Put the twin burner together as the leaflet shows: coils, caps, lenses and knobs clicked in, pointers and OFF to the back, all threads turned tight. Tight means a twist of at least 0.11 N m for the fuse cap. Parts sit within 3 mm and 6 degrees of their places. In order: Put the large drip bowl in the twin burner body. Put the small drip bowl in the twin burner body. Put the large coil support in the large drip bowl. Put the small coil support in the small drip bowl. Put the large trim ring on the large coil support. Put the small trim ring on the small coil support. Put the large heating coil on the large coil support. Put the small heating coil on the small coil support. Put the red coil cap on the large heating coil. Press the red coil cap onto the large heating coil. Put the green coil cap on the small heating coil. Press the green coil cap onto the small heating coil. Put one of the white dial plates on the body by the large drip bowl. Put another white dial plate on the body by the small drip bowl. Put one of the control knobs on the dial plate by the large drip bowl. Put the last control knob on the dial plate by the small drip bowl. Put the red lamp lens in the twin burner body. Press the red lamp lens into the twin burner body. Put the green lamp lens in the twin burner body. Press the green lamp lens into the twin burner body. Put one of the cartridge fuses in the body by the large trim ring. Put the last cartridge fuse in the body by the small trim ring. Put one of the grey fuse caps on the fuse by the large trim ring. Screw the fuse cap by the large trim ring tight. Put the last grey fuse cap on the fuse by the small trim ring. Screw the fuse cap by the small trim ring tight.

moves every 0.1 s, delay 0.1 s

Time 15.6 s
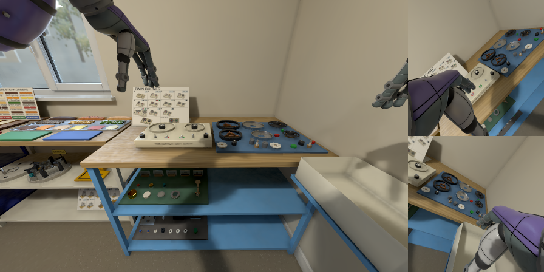C525 R590514308500600500525500597096t515488623i521606624m504606625r487607622e615513234 L463506337500600500475500403096t515512623i521394624m504394625r487393622e407508288 E514525

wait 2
R500501500 L500501500
Re501497498 Le497498499
Re502495496 Le496495498
Re502493495 Le495494497
Re502494495 Le495494497
Re503492494 L500501501e494493496
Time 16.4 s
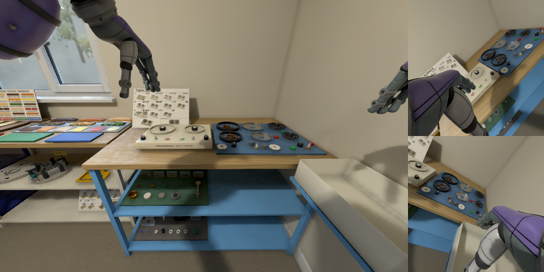C525 R591518309500600500525500597096t515488623i521606624m504606625r487607622e616515234 L463510338500600500475500403096t515512623i521394624m504394625r487393622e406510288 E514525

Re503491493 Le494491496
R500501500e503490492 Le493491495
Re503490493 Le493491495
Re503489493 Le493490495
Re503488492 Le493489495
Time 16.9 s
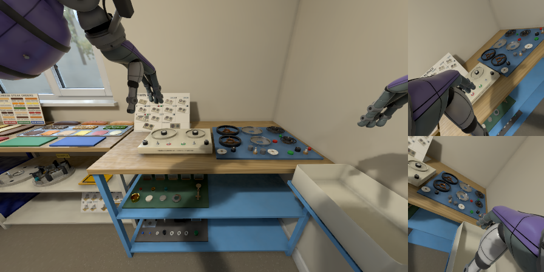C525 R591527311500600500525500597096t515488623i521606624m504606625r487607622e618519232 L464519340500600500475500403096t515512623i521394624m504394625r487393622e404515288 E514525

Re503487492 Le493488495
Re502486492 Le493487494
Re502487493 Le494488495
Re502487493 Le494488495
Re502488493 Le495488495
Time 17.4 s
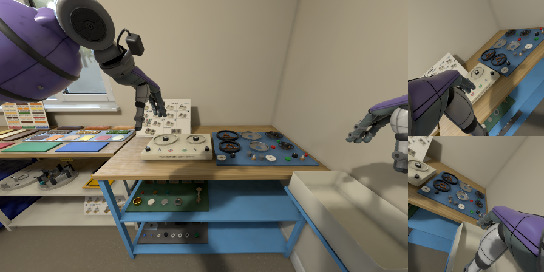C525 R592539313500600500525500597096t515488623i521606624m504606625r487607622e619524231 L464531343500600500475500403096t515512623i521394624m504394625r487393622e401520288 E514525

Re501488494 Le495489495
Re501489495 Le496490496
R500499500e501490496 L500499499e497490496
Re501491496 Le497491496
Re500494497 Le498494498
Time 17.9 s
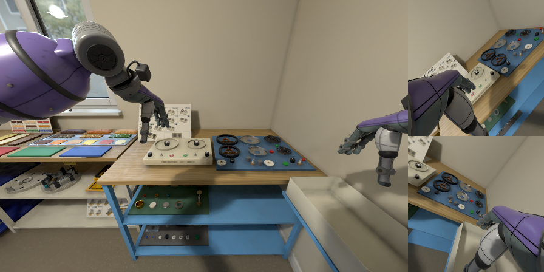C525 R592548315500600500525500597096t515488623i521606624m504606625r487607622e621527230 L465541345500600500475500403096t515512623i521394624m504394625r487393622e399524287 E514525

R500498500 L500498500
R500499500e500497499 Le499497499
hold
L500499500
hold
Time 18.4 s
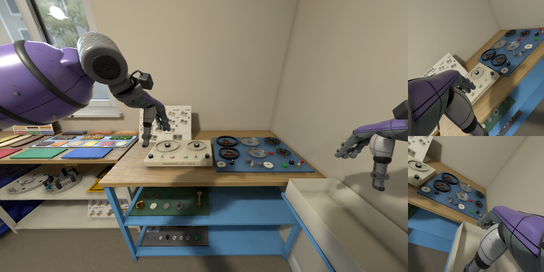C525 R593551316500600500525500597096t515488623i521606624m504606625r487607622e621528230 L465544346500600500475500403096t515512623i521394624m504394625r487393622e398525287 E514525

hold
R500499492500498500500
R500499482500495500500
R500499472500493500500
R499499465500491500500
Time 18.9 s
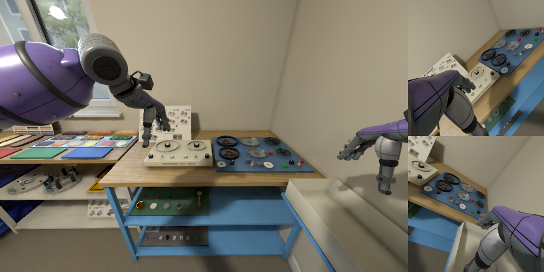C525 R593551313500600500521500598096t515488623i521606624m504606625r487607622e622529226 L465544346500600500475500403096t515512623i521394624m504394625r487393622e398525287 E514525

R499499458500489500500
R500499454500488500500
R500499452499488501500
R499499453499488501500
R499499457499489500500
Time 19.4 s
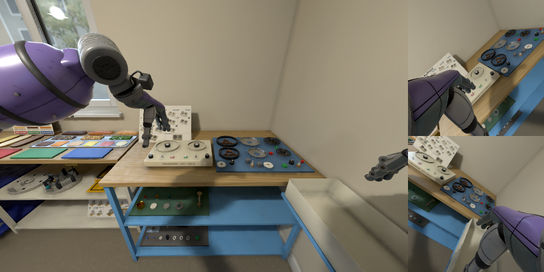C525 R592551291500600501502499600096t515488623i521606624m504606625r487607622e624533205 L465544346500600500475500403096t515512623i521394624m504394625r487393622e398525287 E514525

R499499462499490500500
R500499470499492501500
R500499477500494501500
R500499488
R500500496499499500500
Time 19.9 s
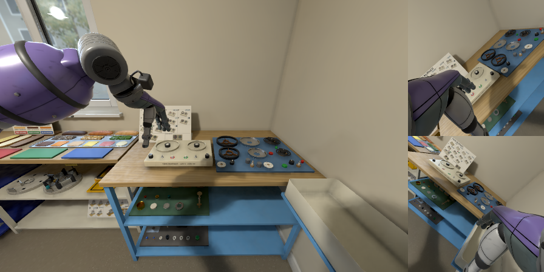C525 R592551272500600501486499599096t515488623i521606624m504606625r487607622e621536187 L465544346500600500475500403096t515512623i521394624m504394625r487393622e398525287 E514525

hold
hold
L500500500
B504502494
B511506484
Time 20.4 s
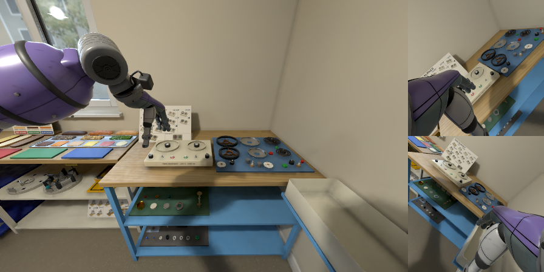C525 R592551271500600500485500599096t515488623i521606624m504606625r487607622e621536186 L465544346500600500475500403096t515512623i521394624m504394625r487393622e398525287 E514525

B519511472
B526515460
B533518450
B540520441
B545523434
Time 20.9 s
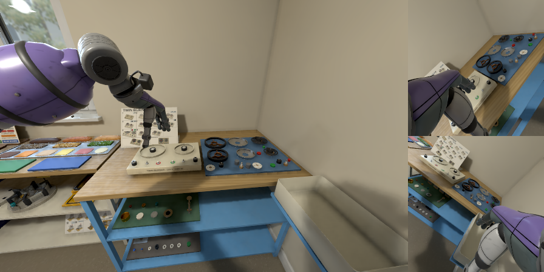C525 R592551271500600500485500599096t515488623i521606624m504606625r487607622e621537186 L465544346500600500475500403096t515512623i521394624m504394625r487393622e398525288 E514525

B549525428
B552526424
B554526420
B553526420
B553526422
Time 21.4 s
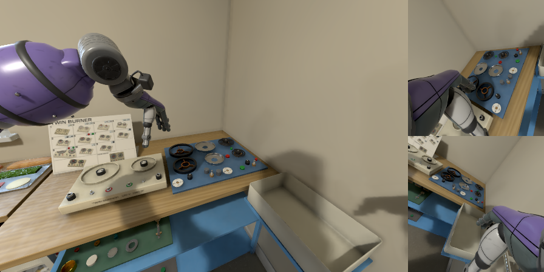C525 R592551271500600500485500599096t515488623i521606624m504606625r487607622e621537186 L465544346500600500475500403096t515512623i521394624m504394625r487393622e399525288 E514525

B551526425
B547524429
B543522435
B539520443
B531516454
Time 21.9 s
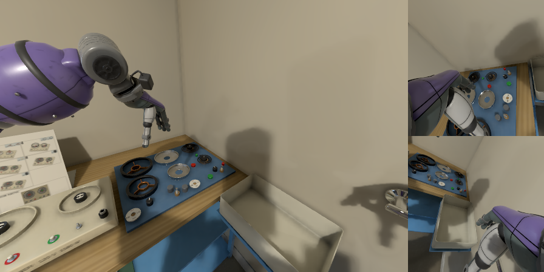C525 R592551271500600500485500599096t515488623i521606624m504606625r487607622e621536186 L465544346500600500475500403096t515512623i521394624m504394625r487393622e399525287 E514525

B524513463
B517509474
B508505487
hold
R500499498
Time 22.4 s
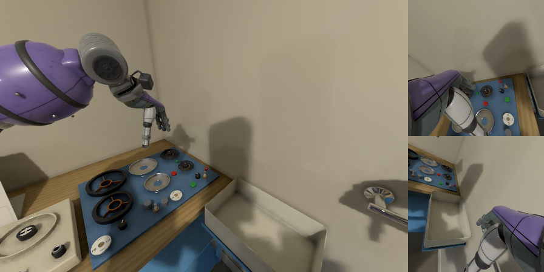C525 R592551271500600500485500599096t515488623i521606624m504606625r487607622e621536185 L465544346500600500475500403096t515512623i521394624m504394625r487393622e399525287 E514525

hold
hold
hold
E508502
E532508
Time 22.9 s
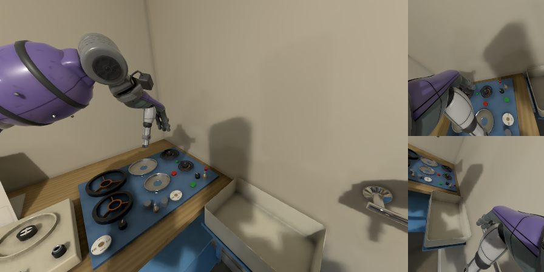C525 R592551271500600500485500599096t515488623i521606624m504606625r487607622e621536186 L465544346500600500475500403096t515512623i521394624m504394625r487393622e398525287 E514525

E566517
E597524
E614529
E612528
E590523
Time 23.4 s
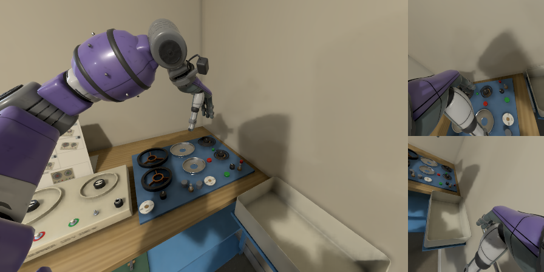C530 R601549238500600500519500598096t515488623i521606624m504606625r487607622e600534148 L507542351500600500444500417096t515512623i521394624m504394625r487393622e425523319 E534530

E555514
hold
hold
hold
hold
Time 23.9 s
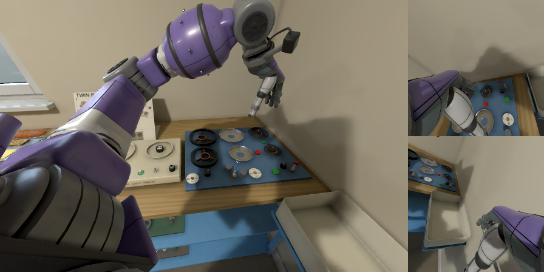C535 R600547207500600500549500587096t515488623i521606624m504606625r487607622e571533122 L545540344500600500421500439096t515512623i521394624m504394625r487393622e457521339 E552534

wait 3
Lr500503501
Li501500500m501500500r500525500
Li502500500m502500500r501555484
Lr502560458
Li502500500r502539446
Lr502512463
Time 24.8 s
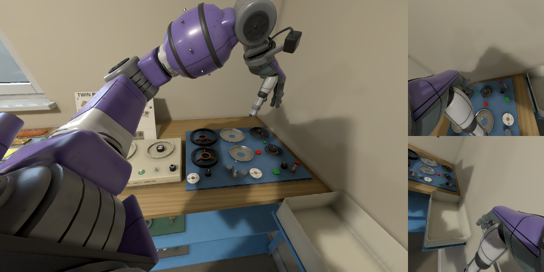C535 R600547207500600500549500587096t515488623i521606624m504606625r487607622e570533122 L546540343500600500421500439096t515512623i523395624m506394625r488447606e457521339 E552534

Lr501502483
Lr500500495
L500500503t500497501i500506501m500503500
L498500513500499500500t500491501i500512501m500509500
L495501525500498500500t500488501i500514501m500512500
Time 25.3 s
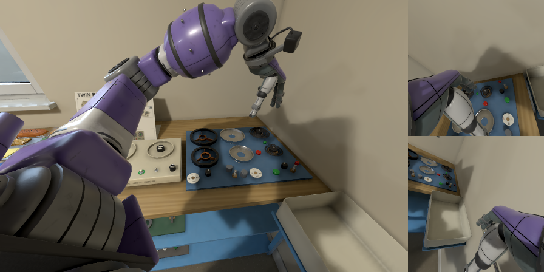C535 R600547207500600500549500587096t515488623i521606624m504606625r487607622e570533122 L546540344500600500421500439096t515512623i524396625m506394625r490460567e457521339 E552534

L493503537500496500500t500489500i500512500m500512500
L492504544500496500500t500489500i500511500m500512500
L491507549500496500500t500487500i500511500m500512500
L491511552500495500500t500486500i500511500m500512500
L491516552501495500500t500488500i500512500m500512500e499504500
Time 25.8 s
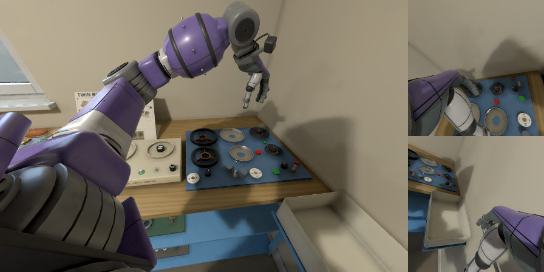C535 R600547207500600500549500587096t515488623i521606624m504606625r487607622e570533122 L542542364500600499425499434064t515494624i524416626m506413625r490459566e456524339 E552534

L491521551501495500500t500489500i500512500m500512500
L491526548501495500500t500490500i500506500m500511500
L493531544501495499500t500492500i500504500m500505500
L494536540501494499500t500497500m500504500
L494541535501495500500t500501500m500501500
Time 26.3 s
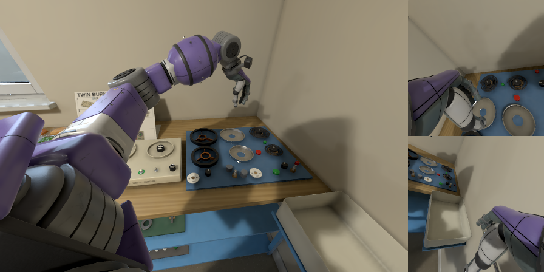C535 R600547207500600500549500587096t515488623i521606624m504606625r487607622e570533122 L538554390500600499431499428032t515477624i524430626m506430625r490459566e457527340 E552534

L495546530501495500500t500495499i500504499m500504499r500500499
L496550525501495500500t500498500i500501500m501501500r500501500e504513500
L498551518501495500500t500495499i500502499m500502499r500500499
L498552514500495499500t500501500i500498500m500499500r501500500
L499552509500495499500
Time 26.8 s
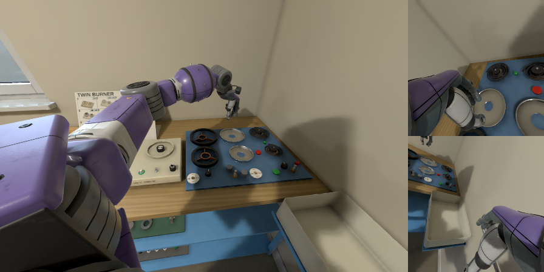C535 R600547207500600500549500587096t515488623i521606624m504606625r487607622e570533122 L535578405499600500438499421026t515474624i524433625m506432625r490460566e461535340 E552534

L499549506501495500500r500500501
L500541503501496500500
L500532501
L501517500500499500500
L500506500
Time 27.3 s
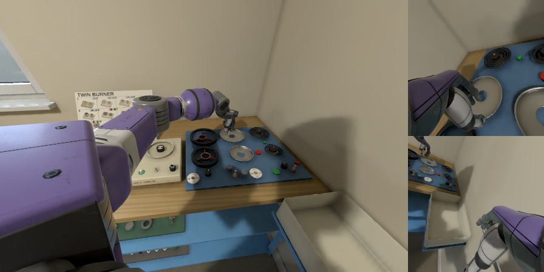C535 R600547207500600500549500587096t515488623i521606624m504606625r487607622e570533122 L534602408500600500444500417028t515474624i524432625m506432625r490460566e464544340 E552534

hold
hold
L500500500
hold
L500506500
L499516500500499499500
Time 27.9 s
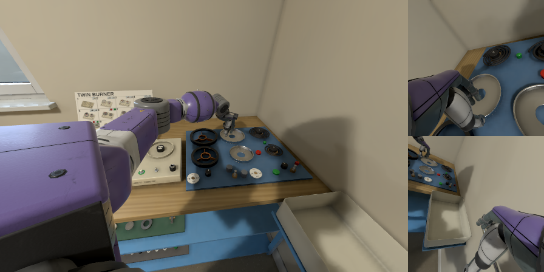C535 R600547207500600500549500587096t515488623i521606624m504606625r487607622e570533122 L534603408500600500444500417028t515474624i524432625m506432625r490460566e464544340 E552534

L499522500
L500522500e504505499
L501517500
L500513500
L500509500
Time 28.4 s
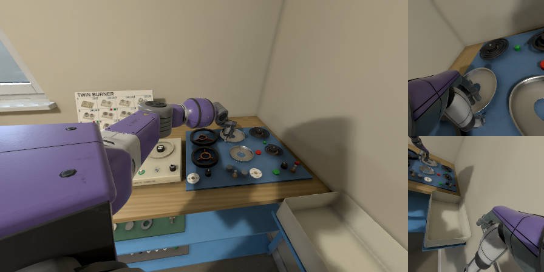C535 R600547207500600500549500587096t515488623i521606624m504606625r487607622e570533122 L534613408500600500445500417028t515475624i524432625m506432625r490460566e466547339 E552534

L500508500
L500505500
hold
hold
L500501500
L500502500
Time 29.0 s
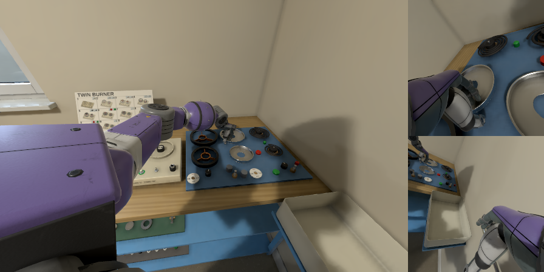C535 R600547207500600500549500587096t515488623i521606624m504606625r487607622e570533122 L534616408500600500445500417028t515475624i524432625m506432625r490460566e467549339 E552534

hold
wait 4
L500501499
Li500500501
hold
hold
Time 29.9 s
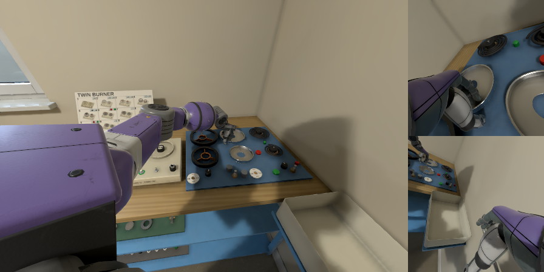C535 R600547207500600500549500587096t515488623i521606624m504606625r487607622e570533122 L534617408501600500445500416028t515475624i524432626m506432625r490460566e467549339 E552534

hold
L500503500
L499504500
hold
Li500500499
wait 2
L500501501
L500500502
Li500500501m500500501
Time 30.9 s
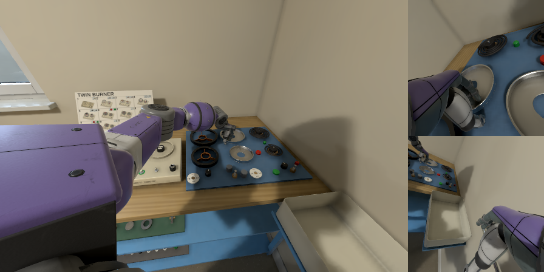C535 R600547207500600500549500587096t515488623i521606624m504606625r487607622e570533122 L534617408501600500445500417028t515475624i524432625m506432625r490460566e467549339 E552534

Li500499501
L500500500
hold
Lm501499500
Le499505499
Le498511498
Le499514497
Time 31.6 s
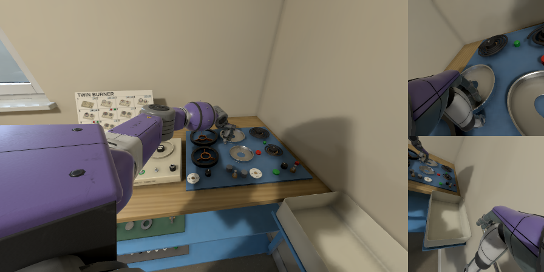C535 R600547207500600500549500587096t515488623i521606624m504606625r487607622e570533122 L534616408501600500445500416028t515475624i524432626m507431625r490460566e467550339 E552534

Le500515496
Lm499500500e500515496
Le501515496
L500500500e502515496
Le503515495
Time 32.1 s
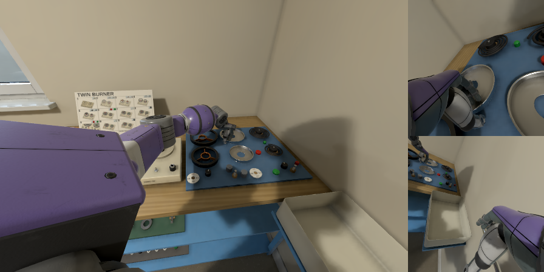C535 R600547207500600500549500587096t515488623i521606624m504606625r487607622e570533122 L534616408501600500445500417028t515475624i524431626m506431625r490460566e467557337 E552534

Le504515495
Le505515494
Le506515494
Le507515493
Le509515493
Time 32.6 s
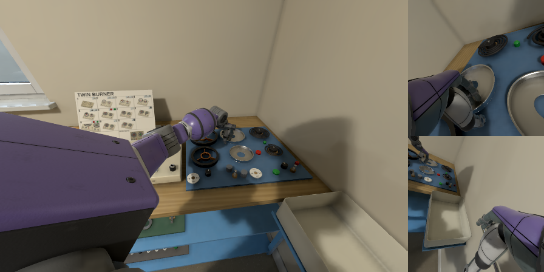C535 R600547207500600500549500587096t515488623i521606624m504606625r487607622e570533122 L534616408501600500445500417028t515475624i524431626m506431625r490460566e469565334 E552534

Le510514492
hold
hold
Le502503499
hold
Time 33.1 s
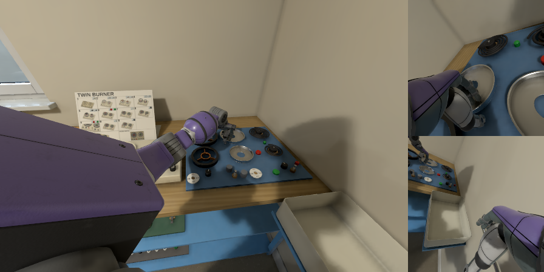C535 R600547207500600500549500587096t515488623i521606624m504606625r487607622e570533122 L534616408501600500445500417028t515475624i524431626m506431625r490460566e472571331 E552534

hold
Li500502500m500501500
Lt500496501i500506500m500505500
hold
Lt500496500i500506500m500505500
Lt500494500i500507500m500505500
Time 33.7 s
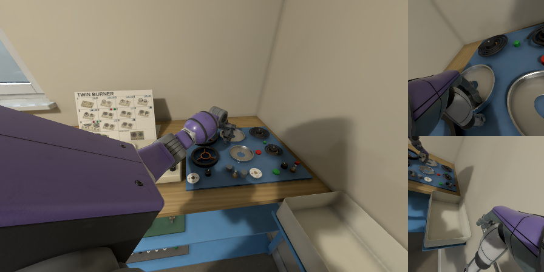C535 R600547207500600500549500587096t515488623i521606624m504606625r487607622e570533122 L534616408500600500445500417022t515472625i524436626m506435625r490460566e473571331 E552534

Lt500494500i500506500m500505500
Li500507500m500505500
Lt500495500i500507500m500505500
Lt500494500i500507500m500505500
Lt500494500i500503499m500505500
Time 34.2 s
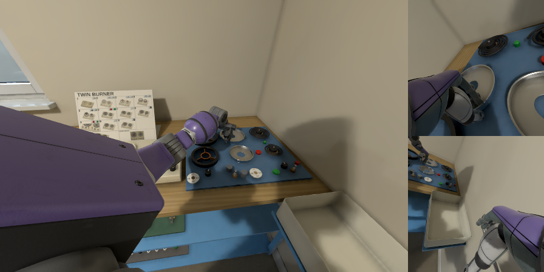C535 R600547207500600500549500587096t515488623i521606624m504606625r487607622e570533122 L534616408501600500445500416007t515465625i524444626m506442626r490460566e473571331 E552534

Lt500494500i499501499m500506500
Lt501490496i498509497m500504498r500500499
Lt503475488i496515494m499509494r500500497
L499495500t505463478i494521490m499515489
L500485500t506461477i494521490m499515490r500500497
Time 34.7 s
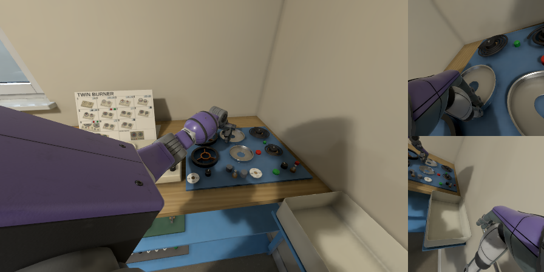C535 R600547207500600500549500587096t515488623i521606624m504606625r487607622e570533122 L534616408500600500445500416000t515461625i524449626m506448625r490460565e473571331 E552534

L497473500501499500500i494521490r500500497
L493464499502497499500t506462478
L480462497502495499500m499516491r500500497
L464467495502493499500t506463479m499517490r500499497
L451476494502492498500
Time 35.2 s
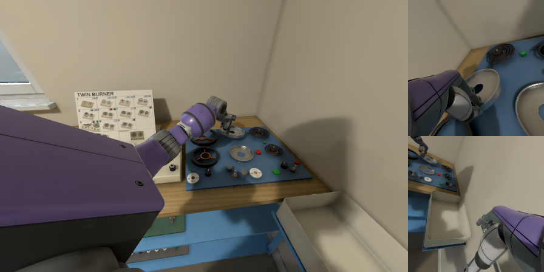C535 R600547207500600500549500587096t515488623i521606624m504606625r487607622e570533122 L530602408501600502449502414000t515459624i524450626m506447624r490460561e466569333 E552534

L445484492503492498500r500499497
L445491490503493499500
L444493488502493499500
L447496487502493498500r500499499e449492480
L447497486502493499500e458503475
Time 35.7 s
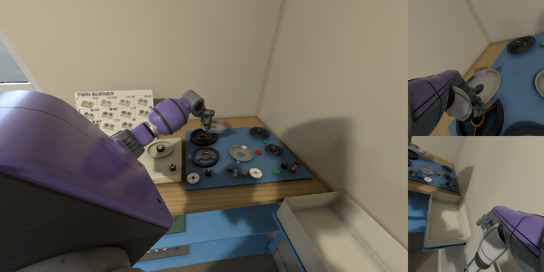C535 R600547207500600500549500587096t515488623i521606624m504606625r487607622e570533122 L503594403503600508461508408000t514459624i524450626m505447625r490458557e437565328 E552534

L447499485502493499500
L446500485503493499500
L444501483503492500500
L445501482503492500500
L444501480503492500500
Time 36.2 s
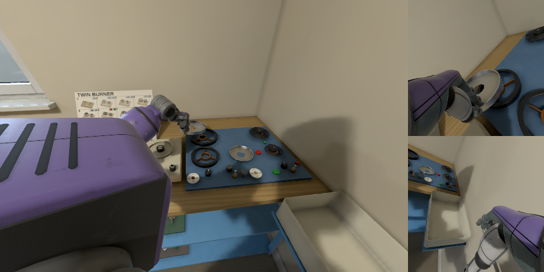C535 R600547207500600500549500587096t515488623i521606624m504606625r487607622e570533122 L475593395505599514473515405000t514459624i524450626m505447625r490457556e420573312 E552534

L445501479503492500500
L445501477502492500500
L446501476503492500500
L446501474503492500500
L448501474503492500500
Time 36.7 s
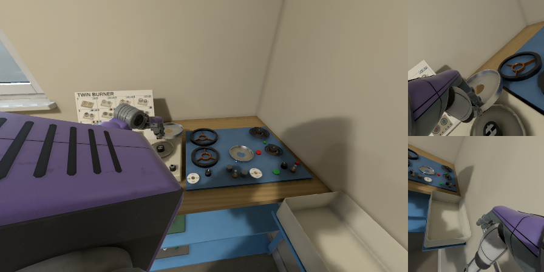C535 R600547207500600500549500587096t515488623i521606624m504606625r487607622e570533122 L446593384503598520487520403000t514459624i524450626m505447625r490457556e412583290 E552534

L449501473503492500500
L451501472503492501500
L451501470503492501500
L451500469503492500500
L453501469503493500500
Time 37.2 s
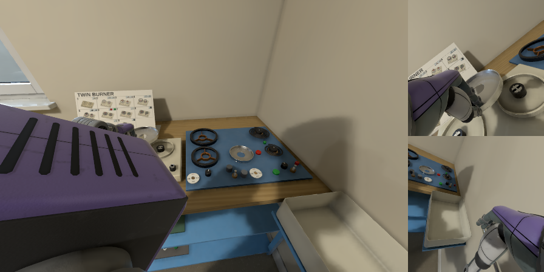C535 R600547207500600500549500587096t515488623i521606624m504606625r487607622e570533122 L420593370500597526501526403000t514459624i524450626m505447625r490457556e409587268 E552534

L458501471503494500500
L468505477502494501500
L481512486501496501500
L491512493501498500500
hold
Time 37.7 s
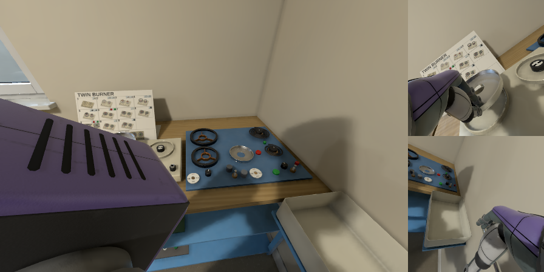C535 R600547207500600500549500587096t515488623i521606624m504606625r487607622e570533122 L401595357496595530511530405000t514459624i524450626m505447625r490457556e410588252 E552534

hold
hold
hold
L495502502493500498500
L491505503487500496500
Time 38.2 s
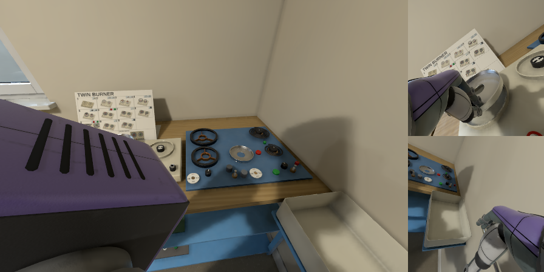C535 R600547207500600500549500587096t515488623i521606624m504606625r487607622e570533122 L400597356496595530512531406000t514459624i524450626m505447625r490457556e411589251 E552534

L493510502491500497500t508463479m499518489r500499499
L497513500
L500512499
L500510500
L500508500
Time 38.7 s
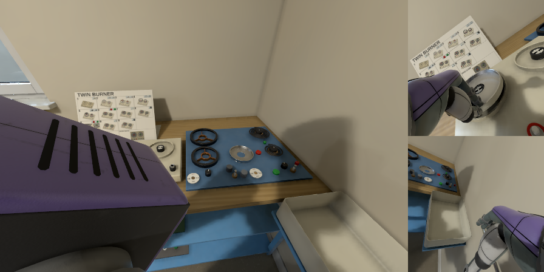C535 R600547207500600500549500587096t515488623i521606624m504606625r487607622e570533122 L397602356500598519513519403000t515459624i524450626m506447625r490456555e408586255 E552534

L500505500
hold
L500501500
hold
hold
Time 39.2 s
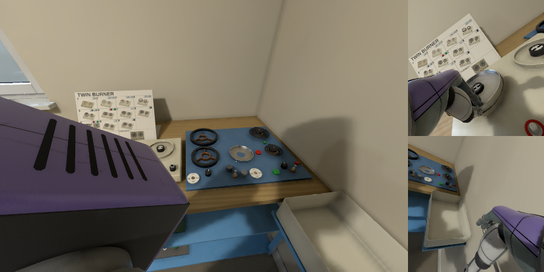C535 R600547207500600500549500587096t515488623i521606624m504606625r487607622e570533122 L397605356500598519513519403000t515459624i524450626m507447625r490456555e408587254 E552534

L500500500499500500500t506471486i495516493m498514492
Lt502490497i498506498m499505498
Lt500501500i500499500m499500500
Lt500501500m498498500
Lt500501499i500498500m500498499
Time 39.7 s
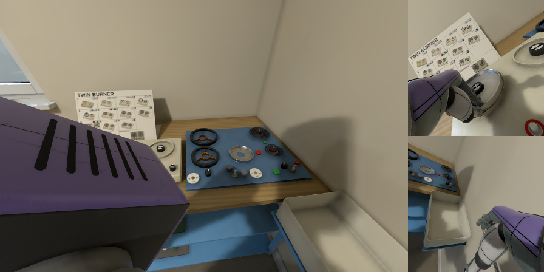C535 R600547207500600500549500587096t515488623i521606624m504606625r487607622e570533122 L397605356500598518513518402000t515461624i524449626m507447625r490456555e408586255 E552534

Lt500501499i500495501m500497499
Lt500505500i500492500m500494500r500501502
Lt500511500i500483499m500491501r500502505
Li500485499r500503506
Lt501504500i500492499r500502507
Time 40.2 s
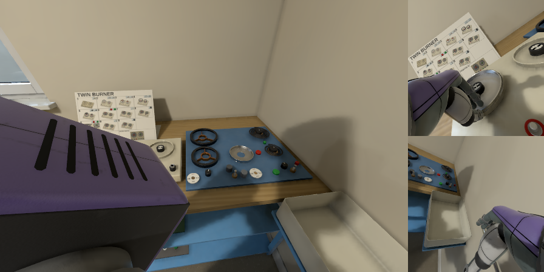C535 R600547207500600500549500587096t515488623i521606624m504606625r487607622e570533122 L397605356500598518513518402010t514467624i524443626m507440625r490458557e408586255 E552534

Lr500501505
Li500502500r500500504
L500499500i500502500
L500496500
L500491500
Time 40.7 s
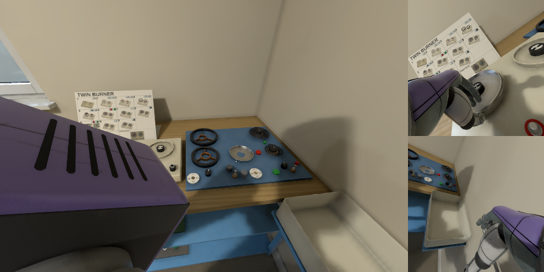C535 R600547207500600500549500587096t515488623i521606624m504606625r487607622e570533122 L397605356500598518513518402021t515471624i524435625m507436625r490460565e408586255 E552534

L500485500
L501480500
L500476500
L500477500
L500484501
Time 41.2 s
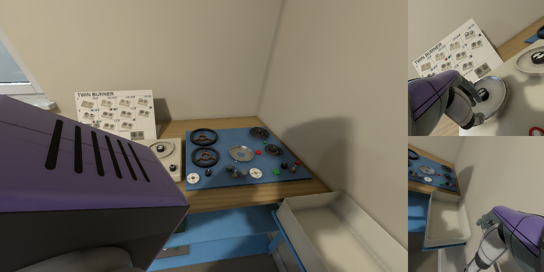C535 R600547207500600500549500587096t515488623i521606624m504606625r487607622e570533122 L397596356500598518513518402020t515471624i524436625m507436625r490459566e405583256 E552534

hold
hold
hold
L507494501500503500500t500504500i500496500m499496500
L516489502500506500500
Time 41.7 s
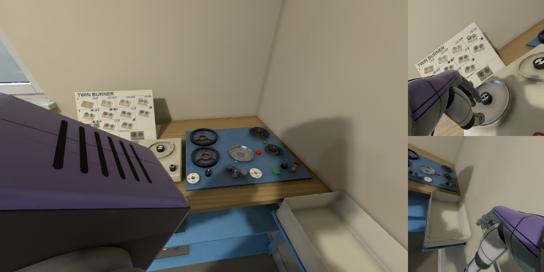C535 R600547207500600500549500587096t515488623i521606624m504606625r487607622e570533122 L397592356500598518513518402020t515471624i524436625m507436625r490459566e404581257 E552534

L528490505499509501500
L539495507498512500500
L548498508498515500500
L552500508498516500500
L554500509498516500500
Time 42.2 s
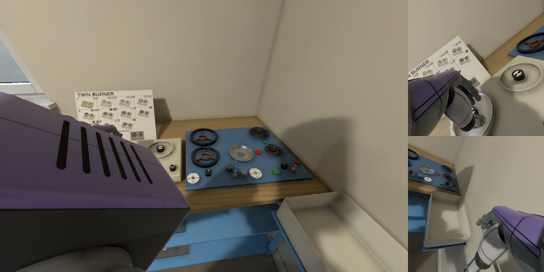C535 R600547207500600500549500587096t515488623i521606624m504606625r487607622e570533122 L414589359503599516495516401028t515475624i524432625m506432625r490459566e402579262 E552534

L553500509498516500500
L553499509498516500500
L554499509499516501500
L553500509499516501500
L555500510498517500500
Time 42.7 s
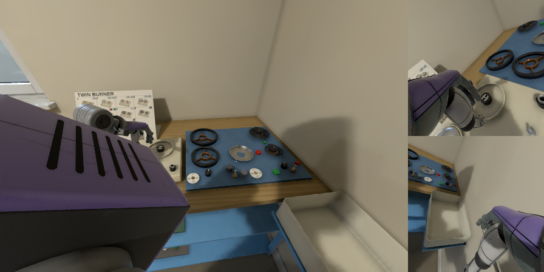C535 R600547207500600500549500587096t515488623i521606624m504606625r487607622e570533122 L443588364505599511466512407028t515475624i524432625m506432625r490459566e402577276 E552534

L554500510498516500500
L553500509499516501500
L553500509499516501500
L553499509499516501500
L555499509499516501500
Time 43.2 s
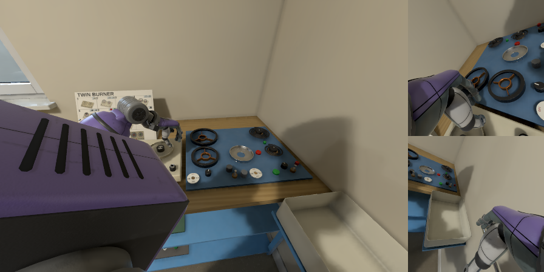C535 R600547207500600500549500587096t515488623i521606624m504606625r487607622e570533122 L471589368505600506439508421028t515475624i524432625m506432625r490459566e406570297 E552534

L555500509499516500500
L554501509499516500500
L553501509499516501500
L553502508500516501500
L551504508500515501500
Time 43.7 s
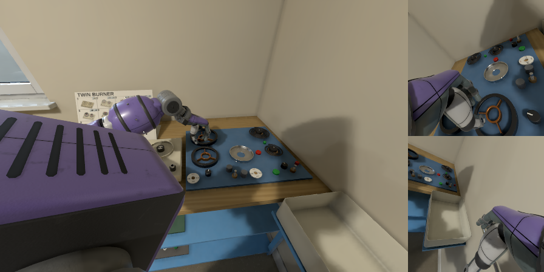C535 R600547207500600500549500587096t515488623i521606624m504606625r487607622e570533122 L500589373504600502419504442028t515475624i524432625m506432625r490459566e416553319 E552534

L547508509499515500500e545422531
L548510511500515500500e560436527
L548518509500514500500e561471522
L544523507500514500500
L529527504500512500500
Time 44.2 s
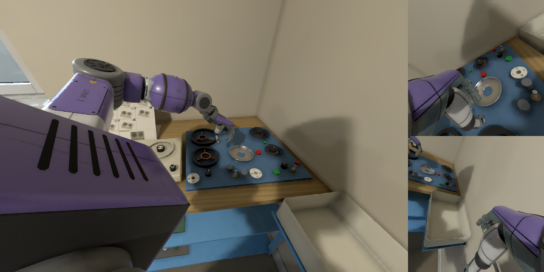C535 R600547207500600500549500587096t515488623i521606624m504606625r487607622e570533122 L526594377501600500406501467028t515475624i524432625m506432625r490459566e442521335 E552534

L516524502500509500500
L506517501500505499500
hold
hold
L500500500
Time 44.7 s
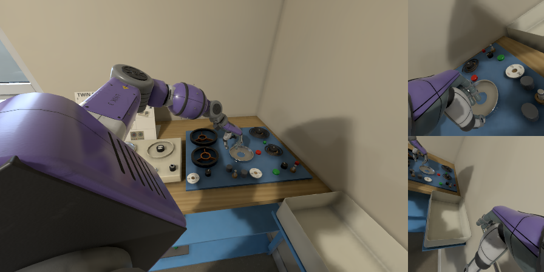C535 R600547207500600500549500587096t515488623i521606624m504606625r487607622e570533122 L534604378500600500402500480028t515475624i524432625m506432625r490459566e454525339 E552534

L500501500
L500509501501500501500
L500520502501501501500
L501525502
L501524501
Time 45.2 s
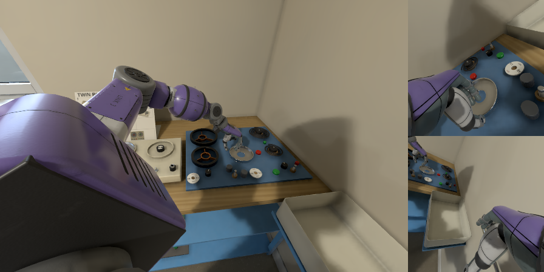C535 R600547207500600500549500587096t515488623i521606624m504606625r487607622e570533122 L534608379500600501402500480028t515475624i524432625m506432625r490459566e455527339 E552534

L500518500
L500512499
L500506500
hold
L500500500
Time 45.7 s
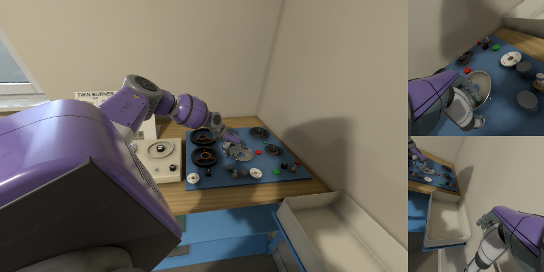C535 R600547207500600500549500587096t515488623i521606624m504606625r487607622e570533122 L535616379500600501402500481028t515475624i524432625m506432625r490459566e458532340 E552534

hold
Lt500499500i500501500m500502500
Lt500496500i500504500m500505500
hold
Lt500496500i500505500m500505500
Lt500497500i500505500m500505500
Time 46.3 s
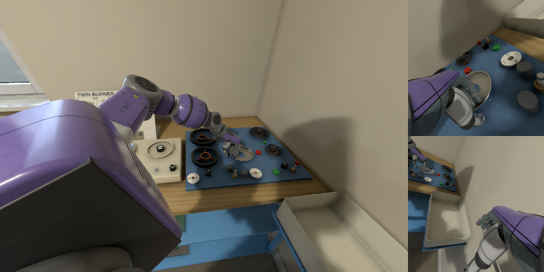C535 R600547207500600500549500587096t515488623i521606624m504606625r487607622e570533122 L535616379500600501402500481021t515472624i524435625m506436625r490459566e458532340 E552534

Lt500497500i500505500m500505500
Lt500497500i500505500m500505500
Lt500497500i500505500m500505500
Lt500497500i500505500m500505500
Lt499497500i500505500m500505500
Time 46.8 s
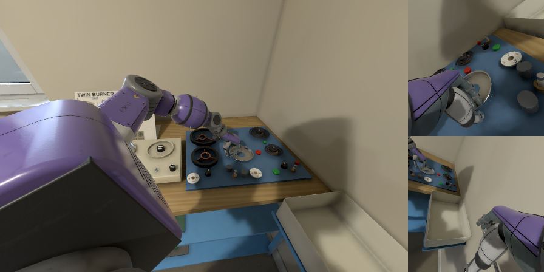C535 R600547207500600500549500587096t515488623i521606624m504606625r487607622e570533122 L535616379500600501402500481009t516467624i524443625m506444626r490459566e458532340 E552534

Lt499496501i500505500m500501500
Li500505500
Lt500495500
Lt500493500i500501500
Lt501493498i499505498m500503498
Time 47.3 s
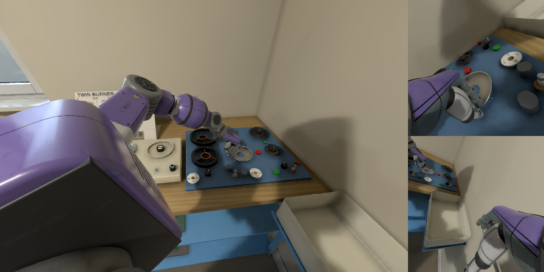C535 R600547207500600500549500587096t515488623i521606624m504606625r487607622e570533122 L535616379500600501402500481002t515463625i524448626m506446626r490459566e458532340 E552534

L500493500t502479491i497512495m500510495r500500498
L500484500t505466482i494519491m499516491r500500497
L497472500500497499500t506462478i493522489m498518490
L492464499500494498500m498518489r500500497
L477461498501492497500i492520490m498519488r500500497
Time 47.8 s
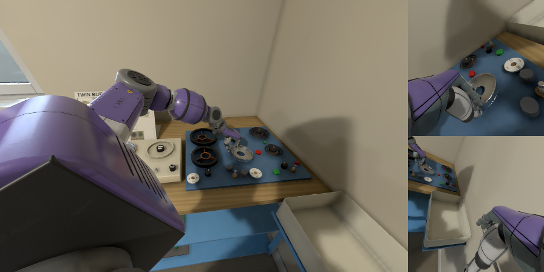C535 R600547207500600500549500587096t515488623i521606624m504606625r487607622e570533122 L534608379501600501402501478000t514460624i525450625m507447625r490459563e455528339 E552534

L461468496501490497500
L452477495501489496500m498520488r500499497
L452486493500491496500
L452492493500491497500
L450495494501490497500r500499497e455578460
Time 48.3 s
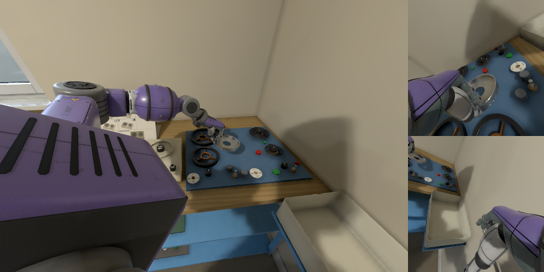C535 R600547207500600500549500587096t515488623i521606624m504606625r487607622e570533122 L513594377508600504408508462000t514459624i525449626m507447625r490458559e428532330 E552534

L446497494502489497500e466566456
L440499494502489497500
L441499494502489497500
L441500494502489498500
L441501494502489498500
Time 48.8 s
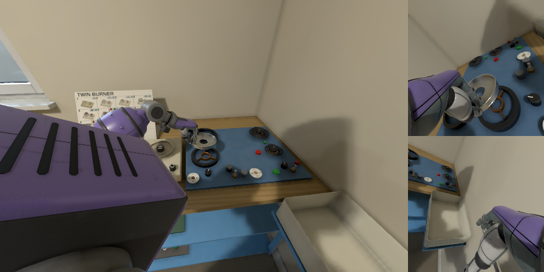C535 R600546207500600500549500587096t515488623i521606624m504606625r487607622e570533122 L485593373514599509418517444000t514459624i525449626m507447625r490458556e409564307 E552534

L440501494502489498500
L440501494502489498500
L441500494502489498500
L443500494503490498500
L447501494503490498500
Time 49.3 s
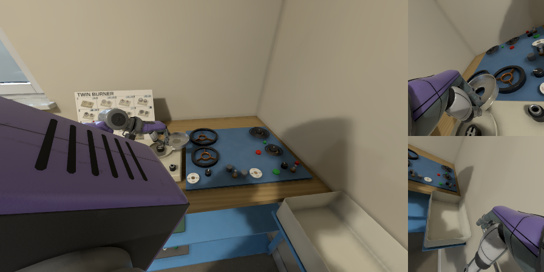C535 R600546207500600500549500587096t515488623i521606624m504606625r487607622e570533122 L454593370516597517432523430000t514459624i525449626m507447625r490458556e403575284 E552534

L455504495502491498500
L472510496501494499500
L485513498501496500500
Lt508464480i493521489m498520487r500499500
hold
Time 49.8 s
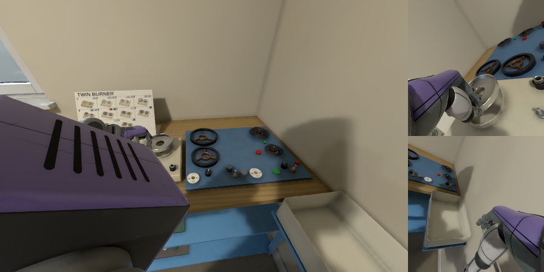C535 R600546207500600500549500587096t515488623i521606624m504606625r487607622e570533122 L438597369516596522442527424000t514459624i525449626m507447625r490458556e403579272 E552534

hold
L500500500
L500501501498501502500
L499503505493501505500
L499507506491500506500
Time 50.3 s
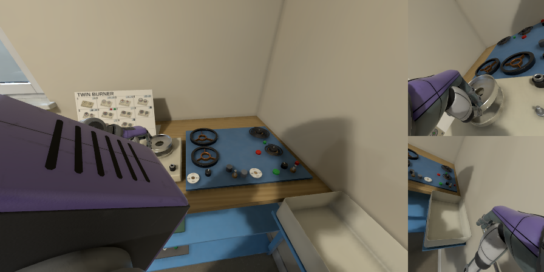C535 R600546207500600500549500587096t515488623i521606624m504606625r487607622e570533122 L438597369514597520440524424000t514460624i524449626m506447625r490457556e402579273 E552534

L499512504494500504500
L499513501
L500512499
L500509499
L500507500
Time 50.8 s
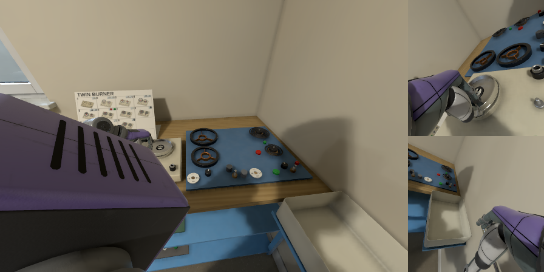C535 R600546207500600500549500587096t515488623i521606624m504606625r487607622e570533122 L437603370509599512439516422000t514460624i524449626m506447625r490457556e402576277 E552534

L500504500
hold
L500500500
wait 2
Lt504479491i496512495m499512494
Lt500498500i500501500m500501500
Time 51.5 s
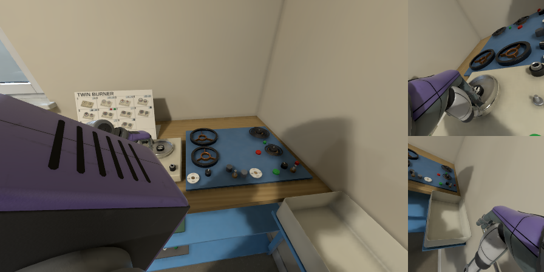C535 R600546207500600500549500587096t515488623i521606624m504606625r487607622e570533122 L437604370509599513439516422000t514460624i524449626m506447625r490457556e402577276 E552534

Lt500501500i500499500m500499500
Lt501501500i501499500m501499500
Lt501501499i500498500m500498499
L500500500t501501499i501494501m500498499
Lt501507499i501487499m500492499r500501503
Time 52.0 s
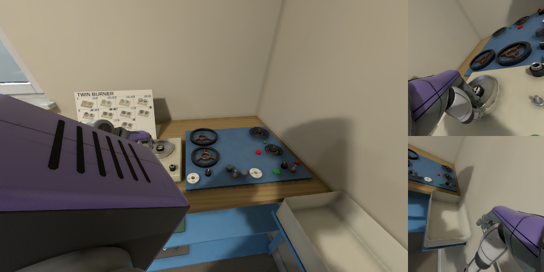C535 R600546207500600500549500587096t515488623i521606624m504606625r487607622e570533122 L437604370510599513439516422002t514463624i523448626m505444625r490457556e402577276 E552534

Lt501511500i501484499m501492500r500501505
Lt501508501i500487499r500501505
Lt500503501i500496500r500501505
L500498500i500501500r500501505
L500495500r500502504
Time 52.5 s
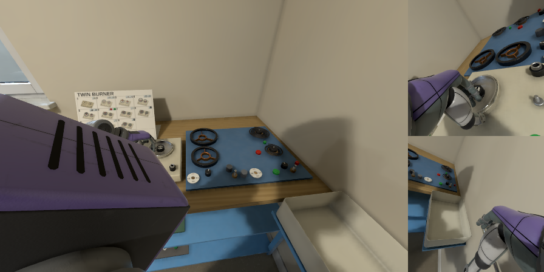C535 R600546207500600500549500587096t515488623i521606624m504606625r487607622e570533122 L437604370510599513439516422022t515472625i524434626m506436625r490458562e402577276 E552534

L500489500t500499500r500501503
L500483500i500501500
L500478500
L500475500
L500479500
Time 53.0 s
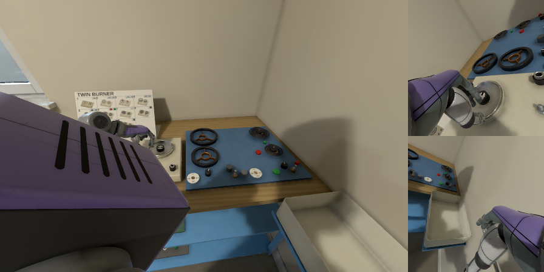C535 R600546207500600500549500587096t515488623i521606624m504606625r487607622e570533122 L437596370510599513439516422020t515471625i524436626m506436625r490460566e401574278 E552534

hold
L500498500
L500500500
hold
Lt500501500i500498500
Lt500508501i499489502m499507495
Lt500523502i498474502m499518479
Lt500534500i495467500m499518463
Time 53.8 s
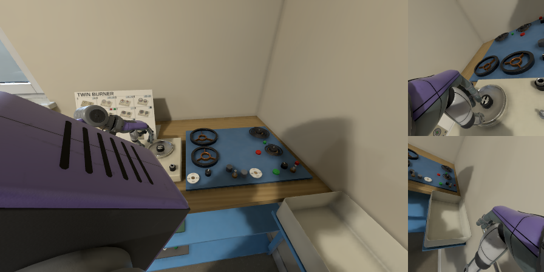C535 R600546207500600500549500587096t515488623i521606624m504606625r487607622e570533122 L437592370510599513439516422022t515472625i524433626m506438624r490460566e400572279 E552534

Lt500533497i495470496m502511461
Li494483496m501503472
Li495493497
Lm500501494
hold
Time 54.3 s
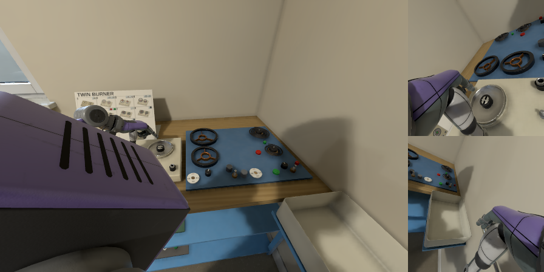C535 R600546207500600500549500587096t515488623i521606624m504606625r487607622e570533122 L437592370510599513439516422069t515511623i516397625m506456577r490460566e400572279 E552534

Li500497499
Lm500500499
hold
hold
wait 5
L506494504500499500500t500492501i500503501
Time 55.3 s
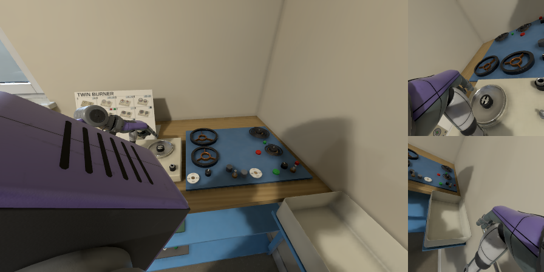C535 R600546207500600500549500587096t515488623i521606624m504606625r487607622e570533122 L437592370510599513439516422071t515512623i515395624m506457574r490460566e400572279 E552534

L512489510499498500500t500486501i500509501
L523490518499497501500t500484501i500512501
L531495524498495502500t500486500i500512500e503485530
L538497529498494502500t500494500i500511500
L540499531498494501500t500494500i500504500
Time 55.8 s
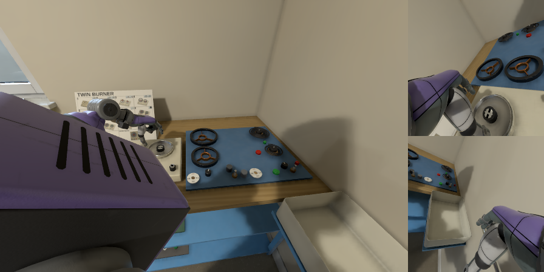C535 R600546207500600500549500587096t515488623i521606624m504606625r487607622e570533122 L446588377508599511443513419048t515495624i515408625m506457574r490460566e401568289 E552534

L543500533498494501500t501482499i501516500m500500498r500500498
L543500533498494501500t500498500i500501500m500499500r500501500
L543501533498494501500t500491500i500510500m500500499r500500499
L542502532498494501500t500508501i499495500m500500501r500500501
L542504532499494501500t500506500
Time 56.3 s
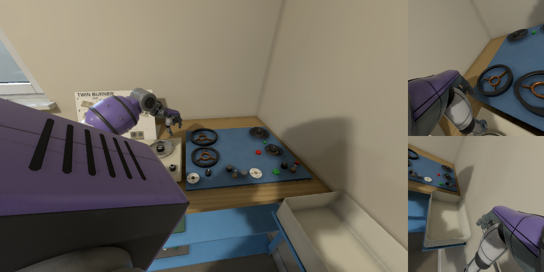C535 R600547207500600500549500587096t515488623i521606624m504606625r487607622e570533122 L468589394504600507452508413032t515485624i515419626m506456574r490460565e410556311 E552534

L543506533499494501500
L541510533498494501500
L539513532498494501500e556443535
L534519528498494501500e559465527
L530525522498495500500e555485520
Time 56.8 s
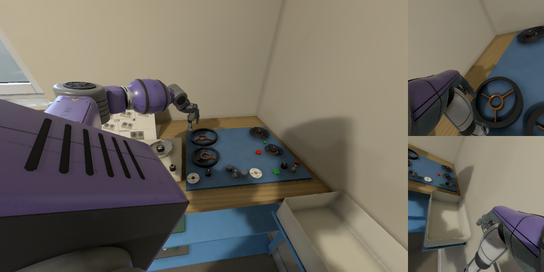C535 R600547207500600500549500587096t515488623i521606624m504606625r487607622e570533122 L489593411501600502461503408040t515491624i515416626m506456574r490460566e431529332 E552534

L520526515499496500500
L510523508500497500500
L503515503
hold
hold
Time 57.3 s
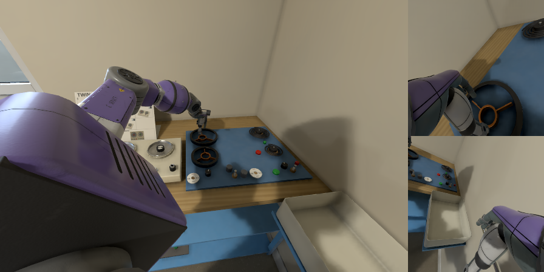C535 R600547207500600500549500587096t515488623i521606624m504606625r487607622e570533122 L499604417500600500467500406040t515491624i515416626m506456574r490460566e450527338 E552534

hold
L500511501500499500500
L499522501
L499526500
L499522500
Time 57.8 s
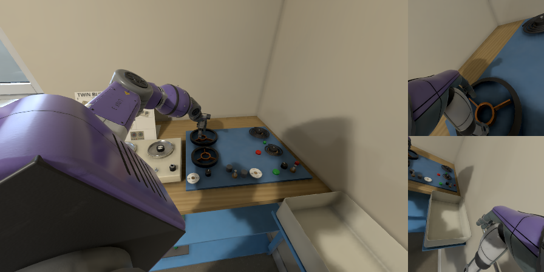C535 R600547207500600500549500587096t515488623i521606624m504606625r487607622e570533122 L499610418500600500468500405040t515491624i515416626m506456574r490460566e452528339 E552534

L500516500
L500510500
L500505500
hold
hold
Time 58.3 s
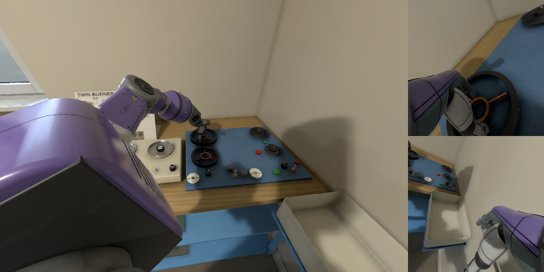C535 R600547207500600500549500587096t515488623i521606624m504606625r487607622e570533122 L498616418500600500468500405040t515491624i515416626m506456574r490460566e455532340 E552534

hold
Lt500493500i500504500
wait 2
Lt500496500i500505500
Lt500497500i500505500
Lt500497500i500505500
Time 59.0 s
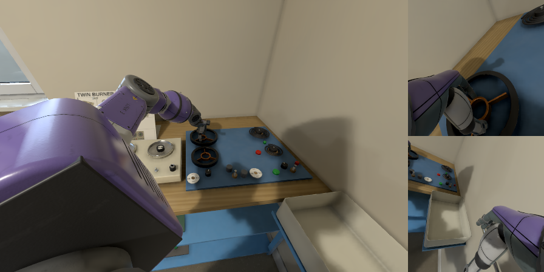C535 R600547207500600500549500587096t515488623i521606624m504606625r487607622e570533122 L499616418500600500468500405031t515484624i515421626m506456574r490460566e455532340 E552534

Lt500496500i500506500
Lt500499500i500503499
Lt501495500i501507499m500500499r500500499
Lt501490499i501511498m500500497r500500497
Lt501488498i501512498
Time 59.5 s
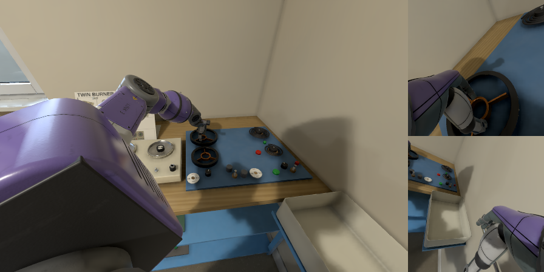C535 R600547207500600500549500587096t515488623i521606624m504606625r487607622e570533122 L499616418500600500468500405027t515483625i515425625m506456574r490460565e455532340 E552534

Lt501487498i501513498m500500497r500500497
L501500502m500500497r500500497
L504499505m500500497
L506499507m500500497r500500497
L505499507
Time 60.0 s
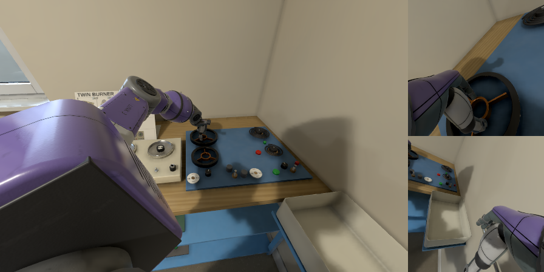C535 R600547207500600500549500587096t515488623i521606624m504606625r487607622e570533122 L500616419500600500468500405026t515482624i515426625m506456569r490460561e456533340 E552534

L503495505t500488498m500500497r500499497
L501487502
L497477499
L492468496m500499497r500499498
L480465492500499500500
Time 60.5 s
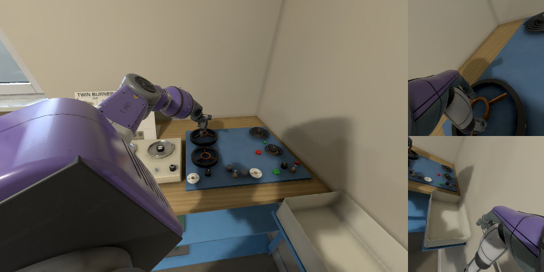C535 R600547207500600500549500587096t515488623i521606624m504606625r487607622e570533122 L500609420500600500468500405026t515482624i515426625m506456565r490459557e456531340 E552534

L466469485
L454479480
L450487478
L449493477
L450496476e452555466
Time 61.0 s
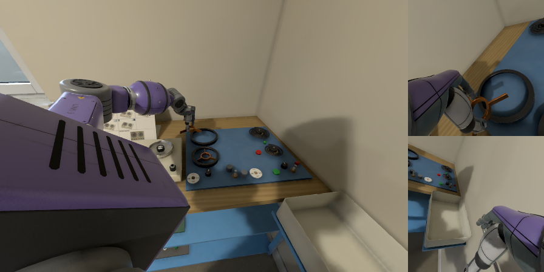C535 R600547207500600500549500587096t515488623i521606624m504606625r487607622e570533122 L480597411500600501469501405026t515482624i515426625m506455563r490458556e430531331 E552534

L449499476e463551464
L446500476
L447500477
L446500476
L447500477499500501500
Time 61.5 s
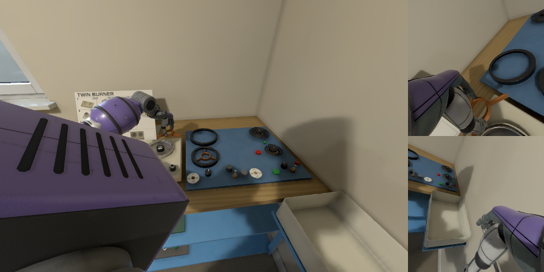C535 R600547207500600500549500587096t515488623i521606624m504606625r487607622e570533122 L453596399501600501469501405026t515482624i515426625m506455563r490458556e410556312 E552534

L446501477
L446501477e485510469
L446500476e486508469
L449500477e488505472
L449500477
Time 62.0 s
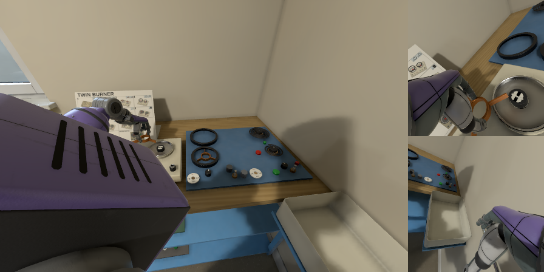C535 R600547207500600500549500587096t515488623i521606624m504606625r487607622e570533122 L425596387500600501469501405026t515482624i515426625m506455563r490458556e402565295 E552534

L450500478
L453500479
L460500482
L469500487500499500500
L480500492
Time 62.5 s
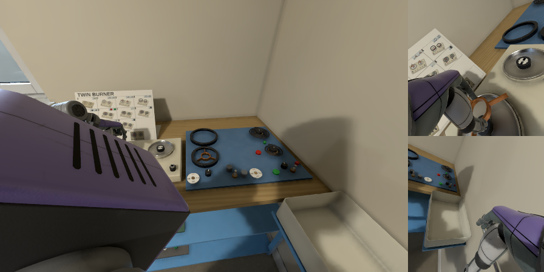C535 R600547207500600500549500587096t515488623i521606624m504606625r487607622e570533122 L401596376500600500469501405026t515482624i515426625m506455563r490458556e398567283 E552534

hold
hold
hold
L500500500
L500501500
L500509500498500500500
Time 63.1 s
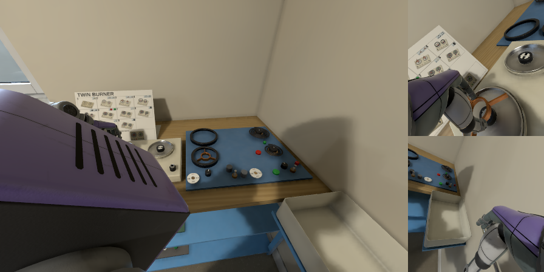C535 R600547207500600500549500587096t515488623i521606624m504606625r487607622e570533122 L397596375500600500470500405026t515482624i515426625m506455563r490458556e398566282 E552534

L500518500497499499500
L500520501
L500517500499500500500
L500512500
L500509500
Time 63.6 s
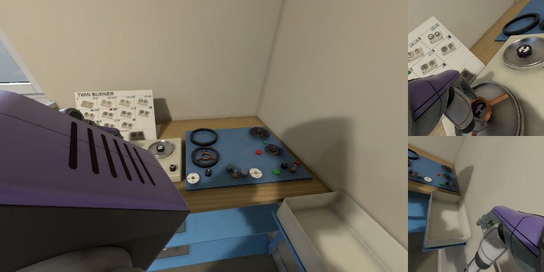C535 R600547207500600500549500587096t515488623i521606624m504606625r487607622e570533122 L398604375501600497470498405026t515482624i515426625m506455563r490458556e399568282 E552534

L500506500
L499504500
hold
hold
hold
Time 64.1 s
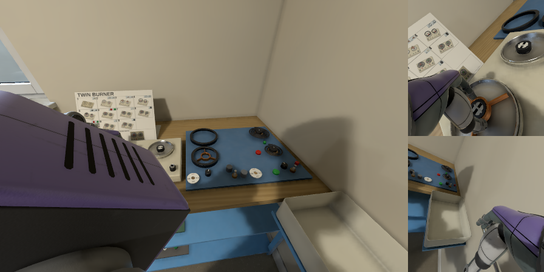C535 R600547207500600500549500587096t515488623i521606624m504606625r487607622e570533122 L397606375501600497470498405028t515483624i515425626m506455563r490458556e399569282 E552534

Lt501494499i501506499
Lt500499500i500500501
Lt500501500i500499500
Lt500501500i500498500
Lt500502500i500498499
Lt500503500i500498500
Lt500506500i500493500m500501504r500501504
Lt500504500i500494500m500502507r500501505
Li500494500m500501509r500500507
Li500498500r500501506
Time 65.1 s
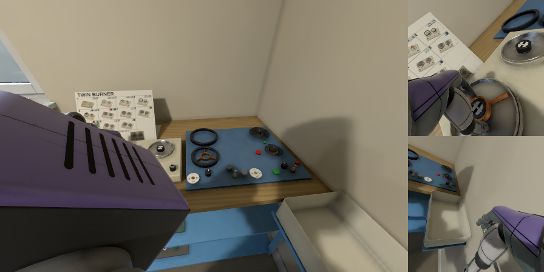C535 R600547207500600500549500587096t515488623i521606624m504606625r487607622e570533122 L397607375501600497470498405036t515488624i515418626m506457566r490459559e399569282 E552534

L501498500i500501500m500499504r500501505
L501494500m500500502
L500488500m500500502
L500482500
L500477500
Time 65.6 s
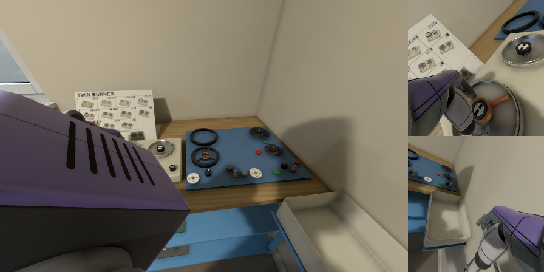C535 R600547207500600500549500587096t515488623i521606624m504606625r487607622e570533122 L397604375501600497470498405037t515489624i515418625m506457573r490460566e399569282 E552534

L500475500
L500480500
L500491500
hold
L500500500
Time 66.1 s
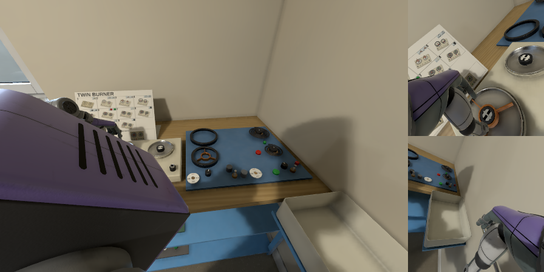C535 R600547207500600500549500587096t515488623i521606624m504606625r487607622e570533122 L397594375501600497470498405037t515489624i515418625m506457574r490460566e397565284 E552534

hold
L504497500t500502500i500498500
L511491500500501500500
L522489500
L535492501500502500500
L546497501501503500500
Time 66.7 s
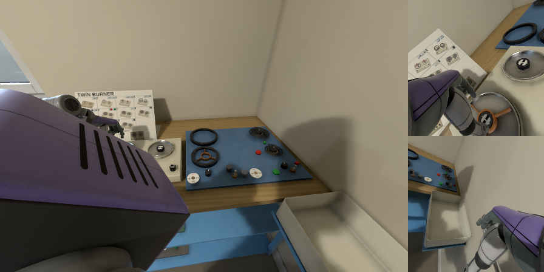C535 R600547207500600500549500587096t515488623i521606624m504606625r487607622e570533122 L402591375501600497469498405039t515490624i515416625m506457574r490460566e397564284 E552534

L553499501501503500500
L554500501500502500500
L555500502500503499500
L554500501500503499500
L554500501500503500500
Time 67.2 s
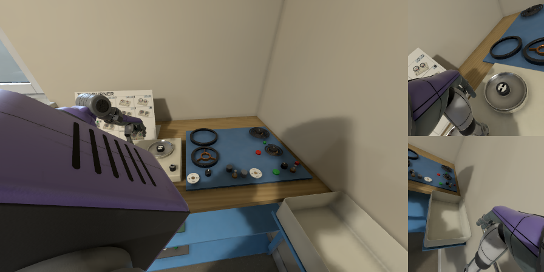C535 R600547207500600500549500587096t515488623i521606624m504606625r487607622e570533122 L429590375500600498465498406039t515491624i515416625m506457574r490460566e399566287 E552534

L555500501501503500500e505493519
L555500501501503499500
L556500501500503499500
L554500501
L555501501501503500500
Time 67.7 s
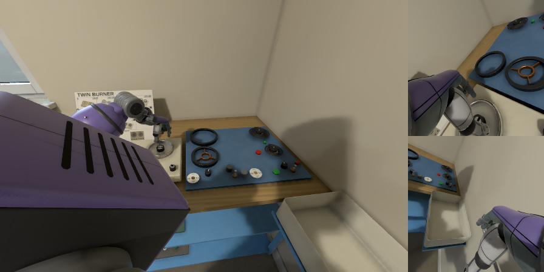C535 R600547207500600500549500587096t515488623i521606624m504606625r487607622e570533122 L458590376500600499460499408039t515491624i515416625m506457574r490460566e403562299 E552534

L554503501501503500500
L555505501501503499500
L553508501501503499500
L551514501500503499500e523466533
L545520502500502500500
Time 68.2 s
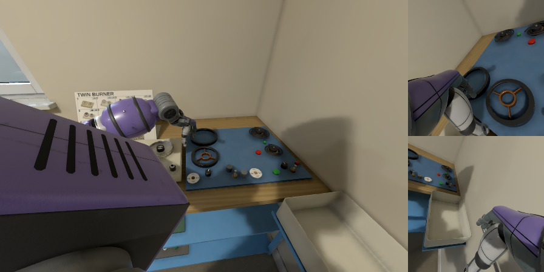C535 R600547207500600500549500587096t515488623i521606624m504606625r487607622e570533122 L488593376500600500455500411039t515491624i515416625m506457574r490460566e412552316 E552534

L534524501500502500500
L519523500501502499500
L508519500
hold
hold
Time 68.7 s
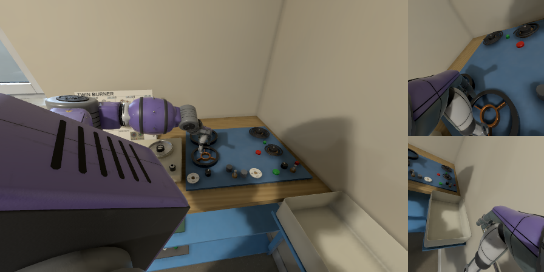C535 R600547207500600500549500587096t515488623i521606624m504606625r487607622e570533122 L503603377500600500452500412039t515491624i515416625m506457574r490460566e423538327 E552534

hold
L500512500
L501524500
L501527500
L500523500
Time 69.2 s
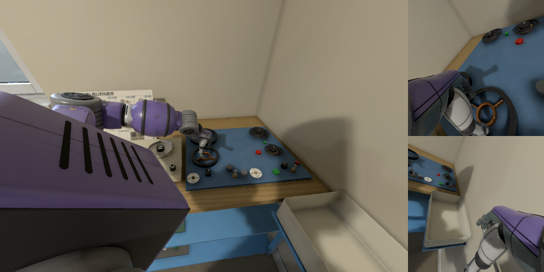C535 R600547207500600500549500587096t515488623i521606624m504606625r487607622e570533122 L503609377500600500452500412039t515491624i515416625m506457574r490460566e424537328 E552534

L500516500
L500510500
L500505500
hold
hold
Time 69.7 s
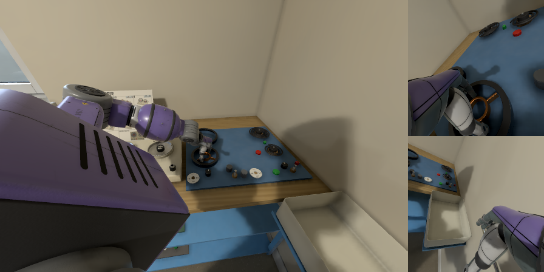C535 R600547207500600500549500587096t515488623i521606624m504606625r487607622e570533122 L503617377500600500452500412039t515491624i515416625m506457574r490460566e428534330 E552534

hold
Lt500495500i500505500
hold
Li500505500
Lt500496500i500505500
Li500505500
Lt500497500i500505500
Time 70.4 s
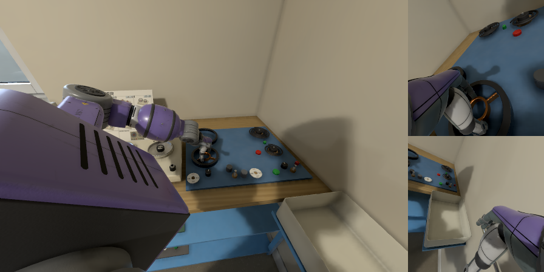C535 R600547207500600500549500587096t515488623i521606624m504606625r487607622e570533122 L503617377500600500452500412031t515486624i515422625m506457574r490460566e428534330 E552534

Lt500496500i500501500
Lt501498500i501503500
Lt501493499i501508499m500500498r500500498
Lt501489498i501512498m500500497r500500497
Li501512498m500500497
Lt501488498i501513498m500500497r500500497
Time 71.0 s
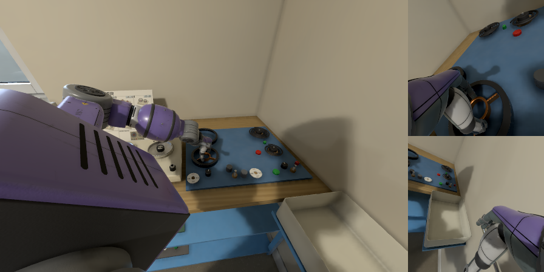C535 R600547207500600500549500587096t515488623i521606624m504606625r487607622e570533122 L503617377500600500452500412027t515483624i515425626m506457573r490460564e428534330 E552534

L500496500m500500497r500500497
L500489500m500500497
L498479500m500500497r500499497
L495472500
L486469501m500500497r500499497
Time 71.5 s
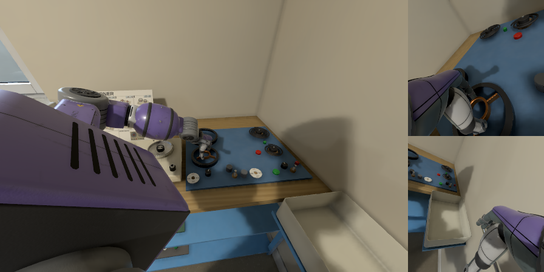C535 R600547207500600500549500587096t515488623i521606624m504606625r487607622e570533122 L503612377500600500452501412027t515483624i515426626m506456568r490460560e425536329 E552534

L472471502e472532475
L460477503m500500497r500499498e471533470
L453484503
L449490503
L449493503m500499499r500499499
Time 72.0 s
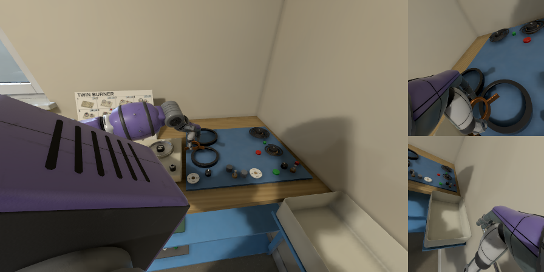C535 R600547207500600500549500587096t515488623i521606624m504606625r487607622e570533122 L487599378501600500452501412027t515483624i515426626m506456564r490458557e412552315 E552534

L449496504
L449498504499499501500
L452499504
L456499503
L463500503
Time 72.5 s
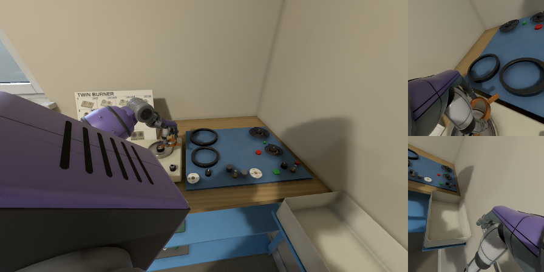C535 R600547207500600500549500587096t515488623i521606624m504606625r487607622e570533122 L460596380501600500453500412027t515483624i515426626m506455563r490457556e404561300 E552534

L471500502
L481500501
L492500501
hold
hold
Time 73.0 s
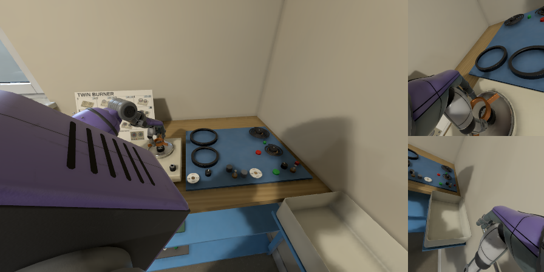C535 R600547207500600500549500587096t515488623i521606624m504606625r487607622e570533122 L447596380500600500453500412027t515483624i515426626m506455563r490457556e402563295 E552534

hold
L500509500500498499500
L500518501e499502496
L500520501500498499500
L500517500
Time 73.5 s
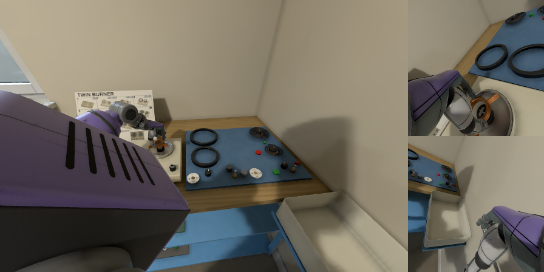C535 R600547207500600500549500587096t515488623i521606624m504606625r487607622e570533122 L447600381501600499455500411027t515483624i515426626m506455563r490457556e401564295 E552534

L500513500
L500509500
L500506500
hold
L500501500
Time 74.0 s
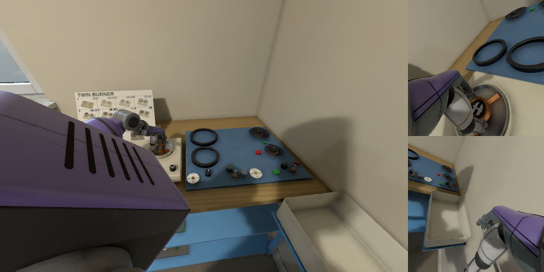C535 R600547207500600500549500587096t515488623i521606624m504606625r487607622e570533122 L447607381501600499455500410027t515483624i515426626m506455563r490457556e402565294 E552534

hold
L500501500
hold
Lt500491499i501509498
Lt500497500i500503500
Lt500501500i500499500
Lt500501500i500499500
Lt500502500i500498500
Lt500502500i500498500
Lt500506500i500493500m500500502r500501502
Lt500504500i500492500m500501506r500501505
Lt500502500i500492500m500502507r500503506
Li501495500m500501507r500502507
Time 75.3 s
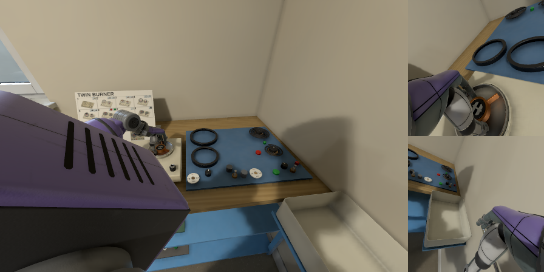C535 R600547207500600500549500587096t515488623i521606624m504606625r487607622e570533122 L447607381501600500455500410037t515489624i515419625m506456565r490458558e402565294 E552534

Lm500500505r500501505
L500496500i501499500m500499504r500500504
L500491500i500501500
L500485500i499503500
L500480500
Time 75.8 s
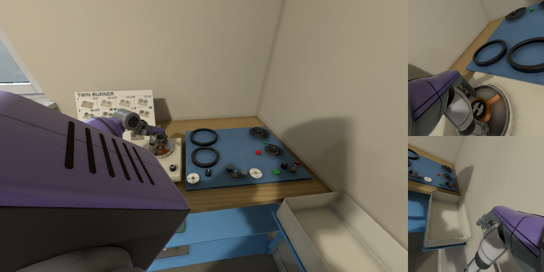C535 R600547207500600500549500587096t515488623i521606624m504606625r487607622e570533122 L447605381501600499455500410039t515489624i516414625m506456574r490460566e402565294 E552534

L501476500i500502500
L501475500
L500485500
hold
hold
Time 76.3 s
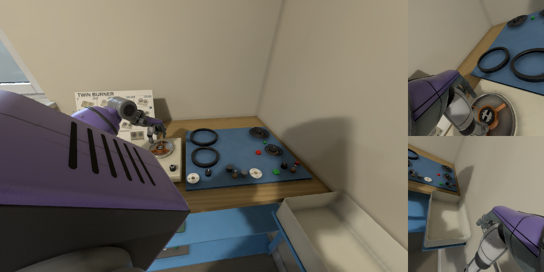C535 R600547207500600500549500587096t515488623i521606624m504606625r487607622e570533122 L447595381501600500455500411037t515489624i515417625m506456574r490460566e401562296 E552534

hold
Li500499500m500500501
Lt500505501i502493501m499499512
Lt500514501i505485501m498486535
Lt500520499i506480499m499463547
Lt501518498i506487499m501443538
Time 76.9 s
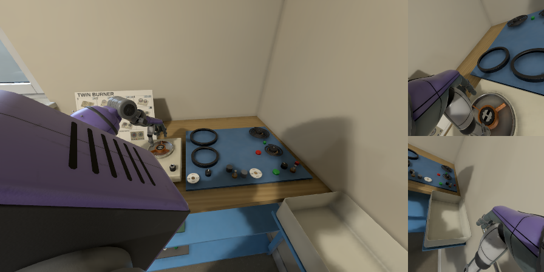C535 R600547207500600500549500587096t515488623i521606624m504606625r487607622e570533122 L447595381501600499455500410054t515498626i518406627m505452598r490460566e401562296 E552534

Li504492498m502456517
Lm502472502
Lm500488499
hold
Lm500497500
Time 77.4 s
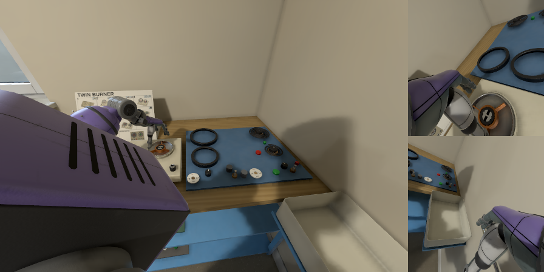C535 R600547207500600500549500587096t515488623i521606624m504606625r487607622e570533122 L447595381501600499455500410096t515512623i523394624m506395625r490460566e401562296 E552534

hold
L503497502t500490501i500505501m500506500
L508492504499500501500t499484501i500511501m500511500
L517491508t499485501i500512501m500512500
L527494513498499501500t500487500i500512500m500512500
L535498517497499502500t500487500i500511500m500512500
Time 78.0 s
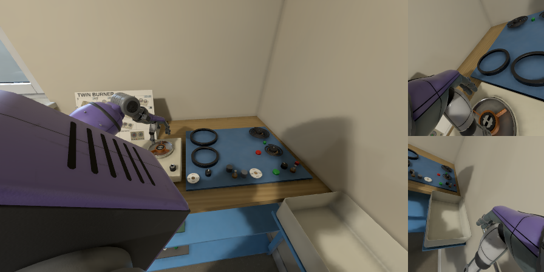C535 R600547207500600500549500587096t515488623i521606624m504606625r487607622e570533122 L451592383501600499455499410079t515498624i523405626m506404625r490460566e403560300 E552534

L541500520497499502500t500486500i500511500m500512500
L543501521497499502500t500487500i500511500m500512500
L544502522498499502500t500495500i500511500m500512500
L544505522498499502500t500498500i500510500m500505500
L544508521497499501500t500498500i500505500m500505500
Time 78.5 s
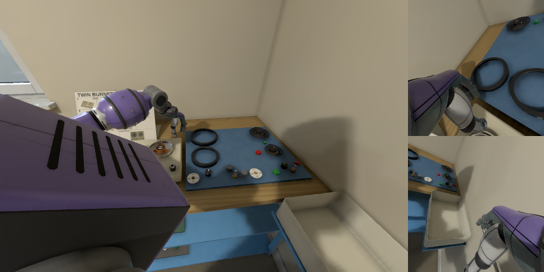C535 R600547207500600500549500587096t515488623i521606624m504606625r487607622e570533122 L472592393497600493457492410044t515481624i523422626m506422625r490460566e414548318 E552534

L541512520497499501500i500503500m500503500
L535517517498498501500t500499500i500502500m500502500e541468526
L526520512498499501500t500495499i500504499m500504499r500500499e534481518
L515521507t500499500i500501500m500501500r500500501e524494511
L507517504499500500500
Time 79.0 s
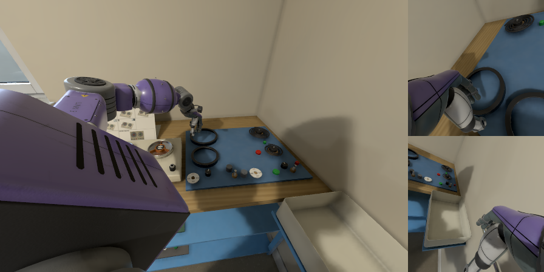C535 R600547207500600500549500587096t515488623i521606624m504606625r487607622e570533122 L491599402494599487460486410036t515479624i523429625m506427625r490460566e434529333 E552534

Lr500500501
Li500499500
hold
hold
L500512499501499500500
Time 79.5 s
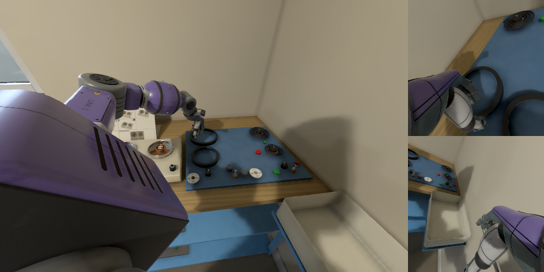C535 R600547207500600500549500587096t515488623i521606624m504606625r487607622e570533122 L493603403494599486460485410035t515478624i523428626m506428625r490460567e438529335 E552534

L500523499
L500527499
L500523500500500499500
L500517500
L499511500
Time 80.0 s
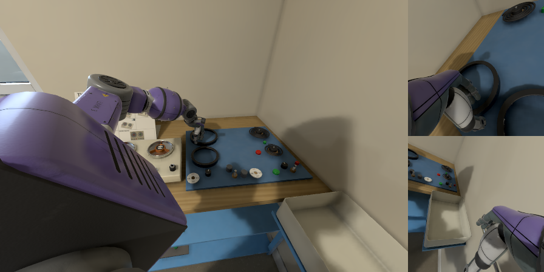C535 R600547207500600500549500587096t515488623i521606624m504606625r487607622e570533122 L493613403494599487460485409035t515478624i523428625m506428625r490460567e441530336 E552534

L500505500
hold
hold
hold
Lt500495500i500505500m500505500
hold
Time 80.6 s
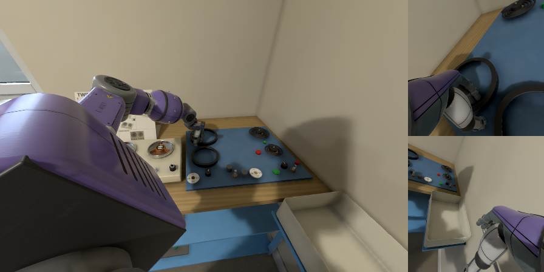C535 R600547207500600500549500587096t515488623i521606624m504606625r487607622e570533122 L493616402494599487460486409035t515478624i523428625m506428625r490460567e442531336 E552534

Lt500495500i500505500m500505500
Lt500496500i500505500m500505500
Lt500496500i500505500m500505500
Lt500496500i500505500m500505500
Lt500496500i500506500m500505500
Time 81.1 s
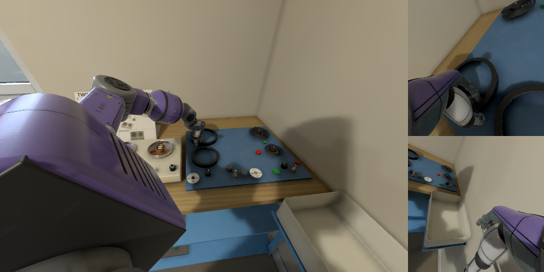C535 R600547207500600500549500587096t515488623i521606624m504606625r487607622e570533122 L493616402495599487460486409019t515471624i523437626m506437625r490460567e442531336 E552534

Lt500496500i500506500m500505500
Lt500496500i500506500m500505500
Lt500495500i500506500m500506500
Lt500495500i500501500m500506500
Lt500495500m500506500
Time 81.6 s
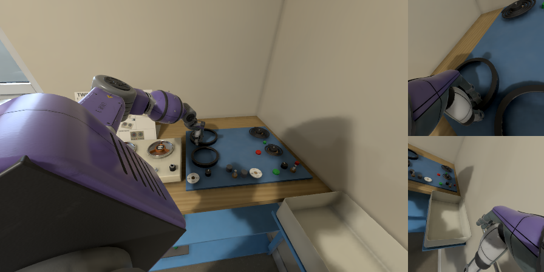C535 R600547207500600500549500587096t515488623i521606624m504606625r487607622e570533122 L493616403495599487460486409006t515465625i524444626m506445626r490460567e442531336 E552534

Lt500492498i499506498m500503498r500500499
Lt502478491i497515495m499509494r500500497
Lt504466481i496521490m499515489
Lt505464479i495522489m499516489r500500497
Lt506465480i496521490m499517490r500500497
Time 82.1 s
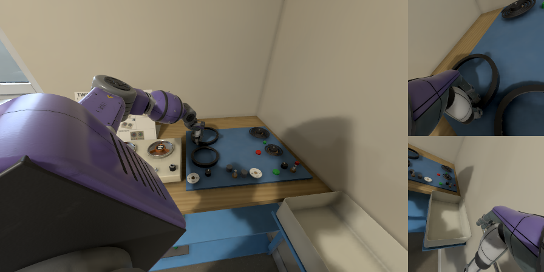C535 R600547207500600500549500587096t515488623i521606624m504606625r487607622e570533122 L493616402494599487460486409000t514461623i522447625m505448624r490460564e442531336 E552534

Lr500500497
L500495500i496519491r500500497
L500486500r500500497
L498475500500499500500
L494466499500498501500r500499497
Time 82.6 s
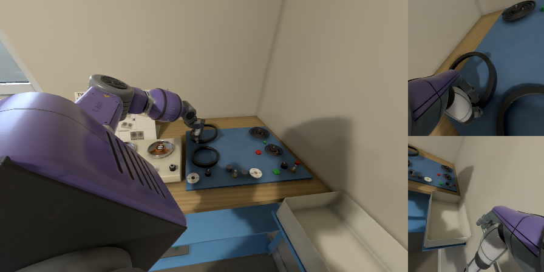C535 R600547207500600500549500587096t515488623i521606624m504606625r487607622e570533122 L493612402494599487461486409000t515461623i522448625m507448624r490460559e441530336 E552534

L482464498500497502500
L466468495500496502500
L454476492500495501500r500499499
L448484489499495501500
L446491487499495502500e466534473
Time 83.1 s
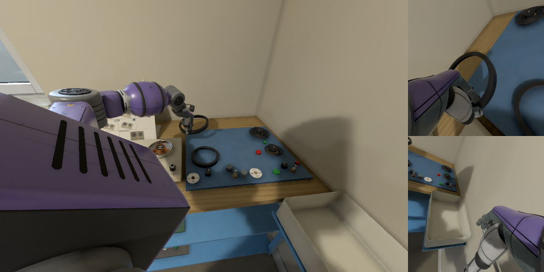C535 R600547207500600500549500587096t515488623i521606624m504606625r487607622e570533122 L477596400493599487467485407000t515461623i522448625m507448624r490458557e425535329 E552534

L445494485499495503500r500499499e471531472
L445497483499495503500e474529470
L446499481499495502500e477526470
L446500479499495502500
L447500477500495503500
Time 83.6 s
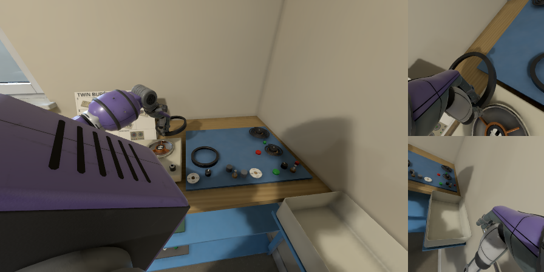C535 R600547207500600500549500587096t515488623i521606624m504606625r487607622e570533122 L449594391492598485477483404000t515461623i522448625m507448624r490457556e410552313 E552534

L449500474500495503500
L450500472499495502500
L451500470499495502500e484509465
L451500468499495503500
L455500467499495502500
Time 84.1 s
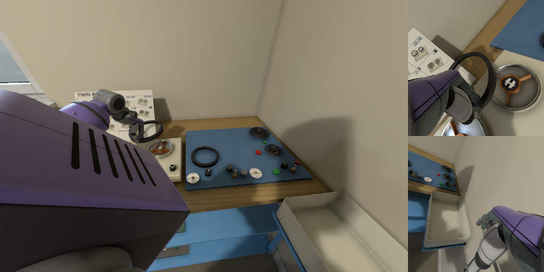C535 R600547207500600500549500587096t515488623i521606624m504606625r487607622e570533122 L422594377490598484486482403000t515461623i522448625m507448624r490457556e401562295 E552534

L456500465499495502500
L459500465499495502500
L462500465499495502500
L471504472499496502500
L482510483
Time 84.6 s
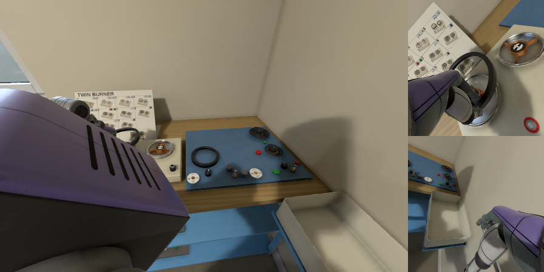C535 R600547207500600500549500587096t515488623i521606624m504606625r487607622e570533122 L400594358488598482496481402000t515461623i522448625m507448624r490457556e396565275 E552534

L491511492
L497507497
L500502499
L501500500500499500500
hold
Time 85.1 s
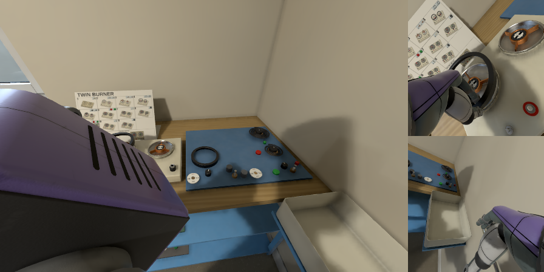C535 R600547207500600500549500587096t515488623i521606624m504606625r487607622e570533122 L397598355487597481497480402000t515461623i522448625m507448624r490457556e396567270 E552534

L500500501500500500500
hold
hold
L500500502492500501500
L500502503486500502500
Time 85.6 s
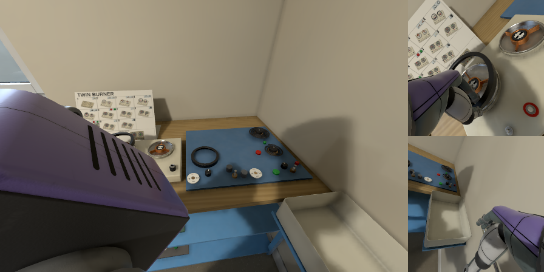C535 R600547207500600500549500587096t515488623i521606624m504606625r487607622e570533122 L397598355487597479498479402000t515461623i522448625m507448624r490457556e396567270 E552534

L501507503489500502500
L500512501t504465480i497518491
L500513500
L500510500
L500507500
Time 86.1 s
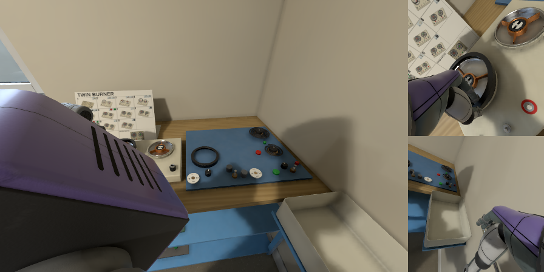C535 R600547207500600500549500587096t515488623i521606624m504606625r487607622e570533122 L397602355485593467498466406000t515460623i521448625m507448624r490457556e395564277 E552534

L500505500
L500503500
hold
hold
Lt503473487i499514494m498513493
Lt501490497i500505499m499504498
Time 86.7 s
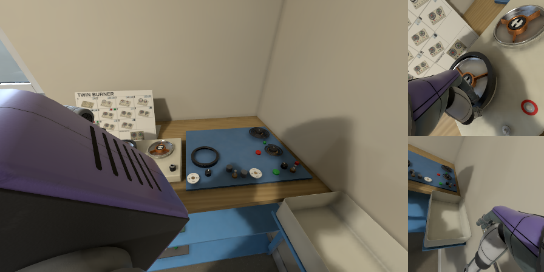C535 R600547207500600500549500587096t515488623i521606624m504606625r487607622e570533122 L397604356485593467498467406000t515461623i521449624m507449624r490457556e395564277 E552534

Lt500501500i499499500m500499500
Li497497500m500498500
Lt500500499i498496500m500497500
Lt500500499m500497500
Lt500504499i500491501m500492500r500501502
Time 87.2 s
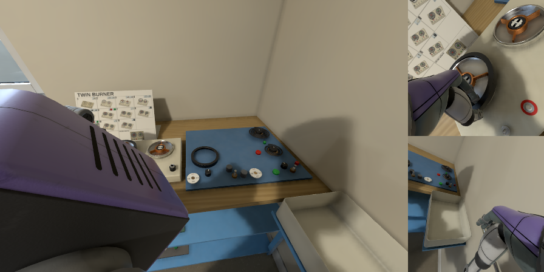C535 R600547207500600500549500587096t515488623i521606624m504606625r487607622e570533122 L397604355485593467498466406001t514464624i521449624m507447624r490457556e395564276 E552534

Lt500511500i501483501m500487501r500501505
Lt501514501i503476502m500486502r500502507
Lt501508501i503475502m500486502r500502506
Li504475503m499494501r500501505
Li503482503m499499500
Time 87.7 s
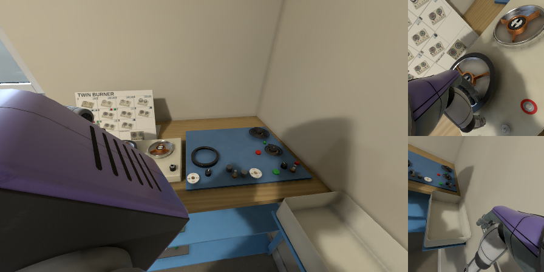C535 R600547207500600500549500587096t515488623i521606624m504606625r487607622e570533122 L397604355485593467498467406032t515477624i523430624m507430625r490460563e395564277 E552534

L500500500i501503501r500500502
L500496499i500507501
L500492500i499508500r500500501
L500485501
L500479500
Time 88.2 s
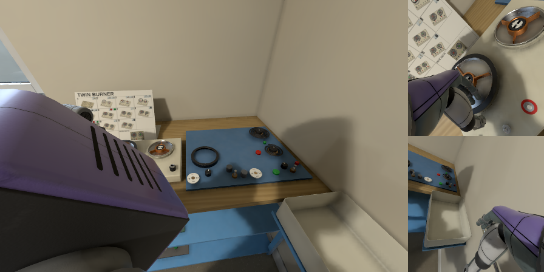C535 R600547207500600500549500587096t515488623i521606624m504606625r487607622e570533122 L397602355485593467498467406031t515476624i524430625m506431625r490460566e395564276 E552534

L500476499
L500476500
L500485500
hold
hold
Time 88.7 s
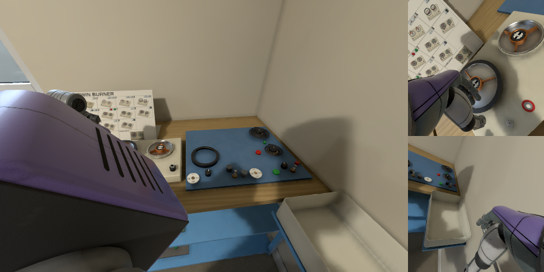C535 R600547207500600500549500587096t515488623i521606624m504606625r487607622e570533122 L397592355485593467498467406030t515476624i524431625m506431625r490460566e394560278 E552534

hold
L507494501500501499500t500502500i500498500m500497500
L515489502501502499500
L527490502502504499500i500498500m500498500
L538494502502505498500
L546498503502506498500
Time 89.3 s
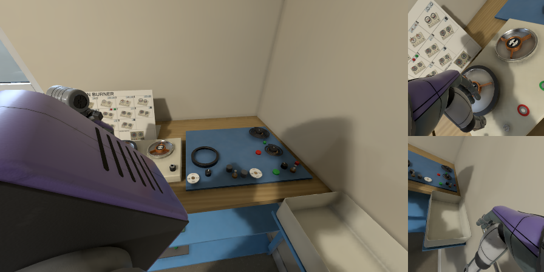C535 R600547207500600500549500587096t515488623i521606624m504606625r487607622e570533122 L403589356485594469495468405034t515478624i524429625m506428625r490460566e395560280 E552534

L550500504502506498500
L552500504502506497500e504499515
L552499504502506497500
L551500504502506497500
L552500504502506497500
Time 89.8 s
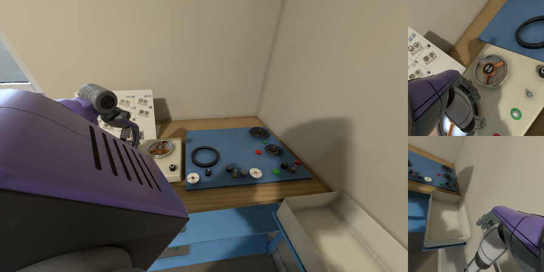C535 R600547207500600500549500587096t515488623i521606624m504606625r487607622e570533122 L429588358486596474483472405035t515478624i524429625m506428625r490460566e397560287 E552534

L552500504502506497500
L551500504502506497500
L552501504502507497500
L552502503502507497500
L551504503502506496500
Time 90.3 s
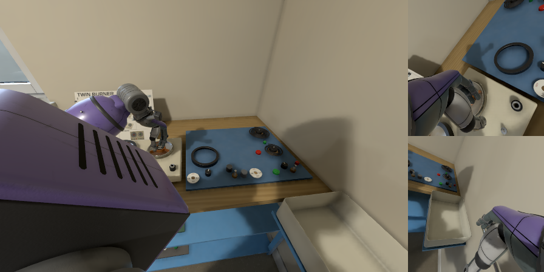C535 R600546207500600500549500587096t515488623i521606624m504606625r487607622e570533122 L457588360487597479471476407035t515478624i524429625m506428625r490460566e402558300 E552534

L551506504502506496500
L551510504502506497500e516480528
L548514504502506497500e516478526
L542519503502506496500e518481523
L534524503502506496500e515484518
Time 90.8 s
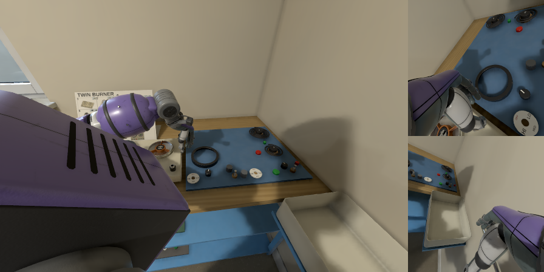C535 R600547207500600500549500587096t515488623i521606624m504606625r487607622e570533122 L484593362490598484460481410035t515478624i524429625m506428625r490460566e411549315 E552534

L522525502502504497500e511488512
L511522501501503498500e506495506
L503513501
hold
hold
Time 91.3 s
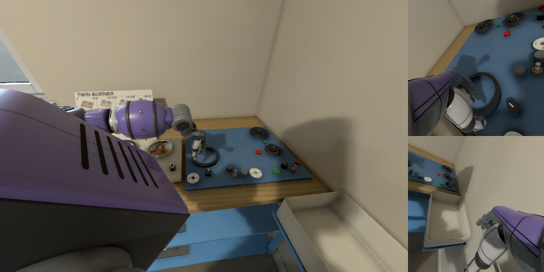C535 R600547207500600500549500587096t515488623i521606624m504606625r487607622e570533122 L495603363493599486453484413035t515478624i524428625m506428625r490460566e416543321 E552534

L500500500
L500502500
L500511499
L500521499
L500525500501500500500
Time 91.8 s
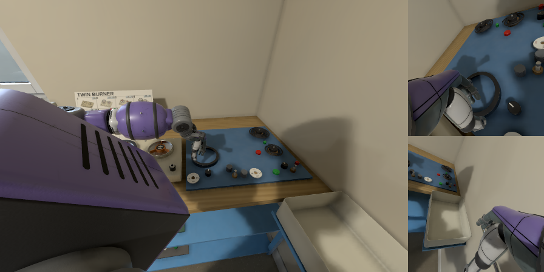C535 R600546207500600500549500587096t515488623i521606624m504606625r487607622e570533122 L495605363493599486453485413035t515478624i524428625m506428625r490460566e416543321 E552534

L500523500
L500517500
L500510500
L500505500
hold
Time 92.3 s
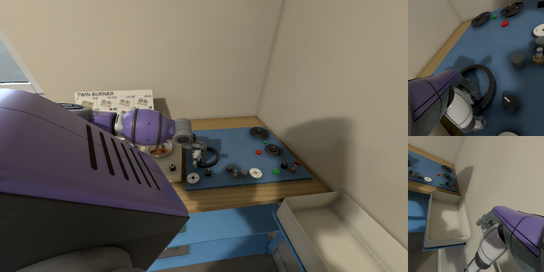C535 R600546207500600500549500587096t515488623i521606624m504606625r487607622e570533122 L495615363493599487453485413035t515478624i524428625m506428625r490460566e418542323 E552534

hold
Lt500498500i500502500m500503500
Lt500496500i500505500m500505500
Lm500505500
Lt500496500i500505500m500505500
Lt500497500i500505500m500505500
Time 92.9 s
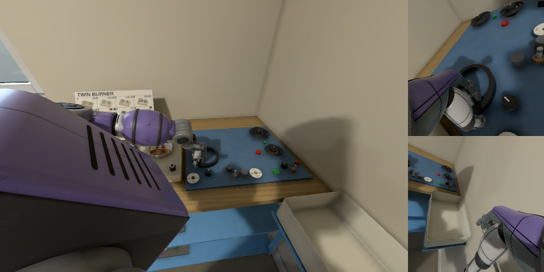C535 R600546207500600500549500587096t515488623i521606624m504606625r487607622e570533122 L495616363493599487453485413026t515474624i524433625m506433625r490460566e418542323 E552534

Lt500497500i500505500m500505500
Lt499497500i500505500m500505500
Lt499497500i500505500m500505500
Lt500496500i500505500m500505500
Lt500496500i500505500m500505500
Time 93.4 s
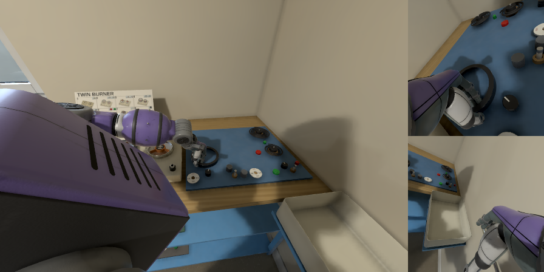C535 R600546207500600500549500587096t515488623i521606624m504606625r487607622e570533122 L495616363493599487453485413015t515470624i524440625m506441626r490460566e418542323 E552534

Lt500496500i500505500m500505500
Lt500496500i500506500m500505500
Lt500496500i500503500m500505500
Lt501493498i499505498m500503498
Lt502478491i497511494m499509494r500500498
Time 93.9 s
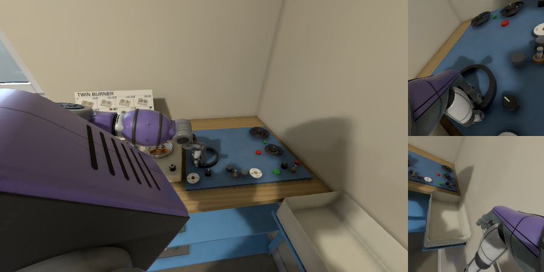C535 R600546207500600500549500587096t515488623i521606624m504606625r487607622e570533122 L495616363493599487453485413005t515466625i524445626m506448626r490460566e418542323 E552534

Lt504466483i496518491m499514490r500500497
Lt505464481i495519491m499516490
Lm499516490r500500497
L500499500t507473487i493511495m500515492r500500497
L500492500t506477490i494509496m500513493
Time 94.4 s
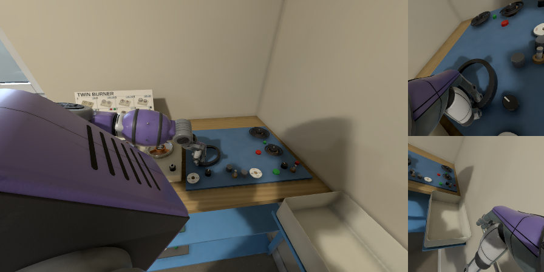C535 R600546207500600500549500587096t515488623i521606624m504606625r487607622e570533122 L495616363493599487453485413000t513461623i527450624m506448624r490460562e418542323 E552534

L499482500t506477490r500500497
L496471500500497501500t507477490i495511495m500512493
L491465500500493502500
L476465501500490503500t507473488i496514494r500499498
L460472502500488503500t507470485i496516492m503512493r500499498
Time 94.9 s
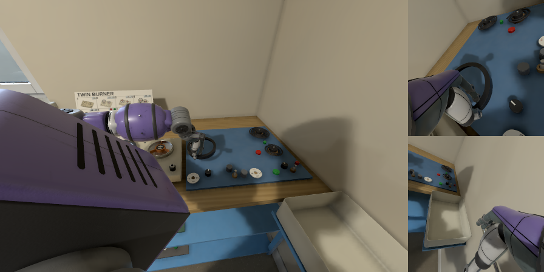C535 R600547207500600500549500587096t515488623i521606624m504606625r487607622e570533122 L492603363492599487459485410000t513463623i524448625m502450623r490459559e415544321 E552534

L450481502499487504500t508467482i496518491m503513492
L446488502499488504500t507466482m502514492r500499499e481516472
L445493503499488505500t505467482
L445497503499487505500i497518491r500499499
L448499502499488504500
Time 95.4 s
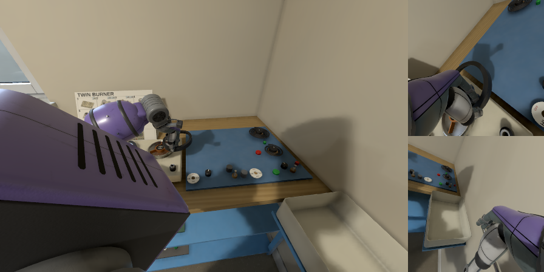C535 R600547207500600500549500587096t515488623i521606624m504606625r487607622e570533122 L465595364489598484481482404000t516461623i523448624m506450624r490458556e405555306 E552534

L453500502499489503500
L467505502499492503500
L481510501500495503500
L491508500
L497503500500499501500t503473487i496514493m499511493r500499499
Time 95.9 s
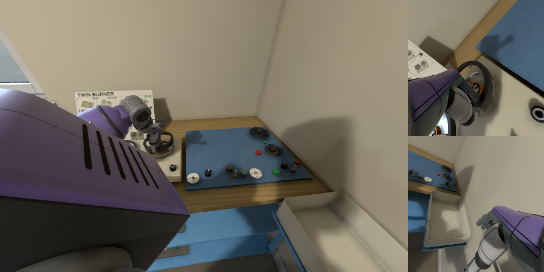C535 R600547207500600500549500587096t515488623i521606624m504606625r487607622e570533122 L447597365488597481497480402000t516461623i523449624m506450624r490457556e401559297 E552534

Lt502478490i497512495m500509495
hold
L501501500499500500500t502477490i501511495
L504501502494500504500
L506503504489500508500
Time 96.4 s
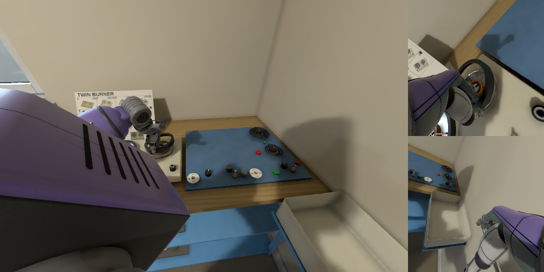C535 R600547207500600500549500587096t515488623i521606624m504606625r487607622e570533122 L446598365487597479498478402000t516462623i524449624m509449624r490456555e401559297 E552534

L505508503492500506500t502475489m496511494r500500501
L502513501t502477490i496509496m497510494e502494506
L500512499
L500510500m501511494
L500508500500500500500
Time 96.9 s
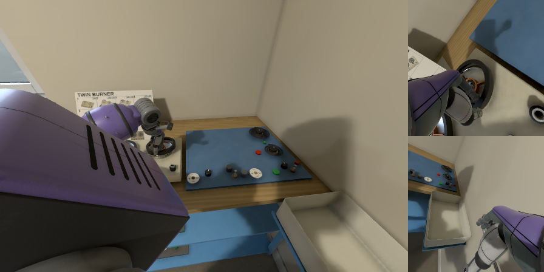C535 R600547207500600500549500587096t515488623i521606624m504606625r487607622e570533122 L448602365480593470499469405000t515462623i522449624m508449624r490456556e403554304 E552534

L500506500
hold
Lt505473487i499512495m500511494
Lt506469484i498514493m500512492
Lt506466481i497515492m500514491
Lt504473487i497510495m500510494
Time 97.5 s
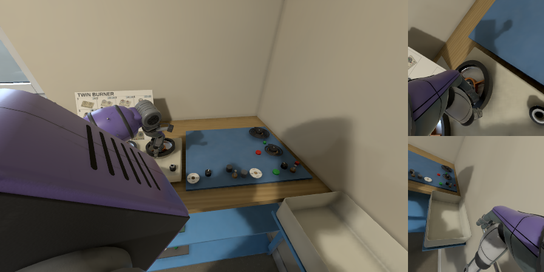C535 R600547207500600500549500587096t515488623i521606624m504606625r487607622e570533122 L448604365480593470499469405000t515462623i524450624m505450624r490456556e403555304 E552534

Lt500490497i498503499m499503499
L500502500t499501500i499499500m499499500
Lt499501500i500498500m498499500
Lt500501499i500497500m499498500
Lt500501500i501496501m499497501
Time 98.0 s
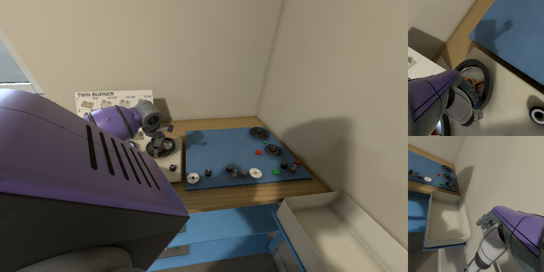C535 R600547207500600500549500587096t515488623i521606624m504606625r487607622e570533122 L448604365480593470499469405000t514465624i523450623m505450624r490456556e403555304 E552534

Lt500505500i501490502m499492501r500501501
Lt501512500i502482502m500485501r500502505
Lt501512501i502478502m501485501r500501505
Lt501506501i502474503m502486501r500501505
Li500473503m501495500r500501505
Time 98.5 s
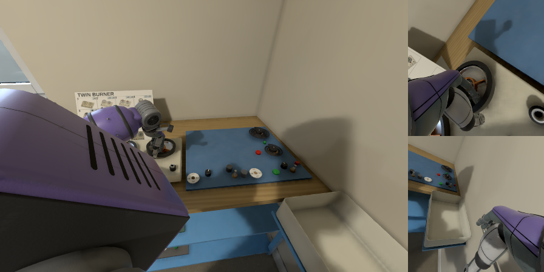C535 R600547207500600500549500587096t515488623i521606624m504606625r487607622e570533122 L448604365480593470499469405020t515475624i523445621m505436625r490458560e403555304 E552534

Li500473504r500501504
Lt500499500i500494502r500501504
L499498500i500506501m501498501
L499494500i501508500m501498501
L500486500i500508500
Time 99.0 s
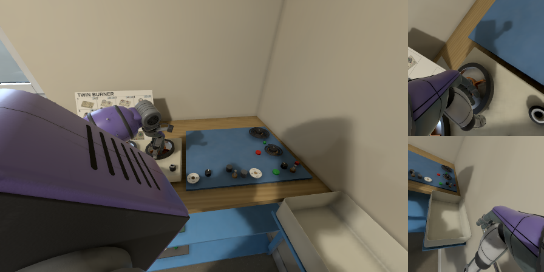C535 R600547207500600500549500587096t515488623i521606624m504606625r487607622e570533122 L448604365480593470499469405034t515476625i524423626m506432625r490460566e403555304 E552534

L500479500i500504500
L500475500i500502500
L500476500
L500485500
hold
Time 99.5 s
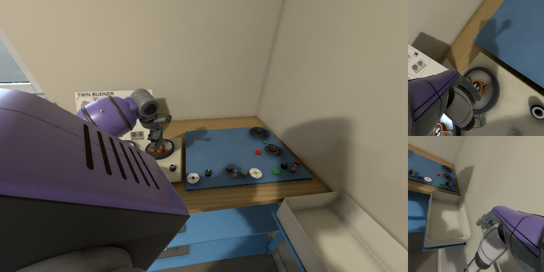C535 R600547207500600500549500587096t515488623i521606624m504606625r487607622e570533122 L448593365480593470499469405030t515476625i524431626m507431625r490460566e404554305 E552534

hold
hold
B503502497
B513508487
B527516473
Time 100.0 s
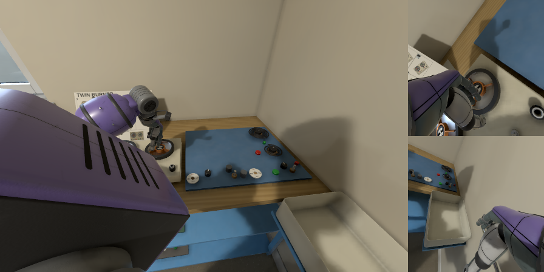C534 R600547207500600500549500587096t515488623i521606624m504606625r487607622e571533122 L448592365480593470499469405030t515476625i524431626m507431625r490460566e404554305 E552534

L502502504 B540522461
B547526454
B547526455
B540522461
B530517470
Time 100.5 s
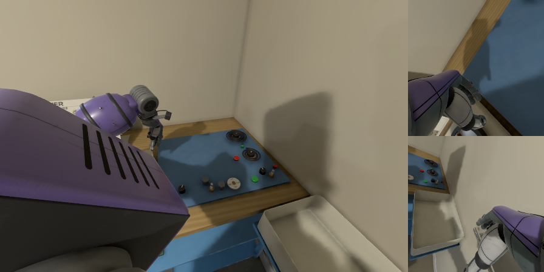C535 R600547207500600500549500587096t515488623i521606624m504606625r487607622e571533120 L448592365480593470499469405030t515476625i524431626m507431625r490460566e401553301 E552534

B515509484
hold
hold
hold
hold
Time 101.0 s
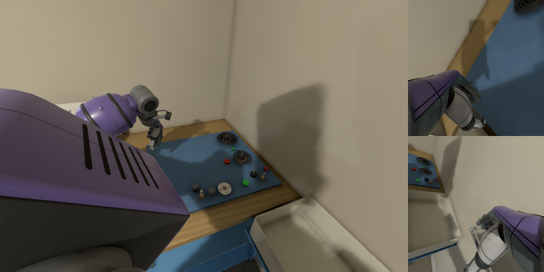C534 R600547207500600500549500587096t515488623i521606624m504606625r487607622e571533123 L448592365480593470499469405030t515476625i524431626m507431625r490460566e404554306 E552534

hold
hold
hold
L506494503501500499500t500503500i500496500m500497500
L513489507502501499500t500509500i500491500m500491500
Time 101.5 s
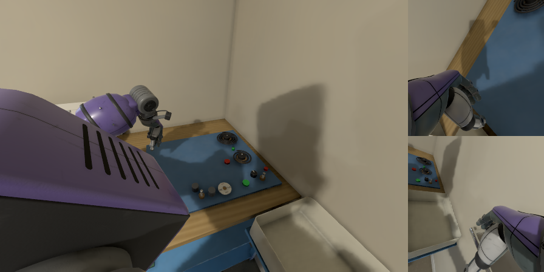C535 R600547207500600500549500587096t515488623i521606624m504606625r487607622e570533122 L448592365480593470499469405030t515476625i524431626m507430625r490460566e404554305 E552534

L523490513503502499500i500491500
L532494517503502498500
L540497522504502497500
L545499524504503497500
L545500524504503497500
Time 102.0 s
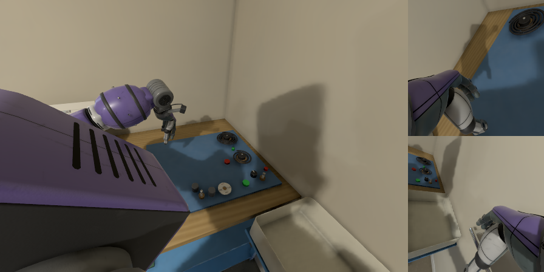C535 R600547207500600500549500587096t515488623i521606624m504606625r487607622e570533122 L464588374482595476495475403048t515485625i524421626m507422625r490460566e410548315 E552534

L545500524505502496500
L545500524505502496500
L544500524505503496500
L545500525505503496500
L545500525504502496500e537478519
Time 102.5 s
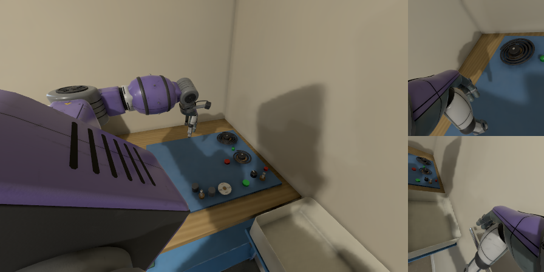C535 R600547207500600500549500587096t515488623i521606624m504606625r487607622e570533122 L488588387487598484489483402048t515485625i524421626m507422625r490460566e426534329 E552534

L545500525505502496500
L546501524505503496500
L545501524505503496500
L544503524504503496500
L544505525504503496500
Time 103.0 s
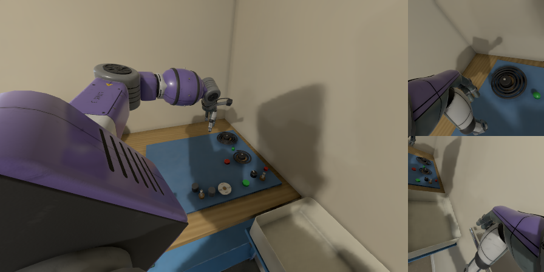C535 R600547207500600500549500587096t515488623i521606624m504606625r487607622e570533122 L512588401492599492484491402048t515485625i524421626m507422625r490460566e448524338 E552534

L543508524505503496500
L540514522505502496500
L532519518504502496500
L521521512503502497500
L511521507503501497500
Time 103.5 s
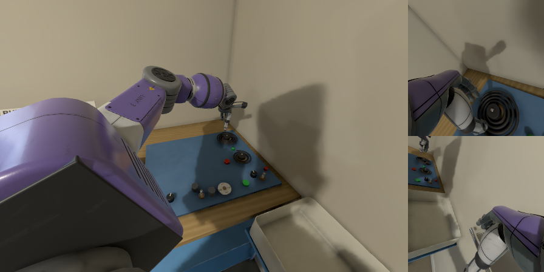C535 R600547207500600500549500587096t515488623i521606624m504606625r487607622e570533122 L532595412498600498479498402048t515485625i524421626m507422625r490460566e472526340 E552534

L504514503
hold
hold
hold
L500513501
L500525502500501501500
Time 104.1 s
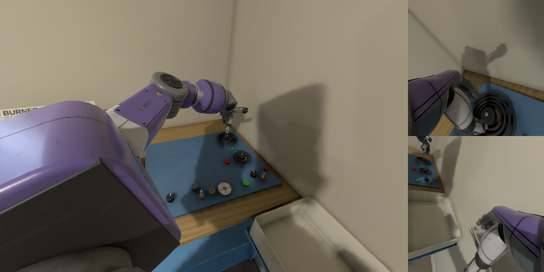C535 R600547207500600500549500587096t515488623i521606624m504606625r487607622e570533122 L534599413500600500478500402048t515485625i524421626m507422625r490460566e476530340 E552534

L500528501
L500522500500500500500
L499516500
L500511500
hold
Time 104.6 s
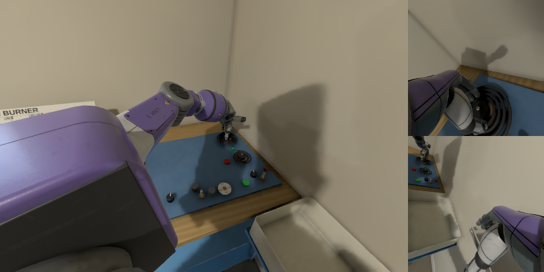C535 R600547207500600500549500587096t515488623i521606624m504606625r487607622e570533122 L534611414500600500478500402048t515485625i524421626m507422625r490460566e479536339 E552534

L500502500
Lm500499500
hold
Lt500495500i500503500m500503500
Lt500494500i500506500m500505500
hold
Lt500495500i500506500m500505500
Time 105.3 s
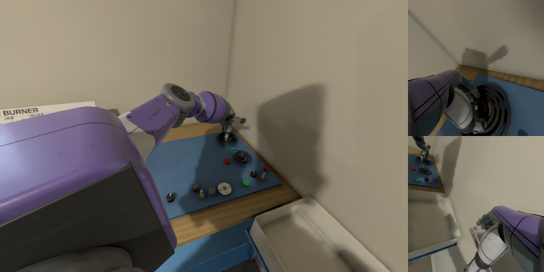C535 R600547207500600500549500587096t515488623i521606624m504606625r487607622e570533122 L534612414500600500478500403042t515481625i524424626m506425625r490460566e480537339 E552534

Lt500499500i500506500m500505500
Lt500501500i500507499
Li499508499m500505500
Li499508499m500505500
Lm500505500
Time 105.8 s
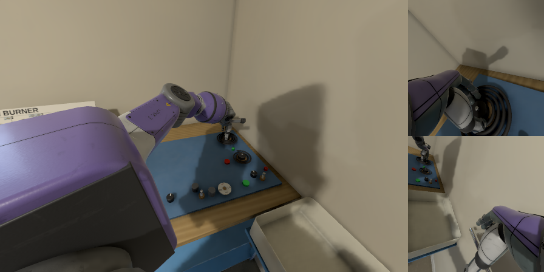C535 R600547207500600500549500587096t515488623i521606624m504606625r487607622e570533122 L534612414500600501478501402038t514482625i524426626m506432625r490460566e480537339 E552534

Li499507499m500505500
Li500507500m500499500
Lm500499500
Li500507500
Li499509499
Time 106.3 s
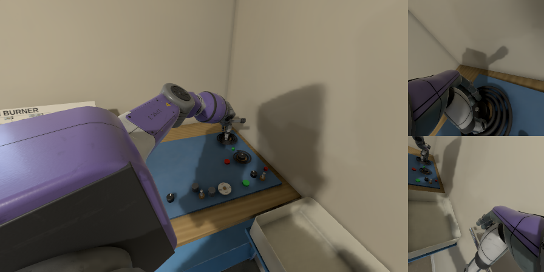C535 R600547207500600500549500587096t515488623i521606624m504606625r487607622e570533122 L534612414500600501478501402036t514483625i524430626m506433625r490460566e480537339 E552534

Li499510499
Lt501496500i499503499m500501500
Lt501487498i499506498m500505499r500500498
Lt502477495i498511496m499509497r500500497
Lt503471492i498515495m499512495
Lr500500497
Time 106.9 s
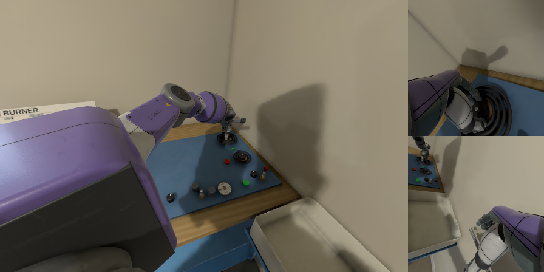C535 R600547207500600500549500587096t515488623i521606624m504606625r487607622e570533122 L534612414500600500478500403031t514481624i524435626m506434625r490460564e480537339 E552534

L499500500t503472492i498516495m500512495r500500497
L499493500
L499484500r500500497
L494472497e481484502
L485465492e468480503
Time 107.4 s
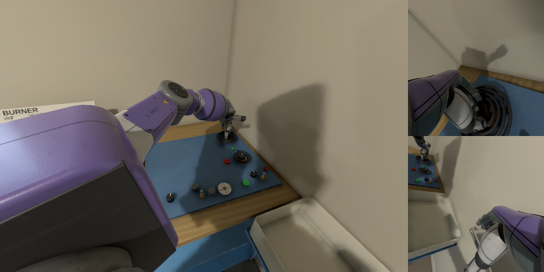C535 R600547207500600500549500587096t515488623i521606624m504606625r487607622e570533122 L534608413500600500478500403030t515480624i525435626m506435625r490459560e478535339 E552534

L471466487r500499497
L461472481
L454481477
L452486475r500499499
L450491474499500501500
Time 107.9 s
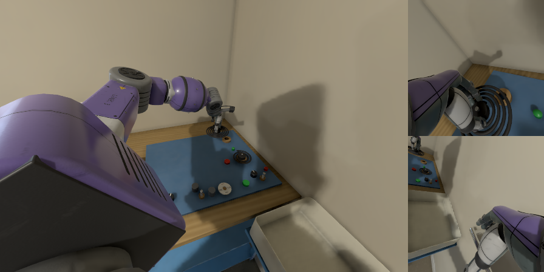C535 R600547207500600500549500587096t515488623i521606624m504606625r487607622e570533122 L516594405500600501478501402030t515480624i525435626m506435625r490459557e454526339 E552534

L450494474
L451497475
L450498475
L451499475
L449500474e457532463
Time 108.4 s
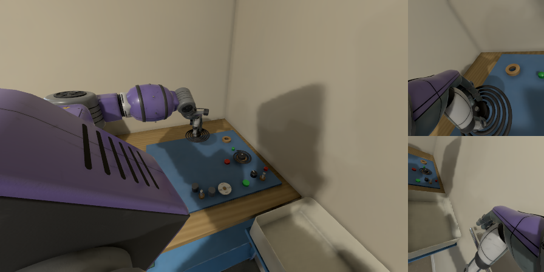C535 R600547207500600500549500587096t515488623i521606624m504606625r487607622e570533122 L490592391499600501478501402030t515480624i525435626m506435625r490458556e423536327 E552534

L449500475e462530460
L449499475500500501500e467526458
L450499475
L450500475
L449500475
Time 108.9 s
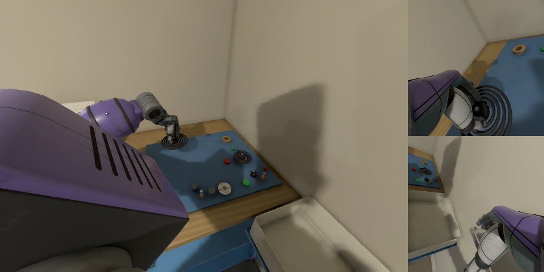C535 R600547207500600500549500587096t515488623i521606624m504606625r487607622e570533122 L463591378499600501478501402030t515480624i525435626m507435625r490458556e404552306 E552534

L449500475
L450499475e485508454
L450499475e487506453
L451500475e491504456
L451500475e493501457
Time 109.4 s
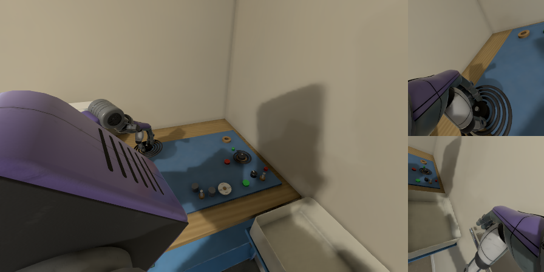C535 R600547207500600500549500587096t515488623i521606624m504606625r487607622e570533122 L437592365499600501478501403030t515480624i525435626m507435625r490458556e395560280 E552534

L451499476500499501500
L451499476
L450500475
L450500475
L451499476
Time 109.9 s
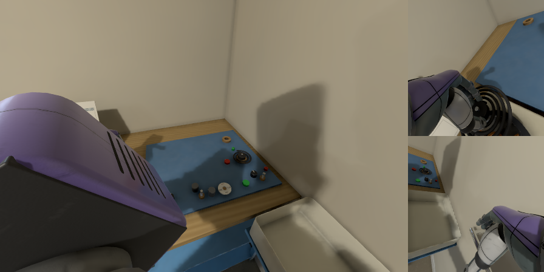C535 R600547207500600500549500587096t515488623i521606624m504606625r487607622e570533122 L410592352498600501478501402030t515480624i525435626m507435625r490458556e393560258 E552534

L450499475
L451500475
L451500475
L451499475500500501500
L451499475
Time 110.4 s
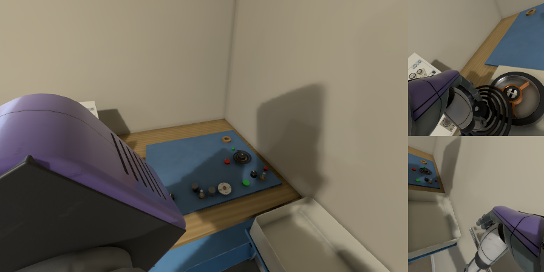C535 R600547207500600500549500587096t515488623i521606624m504606625r487607622e570533122 L384592338498600501478501402030t515480624i525435626m507435625r490458556e394559246 E552534

L454499477
L458499479
L466500483
L476500488
L487499494
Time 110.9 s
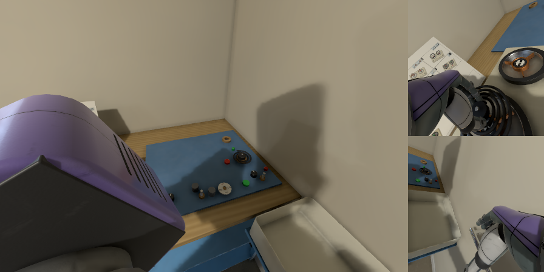C535 R600547207500600500549500587096t515488623i521606624m504606625r487607622e570533122 L362592327498600502478501402030t514480624i525435626m507435625r490458556e394557243 E552534

L495499498
hold
hold
R500501500
Re498497499 Le500500500
Re497494498 Le501498500
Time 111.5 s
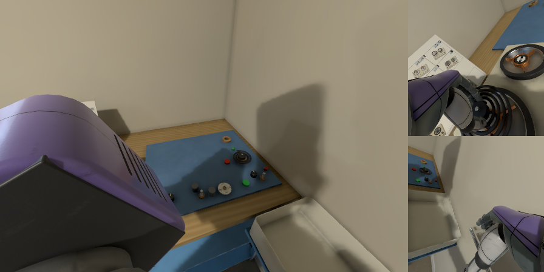C535 R600547207500600500549500587096t515488623i521606624m504606625r487607622e570533122 L360592326498600501478501402030t515480624i525435626m507435625r490458556e394557243 E552534

Re496491497 Le501496499
R501501500e494488496 L500500500t504473492i496517494m499511496r500499499e500495499
Re493487495 Le500494499
Re493485495 Le501493498
Re493481495 Le501492498
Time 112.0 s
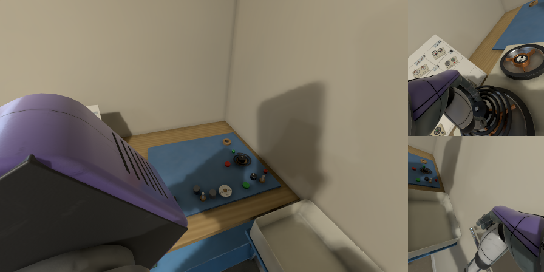C535 R601554208500600500549500587096t515488623i521606624m504606625r487607622e569534121 L361599327498600501478501402030t515480624i523435626m506435625r490457555e395561244 E552534

Re493480495 Le501492498
Re494480495 Le500491498
Re495481496 Le500492499
Re495480496 Le500492499
R500500500e496479496 Lt502472492e500491498
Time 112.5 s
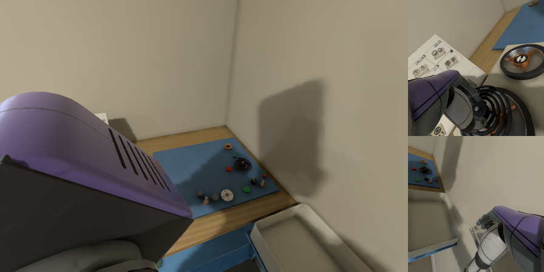C535 R605565211500600500549500587096t515488623i521606624m504606625r487607622e570536121 L365610330498600501479501402030t516480624i523435626m506435625r490457555e399569247 E552534

Re496478497 Le499490498
R500499500e497478497 Le499491498
Re498483498 Le499494498
R500499500e499488499 Le499496499
Re500494499 L500498500t501473492i498517494
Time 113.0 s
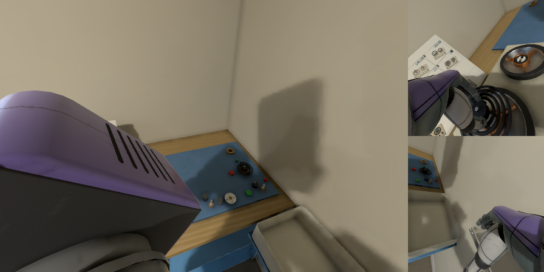C535 R610577215499600500549500587096t515488623i521606624m504606625r487607622e573536124 L370622334498600501478501402030t515480624i523435626m506435625r490457555e404576250 E552534

hold
hold
hold
L501499500
hold
hold
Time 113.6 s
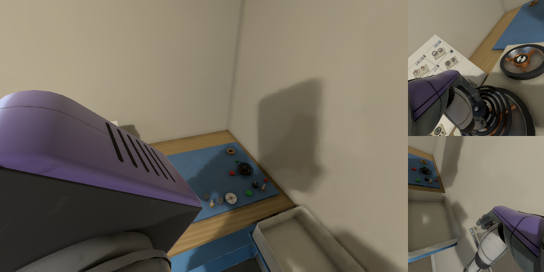C535 R611578215500600500549500587096t515488623i521606624m504606625r487607622e574536124 L371623335497600501479501402030t514480624i524435626m506435625r490457555e405577250 E552534

L499498497
L497497493501499500500
L497497493
L499498496500499500500
hold
hold
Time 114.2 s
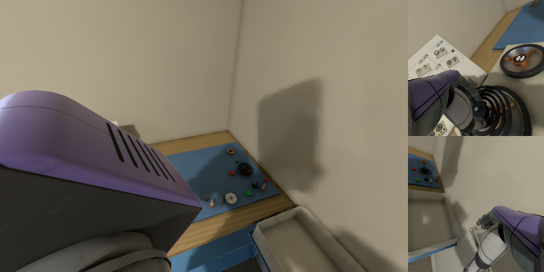C535 R611578215500600500549500587096t515488623i521606624m504606625r487607622e574536124 L370622333497600502480501402030t514480624i524435626m506435625r490457555e405577249 E552534

L501507501500500498500
L502514502500500497500
L501514502
L501512501500500499500
L500508500
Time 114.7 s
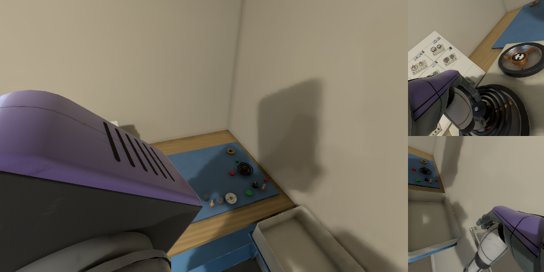C535 R611578215500600500549500587096t515488623i521606624m504606625r487607622e574536124 L371627333500600502480502402030t514480624i524435626m506435625r490457555e406578250 E552534

L500506500
L500504500
L500504500
hold
hold
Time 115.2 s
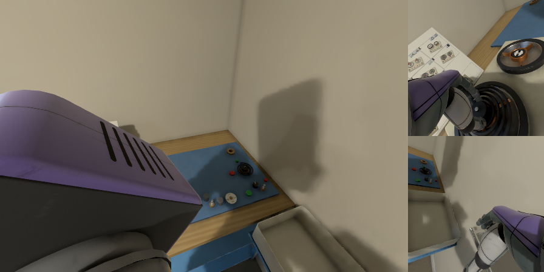C535 R611578215500600500549500587096t515488623i521606624m504606625r487607622e574536124 L371631333501600502480502402030t514480624i524435626m506435625r490457555e407580251 E552534

hold
hold
hold
L501499500
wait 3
L500501500
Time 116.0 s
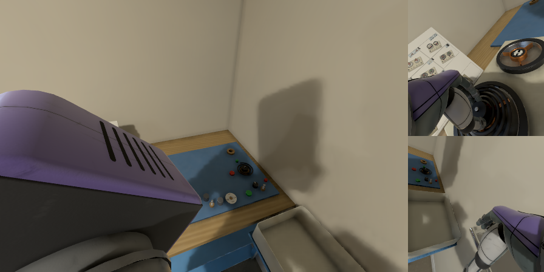C535 R611578215500600500549500587096t515488623i521606624m504606625r487607622e574536124 L371631333501600502480502402030t514480624i524435626m506435625r490457555e407580251 E552534

L500504500
L500506500
L500507500
L500508500
L500510499
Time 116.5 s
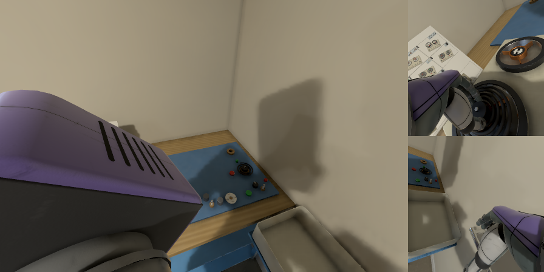C535 R611578215500600500549500587096t515488623i521606624m504606625r487607622e573536125 L371632334500600501480501402030t514480624i524436626m506435625r490457555e407580252 E552534

L500511499
L500512499
L500512499t504472493i498515496m500512496
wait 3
L500507498
L501502498
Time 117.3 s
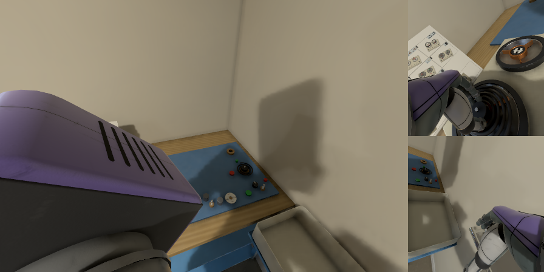C535 R611578215500600500549500587096t515488623i521606624m504606625r487607622e573536125 L370633334500600501480501402030t514481624i524436626m506436625r490457555e406580252 E552534

L501498499
L501495499
L501494499
hold
hold
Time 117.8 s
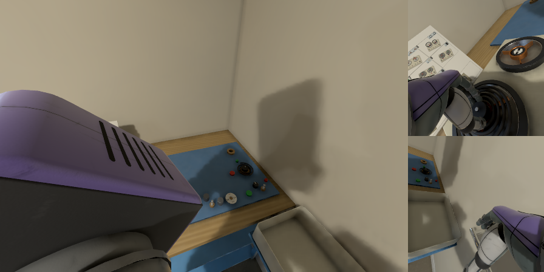C535 R611578215500600500549500587096t515488623i521606624m504606625r487607622e574536124 L371632333501600501480501402030t514480624i525435626m506435626r490457555e407580251 E552534

L501496499t501486497i498508497m500507497
Lt501500500i500501500m500501500
Lt500501500i500499500m500499500
Lt500502500i500499500m500499500
Lt500502500i500498500m500498500
Lt500503500i500497500m500498500
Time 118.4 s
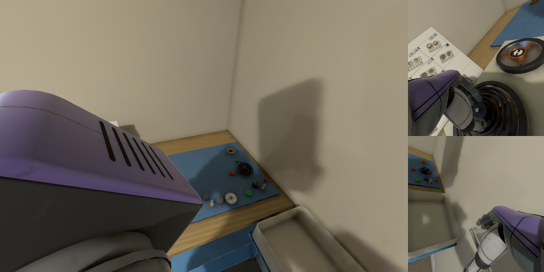C535 R611578215500600500549500587096t515488623i521606624m504606625r487607622e574536124 L371631333501600502480502402034t514482624i524434627m506433626r490457555e407580251 E552534

Lt501506500i500489499m500490499r500502504
Lt501504500i499489499r500503506
Lt501501500i499492499r500503507
Lt501498500r500501506
L500498501t500497500r500500505
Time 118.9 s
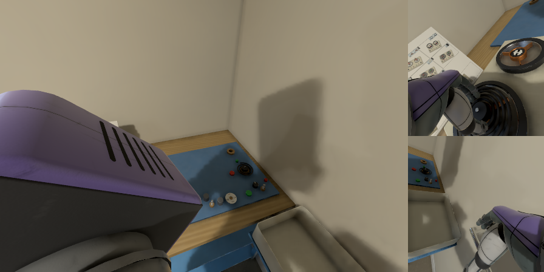C535 R611578215500600500549500587096t515488623i521606624m504606625r487607622e574536124 L371631333501600502480502402049t515486624i524422626m506423625r490460562e407580251 E552534

L500494501t500498500
L500488500
L500482500i500501500
L500477500
L500475500
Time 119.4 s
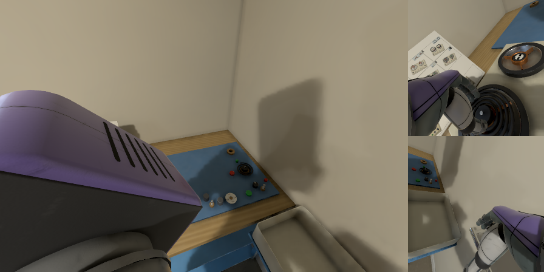C535 R611578215500600500549500587096t515488623i521606624m504606625r487607622e574536124 L371625333500600502480502402047t515484624i524422625m506422625r490460566e406578250 E552534

L500480500
hold
L500498500
hold
hold
L508494502500501500500t500501500i500498500m500499500
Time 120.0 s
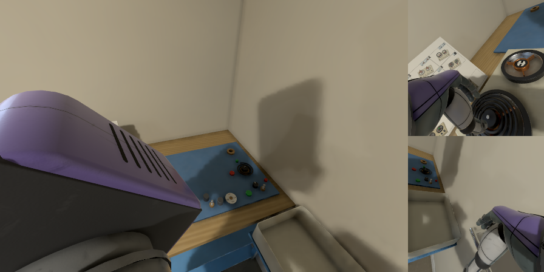C535 R611578215500600500549500587096t515488623i521606624m504606625r487607622e574536124 L371619333501600502480502402046t515484624i524423625m506422625r490460566e404575249 E552534

L517489505500502500500
L530490508500503500500
L541495510499503500500
L550498513499504500500
L553500514500505499500e507511500
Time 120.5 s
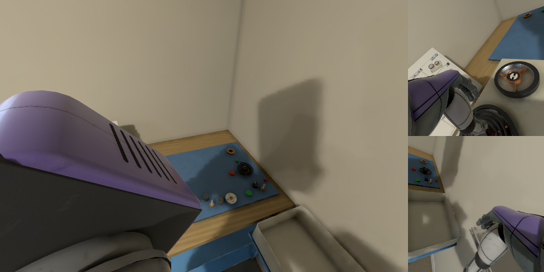C535 R611578215500600500549500587096t515488623i521606624m504606625r487607622e574536124 L385615337500600501476501403048t515485624i524421625m506422625r490460566e405575247 E552534

L555500515500505499500e508514504
L555500514500504499500e506511506
L555500514500504500500e504509509
L555500514500505500500e504510512
L555500515500505499500
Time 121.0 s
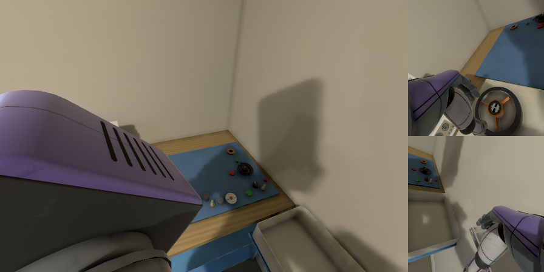C535 R611578215500600500549500587096t515488623i521606624m504606625r487607622e574536124 L415615344500600501468501405048t515485624i524421625m506422625r490460566e408581249 E552534

L555499515500505499500
L555500514500504500500
L555500514500504500500
L555500514500505500500
L554500514500505500500
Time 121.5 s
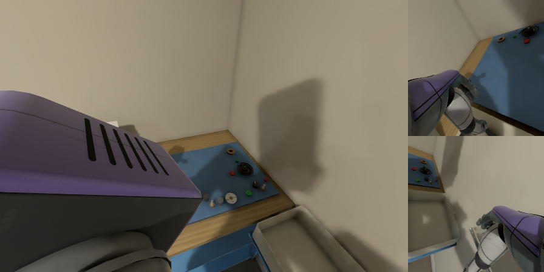C535 R611578215500600500549500587096t515488623i521606624m504606625r487607622e574536124 L444615352500600500460500408048t515485624i524421625m506421625r490460566e410586261 E552534

L554500514500504499500
L554499514500504499500
L556499514500505500500
L555500514500505500500e521507541
L555500515500504500500
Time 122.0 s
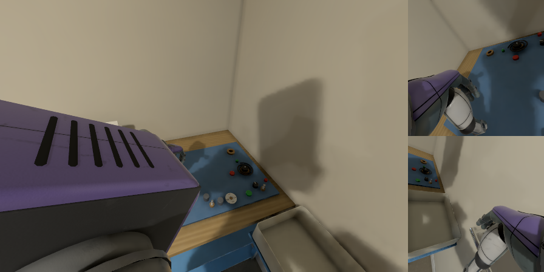C535 R611578215500600500549500587096t515488623i521606624m504606625r487607622e574536124 L474615360500600500453500412048t515485624i524421625m506421625r490460566e416590281 E552534

L554500514500504499500
L554499514501505499500
L555499514501505500500
L555500514500504500500
L555500514500504499500
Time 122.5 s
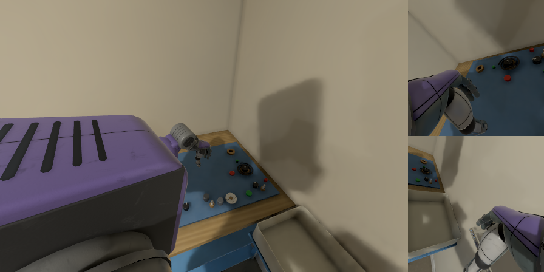C535 R611578215500600500549500587096t515488623i521606624m504606625r487607622e574536124 L502615367499600500446500416048t515485624i524421625m506421625r490460566e431592303 E552534

L556501514500505499500
L555502514500505499500
L555503514500505499500
L555505514500505499500
L555509513500505499500
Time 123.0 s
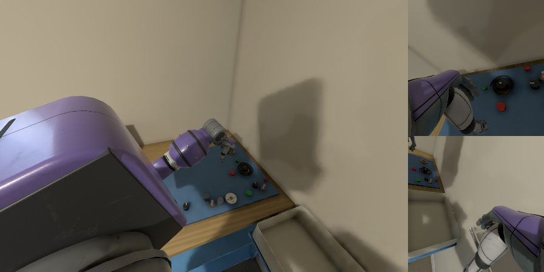C535 R611578215500600500549500587096t515488623i521606624m504606625r487607622e574536124 L531616375499600499439499421048t515485624i524421625m506421625r490460566e453591318 E552534

L554514513501504499500
L549520511501504499500
L541525509500504499500
L527527506500504499500
L515525502
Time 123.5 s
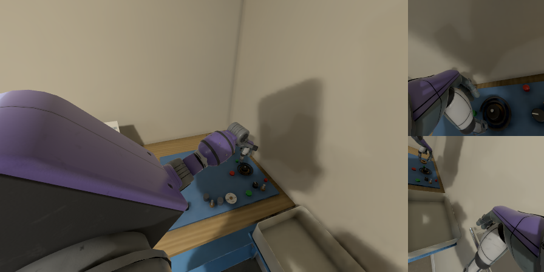C535 R611578215500600500549500587096t515488623i521606624m504606625r487607622e574536124 L556626381499600499434499425048t515485624i524421625m506421625r490460566e478589321 E552534

L506516500
hold
hold
L500501499
hold
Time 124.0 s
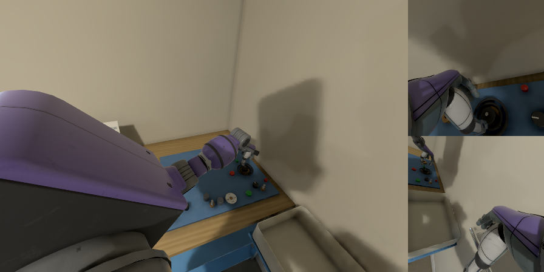C535 R611578215500600500549500587096t515488623i521606624m504606625r487607622e574536124 L558631382500600500433500426048t515485624i524421625m506421625r490460566e482589320 E552534

hold
L501512500500501500500
L501523501
L500526500
L500523500
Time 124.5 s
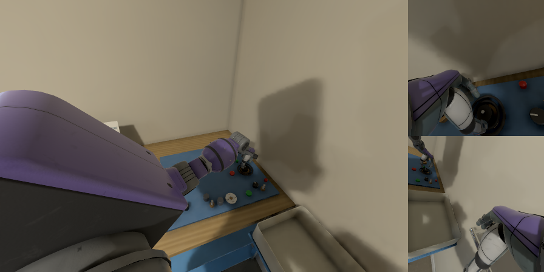C535 R611578215500600500549500587096t515488623i521606624m504606625r487607622e574536124 L558637382500600499432499427048t515485624i524421625m506421625r490460566e482590319 E552534

L500517500
L500511500
L500505500
hold
Lm500499500
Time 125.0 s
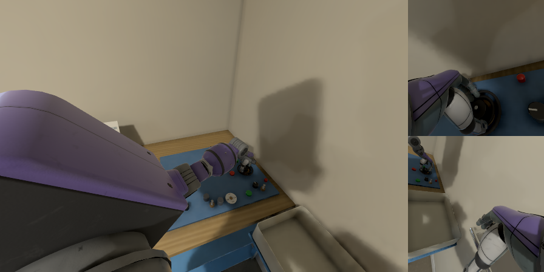C535 R611578215500600500549500587096t515488623i521606624m504606625r487607622e574536124 L559643382500600500432500427048t515485624i524421625m506422625r490460566e484591318 E552534

hold
L500501500500500500500t500497500i500503500m500502500
Lt500495500i500505500m500504500
Lt500495500i500505500
Lt500496500i500501500m500504500
Lt500496500i500499500m500504501
Lt500501500m500504501
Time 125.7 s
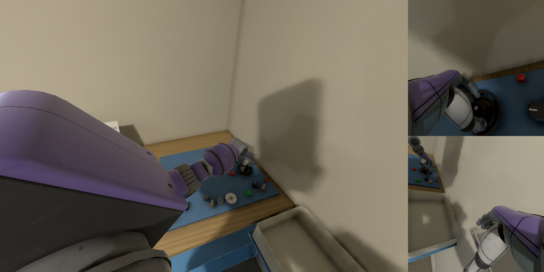C535 R611578215500600500549500587096t515488623i521606624m504606625r487607622e574536124 L559643382500600500432500427041t515480624i524423626m506426625r490460566e484591318 E552534

Lm500505500
Lm500506500
Lt500496500i500503500m500503499
Lt501491499i500504500m500504499r500500499
Lm500503498r500500498
Lr500500497
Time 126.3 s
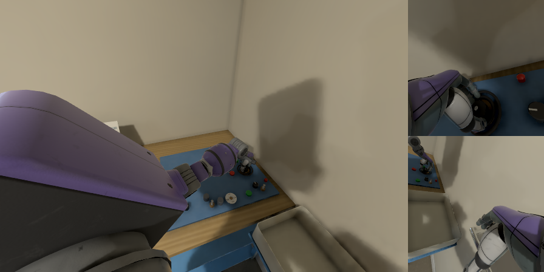C535 R611578215500600500549500587096t515488623i521606624m504606625r487607622e574536124 L559644382500600500432500427039t515480625i524423626m506430626r490460566e484591318 E552534

L500500500
L500493500i499504499
L499484500
L494473499t500493499i500504499m500506499
L485467496t500492499i500503500r500499499
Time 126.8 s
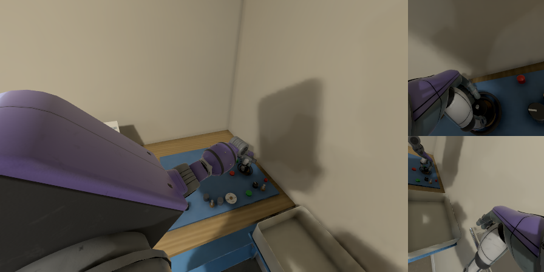C535 R611578215500600500549500587096t515488623i521606624m504606625r487607622e574536124 L558641382500600500432500427033t516476624i523426625m506431625r490460563e483591318 E552534

L471470493t500494499i500504500m500504500r500499498
L459475491500500500500t499502501i500500501m500499501r500500504
L452482489t499500501i500504500m500502501
L458488490i500504500m500503501
L479495495t500497500i500505500r500500501
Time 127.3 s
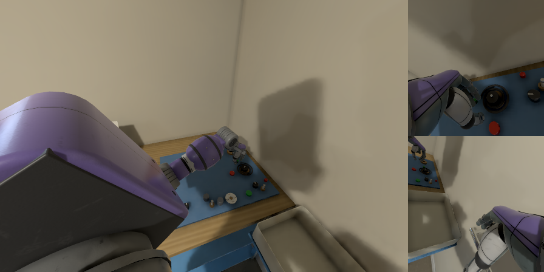C535 R611578215500600500549500587096t515488623i521606624m504606625r487607622e574536124 L542626378500600501432501427024t515471624i523429625m506436625r490460565e464592319 E552534

L494499499t500496500i500504500m500505500
L501501500500500501500t500496500i500504500m500505500
Li500505500m500505500
L500500500t500496500i500505500m500505500
Lt500496500i500505500m500505500
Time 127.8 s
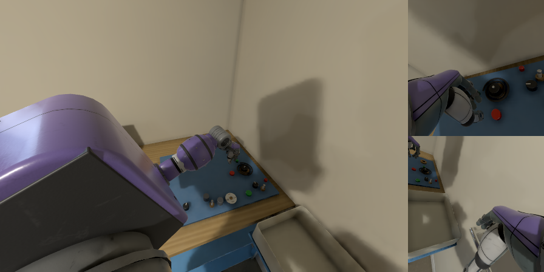C535 R611578215500600500549500587096t515488623i521606624m504606625r487607622e574536124 L536625377500600501432500427011t515466624i523437625m506443625r490460566e459592318 E552534

L500500500t500496500i500505500m500505500
Lt500496500i500505500
Lt500500501i500501500m500497500
L505498501t500508500i500494500m500488500
L513496503500501500500t500514500i500488500m500483500
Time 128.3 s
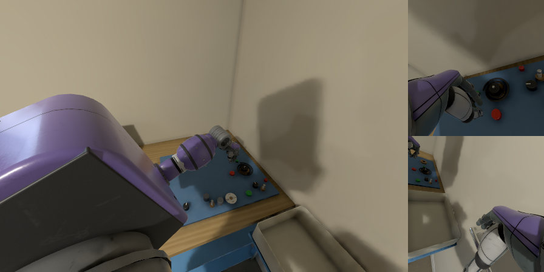C535 R611578215500600500549500587096t515488623i521606624m504606625r487607622e574536124 L536625377500600501432500427000t515461624i524444625m506449625r490460566e459592318 E552534

L523497506t500518500i500484500m500481500
L532500508500502500500t500518500i500483500m500482500
L537505509500502500500t500512500
L537509509500502500500i500494500m500494500
L527514507500502499500
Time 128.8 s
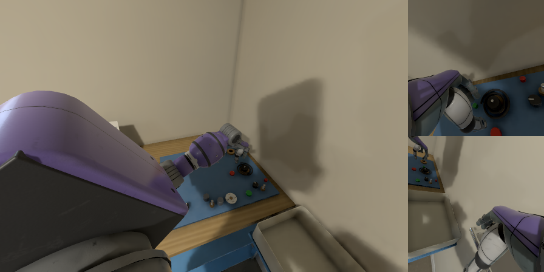C535 R611578215500600500549500587096t515488623i521606624m504606625r487607622e574536124 L550625380499600500430500428045t515483625i524423625m506423625r490460566e472590321 E552534

L517517504
L507513502
hold
hold
L499500500500501500500
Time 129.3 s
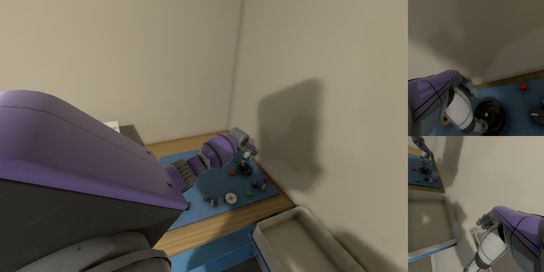C535 R611578215500600500549500587096t515488623i521606624m504606625r487607622e574536124 L558631382500600500429500430049t515485625i524421625m506421625r490460566e481589321 E552534

hold
L500504500
L500515501
L500524501
L500526500
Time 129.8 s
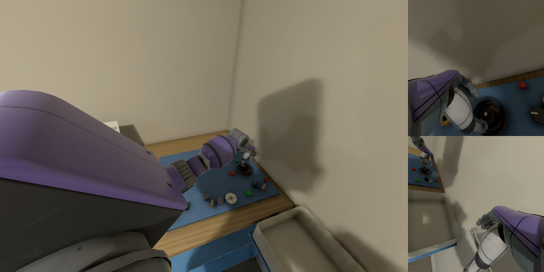C535 R611578215500600500549500587096t515488623i521606624m504606625r487607622e574536124 L558633382500600500428500430049t515485625i524421625m506421625r490460566e481589320 E552534

L500522499
L500515499
L499509500
hold
L500502500
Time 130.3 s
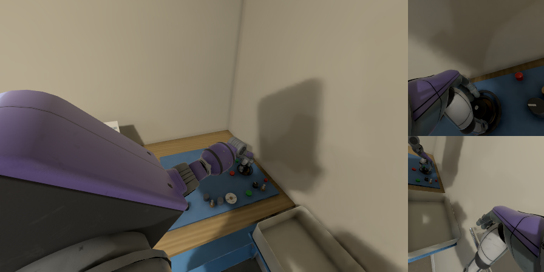C535 R611578215500600500549500587096t515488623i521606624m504606625r487607622e574536124 L558643382500600500428500430049t515485625i524421625m506421625r490460566e482591319 E552534

hold
L500501500
Lt500494500i500504500m500504500
Lt500493500i500505500m500505500
Lt500493500i500505500
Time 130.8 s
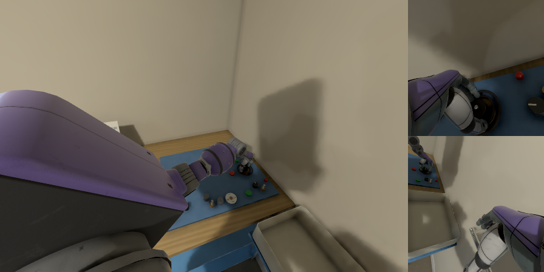C535 R611578215500600500549500587096t515488623i521606624m504606625r487607622e574536124 L558643382500600500428500430045t515483625i524422626m506423625r490460566e483591319 E552534

Lt500495500i500505500m500505500
Lt500500499i500506500m500505500
hold
Li500507499m500505500
Lt500501500i500507499m500505500
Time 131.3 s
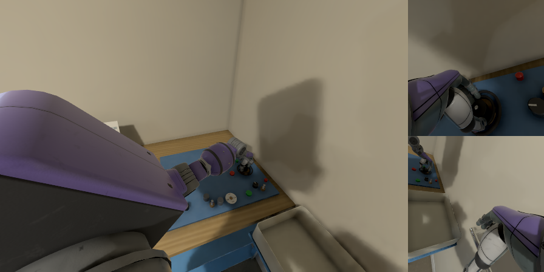C535 R611578215500600500549500587096t515488623i521606624m504606625r487607622e574536124 L558643382500600500428501430037t515480624i524425626m506430625r490460566e482591319 E552534

Li500506499m501500500
Li500504500m500499500
Lt500499500i500499500m500501500
Lt501489498i499504499m500506498r500500499
Lt502479496i498509498m500510497r500500497
Lt502474493i498512497m499513495
Lr500500497
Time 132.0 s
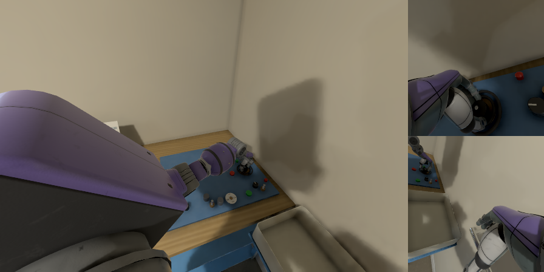C535 R611578215500600500549500587096t515488623i521606624m504606625r487607622e574536124 L558643382500600500428500430032t515479624i524432625m507432625r490460565e483591319 E552534

Lt502475493i499513497m499514496r500500497
L500499500
L500492500r500500497
L498482500m500513495r500499497
L492471499
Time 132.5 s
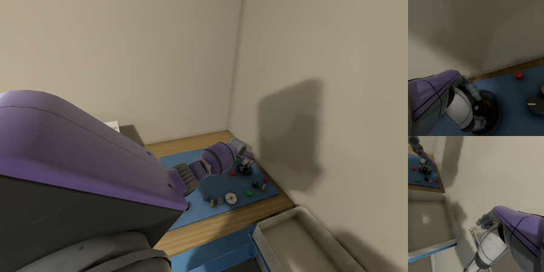C535 R611578215500600500549500587096t515488623i521606624m504606625r487607622e574536124 L558643382500600500428500430030t515478624i524433625m506433625r490460561e482591319 E552534

L483466496r500499497
L469468493
L458475490500499501500
L451481488r500499499
L450487488
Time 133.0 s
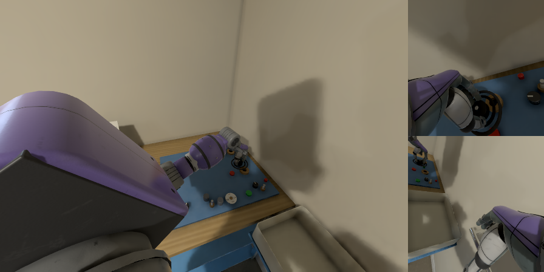C535 R611578215500600500549500587096t515488623i521606624m504606625r487607622e574536124 L545628379500600501429500430030t515478624i524433625m506433625r490458557e467591320 E552534

L448491488
L448494488
L447496487500499500500
L446497487
L447499488
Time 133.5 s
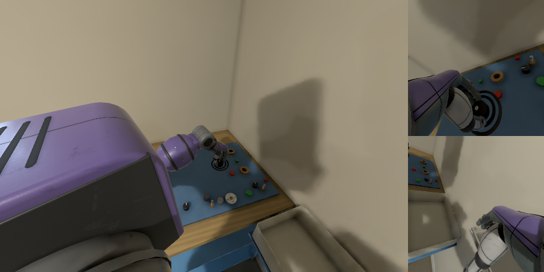C535 R611578215500600500549500587096t515488623i521606624m504606625r487607622e574536124 L518623372500600501429501429030t515478624i524433625m506433625r490457556e440589314 E552534

L446500488
L447500488
L448499488500499501500
L448499487
L447500487
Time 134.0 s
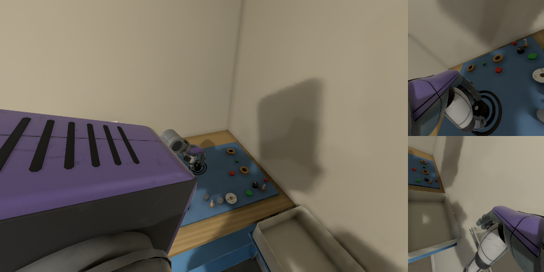C535 R611578215500600500549500587096t515488623i521606624m504606625r487607622e574536124 L490623366500600501430501429030t515478624i524433625m506433625r490457556e418584299 E552534

L447500488e479495462
L446500488500499501500
L446500487
L446500487
L448500488
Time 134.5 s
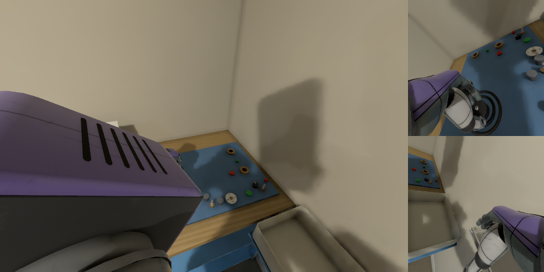C535 R611578215500600500549500587096t515488623i521606624m504606625r487607622e574536124 L462623359499600502431501428030t515478624i524433625m506433625r490457556e407581278 E552534

L448500488500499500500
L447500487
L449500488
L450500488500499501500
L457500489
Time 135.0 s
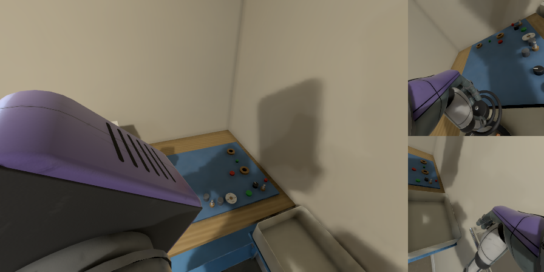C535 R611578215500600500549500587096t515488623i521606624m504606625r487607622e574536124 L434623352500600502431501427030t515478624i524433625m506433625r490457556e402575264 E552534

L467500492
L476500494
L488500497
hold
hold
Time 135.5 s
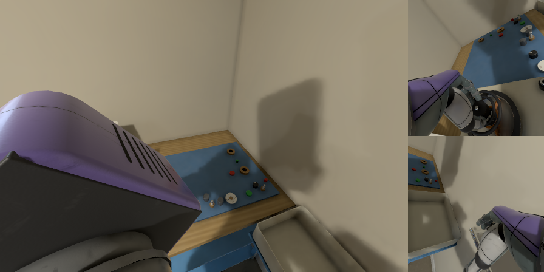C535 R611578215500600500549500587096t515488623i521606624m504606625r487607622e574536124 L418623348499600502432501427030t515478624i524433625m506433625r490457556e401573258 E552534

L501499500
hold
hold
L501500501
hold
hold
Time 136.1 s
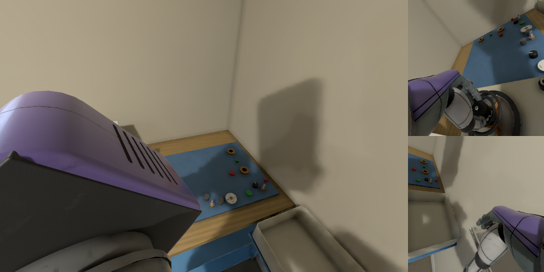C535 R611578215500600500549500587096t515488623i521606624m504606625r487607622e574536124 L418623349499600502432501427030t515478624i524433625m506433625r490457556e401573259 E552534

L500499500
hold
L500501500
L500507499500500499500
L499512499
L499514499
L500512500
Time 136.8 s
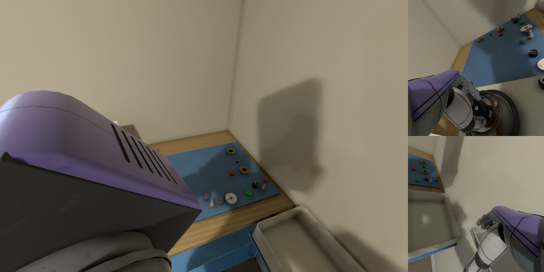C535 R611578215500600500549500587096t515488623i521606624m504606625r487607622e574536124 L418626349500600502432501427030t515478624i524433625m506433625r490457556e402574259 E552534

L500508500
L500505500
L500505500
L500504500
hold
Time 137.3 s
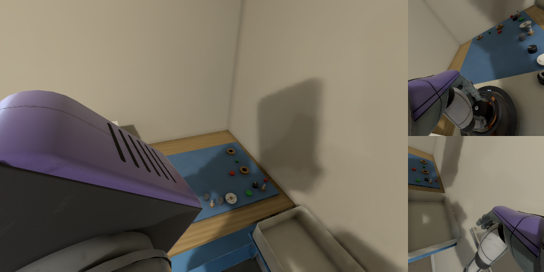C535 R611578215500600500549500587096t515488623i521606624m504606625r487607622e574536124 L418631348500600502432501427030t515478624i524433625m506433625r490457556e403576259 E552534

hold
L500502500
L500504500
L500506500
L500507500
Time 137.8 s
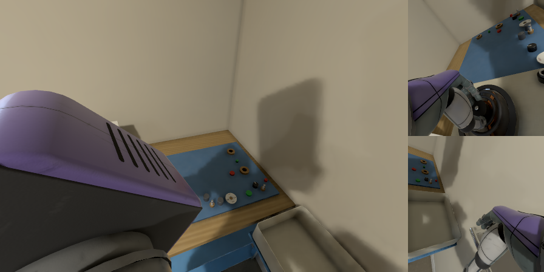C535 R611578215500600500549500587096t515488623i521606624m504606625r487607622e574536124 L418632349500600502432501427030t515478624i524433625m506433625r490457556e404577259 E552534

L500509499
L500511499
L500512499
L500513499
hold
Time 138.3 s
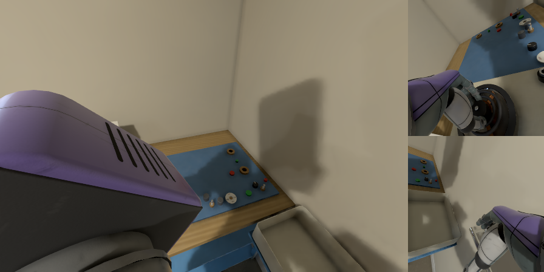C535 R611578216500600500549500587096t515488623i521606624m504606625r487607622e574536125 L418633349499600502432501427030t515479624i524433625m506434625r490457556e403577260 E552534

L499513499
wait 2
L499508499
L499503499
L499498499
L500495499
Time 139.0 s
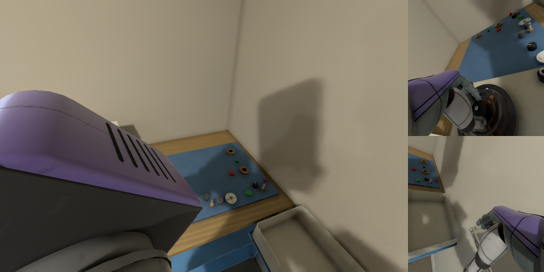C535 R611578215500600500549500587096t515488623i521606624m504606625r487607622e574536124 L418633349499600501432500427030t515478624i524433625m506434625r490457556e403577260 E552534

L500495499
L500495500
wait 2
L500496500t501487497i499506498m500507497
Lt500499500i500500501m500501500
Lt500501500i500499500m500499500
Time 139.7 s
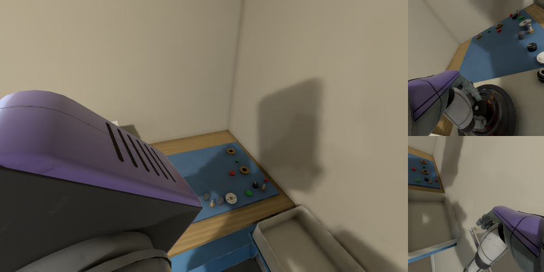C535 R611578215500600500549500587096t515488623i521606624m504606625r487607622e574536124 L418633348500600502432501427031t515478624i524432626m506433626r490457556e404577259 E552534

Lt500501500i500499500m500498500
Lt500502500i500498500m500497500
Lt500503500i500496500m500496500
Lt500506500i500491500m500491500r500502505
Lt500504500r500503506
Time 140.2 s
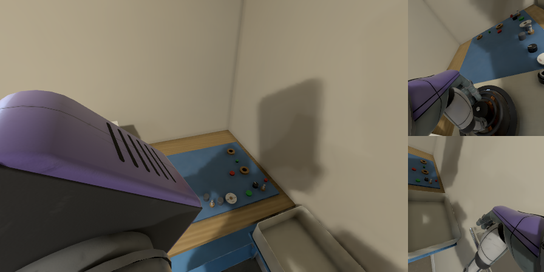C535 R611578215500600500549500587096t515488623i521606624m504606625r487607622e574536124 L418632349500600502432501427037t515481624i524429626m506429626r490457556e403577259 E552534

Lt500502500r500502508
hold
L500498500r500500504
L500494499i499500499
L500488499
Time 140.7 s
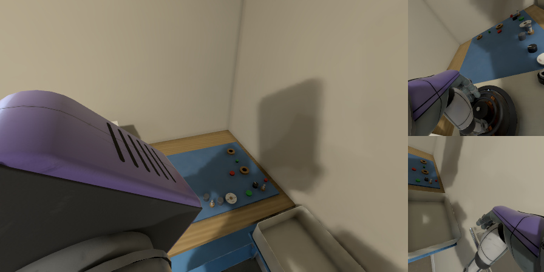C535 R611578215500600500549500587096t515488623i521606624m504606625r487607622e574536124 L418631349500600502432501427047t515484624i524422626m506422626r490460565e403577259 E552534

L500482500
L500478501
L500475500
L500480500
L500490500
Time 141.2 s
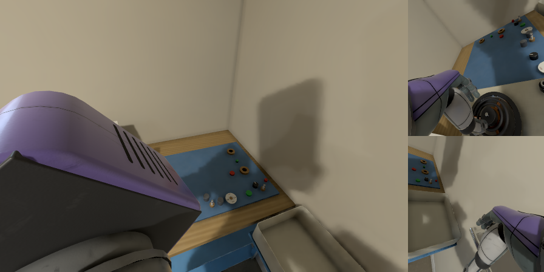C535 R611578215500600500549500587096t515488623i521606624m504606625r487607622e574536124 L418620348499600502432501427047t515484624i523422625m506422626r490460566e401573259 E552534

hold
hold
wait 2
L507494501t500498500i500502500m500502499
L516489504t500495500m500503499
L529491507500499500500t500498500
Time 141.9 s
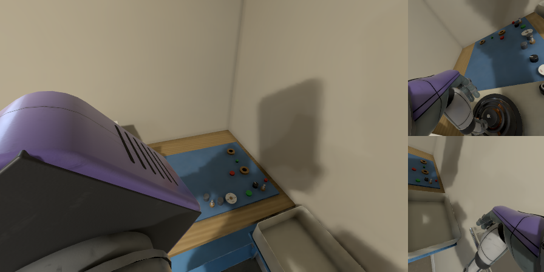C535 R611578215500600500549500587096t515488623i521606624m504606625r487607622e574536124 L419618349500600502432501427046t515484624i523423625m506423626r490460566e400571259 E552534

L540495509t500494499i500502500m500503499
L547498511t500501500i500501500m500500501
L552499512500499499500
L554500513m500499501
L553500513500499500500
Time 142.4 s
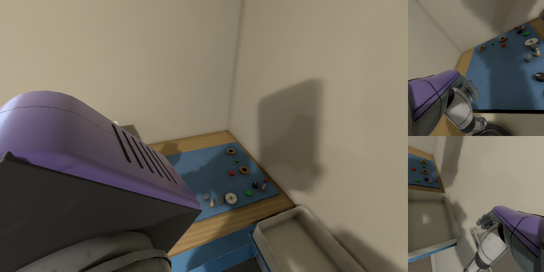C535 R611578215500600500549500587096t515488623i521606624m504606625r487607622e574536124 L440615354500600502433501426041t515481624i523425625m506425625r490460566e401572267 E552534

L554499513500499500500
L554499512
L553500512500499499500
L553500512
L553500512500499500500
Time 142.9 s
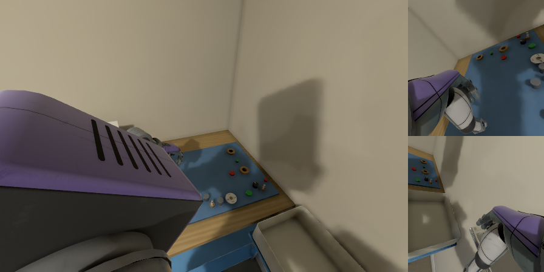C535 R611578215500600500549500587096t515488623i521606624m504606625r487607622e574536124 L469616360500600501434501425042t515482624i523425625m506425626r490460566e406576285 E552534

L554500513500498500500
L553501513
L553502513500499499500
L552504512
L552505512500499499500
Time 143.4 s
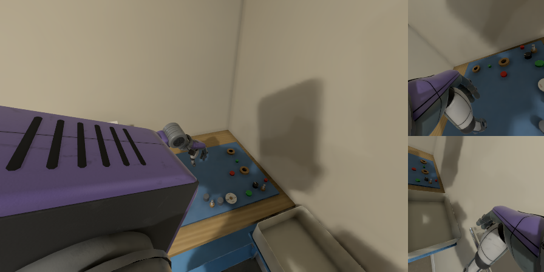C535 R611578215500600500549500587096t515488623i521606624m504606625r487607622e574536124 L497616367499600500436500423042t515482624i523425625m506425626r490460566e419576308 E552534

L552508512
L551510512500499499500
L552515512500499499500
L551519510500499499500
L544526508
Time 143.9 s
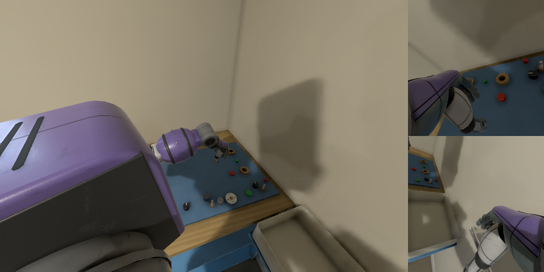C535 R611578215500600500549500587096t515488623i521606624m504606625r487607622e574536124 L524621374500600500438500421042t515482624i523425625m506425626r490460566e442581322 E552534

L536530506
L522530503500500499500
L511526501
L504516500
hold
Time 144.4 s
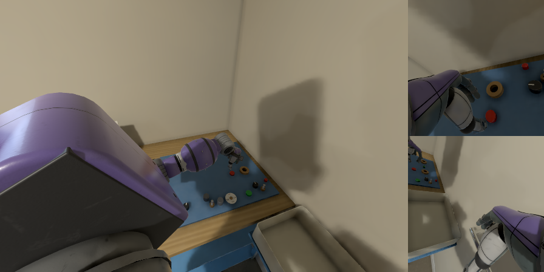C535 R611578215500600500549500587096t515488623i521606624m504606625r487607622e574536124 L540634377500600500439500421042t515482624i523425625m506425626r490460566e459589321 E552534

hold
L500501499
hold
hold
hold
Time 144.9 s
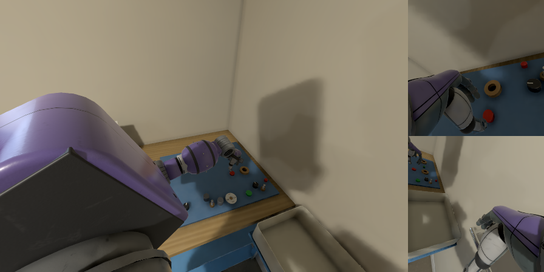C535 R611578215500600500549500587096t515488623i521606624m504606625r487607622e574536124 L540636377500600500439500421042t515482624i523425625m506425626r490460566e460589321 E552534

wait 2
L499512500500499501500
L499523500
L500527500
L500522501
L500517500
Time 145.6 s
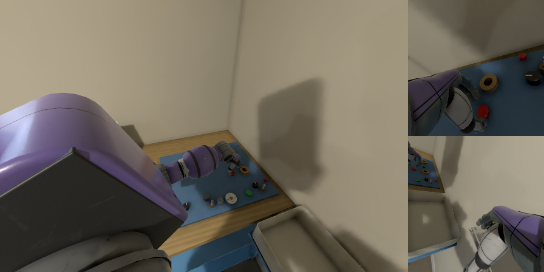C535 R611578215500600500549500587096t515488623i521606624m504606625r487607622e574536124 L540645377499600500439500420042t515482624i523425625m506425626r490460566e461591319 E552534

L500510500
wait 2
L500501500
hold
Lt500497500i500501500m500503500
Lt500495500i500504500m500505500
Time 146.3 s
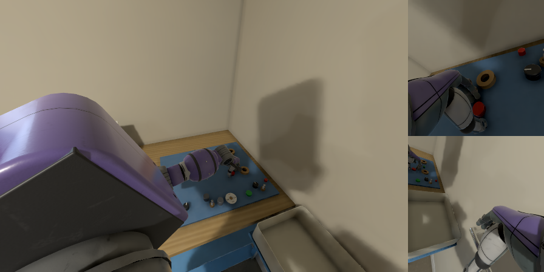C535 R611578215500600500549500587096t515488623i521606624m504606625r487607622e574536124 L540649377500600500439500420042t515482624i523425625m506425625r490460566e462593318 E552534

hold
Lt500496500i500504500m500505499
Lt500496500i500503500m500505500
Li500504500m500505500
Lt500496500m500504500
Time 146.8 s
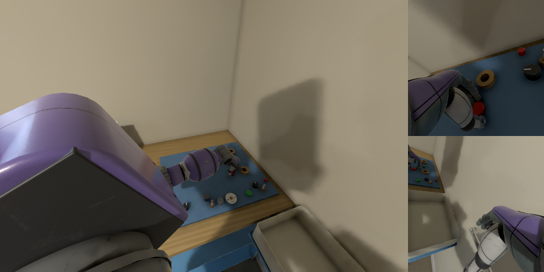C535 R611578216500600500549500587096t515488623i521606624m504606625r487607622e574536124 L540649377500600500439500420030t515476624i523430625m506431625r490460566e462593318 E552534

Lt500496500i500503500m500505500
Lt500495500i500503500m500505500
Lt500494500i500503501m500505500
Lt500493500i500503501m500505500
Lt500498499i500504500m500500499
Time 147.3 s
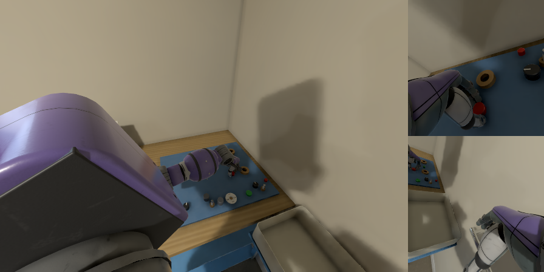C535 R611578216500600500549500587096t515488623i521606624m504606625r487607622e574536125 L540648377499600500439499420024t515475625i523435626m506437626r490460566e462593318 E552534

Li500507499m500499499
Lt500491498i500503499m500503499
Lt501484497i499505498m500507498r500499498
Lt502478494i499507497m500510497r500500497
Lt503478494i499509497
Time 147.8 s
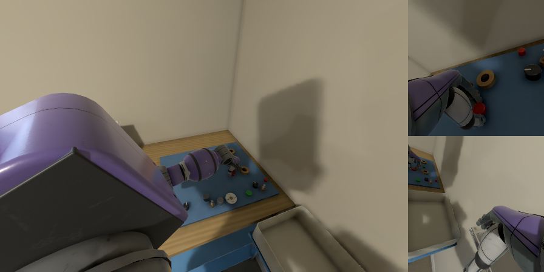C535 R611578216500600500549500587096t515488623i521606624m504606625r487607622e574536124 L540648377500600500439500420021t515474625i524437625m506439625r490460565e462593318 E552534

Lr500500497
L500499501r500500497
L500493500
L499484500m499509496r500500497
L495473499500498499500
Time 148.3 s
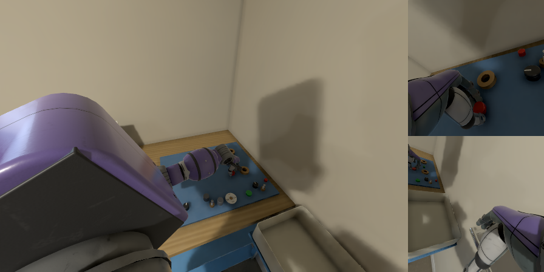C535 R611578215500600500549500587096t515488623i521606624m504606625r487607622e574536124 L540647377499600500439500420019t515472625i525437625m506439625r490460561e462592318 E552534

L488467497500497500500
L476465494500497500500i498509497r500499498
L465468491500497500500
L456473489499496500500
L452479488499496500500r500499499
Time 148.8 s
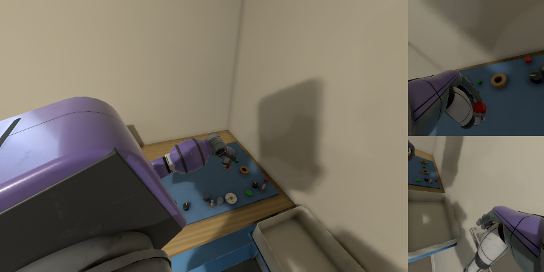C535 R611578215500600500549500587096t515488623i521606624m504606625r487607622e574536124 L528630374500600501444501417019t516472625i524437625m506439625r490459557e449588320 E552534

L451484487499496500500
L450488486499497500500
L448490486500497500500r500499499e455483477
L448493487500496501500
L447495486499496501500
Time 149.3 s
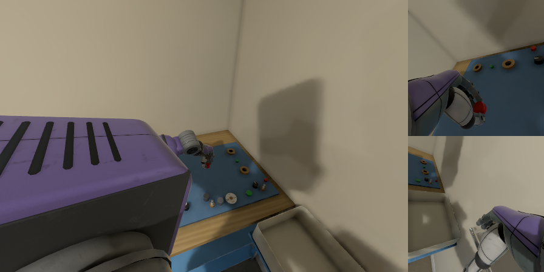C535 R611578215500600500549500587096t515488623i521606624m504606625r487607622e574536124 L502622367501600501449501414019t516472625i524437625m506439625r490457556e424577312 E552534

L447496486499496500500
L446497487500496500500
L446499487500496501500
L447500487500496501500
L447500487500496501500
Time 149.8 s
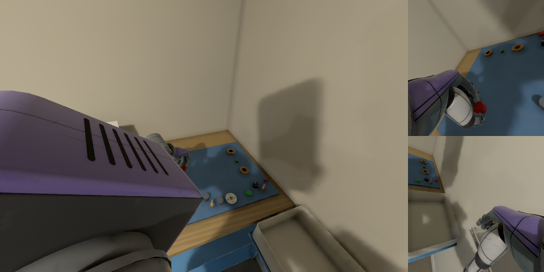C535 R611578215500600500549500587096t515488623i521606624m504606625r487607622e574536124 L474620360501600500456501410019t516472625i524437625m506439625r490457556e407575290 E552534

L447500486500496500500
L447500486499496500500
L447501486499496500500
L448501487500496500500
L448500487500496500500e498494464
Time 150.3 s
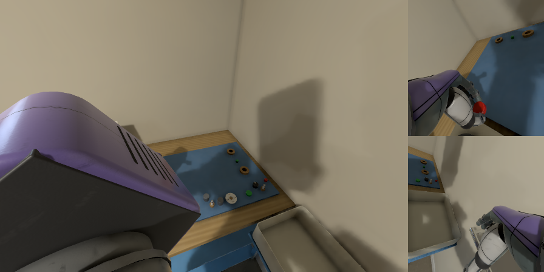C535 R611578215500600500549500587096t515488623i521606624m504606625r487607622e574536124 L446620352501600500462500408019t516472625i524437625m506439625r490457556e399569267 E552534

L447500486500496501500e505505464
L447500486500496501500t501480495m500510496e507507468
L448501486500496500500e505501475
L449500487500496500500e506504480
L448501486500497500500e506505486
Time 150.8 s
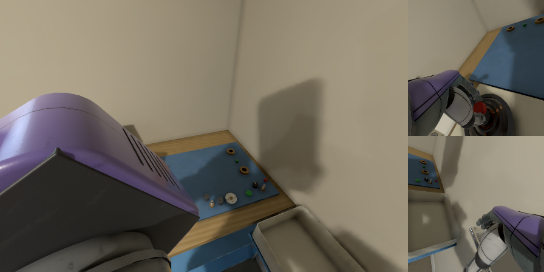C535 R611578215500600500549500587096t515488623i521606624m504606625r487607622e574536124 L418620345501600500469501405019t516473625i524437625m506440625r490457556e400569250 E552534

L448500487500497500500
L447501486499496500500
L448500486500496500500
L448500486500496501500
L452500488500496501500
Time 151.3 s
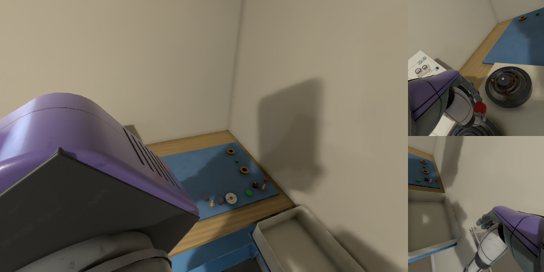C535 R611578216500600500549500587096t515488623i521606624m504606625r487607622e574536124 L390621338502600501475501403019t516473625i524437625m506440625r490457556e402568245 E552534

L456500489500497500500
L465500491500497500500
L474500493
L486500496
L495500499
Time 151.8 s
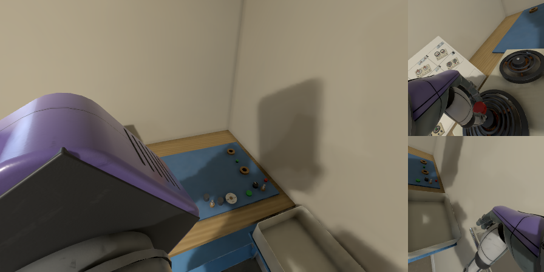C535 R611578216500600500549500587096t515488623i521606624m504606625r487607622e574536124 L371621333502600501480501402019t516473625i524437625m506440625r490457556e400567247 E552534

hold
hold
L500508500500499503500
L499516500500499505500
L500517500
L500514500
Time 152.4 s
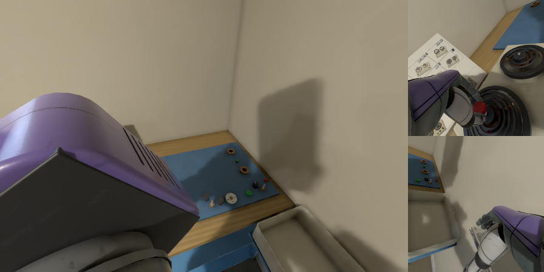C535 R611578216500600500549500587096t515488623i521606624m504606625r487607622e574536124 L370624333498600501480500402019t516473625i524437625m506440625r490457556e401568247 E552534

L500510500
L500507500
L500505500
L500504500
L500503500
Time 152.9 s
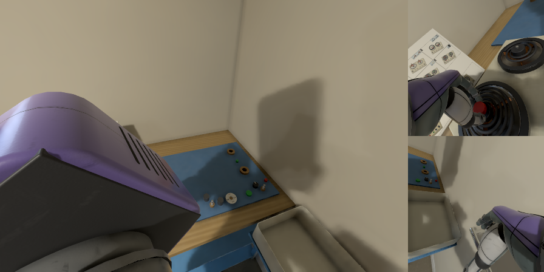C535 R611578216500600500549500587096t515488623i521606624m504606625r487607622e574536124 L370629333497600501480500402019t516473625i524437625m506440625r490457556e402571247 E552534

hold
hold
hold
Lt500490498i499505499m500505498
Lt500501500i500501500m500501500
Li500499500m500499500
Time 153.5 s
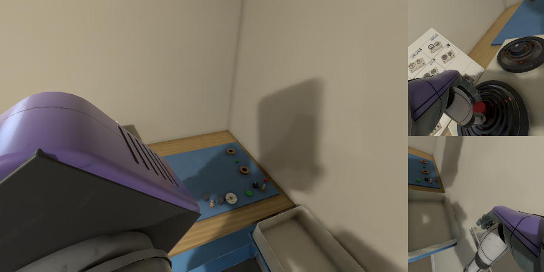C535 R611578216500600500549500587096t515488623i521606624m504606625r487607622e574536124 L370630333497600501480500402019t516473625i524437625m506439625r490457556e402571247 E552534

Lt500501500i500498500m500498500
Lt500501500i500498500m500498500
Lt500502500i500497500m500498500
Lt500506499i500492499m500491499r500501504
Lt500504499i499493500m500490499r500502506
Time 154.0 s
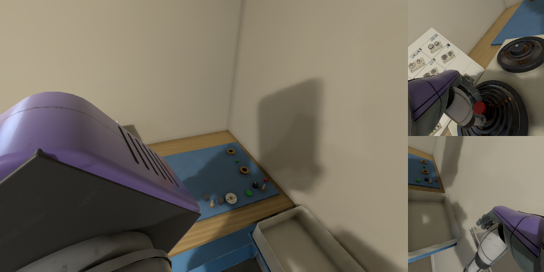C535 R611578216500600500549500587096t515488623i521606624m504606625r487607622e574536124 L370630333497600501480500402025t515475625i524434626m506436626r490457556e402571247 E552534

Li499496500m500493500r500502508
hold
L500498500t500499500i500501500m500501500r500501504
L500495500m500501500
L500492500500500499500
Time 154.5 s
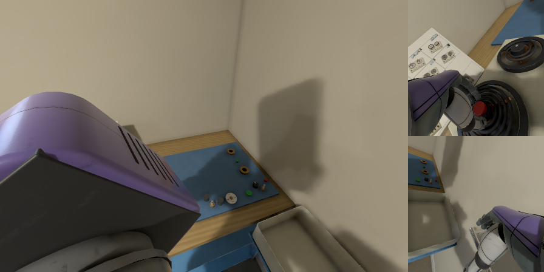C535 R611578216500600500549500587096t515488623i521606624m504606625r487607622e574536124 L370630333497600501480500402036t515479624i524428625m506427625r490460564e402571247 E552534

L501490500499500498500r500500501
L501491500499500498500
hold
hold
hold
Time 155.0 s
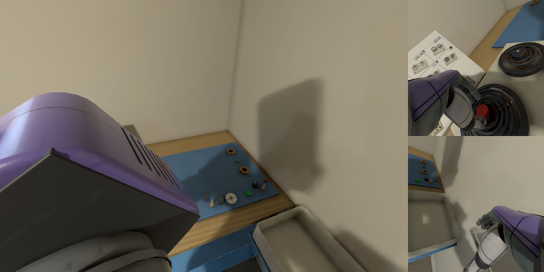C535 R611578216500600500549500587096t515488623i521606624m504606625r487607622e574536124 L371626333499600500481500402035t515478625i524428625m506428625r490460566e401569247 E552534

Lt500495500i500505500m500505500
hold
Lt500495500i500505500m500505500
Lt499495500i500505500m500505500
Lt499495500i500505500m500505500
Lt500495500i500505500m500505500
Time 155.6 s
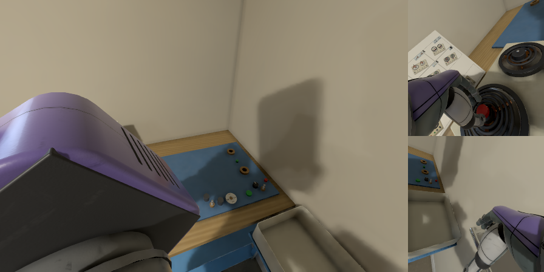C535 R611578216500600500549500587096t515488623i521606624m504606625r487607622e574536124 L371626333499600500481500402023t515473625i524434625m506434625r490460566e401569247 E552534

Lt500495500i500505500m500505500
Lt500495500i500505500m500505500
Lt500495500i500505500m500505500
Lt500495500i500505500m500505500
Lt500495500i500505500m500505500
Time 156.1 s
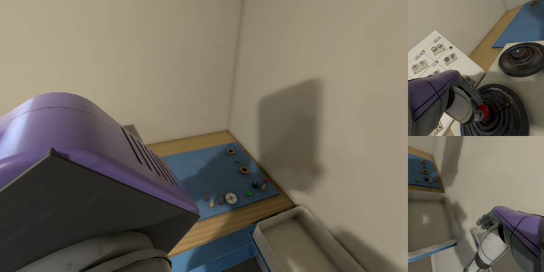C535 R611578216500600500549500587096t515488623i521606624m504606625r487607622e574536124 L371626333499600500481500402008t515465625i524442625m506442625r490460566e401569247 E552534

Lt500495500i500506500m500505500
Lt500495500m500505500
Lt501490497i499505498m500505498r500500499
L500501500t502477490i497512495m499511494r500500497
L500503500t503473487i496514494m499513493
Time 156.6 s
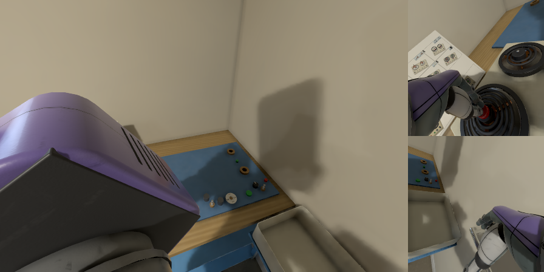C535 R611578216500600500549500587096t515488623i521606624m504606625r487607622e574536124 L371626333499600500481500402000t515458625i524449626m506449625r490460566e401569247 E552534

L500505500t502483493i497509497m500508496r500500497
L500505501t501493498i498504499m501503499r500500497
L500504500t500500499i500501499m501499500r500500497
Lt500500499i500501499r500500497
Lt501487494i499507497m499506497r500499498
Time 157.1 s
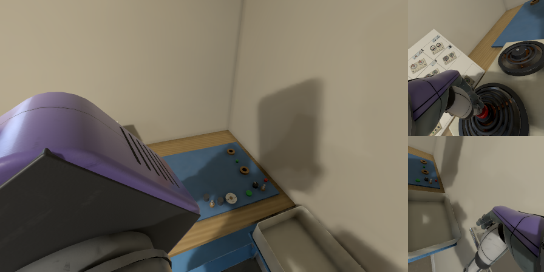C535 R611578216500600500549500587096t515488623i521606624m504606625r487607622e574536124 L371627333499600500481500402000t515456624i524450626m506450625r490460561e401570248 E552534

L500502500t504470484i496515493m498514492
Lt505463479i494519491m498517489r500499499
Li495519490m498517489r500499498
Li499521489
Lt505469482i496519491m498515491r500499498
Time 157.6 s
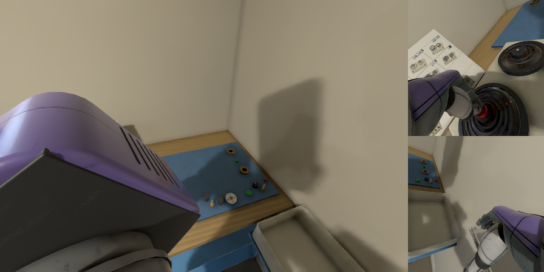C535 R611578216500600500549500587096t515488623i521606624m504606625r487607622e574536125 L371627333499600500481500402000t515453622i523449626m506452624r490459558e401570248 E552534

Lt504472484i495516492m499514492r500499499
L500502499
L499505499t503479489i497513494m499510494r500499498
L499509499t502485492i498510496m499506496
L500511499t500492496i499505498m499502499r500499498
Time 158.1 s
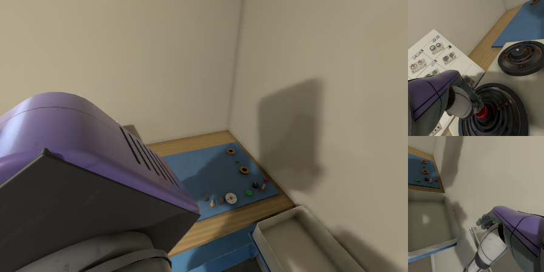C535 R611578216500600500549500587096t515488623i521606624m504606625r487607622e574536125 L371628333499600500481500402000t515453622i524450625m506452624r490457556e401570248 E552534

L501513498t499499498i499501500m499500500r500499498
L500514498t500502500i501498501m501498502r500499500
L500513498t501488495i499504499m500504498r500501503
L500510497t503473486i497510494m499511493
L500506497t505464479i495515492m499515490
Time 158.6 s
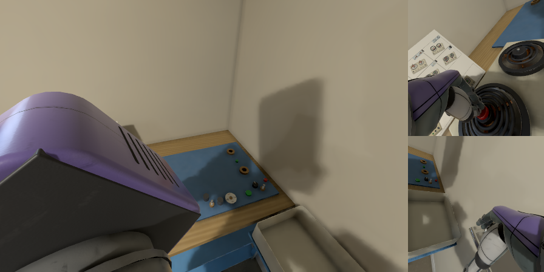C535 R611579216500600500549500587096t515488623i521606624m504606625r487607622e573536125 L370628334499600501481501402000t514456623i524453625m505452624r490456555e401571249 E552534

L501503497t505466480r499500500
L501502497i493514493r500500499
L499501499i494516491
L499502500t503477488i496513493m498511493
Lt503478489i496513494r500500501
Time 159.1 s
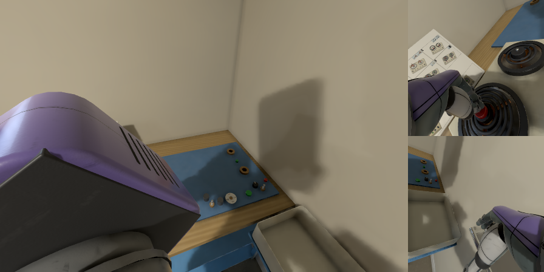C535 R611578216500600500549500587096t515488623i521606624m504606625r487607622e574536125 L371628333500600500481500402000t516452622i524451625m507452624r490457556e401570248 E552534

Lt504474486i495514493m498513492
Lt503478488i496511495m498511494r500499499
Lt501487493i497507497m499506496r500499498
Lt499496497i499503499m498502499
Lt497503500i498498501m497499501r500499498
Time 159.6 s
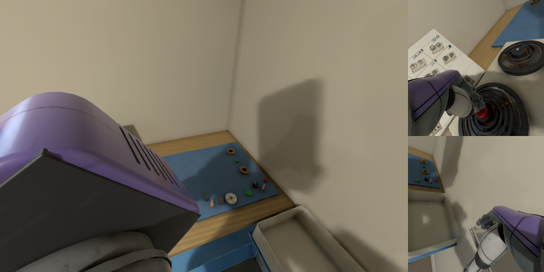C535 R611578216500600500549500587096t515488623i521606624m504606625r487607622e574536125 L371628333499600500481500402000t517451622i527452624m508451624r490456556e401570248 E552534

L500501500t498504500i500498501m499498502r499500500
L499496500t499507501i501495502m500494502r500501502
L499489500t498516501i502487502m500485502r500502505
L500478500t498523501i501482501m499479502r501502507
L501472500t499519501i500484500m500483500r500501506
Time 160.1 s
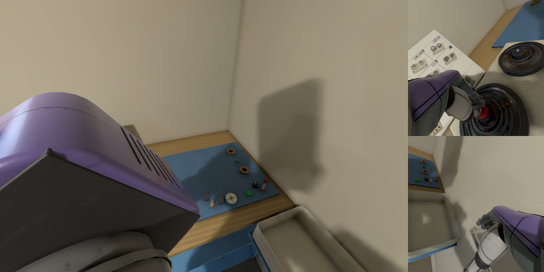C535 R611578216500600500549500587096t515488623i521606624m504606625r487607622e574536124 L371626333499600500481500402000t515458622i527446627m505446626r490457557e401569247 E552534

L500479500i498492498m501491500r500501506
Lt501504501i498494499r500501505
Lm501500500
Lt501500501i499498500
L501500500t501501500i500499499m500499499
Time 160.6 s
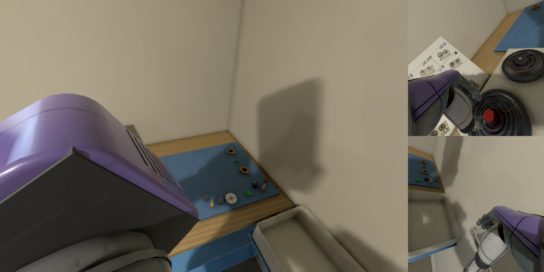C535 R611578216500600500549500587096t515488623i521606624m504606625r487607622e574536124 L371618333499600500481500402032t514477624i525430626m505430626r490459566e400565246 E552534

L507495501500502500500t501505501i499495499m501495499e501503500
L515489504500503500500e503507500
L527490508500504500500e503506499
L539494511500505500500e503506499
L547498512500505500500e502504499
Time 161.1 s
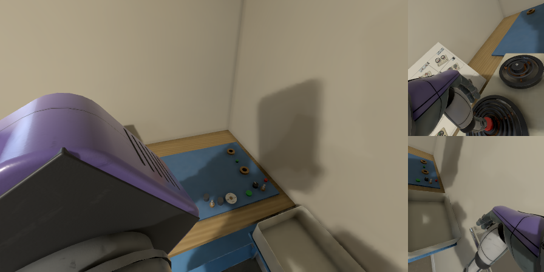C535 R611578215500600500549500587096t515488623i521606624m504606625r487607622e574536124 L377614334499600500477500403041t515481625i524425625m506425625r490459566e400567245 E552534

L552500513500506499500
L554500513500507499500
L555500513500507500500
L554500511500506500500
L555500511500507499500
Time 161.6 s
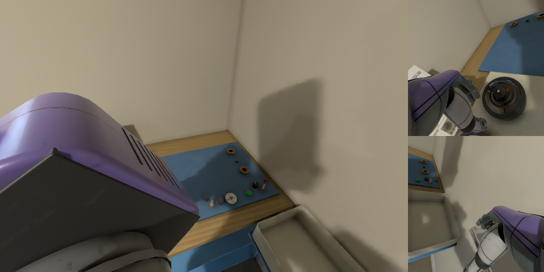C535 R611578215500600500549500587096t515488623i521606624m504606625r487607622e574536124 L404614341499600500466499406042t515482625i524425625m506425625r490459566e401569246 E552534

L554500510500507499500
L555500509500507499500
L554500508500506500500
L555500508500506500500
L556500507500507499500
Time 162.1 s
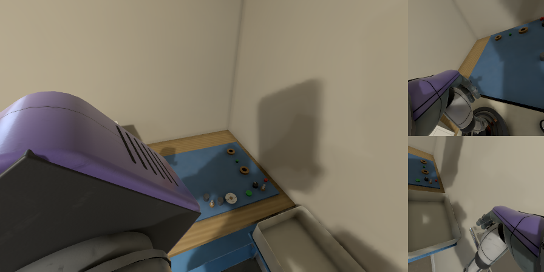C535 R611578215500600500549500587096t515488623i521606624m504606625r487607622e574536124 L433614346499600500455499411042t515482625i524425625m506425625r490459566e401572255 E552534

L554499506500507499500
L555499506500507500500
L556500505500507500500
L555500504500507499500
L555500503500507499500
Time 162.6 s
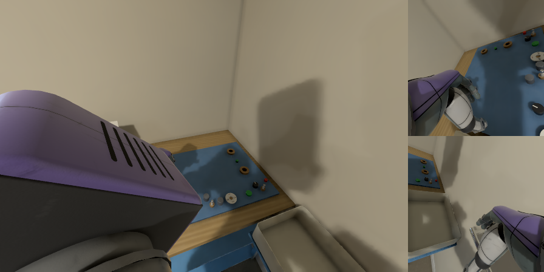C535 R611578215500600500549500587096t515488623i521606624m504606625r487607622e574536124 L463614350499600500444499417042t515482625i524425625m506425625r490459566e404577272 E552534

L555500502500506500500
L555500502500506500500
L555500501500507499500e524506542
L555500500500507499500
L555501499500506499500
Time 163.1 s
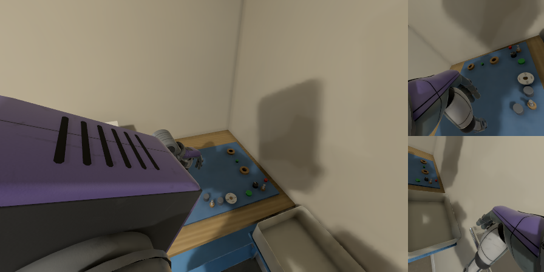C535 R611578215500600500549500587096t515488623i521606624m504606625r487607622e574536124 L492614351499600499435499424042t515482625i524425625m506425625r490459566e414581295 E552534

L556503499500506499500
L556505498500507499500
L556506497500507499500
L554508496500507499500
L555511495500507499500
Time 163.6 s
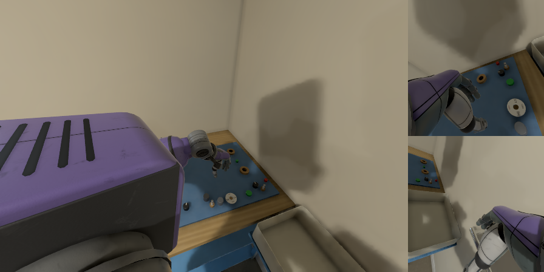C535 R611578215500600500549500587096t515488623i521606624m504606625r487607622e574536124 L521616350499600500426499432042t515482625i524425625m506425625r490459566e432583315 E552534

L555516494500507499500
L553520494500507499500
L544526494500507499500
L536531494500506499500
L524531496500505499500
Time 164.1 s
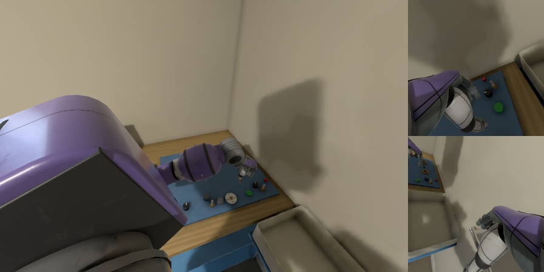C535 R611578215500600500549500587096t515488623i521606624m504606625r487607622e574536124 L548625348499600500419499442042t515482625i524425625m506425625r490459566e457592318 E552534

L513528497500504499500
L505518498
hold
hold
hold
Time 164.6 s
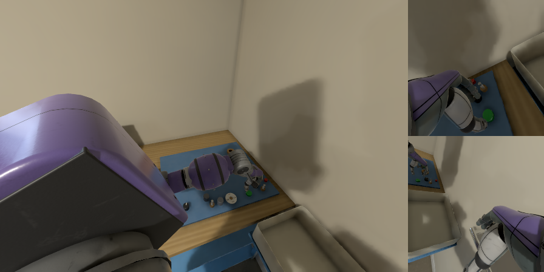C535 R611578215500600500549500587096t515488623i521606624m504606625r487607622e574536124 L555636346499600500416499446042t515482625i524425625m506425625r490459566e463595315 E552534

L500511500500500499500
L500523501
L500527500
L500523500
L500516500
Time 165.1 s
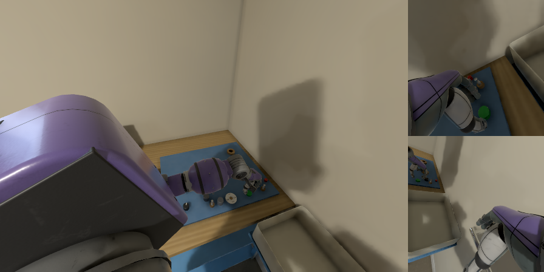C535 R611578215500600500549500587096t515488623i521606624m504606625r487607622e574536124 L555644347500600499416500446042t515482625i524425625m506425625r490459566e463597313 E552534

L500511500
hold
hold
hold
hold
Lt500495500i500503500m500503500
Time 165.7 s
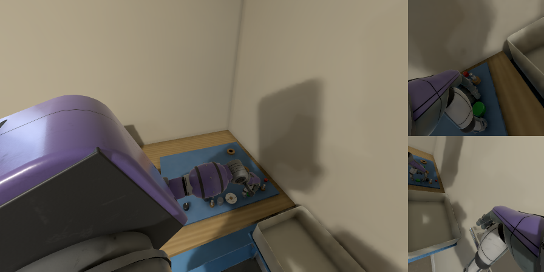C535 R611578215500600500549500587096t515488623i521606624m504606625r487607622e574536124 L555648347500600500416500446042t515482625i524425625m506425625r490459566e463598312 E552534

Lt500493500i500505500m500505500
Lt500493500i500505500m500505500
Lt500494500i500505500m500505500
Lt500495500i500505500m500505500
Lt500495500i500505500m500505500
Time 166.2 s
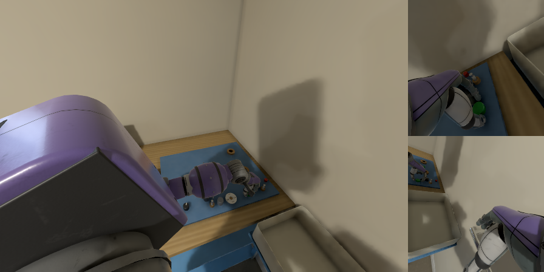C535 R611578215500600500549500587096t515488623i521606624m504606625r487607622e574536124 L555648347500600500416500446028t515474625i524431625m506431625r490459566e463598312 E552534

Lt500495500i500505500m500505500
Lt500499500i500505500m500501500
Lt500494498i500502499m500502499
L500501500t501488496i499504498m500505498r500500497
Lt502481494i499507498m500508497
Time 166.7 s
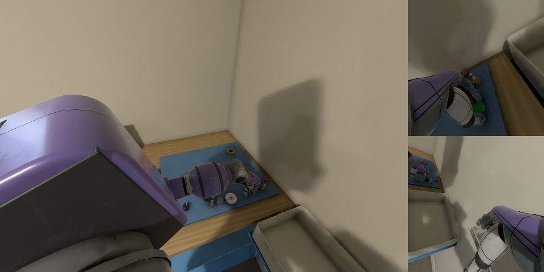C535 R611578215500600500549500587096t515488623i521606624m504606625r487607622e574536124 L555648347500600500416500446022t515472625i524435626m506434625r490459566e463598312 E552534

Li499508498r500500497
Lt501483495i499509498r500500497
Lr500500497
L500499500
L500492500m499509497r500500497
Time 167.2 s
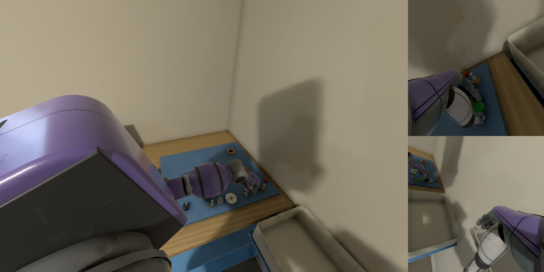C535 R611578215500600500549500587096t515488623i521606624m504606625r487607622e574536124 L555648347500600500416500446020t515470624i524435625m507435625r490459561e463598311 E552534

L498482500
L493471500
L485465501m500508497r500499498
L472464501
L459468501500500500500
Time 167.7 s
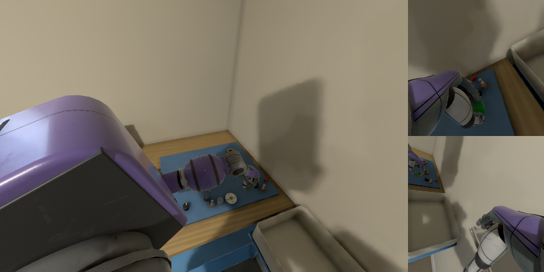C535 R611578215500600500549500587096t515488623i521606624m504606625r487607622e574536124 L551635347501600500416501446020t515470624i524435625m506435625r490459558e459595314 E552534

L451474501r500499498
L448480501
L445485500499499500500e445469496
L444489500e446467490
L444491501e449468483
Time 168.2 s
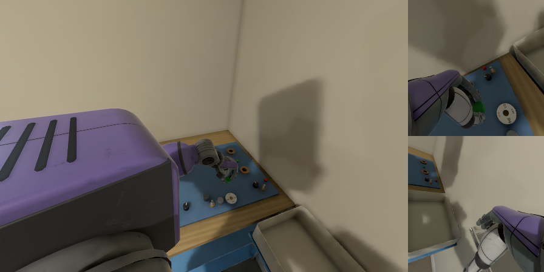C535 R611578215500600500549500587096t515488623i521606624m504606625r487607622e574536124 L524624347502600500416501446020t515470624i524435625m506435625r490457556e433582316 E552534

L445493501e455475475
L443495501e459483465
L442497501
L443497502
L442500502
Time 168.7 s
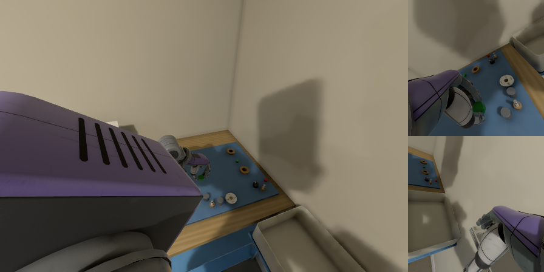C535 R611578216500600500549500587096t515488623i521606624m504606625r487607622e574536124 L495620347502600500416501446020t515470624i524435625m506435625r490457556e410571301 E552534

L441500502
L443500501
L442501501
L441501501500499500500
L442500501e498505469
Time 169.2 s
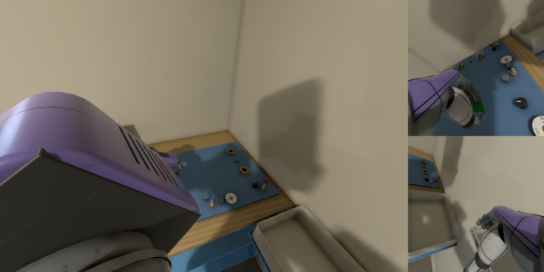C535 R611578215500600500549500587096t515488623i521606624m504606625r487607622e574536124 L464620348502600500416501446020t515470624i524435625m506435625r490457556e399565280 E552534

L444500501499500500500e501509474
L444501501
L444501501
L446500501
L451500500t502484495i498509497r500499500
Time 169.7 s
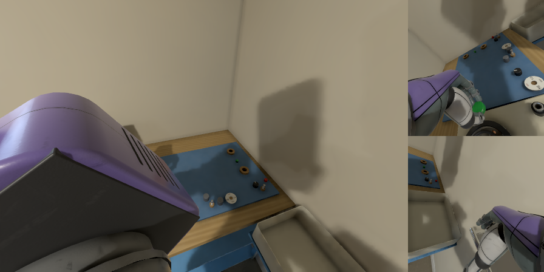C535 R611578215500600500549500587096t515488623i521606624m504606625r487607622e574536124 L434620348503600499416502445020t515470624i524435625m506435625r490457556e397566267 E552534

L460500500
L472501501
L485501501
L495500501
hold
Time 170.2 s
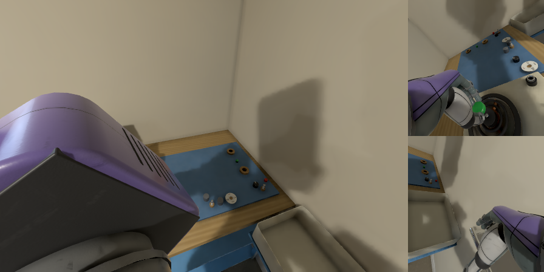C535 R611578215500600500549500587096t515488623i521606624m504606625r487607622e574536124 L418620348502600499416502445020t515470624i523435625m506435625r490457555e397565266 E552534

hold
L500509499501499501500
L499517498502499501500
L499517499
L500514500
L500510500
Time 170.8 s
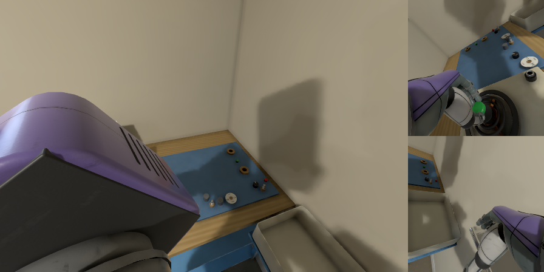C535 R611578215500600500549500587096t515488623i521606624m504606625r487607622e574536124 L418625348501600501417501445020t516470624i523435625m506435625r490457555e398568265 E552534

L500508500
L500506500
L500504500
L500503500
hold
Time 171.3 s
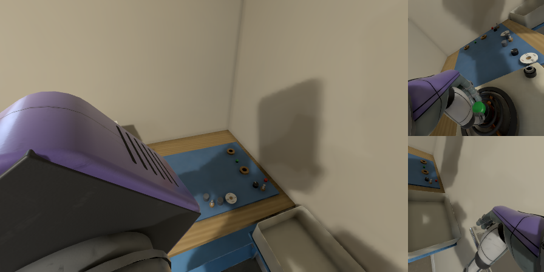C535 R611578215500600500549500587096t515488623i521606624m504606625r487607622e574536124 L418629348501600501417501445020t516471624i523435625m506435625r490457555e399570265 E552534

hold
hold
Lt501492498i499504499m500504498
Lt499500500i500501500m500501500
Lt500501500i500499500m500499500
Lt500501500i500498500m500498500
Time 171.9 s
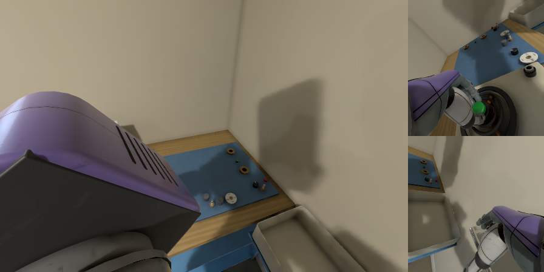C535 R611578215500600500549500587096t515488623i521606624m504606625r487607622e574536124 L418630348501600501417501444022t516472624i523435625m506435625r490457555e399570265 E552534

Lt500501500i500497500m500497500
Lt500502500i500497500m500497500
Lt500506500i500495500m500495500r500502504
Lt500505500i500497500r500503506
Li500498500r500502507
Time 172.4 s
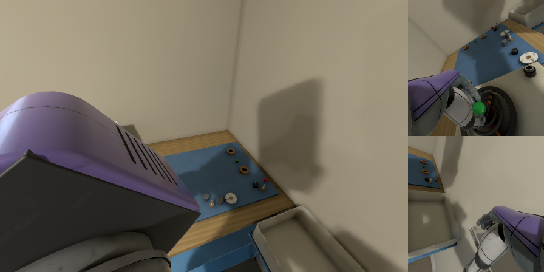C535 R611578215500600500549500587096t515488623i521606624m504606625r487607622e574536124 L418629348501600501417501444029t515475625i524430625m506431625r490457556e399570265 E552534

Lr500501506
L500498500r500500504
L500496500r500500503
L500493500
L500490500499500501500
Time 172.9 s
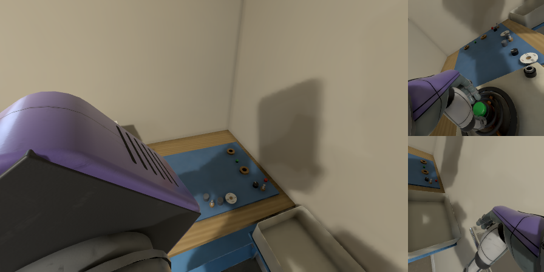C535 R611578215500600500549500587096t515488623i521606624m504606625r487607622e574536124 L418629348501600501417501445035t515478625i524429625m506428625r490459565e399569265 E552534

L501490500
hold
hold
hold
Lt500494500i500505500m500505500
hold
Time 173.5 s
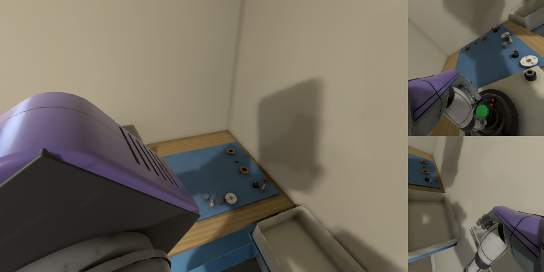C535 R611578215500600500549500587096t515488623i521606624m504606625r487607622e574536124 L418625348500600500417500445035t515478625i524429625m506428625r490459566e398568265 E552534

Li500505500m500505500
Lt500495500i500505500m500505500
Lt500495500i500505500m500505500
Li500505500m500505500
Lt500495500i500505500m500505500
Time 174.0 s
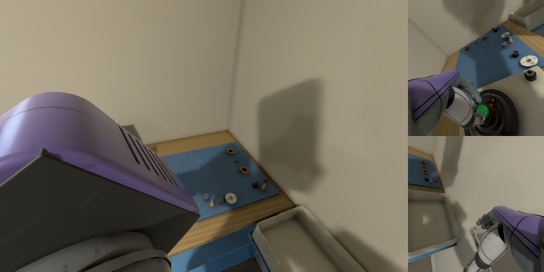C535 R611578215500600500549500587096t515488623i521606624m504606625r487607622e574536124 L418625348500600500417500445019t515470625i524436625m506436625r490459566e398568265 E552534

Lt500495500i500505500m500505500
Lt500495500i500505500m500505500
Lt500495500i500505500m500505500
Lt499495500i500506500m500505500
Lt499495500i500506500m500505500
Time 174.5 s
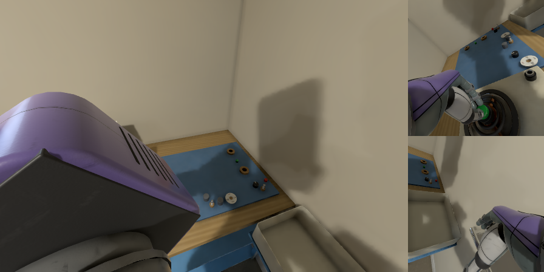C535 R611578215500600500549500587096t515488623i521606624m504606625r487607622e574536124 L418625348500600500417500445005t516463625i524444626m506443625r490459566e398568265 E552534

L500501500t500496500i500503500m500503500
L499503500t501489496i499506497m499506497r500500499
L499505500t503476490i497512495m499512494r500500497
L500505500t505465480i495518491m498517490
L501504500t504472486i496514494m499513493r500500497
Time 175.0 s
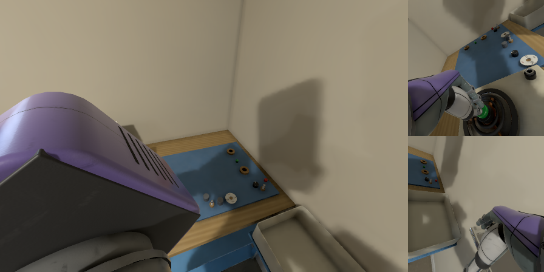C535 R611578215500600500549500587096t515488623i521606624m504606625r487607622e574536124 L418627348500600500417500445000t515456624i524450625m506449624r490459565e398568265 E552534

L500502500t502481491i497510496m498509495r500500497
Lt501491496i498504498m499503498
Lt500503500i498499500m501498501r500500497
Lt500504500i500499500m501498501r500499497
Lm500498501
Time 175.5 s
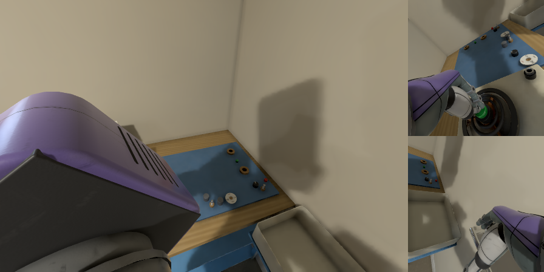C535 R611578215500600500549500587096t515488623i521606624m504606625r487607622e574536124 L418627348500600500417500445000t515452622i524450625m505451624r490459560e399568265 E552534

Lt499502500i500500501r500499500
Li500499501
L500504500t499502500m500498501r500500502
L500507500
L500509500
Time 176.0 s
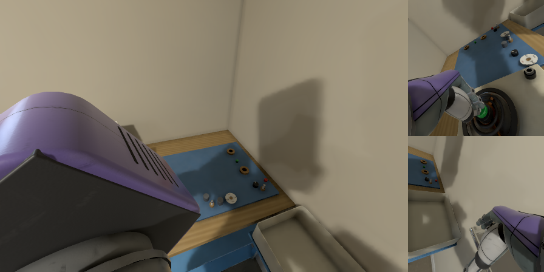C535 R611578215500600500549500587096t515488623i521606624m504606625r487607622e574536124 L418627348500600500417500445000t515455622i524451625m505451624r490458559e399569265 E552534

L499512500t501487495i499504498m499504498
L499513500t504473486i497510494m499511493
Lt506466480i496513492m499514491r500500498
L498510498t505468481
L498507497r500499497
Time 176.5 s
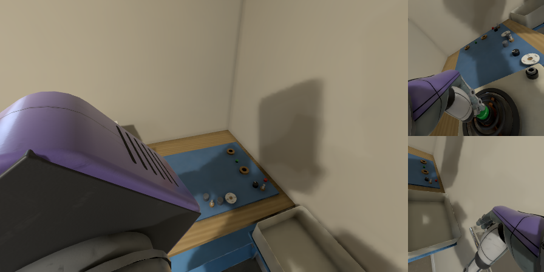C535 R611578215500600500549500587096t515488623i521606624m504606625r487607622e573536125 L418628349501600501417501444000t516453621i525455624m508452623r490458560e399569266 E552534

L496504500i496515492
L496502501t506469482m497514491r500499498
L497501501i497517491m497515491
Li495516492
Lt504473484i495514492m498514491
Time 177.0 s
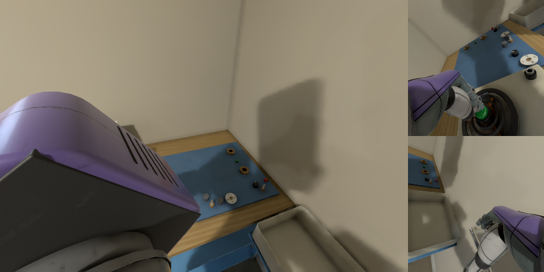C535 R611578215500600500549500587096t515488623i521606624m504606625r487607622e574536124 L418627348501600500417501445000t515450621i523453624m507451623r490457556e399569265 E552534

Lt503480489i497510495m498510494r500499498
Lt501488493i498506497m498507497
Lt499494496i499502500m498504499r500499498
Lt497501499i501499501m497500501r499499498
L500498499t498504500i501497502m500497502r500500499
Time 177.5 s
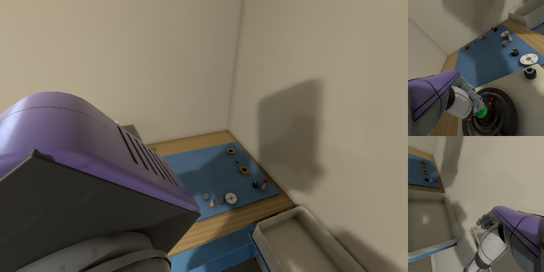C535 R611578215500600500549500587096t515488623i521606624m504606625r487607622e574536124 L418627348500600500417500444000t515450621i524453624m504451624r490456554e399569265 E552534

L500491500t498512501i503488503m500489503r500502504
L500482500t497522502i502481503m499482503r500503510e495489500
L500474500t497526502i503479503m499481503r500502508e494486498
L500476500t500517501i501484501m500486500r500501506e497493499
L500487500m501493499r500501505e500500499
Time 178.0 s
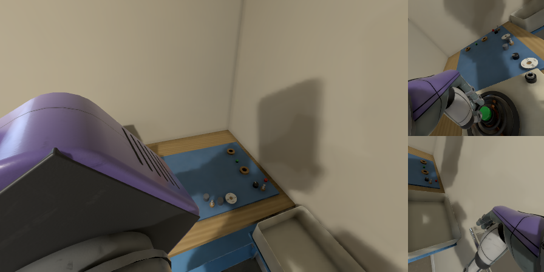C535 R611578215500600500549500587096t515488623i521606624m504606625r487607622e574536124 L418621348500600500417500444017t512470623i526440628m504436627r490459561e397565265 E552534

Lt502502501i499493499r500501504
Lt501500501i499496499m501500500
Lt501499501i498500498m501501500
L504497498500501500500t501503500i499497498m501497499
L510491494500503500500t501509500i499492498m501491499e500500496
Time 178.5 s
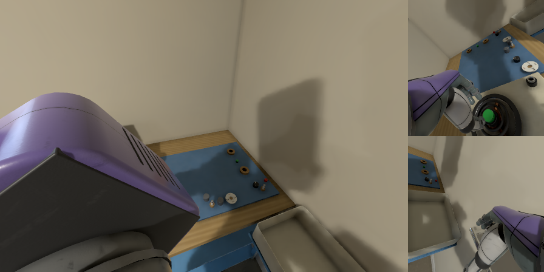C535 R611578216500600500549500587096t515488623i521606624m504606625r487607622e574536124 L418618348500600500417500445033t513477624i525429627m505429626r490460566e397565265 E552534

L520490488500505500500t501514500i499486499m501486499e504509492
L532494481500508500500t501513501i499487500m501487500e506513489
L541499477500509500500i499492500e504508486
L546502474500510500500m500497500
L549506472499511500500
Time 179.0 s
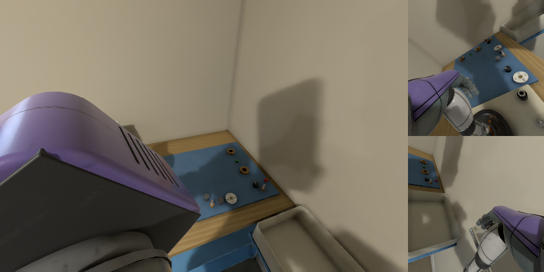C535 R611578216500600500549500587096t515488623i521606624m504606625r487607622e574536125 L431615341500600501411500454063t515492624i524414626m507414625r490460566e399569260 E552534

L548508472499511500500
L548512472500511499500
L545517473500511499500
L540524477500510499500
L533532481500510500500
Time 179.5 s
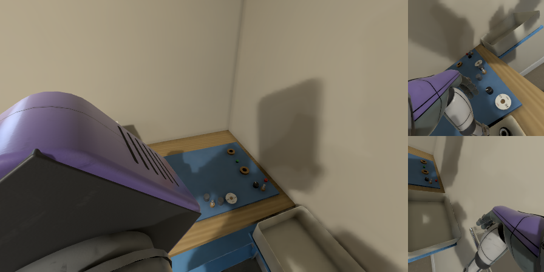C535 R611579216500600500549500587096t515488623i521606624m504606625r487607622e574536125 L456620326499600500404500472064t515493624i524414625m506414625r490460566e401572256 E552534

L523533487500509500500
L513531492499507500500
L505521497500504499500
L501510499
hold
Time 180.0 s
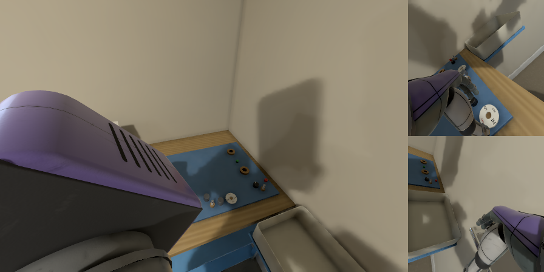C535 R611579216500600500549500587096t515488623i521606624m504606625r487607622e574536125 L467636320500600500401500486064t515493624i524414625m506414625r490460566e405578258 E552534

hold
hold
hold
L500511500
L500522500499501500500
L500526500
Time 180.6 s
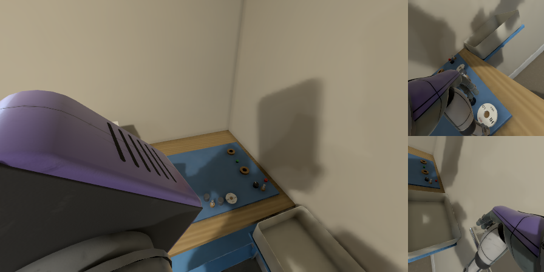C535 R611579216500600500549500587096t515488623i521606624m504606625r487607622e574536125 L468639320500600500401500486064t515493624i524414625m506414625r490460566e405579258 E552534

L500522500
L500516500
L499511500
hold
hold
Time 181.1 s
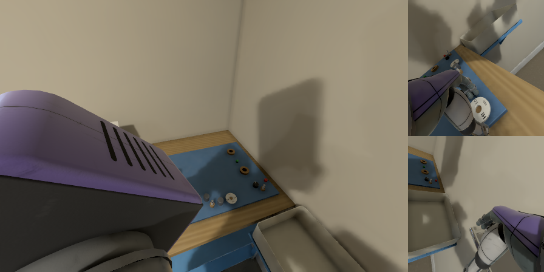C535 R611579216500600500549500587096t515488623i521606624m504606625r487607622e574536125 L468648320500600499401500487062t515491625i524414625m506414625r490460566e407583259 E552534

Lt500503500
hold
Lt500499500i500502500m500503500
Lt500496500i500505500m500505500
Lm500505500
Lt500496500i500505500m500505500
L500500500t500497500i500505500m500505500
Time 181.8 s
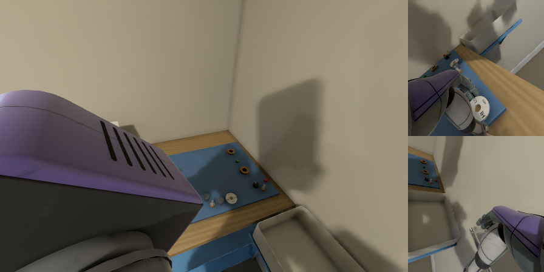C535 R611579216500600500549500587096t515488623i521606624m504606625r487607622e574536125 L467649320500600499401500487054t515487625i524418625m506418625r490460566e408583259 E552534

Lt500496500i500505500m500505500
Li500505500m500505500
Lt500496500i500505500m500505500
Lt500501500i500505500m500500499
Lt500497499i500501499m500502499
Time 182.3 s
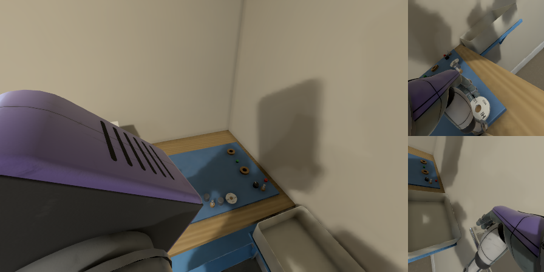C535 R611579216500600500549500587096t515488623i521606624m504606625r487607622e574536125 L467649320500600499401500487045t515485625i524425626m506424626r490460566e408583259 E552534

Lt501489498i500503499m500504499r500500498
Lt502482497i499506499m500508499r500500497
Lt501482497i499508499m500508498
Lt501483497i499510499m500510498r500500497
L500499500t501483497r500500497
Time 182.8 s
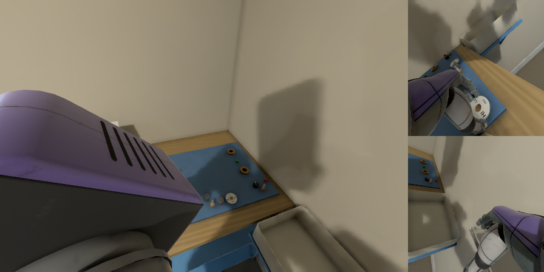C535 R611579216500600500549500587096t515488623i521606624m504606625r487607622e574536125 L467649320500600499401500487043t515483624i524425625m506425625r490460563e408583259 E552534

L500492500
L500483500r500500497
L498473499
L494467498t501482497m500509497r500499497
L481465496e489482487
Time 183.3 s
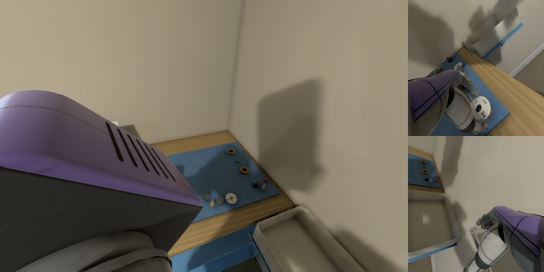C535 R611579216500600500549500587096t515488623i521606624m504606625r487607622e574536125 L467640320500600500401500487042t515483624i524426626m506426625r490460559e406580258 E552534

L467469493
L457477490500500500500r500499498
L451483489e498484472
L449490489e504494472
L449494488r500498499e504494476
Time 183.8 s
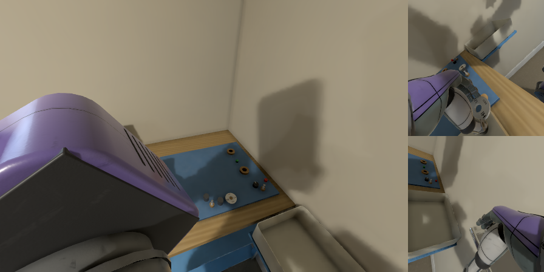C535 R611578215500600500549500587096t515488623i521606624m504606625r487607622e574536124 L447626315500600500401500487042t515483624i524426626m506426625r490458556e401569247 E552534

L447496488500500501500
L446498488
L447499488
L449500488
L448500489
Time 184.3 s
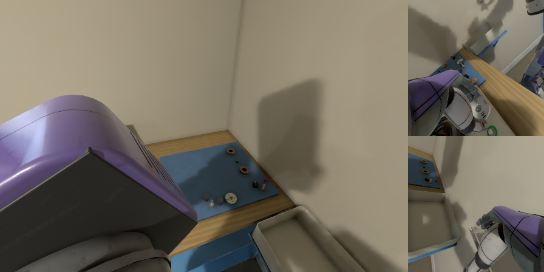C535 R611578215500600500549500587096t515488623i521606624m504606625r487607622e574536124 L419624309500600500401500487042t515483624i524426626m506426625r490456555e402564238 E552534

L448500489e499500502
L447500488500501501500e500505505
L449501488e497501509
L453501490e494495512
L457502491500500501500e493494514
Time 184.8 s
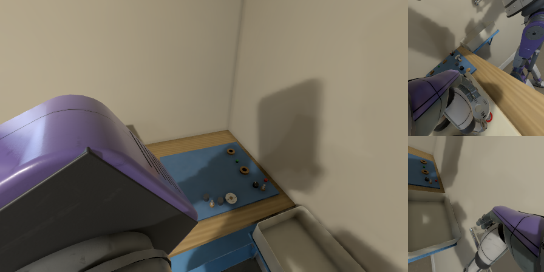C535 R611578215500600500549500587096t515488623i521606624m504606625r487607622e574536124 L392624303500600501401500487042t515483624i524426626m506426625r490456555e401564240 E552534

L471508494e495497512
L485513497e498502509
L494510499
hold
hold
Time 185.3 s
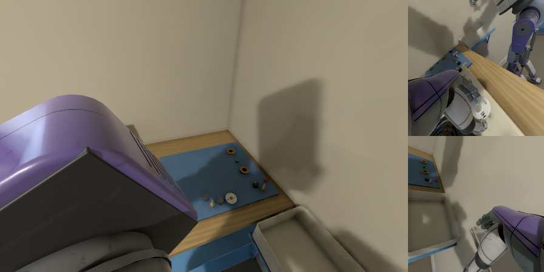C535 R611578215500600500549500587096t515488623i521606624m504606625r487607622e574536124 L381628300500600501401500488042t515483624i524426626m506426625r490456555e399563245 E552534

hold
L501510501
L502518502499499499500
L502519502
L501516500
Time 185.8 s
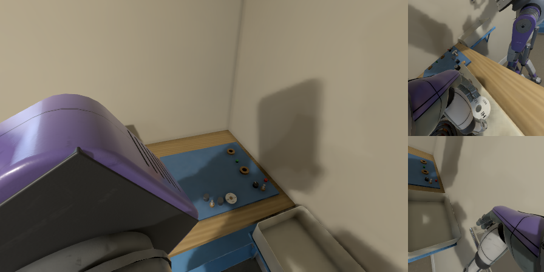C535 R611578215500600500549500587096t515488623i521606624m504606625r487607622e574536124 L381633301500600500401500487042t515483624i524426626m506426625r490456555e399565247 E552534

L500513499
L500510500
L500508501
L500507501
L500504500
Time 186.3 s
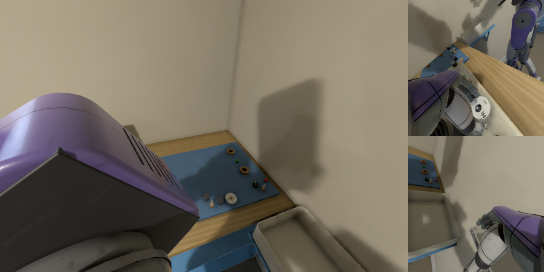C535 R611578215500600500549500587096t515488623i521606624m504606625r487607622e574536124 L381639301500600500401500487042t515483624i524426626m506426625r490456555e400568249 E552534

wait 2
Lt501486498i499507499m500506498
Lt500495500i500502500m500502500
Lt500501500i500499500m500499500
Lt500501500i500498500m500499500
Lt500502500i500498500m500498500
Lt500502500i500497500m500498500
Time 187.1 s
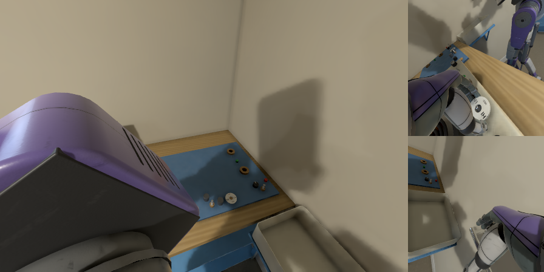C535 R611578215500600500549500587096t515488623i521606624m504606625r487607622e574536124 L381639301500600500401500487046t515485624i524425625m506424625r490456555e400568249 E552534

Lt500505500i500492500m500494500r500501502
Lt500508500i500489500m500490500r500502506
Lt500509500i499489500m500489500r500503506
Li499492500r500502507
Lm500494500r500501505
Lt501499500i500499500m500499501r500500504
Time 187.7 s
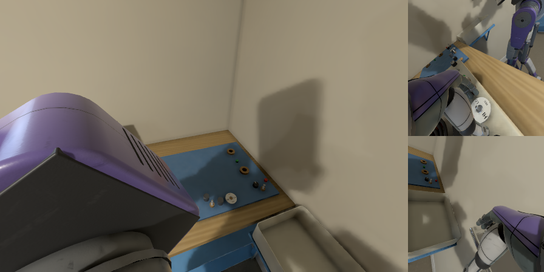C535 R611578215500600500549500587096t515488623i521606624m504606625r487607622e574536124 L381639301500600500401500487065t515494624i523413625m506414625r490459562e400568249 E552534

Lt501494500i500502500m500502500
Lt501487500i500506500m500507500r500500498
Lt501481499i500509500m500510499
Lt501482498i500509500m500509499r500500497
Lt500490499m500504500r500500497
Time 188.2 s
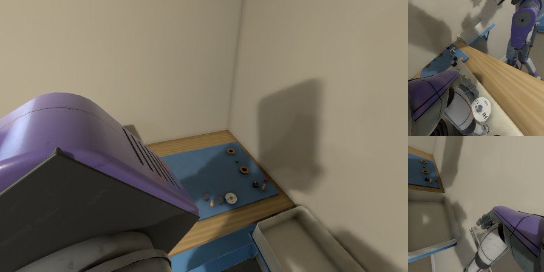C535 R611578216500600500549500587096t515488623i521606624m504606625r487607622e574536124 L381639301500600500401500487053t516486625i523417625m506419625r490460564e400568249 E552534

Lt500496499i500505499m500503500
L501498500t499507500i500499500m500496501r500500504
L501493500t500513500i500494500m500493501
L500490500t500514501
L500493500t500506500
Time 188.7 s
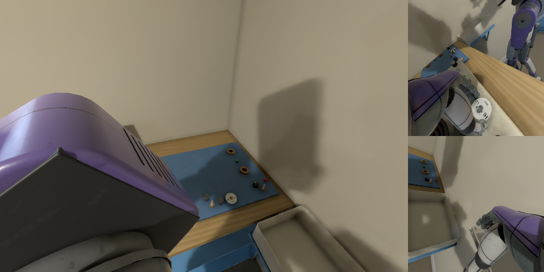C535 R611578215500600500549500587096t515488623i521606624m504606625r487607622e574536124 L381638301500600500401500487051t515486624i523419625m506420625r490460565e400568249 E552534

hold
L500500500t500497500
L500495500
L500479500
L500469500
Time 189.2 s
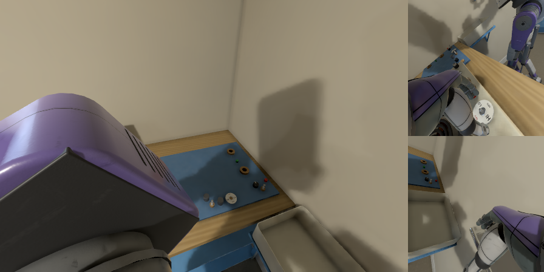C535 R611578215500600500549500587096t515488623i521606624m504606625r487607622e574536124 L381634301500600500401500487060t515491624i523415625m506416625r490459566e400567248 E552534

L500479499
hold
hold
hold
hold
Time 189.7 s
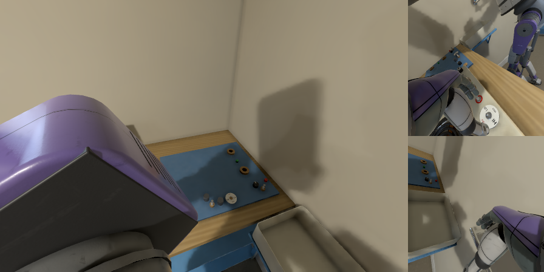C535 R611578215500600500549500587096t515488623i521606624m504606625r487607622e574536124 L381627301500600500401500487060t515491624i523415625m506416625r490459566e399563245 E552534

L507494502500501500500t500502500i500498500m500498500
L516489505500502500500
L529490508500502500500m500498500
L541494510500502500500
L549498512500503500500
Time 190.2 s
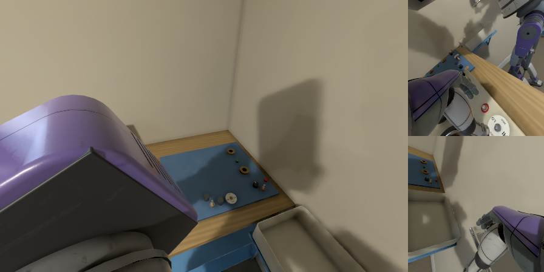C535 R611578215500600500549500587096t515488623i521606624m504606625r487607622e574536124 L390624303500600500401500489063t515492624i523414625m506414625r490459566e399562243 E552534

L553500514500504499500
L554500514500503499500
L554500514500503499500
L555500514500503499500
L553500514500504499500
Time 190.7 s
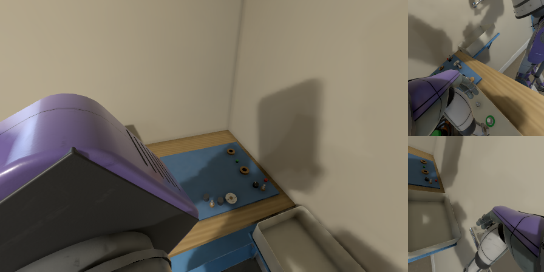C535 R611578215500600500549500587096t515488623i521606624m504606625r487607622e574536124 L419623311499600500400499495064t515492624i523414625m506414625r490459566e402567241 E552534

L554500514500504499500
L555500514500503499500
L554500514500503500500
L554500514501503500500
L553500514501503499500
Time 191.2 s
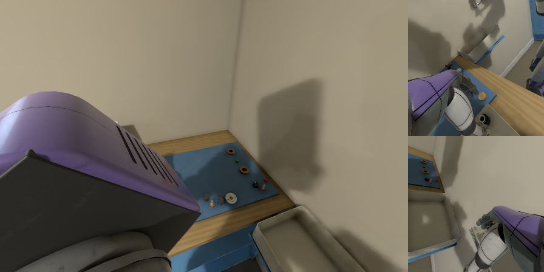C535 R611578215500600500549500587096t515488623i521606624m504606625r487607622e574536124 L448623318499600499400499502064t515492624i523414625m506414625r490459566e402573251 E552534

L554499514500504499500
L554499513500504499500
L555500514500503499500
L554500514500503499500
L554500514500504500500
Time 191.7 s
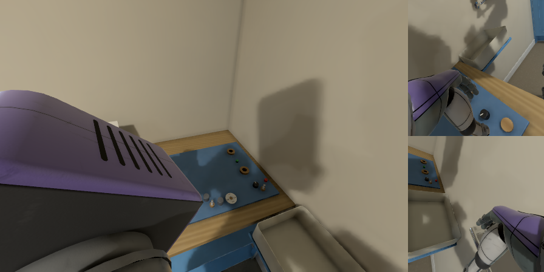C535 R611578215500600500549500587096t515488623i521606624m504606625r487607622e574536124 L476623325500600499400500508064t515492624i523414625m506414625r490459566e406580272 E552534

L554500514501503500500
L554500514501503499500
L553501514500503499500
L553502514500503499500
L554505514500503499500e541510537
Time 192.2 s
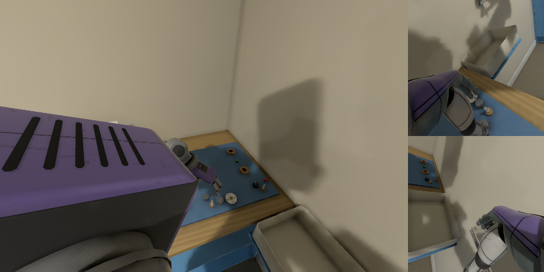C535 R611578215500600500549500587096t515488623i521606624m504606625r487607622e574536124 L505624333499600500401499514064t515492624i523414625m506414625r490459566e419584298 E552534

L554509514500504499500e546513530
L548515512500503499500e545514520
L541519510500503499500e540514511
L529523507500503499500
L516522504
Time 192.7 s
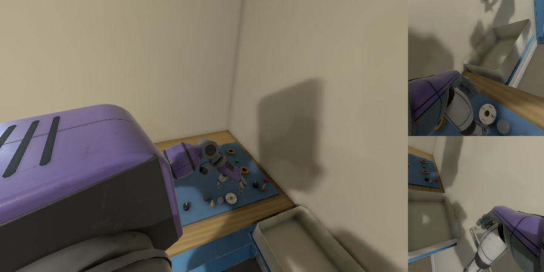C535 R611578216500600500549500587096t515488623i521606624m504606625r487607622e574536124 L530631339499600499402499520064t515492624i523414625m506414625r490459566e441590313 E552534

L506515500
hold
hold
hold
L500512501
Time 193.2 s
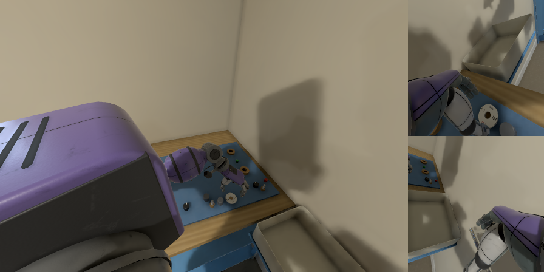C535 R611578216500600500549500587096t515488623i521606624m504606625r487607622e574536124 L533636340500600500402500521064t515492624i523414625m506414625r490459566e446593313 E552534

L500523500501500499500
L500527499
L500522500
L500517500
L500510500
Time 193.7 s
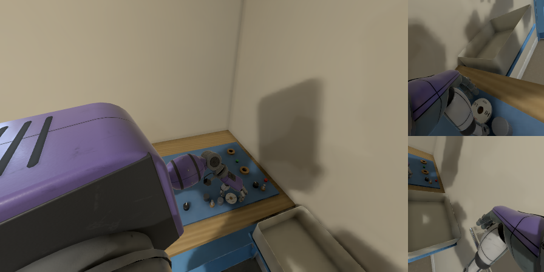C535 R611578216500600500549500587096t515488623i521606624m504606625r487607622e574536124 L533646340500600500402500521064t515492624i523414625m506414625r490459566e447595310 E552534

L500505500
hold
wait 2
Lt500495500i500505500m500505500
hold
Li500505500m500505500
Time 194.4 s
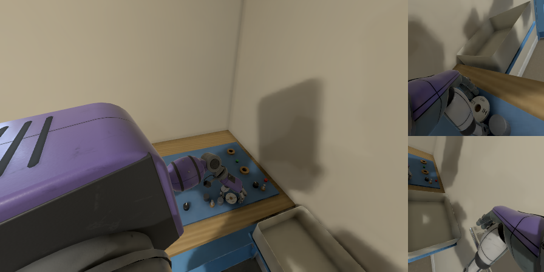C535 R611578216500600500549500587096t515488623i521606624m504606625r487607622e574536124 L533648340501600500402500521062t515492624i523414625m506415625r490459566e447596309 E552534

Lt500496500i500505500m500505500
Lt500496500i500505500m500505500
Lt500496500i500505500m500505500
Lt500496500i500505500m500505500
Lt500501500i501500500m500505500
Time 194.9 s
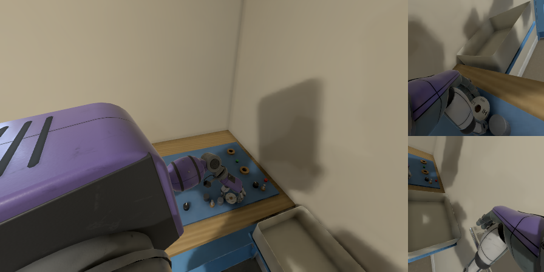C535 R611578216500600500549500587096t515488623i521606624m504606625r487607622e574536124 L533648340501600500402500521047t515485625i523422625m506423625r490459566e447596309 E552534

Li500499500m500505500
Lt500495499i500502499m500502499
Lt501486498i499506499m500503498r500500497
Lt501480497i499509499m500506498
Lm500508498r500500497
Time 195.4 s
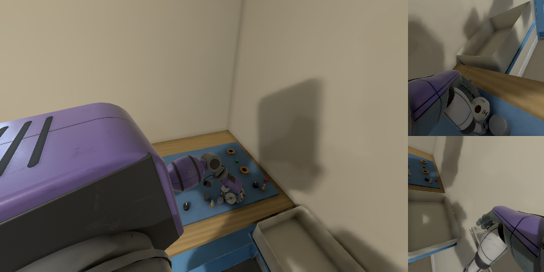C535 R611578216500600500549500587096t515488623i521606624m504606625r487607622e574536124 L533648340501600500402500521045t515485624i524424625m506426625r490459566e447596309 E552534

Li499510499m500509498r500500497
L500496500t501483497
L500488500r500500497
L496479499r500499497
L490471498
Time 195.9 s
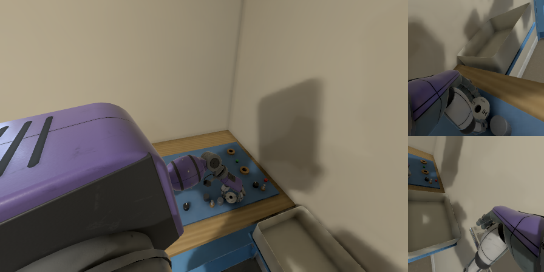C535 R611578216500600500549500587096t515488623i521606624m504606625r487607622e574536124 L533646340500600500402500521043t515483624i524425625m506426625r490459561e447595310 E552534

L479467495r500499497
L467469493e466484498
L457475490e460482491
L452481489500501500500r500499499e457481484
L450485489e458482477
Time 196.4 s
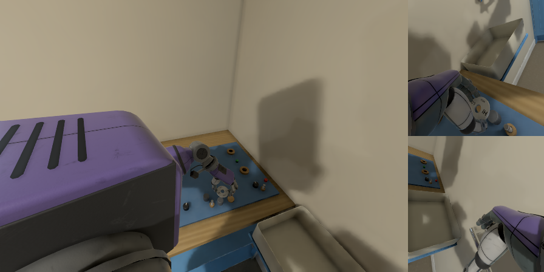C535 R611578215500600500549500587096t515488623i521606624m504606625r487607622e574536124 L519631336501600501402501521043t515483624i524425625m506426625r490458557e431588309 E552534

L449490488e462486470
L448493488e466489464
L447496488e471491461
L447497488
L446499488
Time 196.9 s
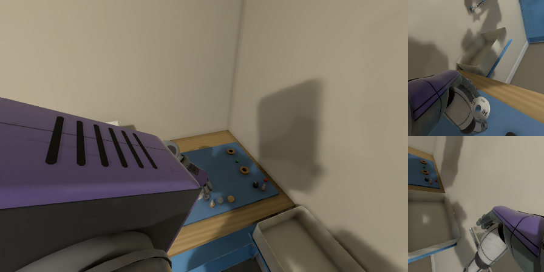C535 R611578216500600500549500587096t515488623i521606624m504606625r487607622e574536124 L492625331501600501402501522043t515483624i524425625m506426625r490457556e412581292 E552534

L446500488
L446501488
L446501488
L445501488500500501500
L446500488
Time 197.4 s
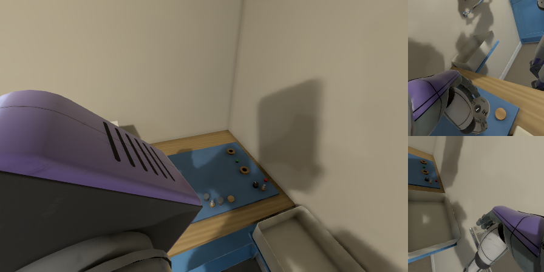C535 R611578216500600500549500587096t515488623i521606624m504606625r487607622e574536124 L464624324501600501402501522043t515483624i524425625m506426625r490457556e402575270 E552534

L447501488
L448502489
L452503489
L462506491500501501500
L473510494
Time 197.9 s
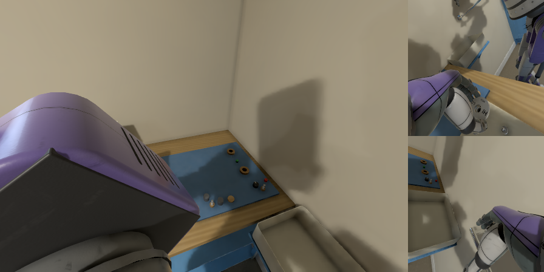C535 R611578215500600500549500587096t515488623i521606624m504606625r487607622e574536124 L436625318501600501402501522043t515483624i524425625m506426625r490457556e399569255 E552534

L485510497
L494506499
hold
L500500500
hold
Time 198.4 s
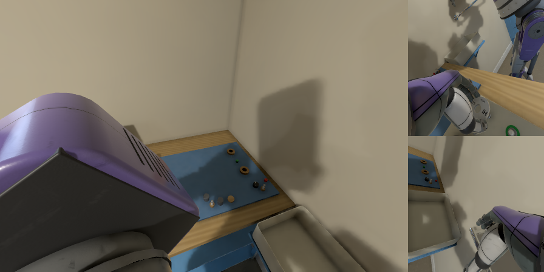C535 R611578215500600500549500587096t515488623i521606624m504606625r487607622e574536124 L429628316500600502403500523043t515483624i524425625m506426625r490457556e399568254 E552534

L501505500500498500500
L502515500499496500500
L502519500498496500500
L501517500
L500514500
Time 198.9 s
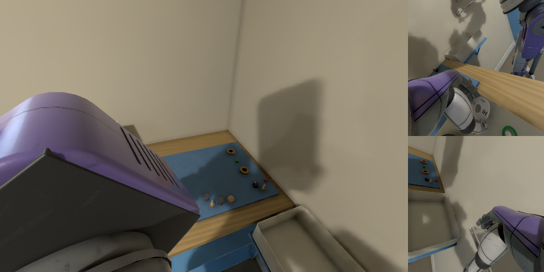C535 R611578216500600500549500587096t515488623i521606624m504606625r487607622e574536124 L429634316500600500402500518043t515483624i524425625m506426625r490457556e401571254 E552534

L500512500
L500509500
L500506500
L500503500
hold
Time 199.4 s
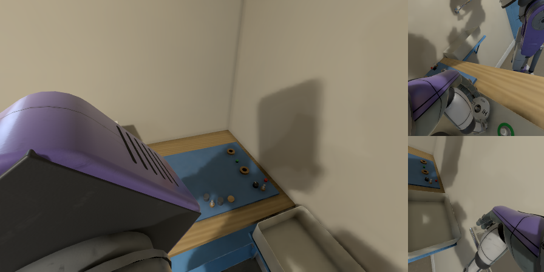C535 R611578216500600500549500587096t515488623i521606624m504606625r487607622e574536124 L429639316500600500402500518043t515484624i524425625m506426625r490457556e402573254 E552534

L500501500
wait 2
Lt500491499i500505499m500504499
Lt500501500i500501500m500501500
Li500499500m500499500
Lt500501500i500498500m500498500
Lt500501500i500497500m500497500
Lt500502500i500496500m500496500
Lt500507500i500491500m500490500r500501503
Lt500508500i500491500m500489500r500501505
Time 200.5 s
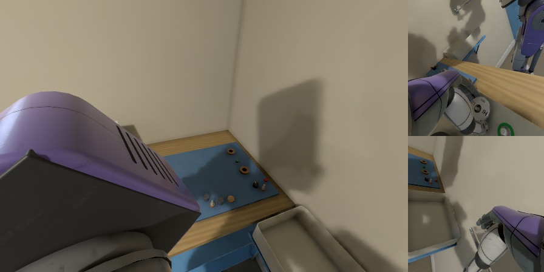C535 R611578216500600500549500587096t515488623i521606624m504606625r487607622e574536124 L429639316500600500402500518048t515486624i524422625m506423625r490457556e402573254 E552534

Lt500508500i499492500m500490500r500501505
Lm500493500r500501505
Lt501500500i500501500m500496500r500501505
Lt500497500i501500500m500499500r500501504
Lt500490500i500504500m500505500r500500501
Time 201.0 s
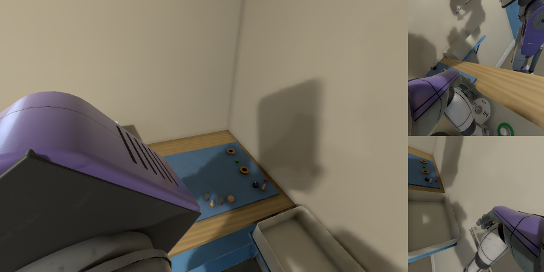C535 R611578216500600500549500587096t515488623i521606624m504606625r487607622e574536124 L429639316500600500402500518067t515495624i523412625m506412625r490459564e402573254 E552534

Lt500484499i500506500m500508500r500500497
Lt501481499i499509500m500510500
Lt501487499i500508500m500508500r500500497
Lt500494500r500500497
L501499500t500496500i500502500
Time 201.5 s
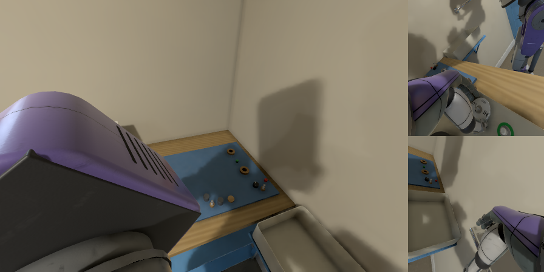C535 R611578216500600500549500587096t515488623i521606624m504606625r487607622e574536124 L429639316500600500402500518046t515481624i523420625m506421625r490459562e402573254 E552534

L501495500t500501500i500499500m500499500r500499497
L501489500t500503500i500497500m500497500r500499500
L500482500t500505500i500499500m500498500r500501506
L500478500t500509500i500494500m500493500r500501506
L500480500i500495500r500501505
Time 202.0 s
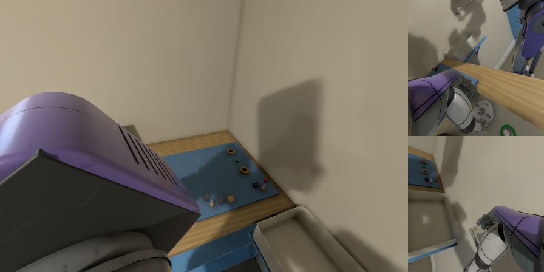C535 R611578216500600500549500587096t515488623i521606624m504606625r487607622e574536124 L429635316500600500402500518048t515483624i523421625m506421625r490459561e401571254 E552534

hold
hold
hold
L500495500
L500491500
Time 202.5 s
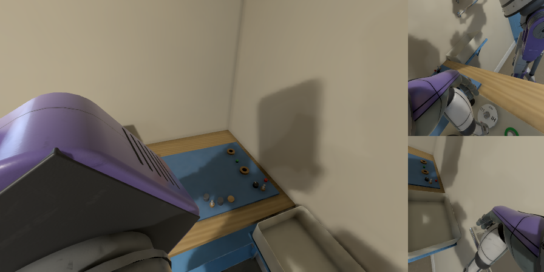C535 R611578216500600500549500587096t515488623i521606624m504606625r487607622e574536124 L429630316500600500402500518060t515490624i524416625m506415625r490460566e400569253 E552534

L500493500
hold
hold
hold
hold
L506495502t500495500i500503500m500503500
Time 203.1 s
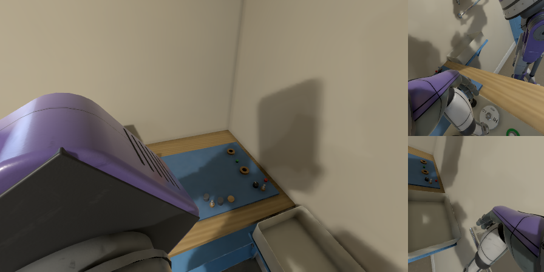C535 R611578216500600500549500587096t515488623i521606624m504606625r487607622e574536124 L429627316500600500402500518060t515490624i524416625m506415625r490460566e399568253 E552534

L514490504t500493500i500508500m500508500
L526491507i500505500m500510500
L535495509t500495500i500505500m500504500
L543498511t500496500i500504500m500503500
L548500513500500500500t500499500i500502500m500501500
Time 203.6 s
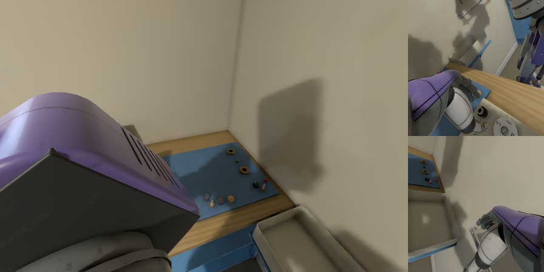C535 R611578216500600500549500587096t515488623i521606624m504606625r487607622e574536124 L441624319500600500402500518045t515483624i524422626m506424625r490460566e399569257 E552534

L549501513t500494499i500504499m500504499r500500499
L549502513t499500500i500501500m500500501r500500501
L549504513t500494500i500504500m500502500r500500499
L547508513t500501501i500500501m500499501r500500501
L543513512
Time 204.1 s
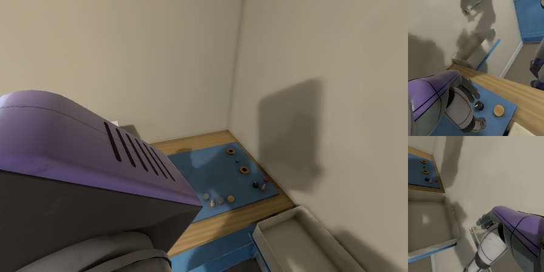C535 R611578216500600500549500587096t515488623i521606624m504606625r487607622e574536124 L467625326499600500402499518037t515479624i523427625m506426625r490460566e403575273 E552534

L536517510t500503500i500498500
L523519506
L512518503
L505511501501500500500
L501504500
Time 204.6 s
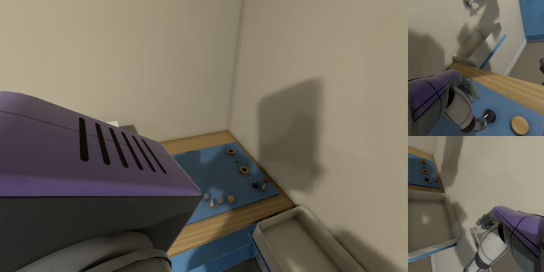C535 R611578216500600500549500587096t515488623i521606624m504606625r487607622e574536124 L481634330499600500402499518040t515481624i524425626m506425625r490460566e409581284 E552534

hold
hold
L500512499500500499500
L500524499
L500526499
L500522500
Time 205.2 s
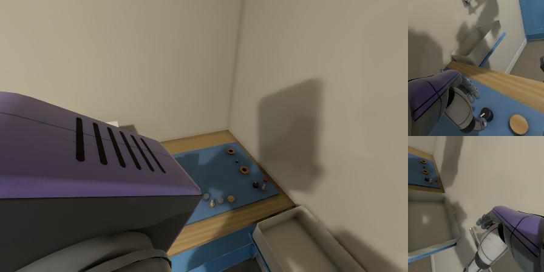C535 R611578216500600500549500587096t515488623i521606624m504606625r487607622e574536124 L481639330500600500402500518041t515481624i524425626m506425625r490460566e410583283 E552534

L500516500
L500511500
hold
hold
hold
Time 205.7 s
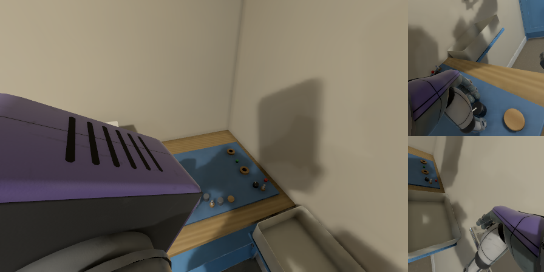C535 R611578215500600500549500587096t515488623i521606624m504606625r487607622e574536124 L481647330500600500402500518041t515481624i524425626m506425625r490460566e412585283 E552534

L499500500
Lt500497500i500503500m500503500
Lt500495500i500505500m500505500
Lt500495500i500505500m500505500
Lt500496500i500505500m500505500
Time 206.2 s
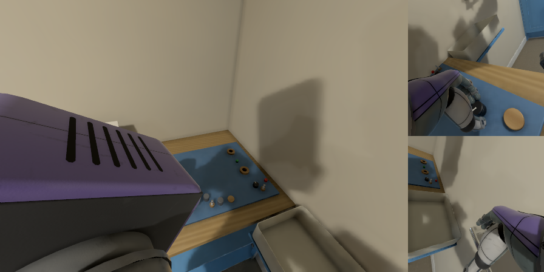C535 R611578215500600500549500587096t515488623i521606624m504606625r487607622e574536124 L481647330500600500402500518034t515478624i524429626m506429625r490460566e412585283 E552534

Lt500496500i500505500m500505500
Lt500496500i500505500m500505500
Lt500496500i500506500m500506500
Lt500496500i500506500m500506500
Lt500501500i500504500m500501500
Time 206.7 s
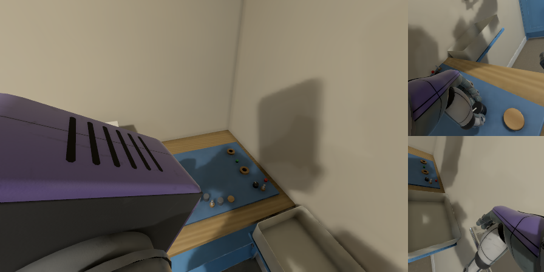C535 R611578216500600500549500587096t515488623i521606624m504606625r487607622e574536124 L481647330500600500402500518022t515473625i524436626m506436626r490460566e412585283 E552534

Lt500492498i500503499m500503498r500500499
Lt501484495i499506497m500506496r500500497
Lt502478493i498508497m499509496
Lr500500497
Li498510497r500500497
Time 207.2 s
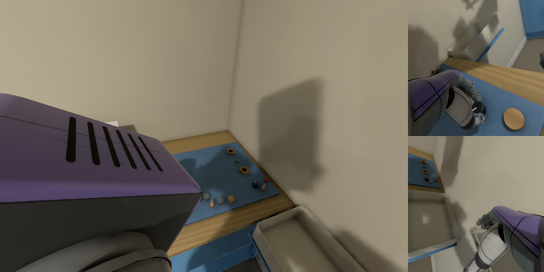C535 R611578216500600500549500587096t515488623i521606624m504606625r487607622e574536124 L481647330500600500402500518019t515471624i524437625m506437625r490460564e412585283 E552534

L500499500m500509497
L500492500r500500497
L500483500
L498474499500499500500r500499497
L493466498500497500500
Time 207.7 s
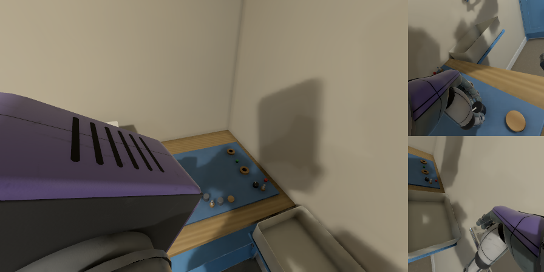C535 R611578215500600500549500587096t515488623i521606624m504606625r487607622e574536124 L481642330500600500402500518019t515471624i523437625m506438625r490460560e411584283 E552534

L479467494499496500500
L465473490499495500500r500499498
L455481486499494500500
L451488485499494500500
L449494485499494500500r500499499
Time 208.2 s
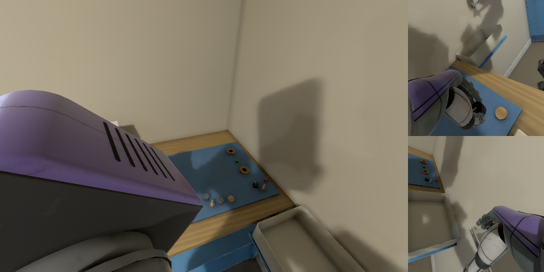C535 R611578216500600500549500587096t515488623i521606624m504606625r487607622e574536124 L465628325500600500400500509019t515471624i523437625m506438625r490458557e403576272 E552534

L448497485500495500500
L449499486500495500500
L449500485499494500500
L448500485499494501500e503495472
L449500485499494501500e507503477
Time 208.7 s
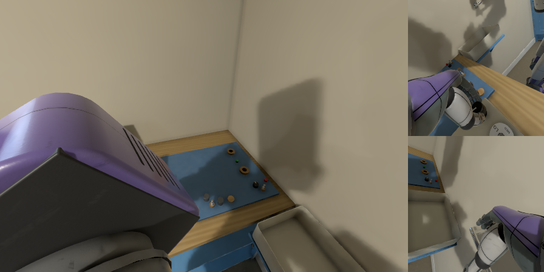C535 R611578216500600500549500587096t515488623i521606624m504606625r487607622e574536124 L438626317501600499400501499019t515471624i523437625m506438625r490457556e400569252 E552534

L449501485499494501500e505500482
L450501485499495500500
L449500485499495500500
L449500485499494501500
L448501485499494501500
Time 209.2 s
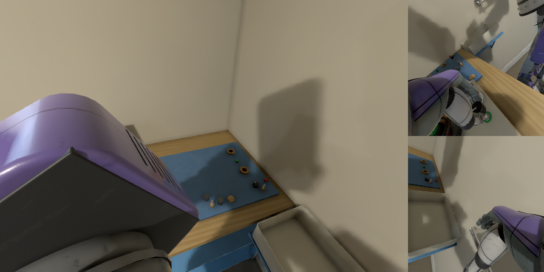C535 R611578216500600500549500587096t515488623i521606624m504606625r487607622e574536124 L411626309502600498401501489019t515471624i523437625m506438625r490457556e402567242 E552534

L449500485500494501500
L452500487500495501500
L457500488499496501500
L466500490499496500500
L476500493
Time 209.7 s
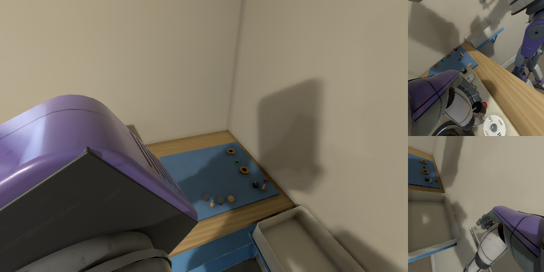C535 R611578216500600500549500587096t515488623i521606624m504606625r487607622e574536124 L386626302501600498402501479019t515471624i523437625m506438625r490457556e400563243 E552534

L487500496500499501500
L495500499
hold
hold
L501508501500501501500t501481495m500508497
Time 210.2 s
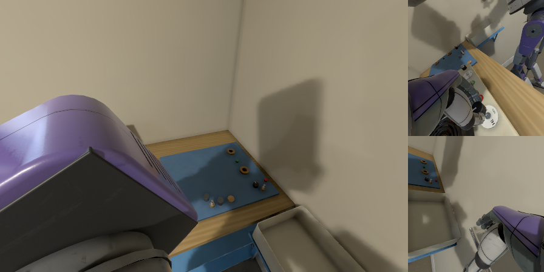C535 R611578216500600500549500587096t515488623i521606624m504606625r487607622e574536124 L381626300501600498403501477019t515471624i523437625m506438625r490457556e399562245 E552534

L501515501500502501500
L501517501
L500514500
L500511500
L500507500
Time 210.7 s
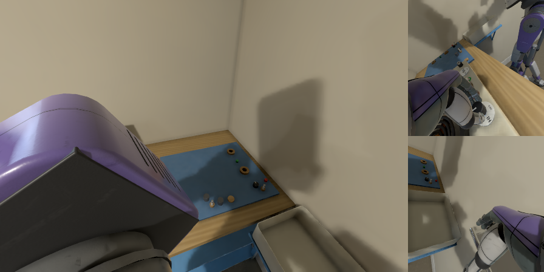C535 R611578216500600500549500587096t515488623i521606624m504606625r487607622e574536124 L381633301500600498402500479019t515471624i523437625m506437625r490457556e400565246 E552534

L500506500
L500505500
hold
hold
hold
L500502500500499500500t502477492i498513496m500510496
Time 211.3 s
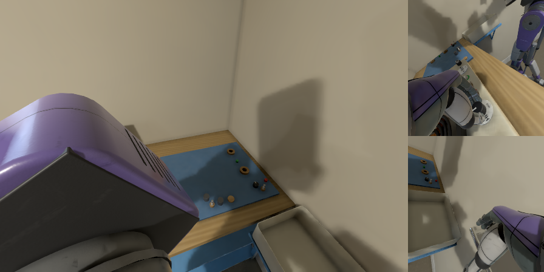C535 R611578216500600500549500587096t515488623i521606624m504606625r487607622e574536124 L381636301500600498402500479019t515471624i523437625m506437625r490457556e400567247 E552534

L500504500500498500500t502476491i498513495m500511495
L500506500500498500500
L500507500i498513495
L500509499
L500510499
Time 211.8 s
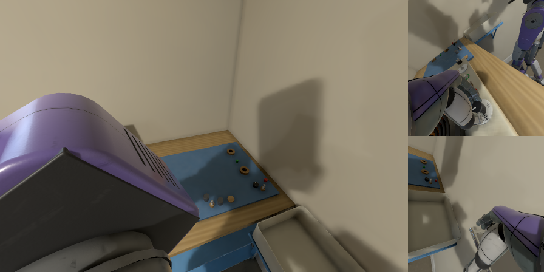C535 R611578216500600500549500587096t515488623i521606624m504606625r487607622e574536125 L381637301500600498403500477018t514471624i523438625m507438625r490457556e400568248 E552534

L499511499
L499512500
hold
hold
hold
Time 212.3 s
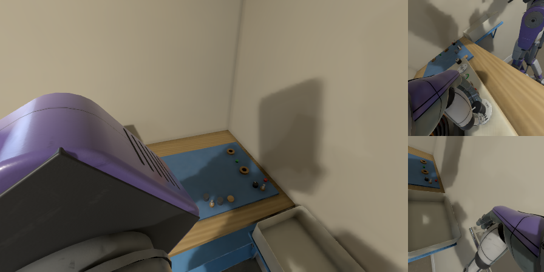C535 R611579216500600500549500587096t515488623i521606624m504606625r487607622e573536125 L381638301500600498403500477017t513471624i523439624m507439624r490457556e400568248 E552534

L499507499
L499503499
L499500499
L499497500
L499497500
hold
Lt504476492m499512495
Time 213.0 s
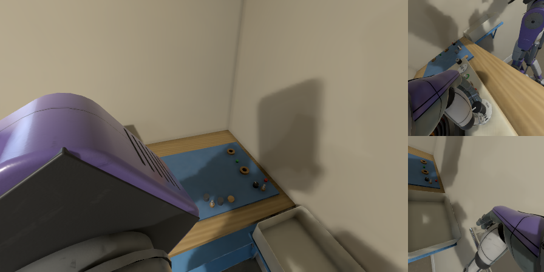C535 R611578216500600500549500587096t515488623i521606624m504606625r487607622e574536124 L381637301500600498403500477018t514470624i523438625m506438625r490457556e401568247 E552534

hold
Lt503482494i499509497m499509496
Lt501494498i500503499m500503499
Lt500501500i500499500m501499500
Lt500501500m501499500
Lt500502500i499499500m500498500
Lt500502500i499498500m500498500
Lt500506500i500495500m500494499r500501502
Lt501506500i500492500m500492499r500501505
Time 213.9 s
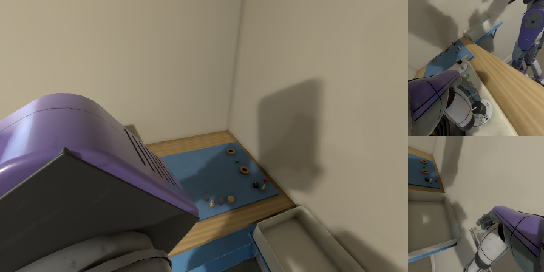C535 R611578216500600500549500587096t515488623i521606624m504606625r487607622e574536124 L381636301500600498403500477024t514473624i523434625m507434625r490457556e400567247 E552534

Lt501504500m500494500r500501505
Li500497500r500501506
Lr500501505
L500496500r500501504
L500491500r500501503
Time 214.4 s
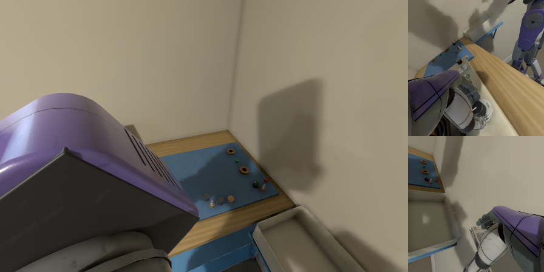C535 R611578216500600500549500587096t515488623i521606624m504606625r487607622e574536124 L381636301500600498403500477036t514478624i523427625m507427625r490459563e400567247 E552534

L500485499
L500480499r500500501
L500476500
L500477501
L500485500
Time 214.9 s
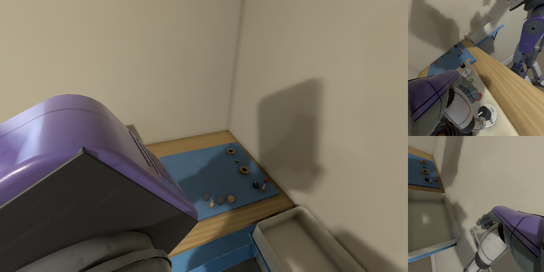C535 R611578216500600500549500587096t515488623i521606624m504606625r487607622e574536124 L381628301500600498403500477036t514479624i523427625m507427625r490460566e399563244 E552534

hold
hold
L500500500
L501499501t501502500i500498500m500498500
L507494502500499500500
L516489505
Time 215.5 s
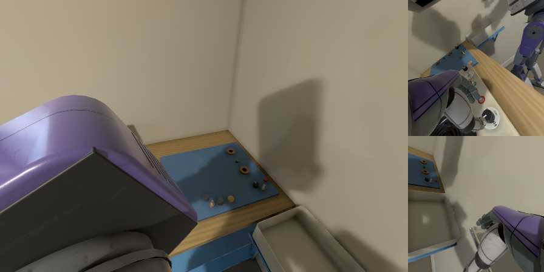C535 R611578216500600500549500587096t515488623i521606624m504606625r487607622e574536124 L381624301500600498403500477037t515479624i523427625m507427625r490460566e399562244 E552534

L529490509500498500500
L541495513
L550499515500498499500
L553499516500497499500e511520494
L554500516501497499500
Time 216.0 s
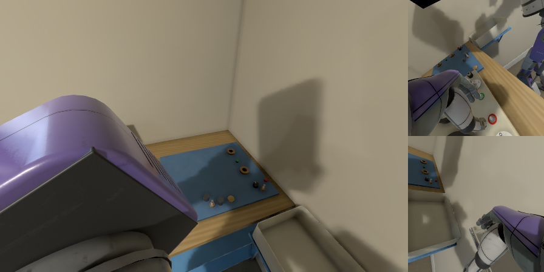C535 R611578216500600500549500587096t515488623i521606624m504606625r487607622e574536124 L398620306500600497403499474040t515480624i523425625m507425625r490460566e401563238 E552534

L555500517501497499500
L555500517500497499500
L553500517500497500500
L554500517501498500500
L554500516501498499500
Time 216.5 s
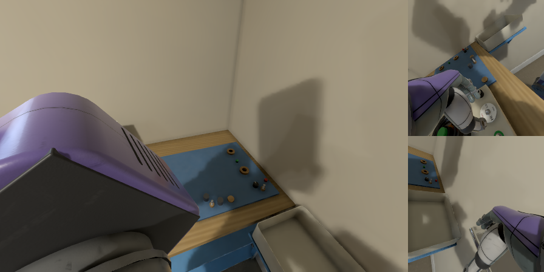C535 R611578215500600500549500587096t515488623i521606624m504606625r487607622e574536124 L427620315500600497405499469040t515480624i523425625m507425625r490460566e405571239 E552534

L555500516501497499500
L554500517500497499500
L554499517500497499500
L554499517
L553500516501498500500
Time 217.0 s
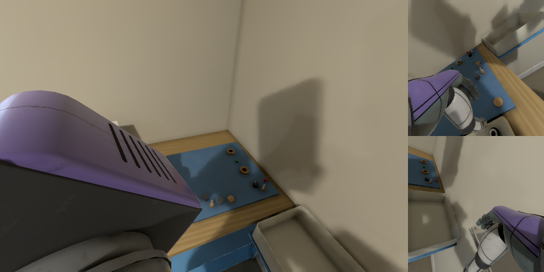C535 R611578215500600500549500587096t515488623i521606624m504606625r487607622e574536124 L456620324500600498407500464040t515480624i523425625m507425625r490460566e406579251 E552534

L554500516501497500500
L553500516501497500500
L554500516501497499500
L555500517500497499500
L554500517500497500500
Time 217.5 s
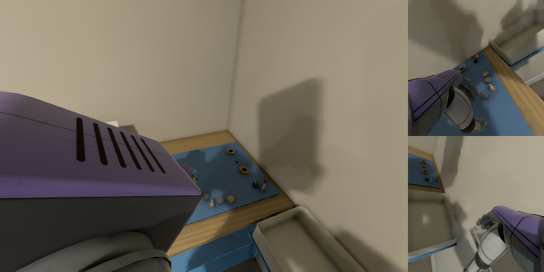C535 R611578215500600500549500587096t515488623i521606624m504606625r487607622e574536124 L485620332500600499408500460040t515480624i523425625m507425625r490460566e413588273 E552534

L554499517501497500500e534515543
L554499516e539514539
L555500516500498499500e542512537
L554501516500497499500e545511534
L553500516501497499500e547509528
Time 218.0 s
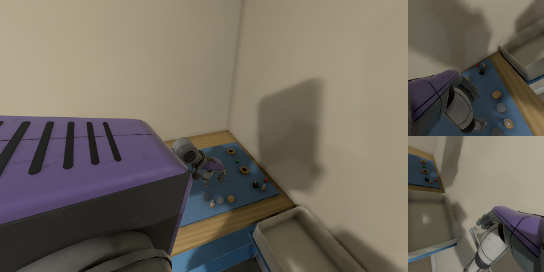C535 R611578216500600500549500587096t515488623i521606624m504606625r487607622e574536125 L514620341500600499410500455040t515480624i523425625m507425625r490460566e432596297 E552534

L555501517501497499500e552508524
L555502517e554505519
L554505516500498500500
L554507516500497500500
L553512515500497499500
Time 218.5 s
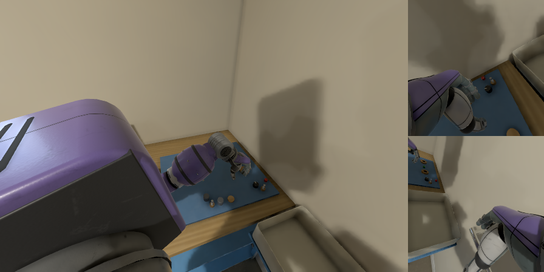C535 R611578216500600500549500587096t515488623i521606624m504606625r487607622e574536124 L542621350500600500413500451040t515480624i523425625m507425625r490460566e458599310 E552534

L549519513501498499500
L540524511501498499500
L526525507
L514524503500499499500
L505516500
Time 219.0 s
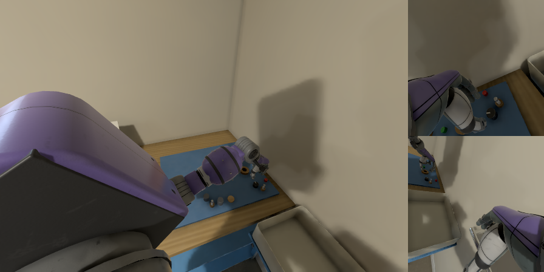C535 R611578216500600500549500587096t515488623i521606624m504606625r487607622e574536124 L565630357500600500415500447040t515480624i523425625m507425625r490460566e480598311 E552534

L501507499
hold
hold
L501512501500499500500
L502524501
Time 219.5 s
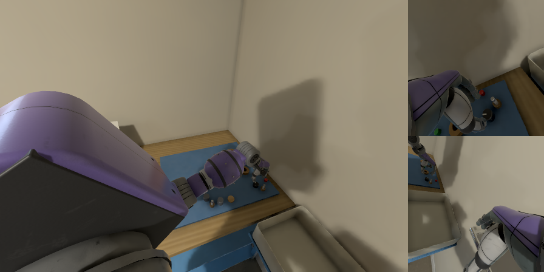C535 R611578216500600500549500587096t515488623i521606624m504606625r487607622e574536124 L566634357501600500415500447040t515480624i523425625m507425625r490460566e481599310 E552534

L501527500
L500522500
L500516500
L500511500
L500505500
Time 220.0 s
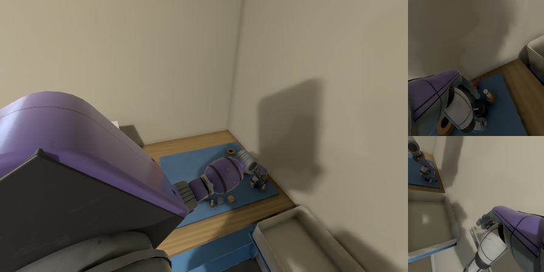C535 R611578216500600500549500587096t515488623i521606624m504606625r487607622e574536124 L567646358500600500416500446040t515480624i523425625m507425625r490460566e482600308 E552534

L500502500
hold
hold
Lt500498500i500502500m500503500
Lt500495500i500505500m500505500
hold
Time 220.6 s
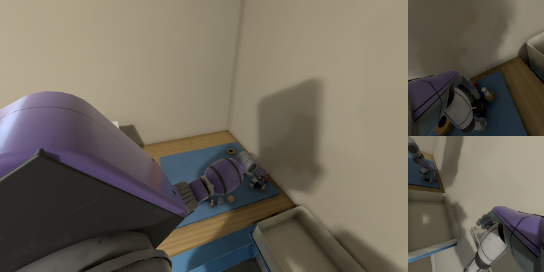C535 R611578216500600500549500587096t515488623i521606624m504606625r487607622e574536124 L567647358500600500416500446038t515480624i523426625m507427625r490460566e482600307 E552534

Li500504500m500505500
Lt500497500i500504500m500505500
Li500504500m500505500
Lt500497500i500504500m500505500
Lt500497500i500505500m500505500
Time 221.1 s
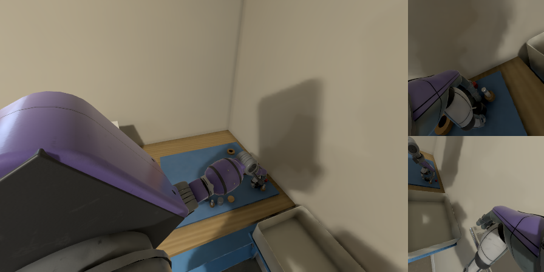C535 R611578216500600500549500587096t515488623i521606624m504606625r487607622e574536124 L567647358500600500416500446025t515474624i523433625m507434625r490460566e482600307 E552534

Lt500497500i500505500m500505500
Lt499502500i500505500m499500500
Lt500496499i500501499m499502499
Lt501487497i499504498m499505497r500500497
Lt502483496m500507497
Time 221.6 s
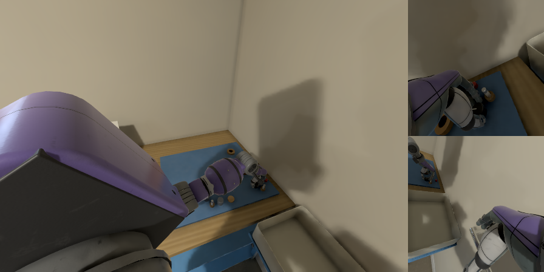C535 R611578216500600500549500587096t515488623i521606624m504606625r487607622e574536124 L567647358500600500416500446022t515475624i524437625m506437625r490460566e482600307 E552534

Lt501488497m500506498r500500497
L500499500t501488497i499506499m500506498r500500497
L500492500i499507498r500500497
L498483499t500488497m500507497r500500497
L492475498t500487497r500500497
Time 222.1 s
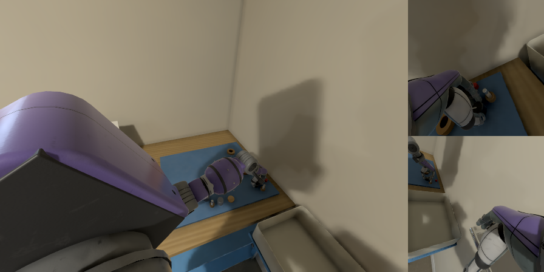C535 R611578216500600500549500587096t515488623i521606624m504606625r487607622e574536124 L567645358500600500416500446020t516472624i523436625m506437625r490460561e482600308 E552534

L484470495500499500500
L471470491t501485496i499507498m500507497r500499497
L460474488500499500500t501483495i499508498m500508497
L452481486499499500500t501482494m500509496
L450486485499499501500i499509497r500499499
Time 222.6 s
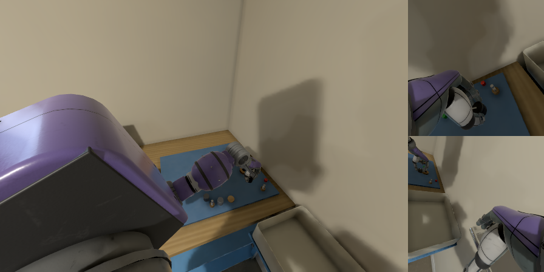C535 R611578216500600500549500587096t515488623i521606624m504606625r487607622e574536124 L553631354501600501417501445019t515472624i524437625m506438625r490459557e470601308 E552534

L448491485499499501500
L449494485499498500500r500499499
L447496484e451496479
L447498484
L448500484499499501500
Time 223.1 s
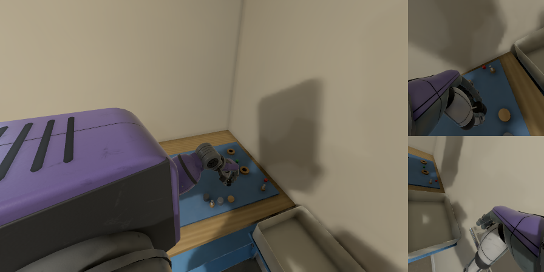C535 R611578216500600500549500587096t515488623i521606624m504606625r487607622e574536124 L526626345501600500418501443019t516471624i524437625m507438625r490458556e444600301 E552534

L448500485
L448500485499499500500
L448501485499498500500
L447501484e465482457
L448500484
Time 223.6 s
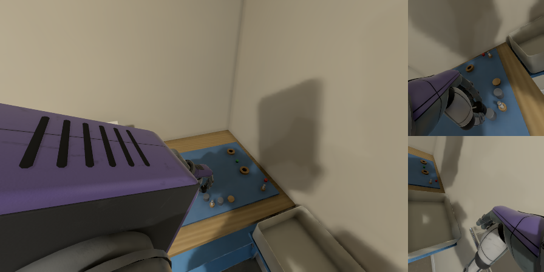C535 R611578216500600500549500587096t515488623i521606624m504606625r487607622e574536124 L498626337502600499419501441019t516471624i524437625m507438625r490458556e420593284 E552534

L449500485500499500500
L449501485
L449501485499498501500
L447501484
L448501484499499500500e488470460
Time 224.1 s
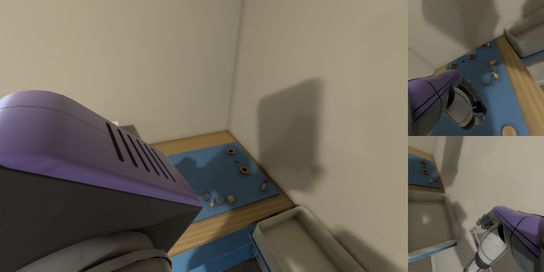C535 R611578216500600500549500587096t515488623i521606624m504606625r487607622e574536124 L470626329501600499421500439019t516471624i524437625m507438625r490458556e405579260 E552534

L447500485500499500500e497479458
L447500485500498500500t502483495m499509497r500499500e505488460
L449500484e505487466
L452501485499499500500
L457501487
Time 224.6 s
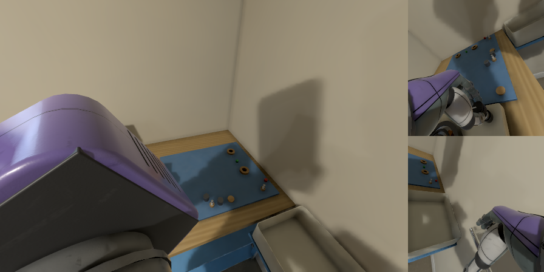C535 R611578215500600500549500587096t515488623i521606624m504606625r487607622e574536124 L443626320502600499422501437018t516471624i524437625m506438625r490457556e403568239 E552534

L464501490
L475500493500499500500
L486500495
hold
hold
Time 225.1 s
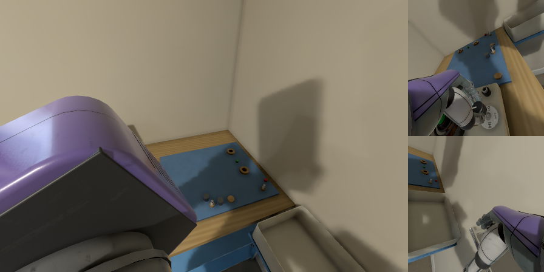C535 R611578215500600500549500587096t515488623i521606624m504606625r487607622e574536124 L428626316503600498423501436018t516471624i524437625m506438625r490457556e404563232 E552534

hold
L501508501500503502500
L501516502501506503500
L500517502501505502500
L500514501
L500510500
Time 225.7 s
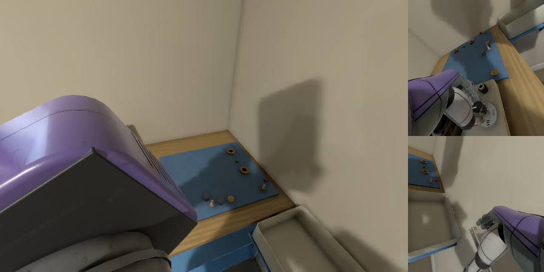C535 R611578215500600500549500587096t515488623i521606624m504606625r487607622e574536124 L429631316500600499419499441018t516471624i524437625m506438625r490457556e404565234 E552534

L500508500
L500506500
L500504500
L500502500
hold
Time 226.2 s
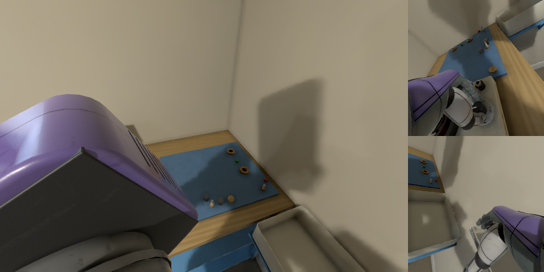C535 R611578215500600500549500587096t515488623i521606624m504606625r487607622e574536124 L429635316500600499419499441018t516471624i524437625m506438625r490457556e405567235 E552534

hold
L500502500t501480494i498511497m500509496
L500503500t501478493i498512496m500510495
L500505500t501476492i498513496m500512495
L500507500
L500509500
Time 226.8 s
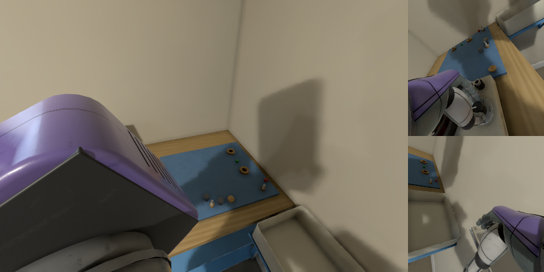C535 R611578215500600500549500587096t515488623i521606624m504606625r487607622e574536124 L429636317500600499419499441018t516471624i524438625m506439625r490457556e405568235 E552534

L500511500500500500500
L499511499
L499512499
hold
hold
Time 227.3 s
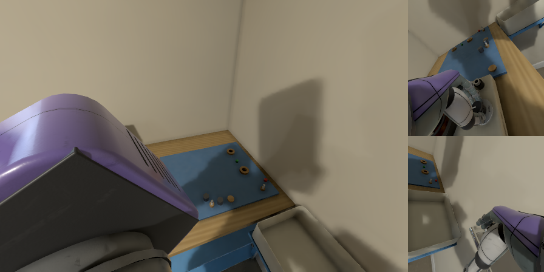C535 R611578216500600500549500587096t515488623i521606624m504606625r487607622e574536125 L429637317500600500419500441017t516471624i524439625m506439624r490457556e405569235 E552534

hold
L499507499
L499504499
L499500500
L499497500
L500497500
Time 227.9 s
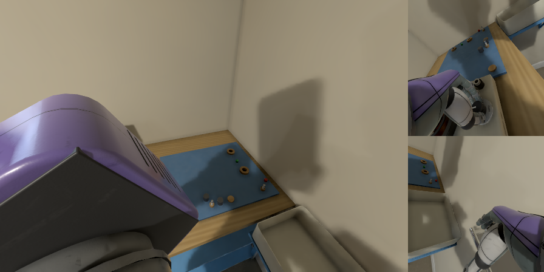C535 R611578215500600500549500587096t515488623i521606624m504606625r487607622e574536124 L429637316500600499419499441017t516471624i524438625m506439625r490457556e405568235 E552534

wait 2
Lt501488496i499506498m500506497
Lt500499500i500500501m500501500
Lt500501500i500499500m500499500
Lt500501500i500498500m500498500
Lt500501499i500498499m500497499
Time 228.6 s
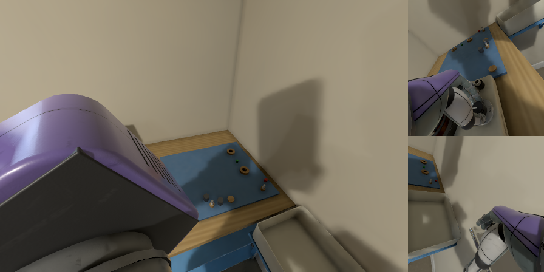C535 R611578215500600500549500587096t515488623i521606624m504606625r487607622e574536124 L429636317500600499419500441021t516473624i525437626m506438625r490457556e405568235 E552534

Lt500502500i500497500m500497500
Lt500507500i499492500m500490500r500502504
Lt499506500i499493500m500492500r500503506
Lt499503500m500494500r500503507
Lr500501506
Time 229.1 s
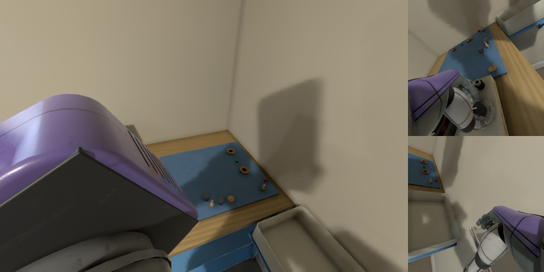C535 R611578215500600500549500587096t515488623i521606624m504606625r487607622e574536124 L429636317500600499419499441036t516480624i524429625m506428625r490459560e405568235 E552534

L500498500r500500504
L500494500
L500488500r500500501
L499482500r500500501
L499478499
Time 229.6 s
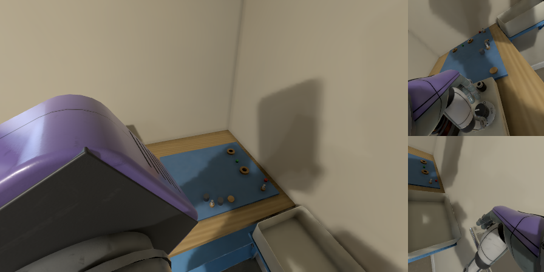C535 R611578215500600500549500587096t515488623i521606624m504606625r487607622e574536124 L429632317500600499419499441036t515479624i524428625m506428625r490460565e404566234 E552534

L500476499
L501480500
L500490501
L500498500
hold
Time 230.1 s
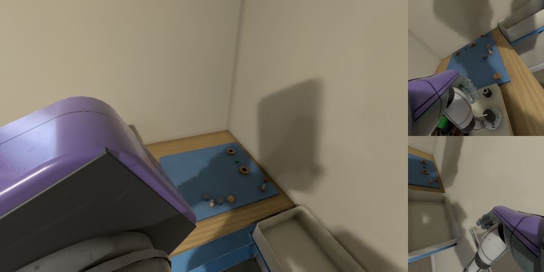C535 R611578215500600500549500587096t515488623i521606624m504606625r487607622e574536124 L429624316500600499419499441036t515479624i524428625m506428625r490460566e403561233 E552534

hold
L506494504t500499500
L514489509500499500500t500493499i500503500m500503499r500500499e500508506
L525490515500498500500t500498500i500501500m500502500r500500501e502518512
L536495521500497500500t500495500i500502500m500502500r500500499
L544498525500497500500t501487498i499506499m500506499r500500498
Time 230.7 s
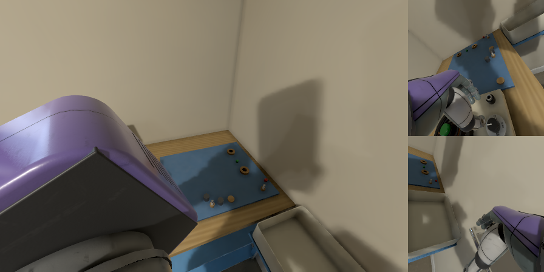C535 R611578216500600500549500587096t515488623i521606624m504606625r487607622e574536125 L435621320500600499420499440031t515475624i524430625m506429625r490460566e403565236 E552534

L547499526500496500500t500498500i500501500m500501500r500500499
L548500525500496500500t500504500r500500501
L550500525501496499500t499508501
L551499524501497499500e511527544
L551499523500497500500
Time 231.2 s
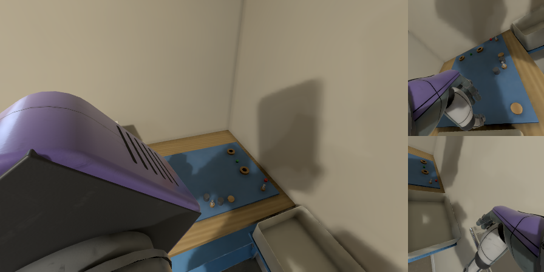C535 R611578216500600500549500587096t515488623i521606624m504606625r487607622e574536125 L459621333500600499424499435028t515474624i524431625m506431625r490460566e402575256 E552534

L550500521500496500500
L551500521501496500500
L551499520501496500500
L551499519500497499500
L552500518500497499500
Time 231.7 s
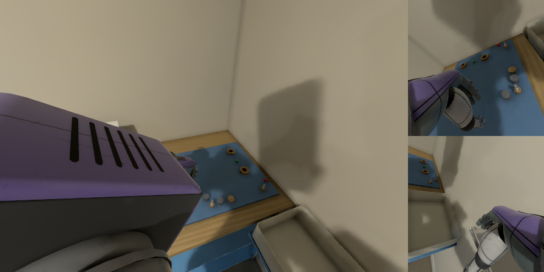C535 R611578216500600500549500587096t515488623i521606624m504606625r487607622e574536124 L486620345499600499429499430030t515476624i524431625m506431625r490460566e413586282 E552534

L553500518501496500500e539514542
L552499516501496500500e542514536
L553499515500497499500
L554500514500497499500
L553500513501497499500
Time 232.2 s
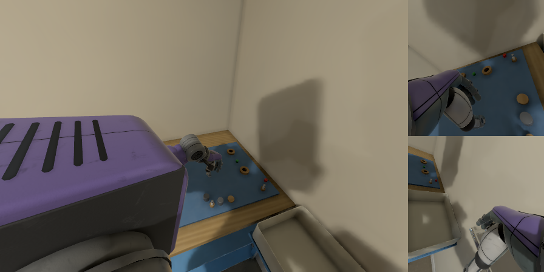C535 R611578216500600500549500587096t515488623i521606624m504606625r487607622e574536124 L514620354499600499434499425030t515476624i524431625m506431625r490460566e434593304 E552534

L554500512501497499500
L553500511500497499500
L554501510500497499500
L554502509500497500500
L554504508500496500500
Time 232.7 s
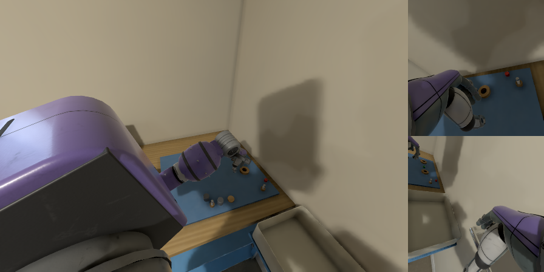C535 R611578216500600500549500587096t515488623i521606624m504606625r487607622e574536124 L543620361500600500438500421030t515476624i524431625m506431625r490460566e462596314 E552534

L554506507501496499500
L555510506501497499500
L553514505500497499500
L547520504500497499500
L540525502501497499500
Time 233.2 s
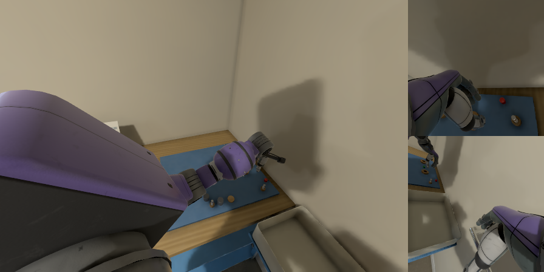C535 R611578216500600500549500587096t515488623i521606624m504606625r487607622e574536124 L571624365499600500444499417030t515476624i524431625m506431625r490460566e490593314 E552534

L527527500501498499500
L514525499500499499500
L504516500500499499500
L501507499
hold
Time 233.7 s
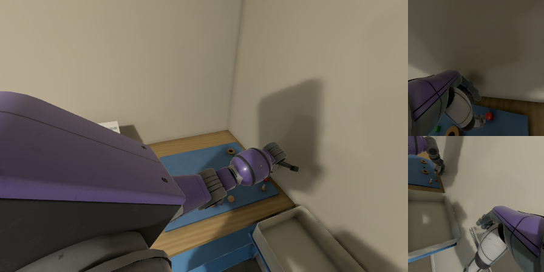C535 R611578216500600500549500587096t515488623i521606624m504606625r487607622e574536124 L583635366500600500447500415030t515476624i524431625m506431625r490460566e503590311 E552534

hold
L499512500
L498523500
L499528500
L500523500
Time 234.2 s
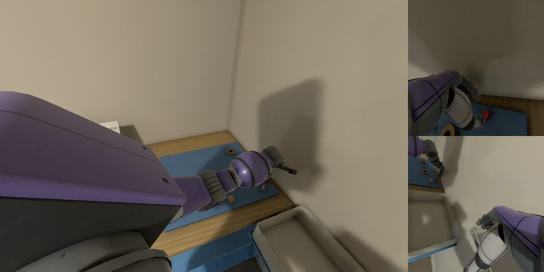C535 R611578216500600500549500587096t515488623i521606624m504606625r487607622e574536124 L583640366500600500447500415030t515476624i524431625m506431625r490460566e503590310 E552534

L500517500
L500510499
L500505500
hold
L500500500
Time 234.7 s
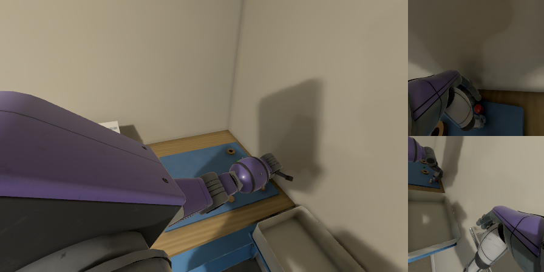C535 R611578216500600500549500587096t515488623i521606624m504606625r487607622e574536124 L583648366500600500447500415030t515476624i524431625m506431625r490460566e504591309 E552534

hold
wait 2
Lt500495500i500504500m500504500
hold
Li500504500m500504500
Lt500496500i500504500m500504500
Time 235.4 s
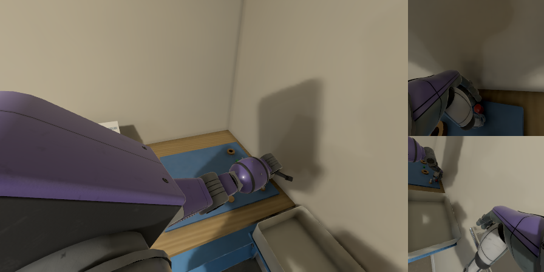C535 R611578216500600500549500587096t515488623i521606624m504606625r487607622e574536124 L583648366500600500447500415024t515472624i524433625m506433625r490460566e504591308 E552534

Lt500497500i500504500m500504500
Lt500497500i500504500m500504500
Lt500497500i500504500m500504500
Lt500496500i500504500m500504500
Li500504500m500504500
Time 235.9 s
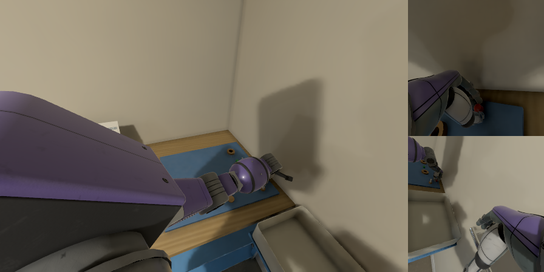C535 R611578216500600500549500587096t515488623i521606624m504606625r487607622e574536124 L583648366500600500447500415014t515468624i524439625m506439625r490460566e504591308 E552534

Lt500501500i499500500m500505500
Lt500496499i499502499m500501499
Lt501489497i499504498m500503498r500500497
Lt501486496i499505498
Lt501490497r500500497
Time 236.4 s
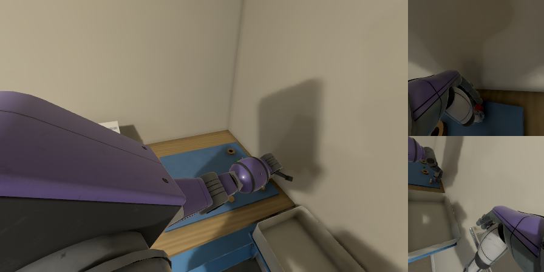C535 R611578216500600500549500587096t515488623i521606624m504606625r487607622e574536124 L583648366500600500447500415011t515467624i523441625m506442625r490460565e504591309 E552534

Lm500504498r500500497
Li499506498m500505498
L500495500t501491497r500500497
L499487500500501500500t501490497r500500497
L495478499500502500500i499506498
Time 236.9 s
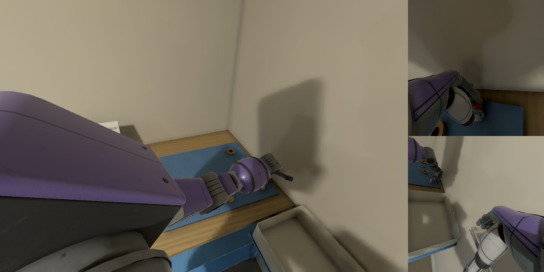C535 R611578216500600500549500587096t515488623i521606624m504606625r487607622e574536124 L583648365500600500447500415009t515465624i523440625m506442625r490460561e504591309 E552534

L489470496499504500500r500499497
L477466493499505500500t501489496i499507498
L464469489500506500500t501487496m500505498
L453475485500507500500i499508498r500499499
L449481483499507500500m500506498e444510505
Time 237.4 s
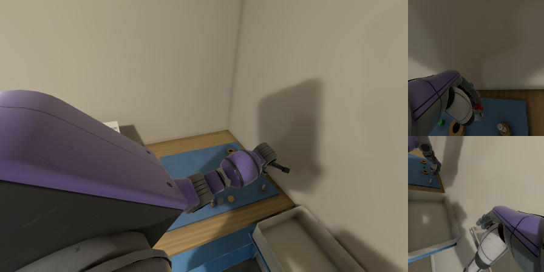C535 R611578216500600500549500587096t515488623i521606624m504606625r487607622e574536124 L573633363501600500441501419009t515465624i523441625m506442625r490459557e491595311 E552534

L447486483499507500500r500499499
L446491483499507501500
L445494483499507501500
L445496483499507500500
L446497483499507500500
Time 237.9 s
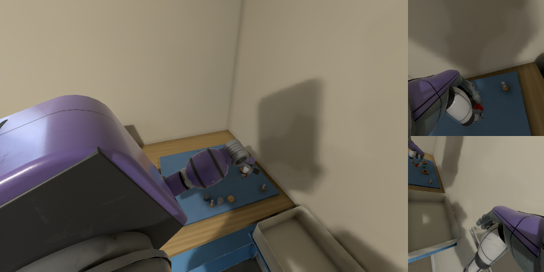C535 R611578215500600500549500587096t515488623i521606624m504606625r487607622e574536124 L546626354501600500431501427009t515465624i524441625m507442625r490457556e460598311 E552534

L445498483499507501500
L447499483499507501500
L446500482499507500500
L445501482499507500500
L444501483499507501500
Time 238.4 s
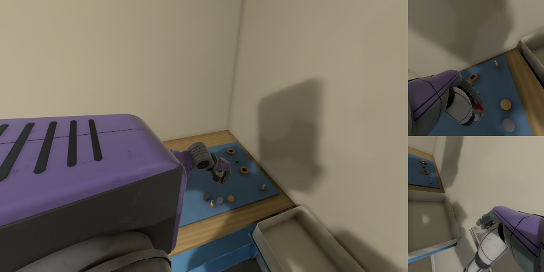C535 R611578215500600500549500587096t515488623i521606624m504606625r487607622e574536124 L517624344501600500423501437009t515465624i524441625m507442625r490457556e429590303 E552534

L445501483500506501500
L447500483500506500500e461476456
L446501483499507500500e466474455
L446501483499507501500
L445501483500507501500
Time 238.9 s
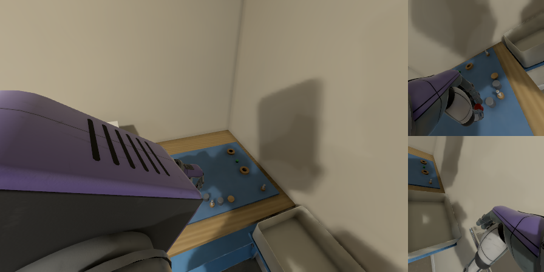C535 R611578215500600500549500587096t515488623i521606624m504606625r487607622e574536124 L488624335501600499415501447009t515465624i524441625m507442625r490457556e405576282 E552534

L446500484500506500500e482473453
L445500484500506500500e494488450
L447500483500507501500e505505449
L445501482499507501500e511512451
L447502482499507500500e511508462
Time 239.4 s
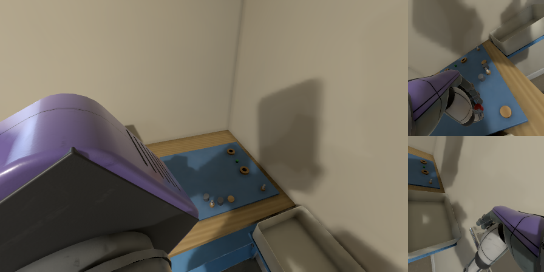C535 R611578216500600500549500587096t515488623i521606624m504606625r487607622e574536124 L459624326501600500409500458009t515465624i524441625m507442625r490457556e399567256 E552534

L446502483499507500500e510506470
L446501483499507501500e508503479
L446501482499507501500e503496486
L447502483499507500500e498490492
L447501483499507500500e496488495
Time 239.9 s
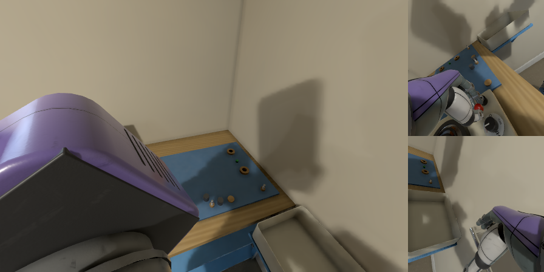C535 R611578215500600500549500587096t515488623i521606624m504606625r487607622e574536124 L430624316501600499405500469009t515465624i524441625m507442625r490457556e403568240 E552534

L447501483499507501500e495489500
L448501483499507501500
L452502485499506501500
L459506487499505501500
L471511491500505501500e501510509
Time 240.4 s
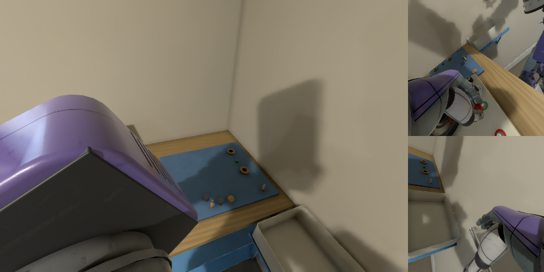C535 R611578216500600500549500587096t515488623i521606624m504606625r487607622e574536125 L403625308501600499402501481009t515465624i524441625m507442625r490457556e401564240 E552534

L484511495e504514506
hold
hold
hold
L500509501500500498500
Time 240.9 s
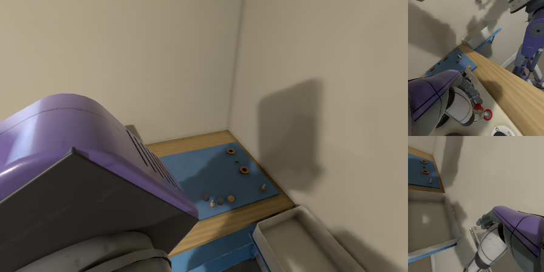C535 R611578216500600500549500587096t515488623i521606624m504606625r487607622e574536124 L395628305500600499401500485009t515465624i524441625m507442625r490457556e401566242 E552534

L501516501500501496500
L501517501
L501514501500500499500
L501510500
L501508500
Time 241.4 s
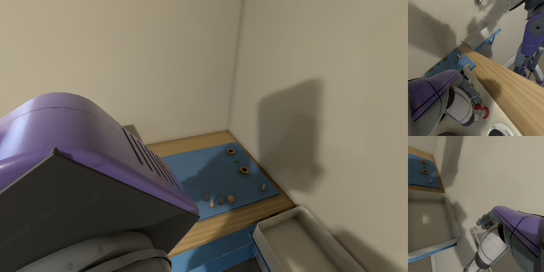C535 R611578215500600500549500587096t515488623i521606624m504606625r487607622e574536124 L395635305504600499401504486009t515465624i524441625m507442625r490457556e402570245 E552534

L500506500
L499506500
hold
L500501500
hold
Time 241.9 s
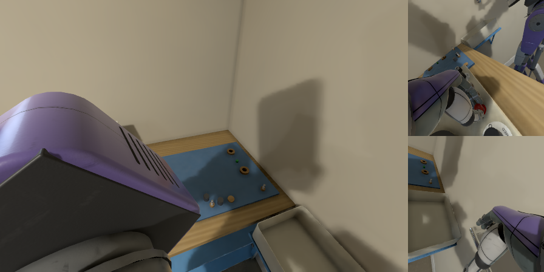C535 R611578215500600500549500587096t515488623i521606624m504606625r487607622e574536124 L395638305504600499401504485009t515465624i524441625m507442625r490457556e403571246 E552534

hold
Lt501491498i499506498m499505498
Lt500497499i500502499m500502499
Lt500501500i500499500m500499500
Li500498500m500498500
Lt500501500i500498500m500498500
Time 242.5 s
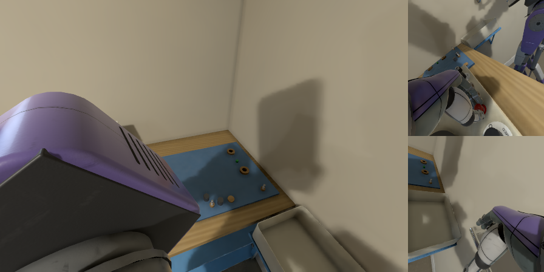C535 R611578216500600500549500587096t515488623i521606624m504606625r487607622e574536124 L395638305504600499401504485011t515467624i524440625m507442625r490457556e403571246 E552534

Lt500502500i500497500m500497500
Lt500506500i500494500m500493500r500501502
Li500495500r500501505
Lt500503500m500496500r500502507
Lt500501500r500502506
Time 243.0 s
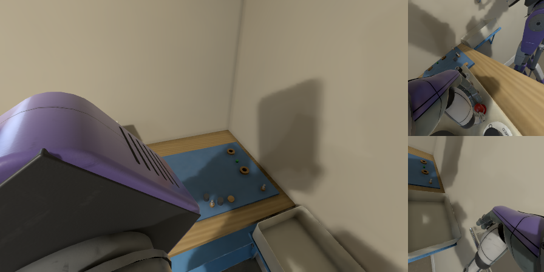C535 R611578216500600500549500587096t515488623i521606624m504606625r487607622e574536124 L395638305504600499401504485022t515472624i524434625m506435625r490458558e403571246 E552534

Lr500501505
L500497500
L500493500r500500502
L501488500500500502500
L502485500501500504500r500500501
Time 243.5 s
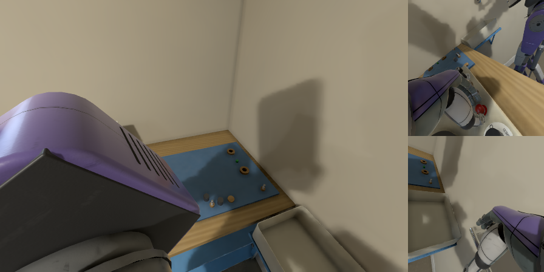C535 R611578215500600500549500587096t515488623i521606624m504606625r487607622e574536124 L395637305504600499401504485024t515473624i524433625m506434625r490460565e402571246 E552534

L502489499501500504500
hold
L500499500
hold
hold
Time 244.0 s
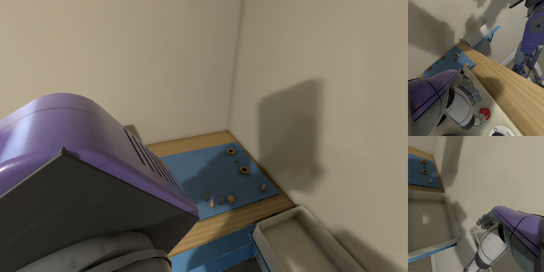C535 R611578216500600500549500587096t515488623i521606624m504606625r487607622e574536124 L396632305499600500401499485024t515473624i524433625m506434625r490460566e402568242 E552534

hold
Lt500495500i499505500m500505500
hold
Li500505500m500505500
Lt500496500i500505500m500505500
Lt500496500i500505500m500505500
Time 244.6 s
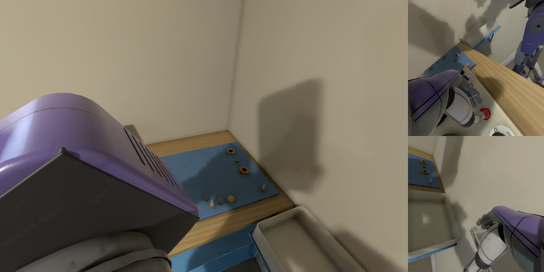C535 R611578216500600500549500587096t515488623i521606624m504606625r487607622e574536124 L396632305500600500401499485014t515468624i524439626m506439625r490460566e402568243 E552534

Lt500496500i500506500m500505500
Lt500496500i500506500m500505500
Lt500496500i500506500m500505500
Lt500496500i500505500m500505500
Lt500496500
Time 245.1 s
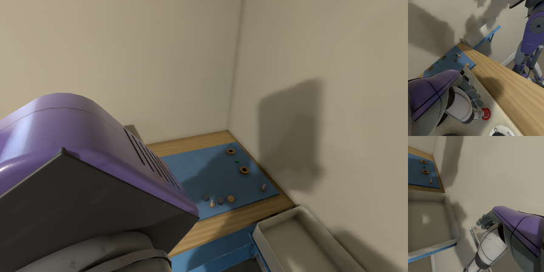C535 R611578216500600500549500587096t515488623i521606624m504606625r487607622e574536124 L396632305500600500401499485000t515462624i524447626m506447626r490460566e402568243 E552534

L500502500t500495500
L500506500t500495498i499504498m500503498
L500507500t501483493i497509496m499509495r500500498
L500506500t502480491i497510495m499510494r500500497
L500504500t501488496i498506498m499506498r500500497
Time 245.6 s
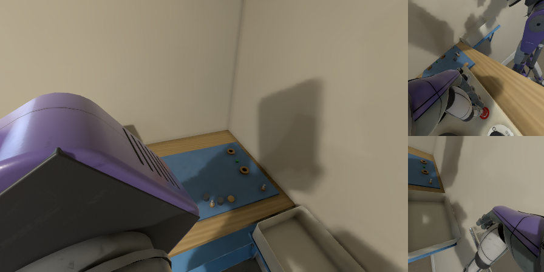C535 R611578215500600500549500587096t515488623i521606624m504606625r487607622e574536124 L396634305500600500401499485000t515457624i523450625m506451624r490460565e403569243 E552534

L500503500t500498499i500502499m500501500r500500497
Lt502485494i498508497m499506497r500500497
Lt504470485i496515493m498512493
Lt505463478i495519490m498516490r500500497
L500504500t505466481i494519491
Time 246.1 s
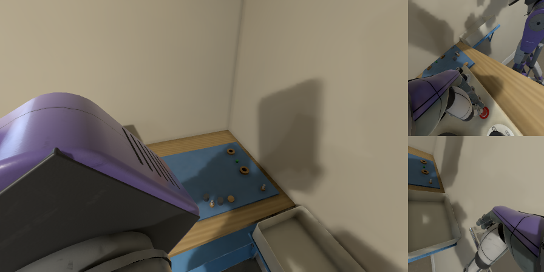C535 R611578216500600500549500587096t515488623i521606624m504606625r487607622e574536124 L396635305499600500401499485000t516456623i524450625m507452624r490460561e403570243 E552534

L500507500t504472485i495517492m498512493r500499497
L500510500t503477489i496515494m499509495
L501513500t502482492i496511495m500506497r500498499
L501513501t501488495i497508497m500504498r500499501
L501513501t501493498i498506498m500501500r500500502
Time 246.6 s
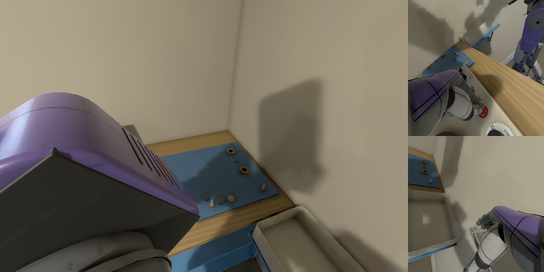C535 R611578216500600500549500587096t515488623i521606624m504606625r487607622e574536125 L395635306499600500401499485000t516456623i524451625m507454623r490458557e402570244 E552534

L501511501t500496499i499504499m499500501r500501503
L501506501r500501503
L501503501t500495498r500500503
L501502500r500500502
L501501500
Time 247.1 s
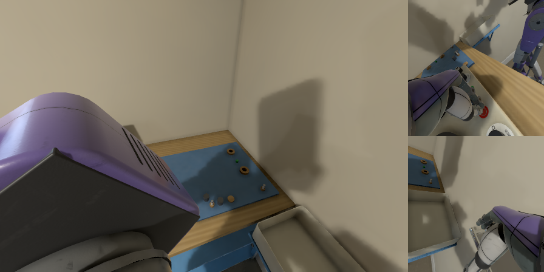C535 R611578216500600500549500587096t515488623i521606624m504606625r487607622e574536124 L395635305499600500401499485000t516457624i524451625m506454624r490459562e403570243 E552534

hold
L500501500t500493498i498503498m500500499
Lt500492497i498504498
Lt500491497m500501499
L500498500t500494498i499503499m500500499
L501491500t500504500i501494500m500491501r500500502
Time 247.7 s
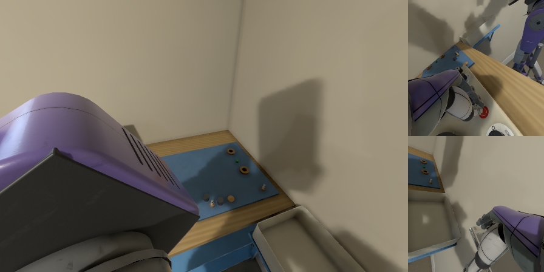C535 R611578216500600500549500587096t515488623i521606624m504606625r487607622e574536124 L395635305499600500401499485000t516457623i524450625m506453624r490459562e403570243 E552534

L501482500t499515501i502484501m500486501r500501503
L500473500t499519501i500484500m500481502r500501504
L499476499i499487500m500485501
L500488500r500500501
hold
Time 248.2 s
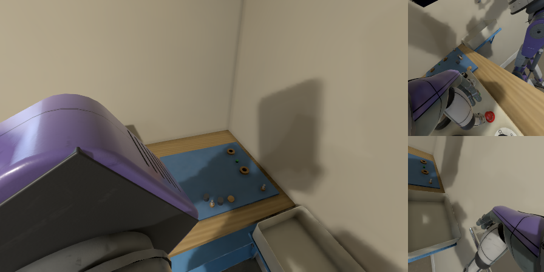C535 R611578216500600500549500587096t515488623i521606624m504606625r487607622e574536124 L395625305499600500401499485027t515474624i524433626m506432625r490460566e401566241 E552534

Li500499500
hold
L503497502
L509491505500498500500
L518489511500496500500
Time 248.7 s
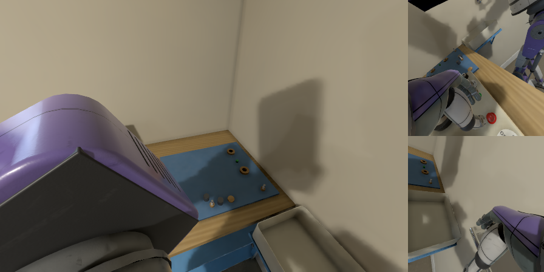C535 R611578216500600500549500587096t515488623i521606624m504606625r487607622e574536124 L397624306500600500401499485030t515476624i524431626m506431625r490460566e401565241 E552534

L528493517500494500500
L538496523500493499500
L544499527500492499500
L545500528500492500500
L546500528500491500500
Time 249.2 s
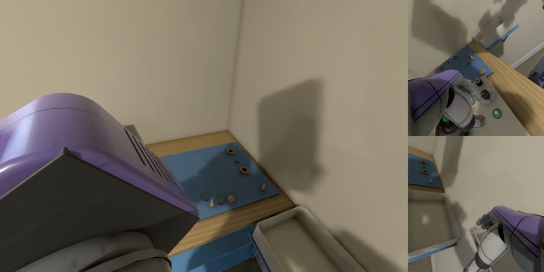C535 R611578216500600500549500587096t515488623i521606624m504606625r487607622e574536124 L415621317500600499404499473030t515476624i524431626m506431625r490460566e402568242 E552534

L546500528500491499500
L545500527501492499500
L546500528501492500500
L546500528501492500500
L546499528501491499500
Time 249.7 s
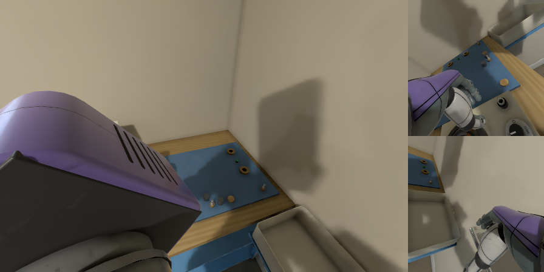C535 R611578216500600500549500587096t515488623i521606624m504606625r487607622e574536124 L439621332500600499409499459030t515476624i524431626m506431625r490460566e403574252 E552534

L546499528500491499500
L546500528500492500500
L546500528501492500500
L546500528501491500500
L546500528500491499500
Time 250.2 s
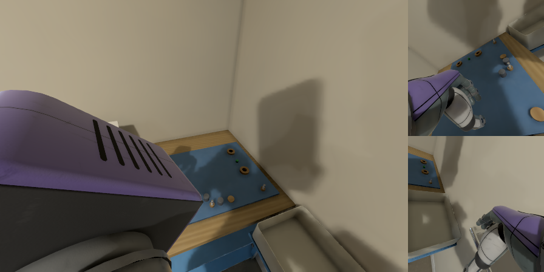C535 R611578215500600500549500587096t515488623i521606624m504606625r487607622e574536124 L463621347500600499416500445030t515476624i524431626m506431625r490460566e406581270 E552534

L546500529500491499500
L545500528501492500500
L546499528501492500500
L545500527501492500500e530509539
L546500528501491500500e534509538
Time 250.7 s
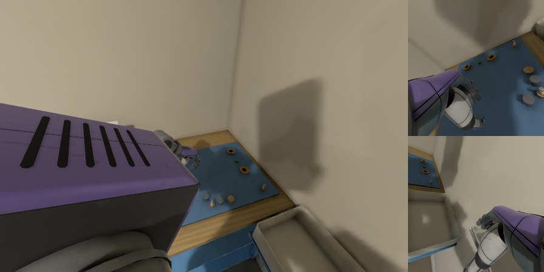C535 R611578215500600500549500587096t515488623i521606624m504606625r487607622e574536124 L488621362500600499426500433030t515476624i524431626m506431625r490460566e416586293 E552534

L546500528500491499500e537507536
L545500528500492499500e540505533
L546500528500492500500
L547501528501492500500
L547502528501491500500
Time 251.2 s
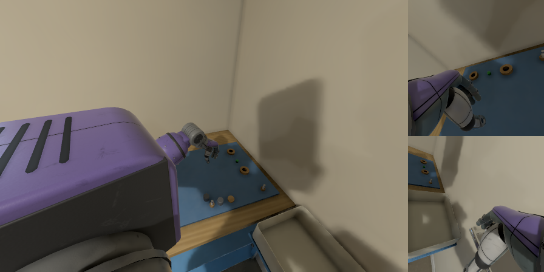C535 R611578215500600500549500587096t515488623i521606624m504606625r487607622e574536124 L512621377500600499437499422030t515476624i524431626m506431625r490460566e437589312 E552534

L547503527500491499500
L547504527500492499500
L546507526501492500500
L546511526501492500500
L543516524500492499500
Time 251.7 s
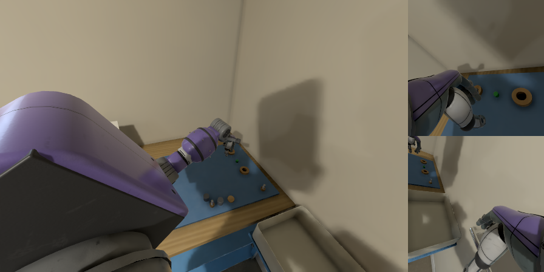C535 R611578215500600500549500587096t515488623i521606624m504606625r487607622e574536124 L537623392500600500451500413030t515476624i524431626m506431625r490460566e466588322 E552534

L538522521500493499500
L528526515501494500500
L516526507501496500500
L508520502501497500500
L503511499
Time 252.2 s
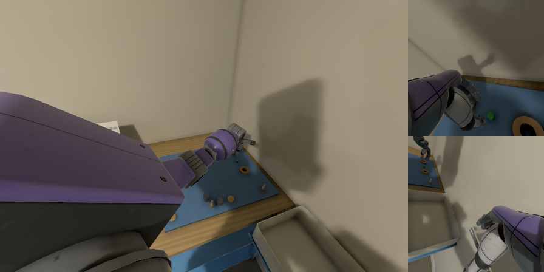C535 R611578215500600500549500587096t515488623i521606624m504606625r487607622e574536124 L551634401500600500461500408030t515476624i524431626m506431625r490460566e489583324 E552534

hold
hold
hold
L500513499499500500500
L501524499
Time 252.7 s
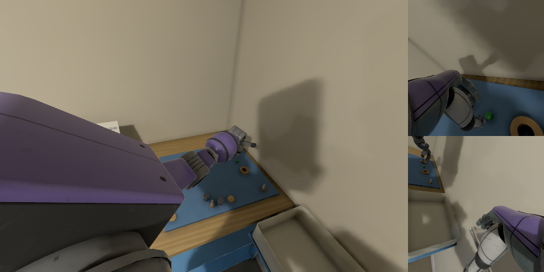C535 R611578215500600500549500587096t515488623i521606624m504606625r487607622e574536124 L552636401501600501462501408030t515476624i524431626m506431625r490460566e490583323 E552534

L501527499
L500523500
L500517500
L500511500
hold
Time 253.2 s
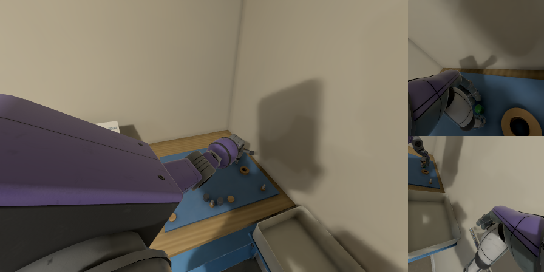C535 R611578215500600500549500587096t515488623i521606624m504606625r487607622e574536124 L552647401500600500462500408030t515476624i524431626m506431625r490460566e495582322 E552534

hold
hold
Lt500495500i500506500m500505500
hold
Lt500495500i500506500m500505500
Lt500496500i500506500m500505500
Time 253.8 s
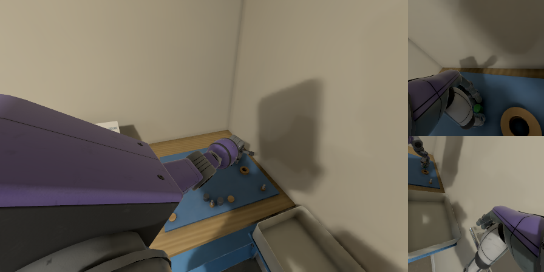C535 R611578215500600500549500587096t515488623i521606624m504606625r487607622e574536124 L552648400500600500462500408021t515472624i524436626m506435625r490460566e495582322 E552534

Lt500496500i500506500m500505500
Lt500496500i500506500m500505500
Lt500496500i500506500m500505500
Lt500501500m500505500
Lt500499500i500503499m500501500
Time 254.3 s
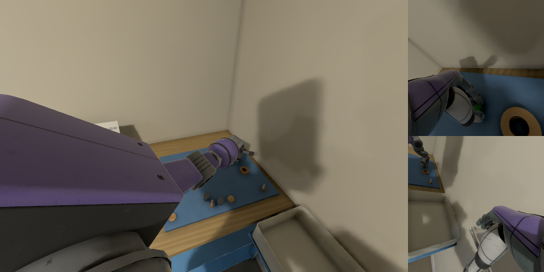C535 R611578215500600500549500587096t515488623i521606624m504606625r487607622e574536124 L552648400500600500462500408011t515468625i524443626m506441626r490460566e495582322 E552534

Lt501492498i499504498m500502498r500500499
Lt501485496i499505498m500503498r500500497
Lt502483494i498506497m500505497
Lt501485495i498507497m500506497r500500497
Li498508497m500508497r500500497
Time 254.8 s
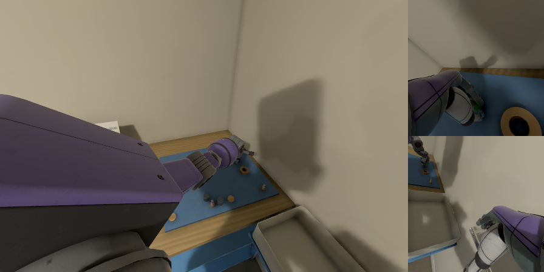C535 R611578215500600500549500587096t515488623i521606624m504606625r487607622e574536124 L552648400500600500462500408008t515465624i524444626m506441625r490460563e495582322 E552534

L500496500
L499489500500501500500r500500497
L496479498500502500500
L491471495500503500500t502486496r500499497
L482468489499505500500
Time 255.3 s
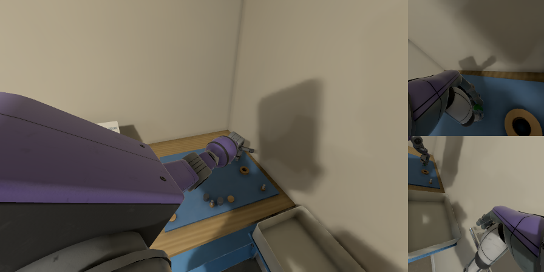C535 R611578215500600500549500587096t515488623i521606624m504606625r487607622e574536124 L551642400500600500460500408007t515466624i524445625m507442625r490460559e492584322 E552534

L471470482499506500500
L462475476499507500500r500499498
L458481473499507500500
L456486471499507500500
L455490471499507500500r500499499
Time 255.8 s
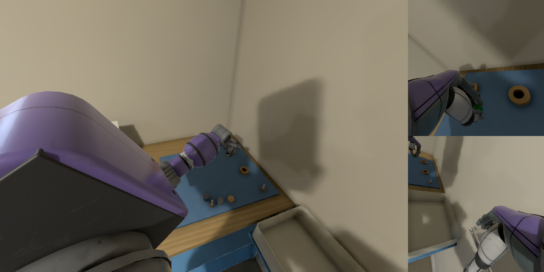C535 R611578215500600500549500587096t515488623i521606624m504606625r487607622e574536124 L533628389501600500450500414008t515466624i524445625m507442625r490458556e467591320 E552534

L455493471499507500500
L454495470499507500500
L455497471499507500500
L454498471499507500500
L454499471499507500500
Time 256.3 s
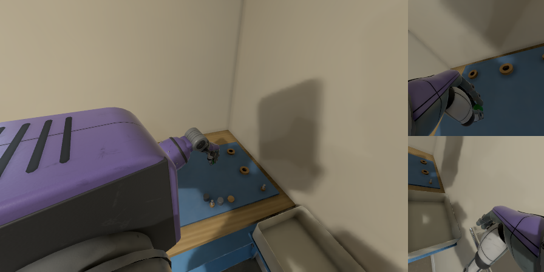C535 R611578215500600500549500587096t515488623i521606624m504606625r487607622e574536124 L510625373501600500439501421008t515466624i524445625m507442625r490457556e438590311 E552534

L453500470499507500500
L454500471499507500500
L453501471499507501500
L454501471499507501500
L453501471499507500500
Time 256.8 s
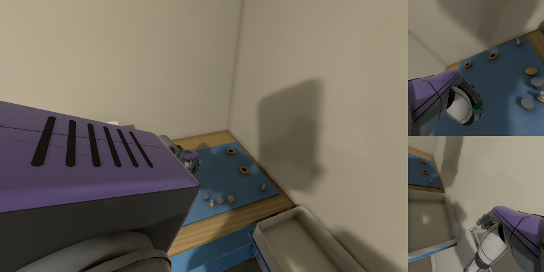C535 R611578215500600500549500587096t515488623i521606624m504606625r487607622e574536124 L485625357501600500429500429008t515466624i524445625m507442625r490457556e415585293 E552534

L454500471499506500500
L453501471499506500500
L454501471500507500500
L454501471500507500500
L454500471499507500500e491481460
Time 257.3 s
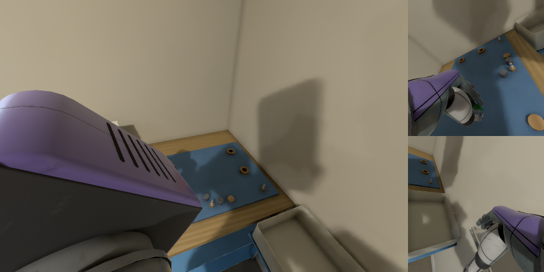C535 R611578215500600500549500587096t515488623i521606624m504606625r487607622e574536124 L461625341501600499421501439008t515466624i524445625m507442625r490457556e402575268 E552534

L455500471499507501500
L454500471499507501500e501491462
L454501471499506500500e507499464
L454501471499507500500e506496467
L455501471500507500500
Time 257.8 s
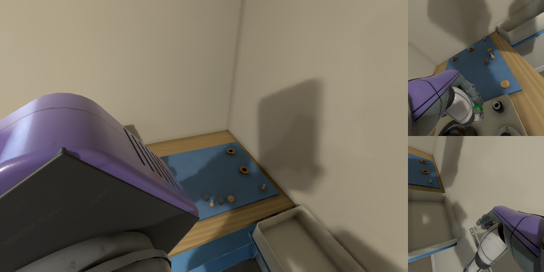C535 R611578216500600500549500587096t515488623i521606624m504606625r487607622e574536124 L437624326501600499414500449008t515466624i524445625m507442625r490457556e401569247 E552534

L456502471499507500500
L460502474499506500500
L467506479499505501500
L476511485500504501500
L487511492500503500500
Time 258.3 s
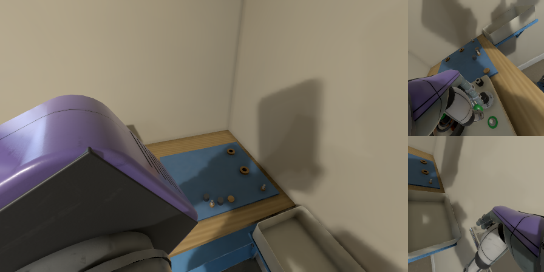C535 R611578216500600500549500587096t515488623i521606624m504606625r487607622e574536124 L416626313501600498409500459007t515466624i524445625m507442625r490457556e403565236 E552534

hold
hold
hold
L500500500t503486495i498507498m499508496
L500504500
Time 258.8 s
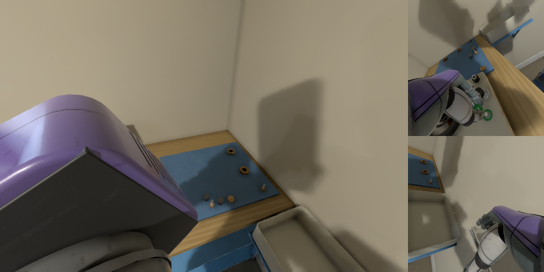C535 R611578215500600500549500587096t515488623i521606624m504606625r487607622e574536124 L414628311501600498408500460008t515466624i524445625m507442625r490457556e403565236 E552534

L501511500500500498500
L501515500501500497500
L500514500
L500512500
L500509500
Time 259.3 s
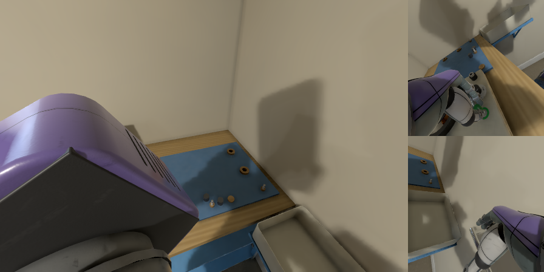C535 R611578215500600500549500587096t515488623i521606624m504606625r487607622e574536124 L414634311504600499408503460007t517465624i524444626m506442625r490457556e404569237 E552534

L500507500
L500506500t500486496m500507497
L500505500
hold
hold
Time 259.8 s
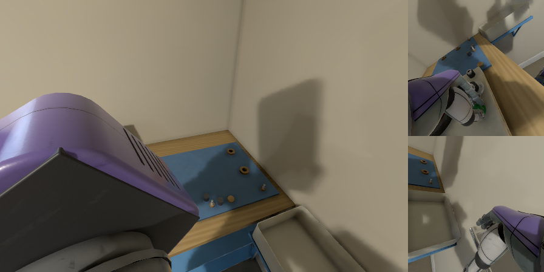C535 R611578215500600500549500587096t515488623i521606624m504606625r487607622e574536124 L414638311504600499408503460007t516466624i524444626m506442625r490457556e405570237 E552534

hold
Lt500493498i499504499m500504498
Lt500500499i500501500m500501500
Lt500501500i500499500m500499500
Lt500501500i500498500m500498500
Lt500501500i500498500m500498500
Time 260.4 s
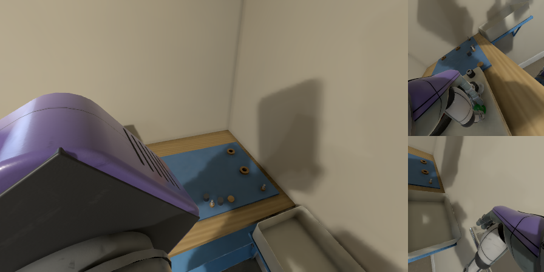C535 R611578215500600500549500587096t515488623i521606624m504606625r487607622e574536124 L414638311503600499408503460011t516468624i524443626m506441626r490457556e405570237 E552534

Lt500502500i500497500m500497500
Lt500507500i500489500m500493500r500501504
Lt500505500i499492499r500503506
Lt499503500m500496500r500502508
hold
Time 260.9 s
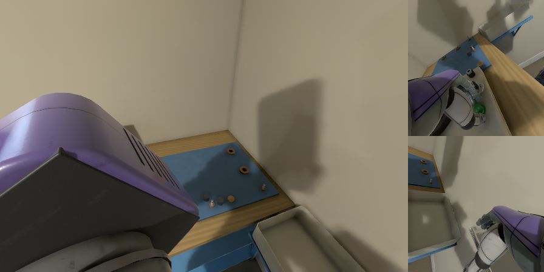C535 R611578215500600500549500587096t515488623i521606624m504606625r487607622e574536124 L414638311503600499408503460025t516473624i524433626m506434625r490459560e405570237 E552534

L500499500r500500504
L500496500i500501500
L501490500500500501500r500500502
L501485500500500503500
L501486501501500504500
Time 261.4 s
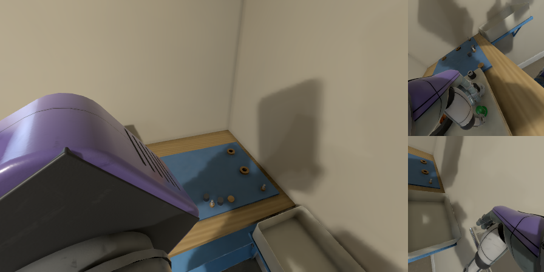C535 R611578215500600500549500587096t515488623i521606624m504606625r487607622e574536124 L414635311502600499408502460025t515473624i523434625m506433625r490460566e405569237 E552534

L501493500
L500498500
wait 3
Lt500497500i500503500m500503500
Lt500495500i500505500m500505500
Lt500495500i500505500m500505500
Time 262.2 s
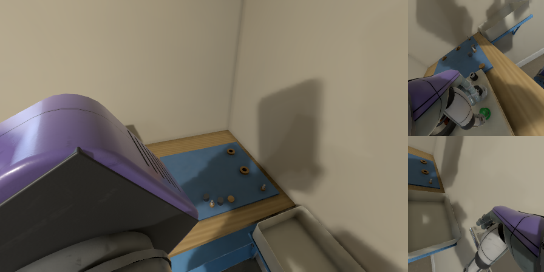C535 R611578215500600500549500587096t515488623i521606624m504606625r487607622e574536124 L414632311499600500408499460024t515473624i523434626m506434625r490460566e404567236 E552534

Lt500495500i500505500m500506500
Lt500496500i500505500m500505500
Lt500496500i500506500m500506500
Lt500496500i500506500m500506500
Lt500495500i500506500m500506500
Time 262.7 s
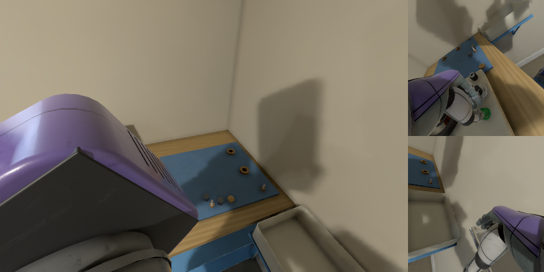C535 R611578215500600500549500587096t515488623i521606624m504606625r487607622e574536124 L414632311499600500408499460008t515465624i523443626m506442626r490460566e404567236 E552534

Lt500495500i500505500m500505500
Lt500495500
Lt500498499i500502499m500501499
L500504500t501489496i499506497m500506497r500500499
L500507500t503476489i497512494m499512493r500500497
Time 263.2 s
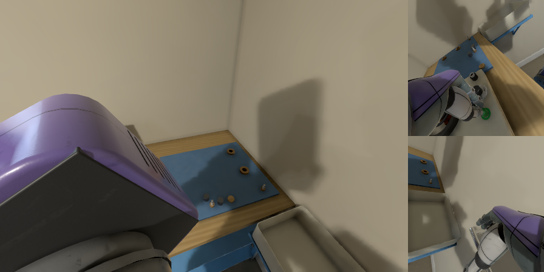C535 R611578215500600500549500587096t515488623i521606624m504606625r487607622e574536124 L414632311499600500408499460000t515460625i524449626m506449626r490460566e404567236 E552534

L500507500t503473487i496514494m498513493
L500505500t502482493i497509497m498508496r500500497
L500503500t500491497i499505498m498504498r500500497
hold
Lt503476489i497513494m499510495r500500497
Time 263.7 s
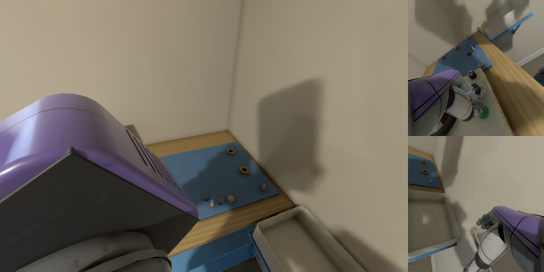C535 R611578216500600500549500587096t515488623i521606624m504606625r487607622e574536124 L414635311499600500408500460000t515457624i523450625m506452624r490460562e405568236 E552534

Lt505464478i494518490m498516490r500499497
hold
L501504501t504471483i493516493m500511493r500499498
L502507501t503477488i495513494m500507496r500499498
L502510501t502483491i496511495m500504497r500499499
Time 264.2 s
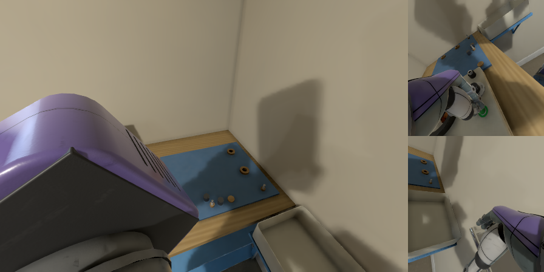C535 R611578216500600500549500587096t515488623i521606624m504606625r487607622e574536125 L414635311499600500408499460000t516452622i524452625m505457621r490459558e405569236 E552534

L502512501t502487494i497510496m500502499
L501512502t502492497i498507497m501499501r500500502
L503511502t501498500i498503499m501497503r500501503
L503507502t500499500m501497502r500501504
L503503502
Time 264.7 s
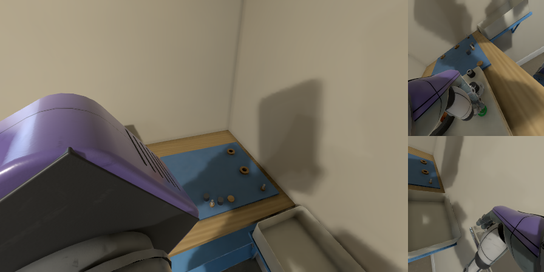C535 R611578216500600500549500587096t515488623i521606624m504606625r487607622e574536125 L414636311499600500408499460000t515453622i525451625m505457622r490458559e405569237 E552534

L502501502r500501502
L502499501t500497499
Lr500500501
hold
Lr500500501
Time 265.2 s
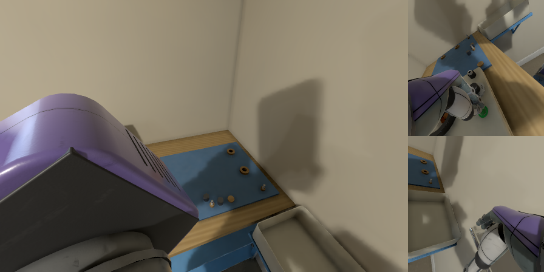C535 R611578216500600500549500587096t515488623i521606624m504606625r487607622e574536124 L414635311499600500408499460000t516455623i525450626m506456622r490459562e405569236 E552534

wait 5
Lt499500500i498503499m500496502r500500499
L501498501t499501500i499502499m500495502
L501492501t499508501i502493502m500488504r500500501
L501484500t498517501i501486501m500481503r500500503
L500476500t499522501i501482501m500478503r500500504
L500474500i500485500m500481502
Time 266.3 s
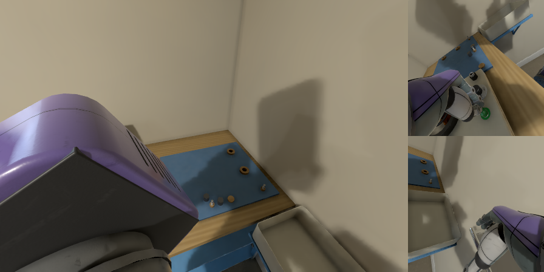C535 R611578215500600500549500587096t515488623i521606624m504606625r487607622e574536124 L415632311499600500408499460000t516459623i526445627m505448624r490459563e404567235 E552534

L500484500t500509500i499491499
Lm500496500
Lt500501501
Lt500499500i499500499m501501499
Lt500499501i499500500
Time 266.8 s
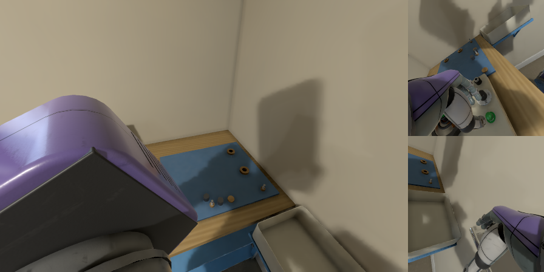C535 R611578215500600500549500587096t515488623i521606624m504606625r487607622e574536124 L415625311499600500408499460032t515477624i524430626m505431626r490459566e403564234 E552534

Lt500504501i499493501m500506497
Lt500517502i497480502m499518483
Lt500529500i496470500m499523466
Lt500530498i495472497m500518458
Lt501521497i494483496
Lm501502483
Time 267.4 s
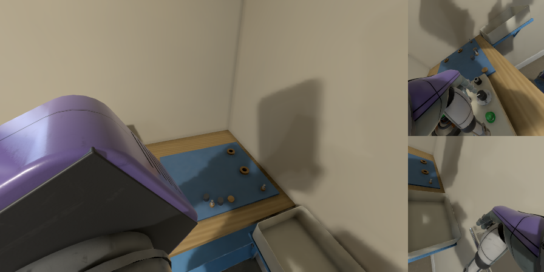C535 R611578215500600500549500587096t515488623i521606624m504606625r487607622e574536124 L415625311499600500408499460059t515502625i520401626m505455592r490459566e403564235 E552534

Lm501500493
hold
L502498500t500497501i500504501
L508492502500502500500t500491501i500510501
L518489504500505500500t500489501i500511501e500504504
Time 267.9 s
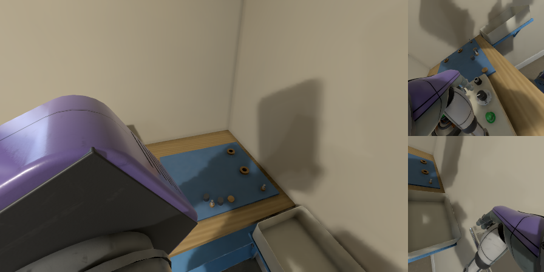C535 R611578215500600500549500587096t515488623i521606624m504606625r487607622e574536124 L415624311499600500408500460071t515512623i515395624m506456575r490459566e403564234 E552534

L532492507500507500500t499488500i499512500e502512508
L543496510500509500500t499489500i499513500e500513514
L550498511500510500500t500488500i500513500e497510520
L553499512500511500500t500486500i500513500e496510526
L554500512500511500500t500488500i500512500
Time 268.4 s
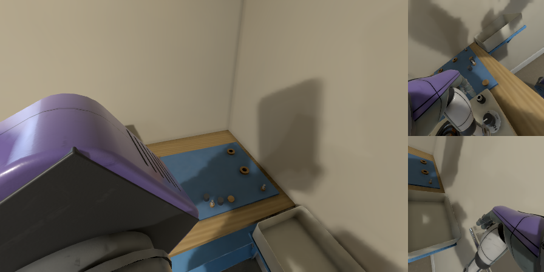C535 R611578216500600500549500587096t515488623i521606624m504606625r487607622e574536125 L433621316499600500404499473043t515494624i515416625m506456575r490459566e403568240 E552534

L555500512500511499500t500490500i500512500
L556499512500511499500t500491500i500510500
L554500512500511499500t500491500i500505500
L554500511500511499500t500498500i500501500
L555500512500511500500t501490498i502513497m500500498r500500499
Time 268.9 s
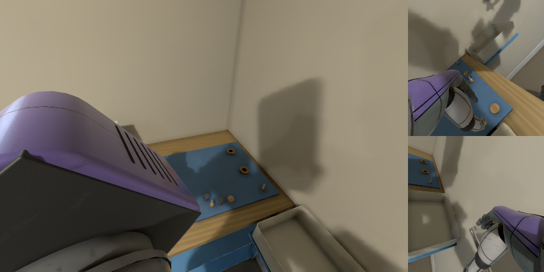C535 R611578215500600500549500587096t515488623i521606624m504606625r487607622e574536124 L462621322499600500400499493019t515478625i515432625m507456575r490459566e401574260 E552534

L554500512500511500500t500498500i500502500m499500500r500501500
L555500512500511499500t501492498i501507498m500500499r500500499
L555502512500511499500t500503501i499495502m500500501r500500501
L553506512500511499500t500501501
L548511511500510499500e531504546
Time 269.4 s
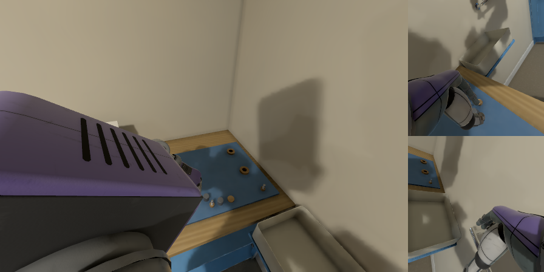C535 R611578215500600500549500587096t515488623i521606624m504606625r487607622e574536124 L491621328499600500401499514008t516470623i516438624m506456574r490460566e410578292 E552534

L540515509500509499500e530507534
L527518506501507499500
L515519503500505499500
L506511501500503499500
L502504500
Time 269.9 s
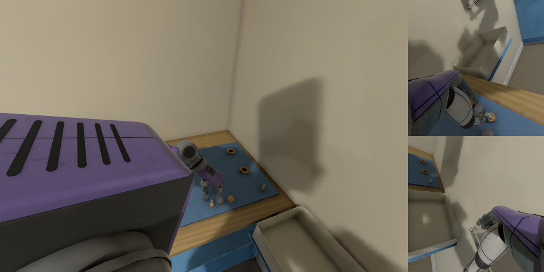C535 R611578216500600500549500587096t515488623i521606624m504606625r487607622e574536124 L509629332499600500404499529013t515473625i515434626m506456574r490460567e423581308 E552534

hold
hold
L500512500500500499500
L500524500500500498500
L500527500
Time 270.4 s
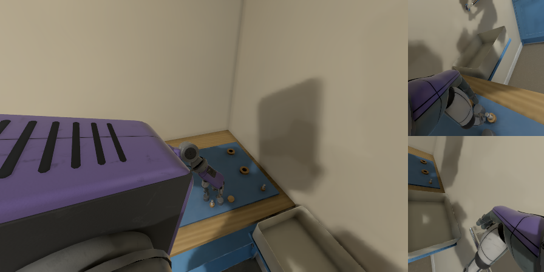C535 R611578216500600500549500587096t515488623i521606624m504606625r487607622e574536124 L510632332500600500405500530013t515473625i515434626m506456574r490460567e424582308 E552534

L500522500
L500516499
L500510500
L500505500
hold
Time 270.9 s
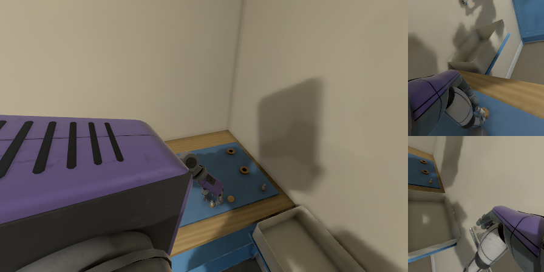C535 R611578216500600500549500587096t515488623i521606624m504606625r487607622e574536124 L510643332501600500405501530013t515473625i515434626m506456574r490460567e425586305 E552534

hold
hold
Lt500493500i501507500
hold
Lt500493499i501507499
Lt499494499i500507499
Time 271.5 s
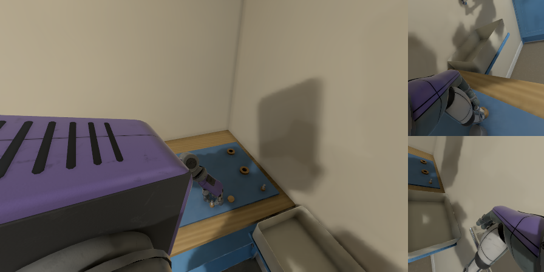C535 R611578216500600500549500587096t515488623i521606624m504606625r487607622e574536124 L510643332501600500405501530004t515467625i516440626m506456574r490460567e425586305 E552534

Lt500495500i500506500
Lt500498500i500503500
Lt501497498i501504498m500500499r500500499
Lt501491496i501508496m500500497r500500497
Lt501487495i502511495
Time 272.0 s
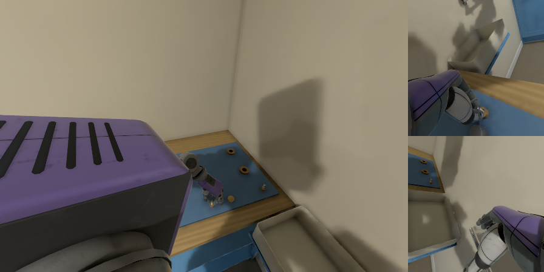C535 R611578216500600500549500587096t515488623i521606624m504606625r487607622e574536124 L510643332501600500405501530000t515465624i516444626m506456574r490460566e425586305 E552534

Lt501488496m500500497r500500497
Li502511496m500500497r500500497
Lm500500497r500500497
L500496500m500500497r500500497
L500488500500499500500m500500497r500500497
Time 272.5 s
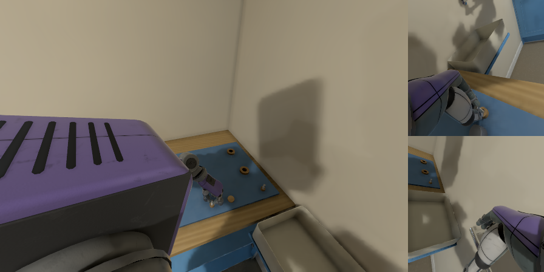C535 R611578216500600500549500587096t515488623i521606624m504606625r487607622e574536124 L510643332501600500405501530000t515464624i516444625m506456569r490459561e425586305 E552534

L496477499500497500500
L490469498500492500500m500500497r500499497
L478466495500488500500
L464472490500486500500e468489466
L454479487500485500500m500499497r500499499
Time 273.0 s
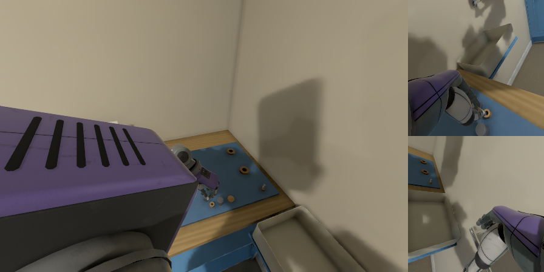C535 R611578216500600500549500587096t515488623i521606624m504606625r487607622e574536124 L503629331501600500402501517000t515464624i516444625m507456565r490459557e418580303 E552534

L448485486500485500500
L445491486499485500500
L444494486499484500500
L445497486500484500500
L444499486500484500500
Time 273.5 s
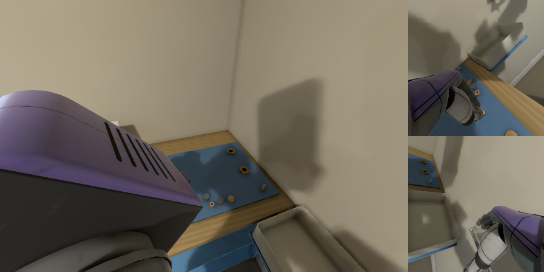C535 R611578216500600500549500587096t515488623i521606624m504606625r487607622e574536124 L476623323502600500401502489000t515464624i516444625m507455563r490458556e403576272 E552534

L445500486500485501500
L446500487500485501500e508494445
L446501487500485500500e516502448
L445501485500485500500e516498454
L446501485500485500500
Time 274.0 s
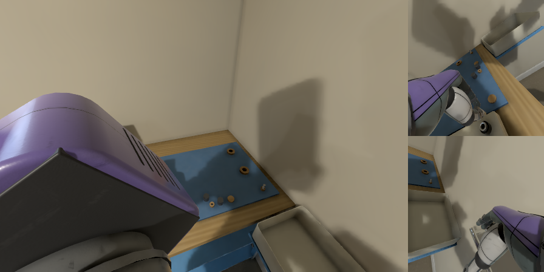C535 R611578215500600500549500587096t515488623i521606624m504606625r487607622e574536124 L447622316503600502408503461000t515464624i516444625m507455563r490458556e404571240 E552534

L446501486499485500500
L446501487499485500500
L446500487500485500500
L446500486500484500500e501479483
L446500485500484500500e494467488
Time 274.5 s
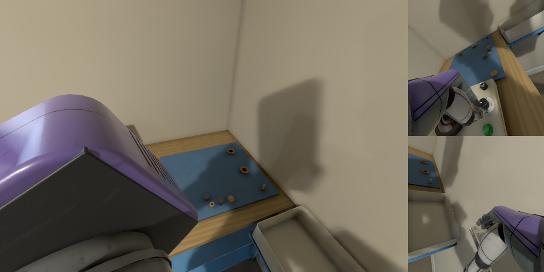C535 R611578216500600500549500587096t515488623i521606624m504606625r487607622e574536124 L418622309503600502422504437000t515464624i516444625m507455563r490458556e409566225 E552534

L446501486500485501500e492467494
L446501486500485501500e496480496
L446500486500485500500e499493498
L445499486501484500500e500502500
L448500487500485500500e501509503
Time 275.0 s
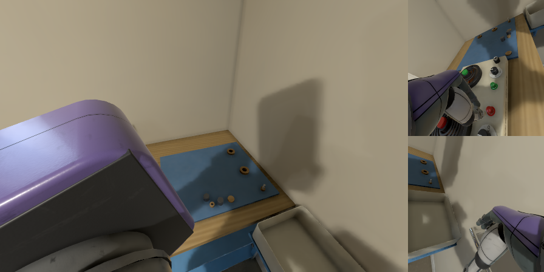C535 R611578216500600500549500587096t515488623i521606624m504606625r487607622e574536124 L389622301503600503443504418000t515464624i516444625m507455563r490458556e407554222 E552534

L451500488500486501500e502518506
L459501490500488501500e503520507
L468501491500491501500e501518509
L479501494499494500500e500512508
L491500498
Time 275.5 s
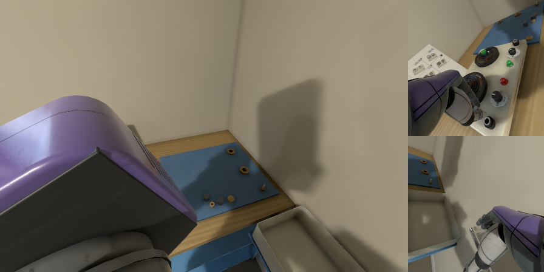C535 R611578215500600500549500587096t515488623i521606624m504606625r487607622e574536124 L366622295502600504462505408000t515464624i516444625m507455563r490458556e407562225 E552534

hold
L500500500500500501500
hold
L500504501
L500510502
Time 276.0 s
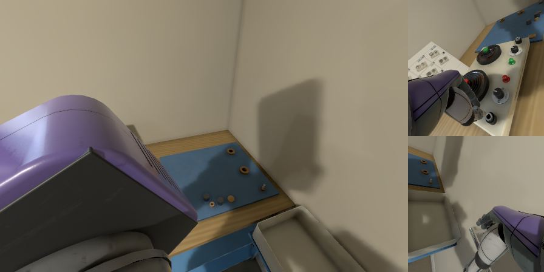C535 R611578215500600500549500587096t515488623i521606624m504606625r487607622e574536124 L365622295501600504464504407000t515464624i516444625m507455563r490458556e407563226 E552534

L500513502
L500512500500500501500
L500509500
L501507500
L501506500
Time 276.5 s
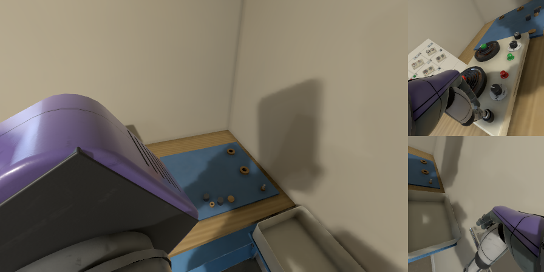C535 R611578215500600500549500587096t515488623i521606624m504606625r487607622e574536124 L365628295501600504463504407000t515464624i516444625m507455563r490458556e408566227 E552534

L500503500
hold
hold
hold
hold
L500505500
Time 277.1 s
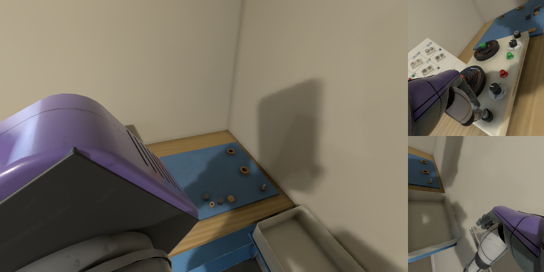C535 R611578215500600500549500587096t515488623i521606624m504606625r487607622e574536124 L365629295501600504463504407000t515464624i516444625m507455563r490458556e408567228 E552534

L500509500
L500510500
L500507500
L500505500
hold
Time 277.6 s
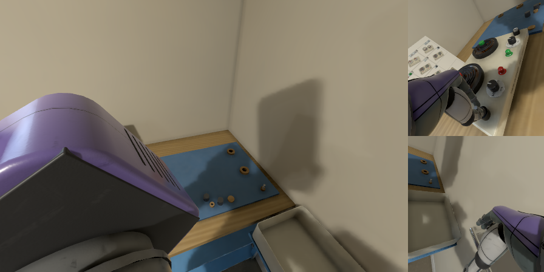C535 R611578215500600500549500587096t515488623i521606624m504606625r487607622e574536124 L365633295501600504463504407000t515464624i516444625m507455563r490458556e408568229 E552534

hold
hold
hold
Lt501492498i501508497r500499500
Lt500497499i500503499r500499500
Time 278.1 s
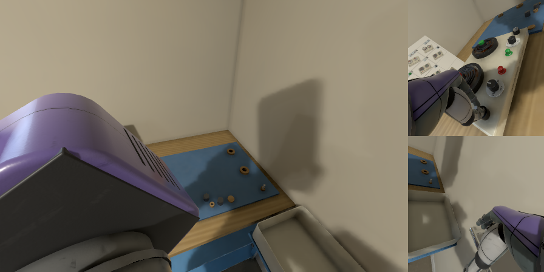C535 R611578215500600500549500587096t515488623i521606624m504606625r487607622e574536124 L365633295501600504463504407000t515464624i516444625m507455563r490458556e408569229 E552534

Lt500501500i500499500r500501500
Lt500501500i500499500r500501500
Lt500502500i500498500
Lt500502500i500498500
Lt500505500i499494500m500500502r500500501
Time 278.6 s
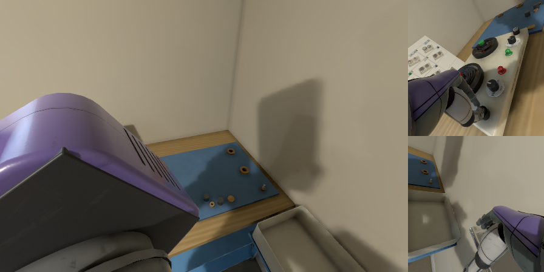C535 R611578215500600500549500587096t515488623i521606624m504606625r487607622e574536124 L365633295501600504463504407003t515466624i516442625m507455563r490458556e408569229 E552534

Li499494500r500501505
Li499495500m500501507r500502506
Lt500502500m500502508r500502506
L500499500i500498500r500501505
L500496500m499499503
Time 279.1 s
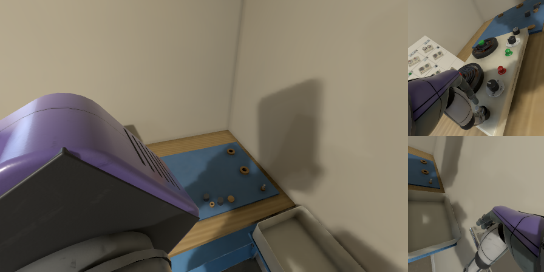C535 R611578215500600500549500587096t515488623i521606624m504606625r487607622e574536124 L365633295501600504463504407010t515471624i515435625m507457570r490460563e408569229 E552534

L500491500m499500502
L500485500m500500502r500500501
L500479500m500500502
L500476500m500500502
L500477500
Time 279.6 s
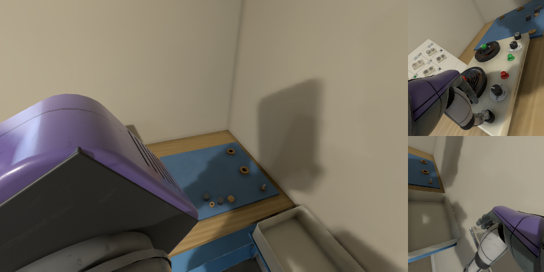C535 R611578215500600500549500587096t515488623i521606624m504606625r487607622e574536124 L365626295500600504463504407011t515471624i515434625m506457573r490460566e408566227 E552534

L500486500e500498498
L500495500
hold
hold
L507494503500502499500t500501500i499500500e502502499
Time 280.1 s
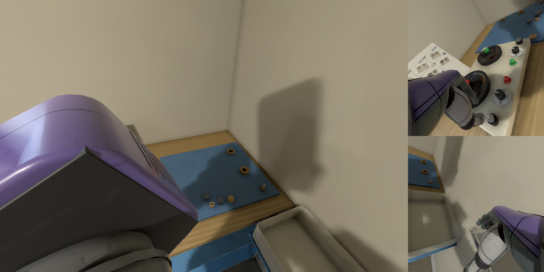C535 R611578216500600500549500587096t515488623i521606624m504606625r487607622e574536124 L365621295501600504463504407011t515471624i515434625m506457574r490460566e408564226 E552534

L516489507500504499500e505507498
L529490514500506500500e509512496
L540495519500508500500e512521499
L546498521500509500500e512521500
L549500522500509500500
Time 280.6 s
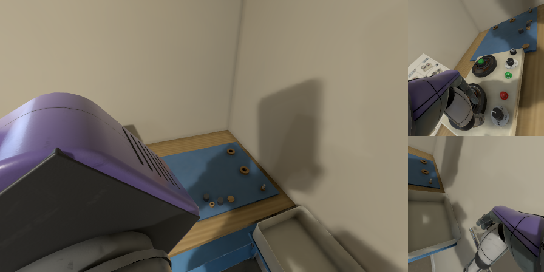C535 R611578216500600500549500587096t515488623i521606624m504606625r487607622e574536124 L379617302501600504454504411012t515472624i515434625m506457574r490460566e411569225 E552534

L551500522500510500500
L552500522500510499500
L552500521500509499500
L553500522500510500500e495500507
L552500520500510500500e492497509
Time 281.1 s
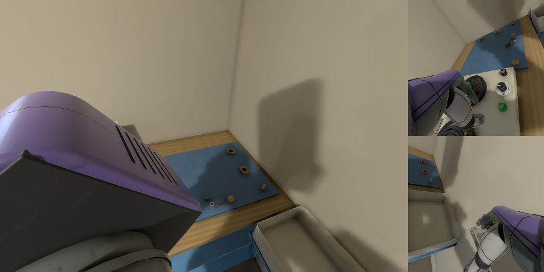C535 R611578216500600500549500587096t515488623i521606624m504606625r487607622e574536124 L407617313501600503440503420012t515472624i515434625m506457574r490460566e414575226 E552534

L553500520500510499500e491500515
L553500519500509499500e493507520
L553499519500509500500e495511522
L553500518500510500500
L553500517500510499500
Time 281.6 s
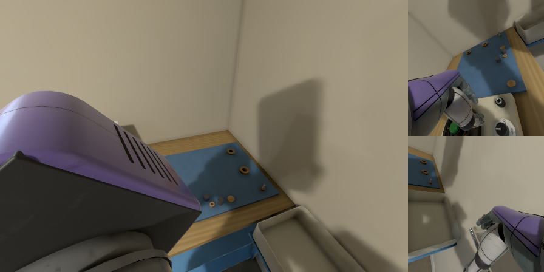C535 R611578216500600500549500587096t515488623i521606624m504606625r487607622e574536124 L435617324501600502426502432012t515472624i515434625m506457574r490460566e410576235 E552534

L553500517500509499500
L554500517500509500500
L555499516500510500500
L555499516500510500500
L554500515500509500500e509515549
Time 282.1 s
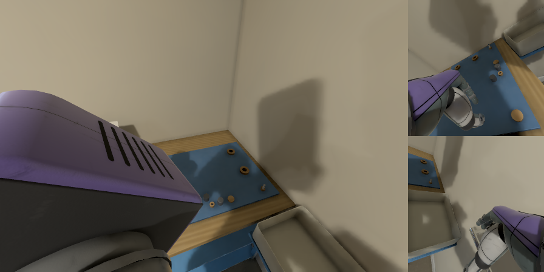C535 R611578216500600500549500587096t515488623i521606624m504606625r487607622e574536124 L464617333502600501415502447012t515472624i515434625m506457574r490460566e408583255 E552534

L554500514500509500500
L555499514500510499500
L555499513500510499500
L554500512500509500500
L555500512500510500500e528504551
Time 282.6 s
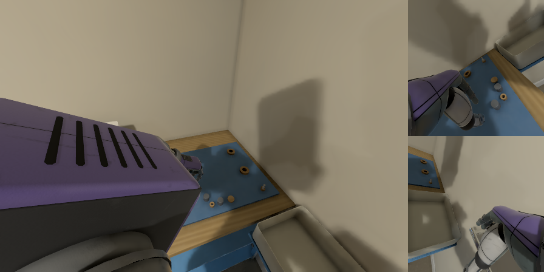C535 R611578215500600500549500587096t515488623i521606624m504606625r487607622e574536124 L493617340502600500407502462012t515472624i515434625m506457574r490460566e415588283 E552534

L556500512500510500500e533503548
L556500511500509499500e536501544
L556499510500509499500e540501539
L555500509500510499500e545503534
L557499509501510499500e550504529
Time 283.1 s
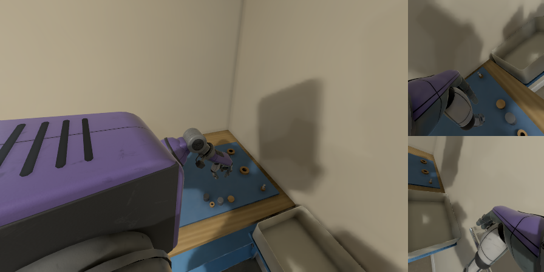C535 R611578216500600500549500587096t515488623i521606624m504606625r487607622e574536124 L522617346500600500402500479012t515472624i515434625m506457574r490460566e433589308 E552534

L557501509500510499500e553504523
L557501508500510499500e555503517
L558503506500510499500e558502512
L558507505500510499500
L556511505500510499500
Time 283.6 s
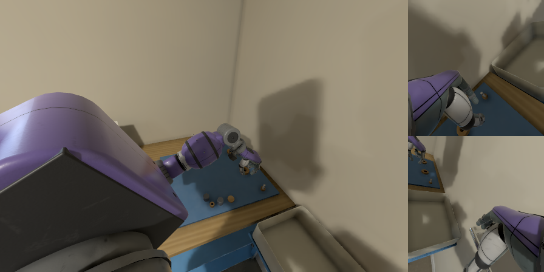C535 R611578215500600500549500587096t515488623i521606624m504606625r487607622e574536124 L552618350500600500400500497012t515472624i515434625m506457574r490460566e461590321 E552534

L551516504500509499500
L544521503500508499500
L530524501500507499500
L518524499500506499500
L507515498
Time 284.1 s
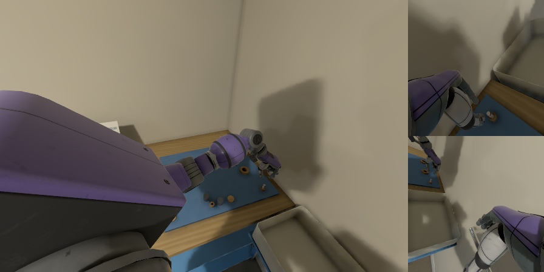C535 R611578215500600500549500587096t515488623i521606624m504606625r487607622e574536124 L573628353499600499401499511012t515472624i515434625m506457574r490460566e486587321 E552534

L502506499
hold
hold
L501512499
L501523499501500499500
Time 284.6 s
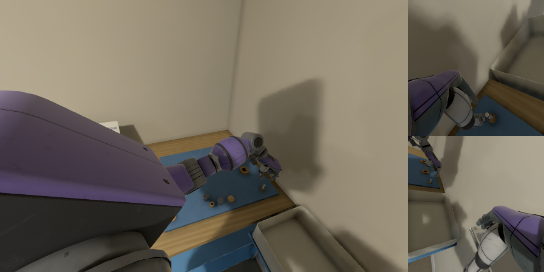C535 R611578215500600500549500587096t515488623i521606624m504606625r487607622e574536124 L574631353500600500401500513012t515472624i515434625m506457574r490460566e488587321 E552534

L500527499
L500523500
L501516500500500500500
L500510500
L500505500
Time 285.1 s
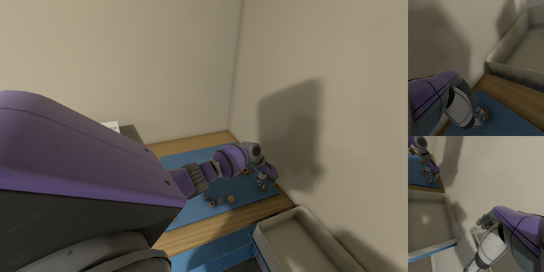C535 R611578215500600500549500587096t515488623i521606624m504606625r487607622e574536124 L575642352501600500401501513012t515472624i515434625m506457574r490460566e490590318 E552534

hold
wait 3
Lt500499500i500502500
Lt500496500i500504500
Li500505500
Li500505500
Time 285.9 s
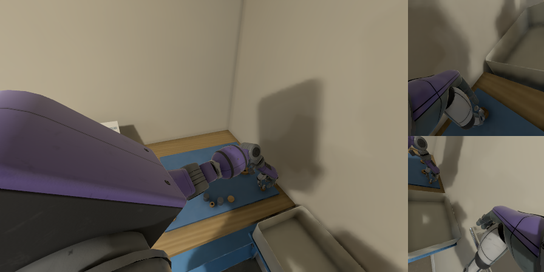C535 R611578215500600500549500587096t515488623i521606624m504606625r487607622e574536124 L575643352501600500401501513009t515470624i515436625m506457574r490460566e490590318 E552534

Lt500497500i500505500
Li500505500
Lt500497500i501505500
Lt500497500i501505500
Lt500497500i501505500
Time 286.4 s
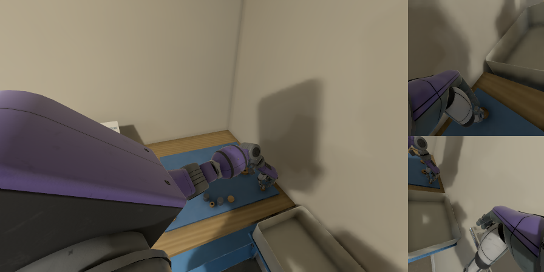C535 R611578215500600500549500587096t515488623i521606624m504606625r487607622e574536124 L575643352501600500401501513002t515466624i516443626m506457574r490460566e490590318 E552534

Lt500499500i500503499
Lt501494498i501507497m500500498r500499499
Lt501489496i502511495m500500497r500500497
Lt501487496i502511496m500500497
Li502512496m500500497r500500497
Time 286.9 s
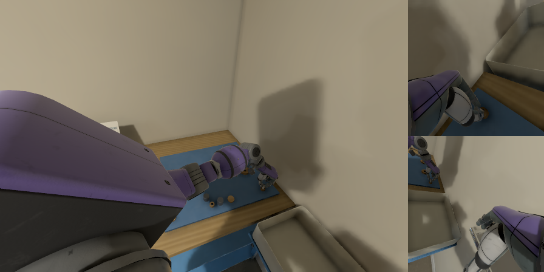C535 R611578215500600500549500587096t515488623i521606624m504606625r487607622e574536124 L575643352501600500401501513000t515465624i517446625m506457572r490460564e490590318 E552534

L500498500m500500497r500500497
L500492500m500500497
L499483500t503489496m500500497r500500497
L494473499
L486467497m500500497r500499497
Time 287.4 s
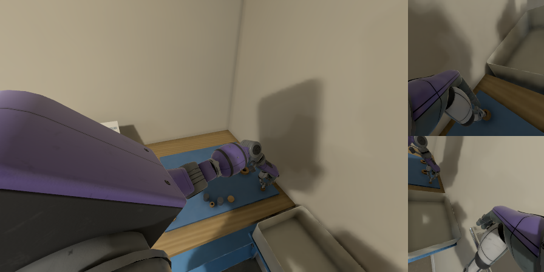C535 R611578215500600500549500587096t515488623i521606624m504606625r487607622e574536124 L574638352501600500401501513000t515465624i517446626m506456568r490460560e489589318 E552534

L472469493
L459475490m500500497r500499498
L451482489
L448487488499500499500
L448493487t502489497m500499498r500499499
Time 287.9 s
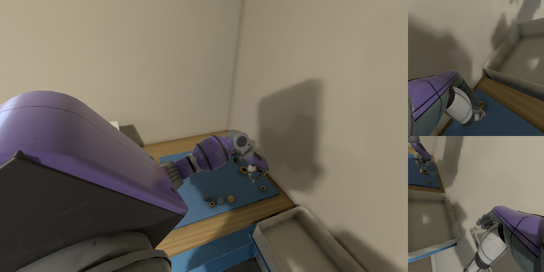C535 R611578215500600500549500587096t515488623i521606624m504606625r487607622e574536124 L555624348501600501401501513000t515465623i517446626m506456564r490459557e470590321 E552534

L447496487
L446498487e446493488
L446499487e447491484
L446500487499500500500e448489480
L447500487e451488477
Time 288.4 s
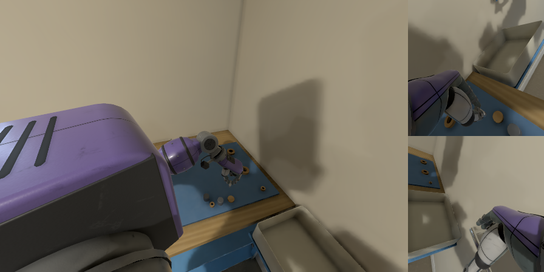C535 R611578216500600500549500587096t515488623i521606624m504606625r487607622e574536124 L527622341502600501401502513000t515465624i517446626m506455563r490458556e441588315 E552534

L446501487e454489471
L446501487e459491466
L446501487499499500500
L446501488
L445501488
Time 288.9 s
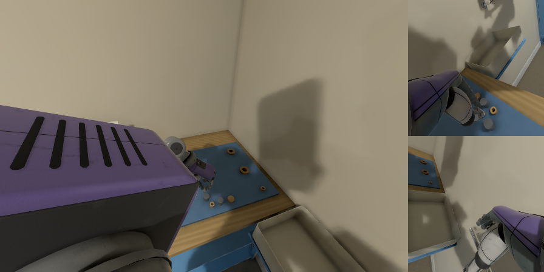C535 R611578216500600500549500587096t515488623i521606624m504606625r487607622e574536124 L499622334503600500401503512000t515465624i517446626m506455563r490458556e418583299 E552534

L446501488
L447501488
L445501487500500500500
L444501487
L446501488
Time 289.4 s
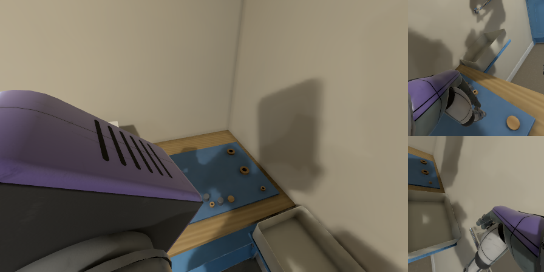C535 R611578216500600500549500587096t515488623i521606624m504606625r487607622e574536124 L471622327504600500401504512000t515465624i517446626m506455563r490458556e405579275 E552534

L449501489
L453501489499499500500
L463501491
L473501494
L485501497
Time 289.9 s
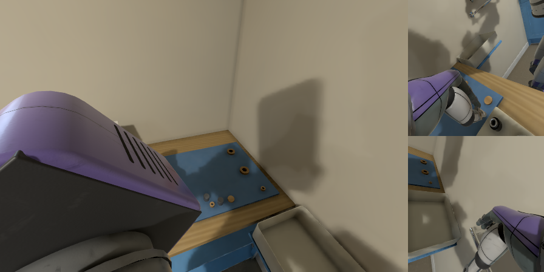C535 R611578216500600500549500587096t515488623i521606624m504606625r487607622e574536125 L447622322504600500401504511000t515465624i517446626m506455563r490458556e401573259 E552534

L495500499t503488496r500499500
L499500500
hold
L500501500
L501507500
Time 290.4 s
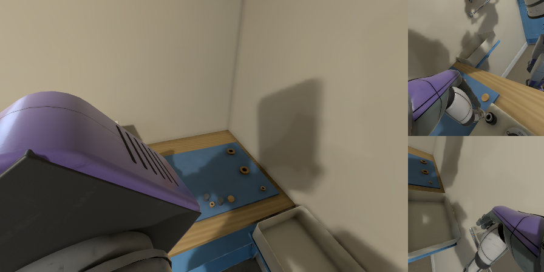C535 R611578216500600500549500587096t515488623i521606624m504606625r487607622e574536124 L445622321504600500401504511000t516465624i517446626m506455563r490457556e401572258 E552534

L502512500500501500500
L502513500
L501511500
L500508500
L500507500
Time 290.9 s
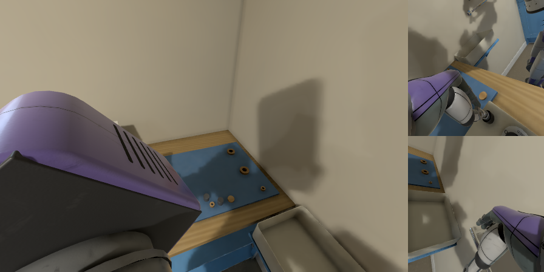C535 R611578216500600500549500587096t515488623i521606624m504606625r487607622e574536124 L445628321504600500401504512000t516465624i517446626m506455563r490457556e402574258 E552534

L500504500
hold
hold
L500505500
L500509500
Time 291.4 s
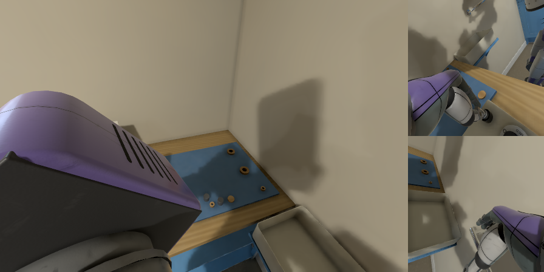C535 R611578216500600500549500587096t515488623i521606624m504606625r487607622e574536124 L445629321504600500401504512000t516465624i517446626m506455563r490457556e402575258 E552534

L500510500
L500508500
hold
hold
hold
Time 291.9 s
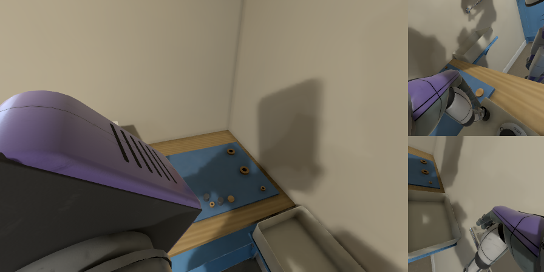C535 R611578216500600500549500587096t515488623i521606624m504606625r487607622e574536124 L445633321504600500401504512000t516465624i517446626m506455563r490457556e403576258 E552534

Lt501494499i500506498
Lt499500500i500501500
Lt500501500i500499500
Lt500501500i500498500
Lt501502500
Lt501502500i500497500
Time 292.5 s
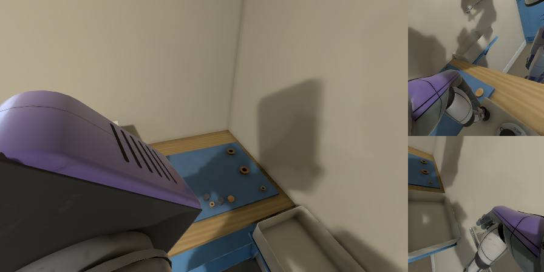C535 R611578216500600500549500587096t515488623i521606624m504606625r487607622e574536124 L445633321504600500401504512002t515467624i516444626m506455563r490457556e403576258 E552534

Lt500507500i499491500m500501504r500502504
Lt499505500r500501505
Lt499503500m500501508r500501505
Lr500501505
Lt500499500r500501505
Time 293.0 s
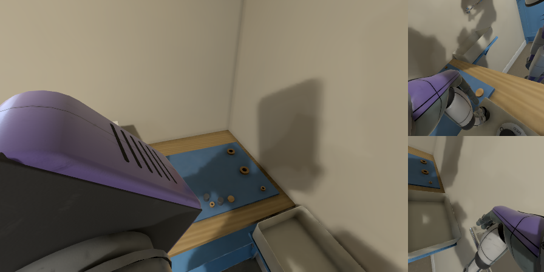C535 R611578216500600500549500587096t515488623i521606624m504606625r487607622e574536124 L445633321504600500401504512012t515473624i516435626m506457567r490458560e403576258 E552534

Lm500500502r500501504
L500498500m500500502
L500494500m500500502
L500488500m500500502
L500482500
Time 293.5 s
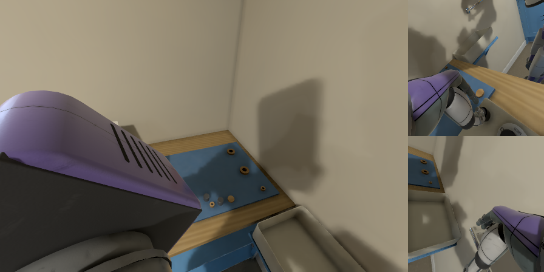C535 R611578216500600500549500587096t515488623i521606624m504606625r487607622e574536124 L445632321504600500401504512011t515472624i515434626m506457573r490460566e403576258 E552534

L500478500
L500475500
L500481500
L500491500
L500498500
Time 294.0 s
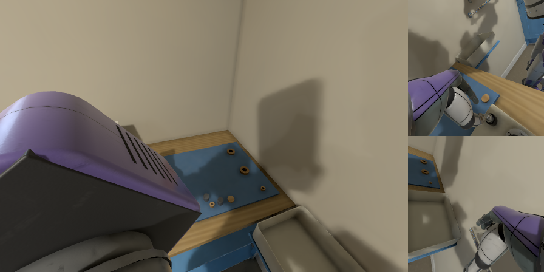C535 R611578216500600500549500587096t515488623i521606624m504606625r487607622e574536124 L445621321504600500401504512011t515472624i515434626m506457574r490460566e401572258 E552534

hold
hold
B499499503
B495498513
B490495528
B485492542
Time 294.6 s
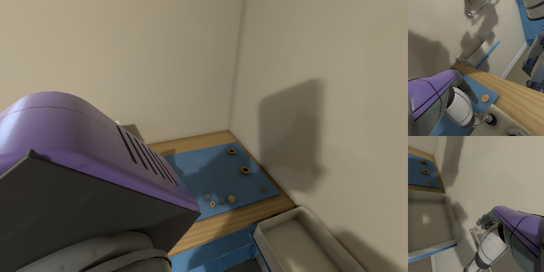C535 R611578215500600500549500587096t515488623i521606624m504606625r487607622e574536124 L445621321504600499401504512011t515472624i515434626m506457574r490460566e400572258 E552534

B480489554
B477488564
B475486571
B473485575
B473485575
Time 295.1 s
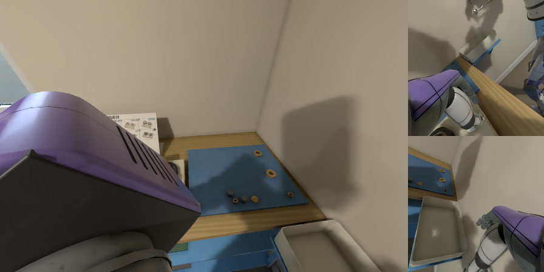C535 R611578216500600500549500587096t515488623i521606624m504606625r487607622e574536124 L445621321504600500401504512011t515472624i515434626m506457574r490460566e401572258 E552534

B475486571
B477487565
B480489557
B484492546
B489494532
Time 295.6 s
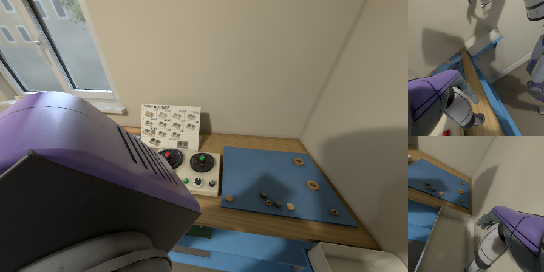C535 R611578216500600500549500587096t515488623i521606624m504606625r487607622e574536125 L445621321504600500401504512011t515472624i515434626m506457574r490460566e401572258 E552534

B494497517
hold
hold
hold
hold
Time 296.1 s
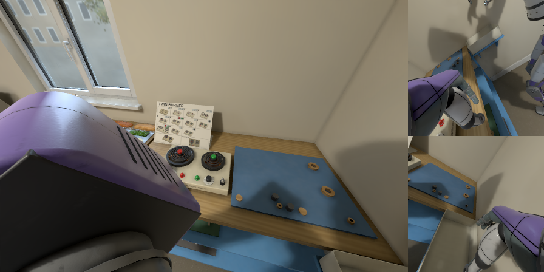C535 R611578216500600500549500587096t515488623i521606624m504606625r487607622e574536124 L445621321504600500401504512011t515472624i515434626m506457574r490460566e401572258 E552534

hold
hold
hold
hold
Lt500504501i500494501m500500505
Lt499516502i501482502m499494523
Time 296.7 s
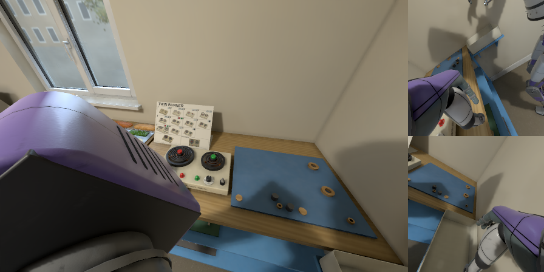C535 R611578216500600500549500587096t515488623i521606624m504606625r487607622e574536124 L445621321504600500401504512011t515472624i515434626m506457574r490460566e401572258 E552534

Lt500530501i504471500m497471544
Lt500534498i505468497m498451544
Lt501526497i506477497m500445528
Li505488497m503461508
Li503496499m502481500
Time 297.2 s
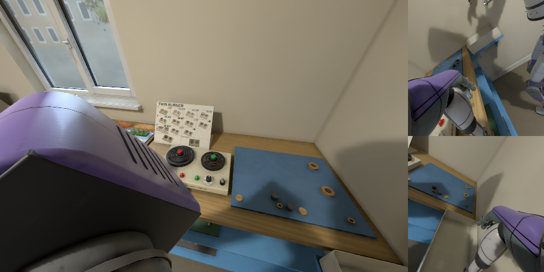C535 R611578216500600500549500587096t515488623i521606624m504606625r487607622e574536124 L445621321504600500401504512093t515509624i521396625m504405626r490460566e401572258 E552534

hold
L501499500t500498500i501507501m501503500
L507494500500499500500t500493501i500514501m501510500
L516489501500498500500t499487501i500515501m500513500
L529491502500496500500t499485501i500513500m500512500
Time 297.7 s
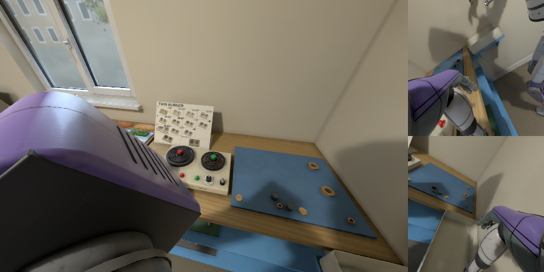C535 R611578216500600500549500587096t515488623i521606624m504606625r487607622e574536124 L447619321504600500401504511089t516507624i523405625m507401625r490460566e401572258 E552534

L540495502500495500500t500487500i500513500m500512500
L548498502500495500500t500488500i500512500m500512500
L553499503500495500500t500488500i500511500m500512500
L555499503500494500500t500488500i500505500m500511500
L556499503500494500500t500497500i500504500m500505500
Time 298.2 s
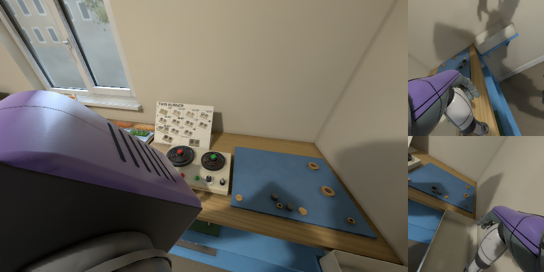C535 R611578216500600500549500587096t515488623i521606624m504606625r487607622e574536125 L471617322503600500400503502050t515487625i523423625m506420625r490460566e402575266 E552534

L555500503501494500500t500498500m500504500
L554500503501494500500i500501500m500501500
L555500503500494500500t500495500i500502500m500503500r500500499
L555499503500494500500t500497500i501500500m500501500r500500501e530518541
L554500503500494499500t500495500i500502500m500502500r500501500
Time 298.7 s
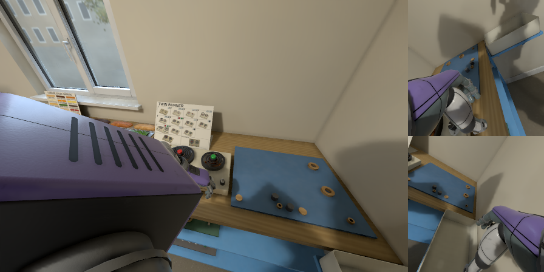C535 R611578216500600500549500587096t515488623i521606624m504606625r487607622e574536124 L500617324502600500400502491041t515482625i523426625m506426625r490459565e411582286 E552534

L555500503501494499500t500500499i500499500m500499500r500500501
L554500503500494500500t500501500
L555500503500494500500i500499500e551520527
L555500504500494500500t500501500e556522519
L556500503500494500500e559520514
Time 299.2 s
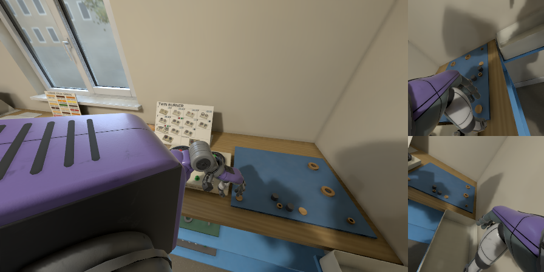C535 R611578216500600500549500587096t515488623i521606624m504606625r487607622e574536124 L529617325501600500402501480041t515481624i524426625m506425625r490460566e433592305 E552534

L555500503500495500500e559516510
L554500503501495500500
L554502502500494500500
L555503502500494500500
L554505502500494500500
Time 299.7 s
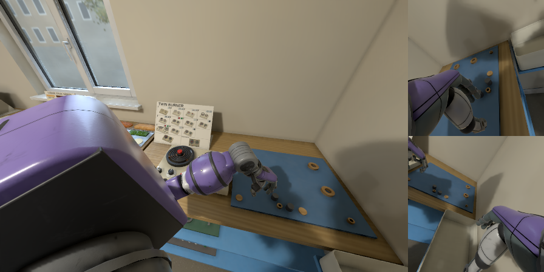C535 R611578216500600500549500587096t515488623i521606624m504606625r487607622e574536124 L558618327500600500405500470041t515481624i524426625m506425625r490460566e464599310 E552534

L553507503501494499500
L554511503500494499500
L552516502500495500500
L546522502500495500500
L536527501501495500500
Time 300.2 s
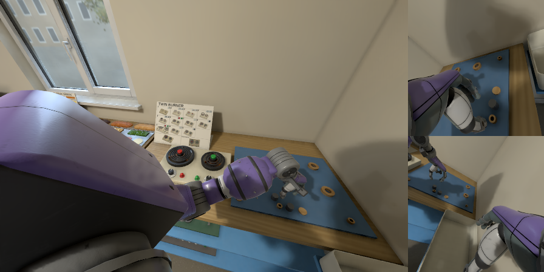C535 R611578216500600500549500587096t515488623i521606624m504606625r487607622e574536124 L586623328500600499408500460041t515481624i524426625m506425625r490460566e492598307 E552534

L523528500501496500500e516497493
L511525500500497499500e505498500
L504516501e499499502
hold
hold
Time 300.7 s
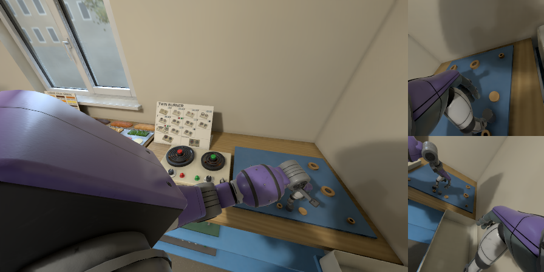C535 R611578216500600500549500587096t515488623i521606624m504606625r487607622e574536124 L595634329500600500411500455041t515481624i524426625m506425625r490460566e500596305 E552534

hold
L499513499
L498524499500500501500
L499528499
L500522500
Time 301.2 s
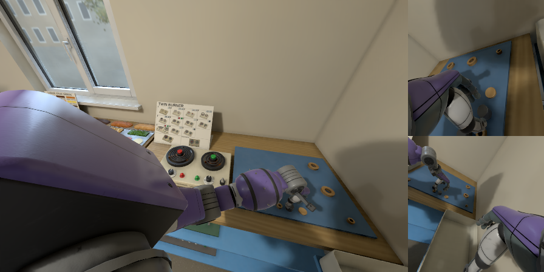C535 R611578216500600500549500587096t515488623i521606624m504606625r487607622e574536124 L594641328499600500411499455041t515481624i524426625m506425625r490460566e500597303 E552534

L500517500
L500511500
L500504500
hold
L500500500
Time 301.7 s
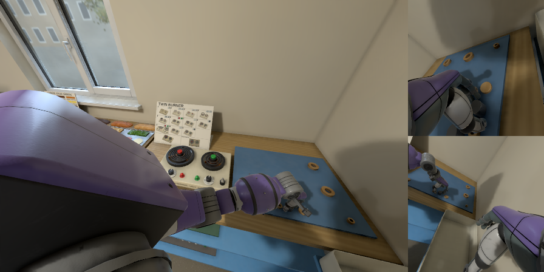C535 R611578216500600500549500587096t515488623i521606624m504606625r487607622e574536124 L594647328499600500411499455041t515481624i524426625m506425625r490460566e500598302 E552534

hold
Lt500498500i500502500m500502500
Lt500495500i500505500m500505500
hold
Lt500496500i500505500m500505500
Lt500497500i500505500m500505500
Lt500497500i500505500m500505500
Lt500497500i500505500m500505500
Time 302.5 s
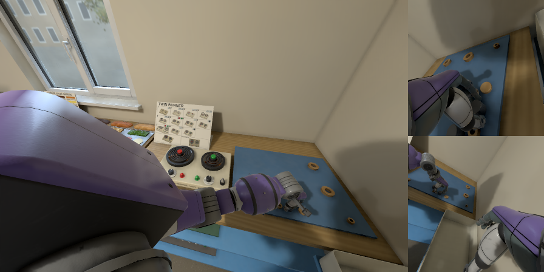C535 R611578216500600500549500587096t515488623i521606624m504606625r487607622e574536124 L594647328499600500411499455027t515475624i524433625m506433625r490460566e500598302 E552534

Lt500496500i500505500m500505500
Lt500496500i500505500m500505500
Lt500499500i500501500m500501500
Lt500493499i499503499m500502499r500500499
Lt501487496i499505498m500505497r500500497
Lt502482495i499508498m500507497
Lt502484495i499508497r500500497
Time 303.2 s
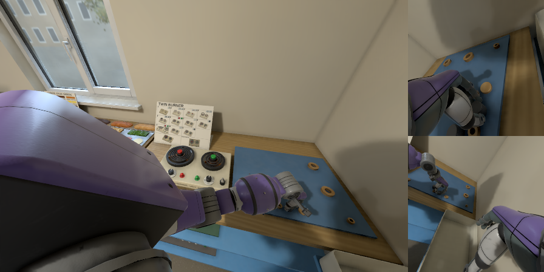C535 R611578216500600500549500587096t515488623i521606624m504606625r487607622e574536124 L594647328499600500411499455020t515472624i524437625m506437625r490460565e500598302 E552534

L500499500t501483495i499510497m499509497r500500497
L500492500500499500500e498498506
L498482501500497500500r500500497e496497508
L493472502500494500500r500500497e493498507
L486465504500492500500
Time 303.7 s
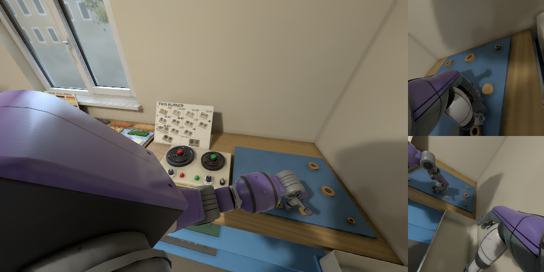C535 R611578216500600500549500587096t515488623i521606624m504606625r487607622e574536124 L594643328499600500412499453019t515471624i524438625m506438625r490459561e499597304 E552534

L473466508500490500500t502483495i498509497r500499497
L461468512500488500500
L453474514500487500500
L451481515500488501500r500499499
L448486516500488501500
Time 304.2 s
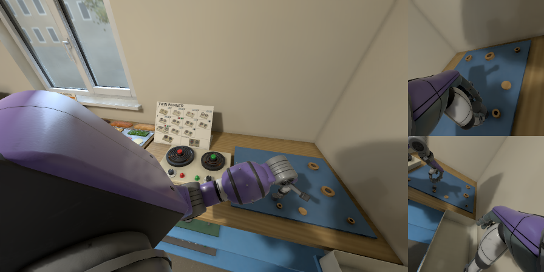C535 R611578216500600500549500587096t515488623i521606624m504606625r487607622e574536124 L579626333501600500422501437019t515472624i524438625m506438625r490459557e487599307 E552534

L447489516500487501500
L446492516500487501500
L446494516500487500500
L445496516500487500500
L446497516500488501500
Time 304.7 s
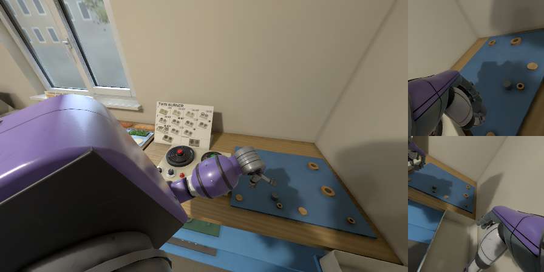C535 R611578216500600500549500587096t515488623i521606624m504606625r487607622e574536124 L550621341501600501439501421019t515472624i524438625m506438625r490458556e466600309 E552534

L447499516500488501500
L446500516500487501500
L446500516500487501500
L445500516500487500500
L446500516500487500500
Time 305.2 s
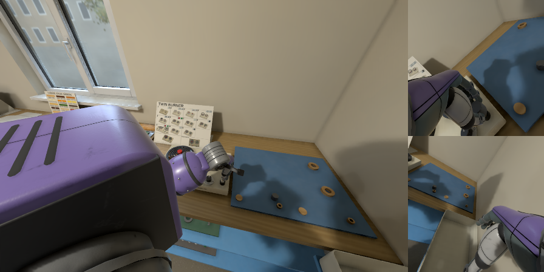C535 R611578216500600500549500587096t515488623i521606624m504606625r487607622e574536124 L522620350501600501458501409019t515472624i524438625m506438625r490458556e444598305 E552534

L446500516500487501500
L446500516500488501500e468490483
L447501515500488501500e472491481
L446501516500487500500e476492479
L445500516500487500500
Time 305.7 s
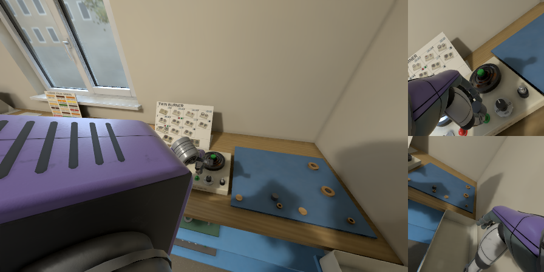C535 R611578216500600500549500587096t515488623i521606624m504606625r487607622e574536124 L493620358501600501480501402019t515472624i524438625m506438625r490458556e426593295 E552534

L447500515500487501500
L447501515500487501500
L447501516501487501500
L447500515501488501500
L449500514500488500500
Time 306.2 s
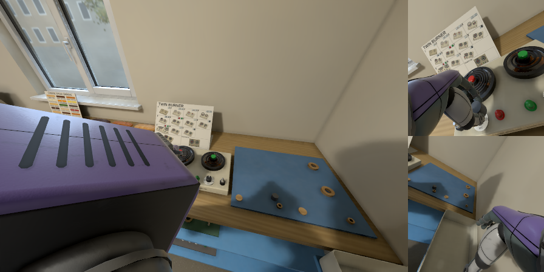C535 R611579216500600500549500587096t515488623i521606624m504606625r487607622e574536125 L465620367501600501504501400019t515472624i524438625m506438625r490458556e418590285 E552534

L453500514500489500500
L463500511500491501500
L473500508501493501500
L485500504
hold
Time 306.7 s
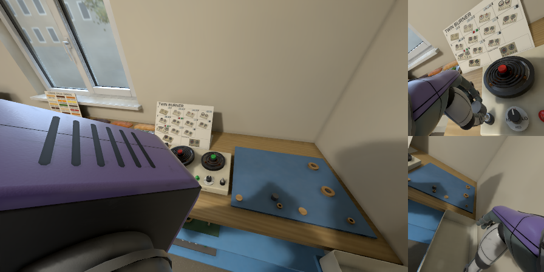C535 R611579216500600500549500587096t515488623i521606624m504606625r487607622e574536124 L443620373501600501521501402019t515472624i524438625m506438625r490458556e415589282 E552534

L500500500
hold
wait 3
L501500501
hold
L500500500
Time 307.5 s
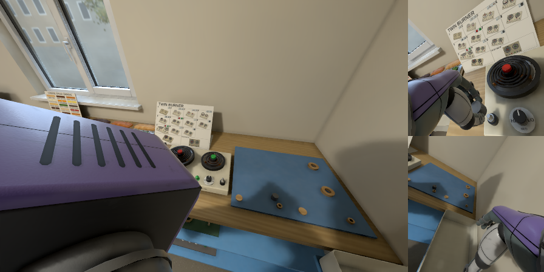C535 R611579216500600500549500587096t515488623i521606624m504606625r487607622e574536125 L442620373500600502522502402019t515472624i524438625m506438625r490458556e415589282 E552534

hold
hold
L500509499499500500500
L500518499498500499500
L500520500e501502498
L500516500499500500500
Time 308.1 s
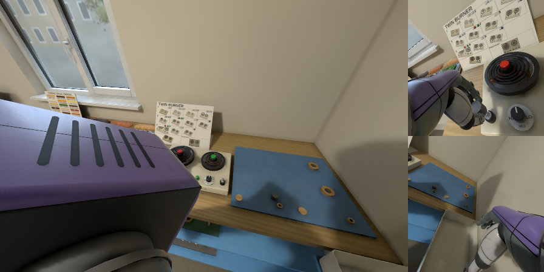C535 R611579216500600500549500587096t515488623i521606624m504606625r487607622e574536125 L442625373501600500522500402019t515472624i524438625m506438625r490458556e416590281 E552534

L500513500
L500510500
L500509500
L500507500
L500506500
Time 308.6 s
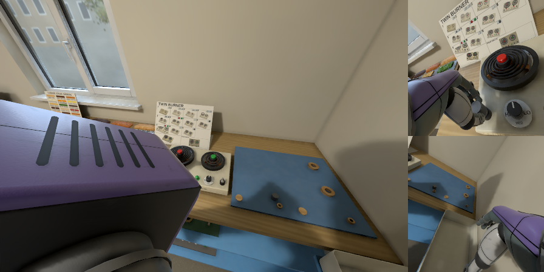C535 R611578216500600500549500587096t515488623i521606624m504606625r487607622e574536124 L441631373501600499522499402019t515472624i524438625m506438625r490458556e416591280 E552534

L500505500
hold
hold
hold
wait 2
L499501499500503500500
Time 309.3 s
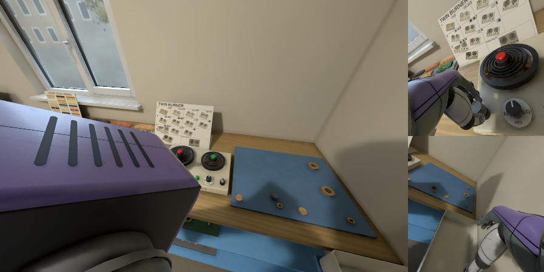C535 R611578216500600500549500587096t515488623i521606624m504606625r487607622e574536124 L442632373501600499522499402019t515471624i524438625m506438625r490458556e417591280 E552534

L499501499500520501500
L499501499500539501500
L499501499500549500500i498511497r500499499
L499501499500550499500e475460514
L499501499499548499500
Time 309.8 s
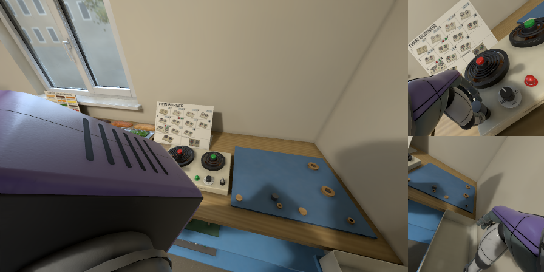C535 R611578216500600500549500587096t515488623i521606624m504606625r487607622e574536124 L441632373499600500466499406018t516471624i524437626m506438625r490457556e408580281 E552534

L499501499500546500500
L499501499500547500500
L499501499500550500500
L500501499499550500500
L500501499499551500500
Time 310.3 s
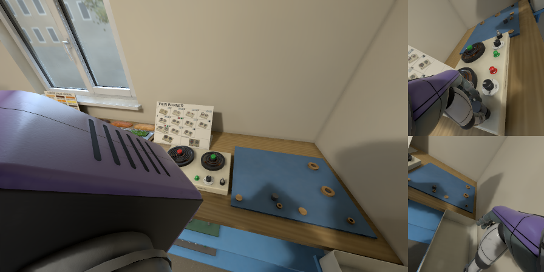C535 R611578216500600500549500587096t515488623i521606624m504606625r487607622e574536124 L441632373499600500406499466018t516471624i524437626m506438625r490457555e406571294 E552534

L500501499499551500500
L500501499500550500500
L499501499500550500500
L499500499500548501500
L499500500500548501500
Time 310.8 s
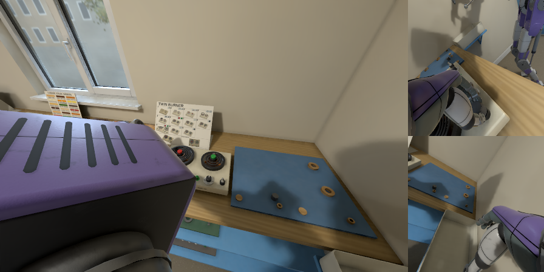C535 R611578216500600500549500587096t515488623i521606624m504606625r487607622e574536124 L442632373500600501416500554018t515472624i523439626m506439625r490457555e420565318 E552534

L499500500499547501500
L499500500500548501500
L499500500500550501500
L499500500500537501500
L500500500499517500500
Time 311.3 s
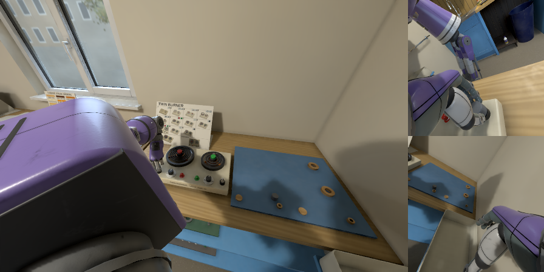C535 R611578215500600500549500587096t515488623i521606624m504606625r487607622e574536124 L441632373500600501487499599018t515472624i524439626m506439625r490457555e435564329 E552534

hold
L499500500500500500500
Lt501485496i499508497m501505498
Lt501488497i499507497m501504498
Lt500494499i499503499m500502499
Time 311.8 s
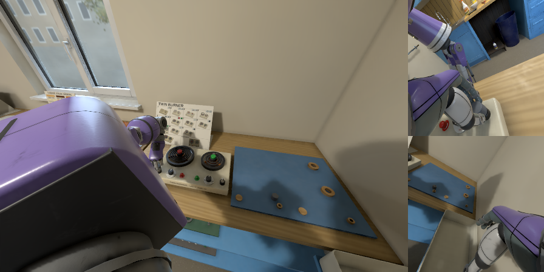C535 R611578216500600500549500587096t515488623i521606624m504606625r487607622e574536124 L441632373500600500495500600019t515472624i524439625m506439625r490457555e436564330 E552534

Lt500499500i500500501m499500500
Lt500501500i500499500m499500500
L500500500t500501500i500499500m500499500
Lt501502500i500498500m500498500
Lt501503500i500497500m500497500
Lt501505500i500493500m500492500r500502504
Lt500503500m500494500r500501505
Lt499500500r500501506
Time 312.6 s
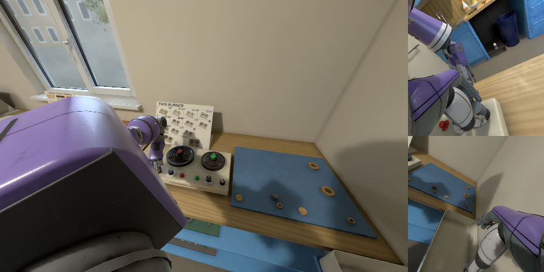C535 R611578215500600500549500587096t515488623i521606624m504606625r487607622e574536124 L441632373500600500495500600028t515477625i524434626m506434625r490457556e436564330 E552534

Lt500498500r500501506
L500500500500486500500r500501505
L500500500500465500500t500499500m501500500r500501504
L500501500500454500500
L499500500500454500500
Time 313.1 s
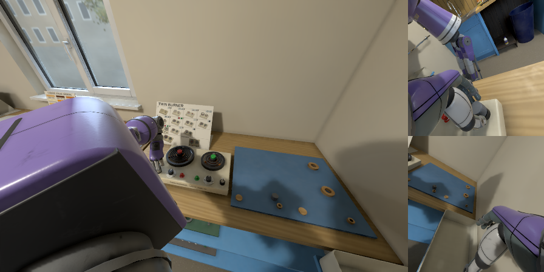C535 R611578216500600500549500587096t515488623i521606624m504606625r487607622e574536124 L441632373500600500471500596032t515477624i524430626m506430625r490459565e435564329 E552534

L500500500500455500500
L500500500501453500500
L501501499501453499500
L500500500500452499500e465507459
L499500500500448500500
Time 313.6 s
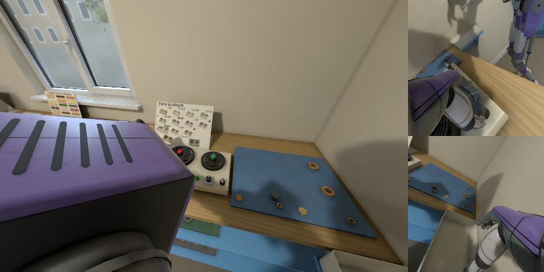C535 R611578216500600500549500587096t515488623i521606624m504606625r487607622e574536124 L442633373499600500409499542032t515477625i524430626m507430625r490459566e419565317 E552534

L499499500501446500500
L499499500501447500500
L500499500501448499500e479502457
L501500500501451500500
L501501499501454500500e495514467
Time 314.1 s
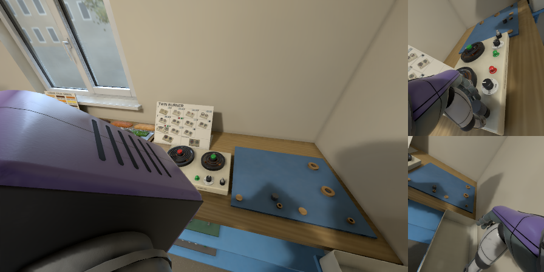C535 R611578216500600500549500587096t515488623i521606624m504606625r487607622e574536125 L441633373499600499414499449032t515477625i524430626m507430625r490459566e405569294 E552534

L502501499501454500500e508534468
L502500500501453500500
L501500500501450500500e522539483
L501501500501447500500
L501500501501445501500
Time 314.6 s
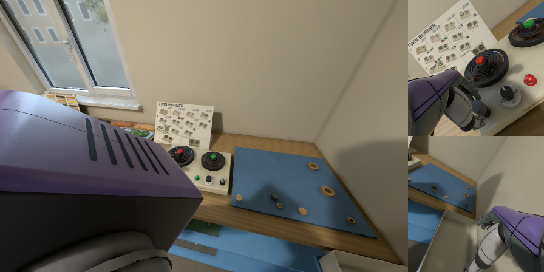C535 R611578216500600500549500587096t515488623i521606624m504606625r487607622e574536125 L441632373500600499483499401032t515477625i524430626m507430625r490459566e408582280 E552534

L502499501500446501500
L501500501500446501500
L501500500500447501500
L502500500499446501500
L502500500499449501500e543508535
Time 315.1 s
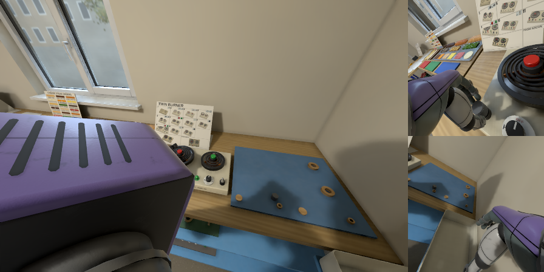C535 R611578215500600500549500587096t515488623i521606624m504606625r487607622e574536124 L441632373501600501574499432032t515477625i524430626m507430625r490459566e430599287 E552534

L502500500499458501500
L501499500499466501500e534501524
L500499501499469501500e555507520
L500499501500462500500e578503525
L502501499499455500500e580488534
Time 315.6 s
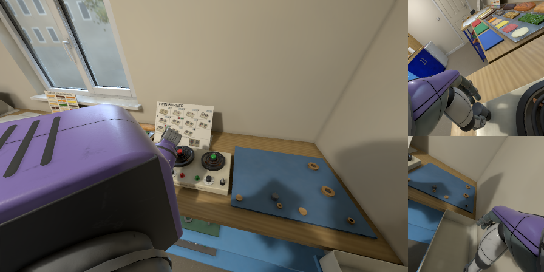C535 R611578216500600500549500587096t515488623i521606624m504606625r487607622e574536125 L441632373501600501600499502033t515477625i524430626m507430625r490459566e453603301 E552534

L503501499499451501500e564470542
L502501500499448501500e545458546
L501500500499446501500e525450548
L501500500499447501500e506448545
L502499500499463500500
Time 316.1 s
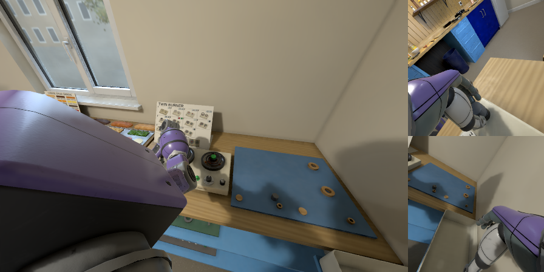C535 R611579216500600500549500587096t515488623i521606624m504606625r487607622e574536124 L441633373501600501560499580032t515477625i524430626m507430625r490459566e482588322 E552534

L502499501500483500500
L500499500
hold
Lt500498500i500502500m500501500
Lt500494500i500506500m500505500
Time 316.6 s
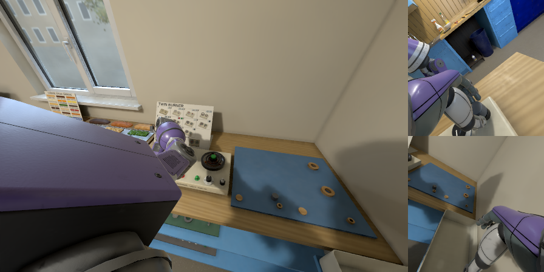C535 R611578216500600500549500587096t515488623i521606624m504606625r487607622e574536125 L441632373500600501530499595032t515477625i524430626m507430625r490459566e480578330 E552534

Li500506500
Lt500495500i500506500m500505500
Lt500500499i500507500m500505500
Li500506500m500505500
Lt500497499i500502499m500501499
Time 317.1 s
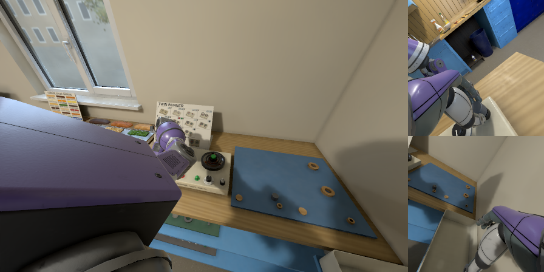C535 R611578216500600500549500587096t515488623i521606624m504606625r487607622e574536124 L441632373500600501530499595022t515473625i524437626m507436626r490459566e480578329 E552534

Lt501489498i499503498m499503498r500500499
Lt502482496i499506497m499505497r500500497
Lt502480495i499508497m499508497
L500500500500501500500t502482495i499509497r500500497e503498502
L500500500500516500500r500500497e515506494
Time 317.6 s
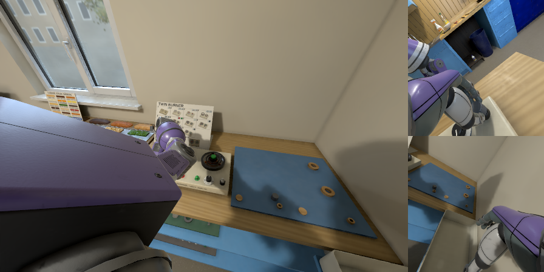C535 R611578216500600500549500587096t515488623i521606624m504606625r487607622e574536124 L441633373500600501530499595018t515471624i524438625m506437625r490459563e480578329 E552534

L500500500500537500500
L500500499500550501500t501483495r500500497
L500500499500554501500
L500500499500555500500r500499497
L500500499500554500500
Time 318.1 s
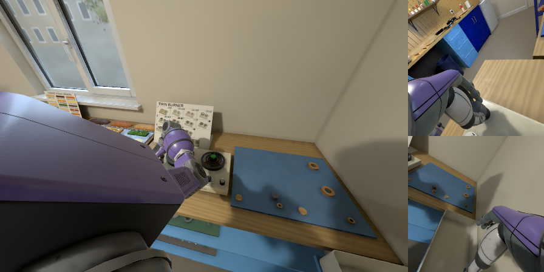C535 R611578215500600500549500587096t515488623i521606624m504606625r487607622e574536124 L441632373501600501582499557018t516471624i524439625m506437625r490459559e490590317 E552534

L500500499500554501500
L500500499500555501500r500499498
L499500499500554500500
L499500499500554500500
L499500499500554500500
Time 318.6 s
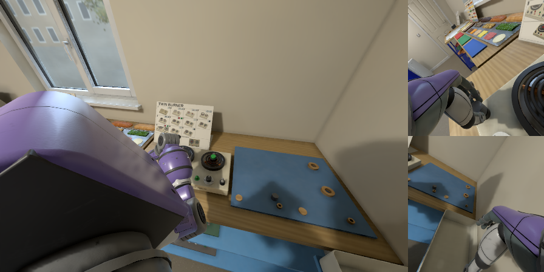C535 R611578216500600500549500587096t515488623i521606624m504606625r487607622e574536124 L441632373500600500592499461018t516471624i525438625m506437625r490458556e488606295 E552534

L499500499500555500500e451514475
L499500499500556499500t498484495r500499500
L499500499500554499500
L499500499500554498500
L499500500500555498500
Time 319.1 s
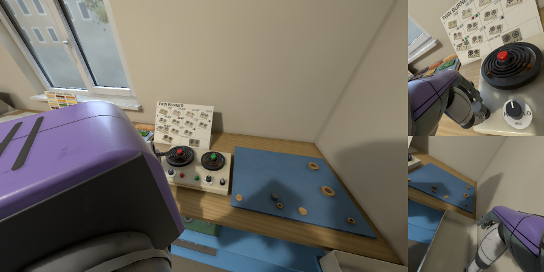C535 R611578215500600500549500587096t515488623i521606624m504606625r487607622e574536124 L442632373499600499517500401018t515470624i525438625m506437625r490457556e463611283 E552534

L499500500500555499500e449483513
L498500500500554499500
L499499500499554499500
L499499500499554499500e468470535
L499499500499554499500
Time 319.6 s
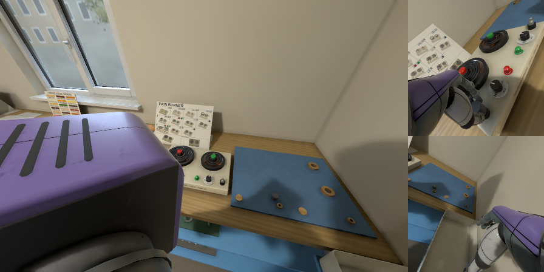C535 R611578216500600500549500587096t515488623i521606624m504606625r487607622e574536124 L441632373498600500425499433018t514470624i525438625m506436625r490457556e437602290 E552534

L499499500499555499500
L500499500499555499500e483456544
L501499500499554499500e487451543
L500499500500554500500e496452544
L499499500500552500500
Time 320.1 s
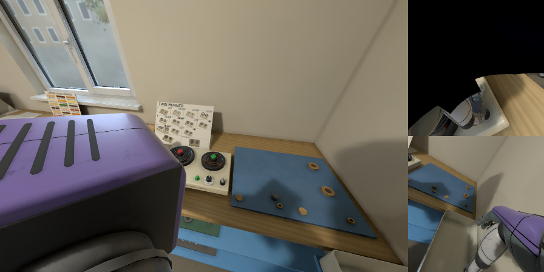C535 R611578216500600500549500587096t515488623i521606624m504606625r487607622e574536124 L442633373499600500404499528018t514471624i524440625m506437625r490457556e427581312 E552534

L499499500500553500500t502483495i498507498
L499499500500553500500
L500499500500540500500
L500499500499518500500
hold
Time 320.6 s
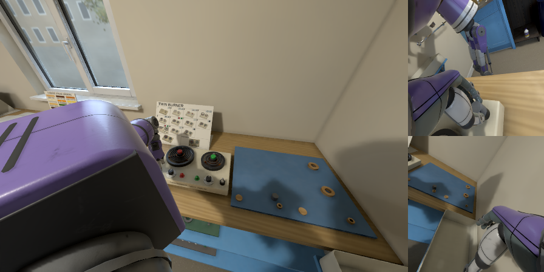C535 R611578216500600500549500587096t515488623i521606624m504606625r487607622e574536124 L441633373500600501462499592018t514471624i524439625m506437625r490457556e436569327 E552534

L500499500
Lt501484495
Lt501492498i499504499m500504499
Lt500501500i500499500m500499500
hold
Lt500502500i500498500m500498500
Lt500502500i500498500m500498500
Lt500503500i500497500m500497500
Lt500504500i500493500m500495500r500502504
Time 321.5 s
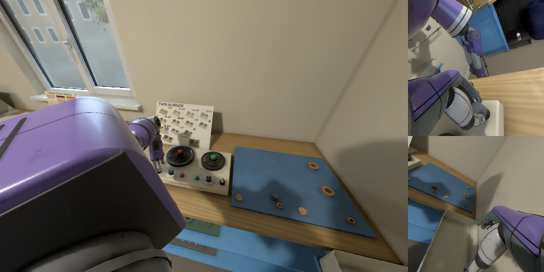C535 R611578216500600500549500587096t515488623i521606624m504606625r487607622e574536124 L441632373500600500465500594023t514474624i524437626m506434626r490457556e437569328 E552534

Lt501503500r500503506
Lt501501500m501497500r500502507
Lr500501506
L500500500500487500500r500500504e491495497
L500501500501465500500r500500503e476495489
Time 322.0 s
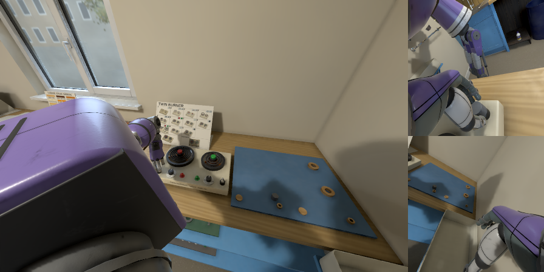C535 R611578216500600500549500587096t515488623i521606624m504606625r487607622e574536124 L441632373500600500465500594032t515477624i524430626m506429626r490459563e437569328 E552534

L500501500501450500500
L500500500500445499500
L500500499500444499500
L500499500500444500500
L499499500500444500500
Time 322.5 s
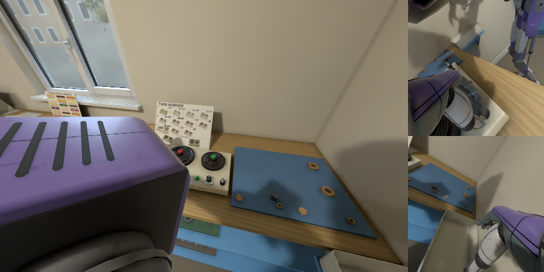C535 R611579216500600500549500587096t515488623i521606624m504606625r487607622e574536124 L442633373499600500408499539032t515477624i524430626m507429626r490459566e422572315 E552534

L498499500501445499500
L498499500501446499500
L500500500500445499500
L500500500501444500500
L500500500501445500500
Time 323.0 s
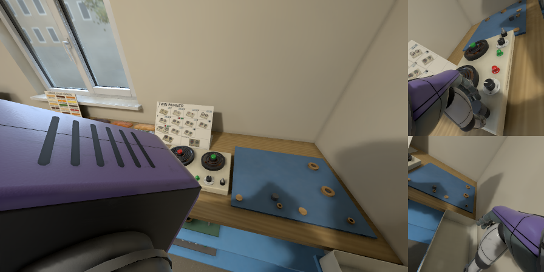C535 R611578216500600500549500587096t515488623i521606624m504606625r487607622e574536125 L441633373499600499419499442032t515477624i524430626m507429626r490459566e413584289 E552534

L501499499501445500500
L501500500501446500500e529532484
L501500501501446500500
L501500501500446500500
L500499501500445501500e555530514
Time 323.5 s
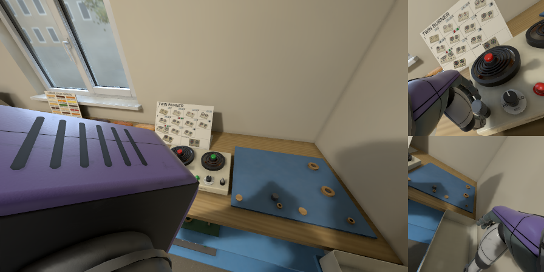C535 R611578216500600500549500587096t515488623i521606624m504606625r487607622e574536125 L441633373501600499505499400032t515477624i524430626m507429626r490459566e423597277 E552534

L501500500500445501500
L502501499499445501500
L501501500499446501500
L501500500499446501500
L500499500499445501500e553492541
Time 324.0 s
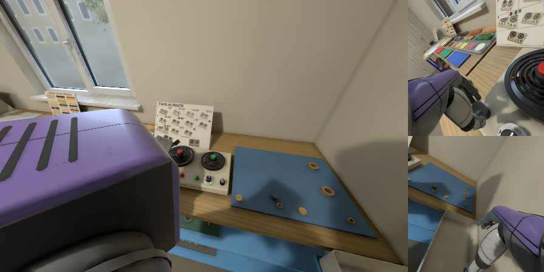C535 R611578216500600500549500587096t515488623i521606624m504606625r487607622e574536125 L441633373502600501587499451032t515477624i524430626m507429626r490459566e451608289 E552534

L500499501499445501500e564484544
L502500500499446501500e567473547
L502500499498446501500e558461550
L502500499498445500500e542449553
L502500500499446500500e521443552
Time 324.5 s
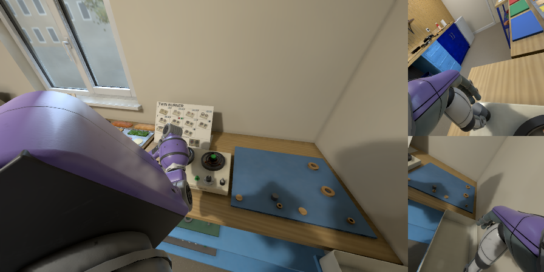C535 R611578216500600500549500587096t515488623i521606624m504606625r487607622e574536124 L440632373501600501588499548032t515477624i524430626m507429626r490459566e481597312 E552534

L502500500499445501500e500440549
L503500500499460500500e490456533
L503499501499481500500
L501499500
hold
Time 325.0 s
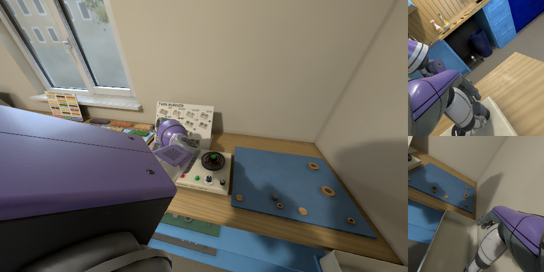C535 R611578216500600500549500587096t515488623i521606624m504606625r487607622e574536124 L441633373500600500530500595032t515477624i524430626m507429626r490459566e484574332 E552534

hold
hold
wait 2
L500501500
hold
hold
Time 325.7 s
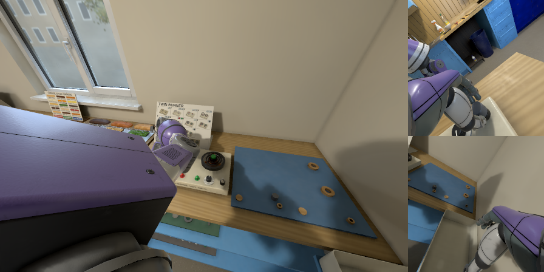C535 R611579216500600500549500587096t515488623i521606624m504606625r487607622e574536125 L441633373500600500531500595032t515477624i524430626m507429626r490459566e483574332 E552534

Li500501500m500501500
Lt500495500i500506500m500506500
hold
Lt500495500i500506500m500506500
Lt500501500i500506500m500506500
Lt500501500i500506500m500506500
Li500506500m500501500
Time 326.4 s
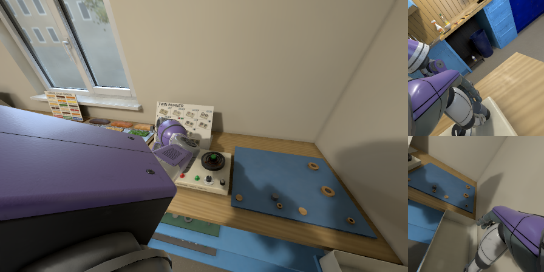C535 R611579216500600500549500587096t515488623i521606624m504606625r487607622e574536125 L441633373500600500531500595022t515474625i524437626m507436626r490459566e483574332 E552534

L500500501t500493499i499503499m500503498
Lt501486497i498504498m499506497r500500497
L500500501t501483496i498506497m499508496
Lt501487497r500500497
L500500500501514500500t501489497m500507497r500500497e516503495
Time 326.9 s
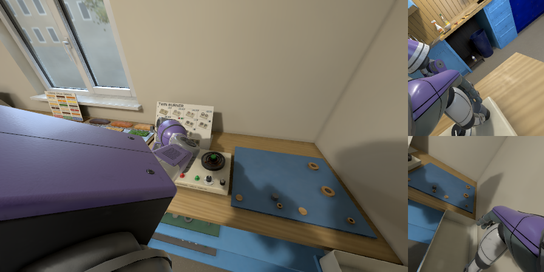C535 R611579216500600500549500587096t515488623i521606624m504606625r487607622e574536124 L441633373500600500531500595019t515472624i524438626m506437626r490459564e483574332 E552534

L500500500501535500500r500500497
L500500500500550500500t502488497e542524471
L500500500499555501500t501486496i499507498m500508497r500500497
L500500500500555501500t501485496i499508498e527534458
L500500500500554500500t500484495i499508497m500508497r500499497
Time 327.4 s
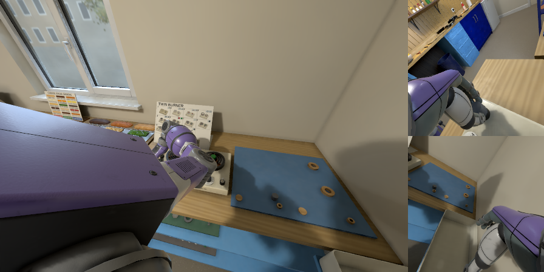C535 R611578216500600500549500587096t515488623i521606624m504606625r487607622e574536124 L441633373501600500581499558018t516472624i524439625m506438625r490459560e498582321 E552534

L500500499500555500500
L500500499500555501500i498508497r500499498
L500500499500554501500
L500499499500554500500e481527469
L499499499500556500500r499499499
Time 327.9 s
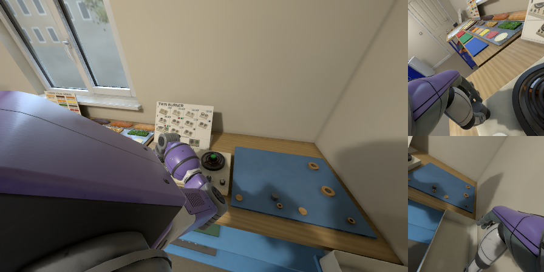C535 R611578216500600500549500587096t515488623i521606624m504606625r487607622e574536124 L441633373501600499593499464018t516471624i524439625m506438625r490458556e502597300 E552534

L499500499501555500500
L499499499501554499500
L499499499500554499500
L499499499500555499500t498485496
L498499499500554499500
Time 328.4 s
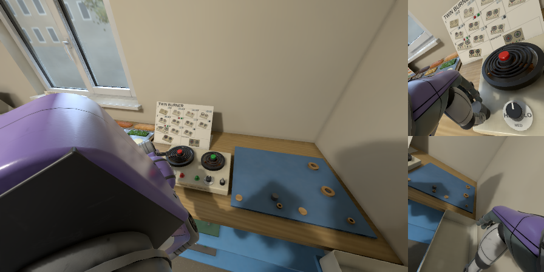C535 R611578216500600500549500587096t515488623i521606624m504606625r487607622e574536124 L441633373499600500518500402018t516471624i524438625m506438625r489457556e480609290 E552534

L498499499499555499500e443493512
L498499499499555499500
L498499499499554499500
L498499500500556499500
L498498500500554499500e446466524
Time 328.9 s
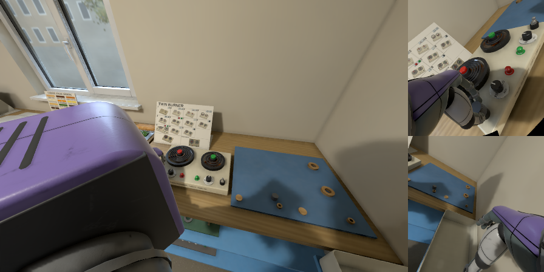C535 R611578216500600500549500587096t515488623i521606624m504606625r487607622e574536124 L442633373498600500427499432018t515471624i524438625m506438625r489457555e451605296 E552534

L498498500499555499500e441455526
L498499500499554499500e452447532
L499499500499555500500t498485495e471444540
L499499500499553500500e492449542
L498499500499552500500
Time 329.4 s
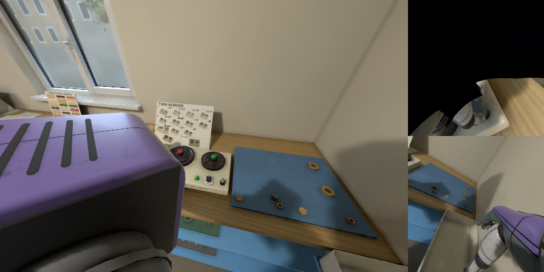C535 R611578216500600500549500587096t515488623i521606624m504606625r487607622e574536125 L442633373499600501403499526018t515472624i524439625m506438625r489457555e428582311 E552534

L498498501499551500500
L498498501500554500500
L498498501500542500500
L498498501499520500500
hold
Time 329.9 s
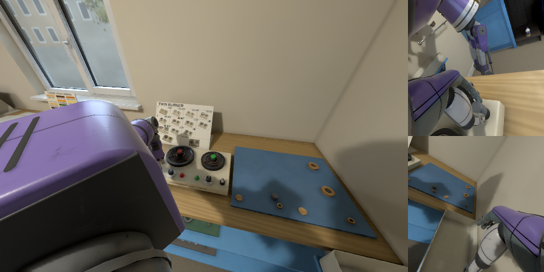C535 R611578215500600500549500587096t515488623i521606624m504606625r487607622e574536124 L441633373501600501461499592018t515472624i524439625m506438625r489457555e436569327 E552534

hold
L499498501500499501500
Lt498489497i499506498m500505498
Lt498488497m500506498
Lt499494499i499503499m500503499
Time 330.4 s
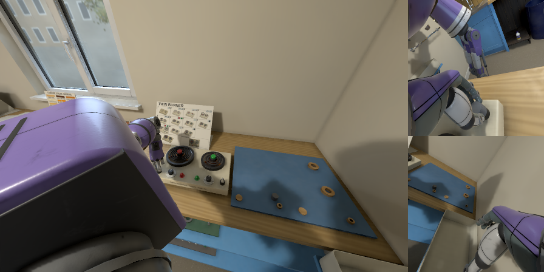C535 R611578216500600500549500587096t515488623i521606624m504606625r487607622e574536124 L441633373500600500466500594018t514471624i524439625m506438625r489457555e437569328 E552534

Lt501500500i500501500m500501500
Lt501501500i500499500m500500499
Lt500502500i500499500m500499500
Lt500502500i499498500m500499500
Lt500503500i499498500m500498500
Lt500504500i499493499m500494499r500501504
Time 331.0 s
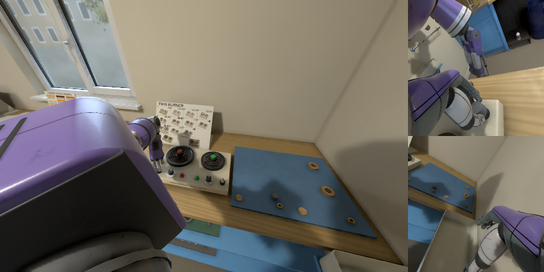C535 R611578215500600500549500587096t515488623i521606624m504606625r487607622e574536124 L441632373500600500466500594024t514474624i524435626m506435626r489457555e437569328 E552534

Lt501503500i500493499m500493499r501502506
Li500495500m500495499r501502508
Lt501500500i500499500m500499500
L500500499500488500500r500500504e492496497
L500500499500467500500i500501500e478494490
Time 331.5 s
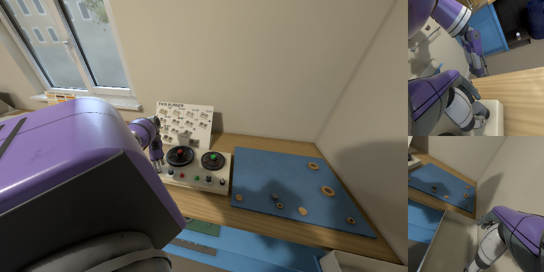C535 R611578215500600500549500587096t515488623i521606624m504606625r487607622e574536124 L441632373500600500464500593033t515477624i523429625m506429625r490460564e437569328 E552534

L500501500500452500500r500500502
L500501500500445500500
L500500500500445500500
L499499499500444500500
L499499500501445499500
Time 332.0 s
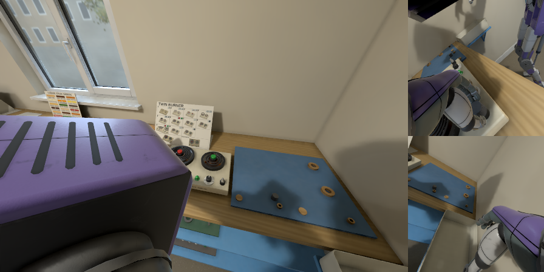C535 R611578216500600500549500587096t515488623i521606624m504606625r487607622e574536124 L441633373498600500405499531032t515477624i523430625m506429625r490460566e422572315 E552534

L499500500501444499500
L499500500501445499500
L499499500500446500500
L499500500500445500500
L500500500501444500500
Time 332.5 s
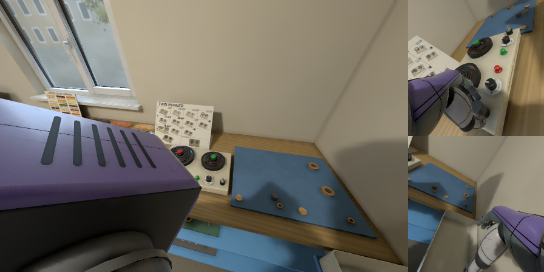C535 R611578216500600500549500587096t515488623i521606624m504606625r487607622e574536125 L441633373499600498423498436032t515477624i523430625m506429625r490460566e413583290 E552534

L501500499502446500500
L502500500501445500500e528532481
L501500501501445500500
L501500501501444500500
L500500500500445501500e553531513
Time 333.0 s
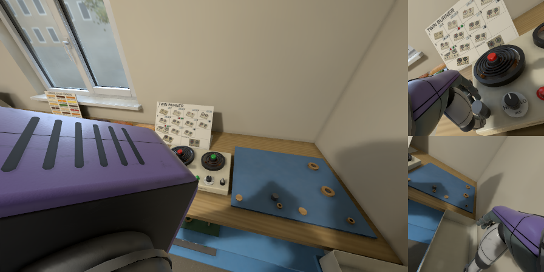C535 R611578216500600500549500587096t515488623i521606624m504606625r487607622e574536125 L441633373501600500513500401032t515477624i523430625m506429625r490460566e423597278 E552534

L500500500499445501500
L501500500499445501500
L501500500499444501500
L501501500499445501500
L501500500499446501500e554493540
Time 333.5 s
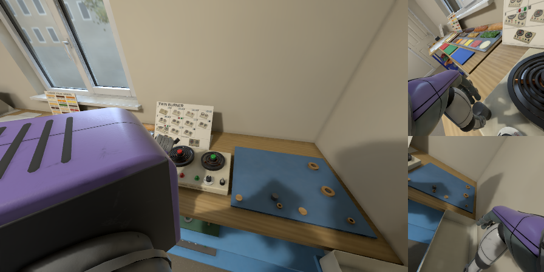C535 R611578215500600500549500587096t515488623i521606624m504606625r487607622e574536124 L441632373502600501591499458032t515477624i523430625m506429625r490460566e450607289 E552534

L501499500499445501500e566485543
L502500500499445501500e569474547
L502501500498445501500e560461551
L502500499498445500500e543450553
L502500499499446500500e523443552
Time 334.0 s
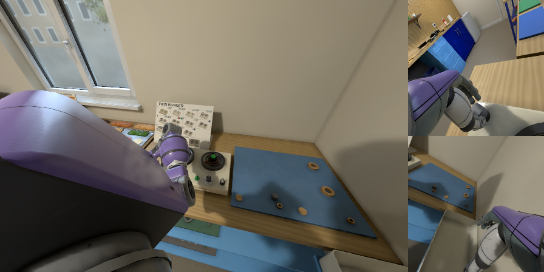C535 R611578216500600500549500587096t515488623i521606624m504606625r487607622e574536124 L440633373501600501584499555033t515477624i523430625m506429625r490460566e481597312 E552534

L502500500499446500500e502441549
L503499501499457500500e490453536
L503499501499479500500
hold
hold
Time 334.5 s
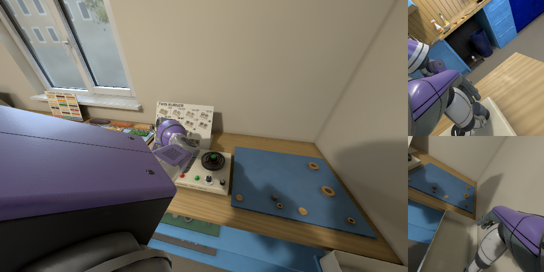C535 R611578216500600500549500587096t515488623i521606624m504606625r487607622e574536124 L441633373500600500530500595032t515477624i523430625m506429625r490460566e484574332 E552534

L501499500500500500500
hold
hold
Lt500495500i500504500m500505500
hold
Li500504500m500505500
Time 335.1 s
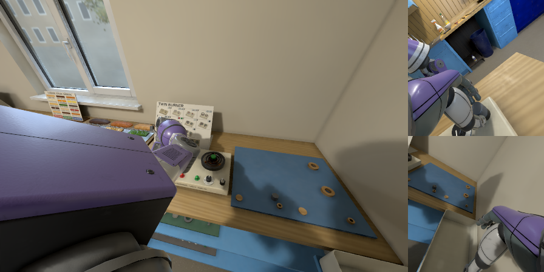C535 R611578216500600500549500587096t515488623i521606624m504606625r487607622e574536124 L441632373500600500530500595028t515475624i523432625m506431625r490460566e483574332 E552534

Lt500501500i500505500m500505500
Lm500505500
Li500505500m500505500
Li500505500m501502500
Lt500498500i500501500
Lt501492499i500502499m500503499r500500499
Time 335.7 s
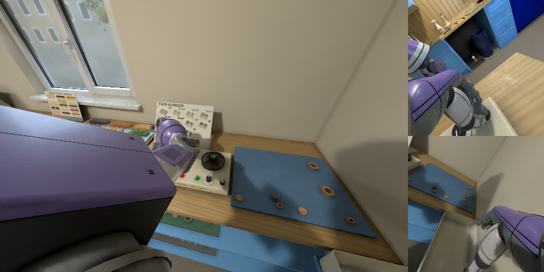C535 R611578216500600500549500587096t515488623i521606624m504606625r487607622e574536125 L441632373500600500530500595022t515475624i524438626m507438626r490460566e484574332 E552534

Lt501486497i499505498m499506497r500500497
Lt502483495i499508497m499508496
Lm500509496r500500497
L499500500500511500500t502483495i498510497m500510496r500500497e512500497
L499500500500532500500
L499500500500547500500r500500497e539522473
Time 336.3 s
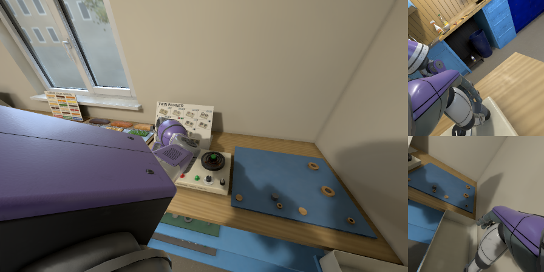C535 R611578216500600500549500587096t515488623i521606624m504606625r487607622e574536124 L441633373500600500536500593018t515472624i524438625m506439625r490459562e485574331 E552534

L500500500500552501500r500500497
L500500500500551501500e527531461
L500500500500552500500t501483495m500508497r500499497
L500500500500552500500
L500500500500552500500
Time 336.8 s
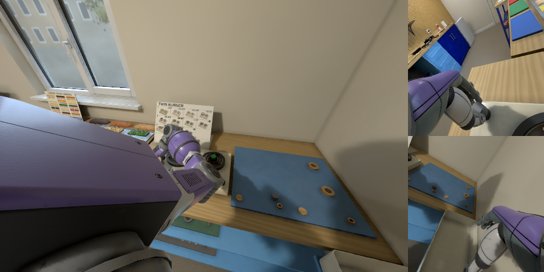C535 R611578216500600500549500587096t515488623i521606624m504606625r487607622e574536124 L441633373501600500596499529018t516472624i523439625m506440625r490459558e501588313 E552534

L500501500500552500500t500483495i499509497r500499499
L500501499500551500500e487526468
L500500499500552500500
L500500499500551500500
L500500499500552500500
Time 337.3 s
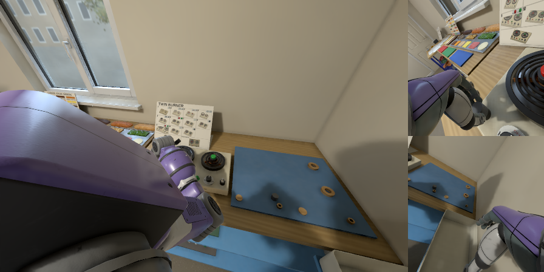C535 R611578216500600500549500587096t515488623i521606624m504606625r487607622e574536124 L441633373500600500579500439018t516472624i524438625m507439625r490458556e498602296 E552534

L500500499500553499500
L499500499499552499500
L499500499499552499500
L499500499499552499500
L499500498499552498500t499484495r500499500e447493512
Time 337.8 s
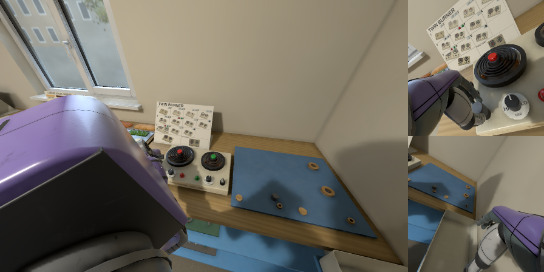C535 R611578216500600500549500587096t515488623i521606624m504606625r487607622e574536124 L441633373498600500495500400018t516472624i524438625m507439626r490458556e472610290 E552534

L499500498499552498500
L498500499499551499500
L498500499499551499500
L498499499499553499500e447468523
L498499499499552499500e443458523
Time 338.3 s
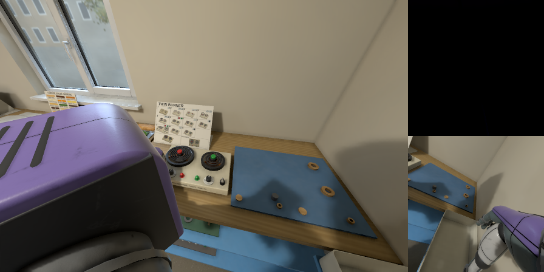C535 R611578216500600500549500587096t515488623i521606624m504606625r487607622e574536124 L442633373499600501416499446018t515472624i524438625m507439626r490457556e447603298 E552534

L498499499499551500500e451450529
L498499499498552500500e468446537
L499500498498551500500t494484496i498510497e487449541
L497499498499540500500
L495498497499520500500t489483495m500504498
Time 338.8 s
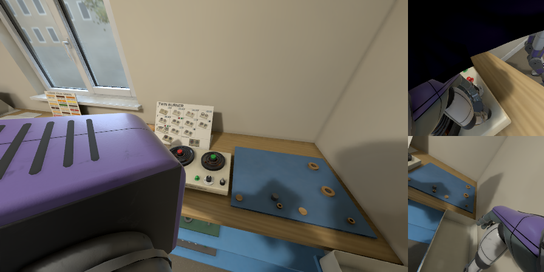C535 R611578216500600500549500587096t515488623i521606624m504606625r487607622e574536124 L442633373500600501408499538017t522472624i524438625m506442624r490457556e427578314 E552534

L496499497t485485495i499511496
hold
L496499497498501501500
hold
hold
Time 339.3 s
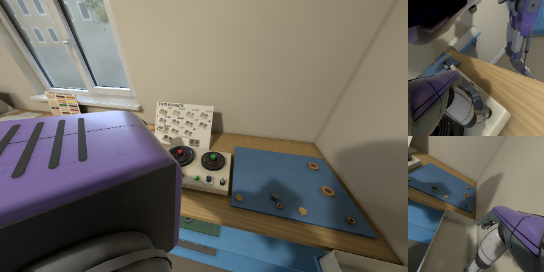C535 R611578216500600500549500587096t515488623i521606624m504606625r487607622e574536124 L442633374501600502415500553015t524470624i524437625m505442625r490457556e428575318 E552534

Lt493493498i499506498m501502499
Lt500501500i499500500m500501500
Li500499500m500499500
Lt499502500i500499500m500498500
Lt499502500i500498500m500497500
Lt499503500i500497500m500496500
Lt496508500i500492500m501488500r500502504
Lt494506501i500494500m501487500r500501505
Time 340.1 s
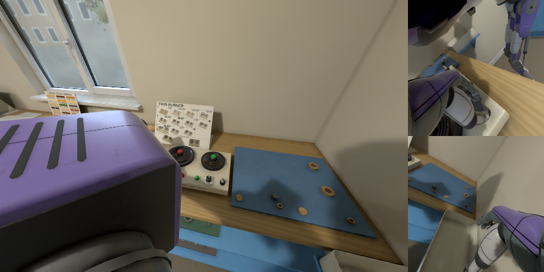C535 R611578216500600500549500587096t515488623i521606624m504606625r487607622e574536124 L442633373500600501416500554022t524473624i524434626m504438625r490457556e428575318 E552534

Lt493504501m502488500r500501505
Lt495501500m502497500r500501505
L500497500t497500500m501501500r500501505e496496500
L500494500r500501504e494494499
L500488500t499500500i499500500e492492499
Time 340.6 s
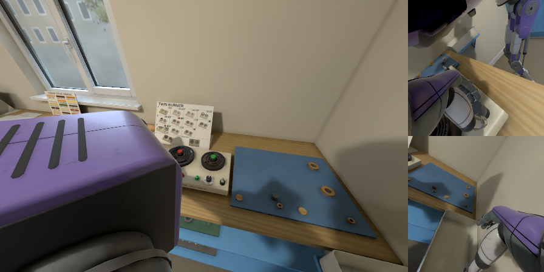C535 R611578216500600500549500587096t515488623i521606624m504606625r487607622e574536124 L441632373500600500416500554037t516479625i524428626m506426625r490459564e428574319 E552534

L500481500m500501500e489489498
L500477500e488486499
L499476500e488484499
L500480500e491487499
hold
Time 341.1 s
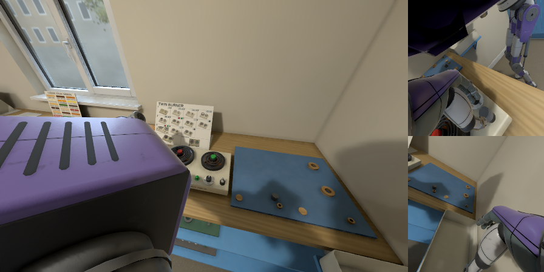C535 R611578216500600500549500587096t515488623i521606624m504606625r487607622e574536124 L441622373499600500416499554036t516479625i523428626m506428625r490459566e422567318 E552534

L500497500
L500500500
L500500500
L503497499500499500500t499502500i500498500m500498500
L509491497500498500500e493496496
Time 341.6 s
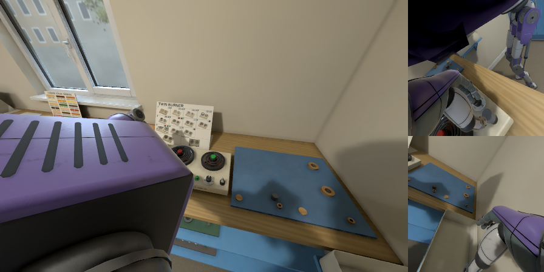C535 R611578216500600500549500587096t515488623i521606624m504606625r487607622e574536124 L441620373500600500416500554036t516479625i523428626m506428625r490459566e421566318 E552534

L521490495500497500500e492496494
L534493493500496500500t500501500
L543496491500495500500
L548499489500495499500
L552500488500494499500
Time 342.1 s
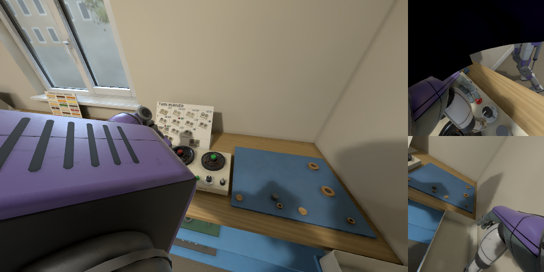C535 R611579216500600500549500587096t515488623i521606624m504606625r487607622e574536125 L454617370499600500413499549040t515481625i523426626m506426625r490459566e419567315 E552534

L553500488500494499500
L552500488500494499500
L552500488500494499500e508505505
L552500488500494499500
L553500488500493499500
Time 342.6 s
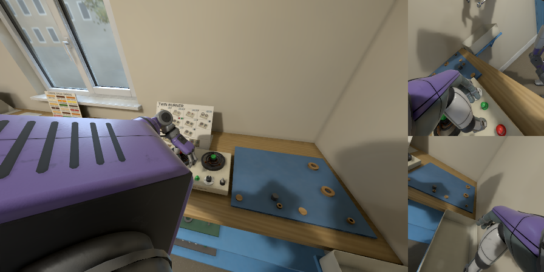C535 R611578216500600500549500587096t515488623i521606624m504606625r487607622e574536125 L482616364499600500408499539040t515481625i523426626m506426625r490459566e422572315 E552534

L554500489500493499500
L554500489500494499500
L552499489500494499500
L553500489500494499500
L553500489501494499500
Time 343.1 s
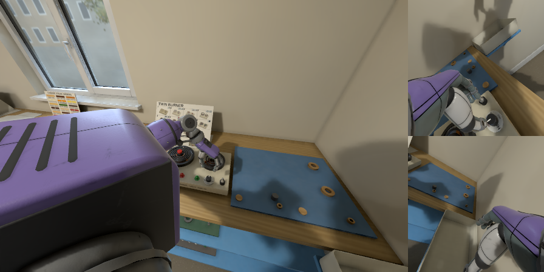C535 R611578215500600500549500587096t515488623i521606624m504606625r487607622e574536124 L510616357499600500404499529040t515481625i523426626m506426625r490459566e432574321 E552534

L553500489501494499500
L553500488500494499500
L554500488500494499500
L552501489501494499500
L552503489501494499500
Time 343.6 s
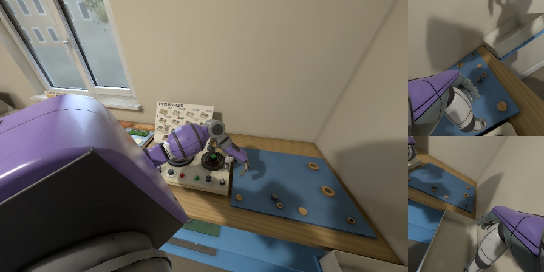C535 R611578215500600500549500587096t515488623i521606624m504606625r487607622e574536124 L538616351499600499402499518040t515481625i523426626m506426625r490459566e451581326 E552534

L552505489500494499500
L551507489500494499500
L551510488501494499500
L551514488501493500500
L545519490501494500500
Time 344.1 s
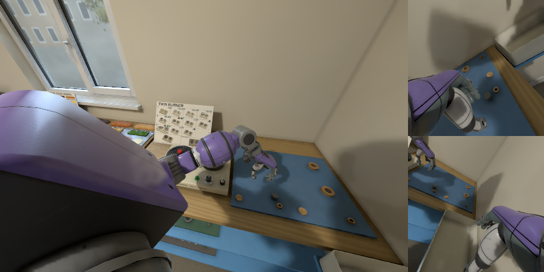C535 R611578215500600500549500587096t515488623i521606624m504606625r487607622e574536124 L565619344500600499400500507040t515481625i523426626m506426625r490459566e474587324 E552534

L539525492501495499500
L527528495501495499500
L515526497500496500500
L506520498
L501510500501499499500
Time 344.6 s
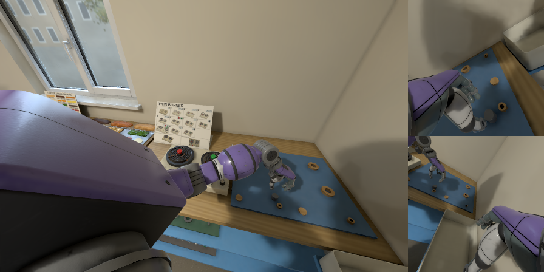C535 R611578216500600500549500587096t515488623i521606624m504606625r487607622e574536124 L583632341500600499400500498040t515481625i523426626m506426625r490459566e490590318 E552534

hold
hold
L500500500
L500506500
L500517500499500501500
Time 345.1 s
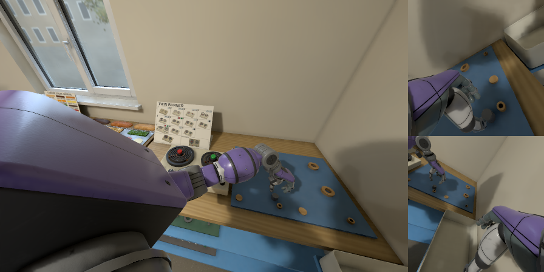C535 R611578215500600500549500587096t515488623i521606624m504606625r487607622e574536124 L583634341500600500400500497040t515481625i523426626m506426625r490459566e490591317 E552534

L500525500
L500524500500500500500
L500520500
L500514501
L500507500
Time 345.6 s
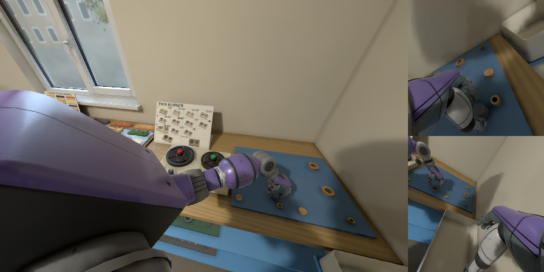C535 R611578215500600500549500587096t515488623i521606624m504606625r487607622e574536124 L583645341500600499400500497040t515481625i523426626m506426625r490459566e491592314 E552534

hold
L500500500
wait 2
Lt500494500i500506500m500505500
hold
Li500506500
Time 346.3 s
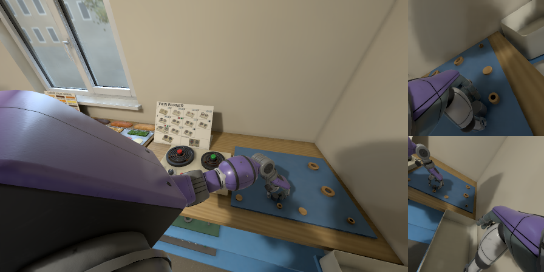C535 R611578215500600500549500587096t515488623i521606624m504606625r487607622e574536124 L583646341500600500400500497035t515478625i523429626m506428625r490459566e491593314 E552534

Lt500495500i500506500m500505500
Lt500495500i500506500
Li500506500m500505500
Lm500505500
Lt500500499i500501499m500505500
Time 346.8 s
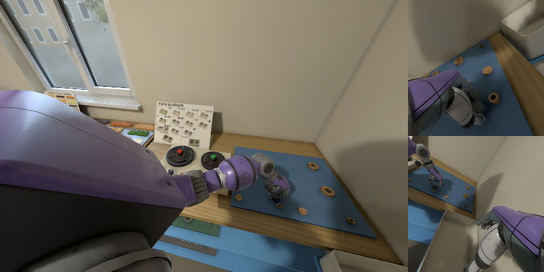C535 R611578215500600500549500587096t515488623i521606624m504606625r487607622e574536124 L583646341500600500400500497022t515472625i524436626m506435625r490459566e491593314 E552534

Lt500498499i500503499m501500500
Lt501491498i500506499m500502499
Lt501484496i499508498m500504498r500500497
hold
Li498508498m499506498r500500497
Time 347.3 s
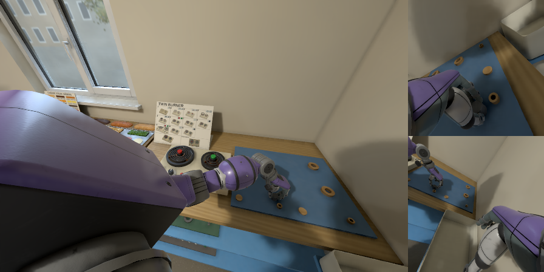C535 R611578215500600500549500587096t515488623i521606624m504606625r487607622e574536124 L583646341500600500400500497019t514471624i524438626m507436625r490459564e491593314 E552534

Lt502486497r500500497
L500496500500499500500i499508497
L500488500500498500500t503486496i499509497r500500497
L497478501500496500500t503485496m500506497r500500497
L492468502500492500500
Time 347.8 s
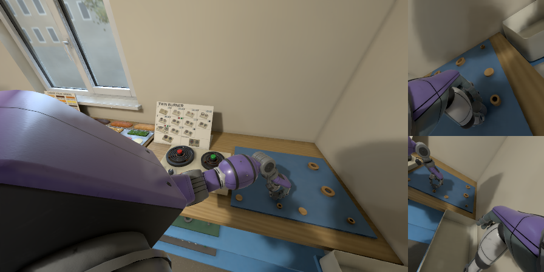C535 R611578215500600500549500587096t515488623i521606624m504606625r487607622e574536124 L583643341500600500400500495019t514471624i524438626m506437625r490459560e491593314 E552534

L482464504500488500500t503484495i498509497m500507497r500499497
L470465507500486500500t503482495i498510497
L459469510500485500500
L452475511499485500500r500499499e458502502
L449482512499485500500
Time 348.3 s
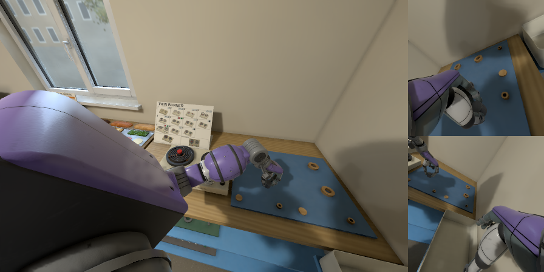C535 R611578216500600500549500587096t515488623i521606624m504606625r487607622e574536124 L569625344501600500404501472018t515471624i524438626m506437625r490458556e478593318 E552534

L448487513500485500500
L448492512500485500500
L447495512499485500500
L447497513499485501500
L452498512500486501500
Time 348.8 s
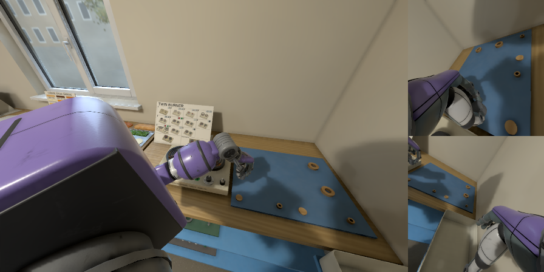C535 R611579216500600500549500587096t515488623i521606624m504606625r487607622e574536124 L541620351502600500416502446018t515471624i524438626m506437625r490458556e453592316 E552534

L458499510500488500500
L467500508500490500500
L479501505500494501500
L491500502
L498500501
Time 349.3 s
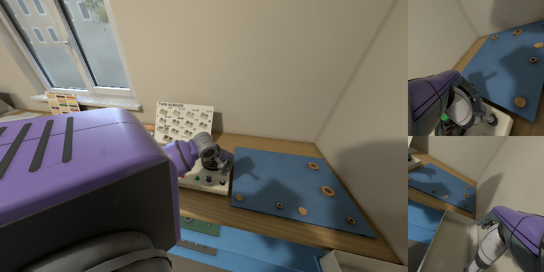C535 R611578216500600500549500587096t515488623i521606624m504606625r487607622e574536125 L524620355502600500426502432018t515471624i524438626m506437625r490458556e437589312 E552534

hold
hold
L500510499500499500500
L500520499500499501500
L500522499
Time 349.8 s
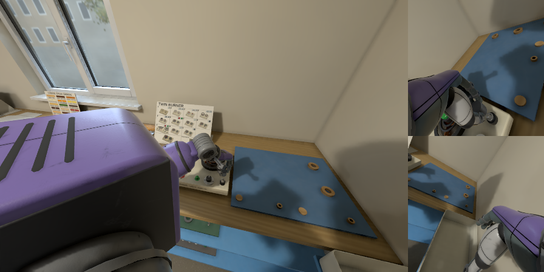C535 R611578216500600500549500587096t515488623i521606624m504606625r487607622e574536125 L523622355501600500427501432018t515471624i524438626m506437625r490458556e437589311 E552534

L500516500
L500512500
L500511500
L501509500
L500508500
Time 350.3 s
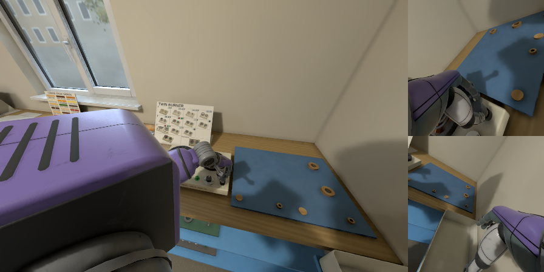C535 R611578216500600500549500587096t515488623i521606624m504606625r487607622e574536125 L524630355501600500427501432018t515471624i524438626m506437625r490458556e437592308 E552534

L500506500
L500505500
hold
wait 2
L500502500
L500502500499503501500
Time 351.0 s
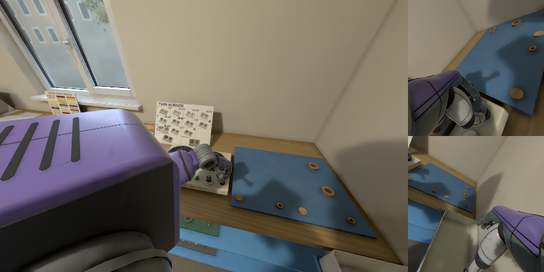C535 R611578216500600500549500587096t515488623i521606624m504606625r487607622e574536125 L524632355501600500427501432018t515471624i524438626m506437625r490458556e437593308 E552534

L500503500499521501500
L500503500500541501500e488470525
L499503500500551500500
L499503500499551500500e507476527
L499502500499551500500
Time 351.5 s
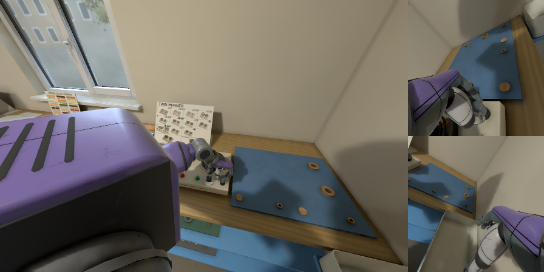C535 R611579216500600500549500587096t515488623i521606624m504606625r487607622e574536125 L524632355499600501403500475018t515471625i524438626m506437625r490458556e435582317 E552534

L499502500499553500500
L499502500499553500500
L500502500499553500500t501482495i498511497r499499500
L500502500500554500500
L500502500500553500500
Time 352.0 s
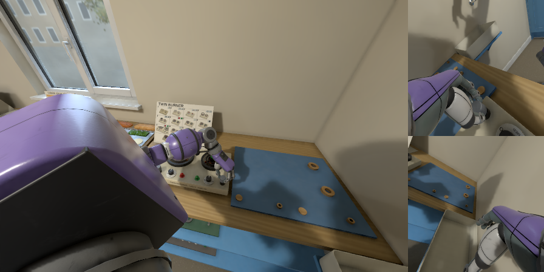C535 R611578216500600500549500587096t515488623i521606624m504606625r487607622e574536125 L523632355500600500422500563018t516471625i524438626m506437625r490457556e451579327 E552534

L500502500500553501500
L500502499500552501500
L500502499500552501500e540480510
L500502499500552501500e533473512
L500502500500552501500e527473510
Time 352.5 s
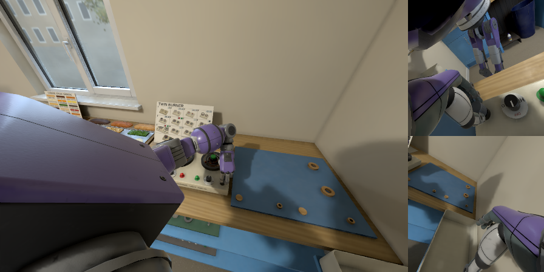C535 R611578216500600500549500587096t515488623i521606624m504606625r487607622e574536125 L524632355500600500507500600018t515472625i524439626m506438624r489457556e475573333 E552534

L500501500500548501500e521479507
L500501500500531500500
L500502500499513500500
hold
hold
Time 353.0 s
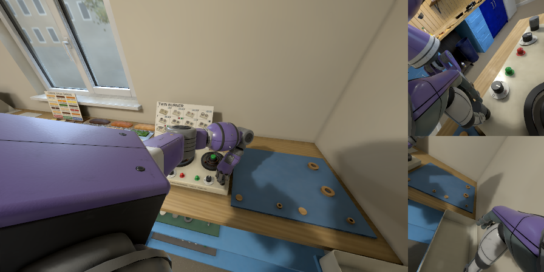C535 R611578216500600500549500587096t515488623i521606624m504606625r487607622e574536125 L523632355500600500566500575018t515472625i524439626m506438625r489457556e483565336 E552534

Lt501486496i498508497m500504498
Lt500495499i499503499m500501499
Lt500501500i500499500m500499500
Lt500501500i500499500m500499500
Lt500502500i500498500m500498500
Lt500502500i500498500m500498500
Lt500505500i500493500m500494501r500501501
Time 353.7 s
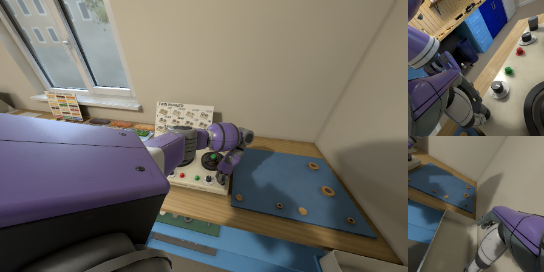C535 R611578216500600500549500587096t515488623i521606624m504606625r487607622e574536124 L523633355500600500566500575023t515474625i524437626m506436625r489457556e484565336 E552534

Li500493500r500501505
Lt500502499
Lr501501505
Lt500499500r501501505
Li500501499
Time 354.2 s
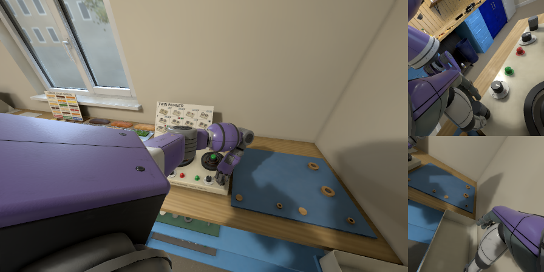C535 R611578216500600500549500587096t515488623i521606624m504606625r487607622e574536124 L523633355500600500566500575033t515477624i524429626m506430625r489458561e484565336 E552534

Lr500501504
hold
Le499505498
hold
L500500499500486500500e496510496
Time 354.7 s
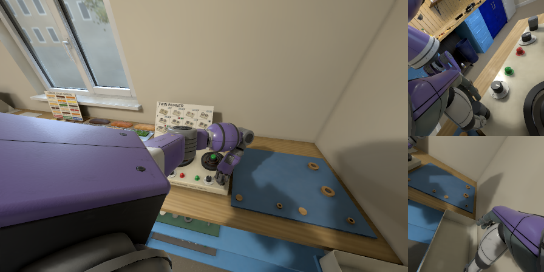C535 R611578216500600500549500587096t515488623i521606624m504606625r487607622e574536124 L523633355500600500566500575032t515477625i524430625m506430625r490459566e484566336 E552534

L500499500501465500500
L499501500500450500500
L499501501500445500500
L499500500500445500500
L500500500500445499500
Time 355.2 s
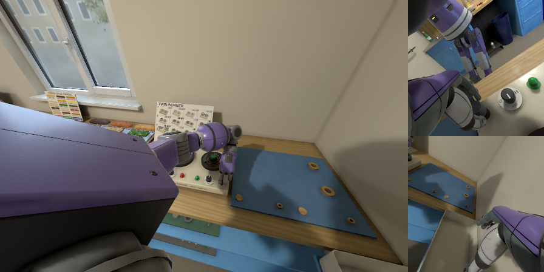C535 R611578216500600500549500587096t515488623i521606624m504606625r487607622e574536124 L523633355499600501510499600032t515477625i524430625m506430625r490459566e475570335 E552534

L500500500500445499500
L500499500500445499500e445493495
L500499500500445499500
L500500499500446499500
L500500499500450499500
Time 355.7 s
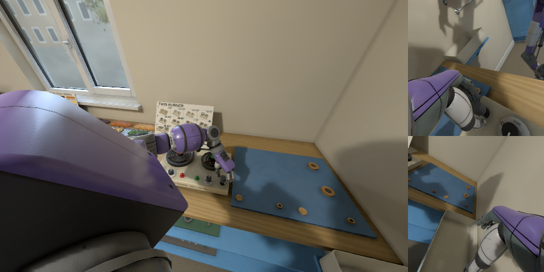C535 R611578216500600500549500587096t515488623i521606624m504606625r487607622e574536124 L523633355498600501421498562032t515477625i524430625m506430625r490459566e448568332 E552534

L500499499500458498500
L501500499500463498500
L501500498500466499500
L501500498500465499500e489498495
L501500498500465499500e491516489
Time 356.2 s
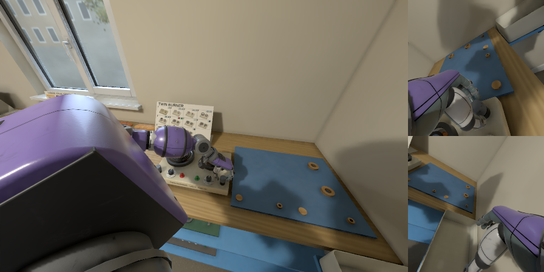C535 R611578216500600500549500587096t515488623i521606624m504606625r487607622e574536124 L523633355499600500401499488032t515477625i524430625m506430625r490459566e434559330 E552534

L500501499500462500500e494531483
L500500501500455500500
L500500501501449500500
L500500501501446500500
L500499501501446500500
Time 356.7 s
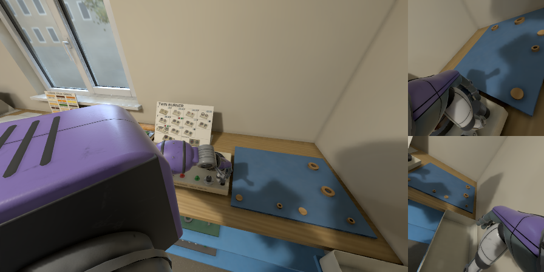C535 R611578216500600500549500587096t515488623i521606624m504606625r487607622e574536124 L523633355500600499437499423032t515477625i524430625m506430625r490459566e434575322 E552534

L500500500500445501500
L501501499500445501500
L501501498500445501500
L504499499500451500500e562527478
L503499499500467501500e560531459
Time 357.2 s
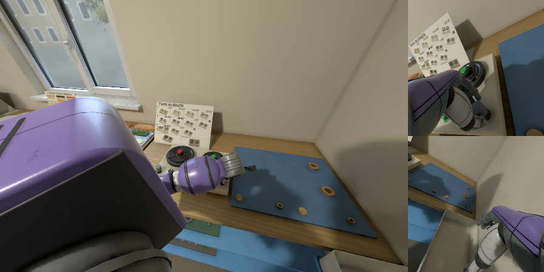C535 R611578216500600500549500587096t515488623i521606624m504606625r487607622e574536124 L523633355502600500531500405032t515477625i524430625m506430625r490459566e458597312 E552534

L500501497499480502500e548525457
L498503496499485502500e537514468
L500501499500486501500e534507476
L501502499499486501500e533503479
L502501498499486501500e531500484
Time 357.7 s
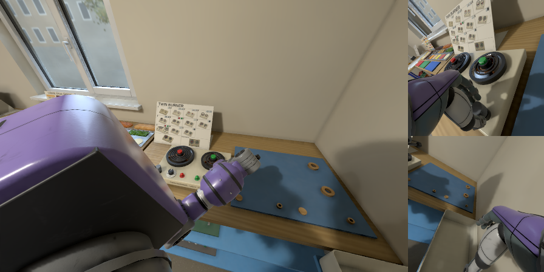C535 R611578216500600500549500587096t515488623i521606624m504606625r487607622e574536125 L523632355501600501569500427032t515477625i524430625m506430625r490459566e481607294 E552534

L501500498500485501500e530497486
L500500500500472500500e547489484
L500499501500457500500e566476487
L502501499500449501500e570463496
L502501499500445501500e563454509
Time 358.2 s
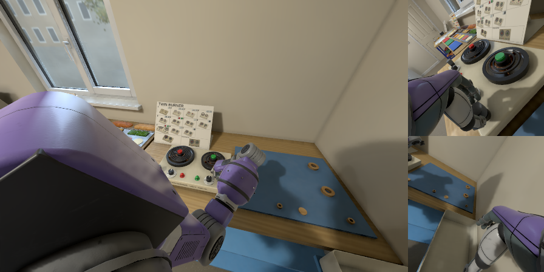C535 R611578216500600500549500587096t515488623i521606624m504606625r487607622e574536125 L523632355502600500594499466032t515477625i524430625m506430625r490459566e504603287 E552534

L501500499500446501500e548450521
L501500499500448501500e533451529
L503499499500465501500
L502499499500485500500e506485511
hold
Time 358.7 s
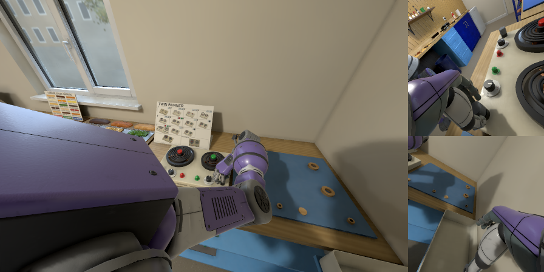C535 R611578216500600500549500587096t515488623i521606624m504606625r487607622e574536124 L523633355500600501585500552032t515477625i524430625m506430625r490459566e526580296 E552534

hold
Lt500497500m500502500
L500500501t500494500i500504501m500505500
Lt500494500m500505500
Lt500494500i500505500m500505500
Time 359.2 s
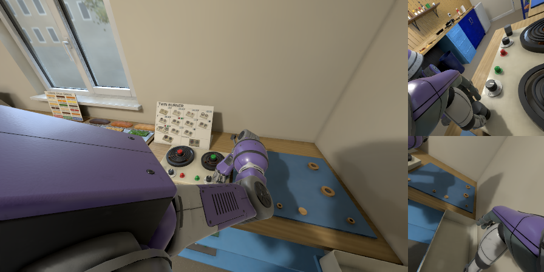C535 R611579216500600500549500587096t515488623i521606624m504606625r487607622e574536124 L523633355500600501584500555028t515475625i524431625m506432626r490459566e527579296 E552534

Lt500500499i500507500m500505500
Li500507500m500505500
Li500504500m500501500
Lt501491498i499502498m500502498r500500499
Lt502483497i499504498m500504498r500500497
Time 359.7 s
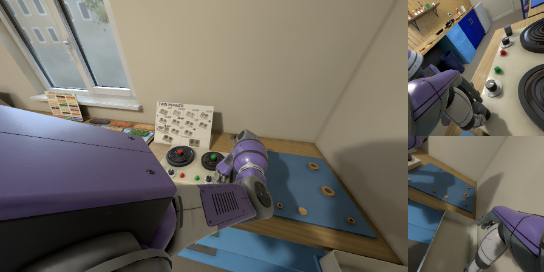C535 R611578216500600500549500587096t515488623i521606624m504606625r487607622e574536125 L523633355500600501584500555021t515474624i524438626m506438626r490459566e527579296 E552534

Lt502483496m500505497
L500500500500501500500t501486497i499506498r500500497
L499500500500518500500m500506498r500500497e494516488
L498500500500540500500e483536474
L499500500500553500500t502485496i499507498m500507498r500500497e468548470
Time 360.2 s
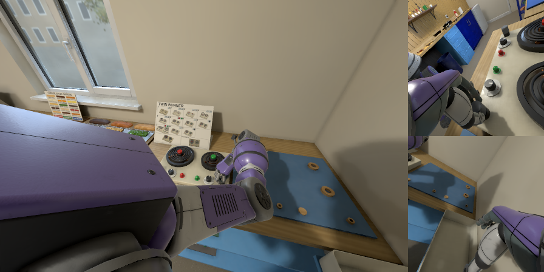C535 R611579216500600500549500587096t515488623i521606624m504606625r487607622e574536124 L523633355500600500589499546019t515471624i524437625m506437625r490459562e526581295 E552534

L499500500500555500500t502482495i499507498m500507497r500500497e454549477
L499500501500556500500e440547487
L500500500500557500500m500507497r500499497e431540497
L500500500500558500500i498507498e429530501
L500500500500558500500
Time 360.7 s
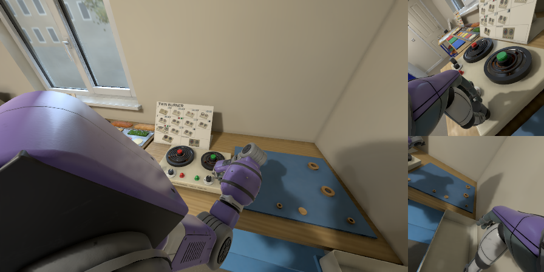C535 R611578216500600500549500587096t515488623i521606624m504606625r487607622e574536125 L523633355500600500588500452018t515471625i524438625m506438625r490459558e501605285 E552534

L499500500500556500500r500499499e436512503
L499500500500556500500e429504514
L499500500500557500500
L499500500499555499500
L500500500499556499500e441483522
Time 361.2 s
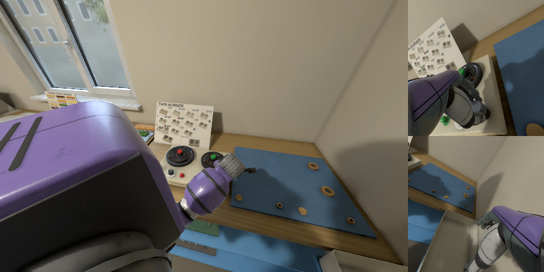C535 R611578216500600500549500587096t515488623i521606624m504606625r487607622e574536124 L523633355499600500503500400018t517471625i524437626m506438625r490458556e466610289 E552534

L500500500500556499500t499483495i499509497r500499499
L500500499500557499500
L499500500499555499500
L499500500499557500500e477463539
L499500500499556499500
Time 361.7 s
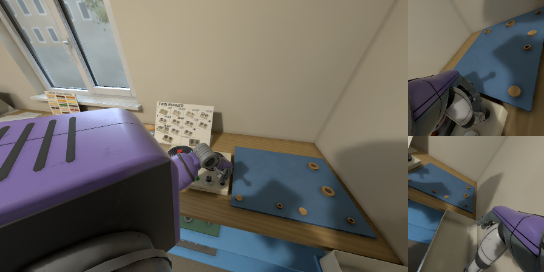C535 R611578216500600500549500587096t515488623i521606624m504606625r487607622e574536124 L524633355499600500417499445018t515470624i524437625m506437625r490457555e441596304 E552534

L500500500499556499500e509475534
L500500500499555499500
L500499500499555499500
L500499500500556500500
L500500500500556500500
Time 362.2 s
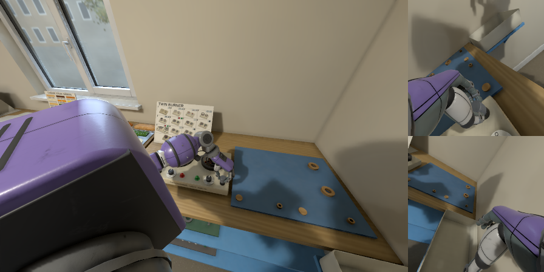C535 R611578216500600500549500587096t515488623i521606624m504606625r487607622e574536124 L523633355499600500409500542018t515470624i524437625m506437625r490457555e447584322 E552534

L500499500500556500500
L500499499500557500500
L501499499500556500500e545478515
L501499499500555500500e538471515
L500499500501554500500e532471513
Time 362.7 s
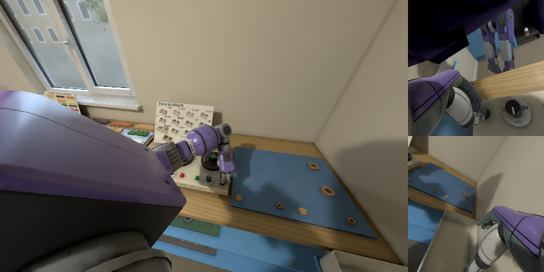C535 R611578216500600500549500587096t515488623i521606624m504606625r487607622e574536124 L523633354500600500489500599018t515471625i524437625m506438625r490457555e472577331 E552534

L500499500501536501500
L500499500500515501500
hold
hold
hold
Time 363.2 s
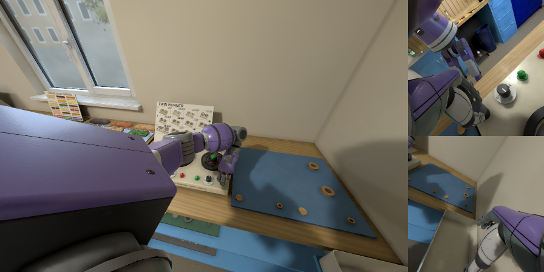C535 R611579216500600500549500587096t515488623i521606624m504606625r487607622e574536124 L524633355500600500542500591018t515471625i524437625m506438625r490457555e481569334 E552534

hold
hold
L499498499
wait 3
Lt500489497i499505499m500505498
Lt500498500i500501500m500501500
Lt500501500i500499500m500499500
Lt500501500i500498500m500498500
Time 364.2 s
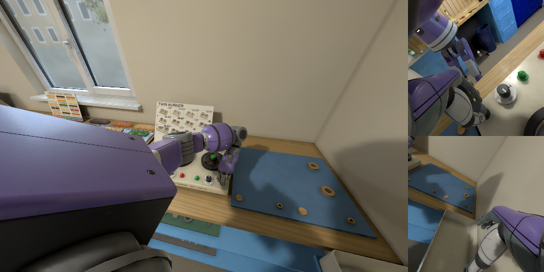C535 R611579216500600500549500587096t515488623i521606624m504606625r487607622e574536124 L523633355500600500541500591020t515472625i524437626m506437626r490457555e481569334 E552534

Lt500501500i500497500m500497500
Lt500501500i500497500m500497500
Lt500505499i500495500m500494500r500501503
Lr500503506
Lt500502500r500503507
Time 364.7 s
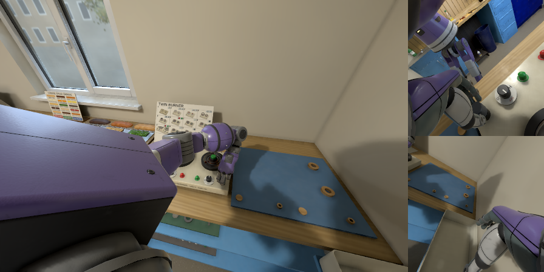C535 R611579216500600500549500587096t515488623i521606624m504606625r487607622e574536125 L523633355500600500541500591029t515476625i524432625m506432626r490457557e481569335 E552534

Lr500502506
L500500500500492500500t500499500r500500505e495498502
L500500500500471500500
L500500500500453500500r500500502
L500500500500446500500
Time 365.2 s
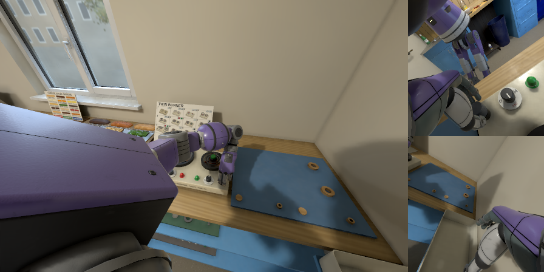C535 R611578216500600500549500587096t515488623i521606624m504606625r487607622e574536124 L523632355499600500515500599032t515477624i524430626m506430626r490460565e477569335 E552534

L500500500500444499500e448501498
L500500500500444499500
L499499500500444499500
L499499500500445499500
L500499500500447499500
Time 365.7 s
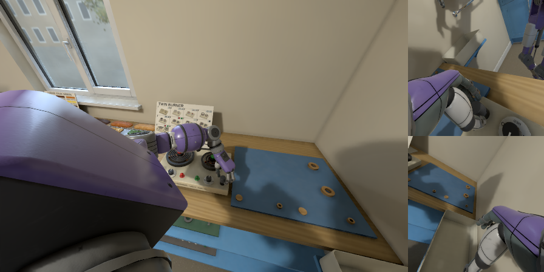C535 R611578216500600500549500587096t515488623i521606624m504606625r487607622e574536124 L523633355498600501423498564032t515477624i524430626m506430626r490460566e452569333 E552534

L500500500500454499500e467476496
L500500500500459499500
L500500500500462499500
L501500498500464499500e487492496
L501499498500465499500e489505493
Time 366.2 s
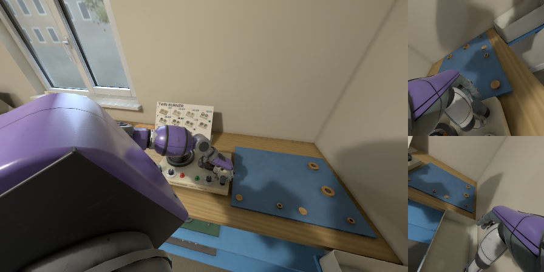C535 R611579216500600500549500587096t515488623i521606624m504606625r487607622e574536125 L523633355498600500401498490032t515477624i524430626m506430626r490460566e435558331 E552534

L501500498500464499500e491522487
L501501499500456500500e496544478
L500499502501447500500
L499499502501442500500
L500499502502444500500
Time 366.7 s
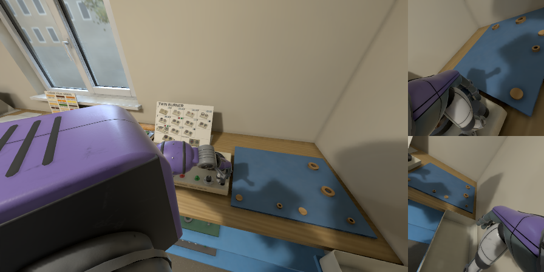C535 R611578216500600500549500587096t515488623i521606624m504606625r487607622e574536124 L523632354500600499438499421032t515477624i524430626m506430626r490460566e433573323 E552534

L501500500501443501500
L501500500500444501500
L501500499500445501500
L502500499500449501500e560525482
L504499499500462501500e559528467
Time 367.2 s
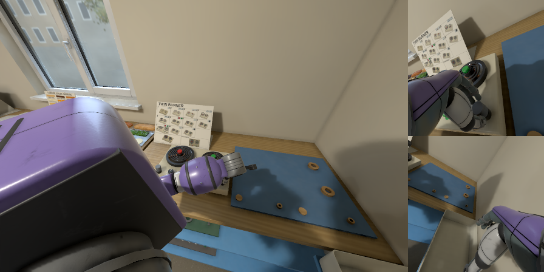C535 R611578216500600500549500587096t515488623i521606624m504606625r487607622e574536124 L523632355502600500535500406032t515477624i524430626m506430626r490460566e456596312 E552534

L502500499500475501500e557529451
L499502497499480502500e552521454
L500502497499481502500e545508467
L501501498500482501500e541501476
L502500500500475501500e548494479
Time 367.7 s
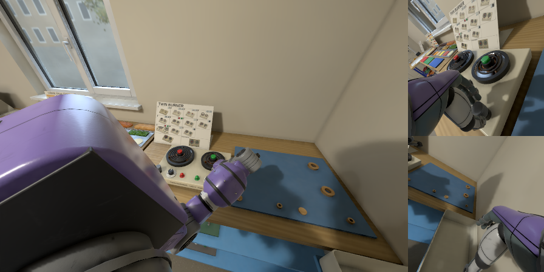C535 R611578216500600500549500587096t515488623i521606624m504606625r487607622e574536125 L523632355501600500573499432032t515477624i524430626m506430626r490460566e484607293 E552534

L502500500500461500500e566482482
L502500499500450500500e574468490
L503501498499446501500e568456503
L503500499499445501500e558449517
L503500499499445501500t501498500e543447527
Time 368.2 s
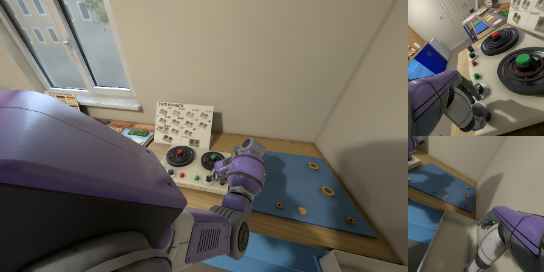C535 R611578216500600500549500587096t515488623i521606624m504606625r487607622e574536125 L522633355501600500600499507033t514478624i524430626m506430626r490460566e515596287 E552534

L504500498500456500500e525458527
L505498498500477500500e511476515
hold
hold
L501499501500500500500
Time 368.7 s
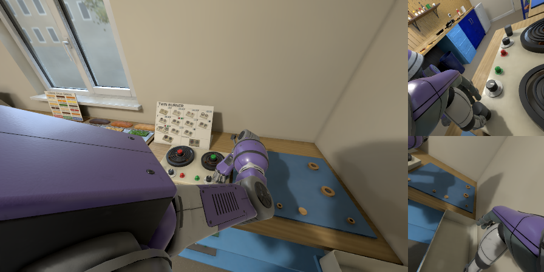C535 R611579216500600500549500587096t515488623i521606624m504606625r487607622e574536125 L523633354500600500584500554032t515476624i524430626m506430626r490460566e527579296 E552534

hold
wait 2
Lt500498500i499503500m500503500
Lt500495500i499506500m500506500
Lt500495500
Lt500495500i500506500m500506500
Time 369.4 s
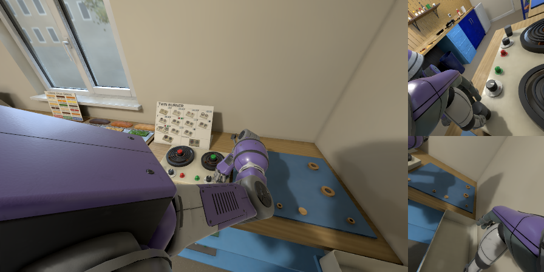C535 R611578216500600500549500587096t515488623i521606624m504606625r487607622e574536125 L523632355500600500584500555027t515475624i524433626m506432626r490460566e527579296 E552534

Lt500500499i500506500m500506500
Lt500501500i500503500m500506500
Lt500496499m500502499
Lt501488498i499504498m500503498r500500499
Lt502481495i499507497m500505496r500500497
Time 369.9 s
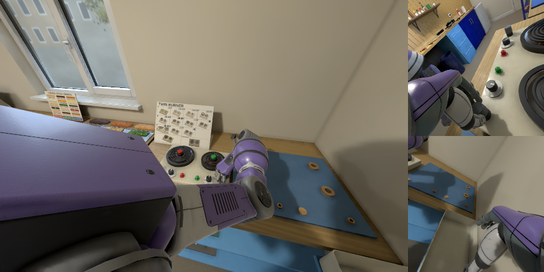C535 R611578216500600500549500587096t515488623i521606624m504606625r487607622e574536125 L523632355500600500584500555021t515474625i524438626m506439626r490460566e527579296 E552534

Lt502480494i499509497m500508496
L500500500500502500500r500500497
L499500500500520500500t502482495r500500497e494518486
L498500501500541500500i498510497e481538473
L499500501500553500500r500500497e467548470
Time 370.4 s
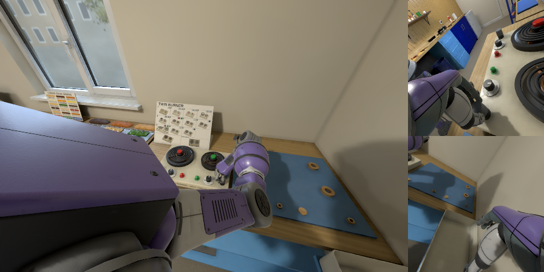C535 R611578216500600500549500587096t515488623i521606624m504606625r487607622e574536124 L523632355500600500593500537018t514471624i524438625m507439625r490460561e526582294 E552534

L499500501500556500500e452549476
L499500501500556500500t503482495r500499497e438546488
L500500500500557500500e430539497
L500500500500557500500e431529500
L500500499499557499500r500499499
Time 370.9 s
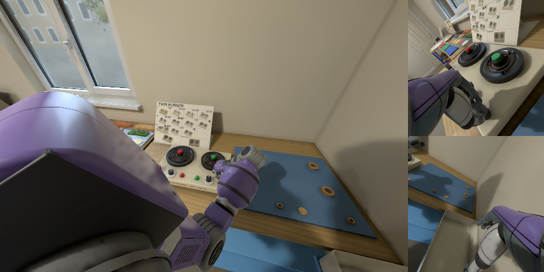C535 R611578216500600500549500587096t515488623i521606624m504606625r487607622e574536124 L523632355500600500581500441018t515472624i524438625m506439625r490459557e500605285 E552534

L500500500500557499500e434512504
L500500500500557500500e429504514
L500500499500556500500r500499499
L500500499499557500500e437490518
L500500499499557499500
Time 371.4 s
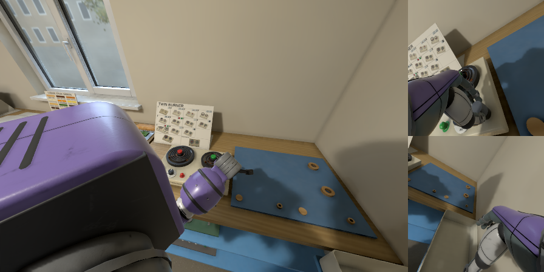C535 R611578216500600500549500587096t515488623i521606624m504606625r487607622e574536124 L523632355499600500491500400018t516471624i524437626m507439625r490458556e466610288 E552534

L500500499499556499500
L500500498499556499500
L500500498499555499500
L500500498499556499500
L500500498499556499500e494468537
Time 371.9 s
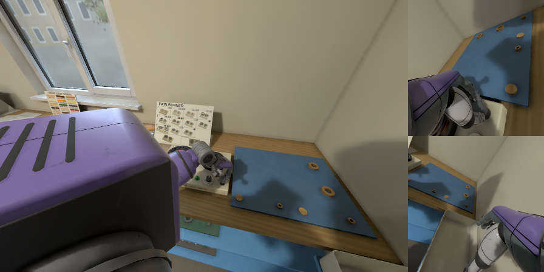C535 R611578216500600500549500587096t515488623i521606624m504606625r487607622e574536124 L523633355499600500410499456018t515471624i524437626m506438625r490457556e441597304 E552534

L499500499499555499500
L499500499499556500500e524484530
L499500499499556500500
L499500499499557500500
L499500499499556500500
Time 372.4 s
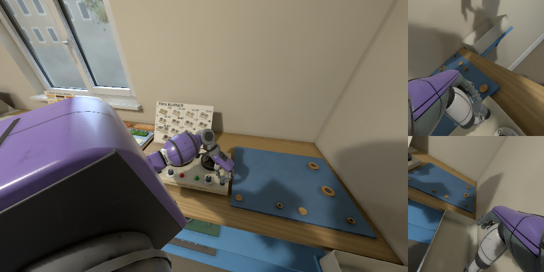C535 R611578215500600500549500587096t515488623i521606624m504606625r487607622e574536124 L523632355500600500415499553018t514471624i524437626m506438625r490457556e447585322 E552534

L499499499500555500500
L499499498500556500500
L500499498500557501500e544476516
L500499499500556501500e537469516
L499499500500553500500t503481494m499505498e531470513
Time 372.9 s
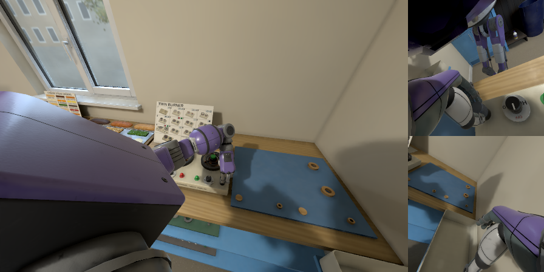C535 R611578215500600500549500587096t515488623i521606624m504606625r487607622e574536124 L524632354500600500502500600018t515472625i523439625m506440625r490457556e472576331 E552534

L499499501500534500500
hold
L499499500
hold
Lt502485496i499508497m500505498
Lt501494499i500503499m500502499
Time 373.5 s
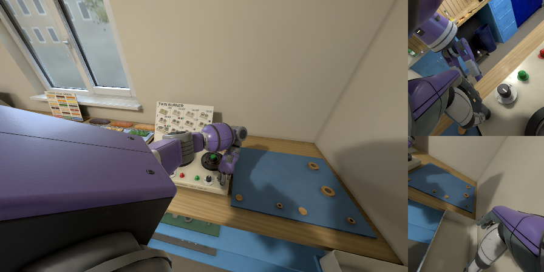C535 R611578216500600500549500587096t515488623i521606624m504606625r487607622e574536124 L523633354500600500541500591018t515472624i524438626m505439625r490457556e481569335 E552534

Lt500501500i500499500m500499500
Lt500501500i500499500
Lt500501500i500498500m500498500
Lt500502500i500498500m500498500
Lt500504500i500494500m500493500r500500501
Lt500505500i500494500m500493500r500501505
Lt500502500r500503506
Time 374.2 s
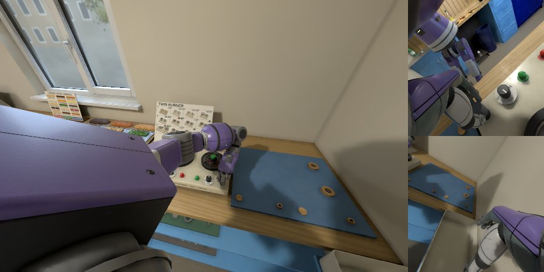C535 R611578216500600500549500587096t515488623i521606624m504606625r487607622e574536124 L523632355500600500541500591026t515475625i524434626m505435625r490457556e480569335 E552534

Lm501498500r500502507
Lt500499500r500501505
Lr500500504
hold
Le501507497
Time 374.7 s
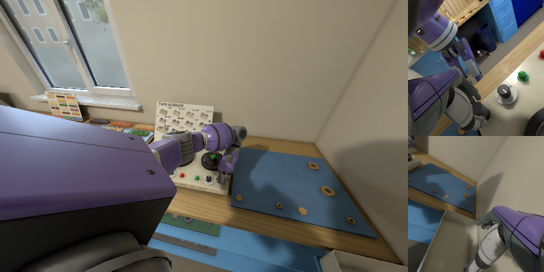C535 R611578216500600500549500587096t515488623i521606624m504606625r487607622e574536124 L523632355500600500541500591033t515477625i524429626m506430625r490460565e480569335 E552534

L500500500500488500500
L500501499500467500500
L499500501501451500500
L499500500500446500500
L499500500500443500500
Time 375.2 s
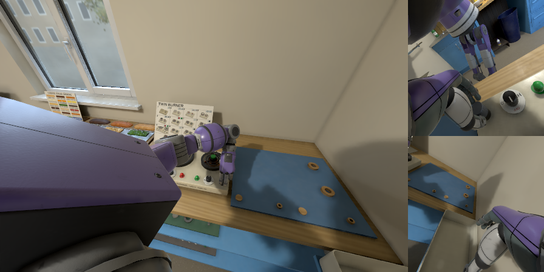C535 R611578216500600500549500587096t515488623i521606624m504606625r487607622e574536124 L523632354500600501502499600033t515477625i524429626m506430625r490460566e473572334 E552534

L500500500500443499500
L500499500500445499500
L500499500500444499500
L500500500500446499500
L500500500500452499500
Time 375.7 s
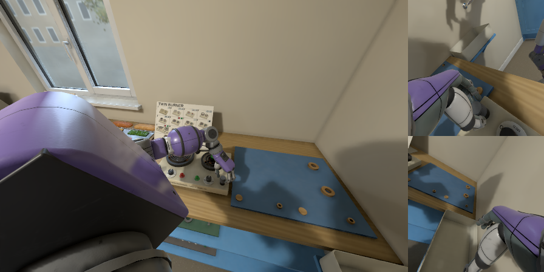C535 R611578216500600500549500587096t515488623i521606624m504606625r487607622e574536124 L523632355498600501415498553033t515477625i524429626m506430625r490460566e446573329 E552534

L500500500500457499500
L501500498500458499500e480494492
L502500497500458498500e485518481
L501500498500456499500e494541470
L500500501501451500500
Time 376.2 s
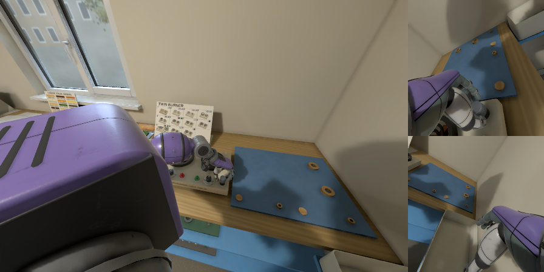C535 R611578215500600500549500587096t515488623i521606624m504606625r487607622e574536124 L523632354499600499404499474033t515477625i524429626m506430625r490460566e432570324 E552534

L500500502501445500500
L500500501501443500500
L500500500501442501500
L500500500501443501500
L501500499500444501500
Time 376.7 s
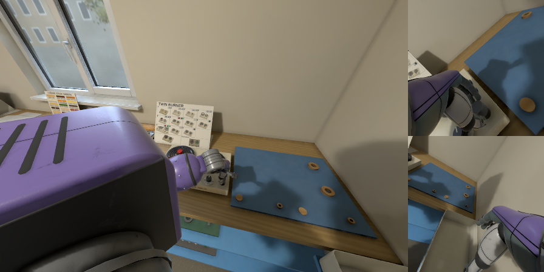C535 R611578216500600500549500587096t515488623i521606624m504606625r487607622e574536124 L523632355501600499467499406032t515477625i524429626m506430625r490460566e443595308 E552534

L501500499500445501500
L502500498500447501500
L502499499500455501500e564511478
L502499499500460501500e572510463
L501501498499462501500e576501461
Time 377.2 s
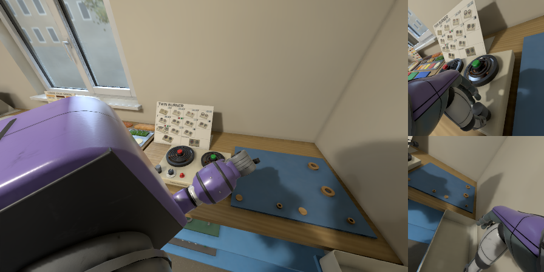C535 R611578216500600500549500587096t515488623i521606624m504606625r487607622e574536124 L523632355502600501559499419032t515477625i524429626m506430625r490460566e475606298 E552534

L500502498499455502500e581485469
L501501498499448502500e581469484
L503501497499445501500e573457499
L502501497499445501500e560451513
L503500498499445501500e545448525
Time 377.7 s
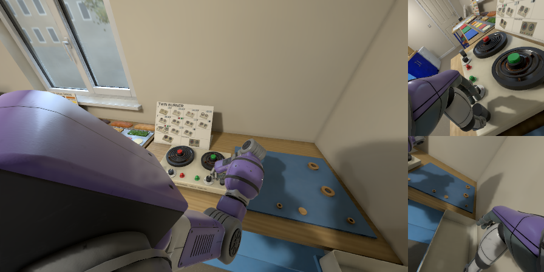C535 R611578216500600500549500587096t515488623i521606624m504606625r487607622e574536125 L522632356501600501600499492033t515478625i524429626m506430625r490460566e514597287 E552534

L504499498499452501500e529454528
L504498498500472501500e514472518
L502499498500492500500
L501499499500499500500
L501500500
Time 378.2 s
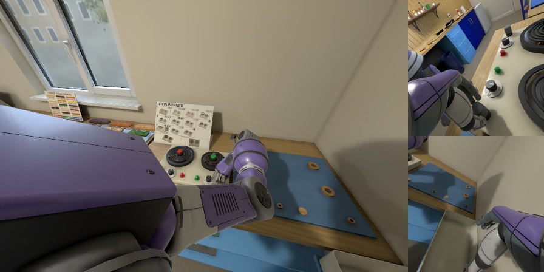C535 R611578216500600500549500587096t515488623i521606624m504606625r487607622e574536124 L523632354500600500584500554033t515477625i524429626m506430625r490460566e527579296 E552534

hold
Lt500494500i500505500m500504500
Lt500493500i500506500m500505500
Li500506500m500505500
Lt500499500i500506500m500505500
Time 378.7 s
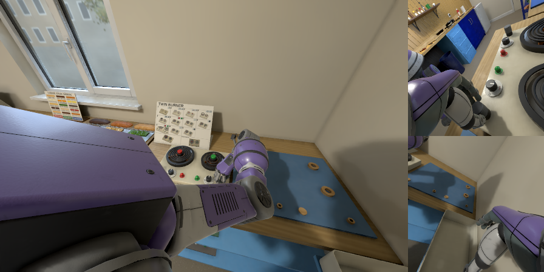C535 R611578216500600500549500587096t515488623i521606624m504606625r487607622e574536124 L523632355500600500584500554026t515474625i524433626m506433625r490460566e527579296 E552534

Lt500500499i500506500m500505500
Li500506500m500505500
Lt501495499i500502499m500501499
Lt501487497i499504498m500503498r500500499
Lt502481495i498507497m499505497r500500497
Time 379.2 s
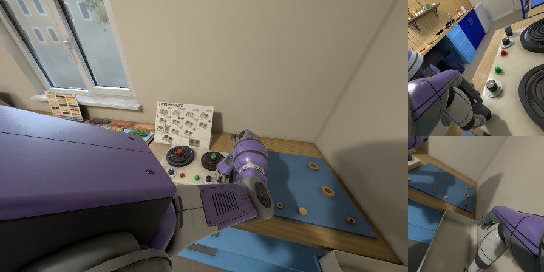C535 R611578216500600500549500587096t515488623i521606624m504606625r487607622e574536125 L523632355500600500584500554021t515474625i524438626m507438625r490460566e527579296 E552534

Lt502479494i498509497m499507497
L499500500500506500500t502481495r500500497
L499500500500525500500r500500497e491522482
L499499500500543500500m500507497e478541472
L499499500500552500500r500500497e464548472
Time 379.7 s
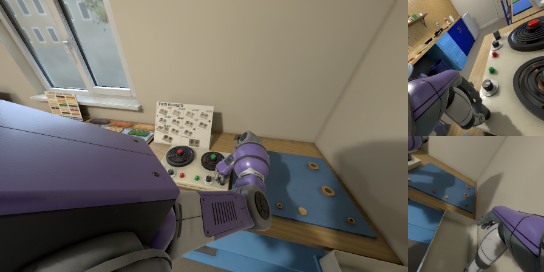C535 R611578216500600500549500587096t515488623i521606624m504606625r487607622e574536124 L523632355500600500594500533019t515472624i524438626m506438625r490460561e525583293 E552534

L499499500500554500500e451547480
L499499501501554500500r500499497e438543491
L500500500500554500500e435536497
L500500499500554500500e438526499
L500500499499555500500t501481494r500499498
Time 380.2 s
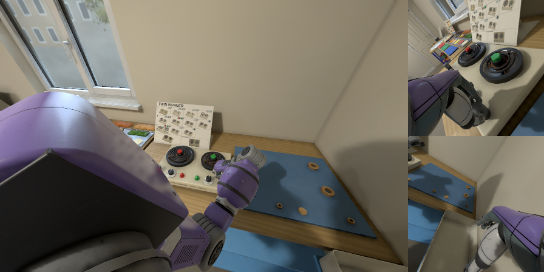C535 R611578216500600500549500587096t515488623i521606624m504606625r487607622e574536124 L523632355500600500580500440019t515472625i524438626m506438625r490459558e500605285 E552534

L500500500499553500500e443512500
L500500500500554499500e433505512
L500500500500553499500
L500500499500554499500e438492518
L500499499499554499500
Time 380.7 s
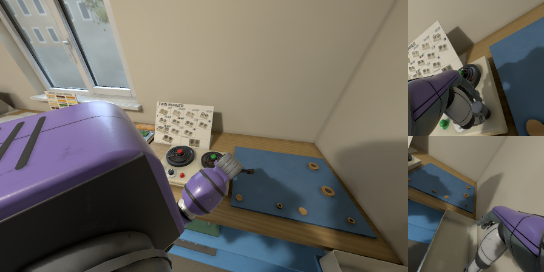C535 R611578216500600500549500587096t515488623i521606624m504606625r487607622e574536124 L524633355500600500496500400018t515471624i524438626m506438625r490458556e468610288 E552534

L500500499499553500500
L500500499500554499500t500483495i498511496r500499500
L500499499499554499500
L500499499499553499500
L500500499499553499500e487467536
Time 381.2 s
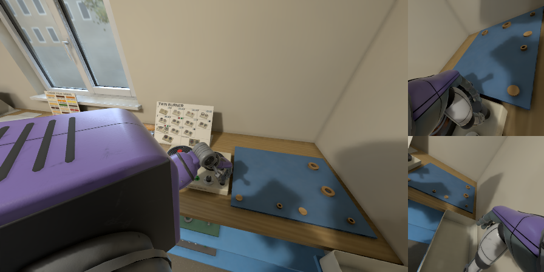C535 R611578215500600500549500587096t515488623i521606624m504606625r487607622e574536124 L523632355499600500415499448019t514471624i523437625m506437625r490457556e442598302 E552534

L499499499499553499500
L499499499499554500500e516480531
L500499500499553500500
L500499500499553499500
L500499499499553499500
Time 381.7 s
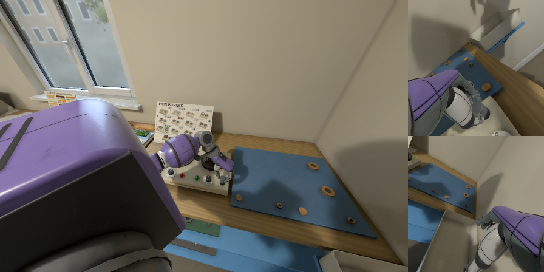C535 R611578216500600500549500587096t515488623i521606624m504606625r487607622e574536124 L523633355499600500409499541019t514471624i523438625m506437625r490457556e445586320 E552534

L500499499500553500500t502484495i499510497
L499499499500553501500t501484495m500506498
L498499499500547501500t498482495i499511497
L498498499500528501500
Lt494483494
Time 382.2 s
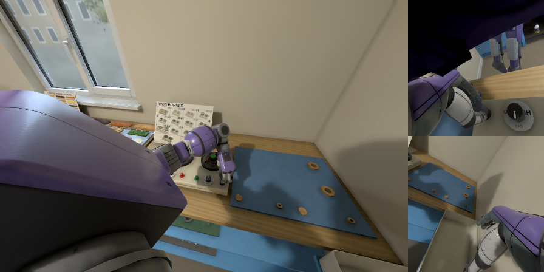C535 R611578216500600500549500587096t515488623i521606624m504606625r487607622e574536124 L523633355500600500475500597017t520471624i524437626m505440625r490457556e468579329 E552534

Lt492483495
hold
L498499499500506500500t491484495
L499499499500522500500e513487507
L499500499501537501500t490484494e521477512
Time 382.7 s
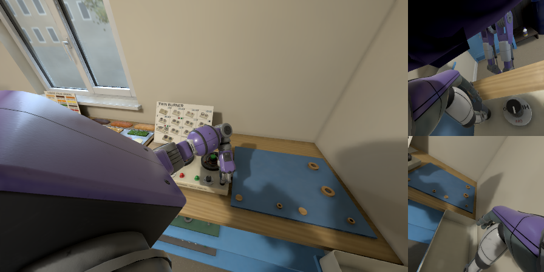C535 R611578216500600500549500587096t515488623i521606624m504606625r487607622e574536124 L524632354501600499484501599017t520471625i524438626m505440625r490457556e471579330 E552534

L498499499501544501500e524475512
L497499500501540501500e519480508
L496499500500524501500t485484494i499513496m502500499
hold
hold
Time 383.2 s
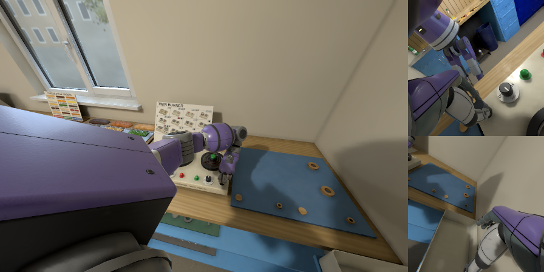C535 R611579216500600500549500587096t515488623i521606624m504606625r487607622e573536124 L524633354501600499540500592014t528469624i523436626m505444624r490457556e480569335 E552534

hold
Lt492490498i499508498m501499500
Lt505496499i500502499m499502499
Lt509499499i500499500
Lt507499499i500498500m499501499
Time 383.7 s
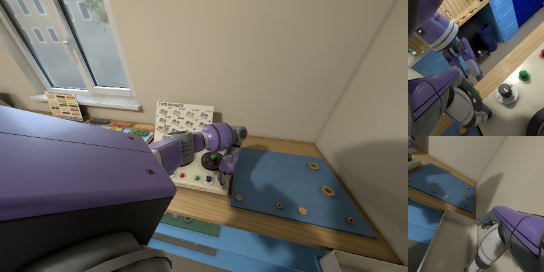C535 R611578216500600500549500587096t515488623i521606624m504606625r487607622e574536124 L524632354500600499541501591018t521472625i524436626m505441624r490457556e481569335 E552534

L497500501t506500499i500497500m500500499
Lt502501500i500497500m500499500
Lt498506500i500493500m500491500r500501502
Lt493507500i500493499m501487500r500501505
Lt490505500i500496499m501485500r500501505
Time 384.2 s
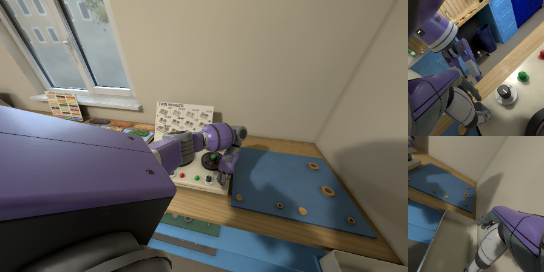C535 R611578216500600500549500587096t515488623i521606624m504606625r487607622e574536125 L523632355500600500541500591027t527475624i524430626m504436624r490458557e481569335 E552534

Lt491502501m502493501r500501505
L500499500m501499501r500501505
L500496500t497500500r500501504e498495503
L500491500m500502500r500501503e496491505
L500484500e494488506
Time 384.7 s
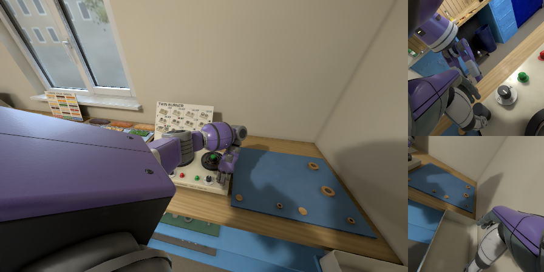C535 R611578216500600500549500587096t515488623i521606624m504606625r487607622e574536124 L523631355500600500541500591036t516478625i524428625m506427625r490459565e480568335 E552534

L500478500e494486506
L500475500t499500500e494484507
L500478500e495485506
L500488500
hold
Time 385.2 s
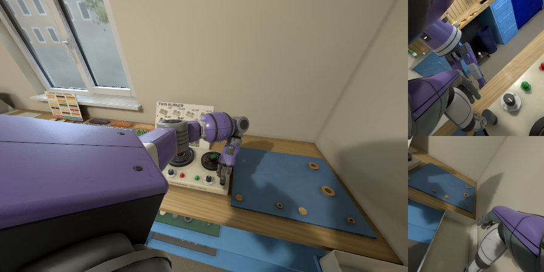C535 R611578216500600500549500587096t515488623i521606624m504606625r487607622e574536124 L523620355500600500541500591036t515479624i524428625m506428625r490460566e477561339 E552534

hold
hold
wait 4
L501492500t500505500i500496500m500496500e498493502
L500483499t500510500i500490500m500490500e496486505
L499473497t500512500i500489500m500489500e492480506
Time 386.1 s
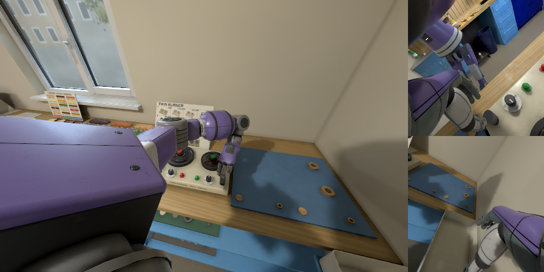C535 R611578215500600500549500587096t515488623i521606624m504606625r487607622e574536124 L523618354500600500541500591040t515481624i524426625m506426625r490460566e477559339 E552534

L498468494t500508500e490477506
L497465487500500500500e486476506
L495465480e483476505
L494474474e482483502
L494482471
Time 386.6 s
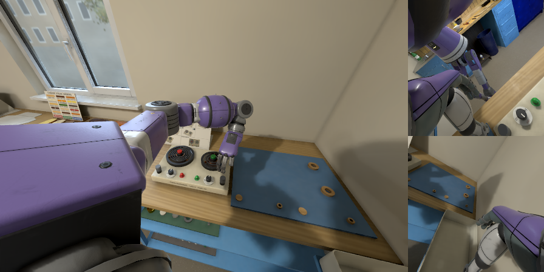C535 R611578216500600500549500587096t515488623i521606624m504606625r487607622e574536124 L522601348500600501541499591059t515490624i524416625m506416625r490460566e470547342 E552534

L494492474
L495497480
L498500489
L499500496
hold
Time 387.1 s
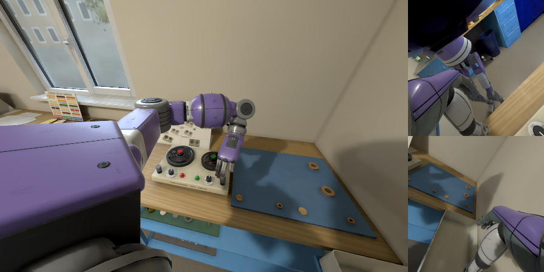C535 R611579216500600500549500587096t515488623i521606624m504606625r487607622e574536125 L520598338500600501541499591059t515491624i524416625m506416625r490460566e464545342 E552534

hold
hold
hold
hold
hold
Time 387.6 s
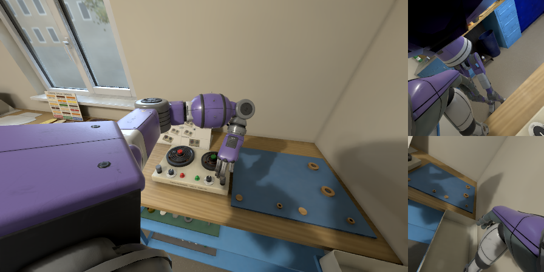C535 R611579216500600500549500587096t515488623i521606624m504606625r487607622e574536125 L520598338500600500541500591059t515491624i524416625m506416625r490460566e464545342 E552534

hold
hold
hold
hold
hold
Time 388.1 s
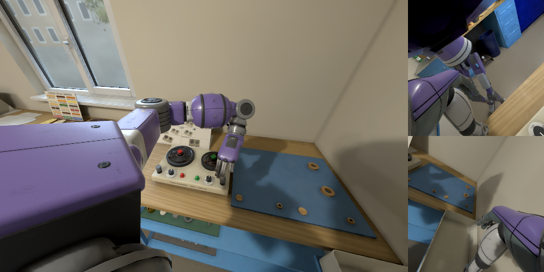C535 R611579216500600500549500587096t515488623i521606624m504606625r487607622e574536125 L520598338500600500541500591059t515491624i524416625m506416625r490460566e464545342 E552534

done
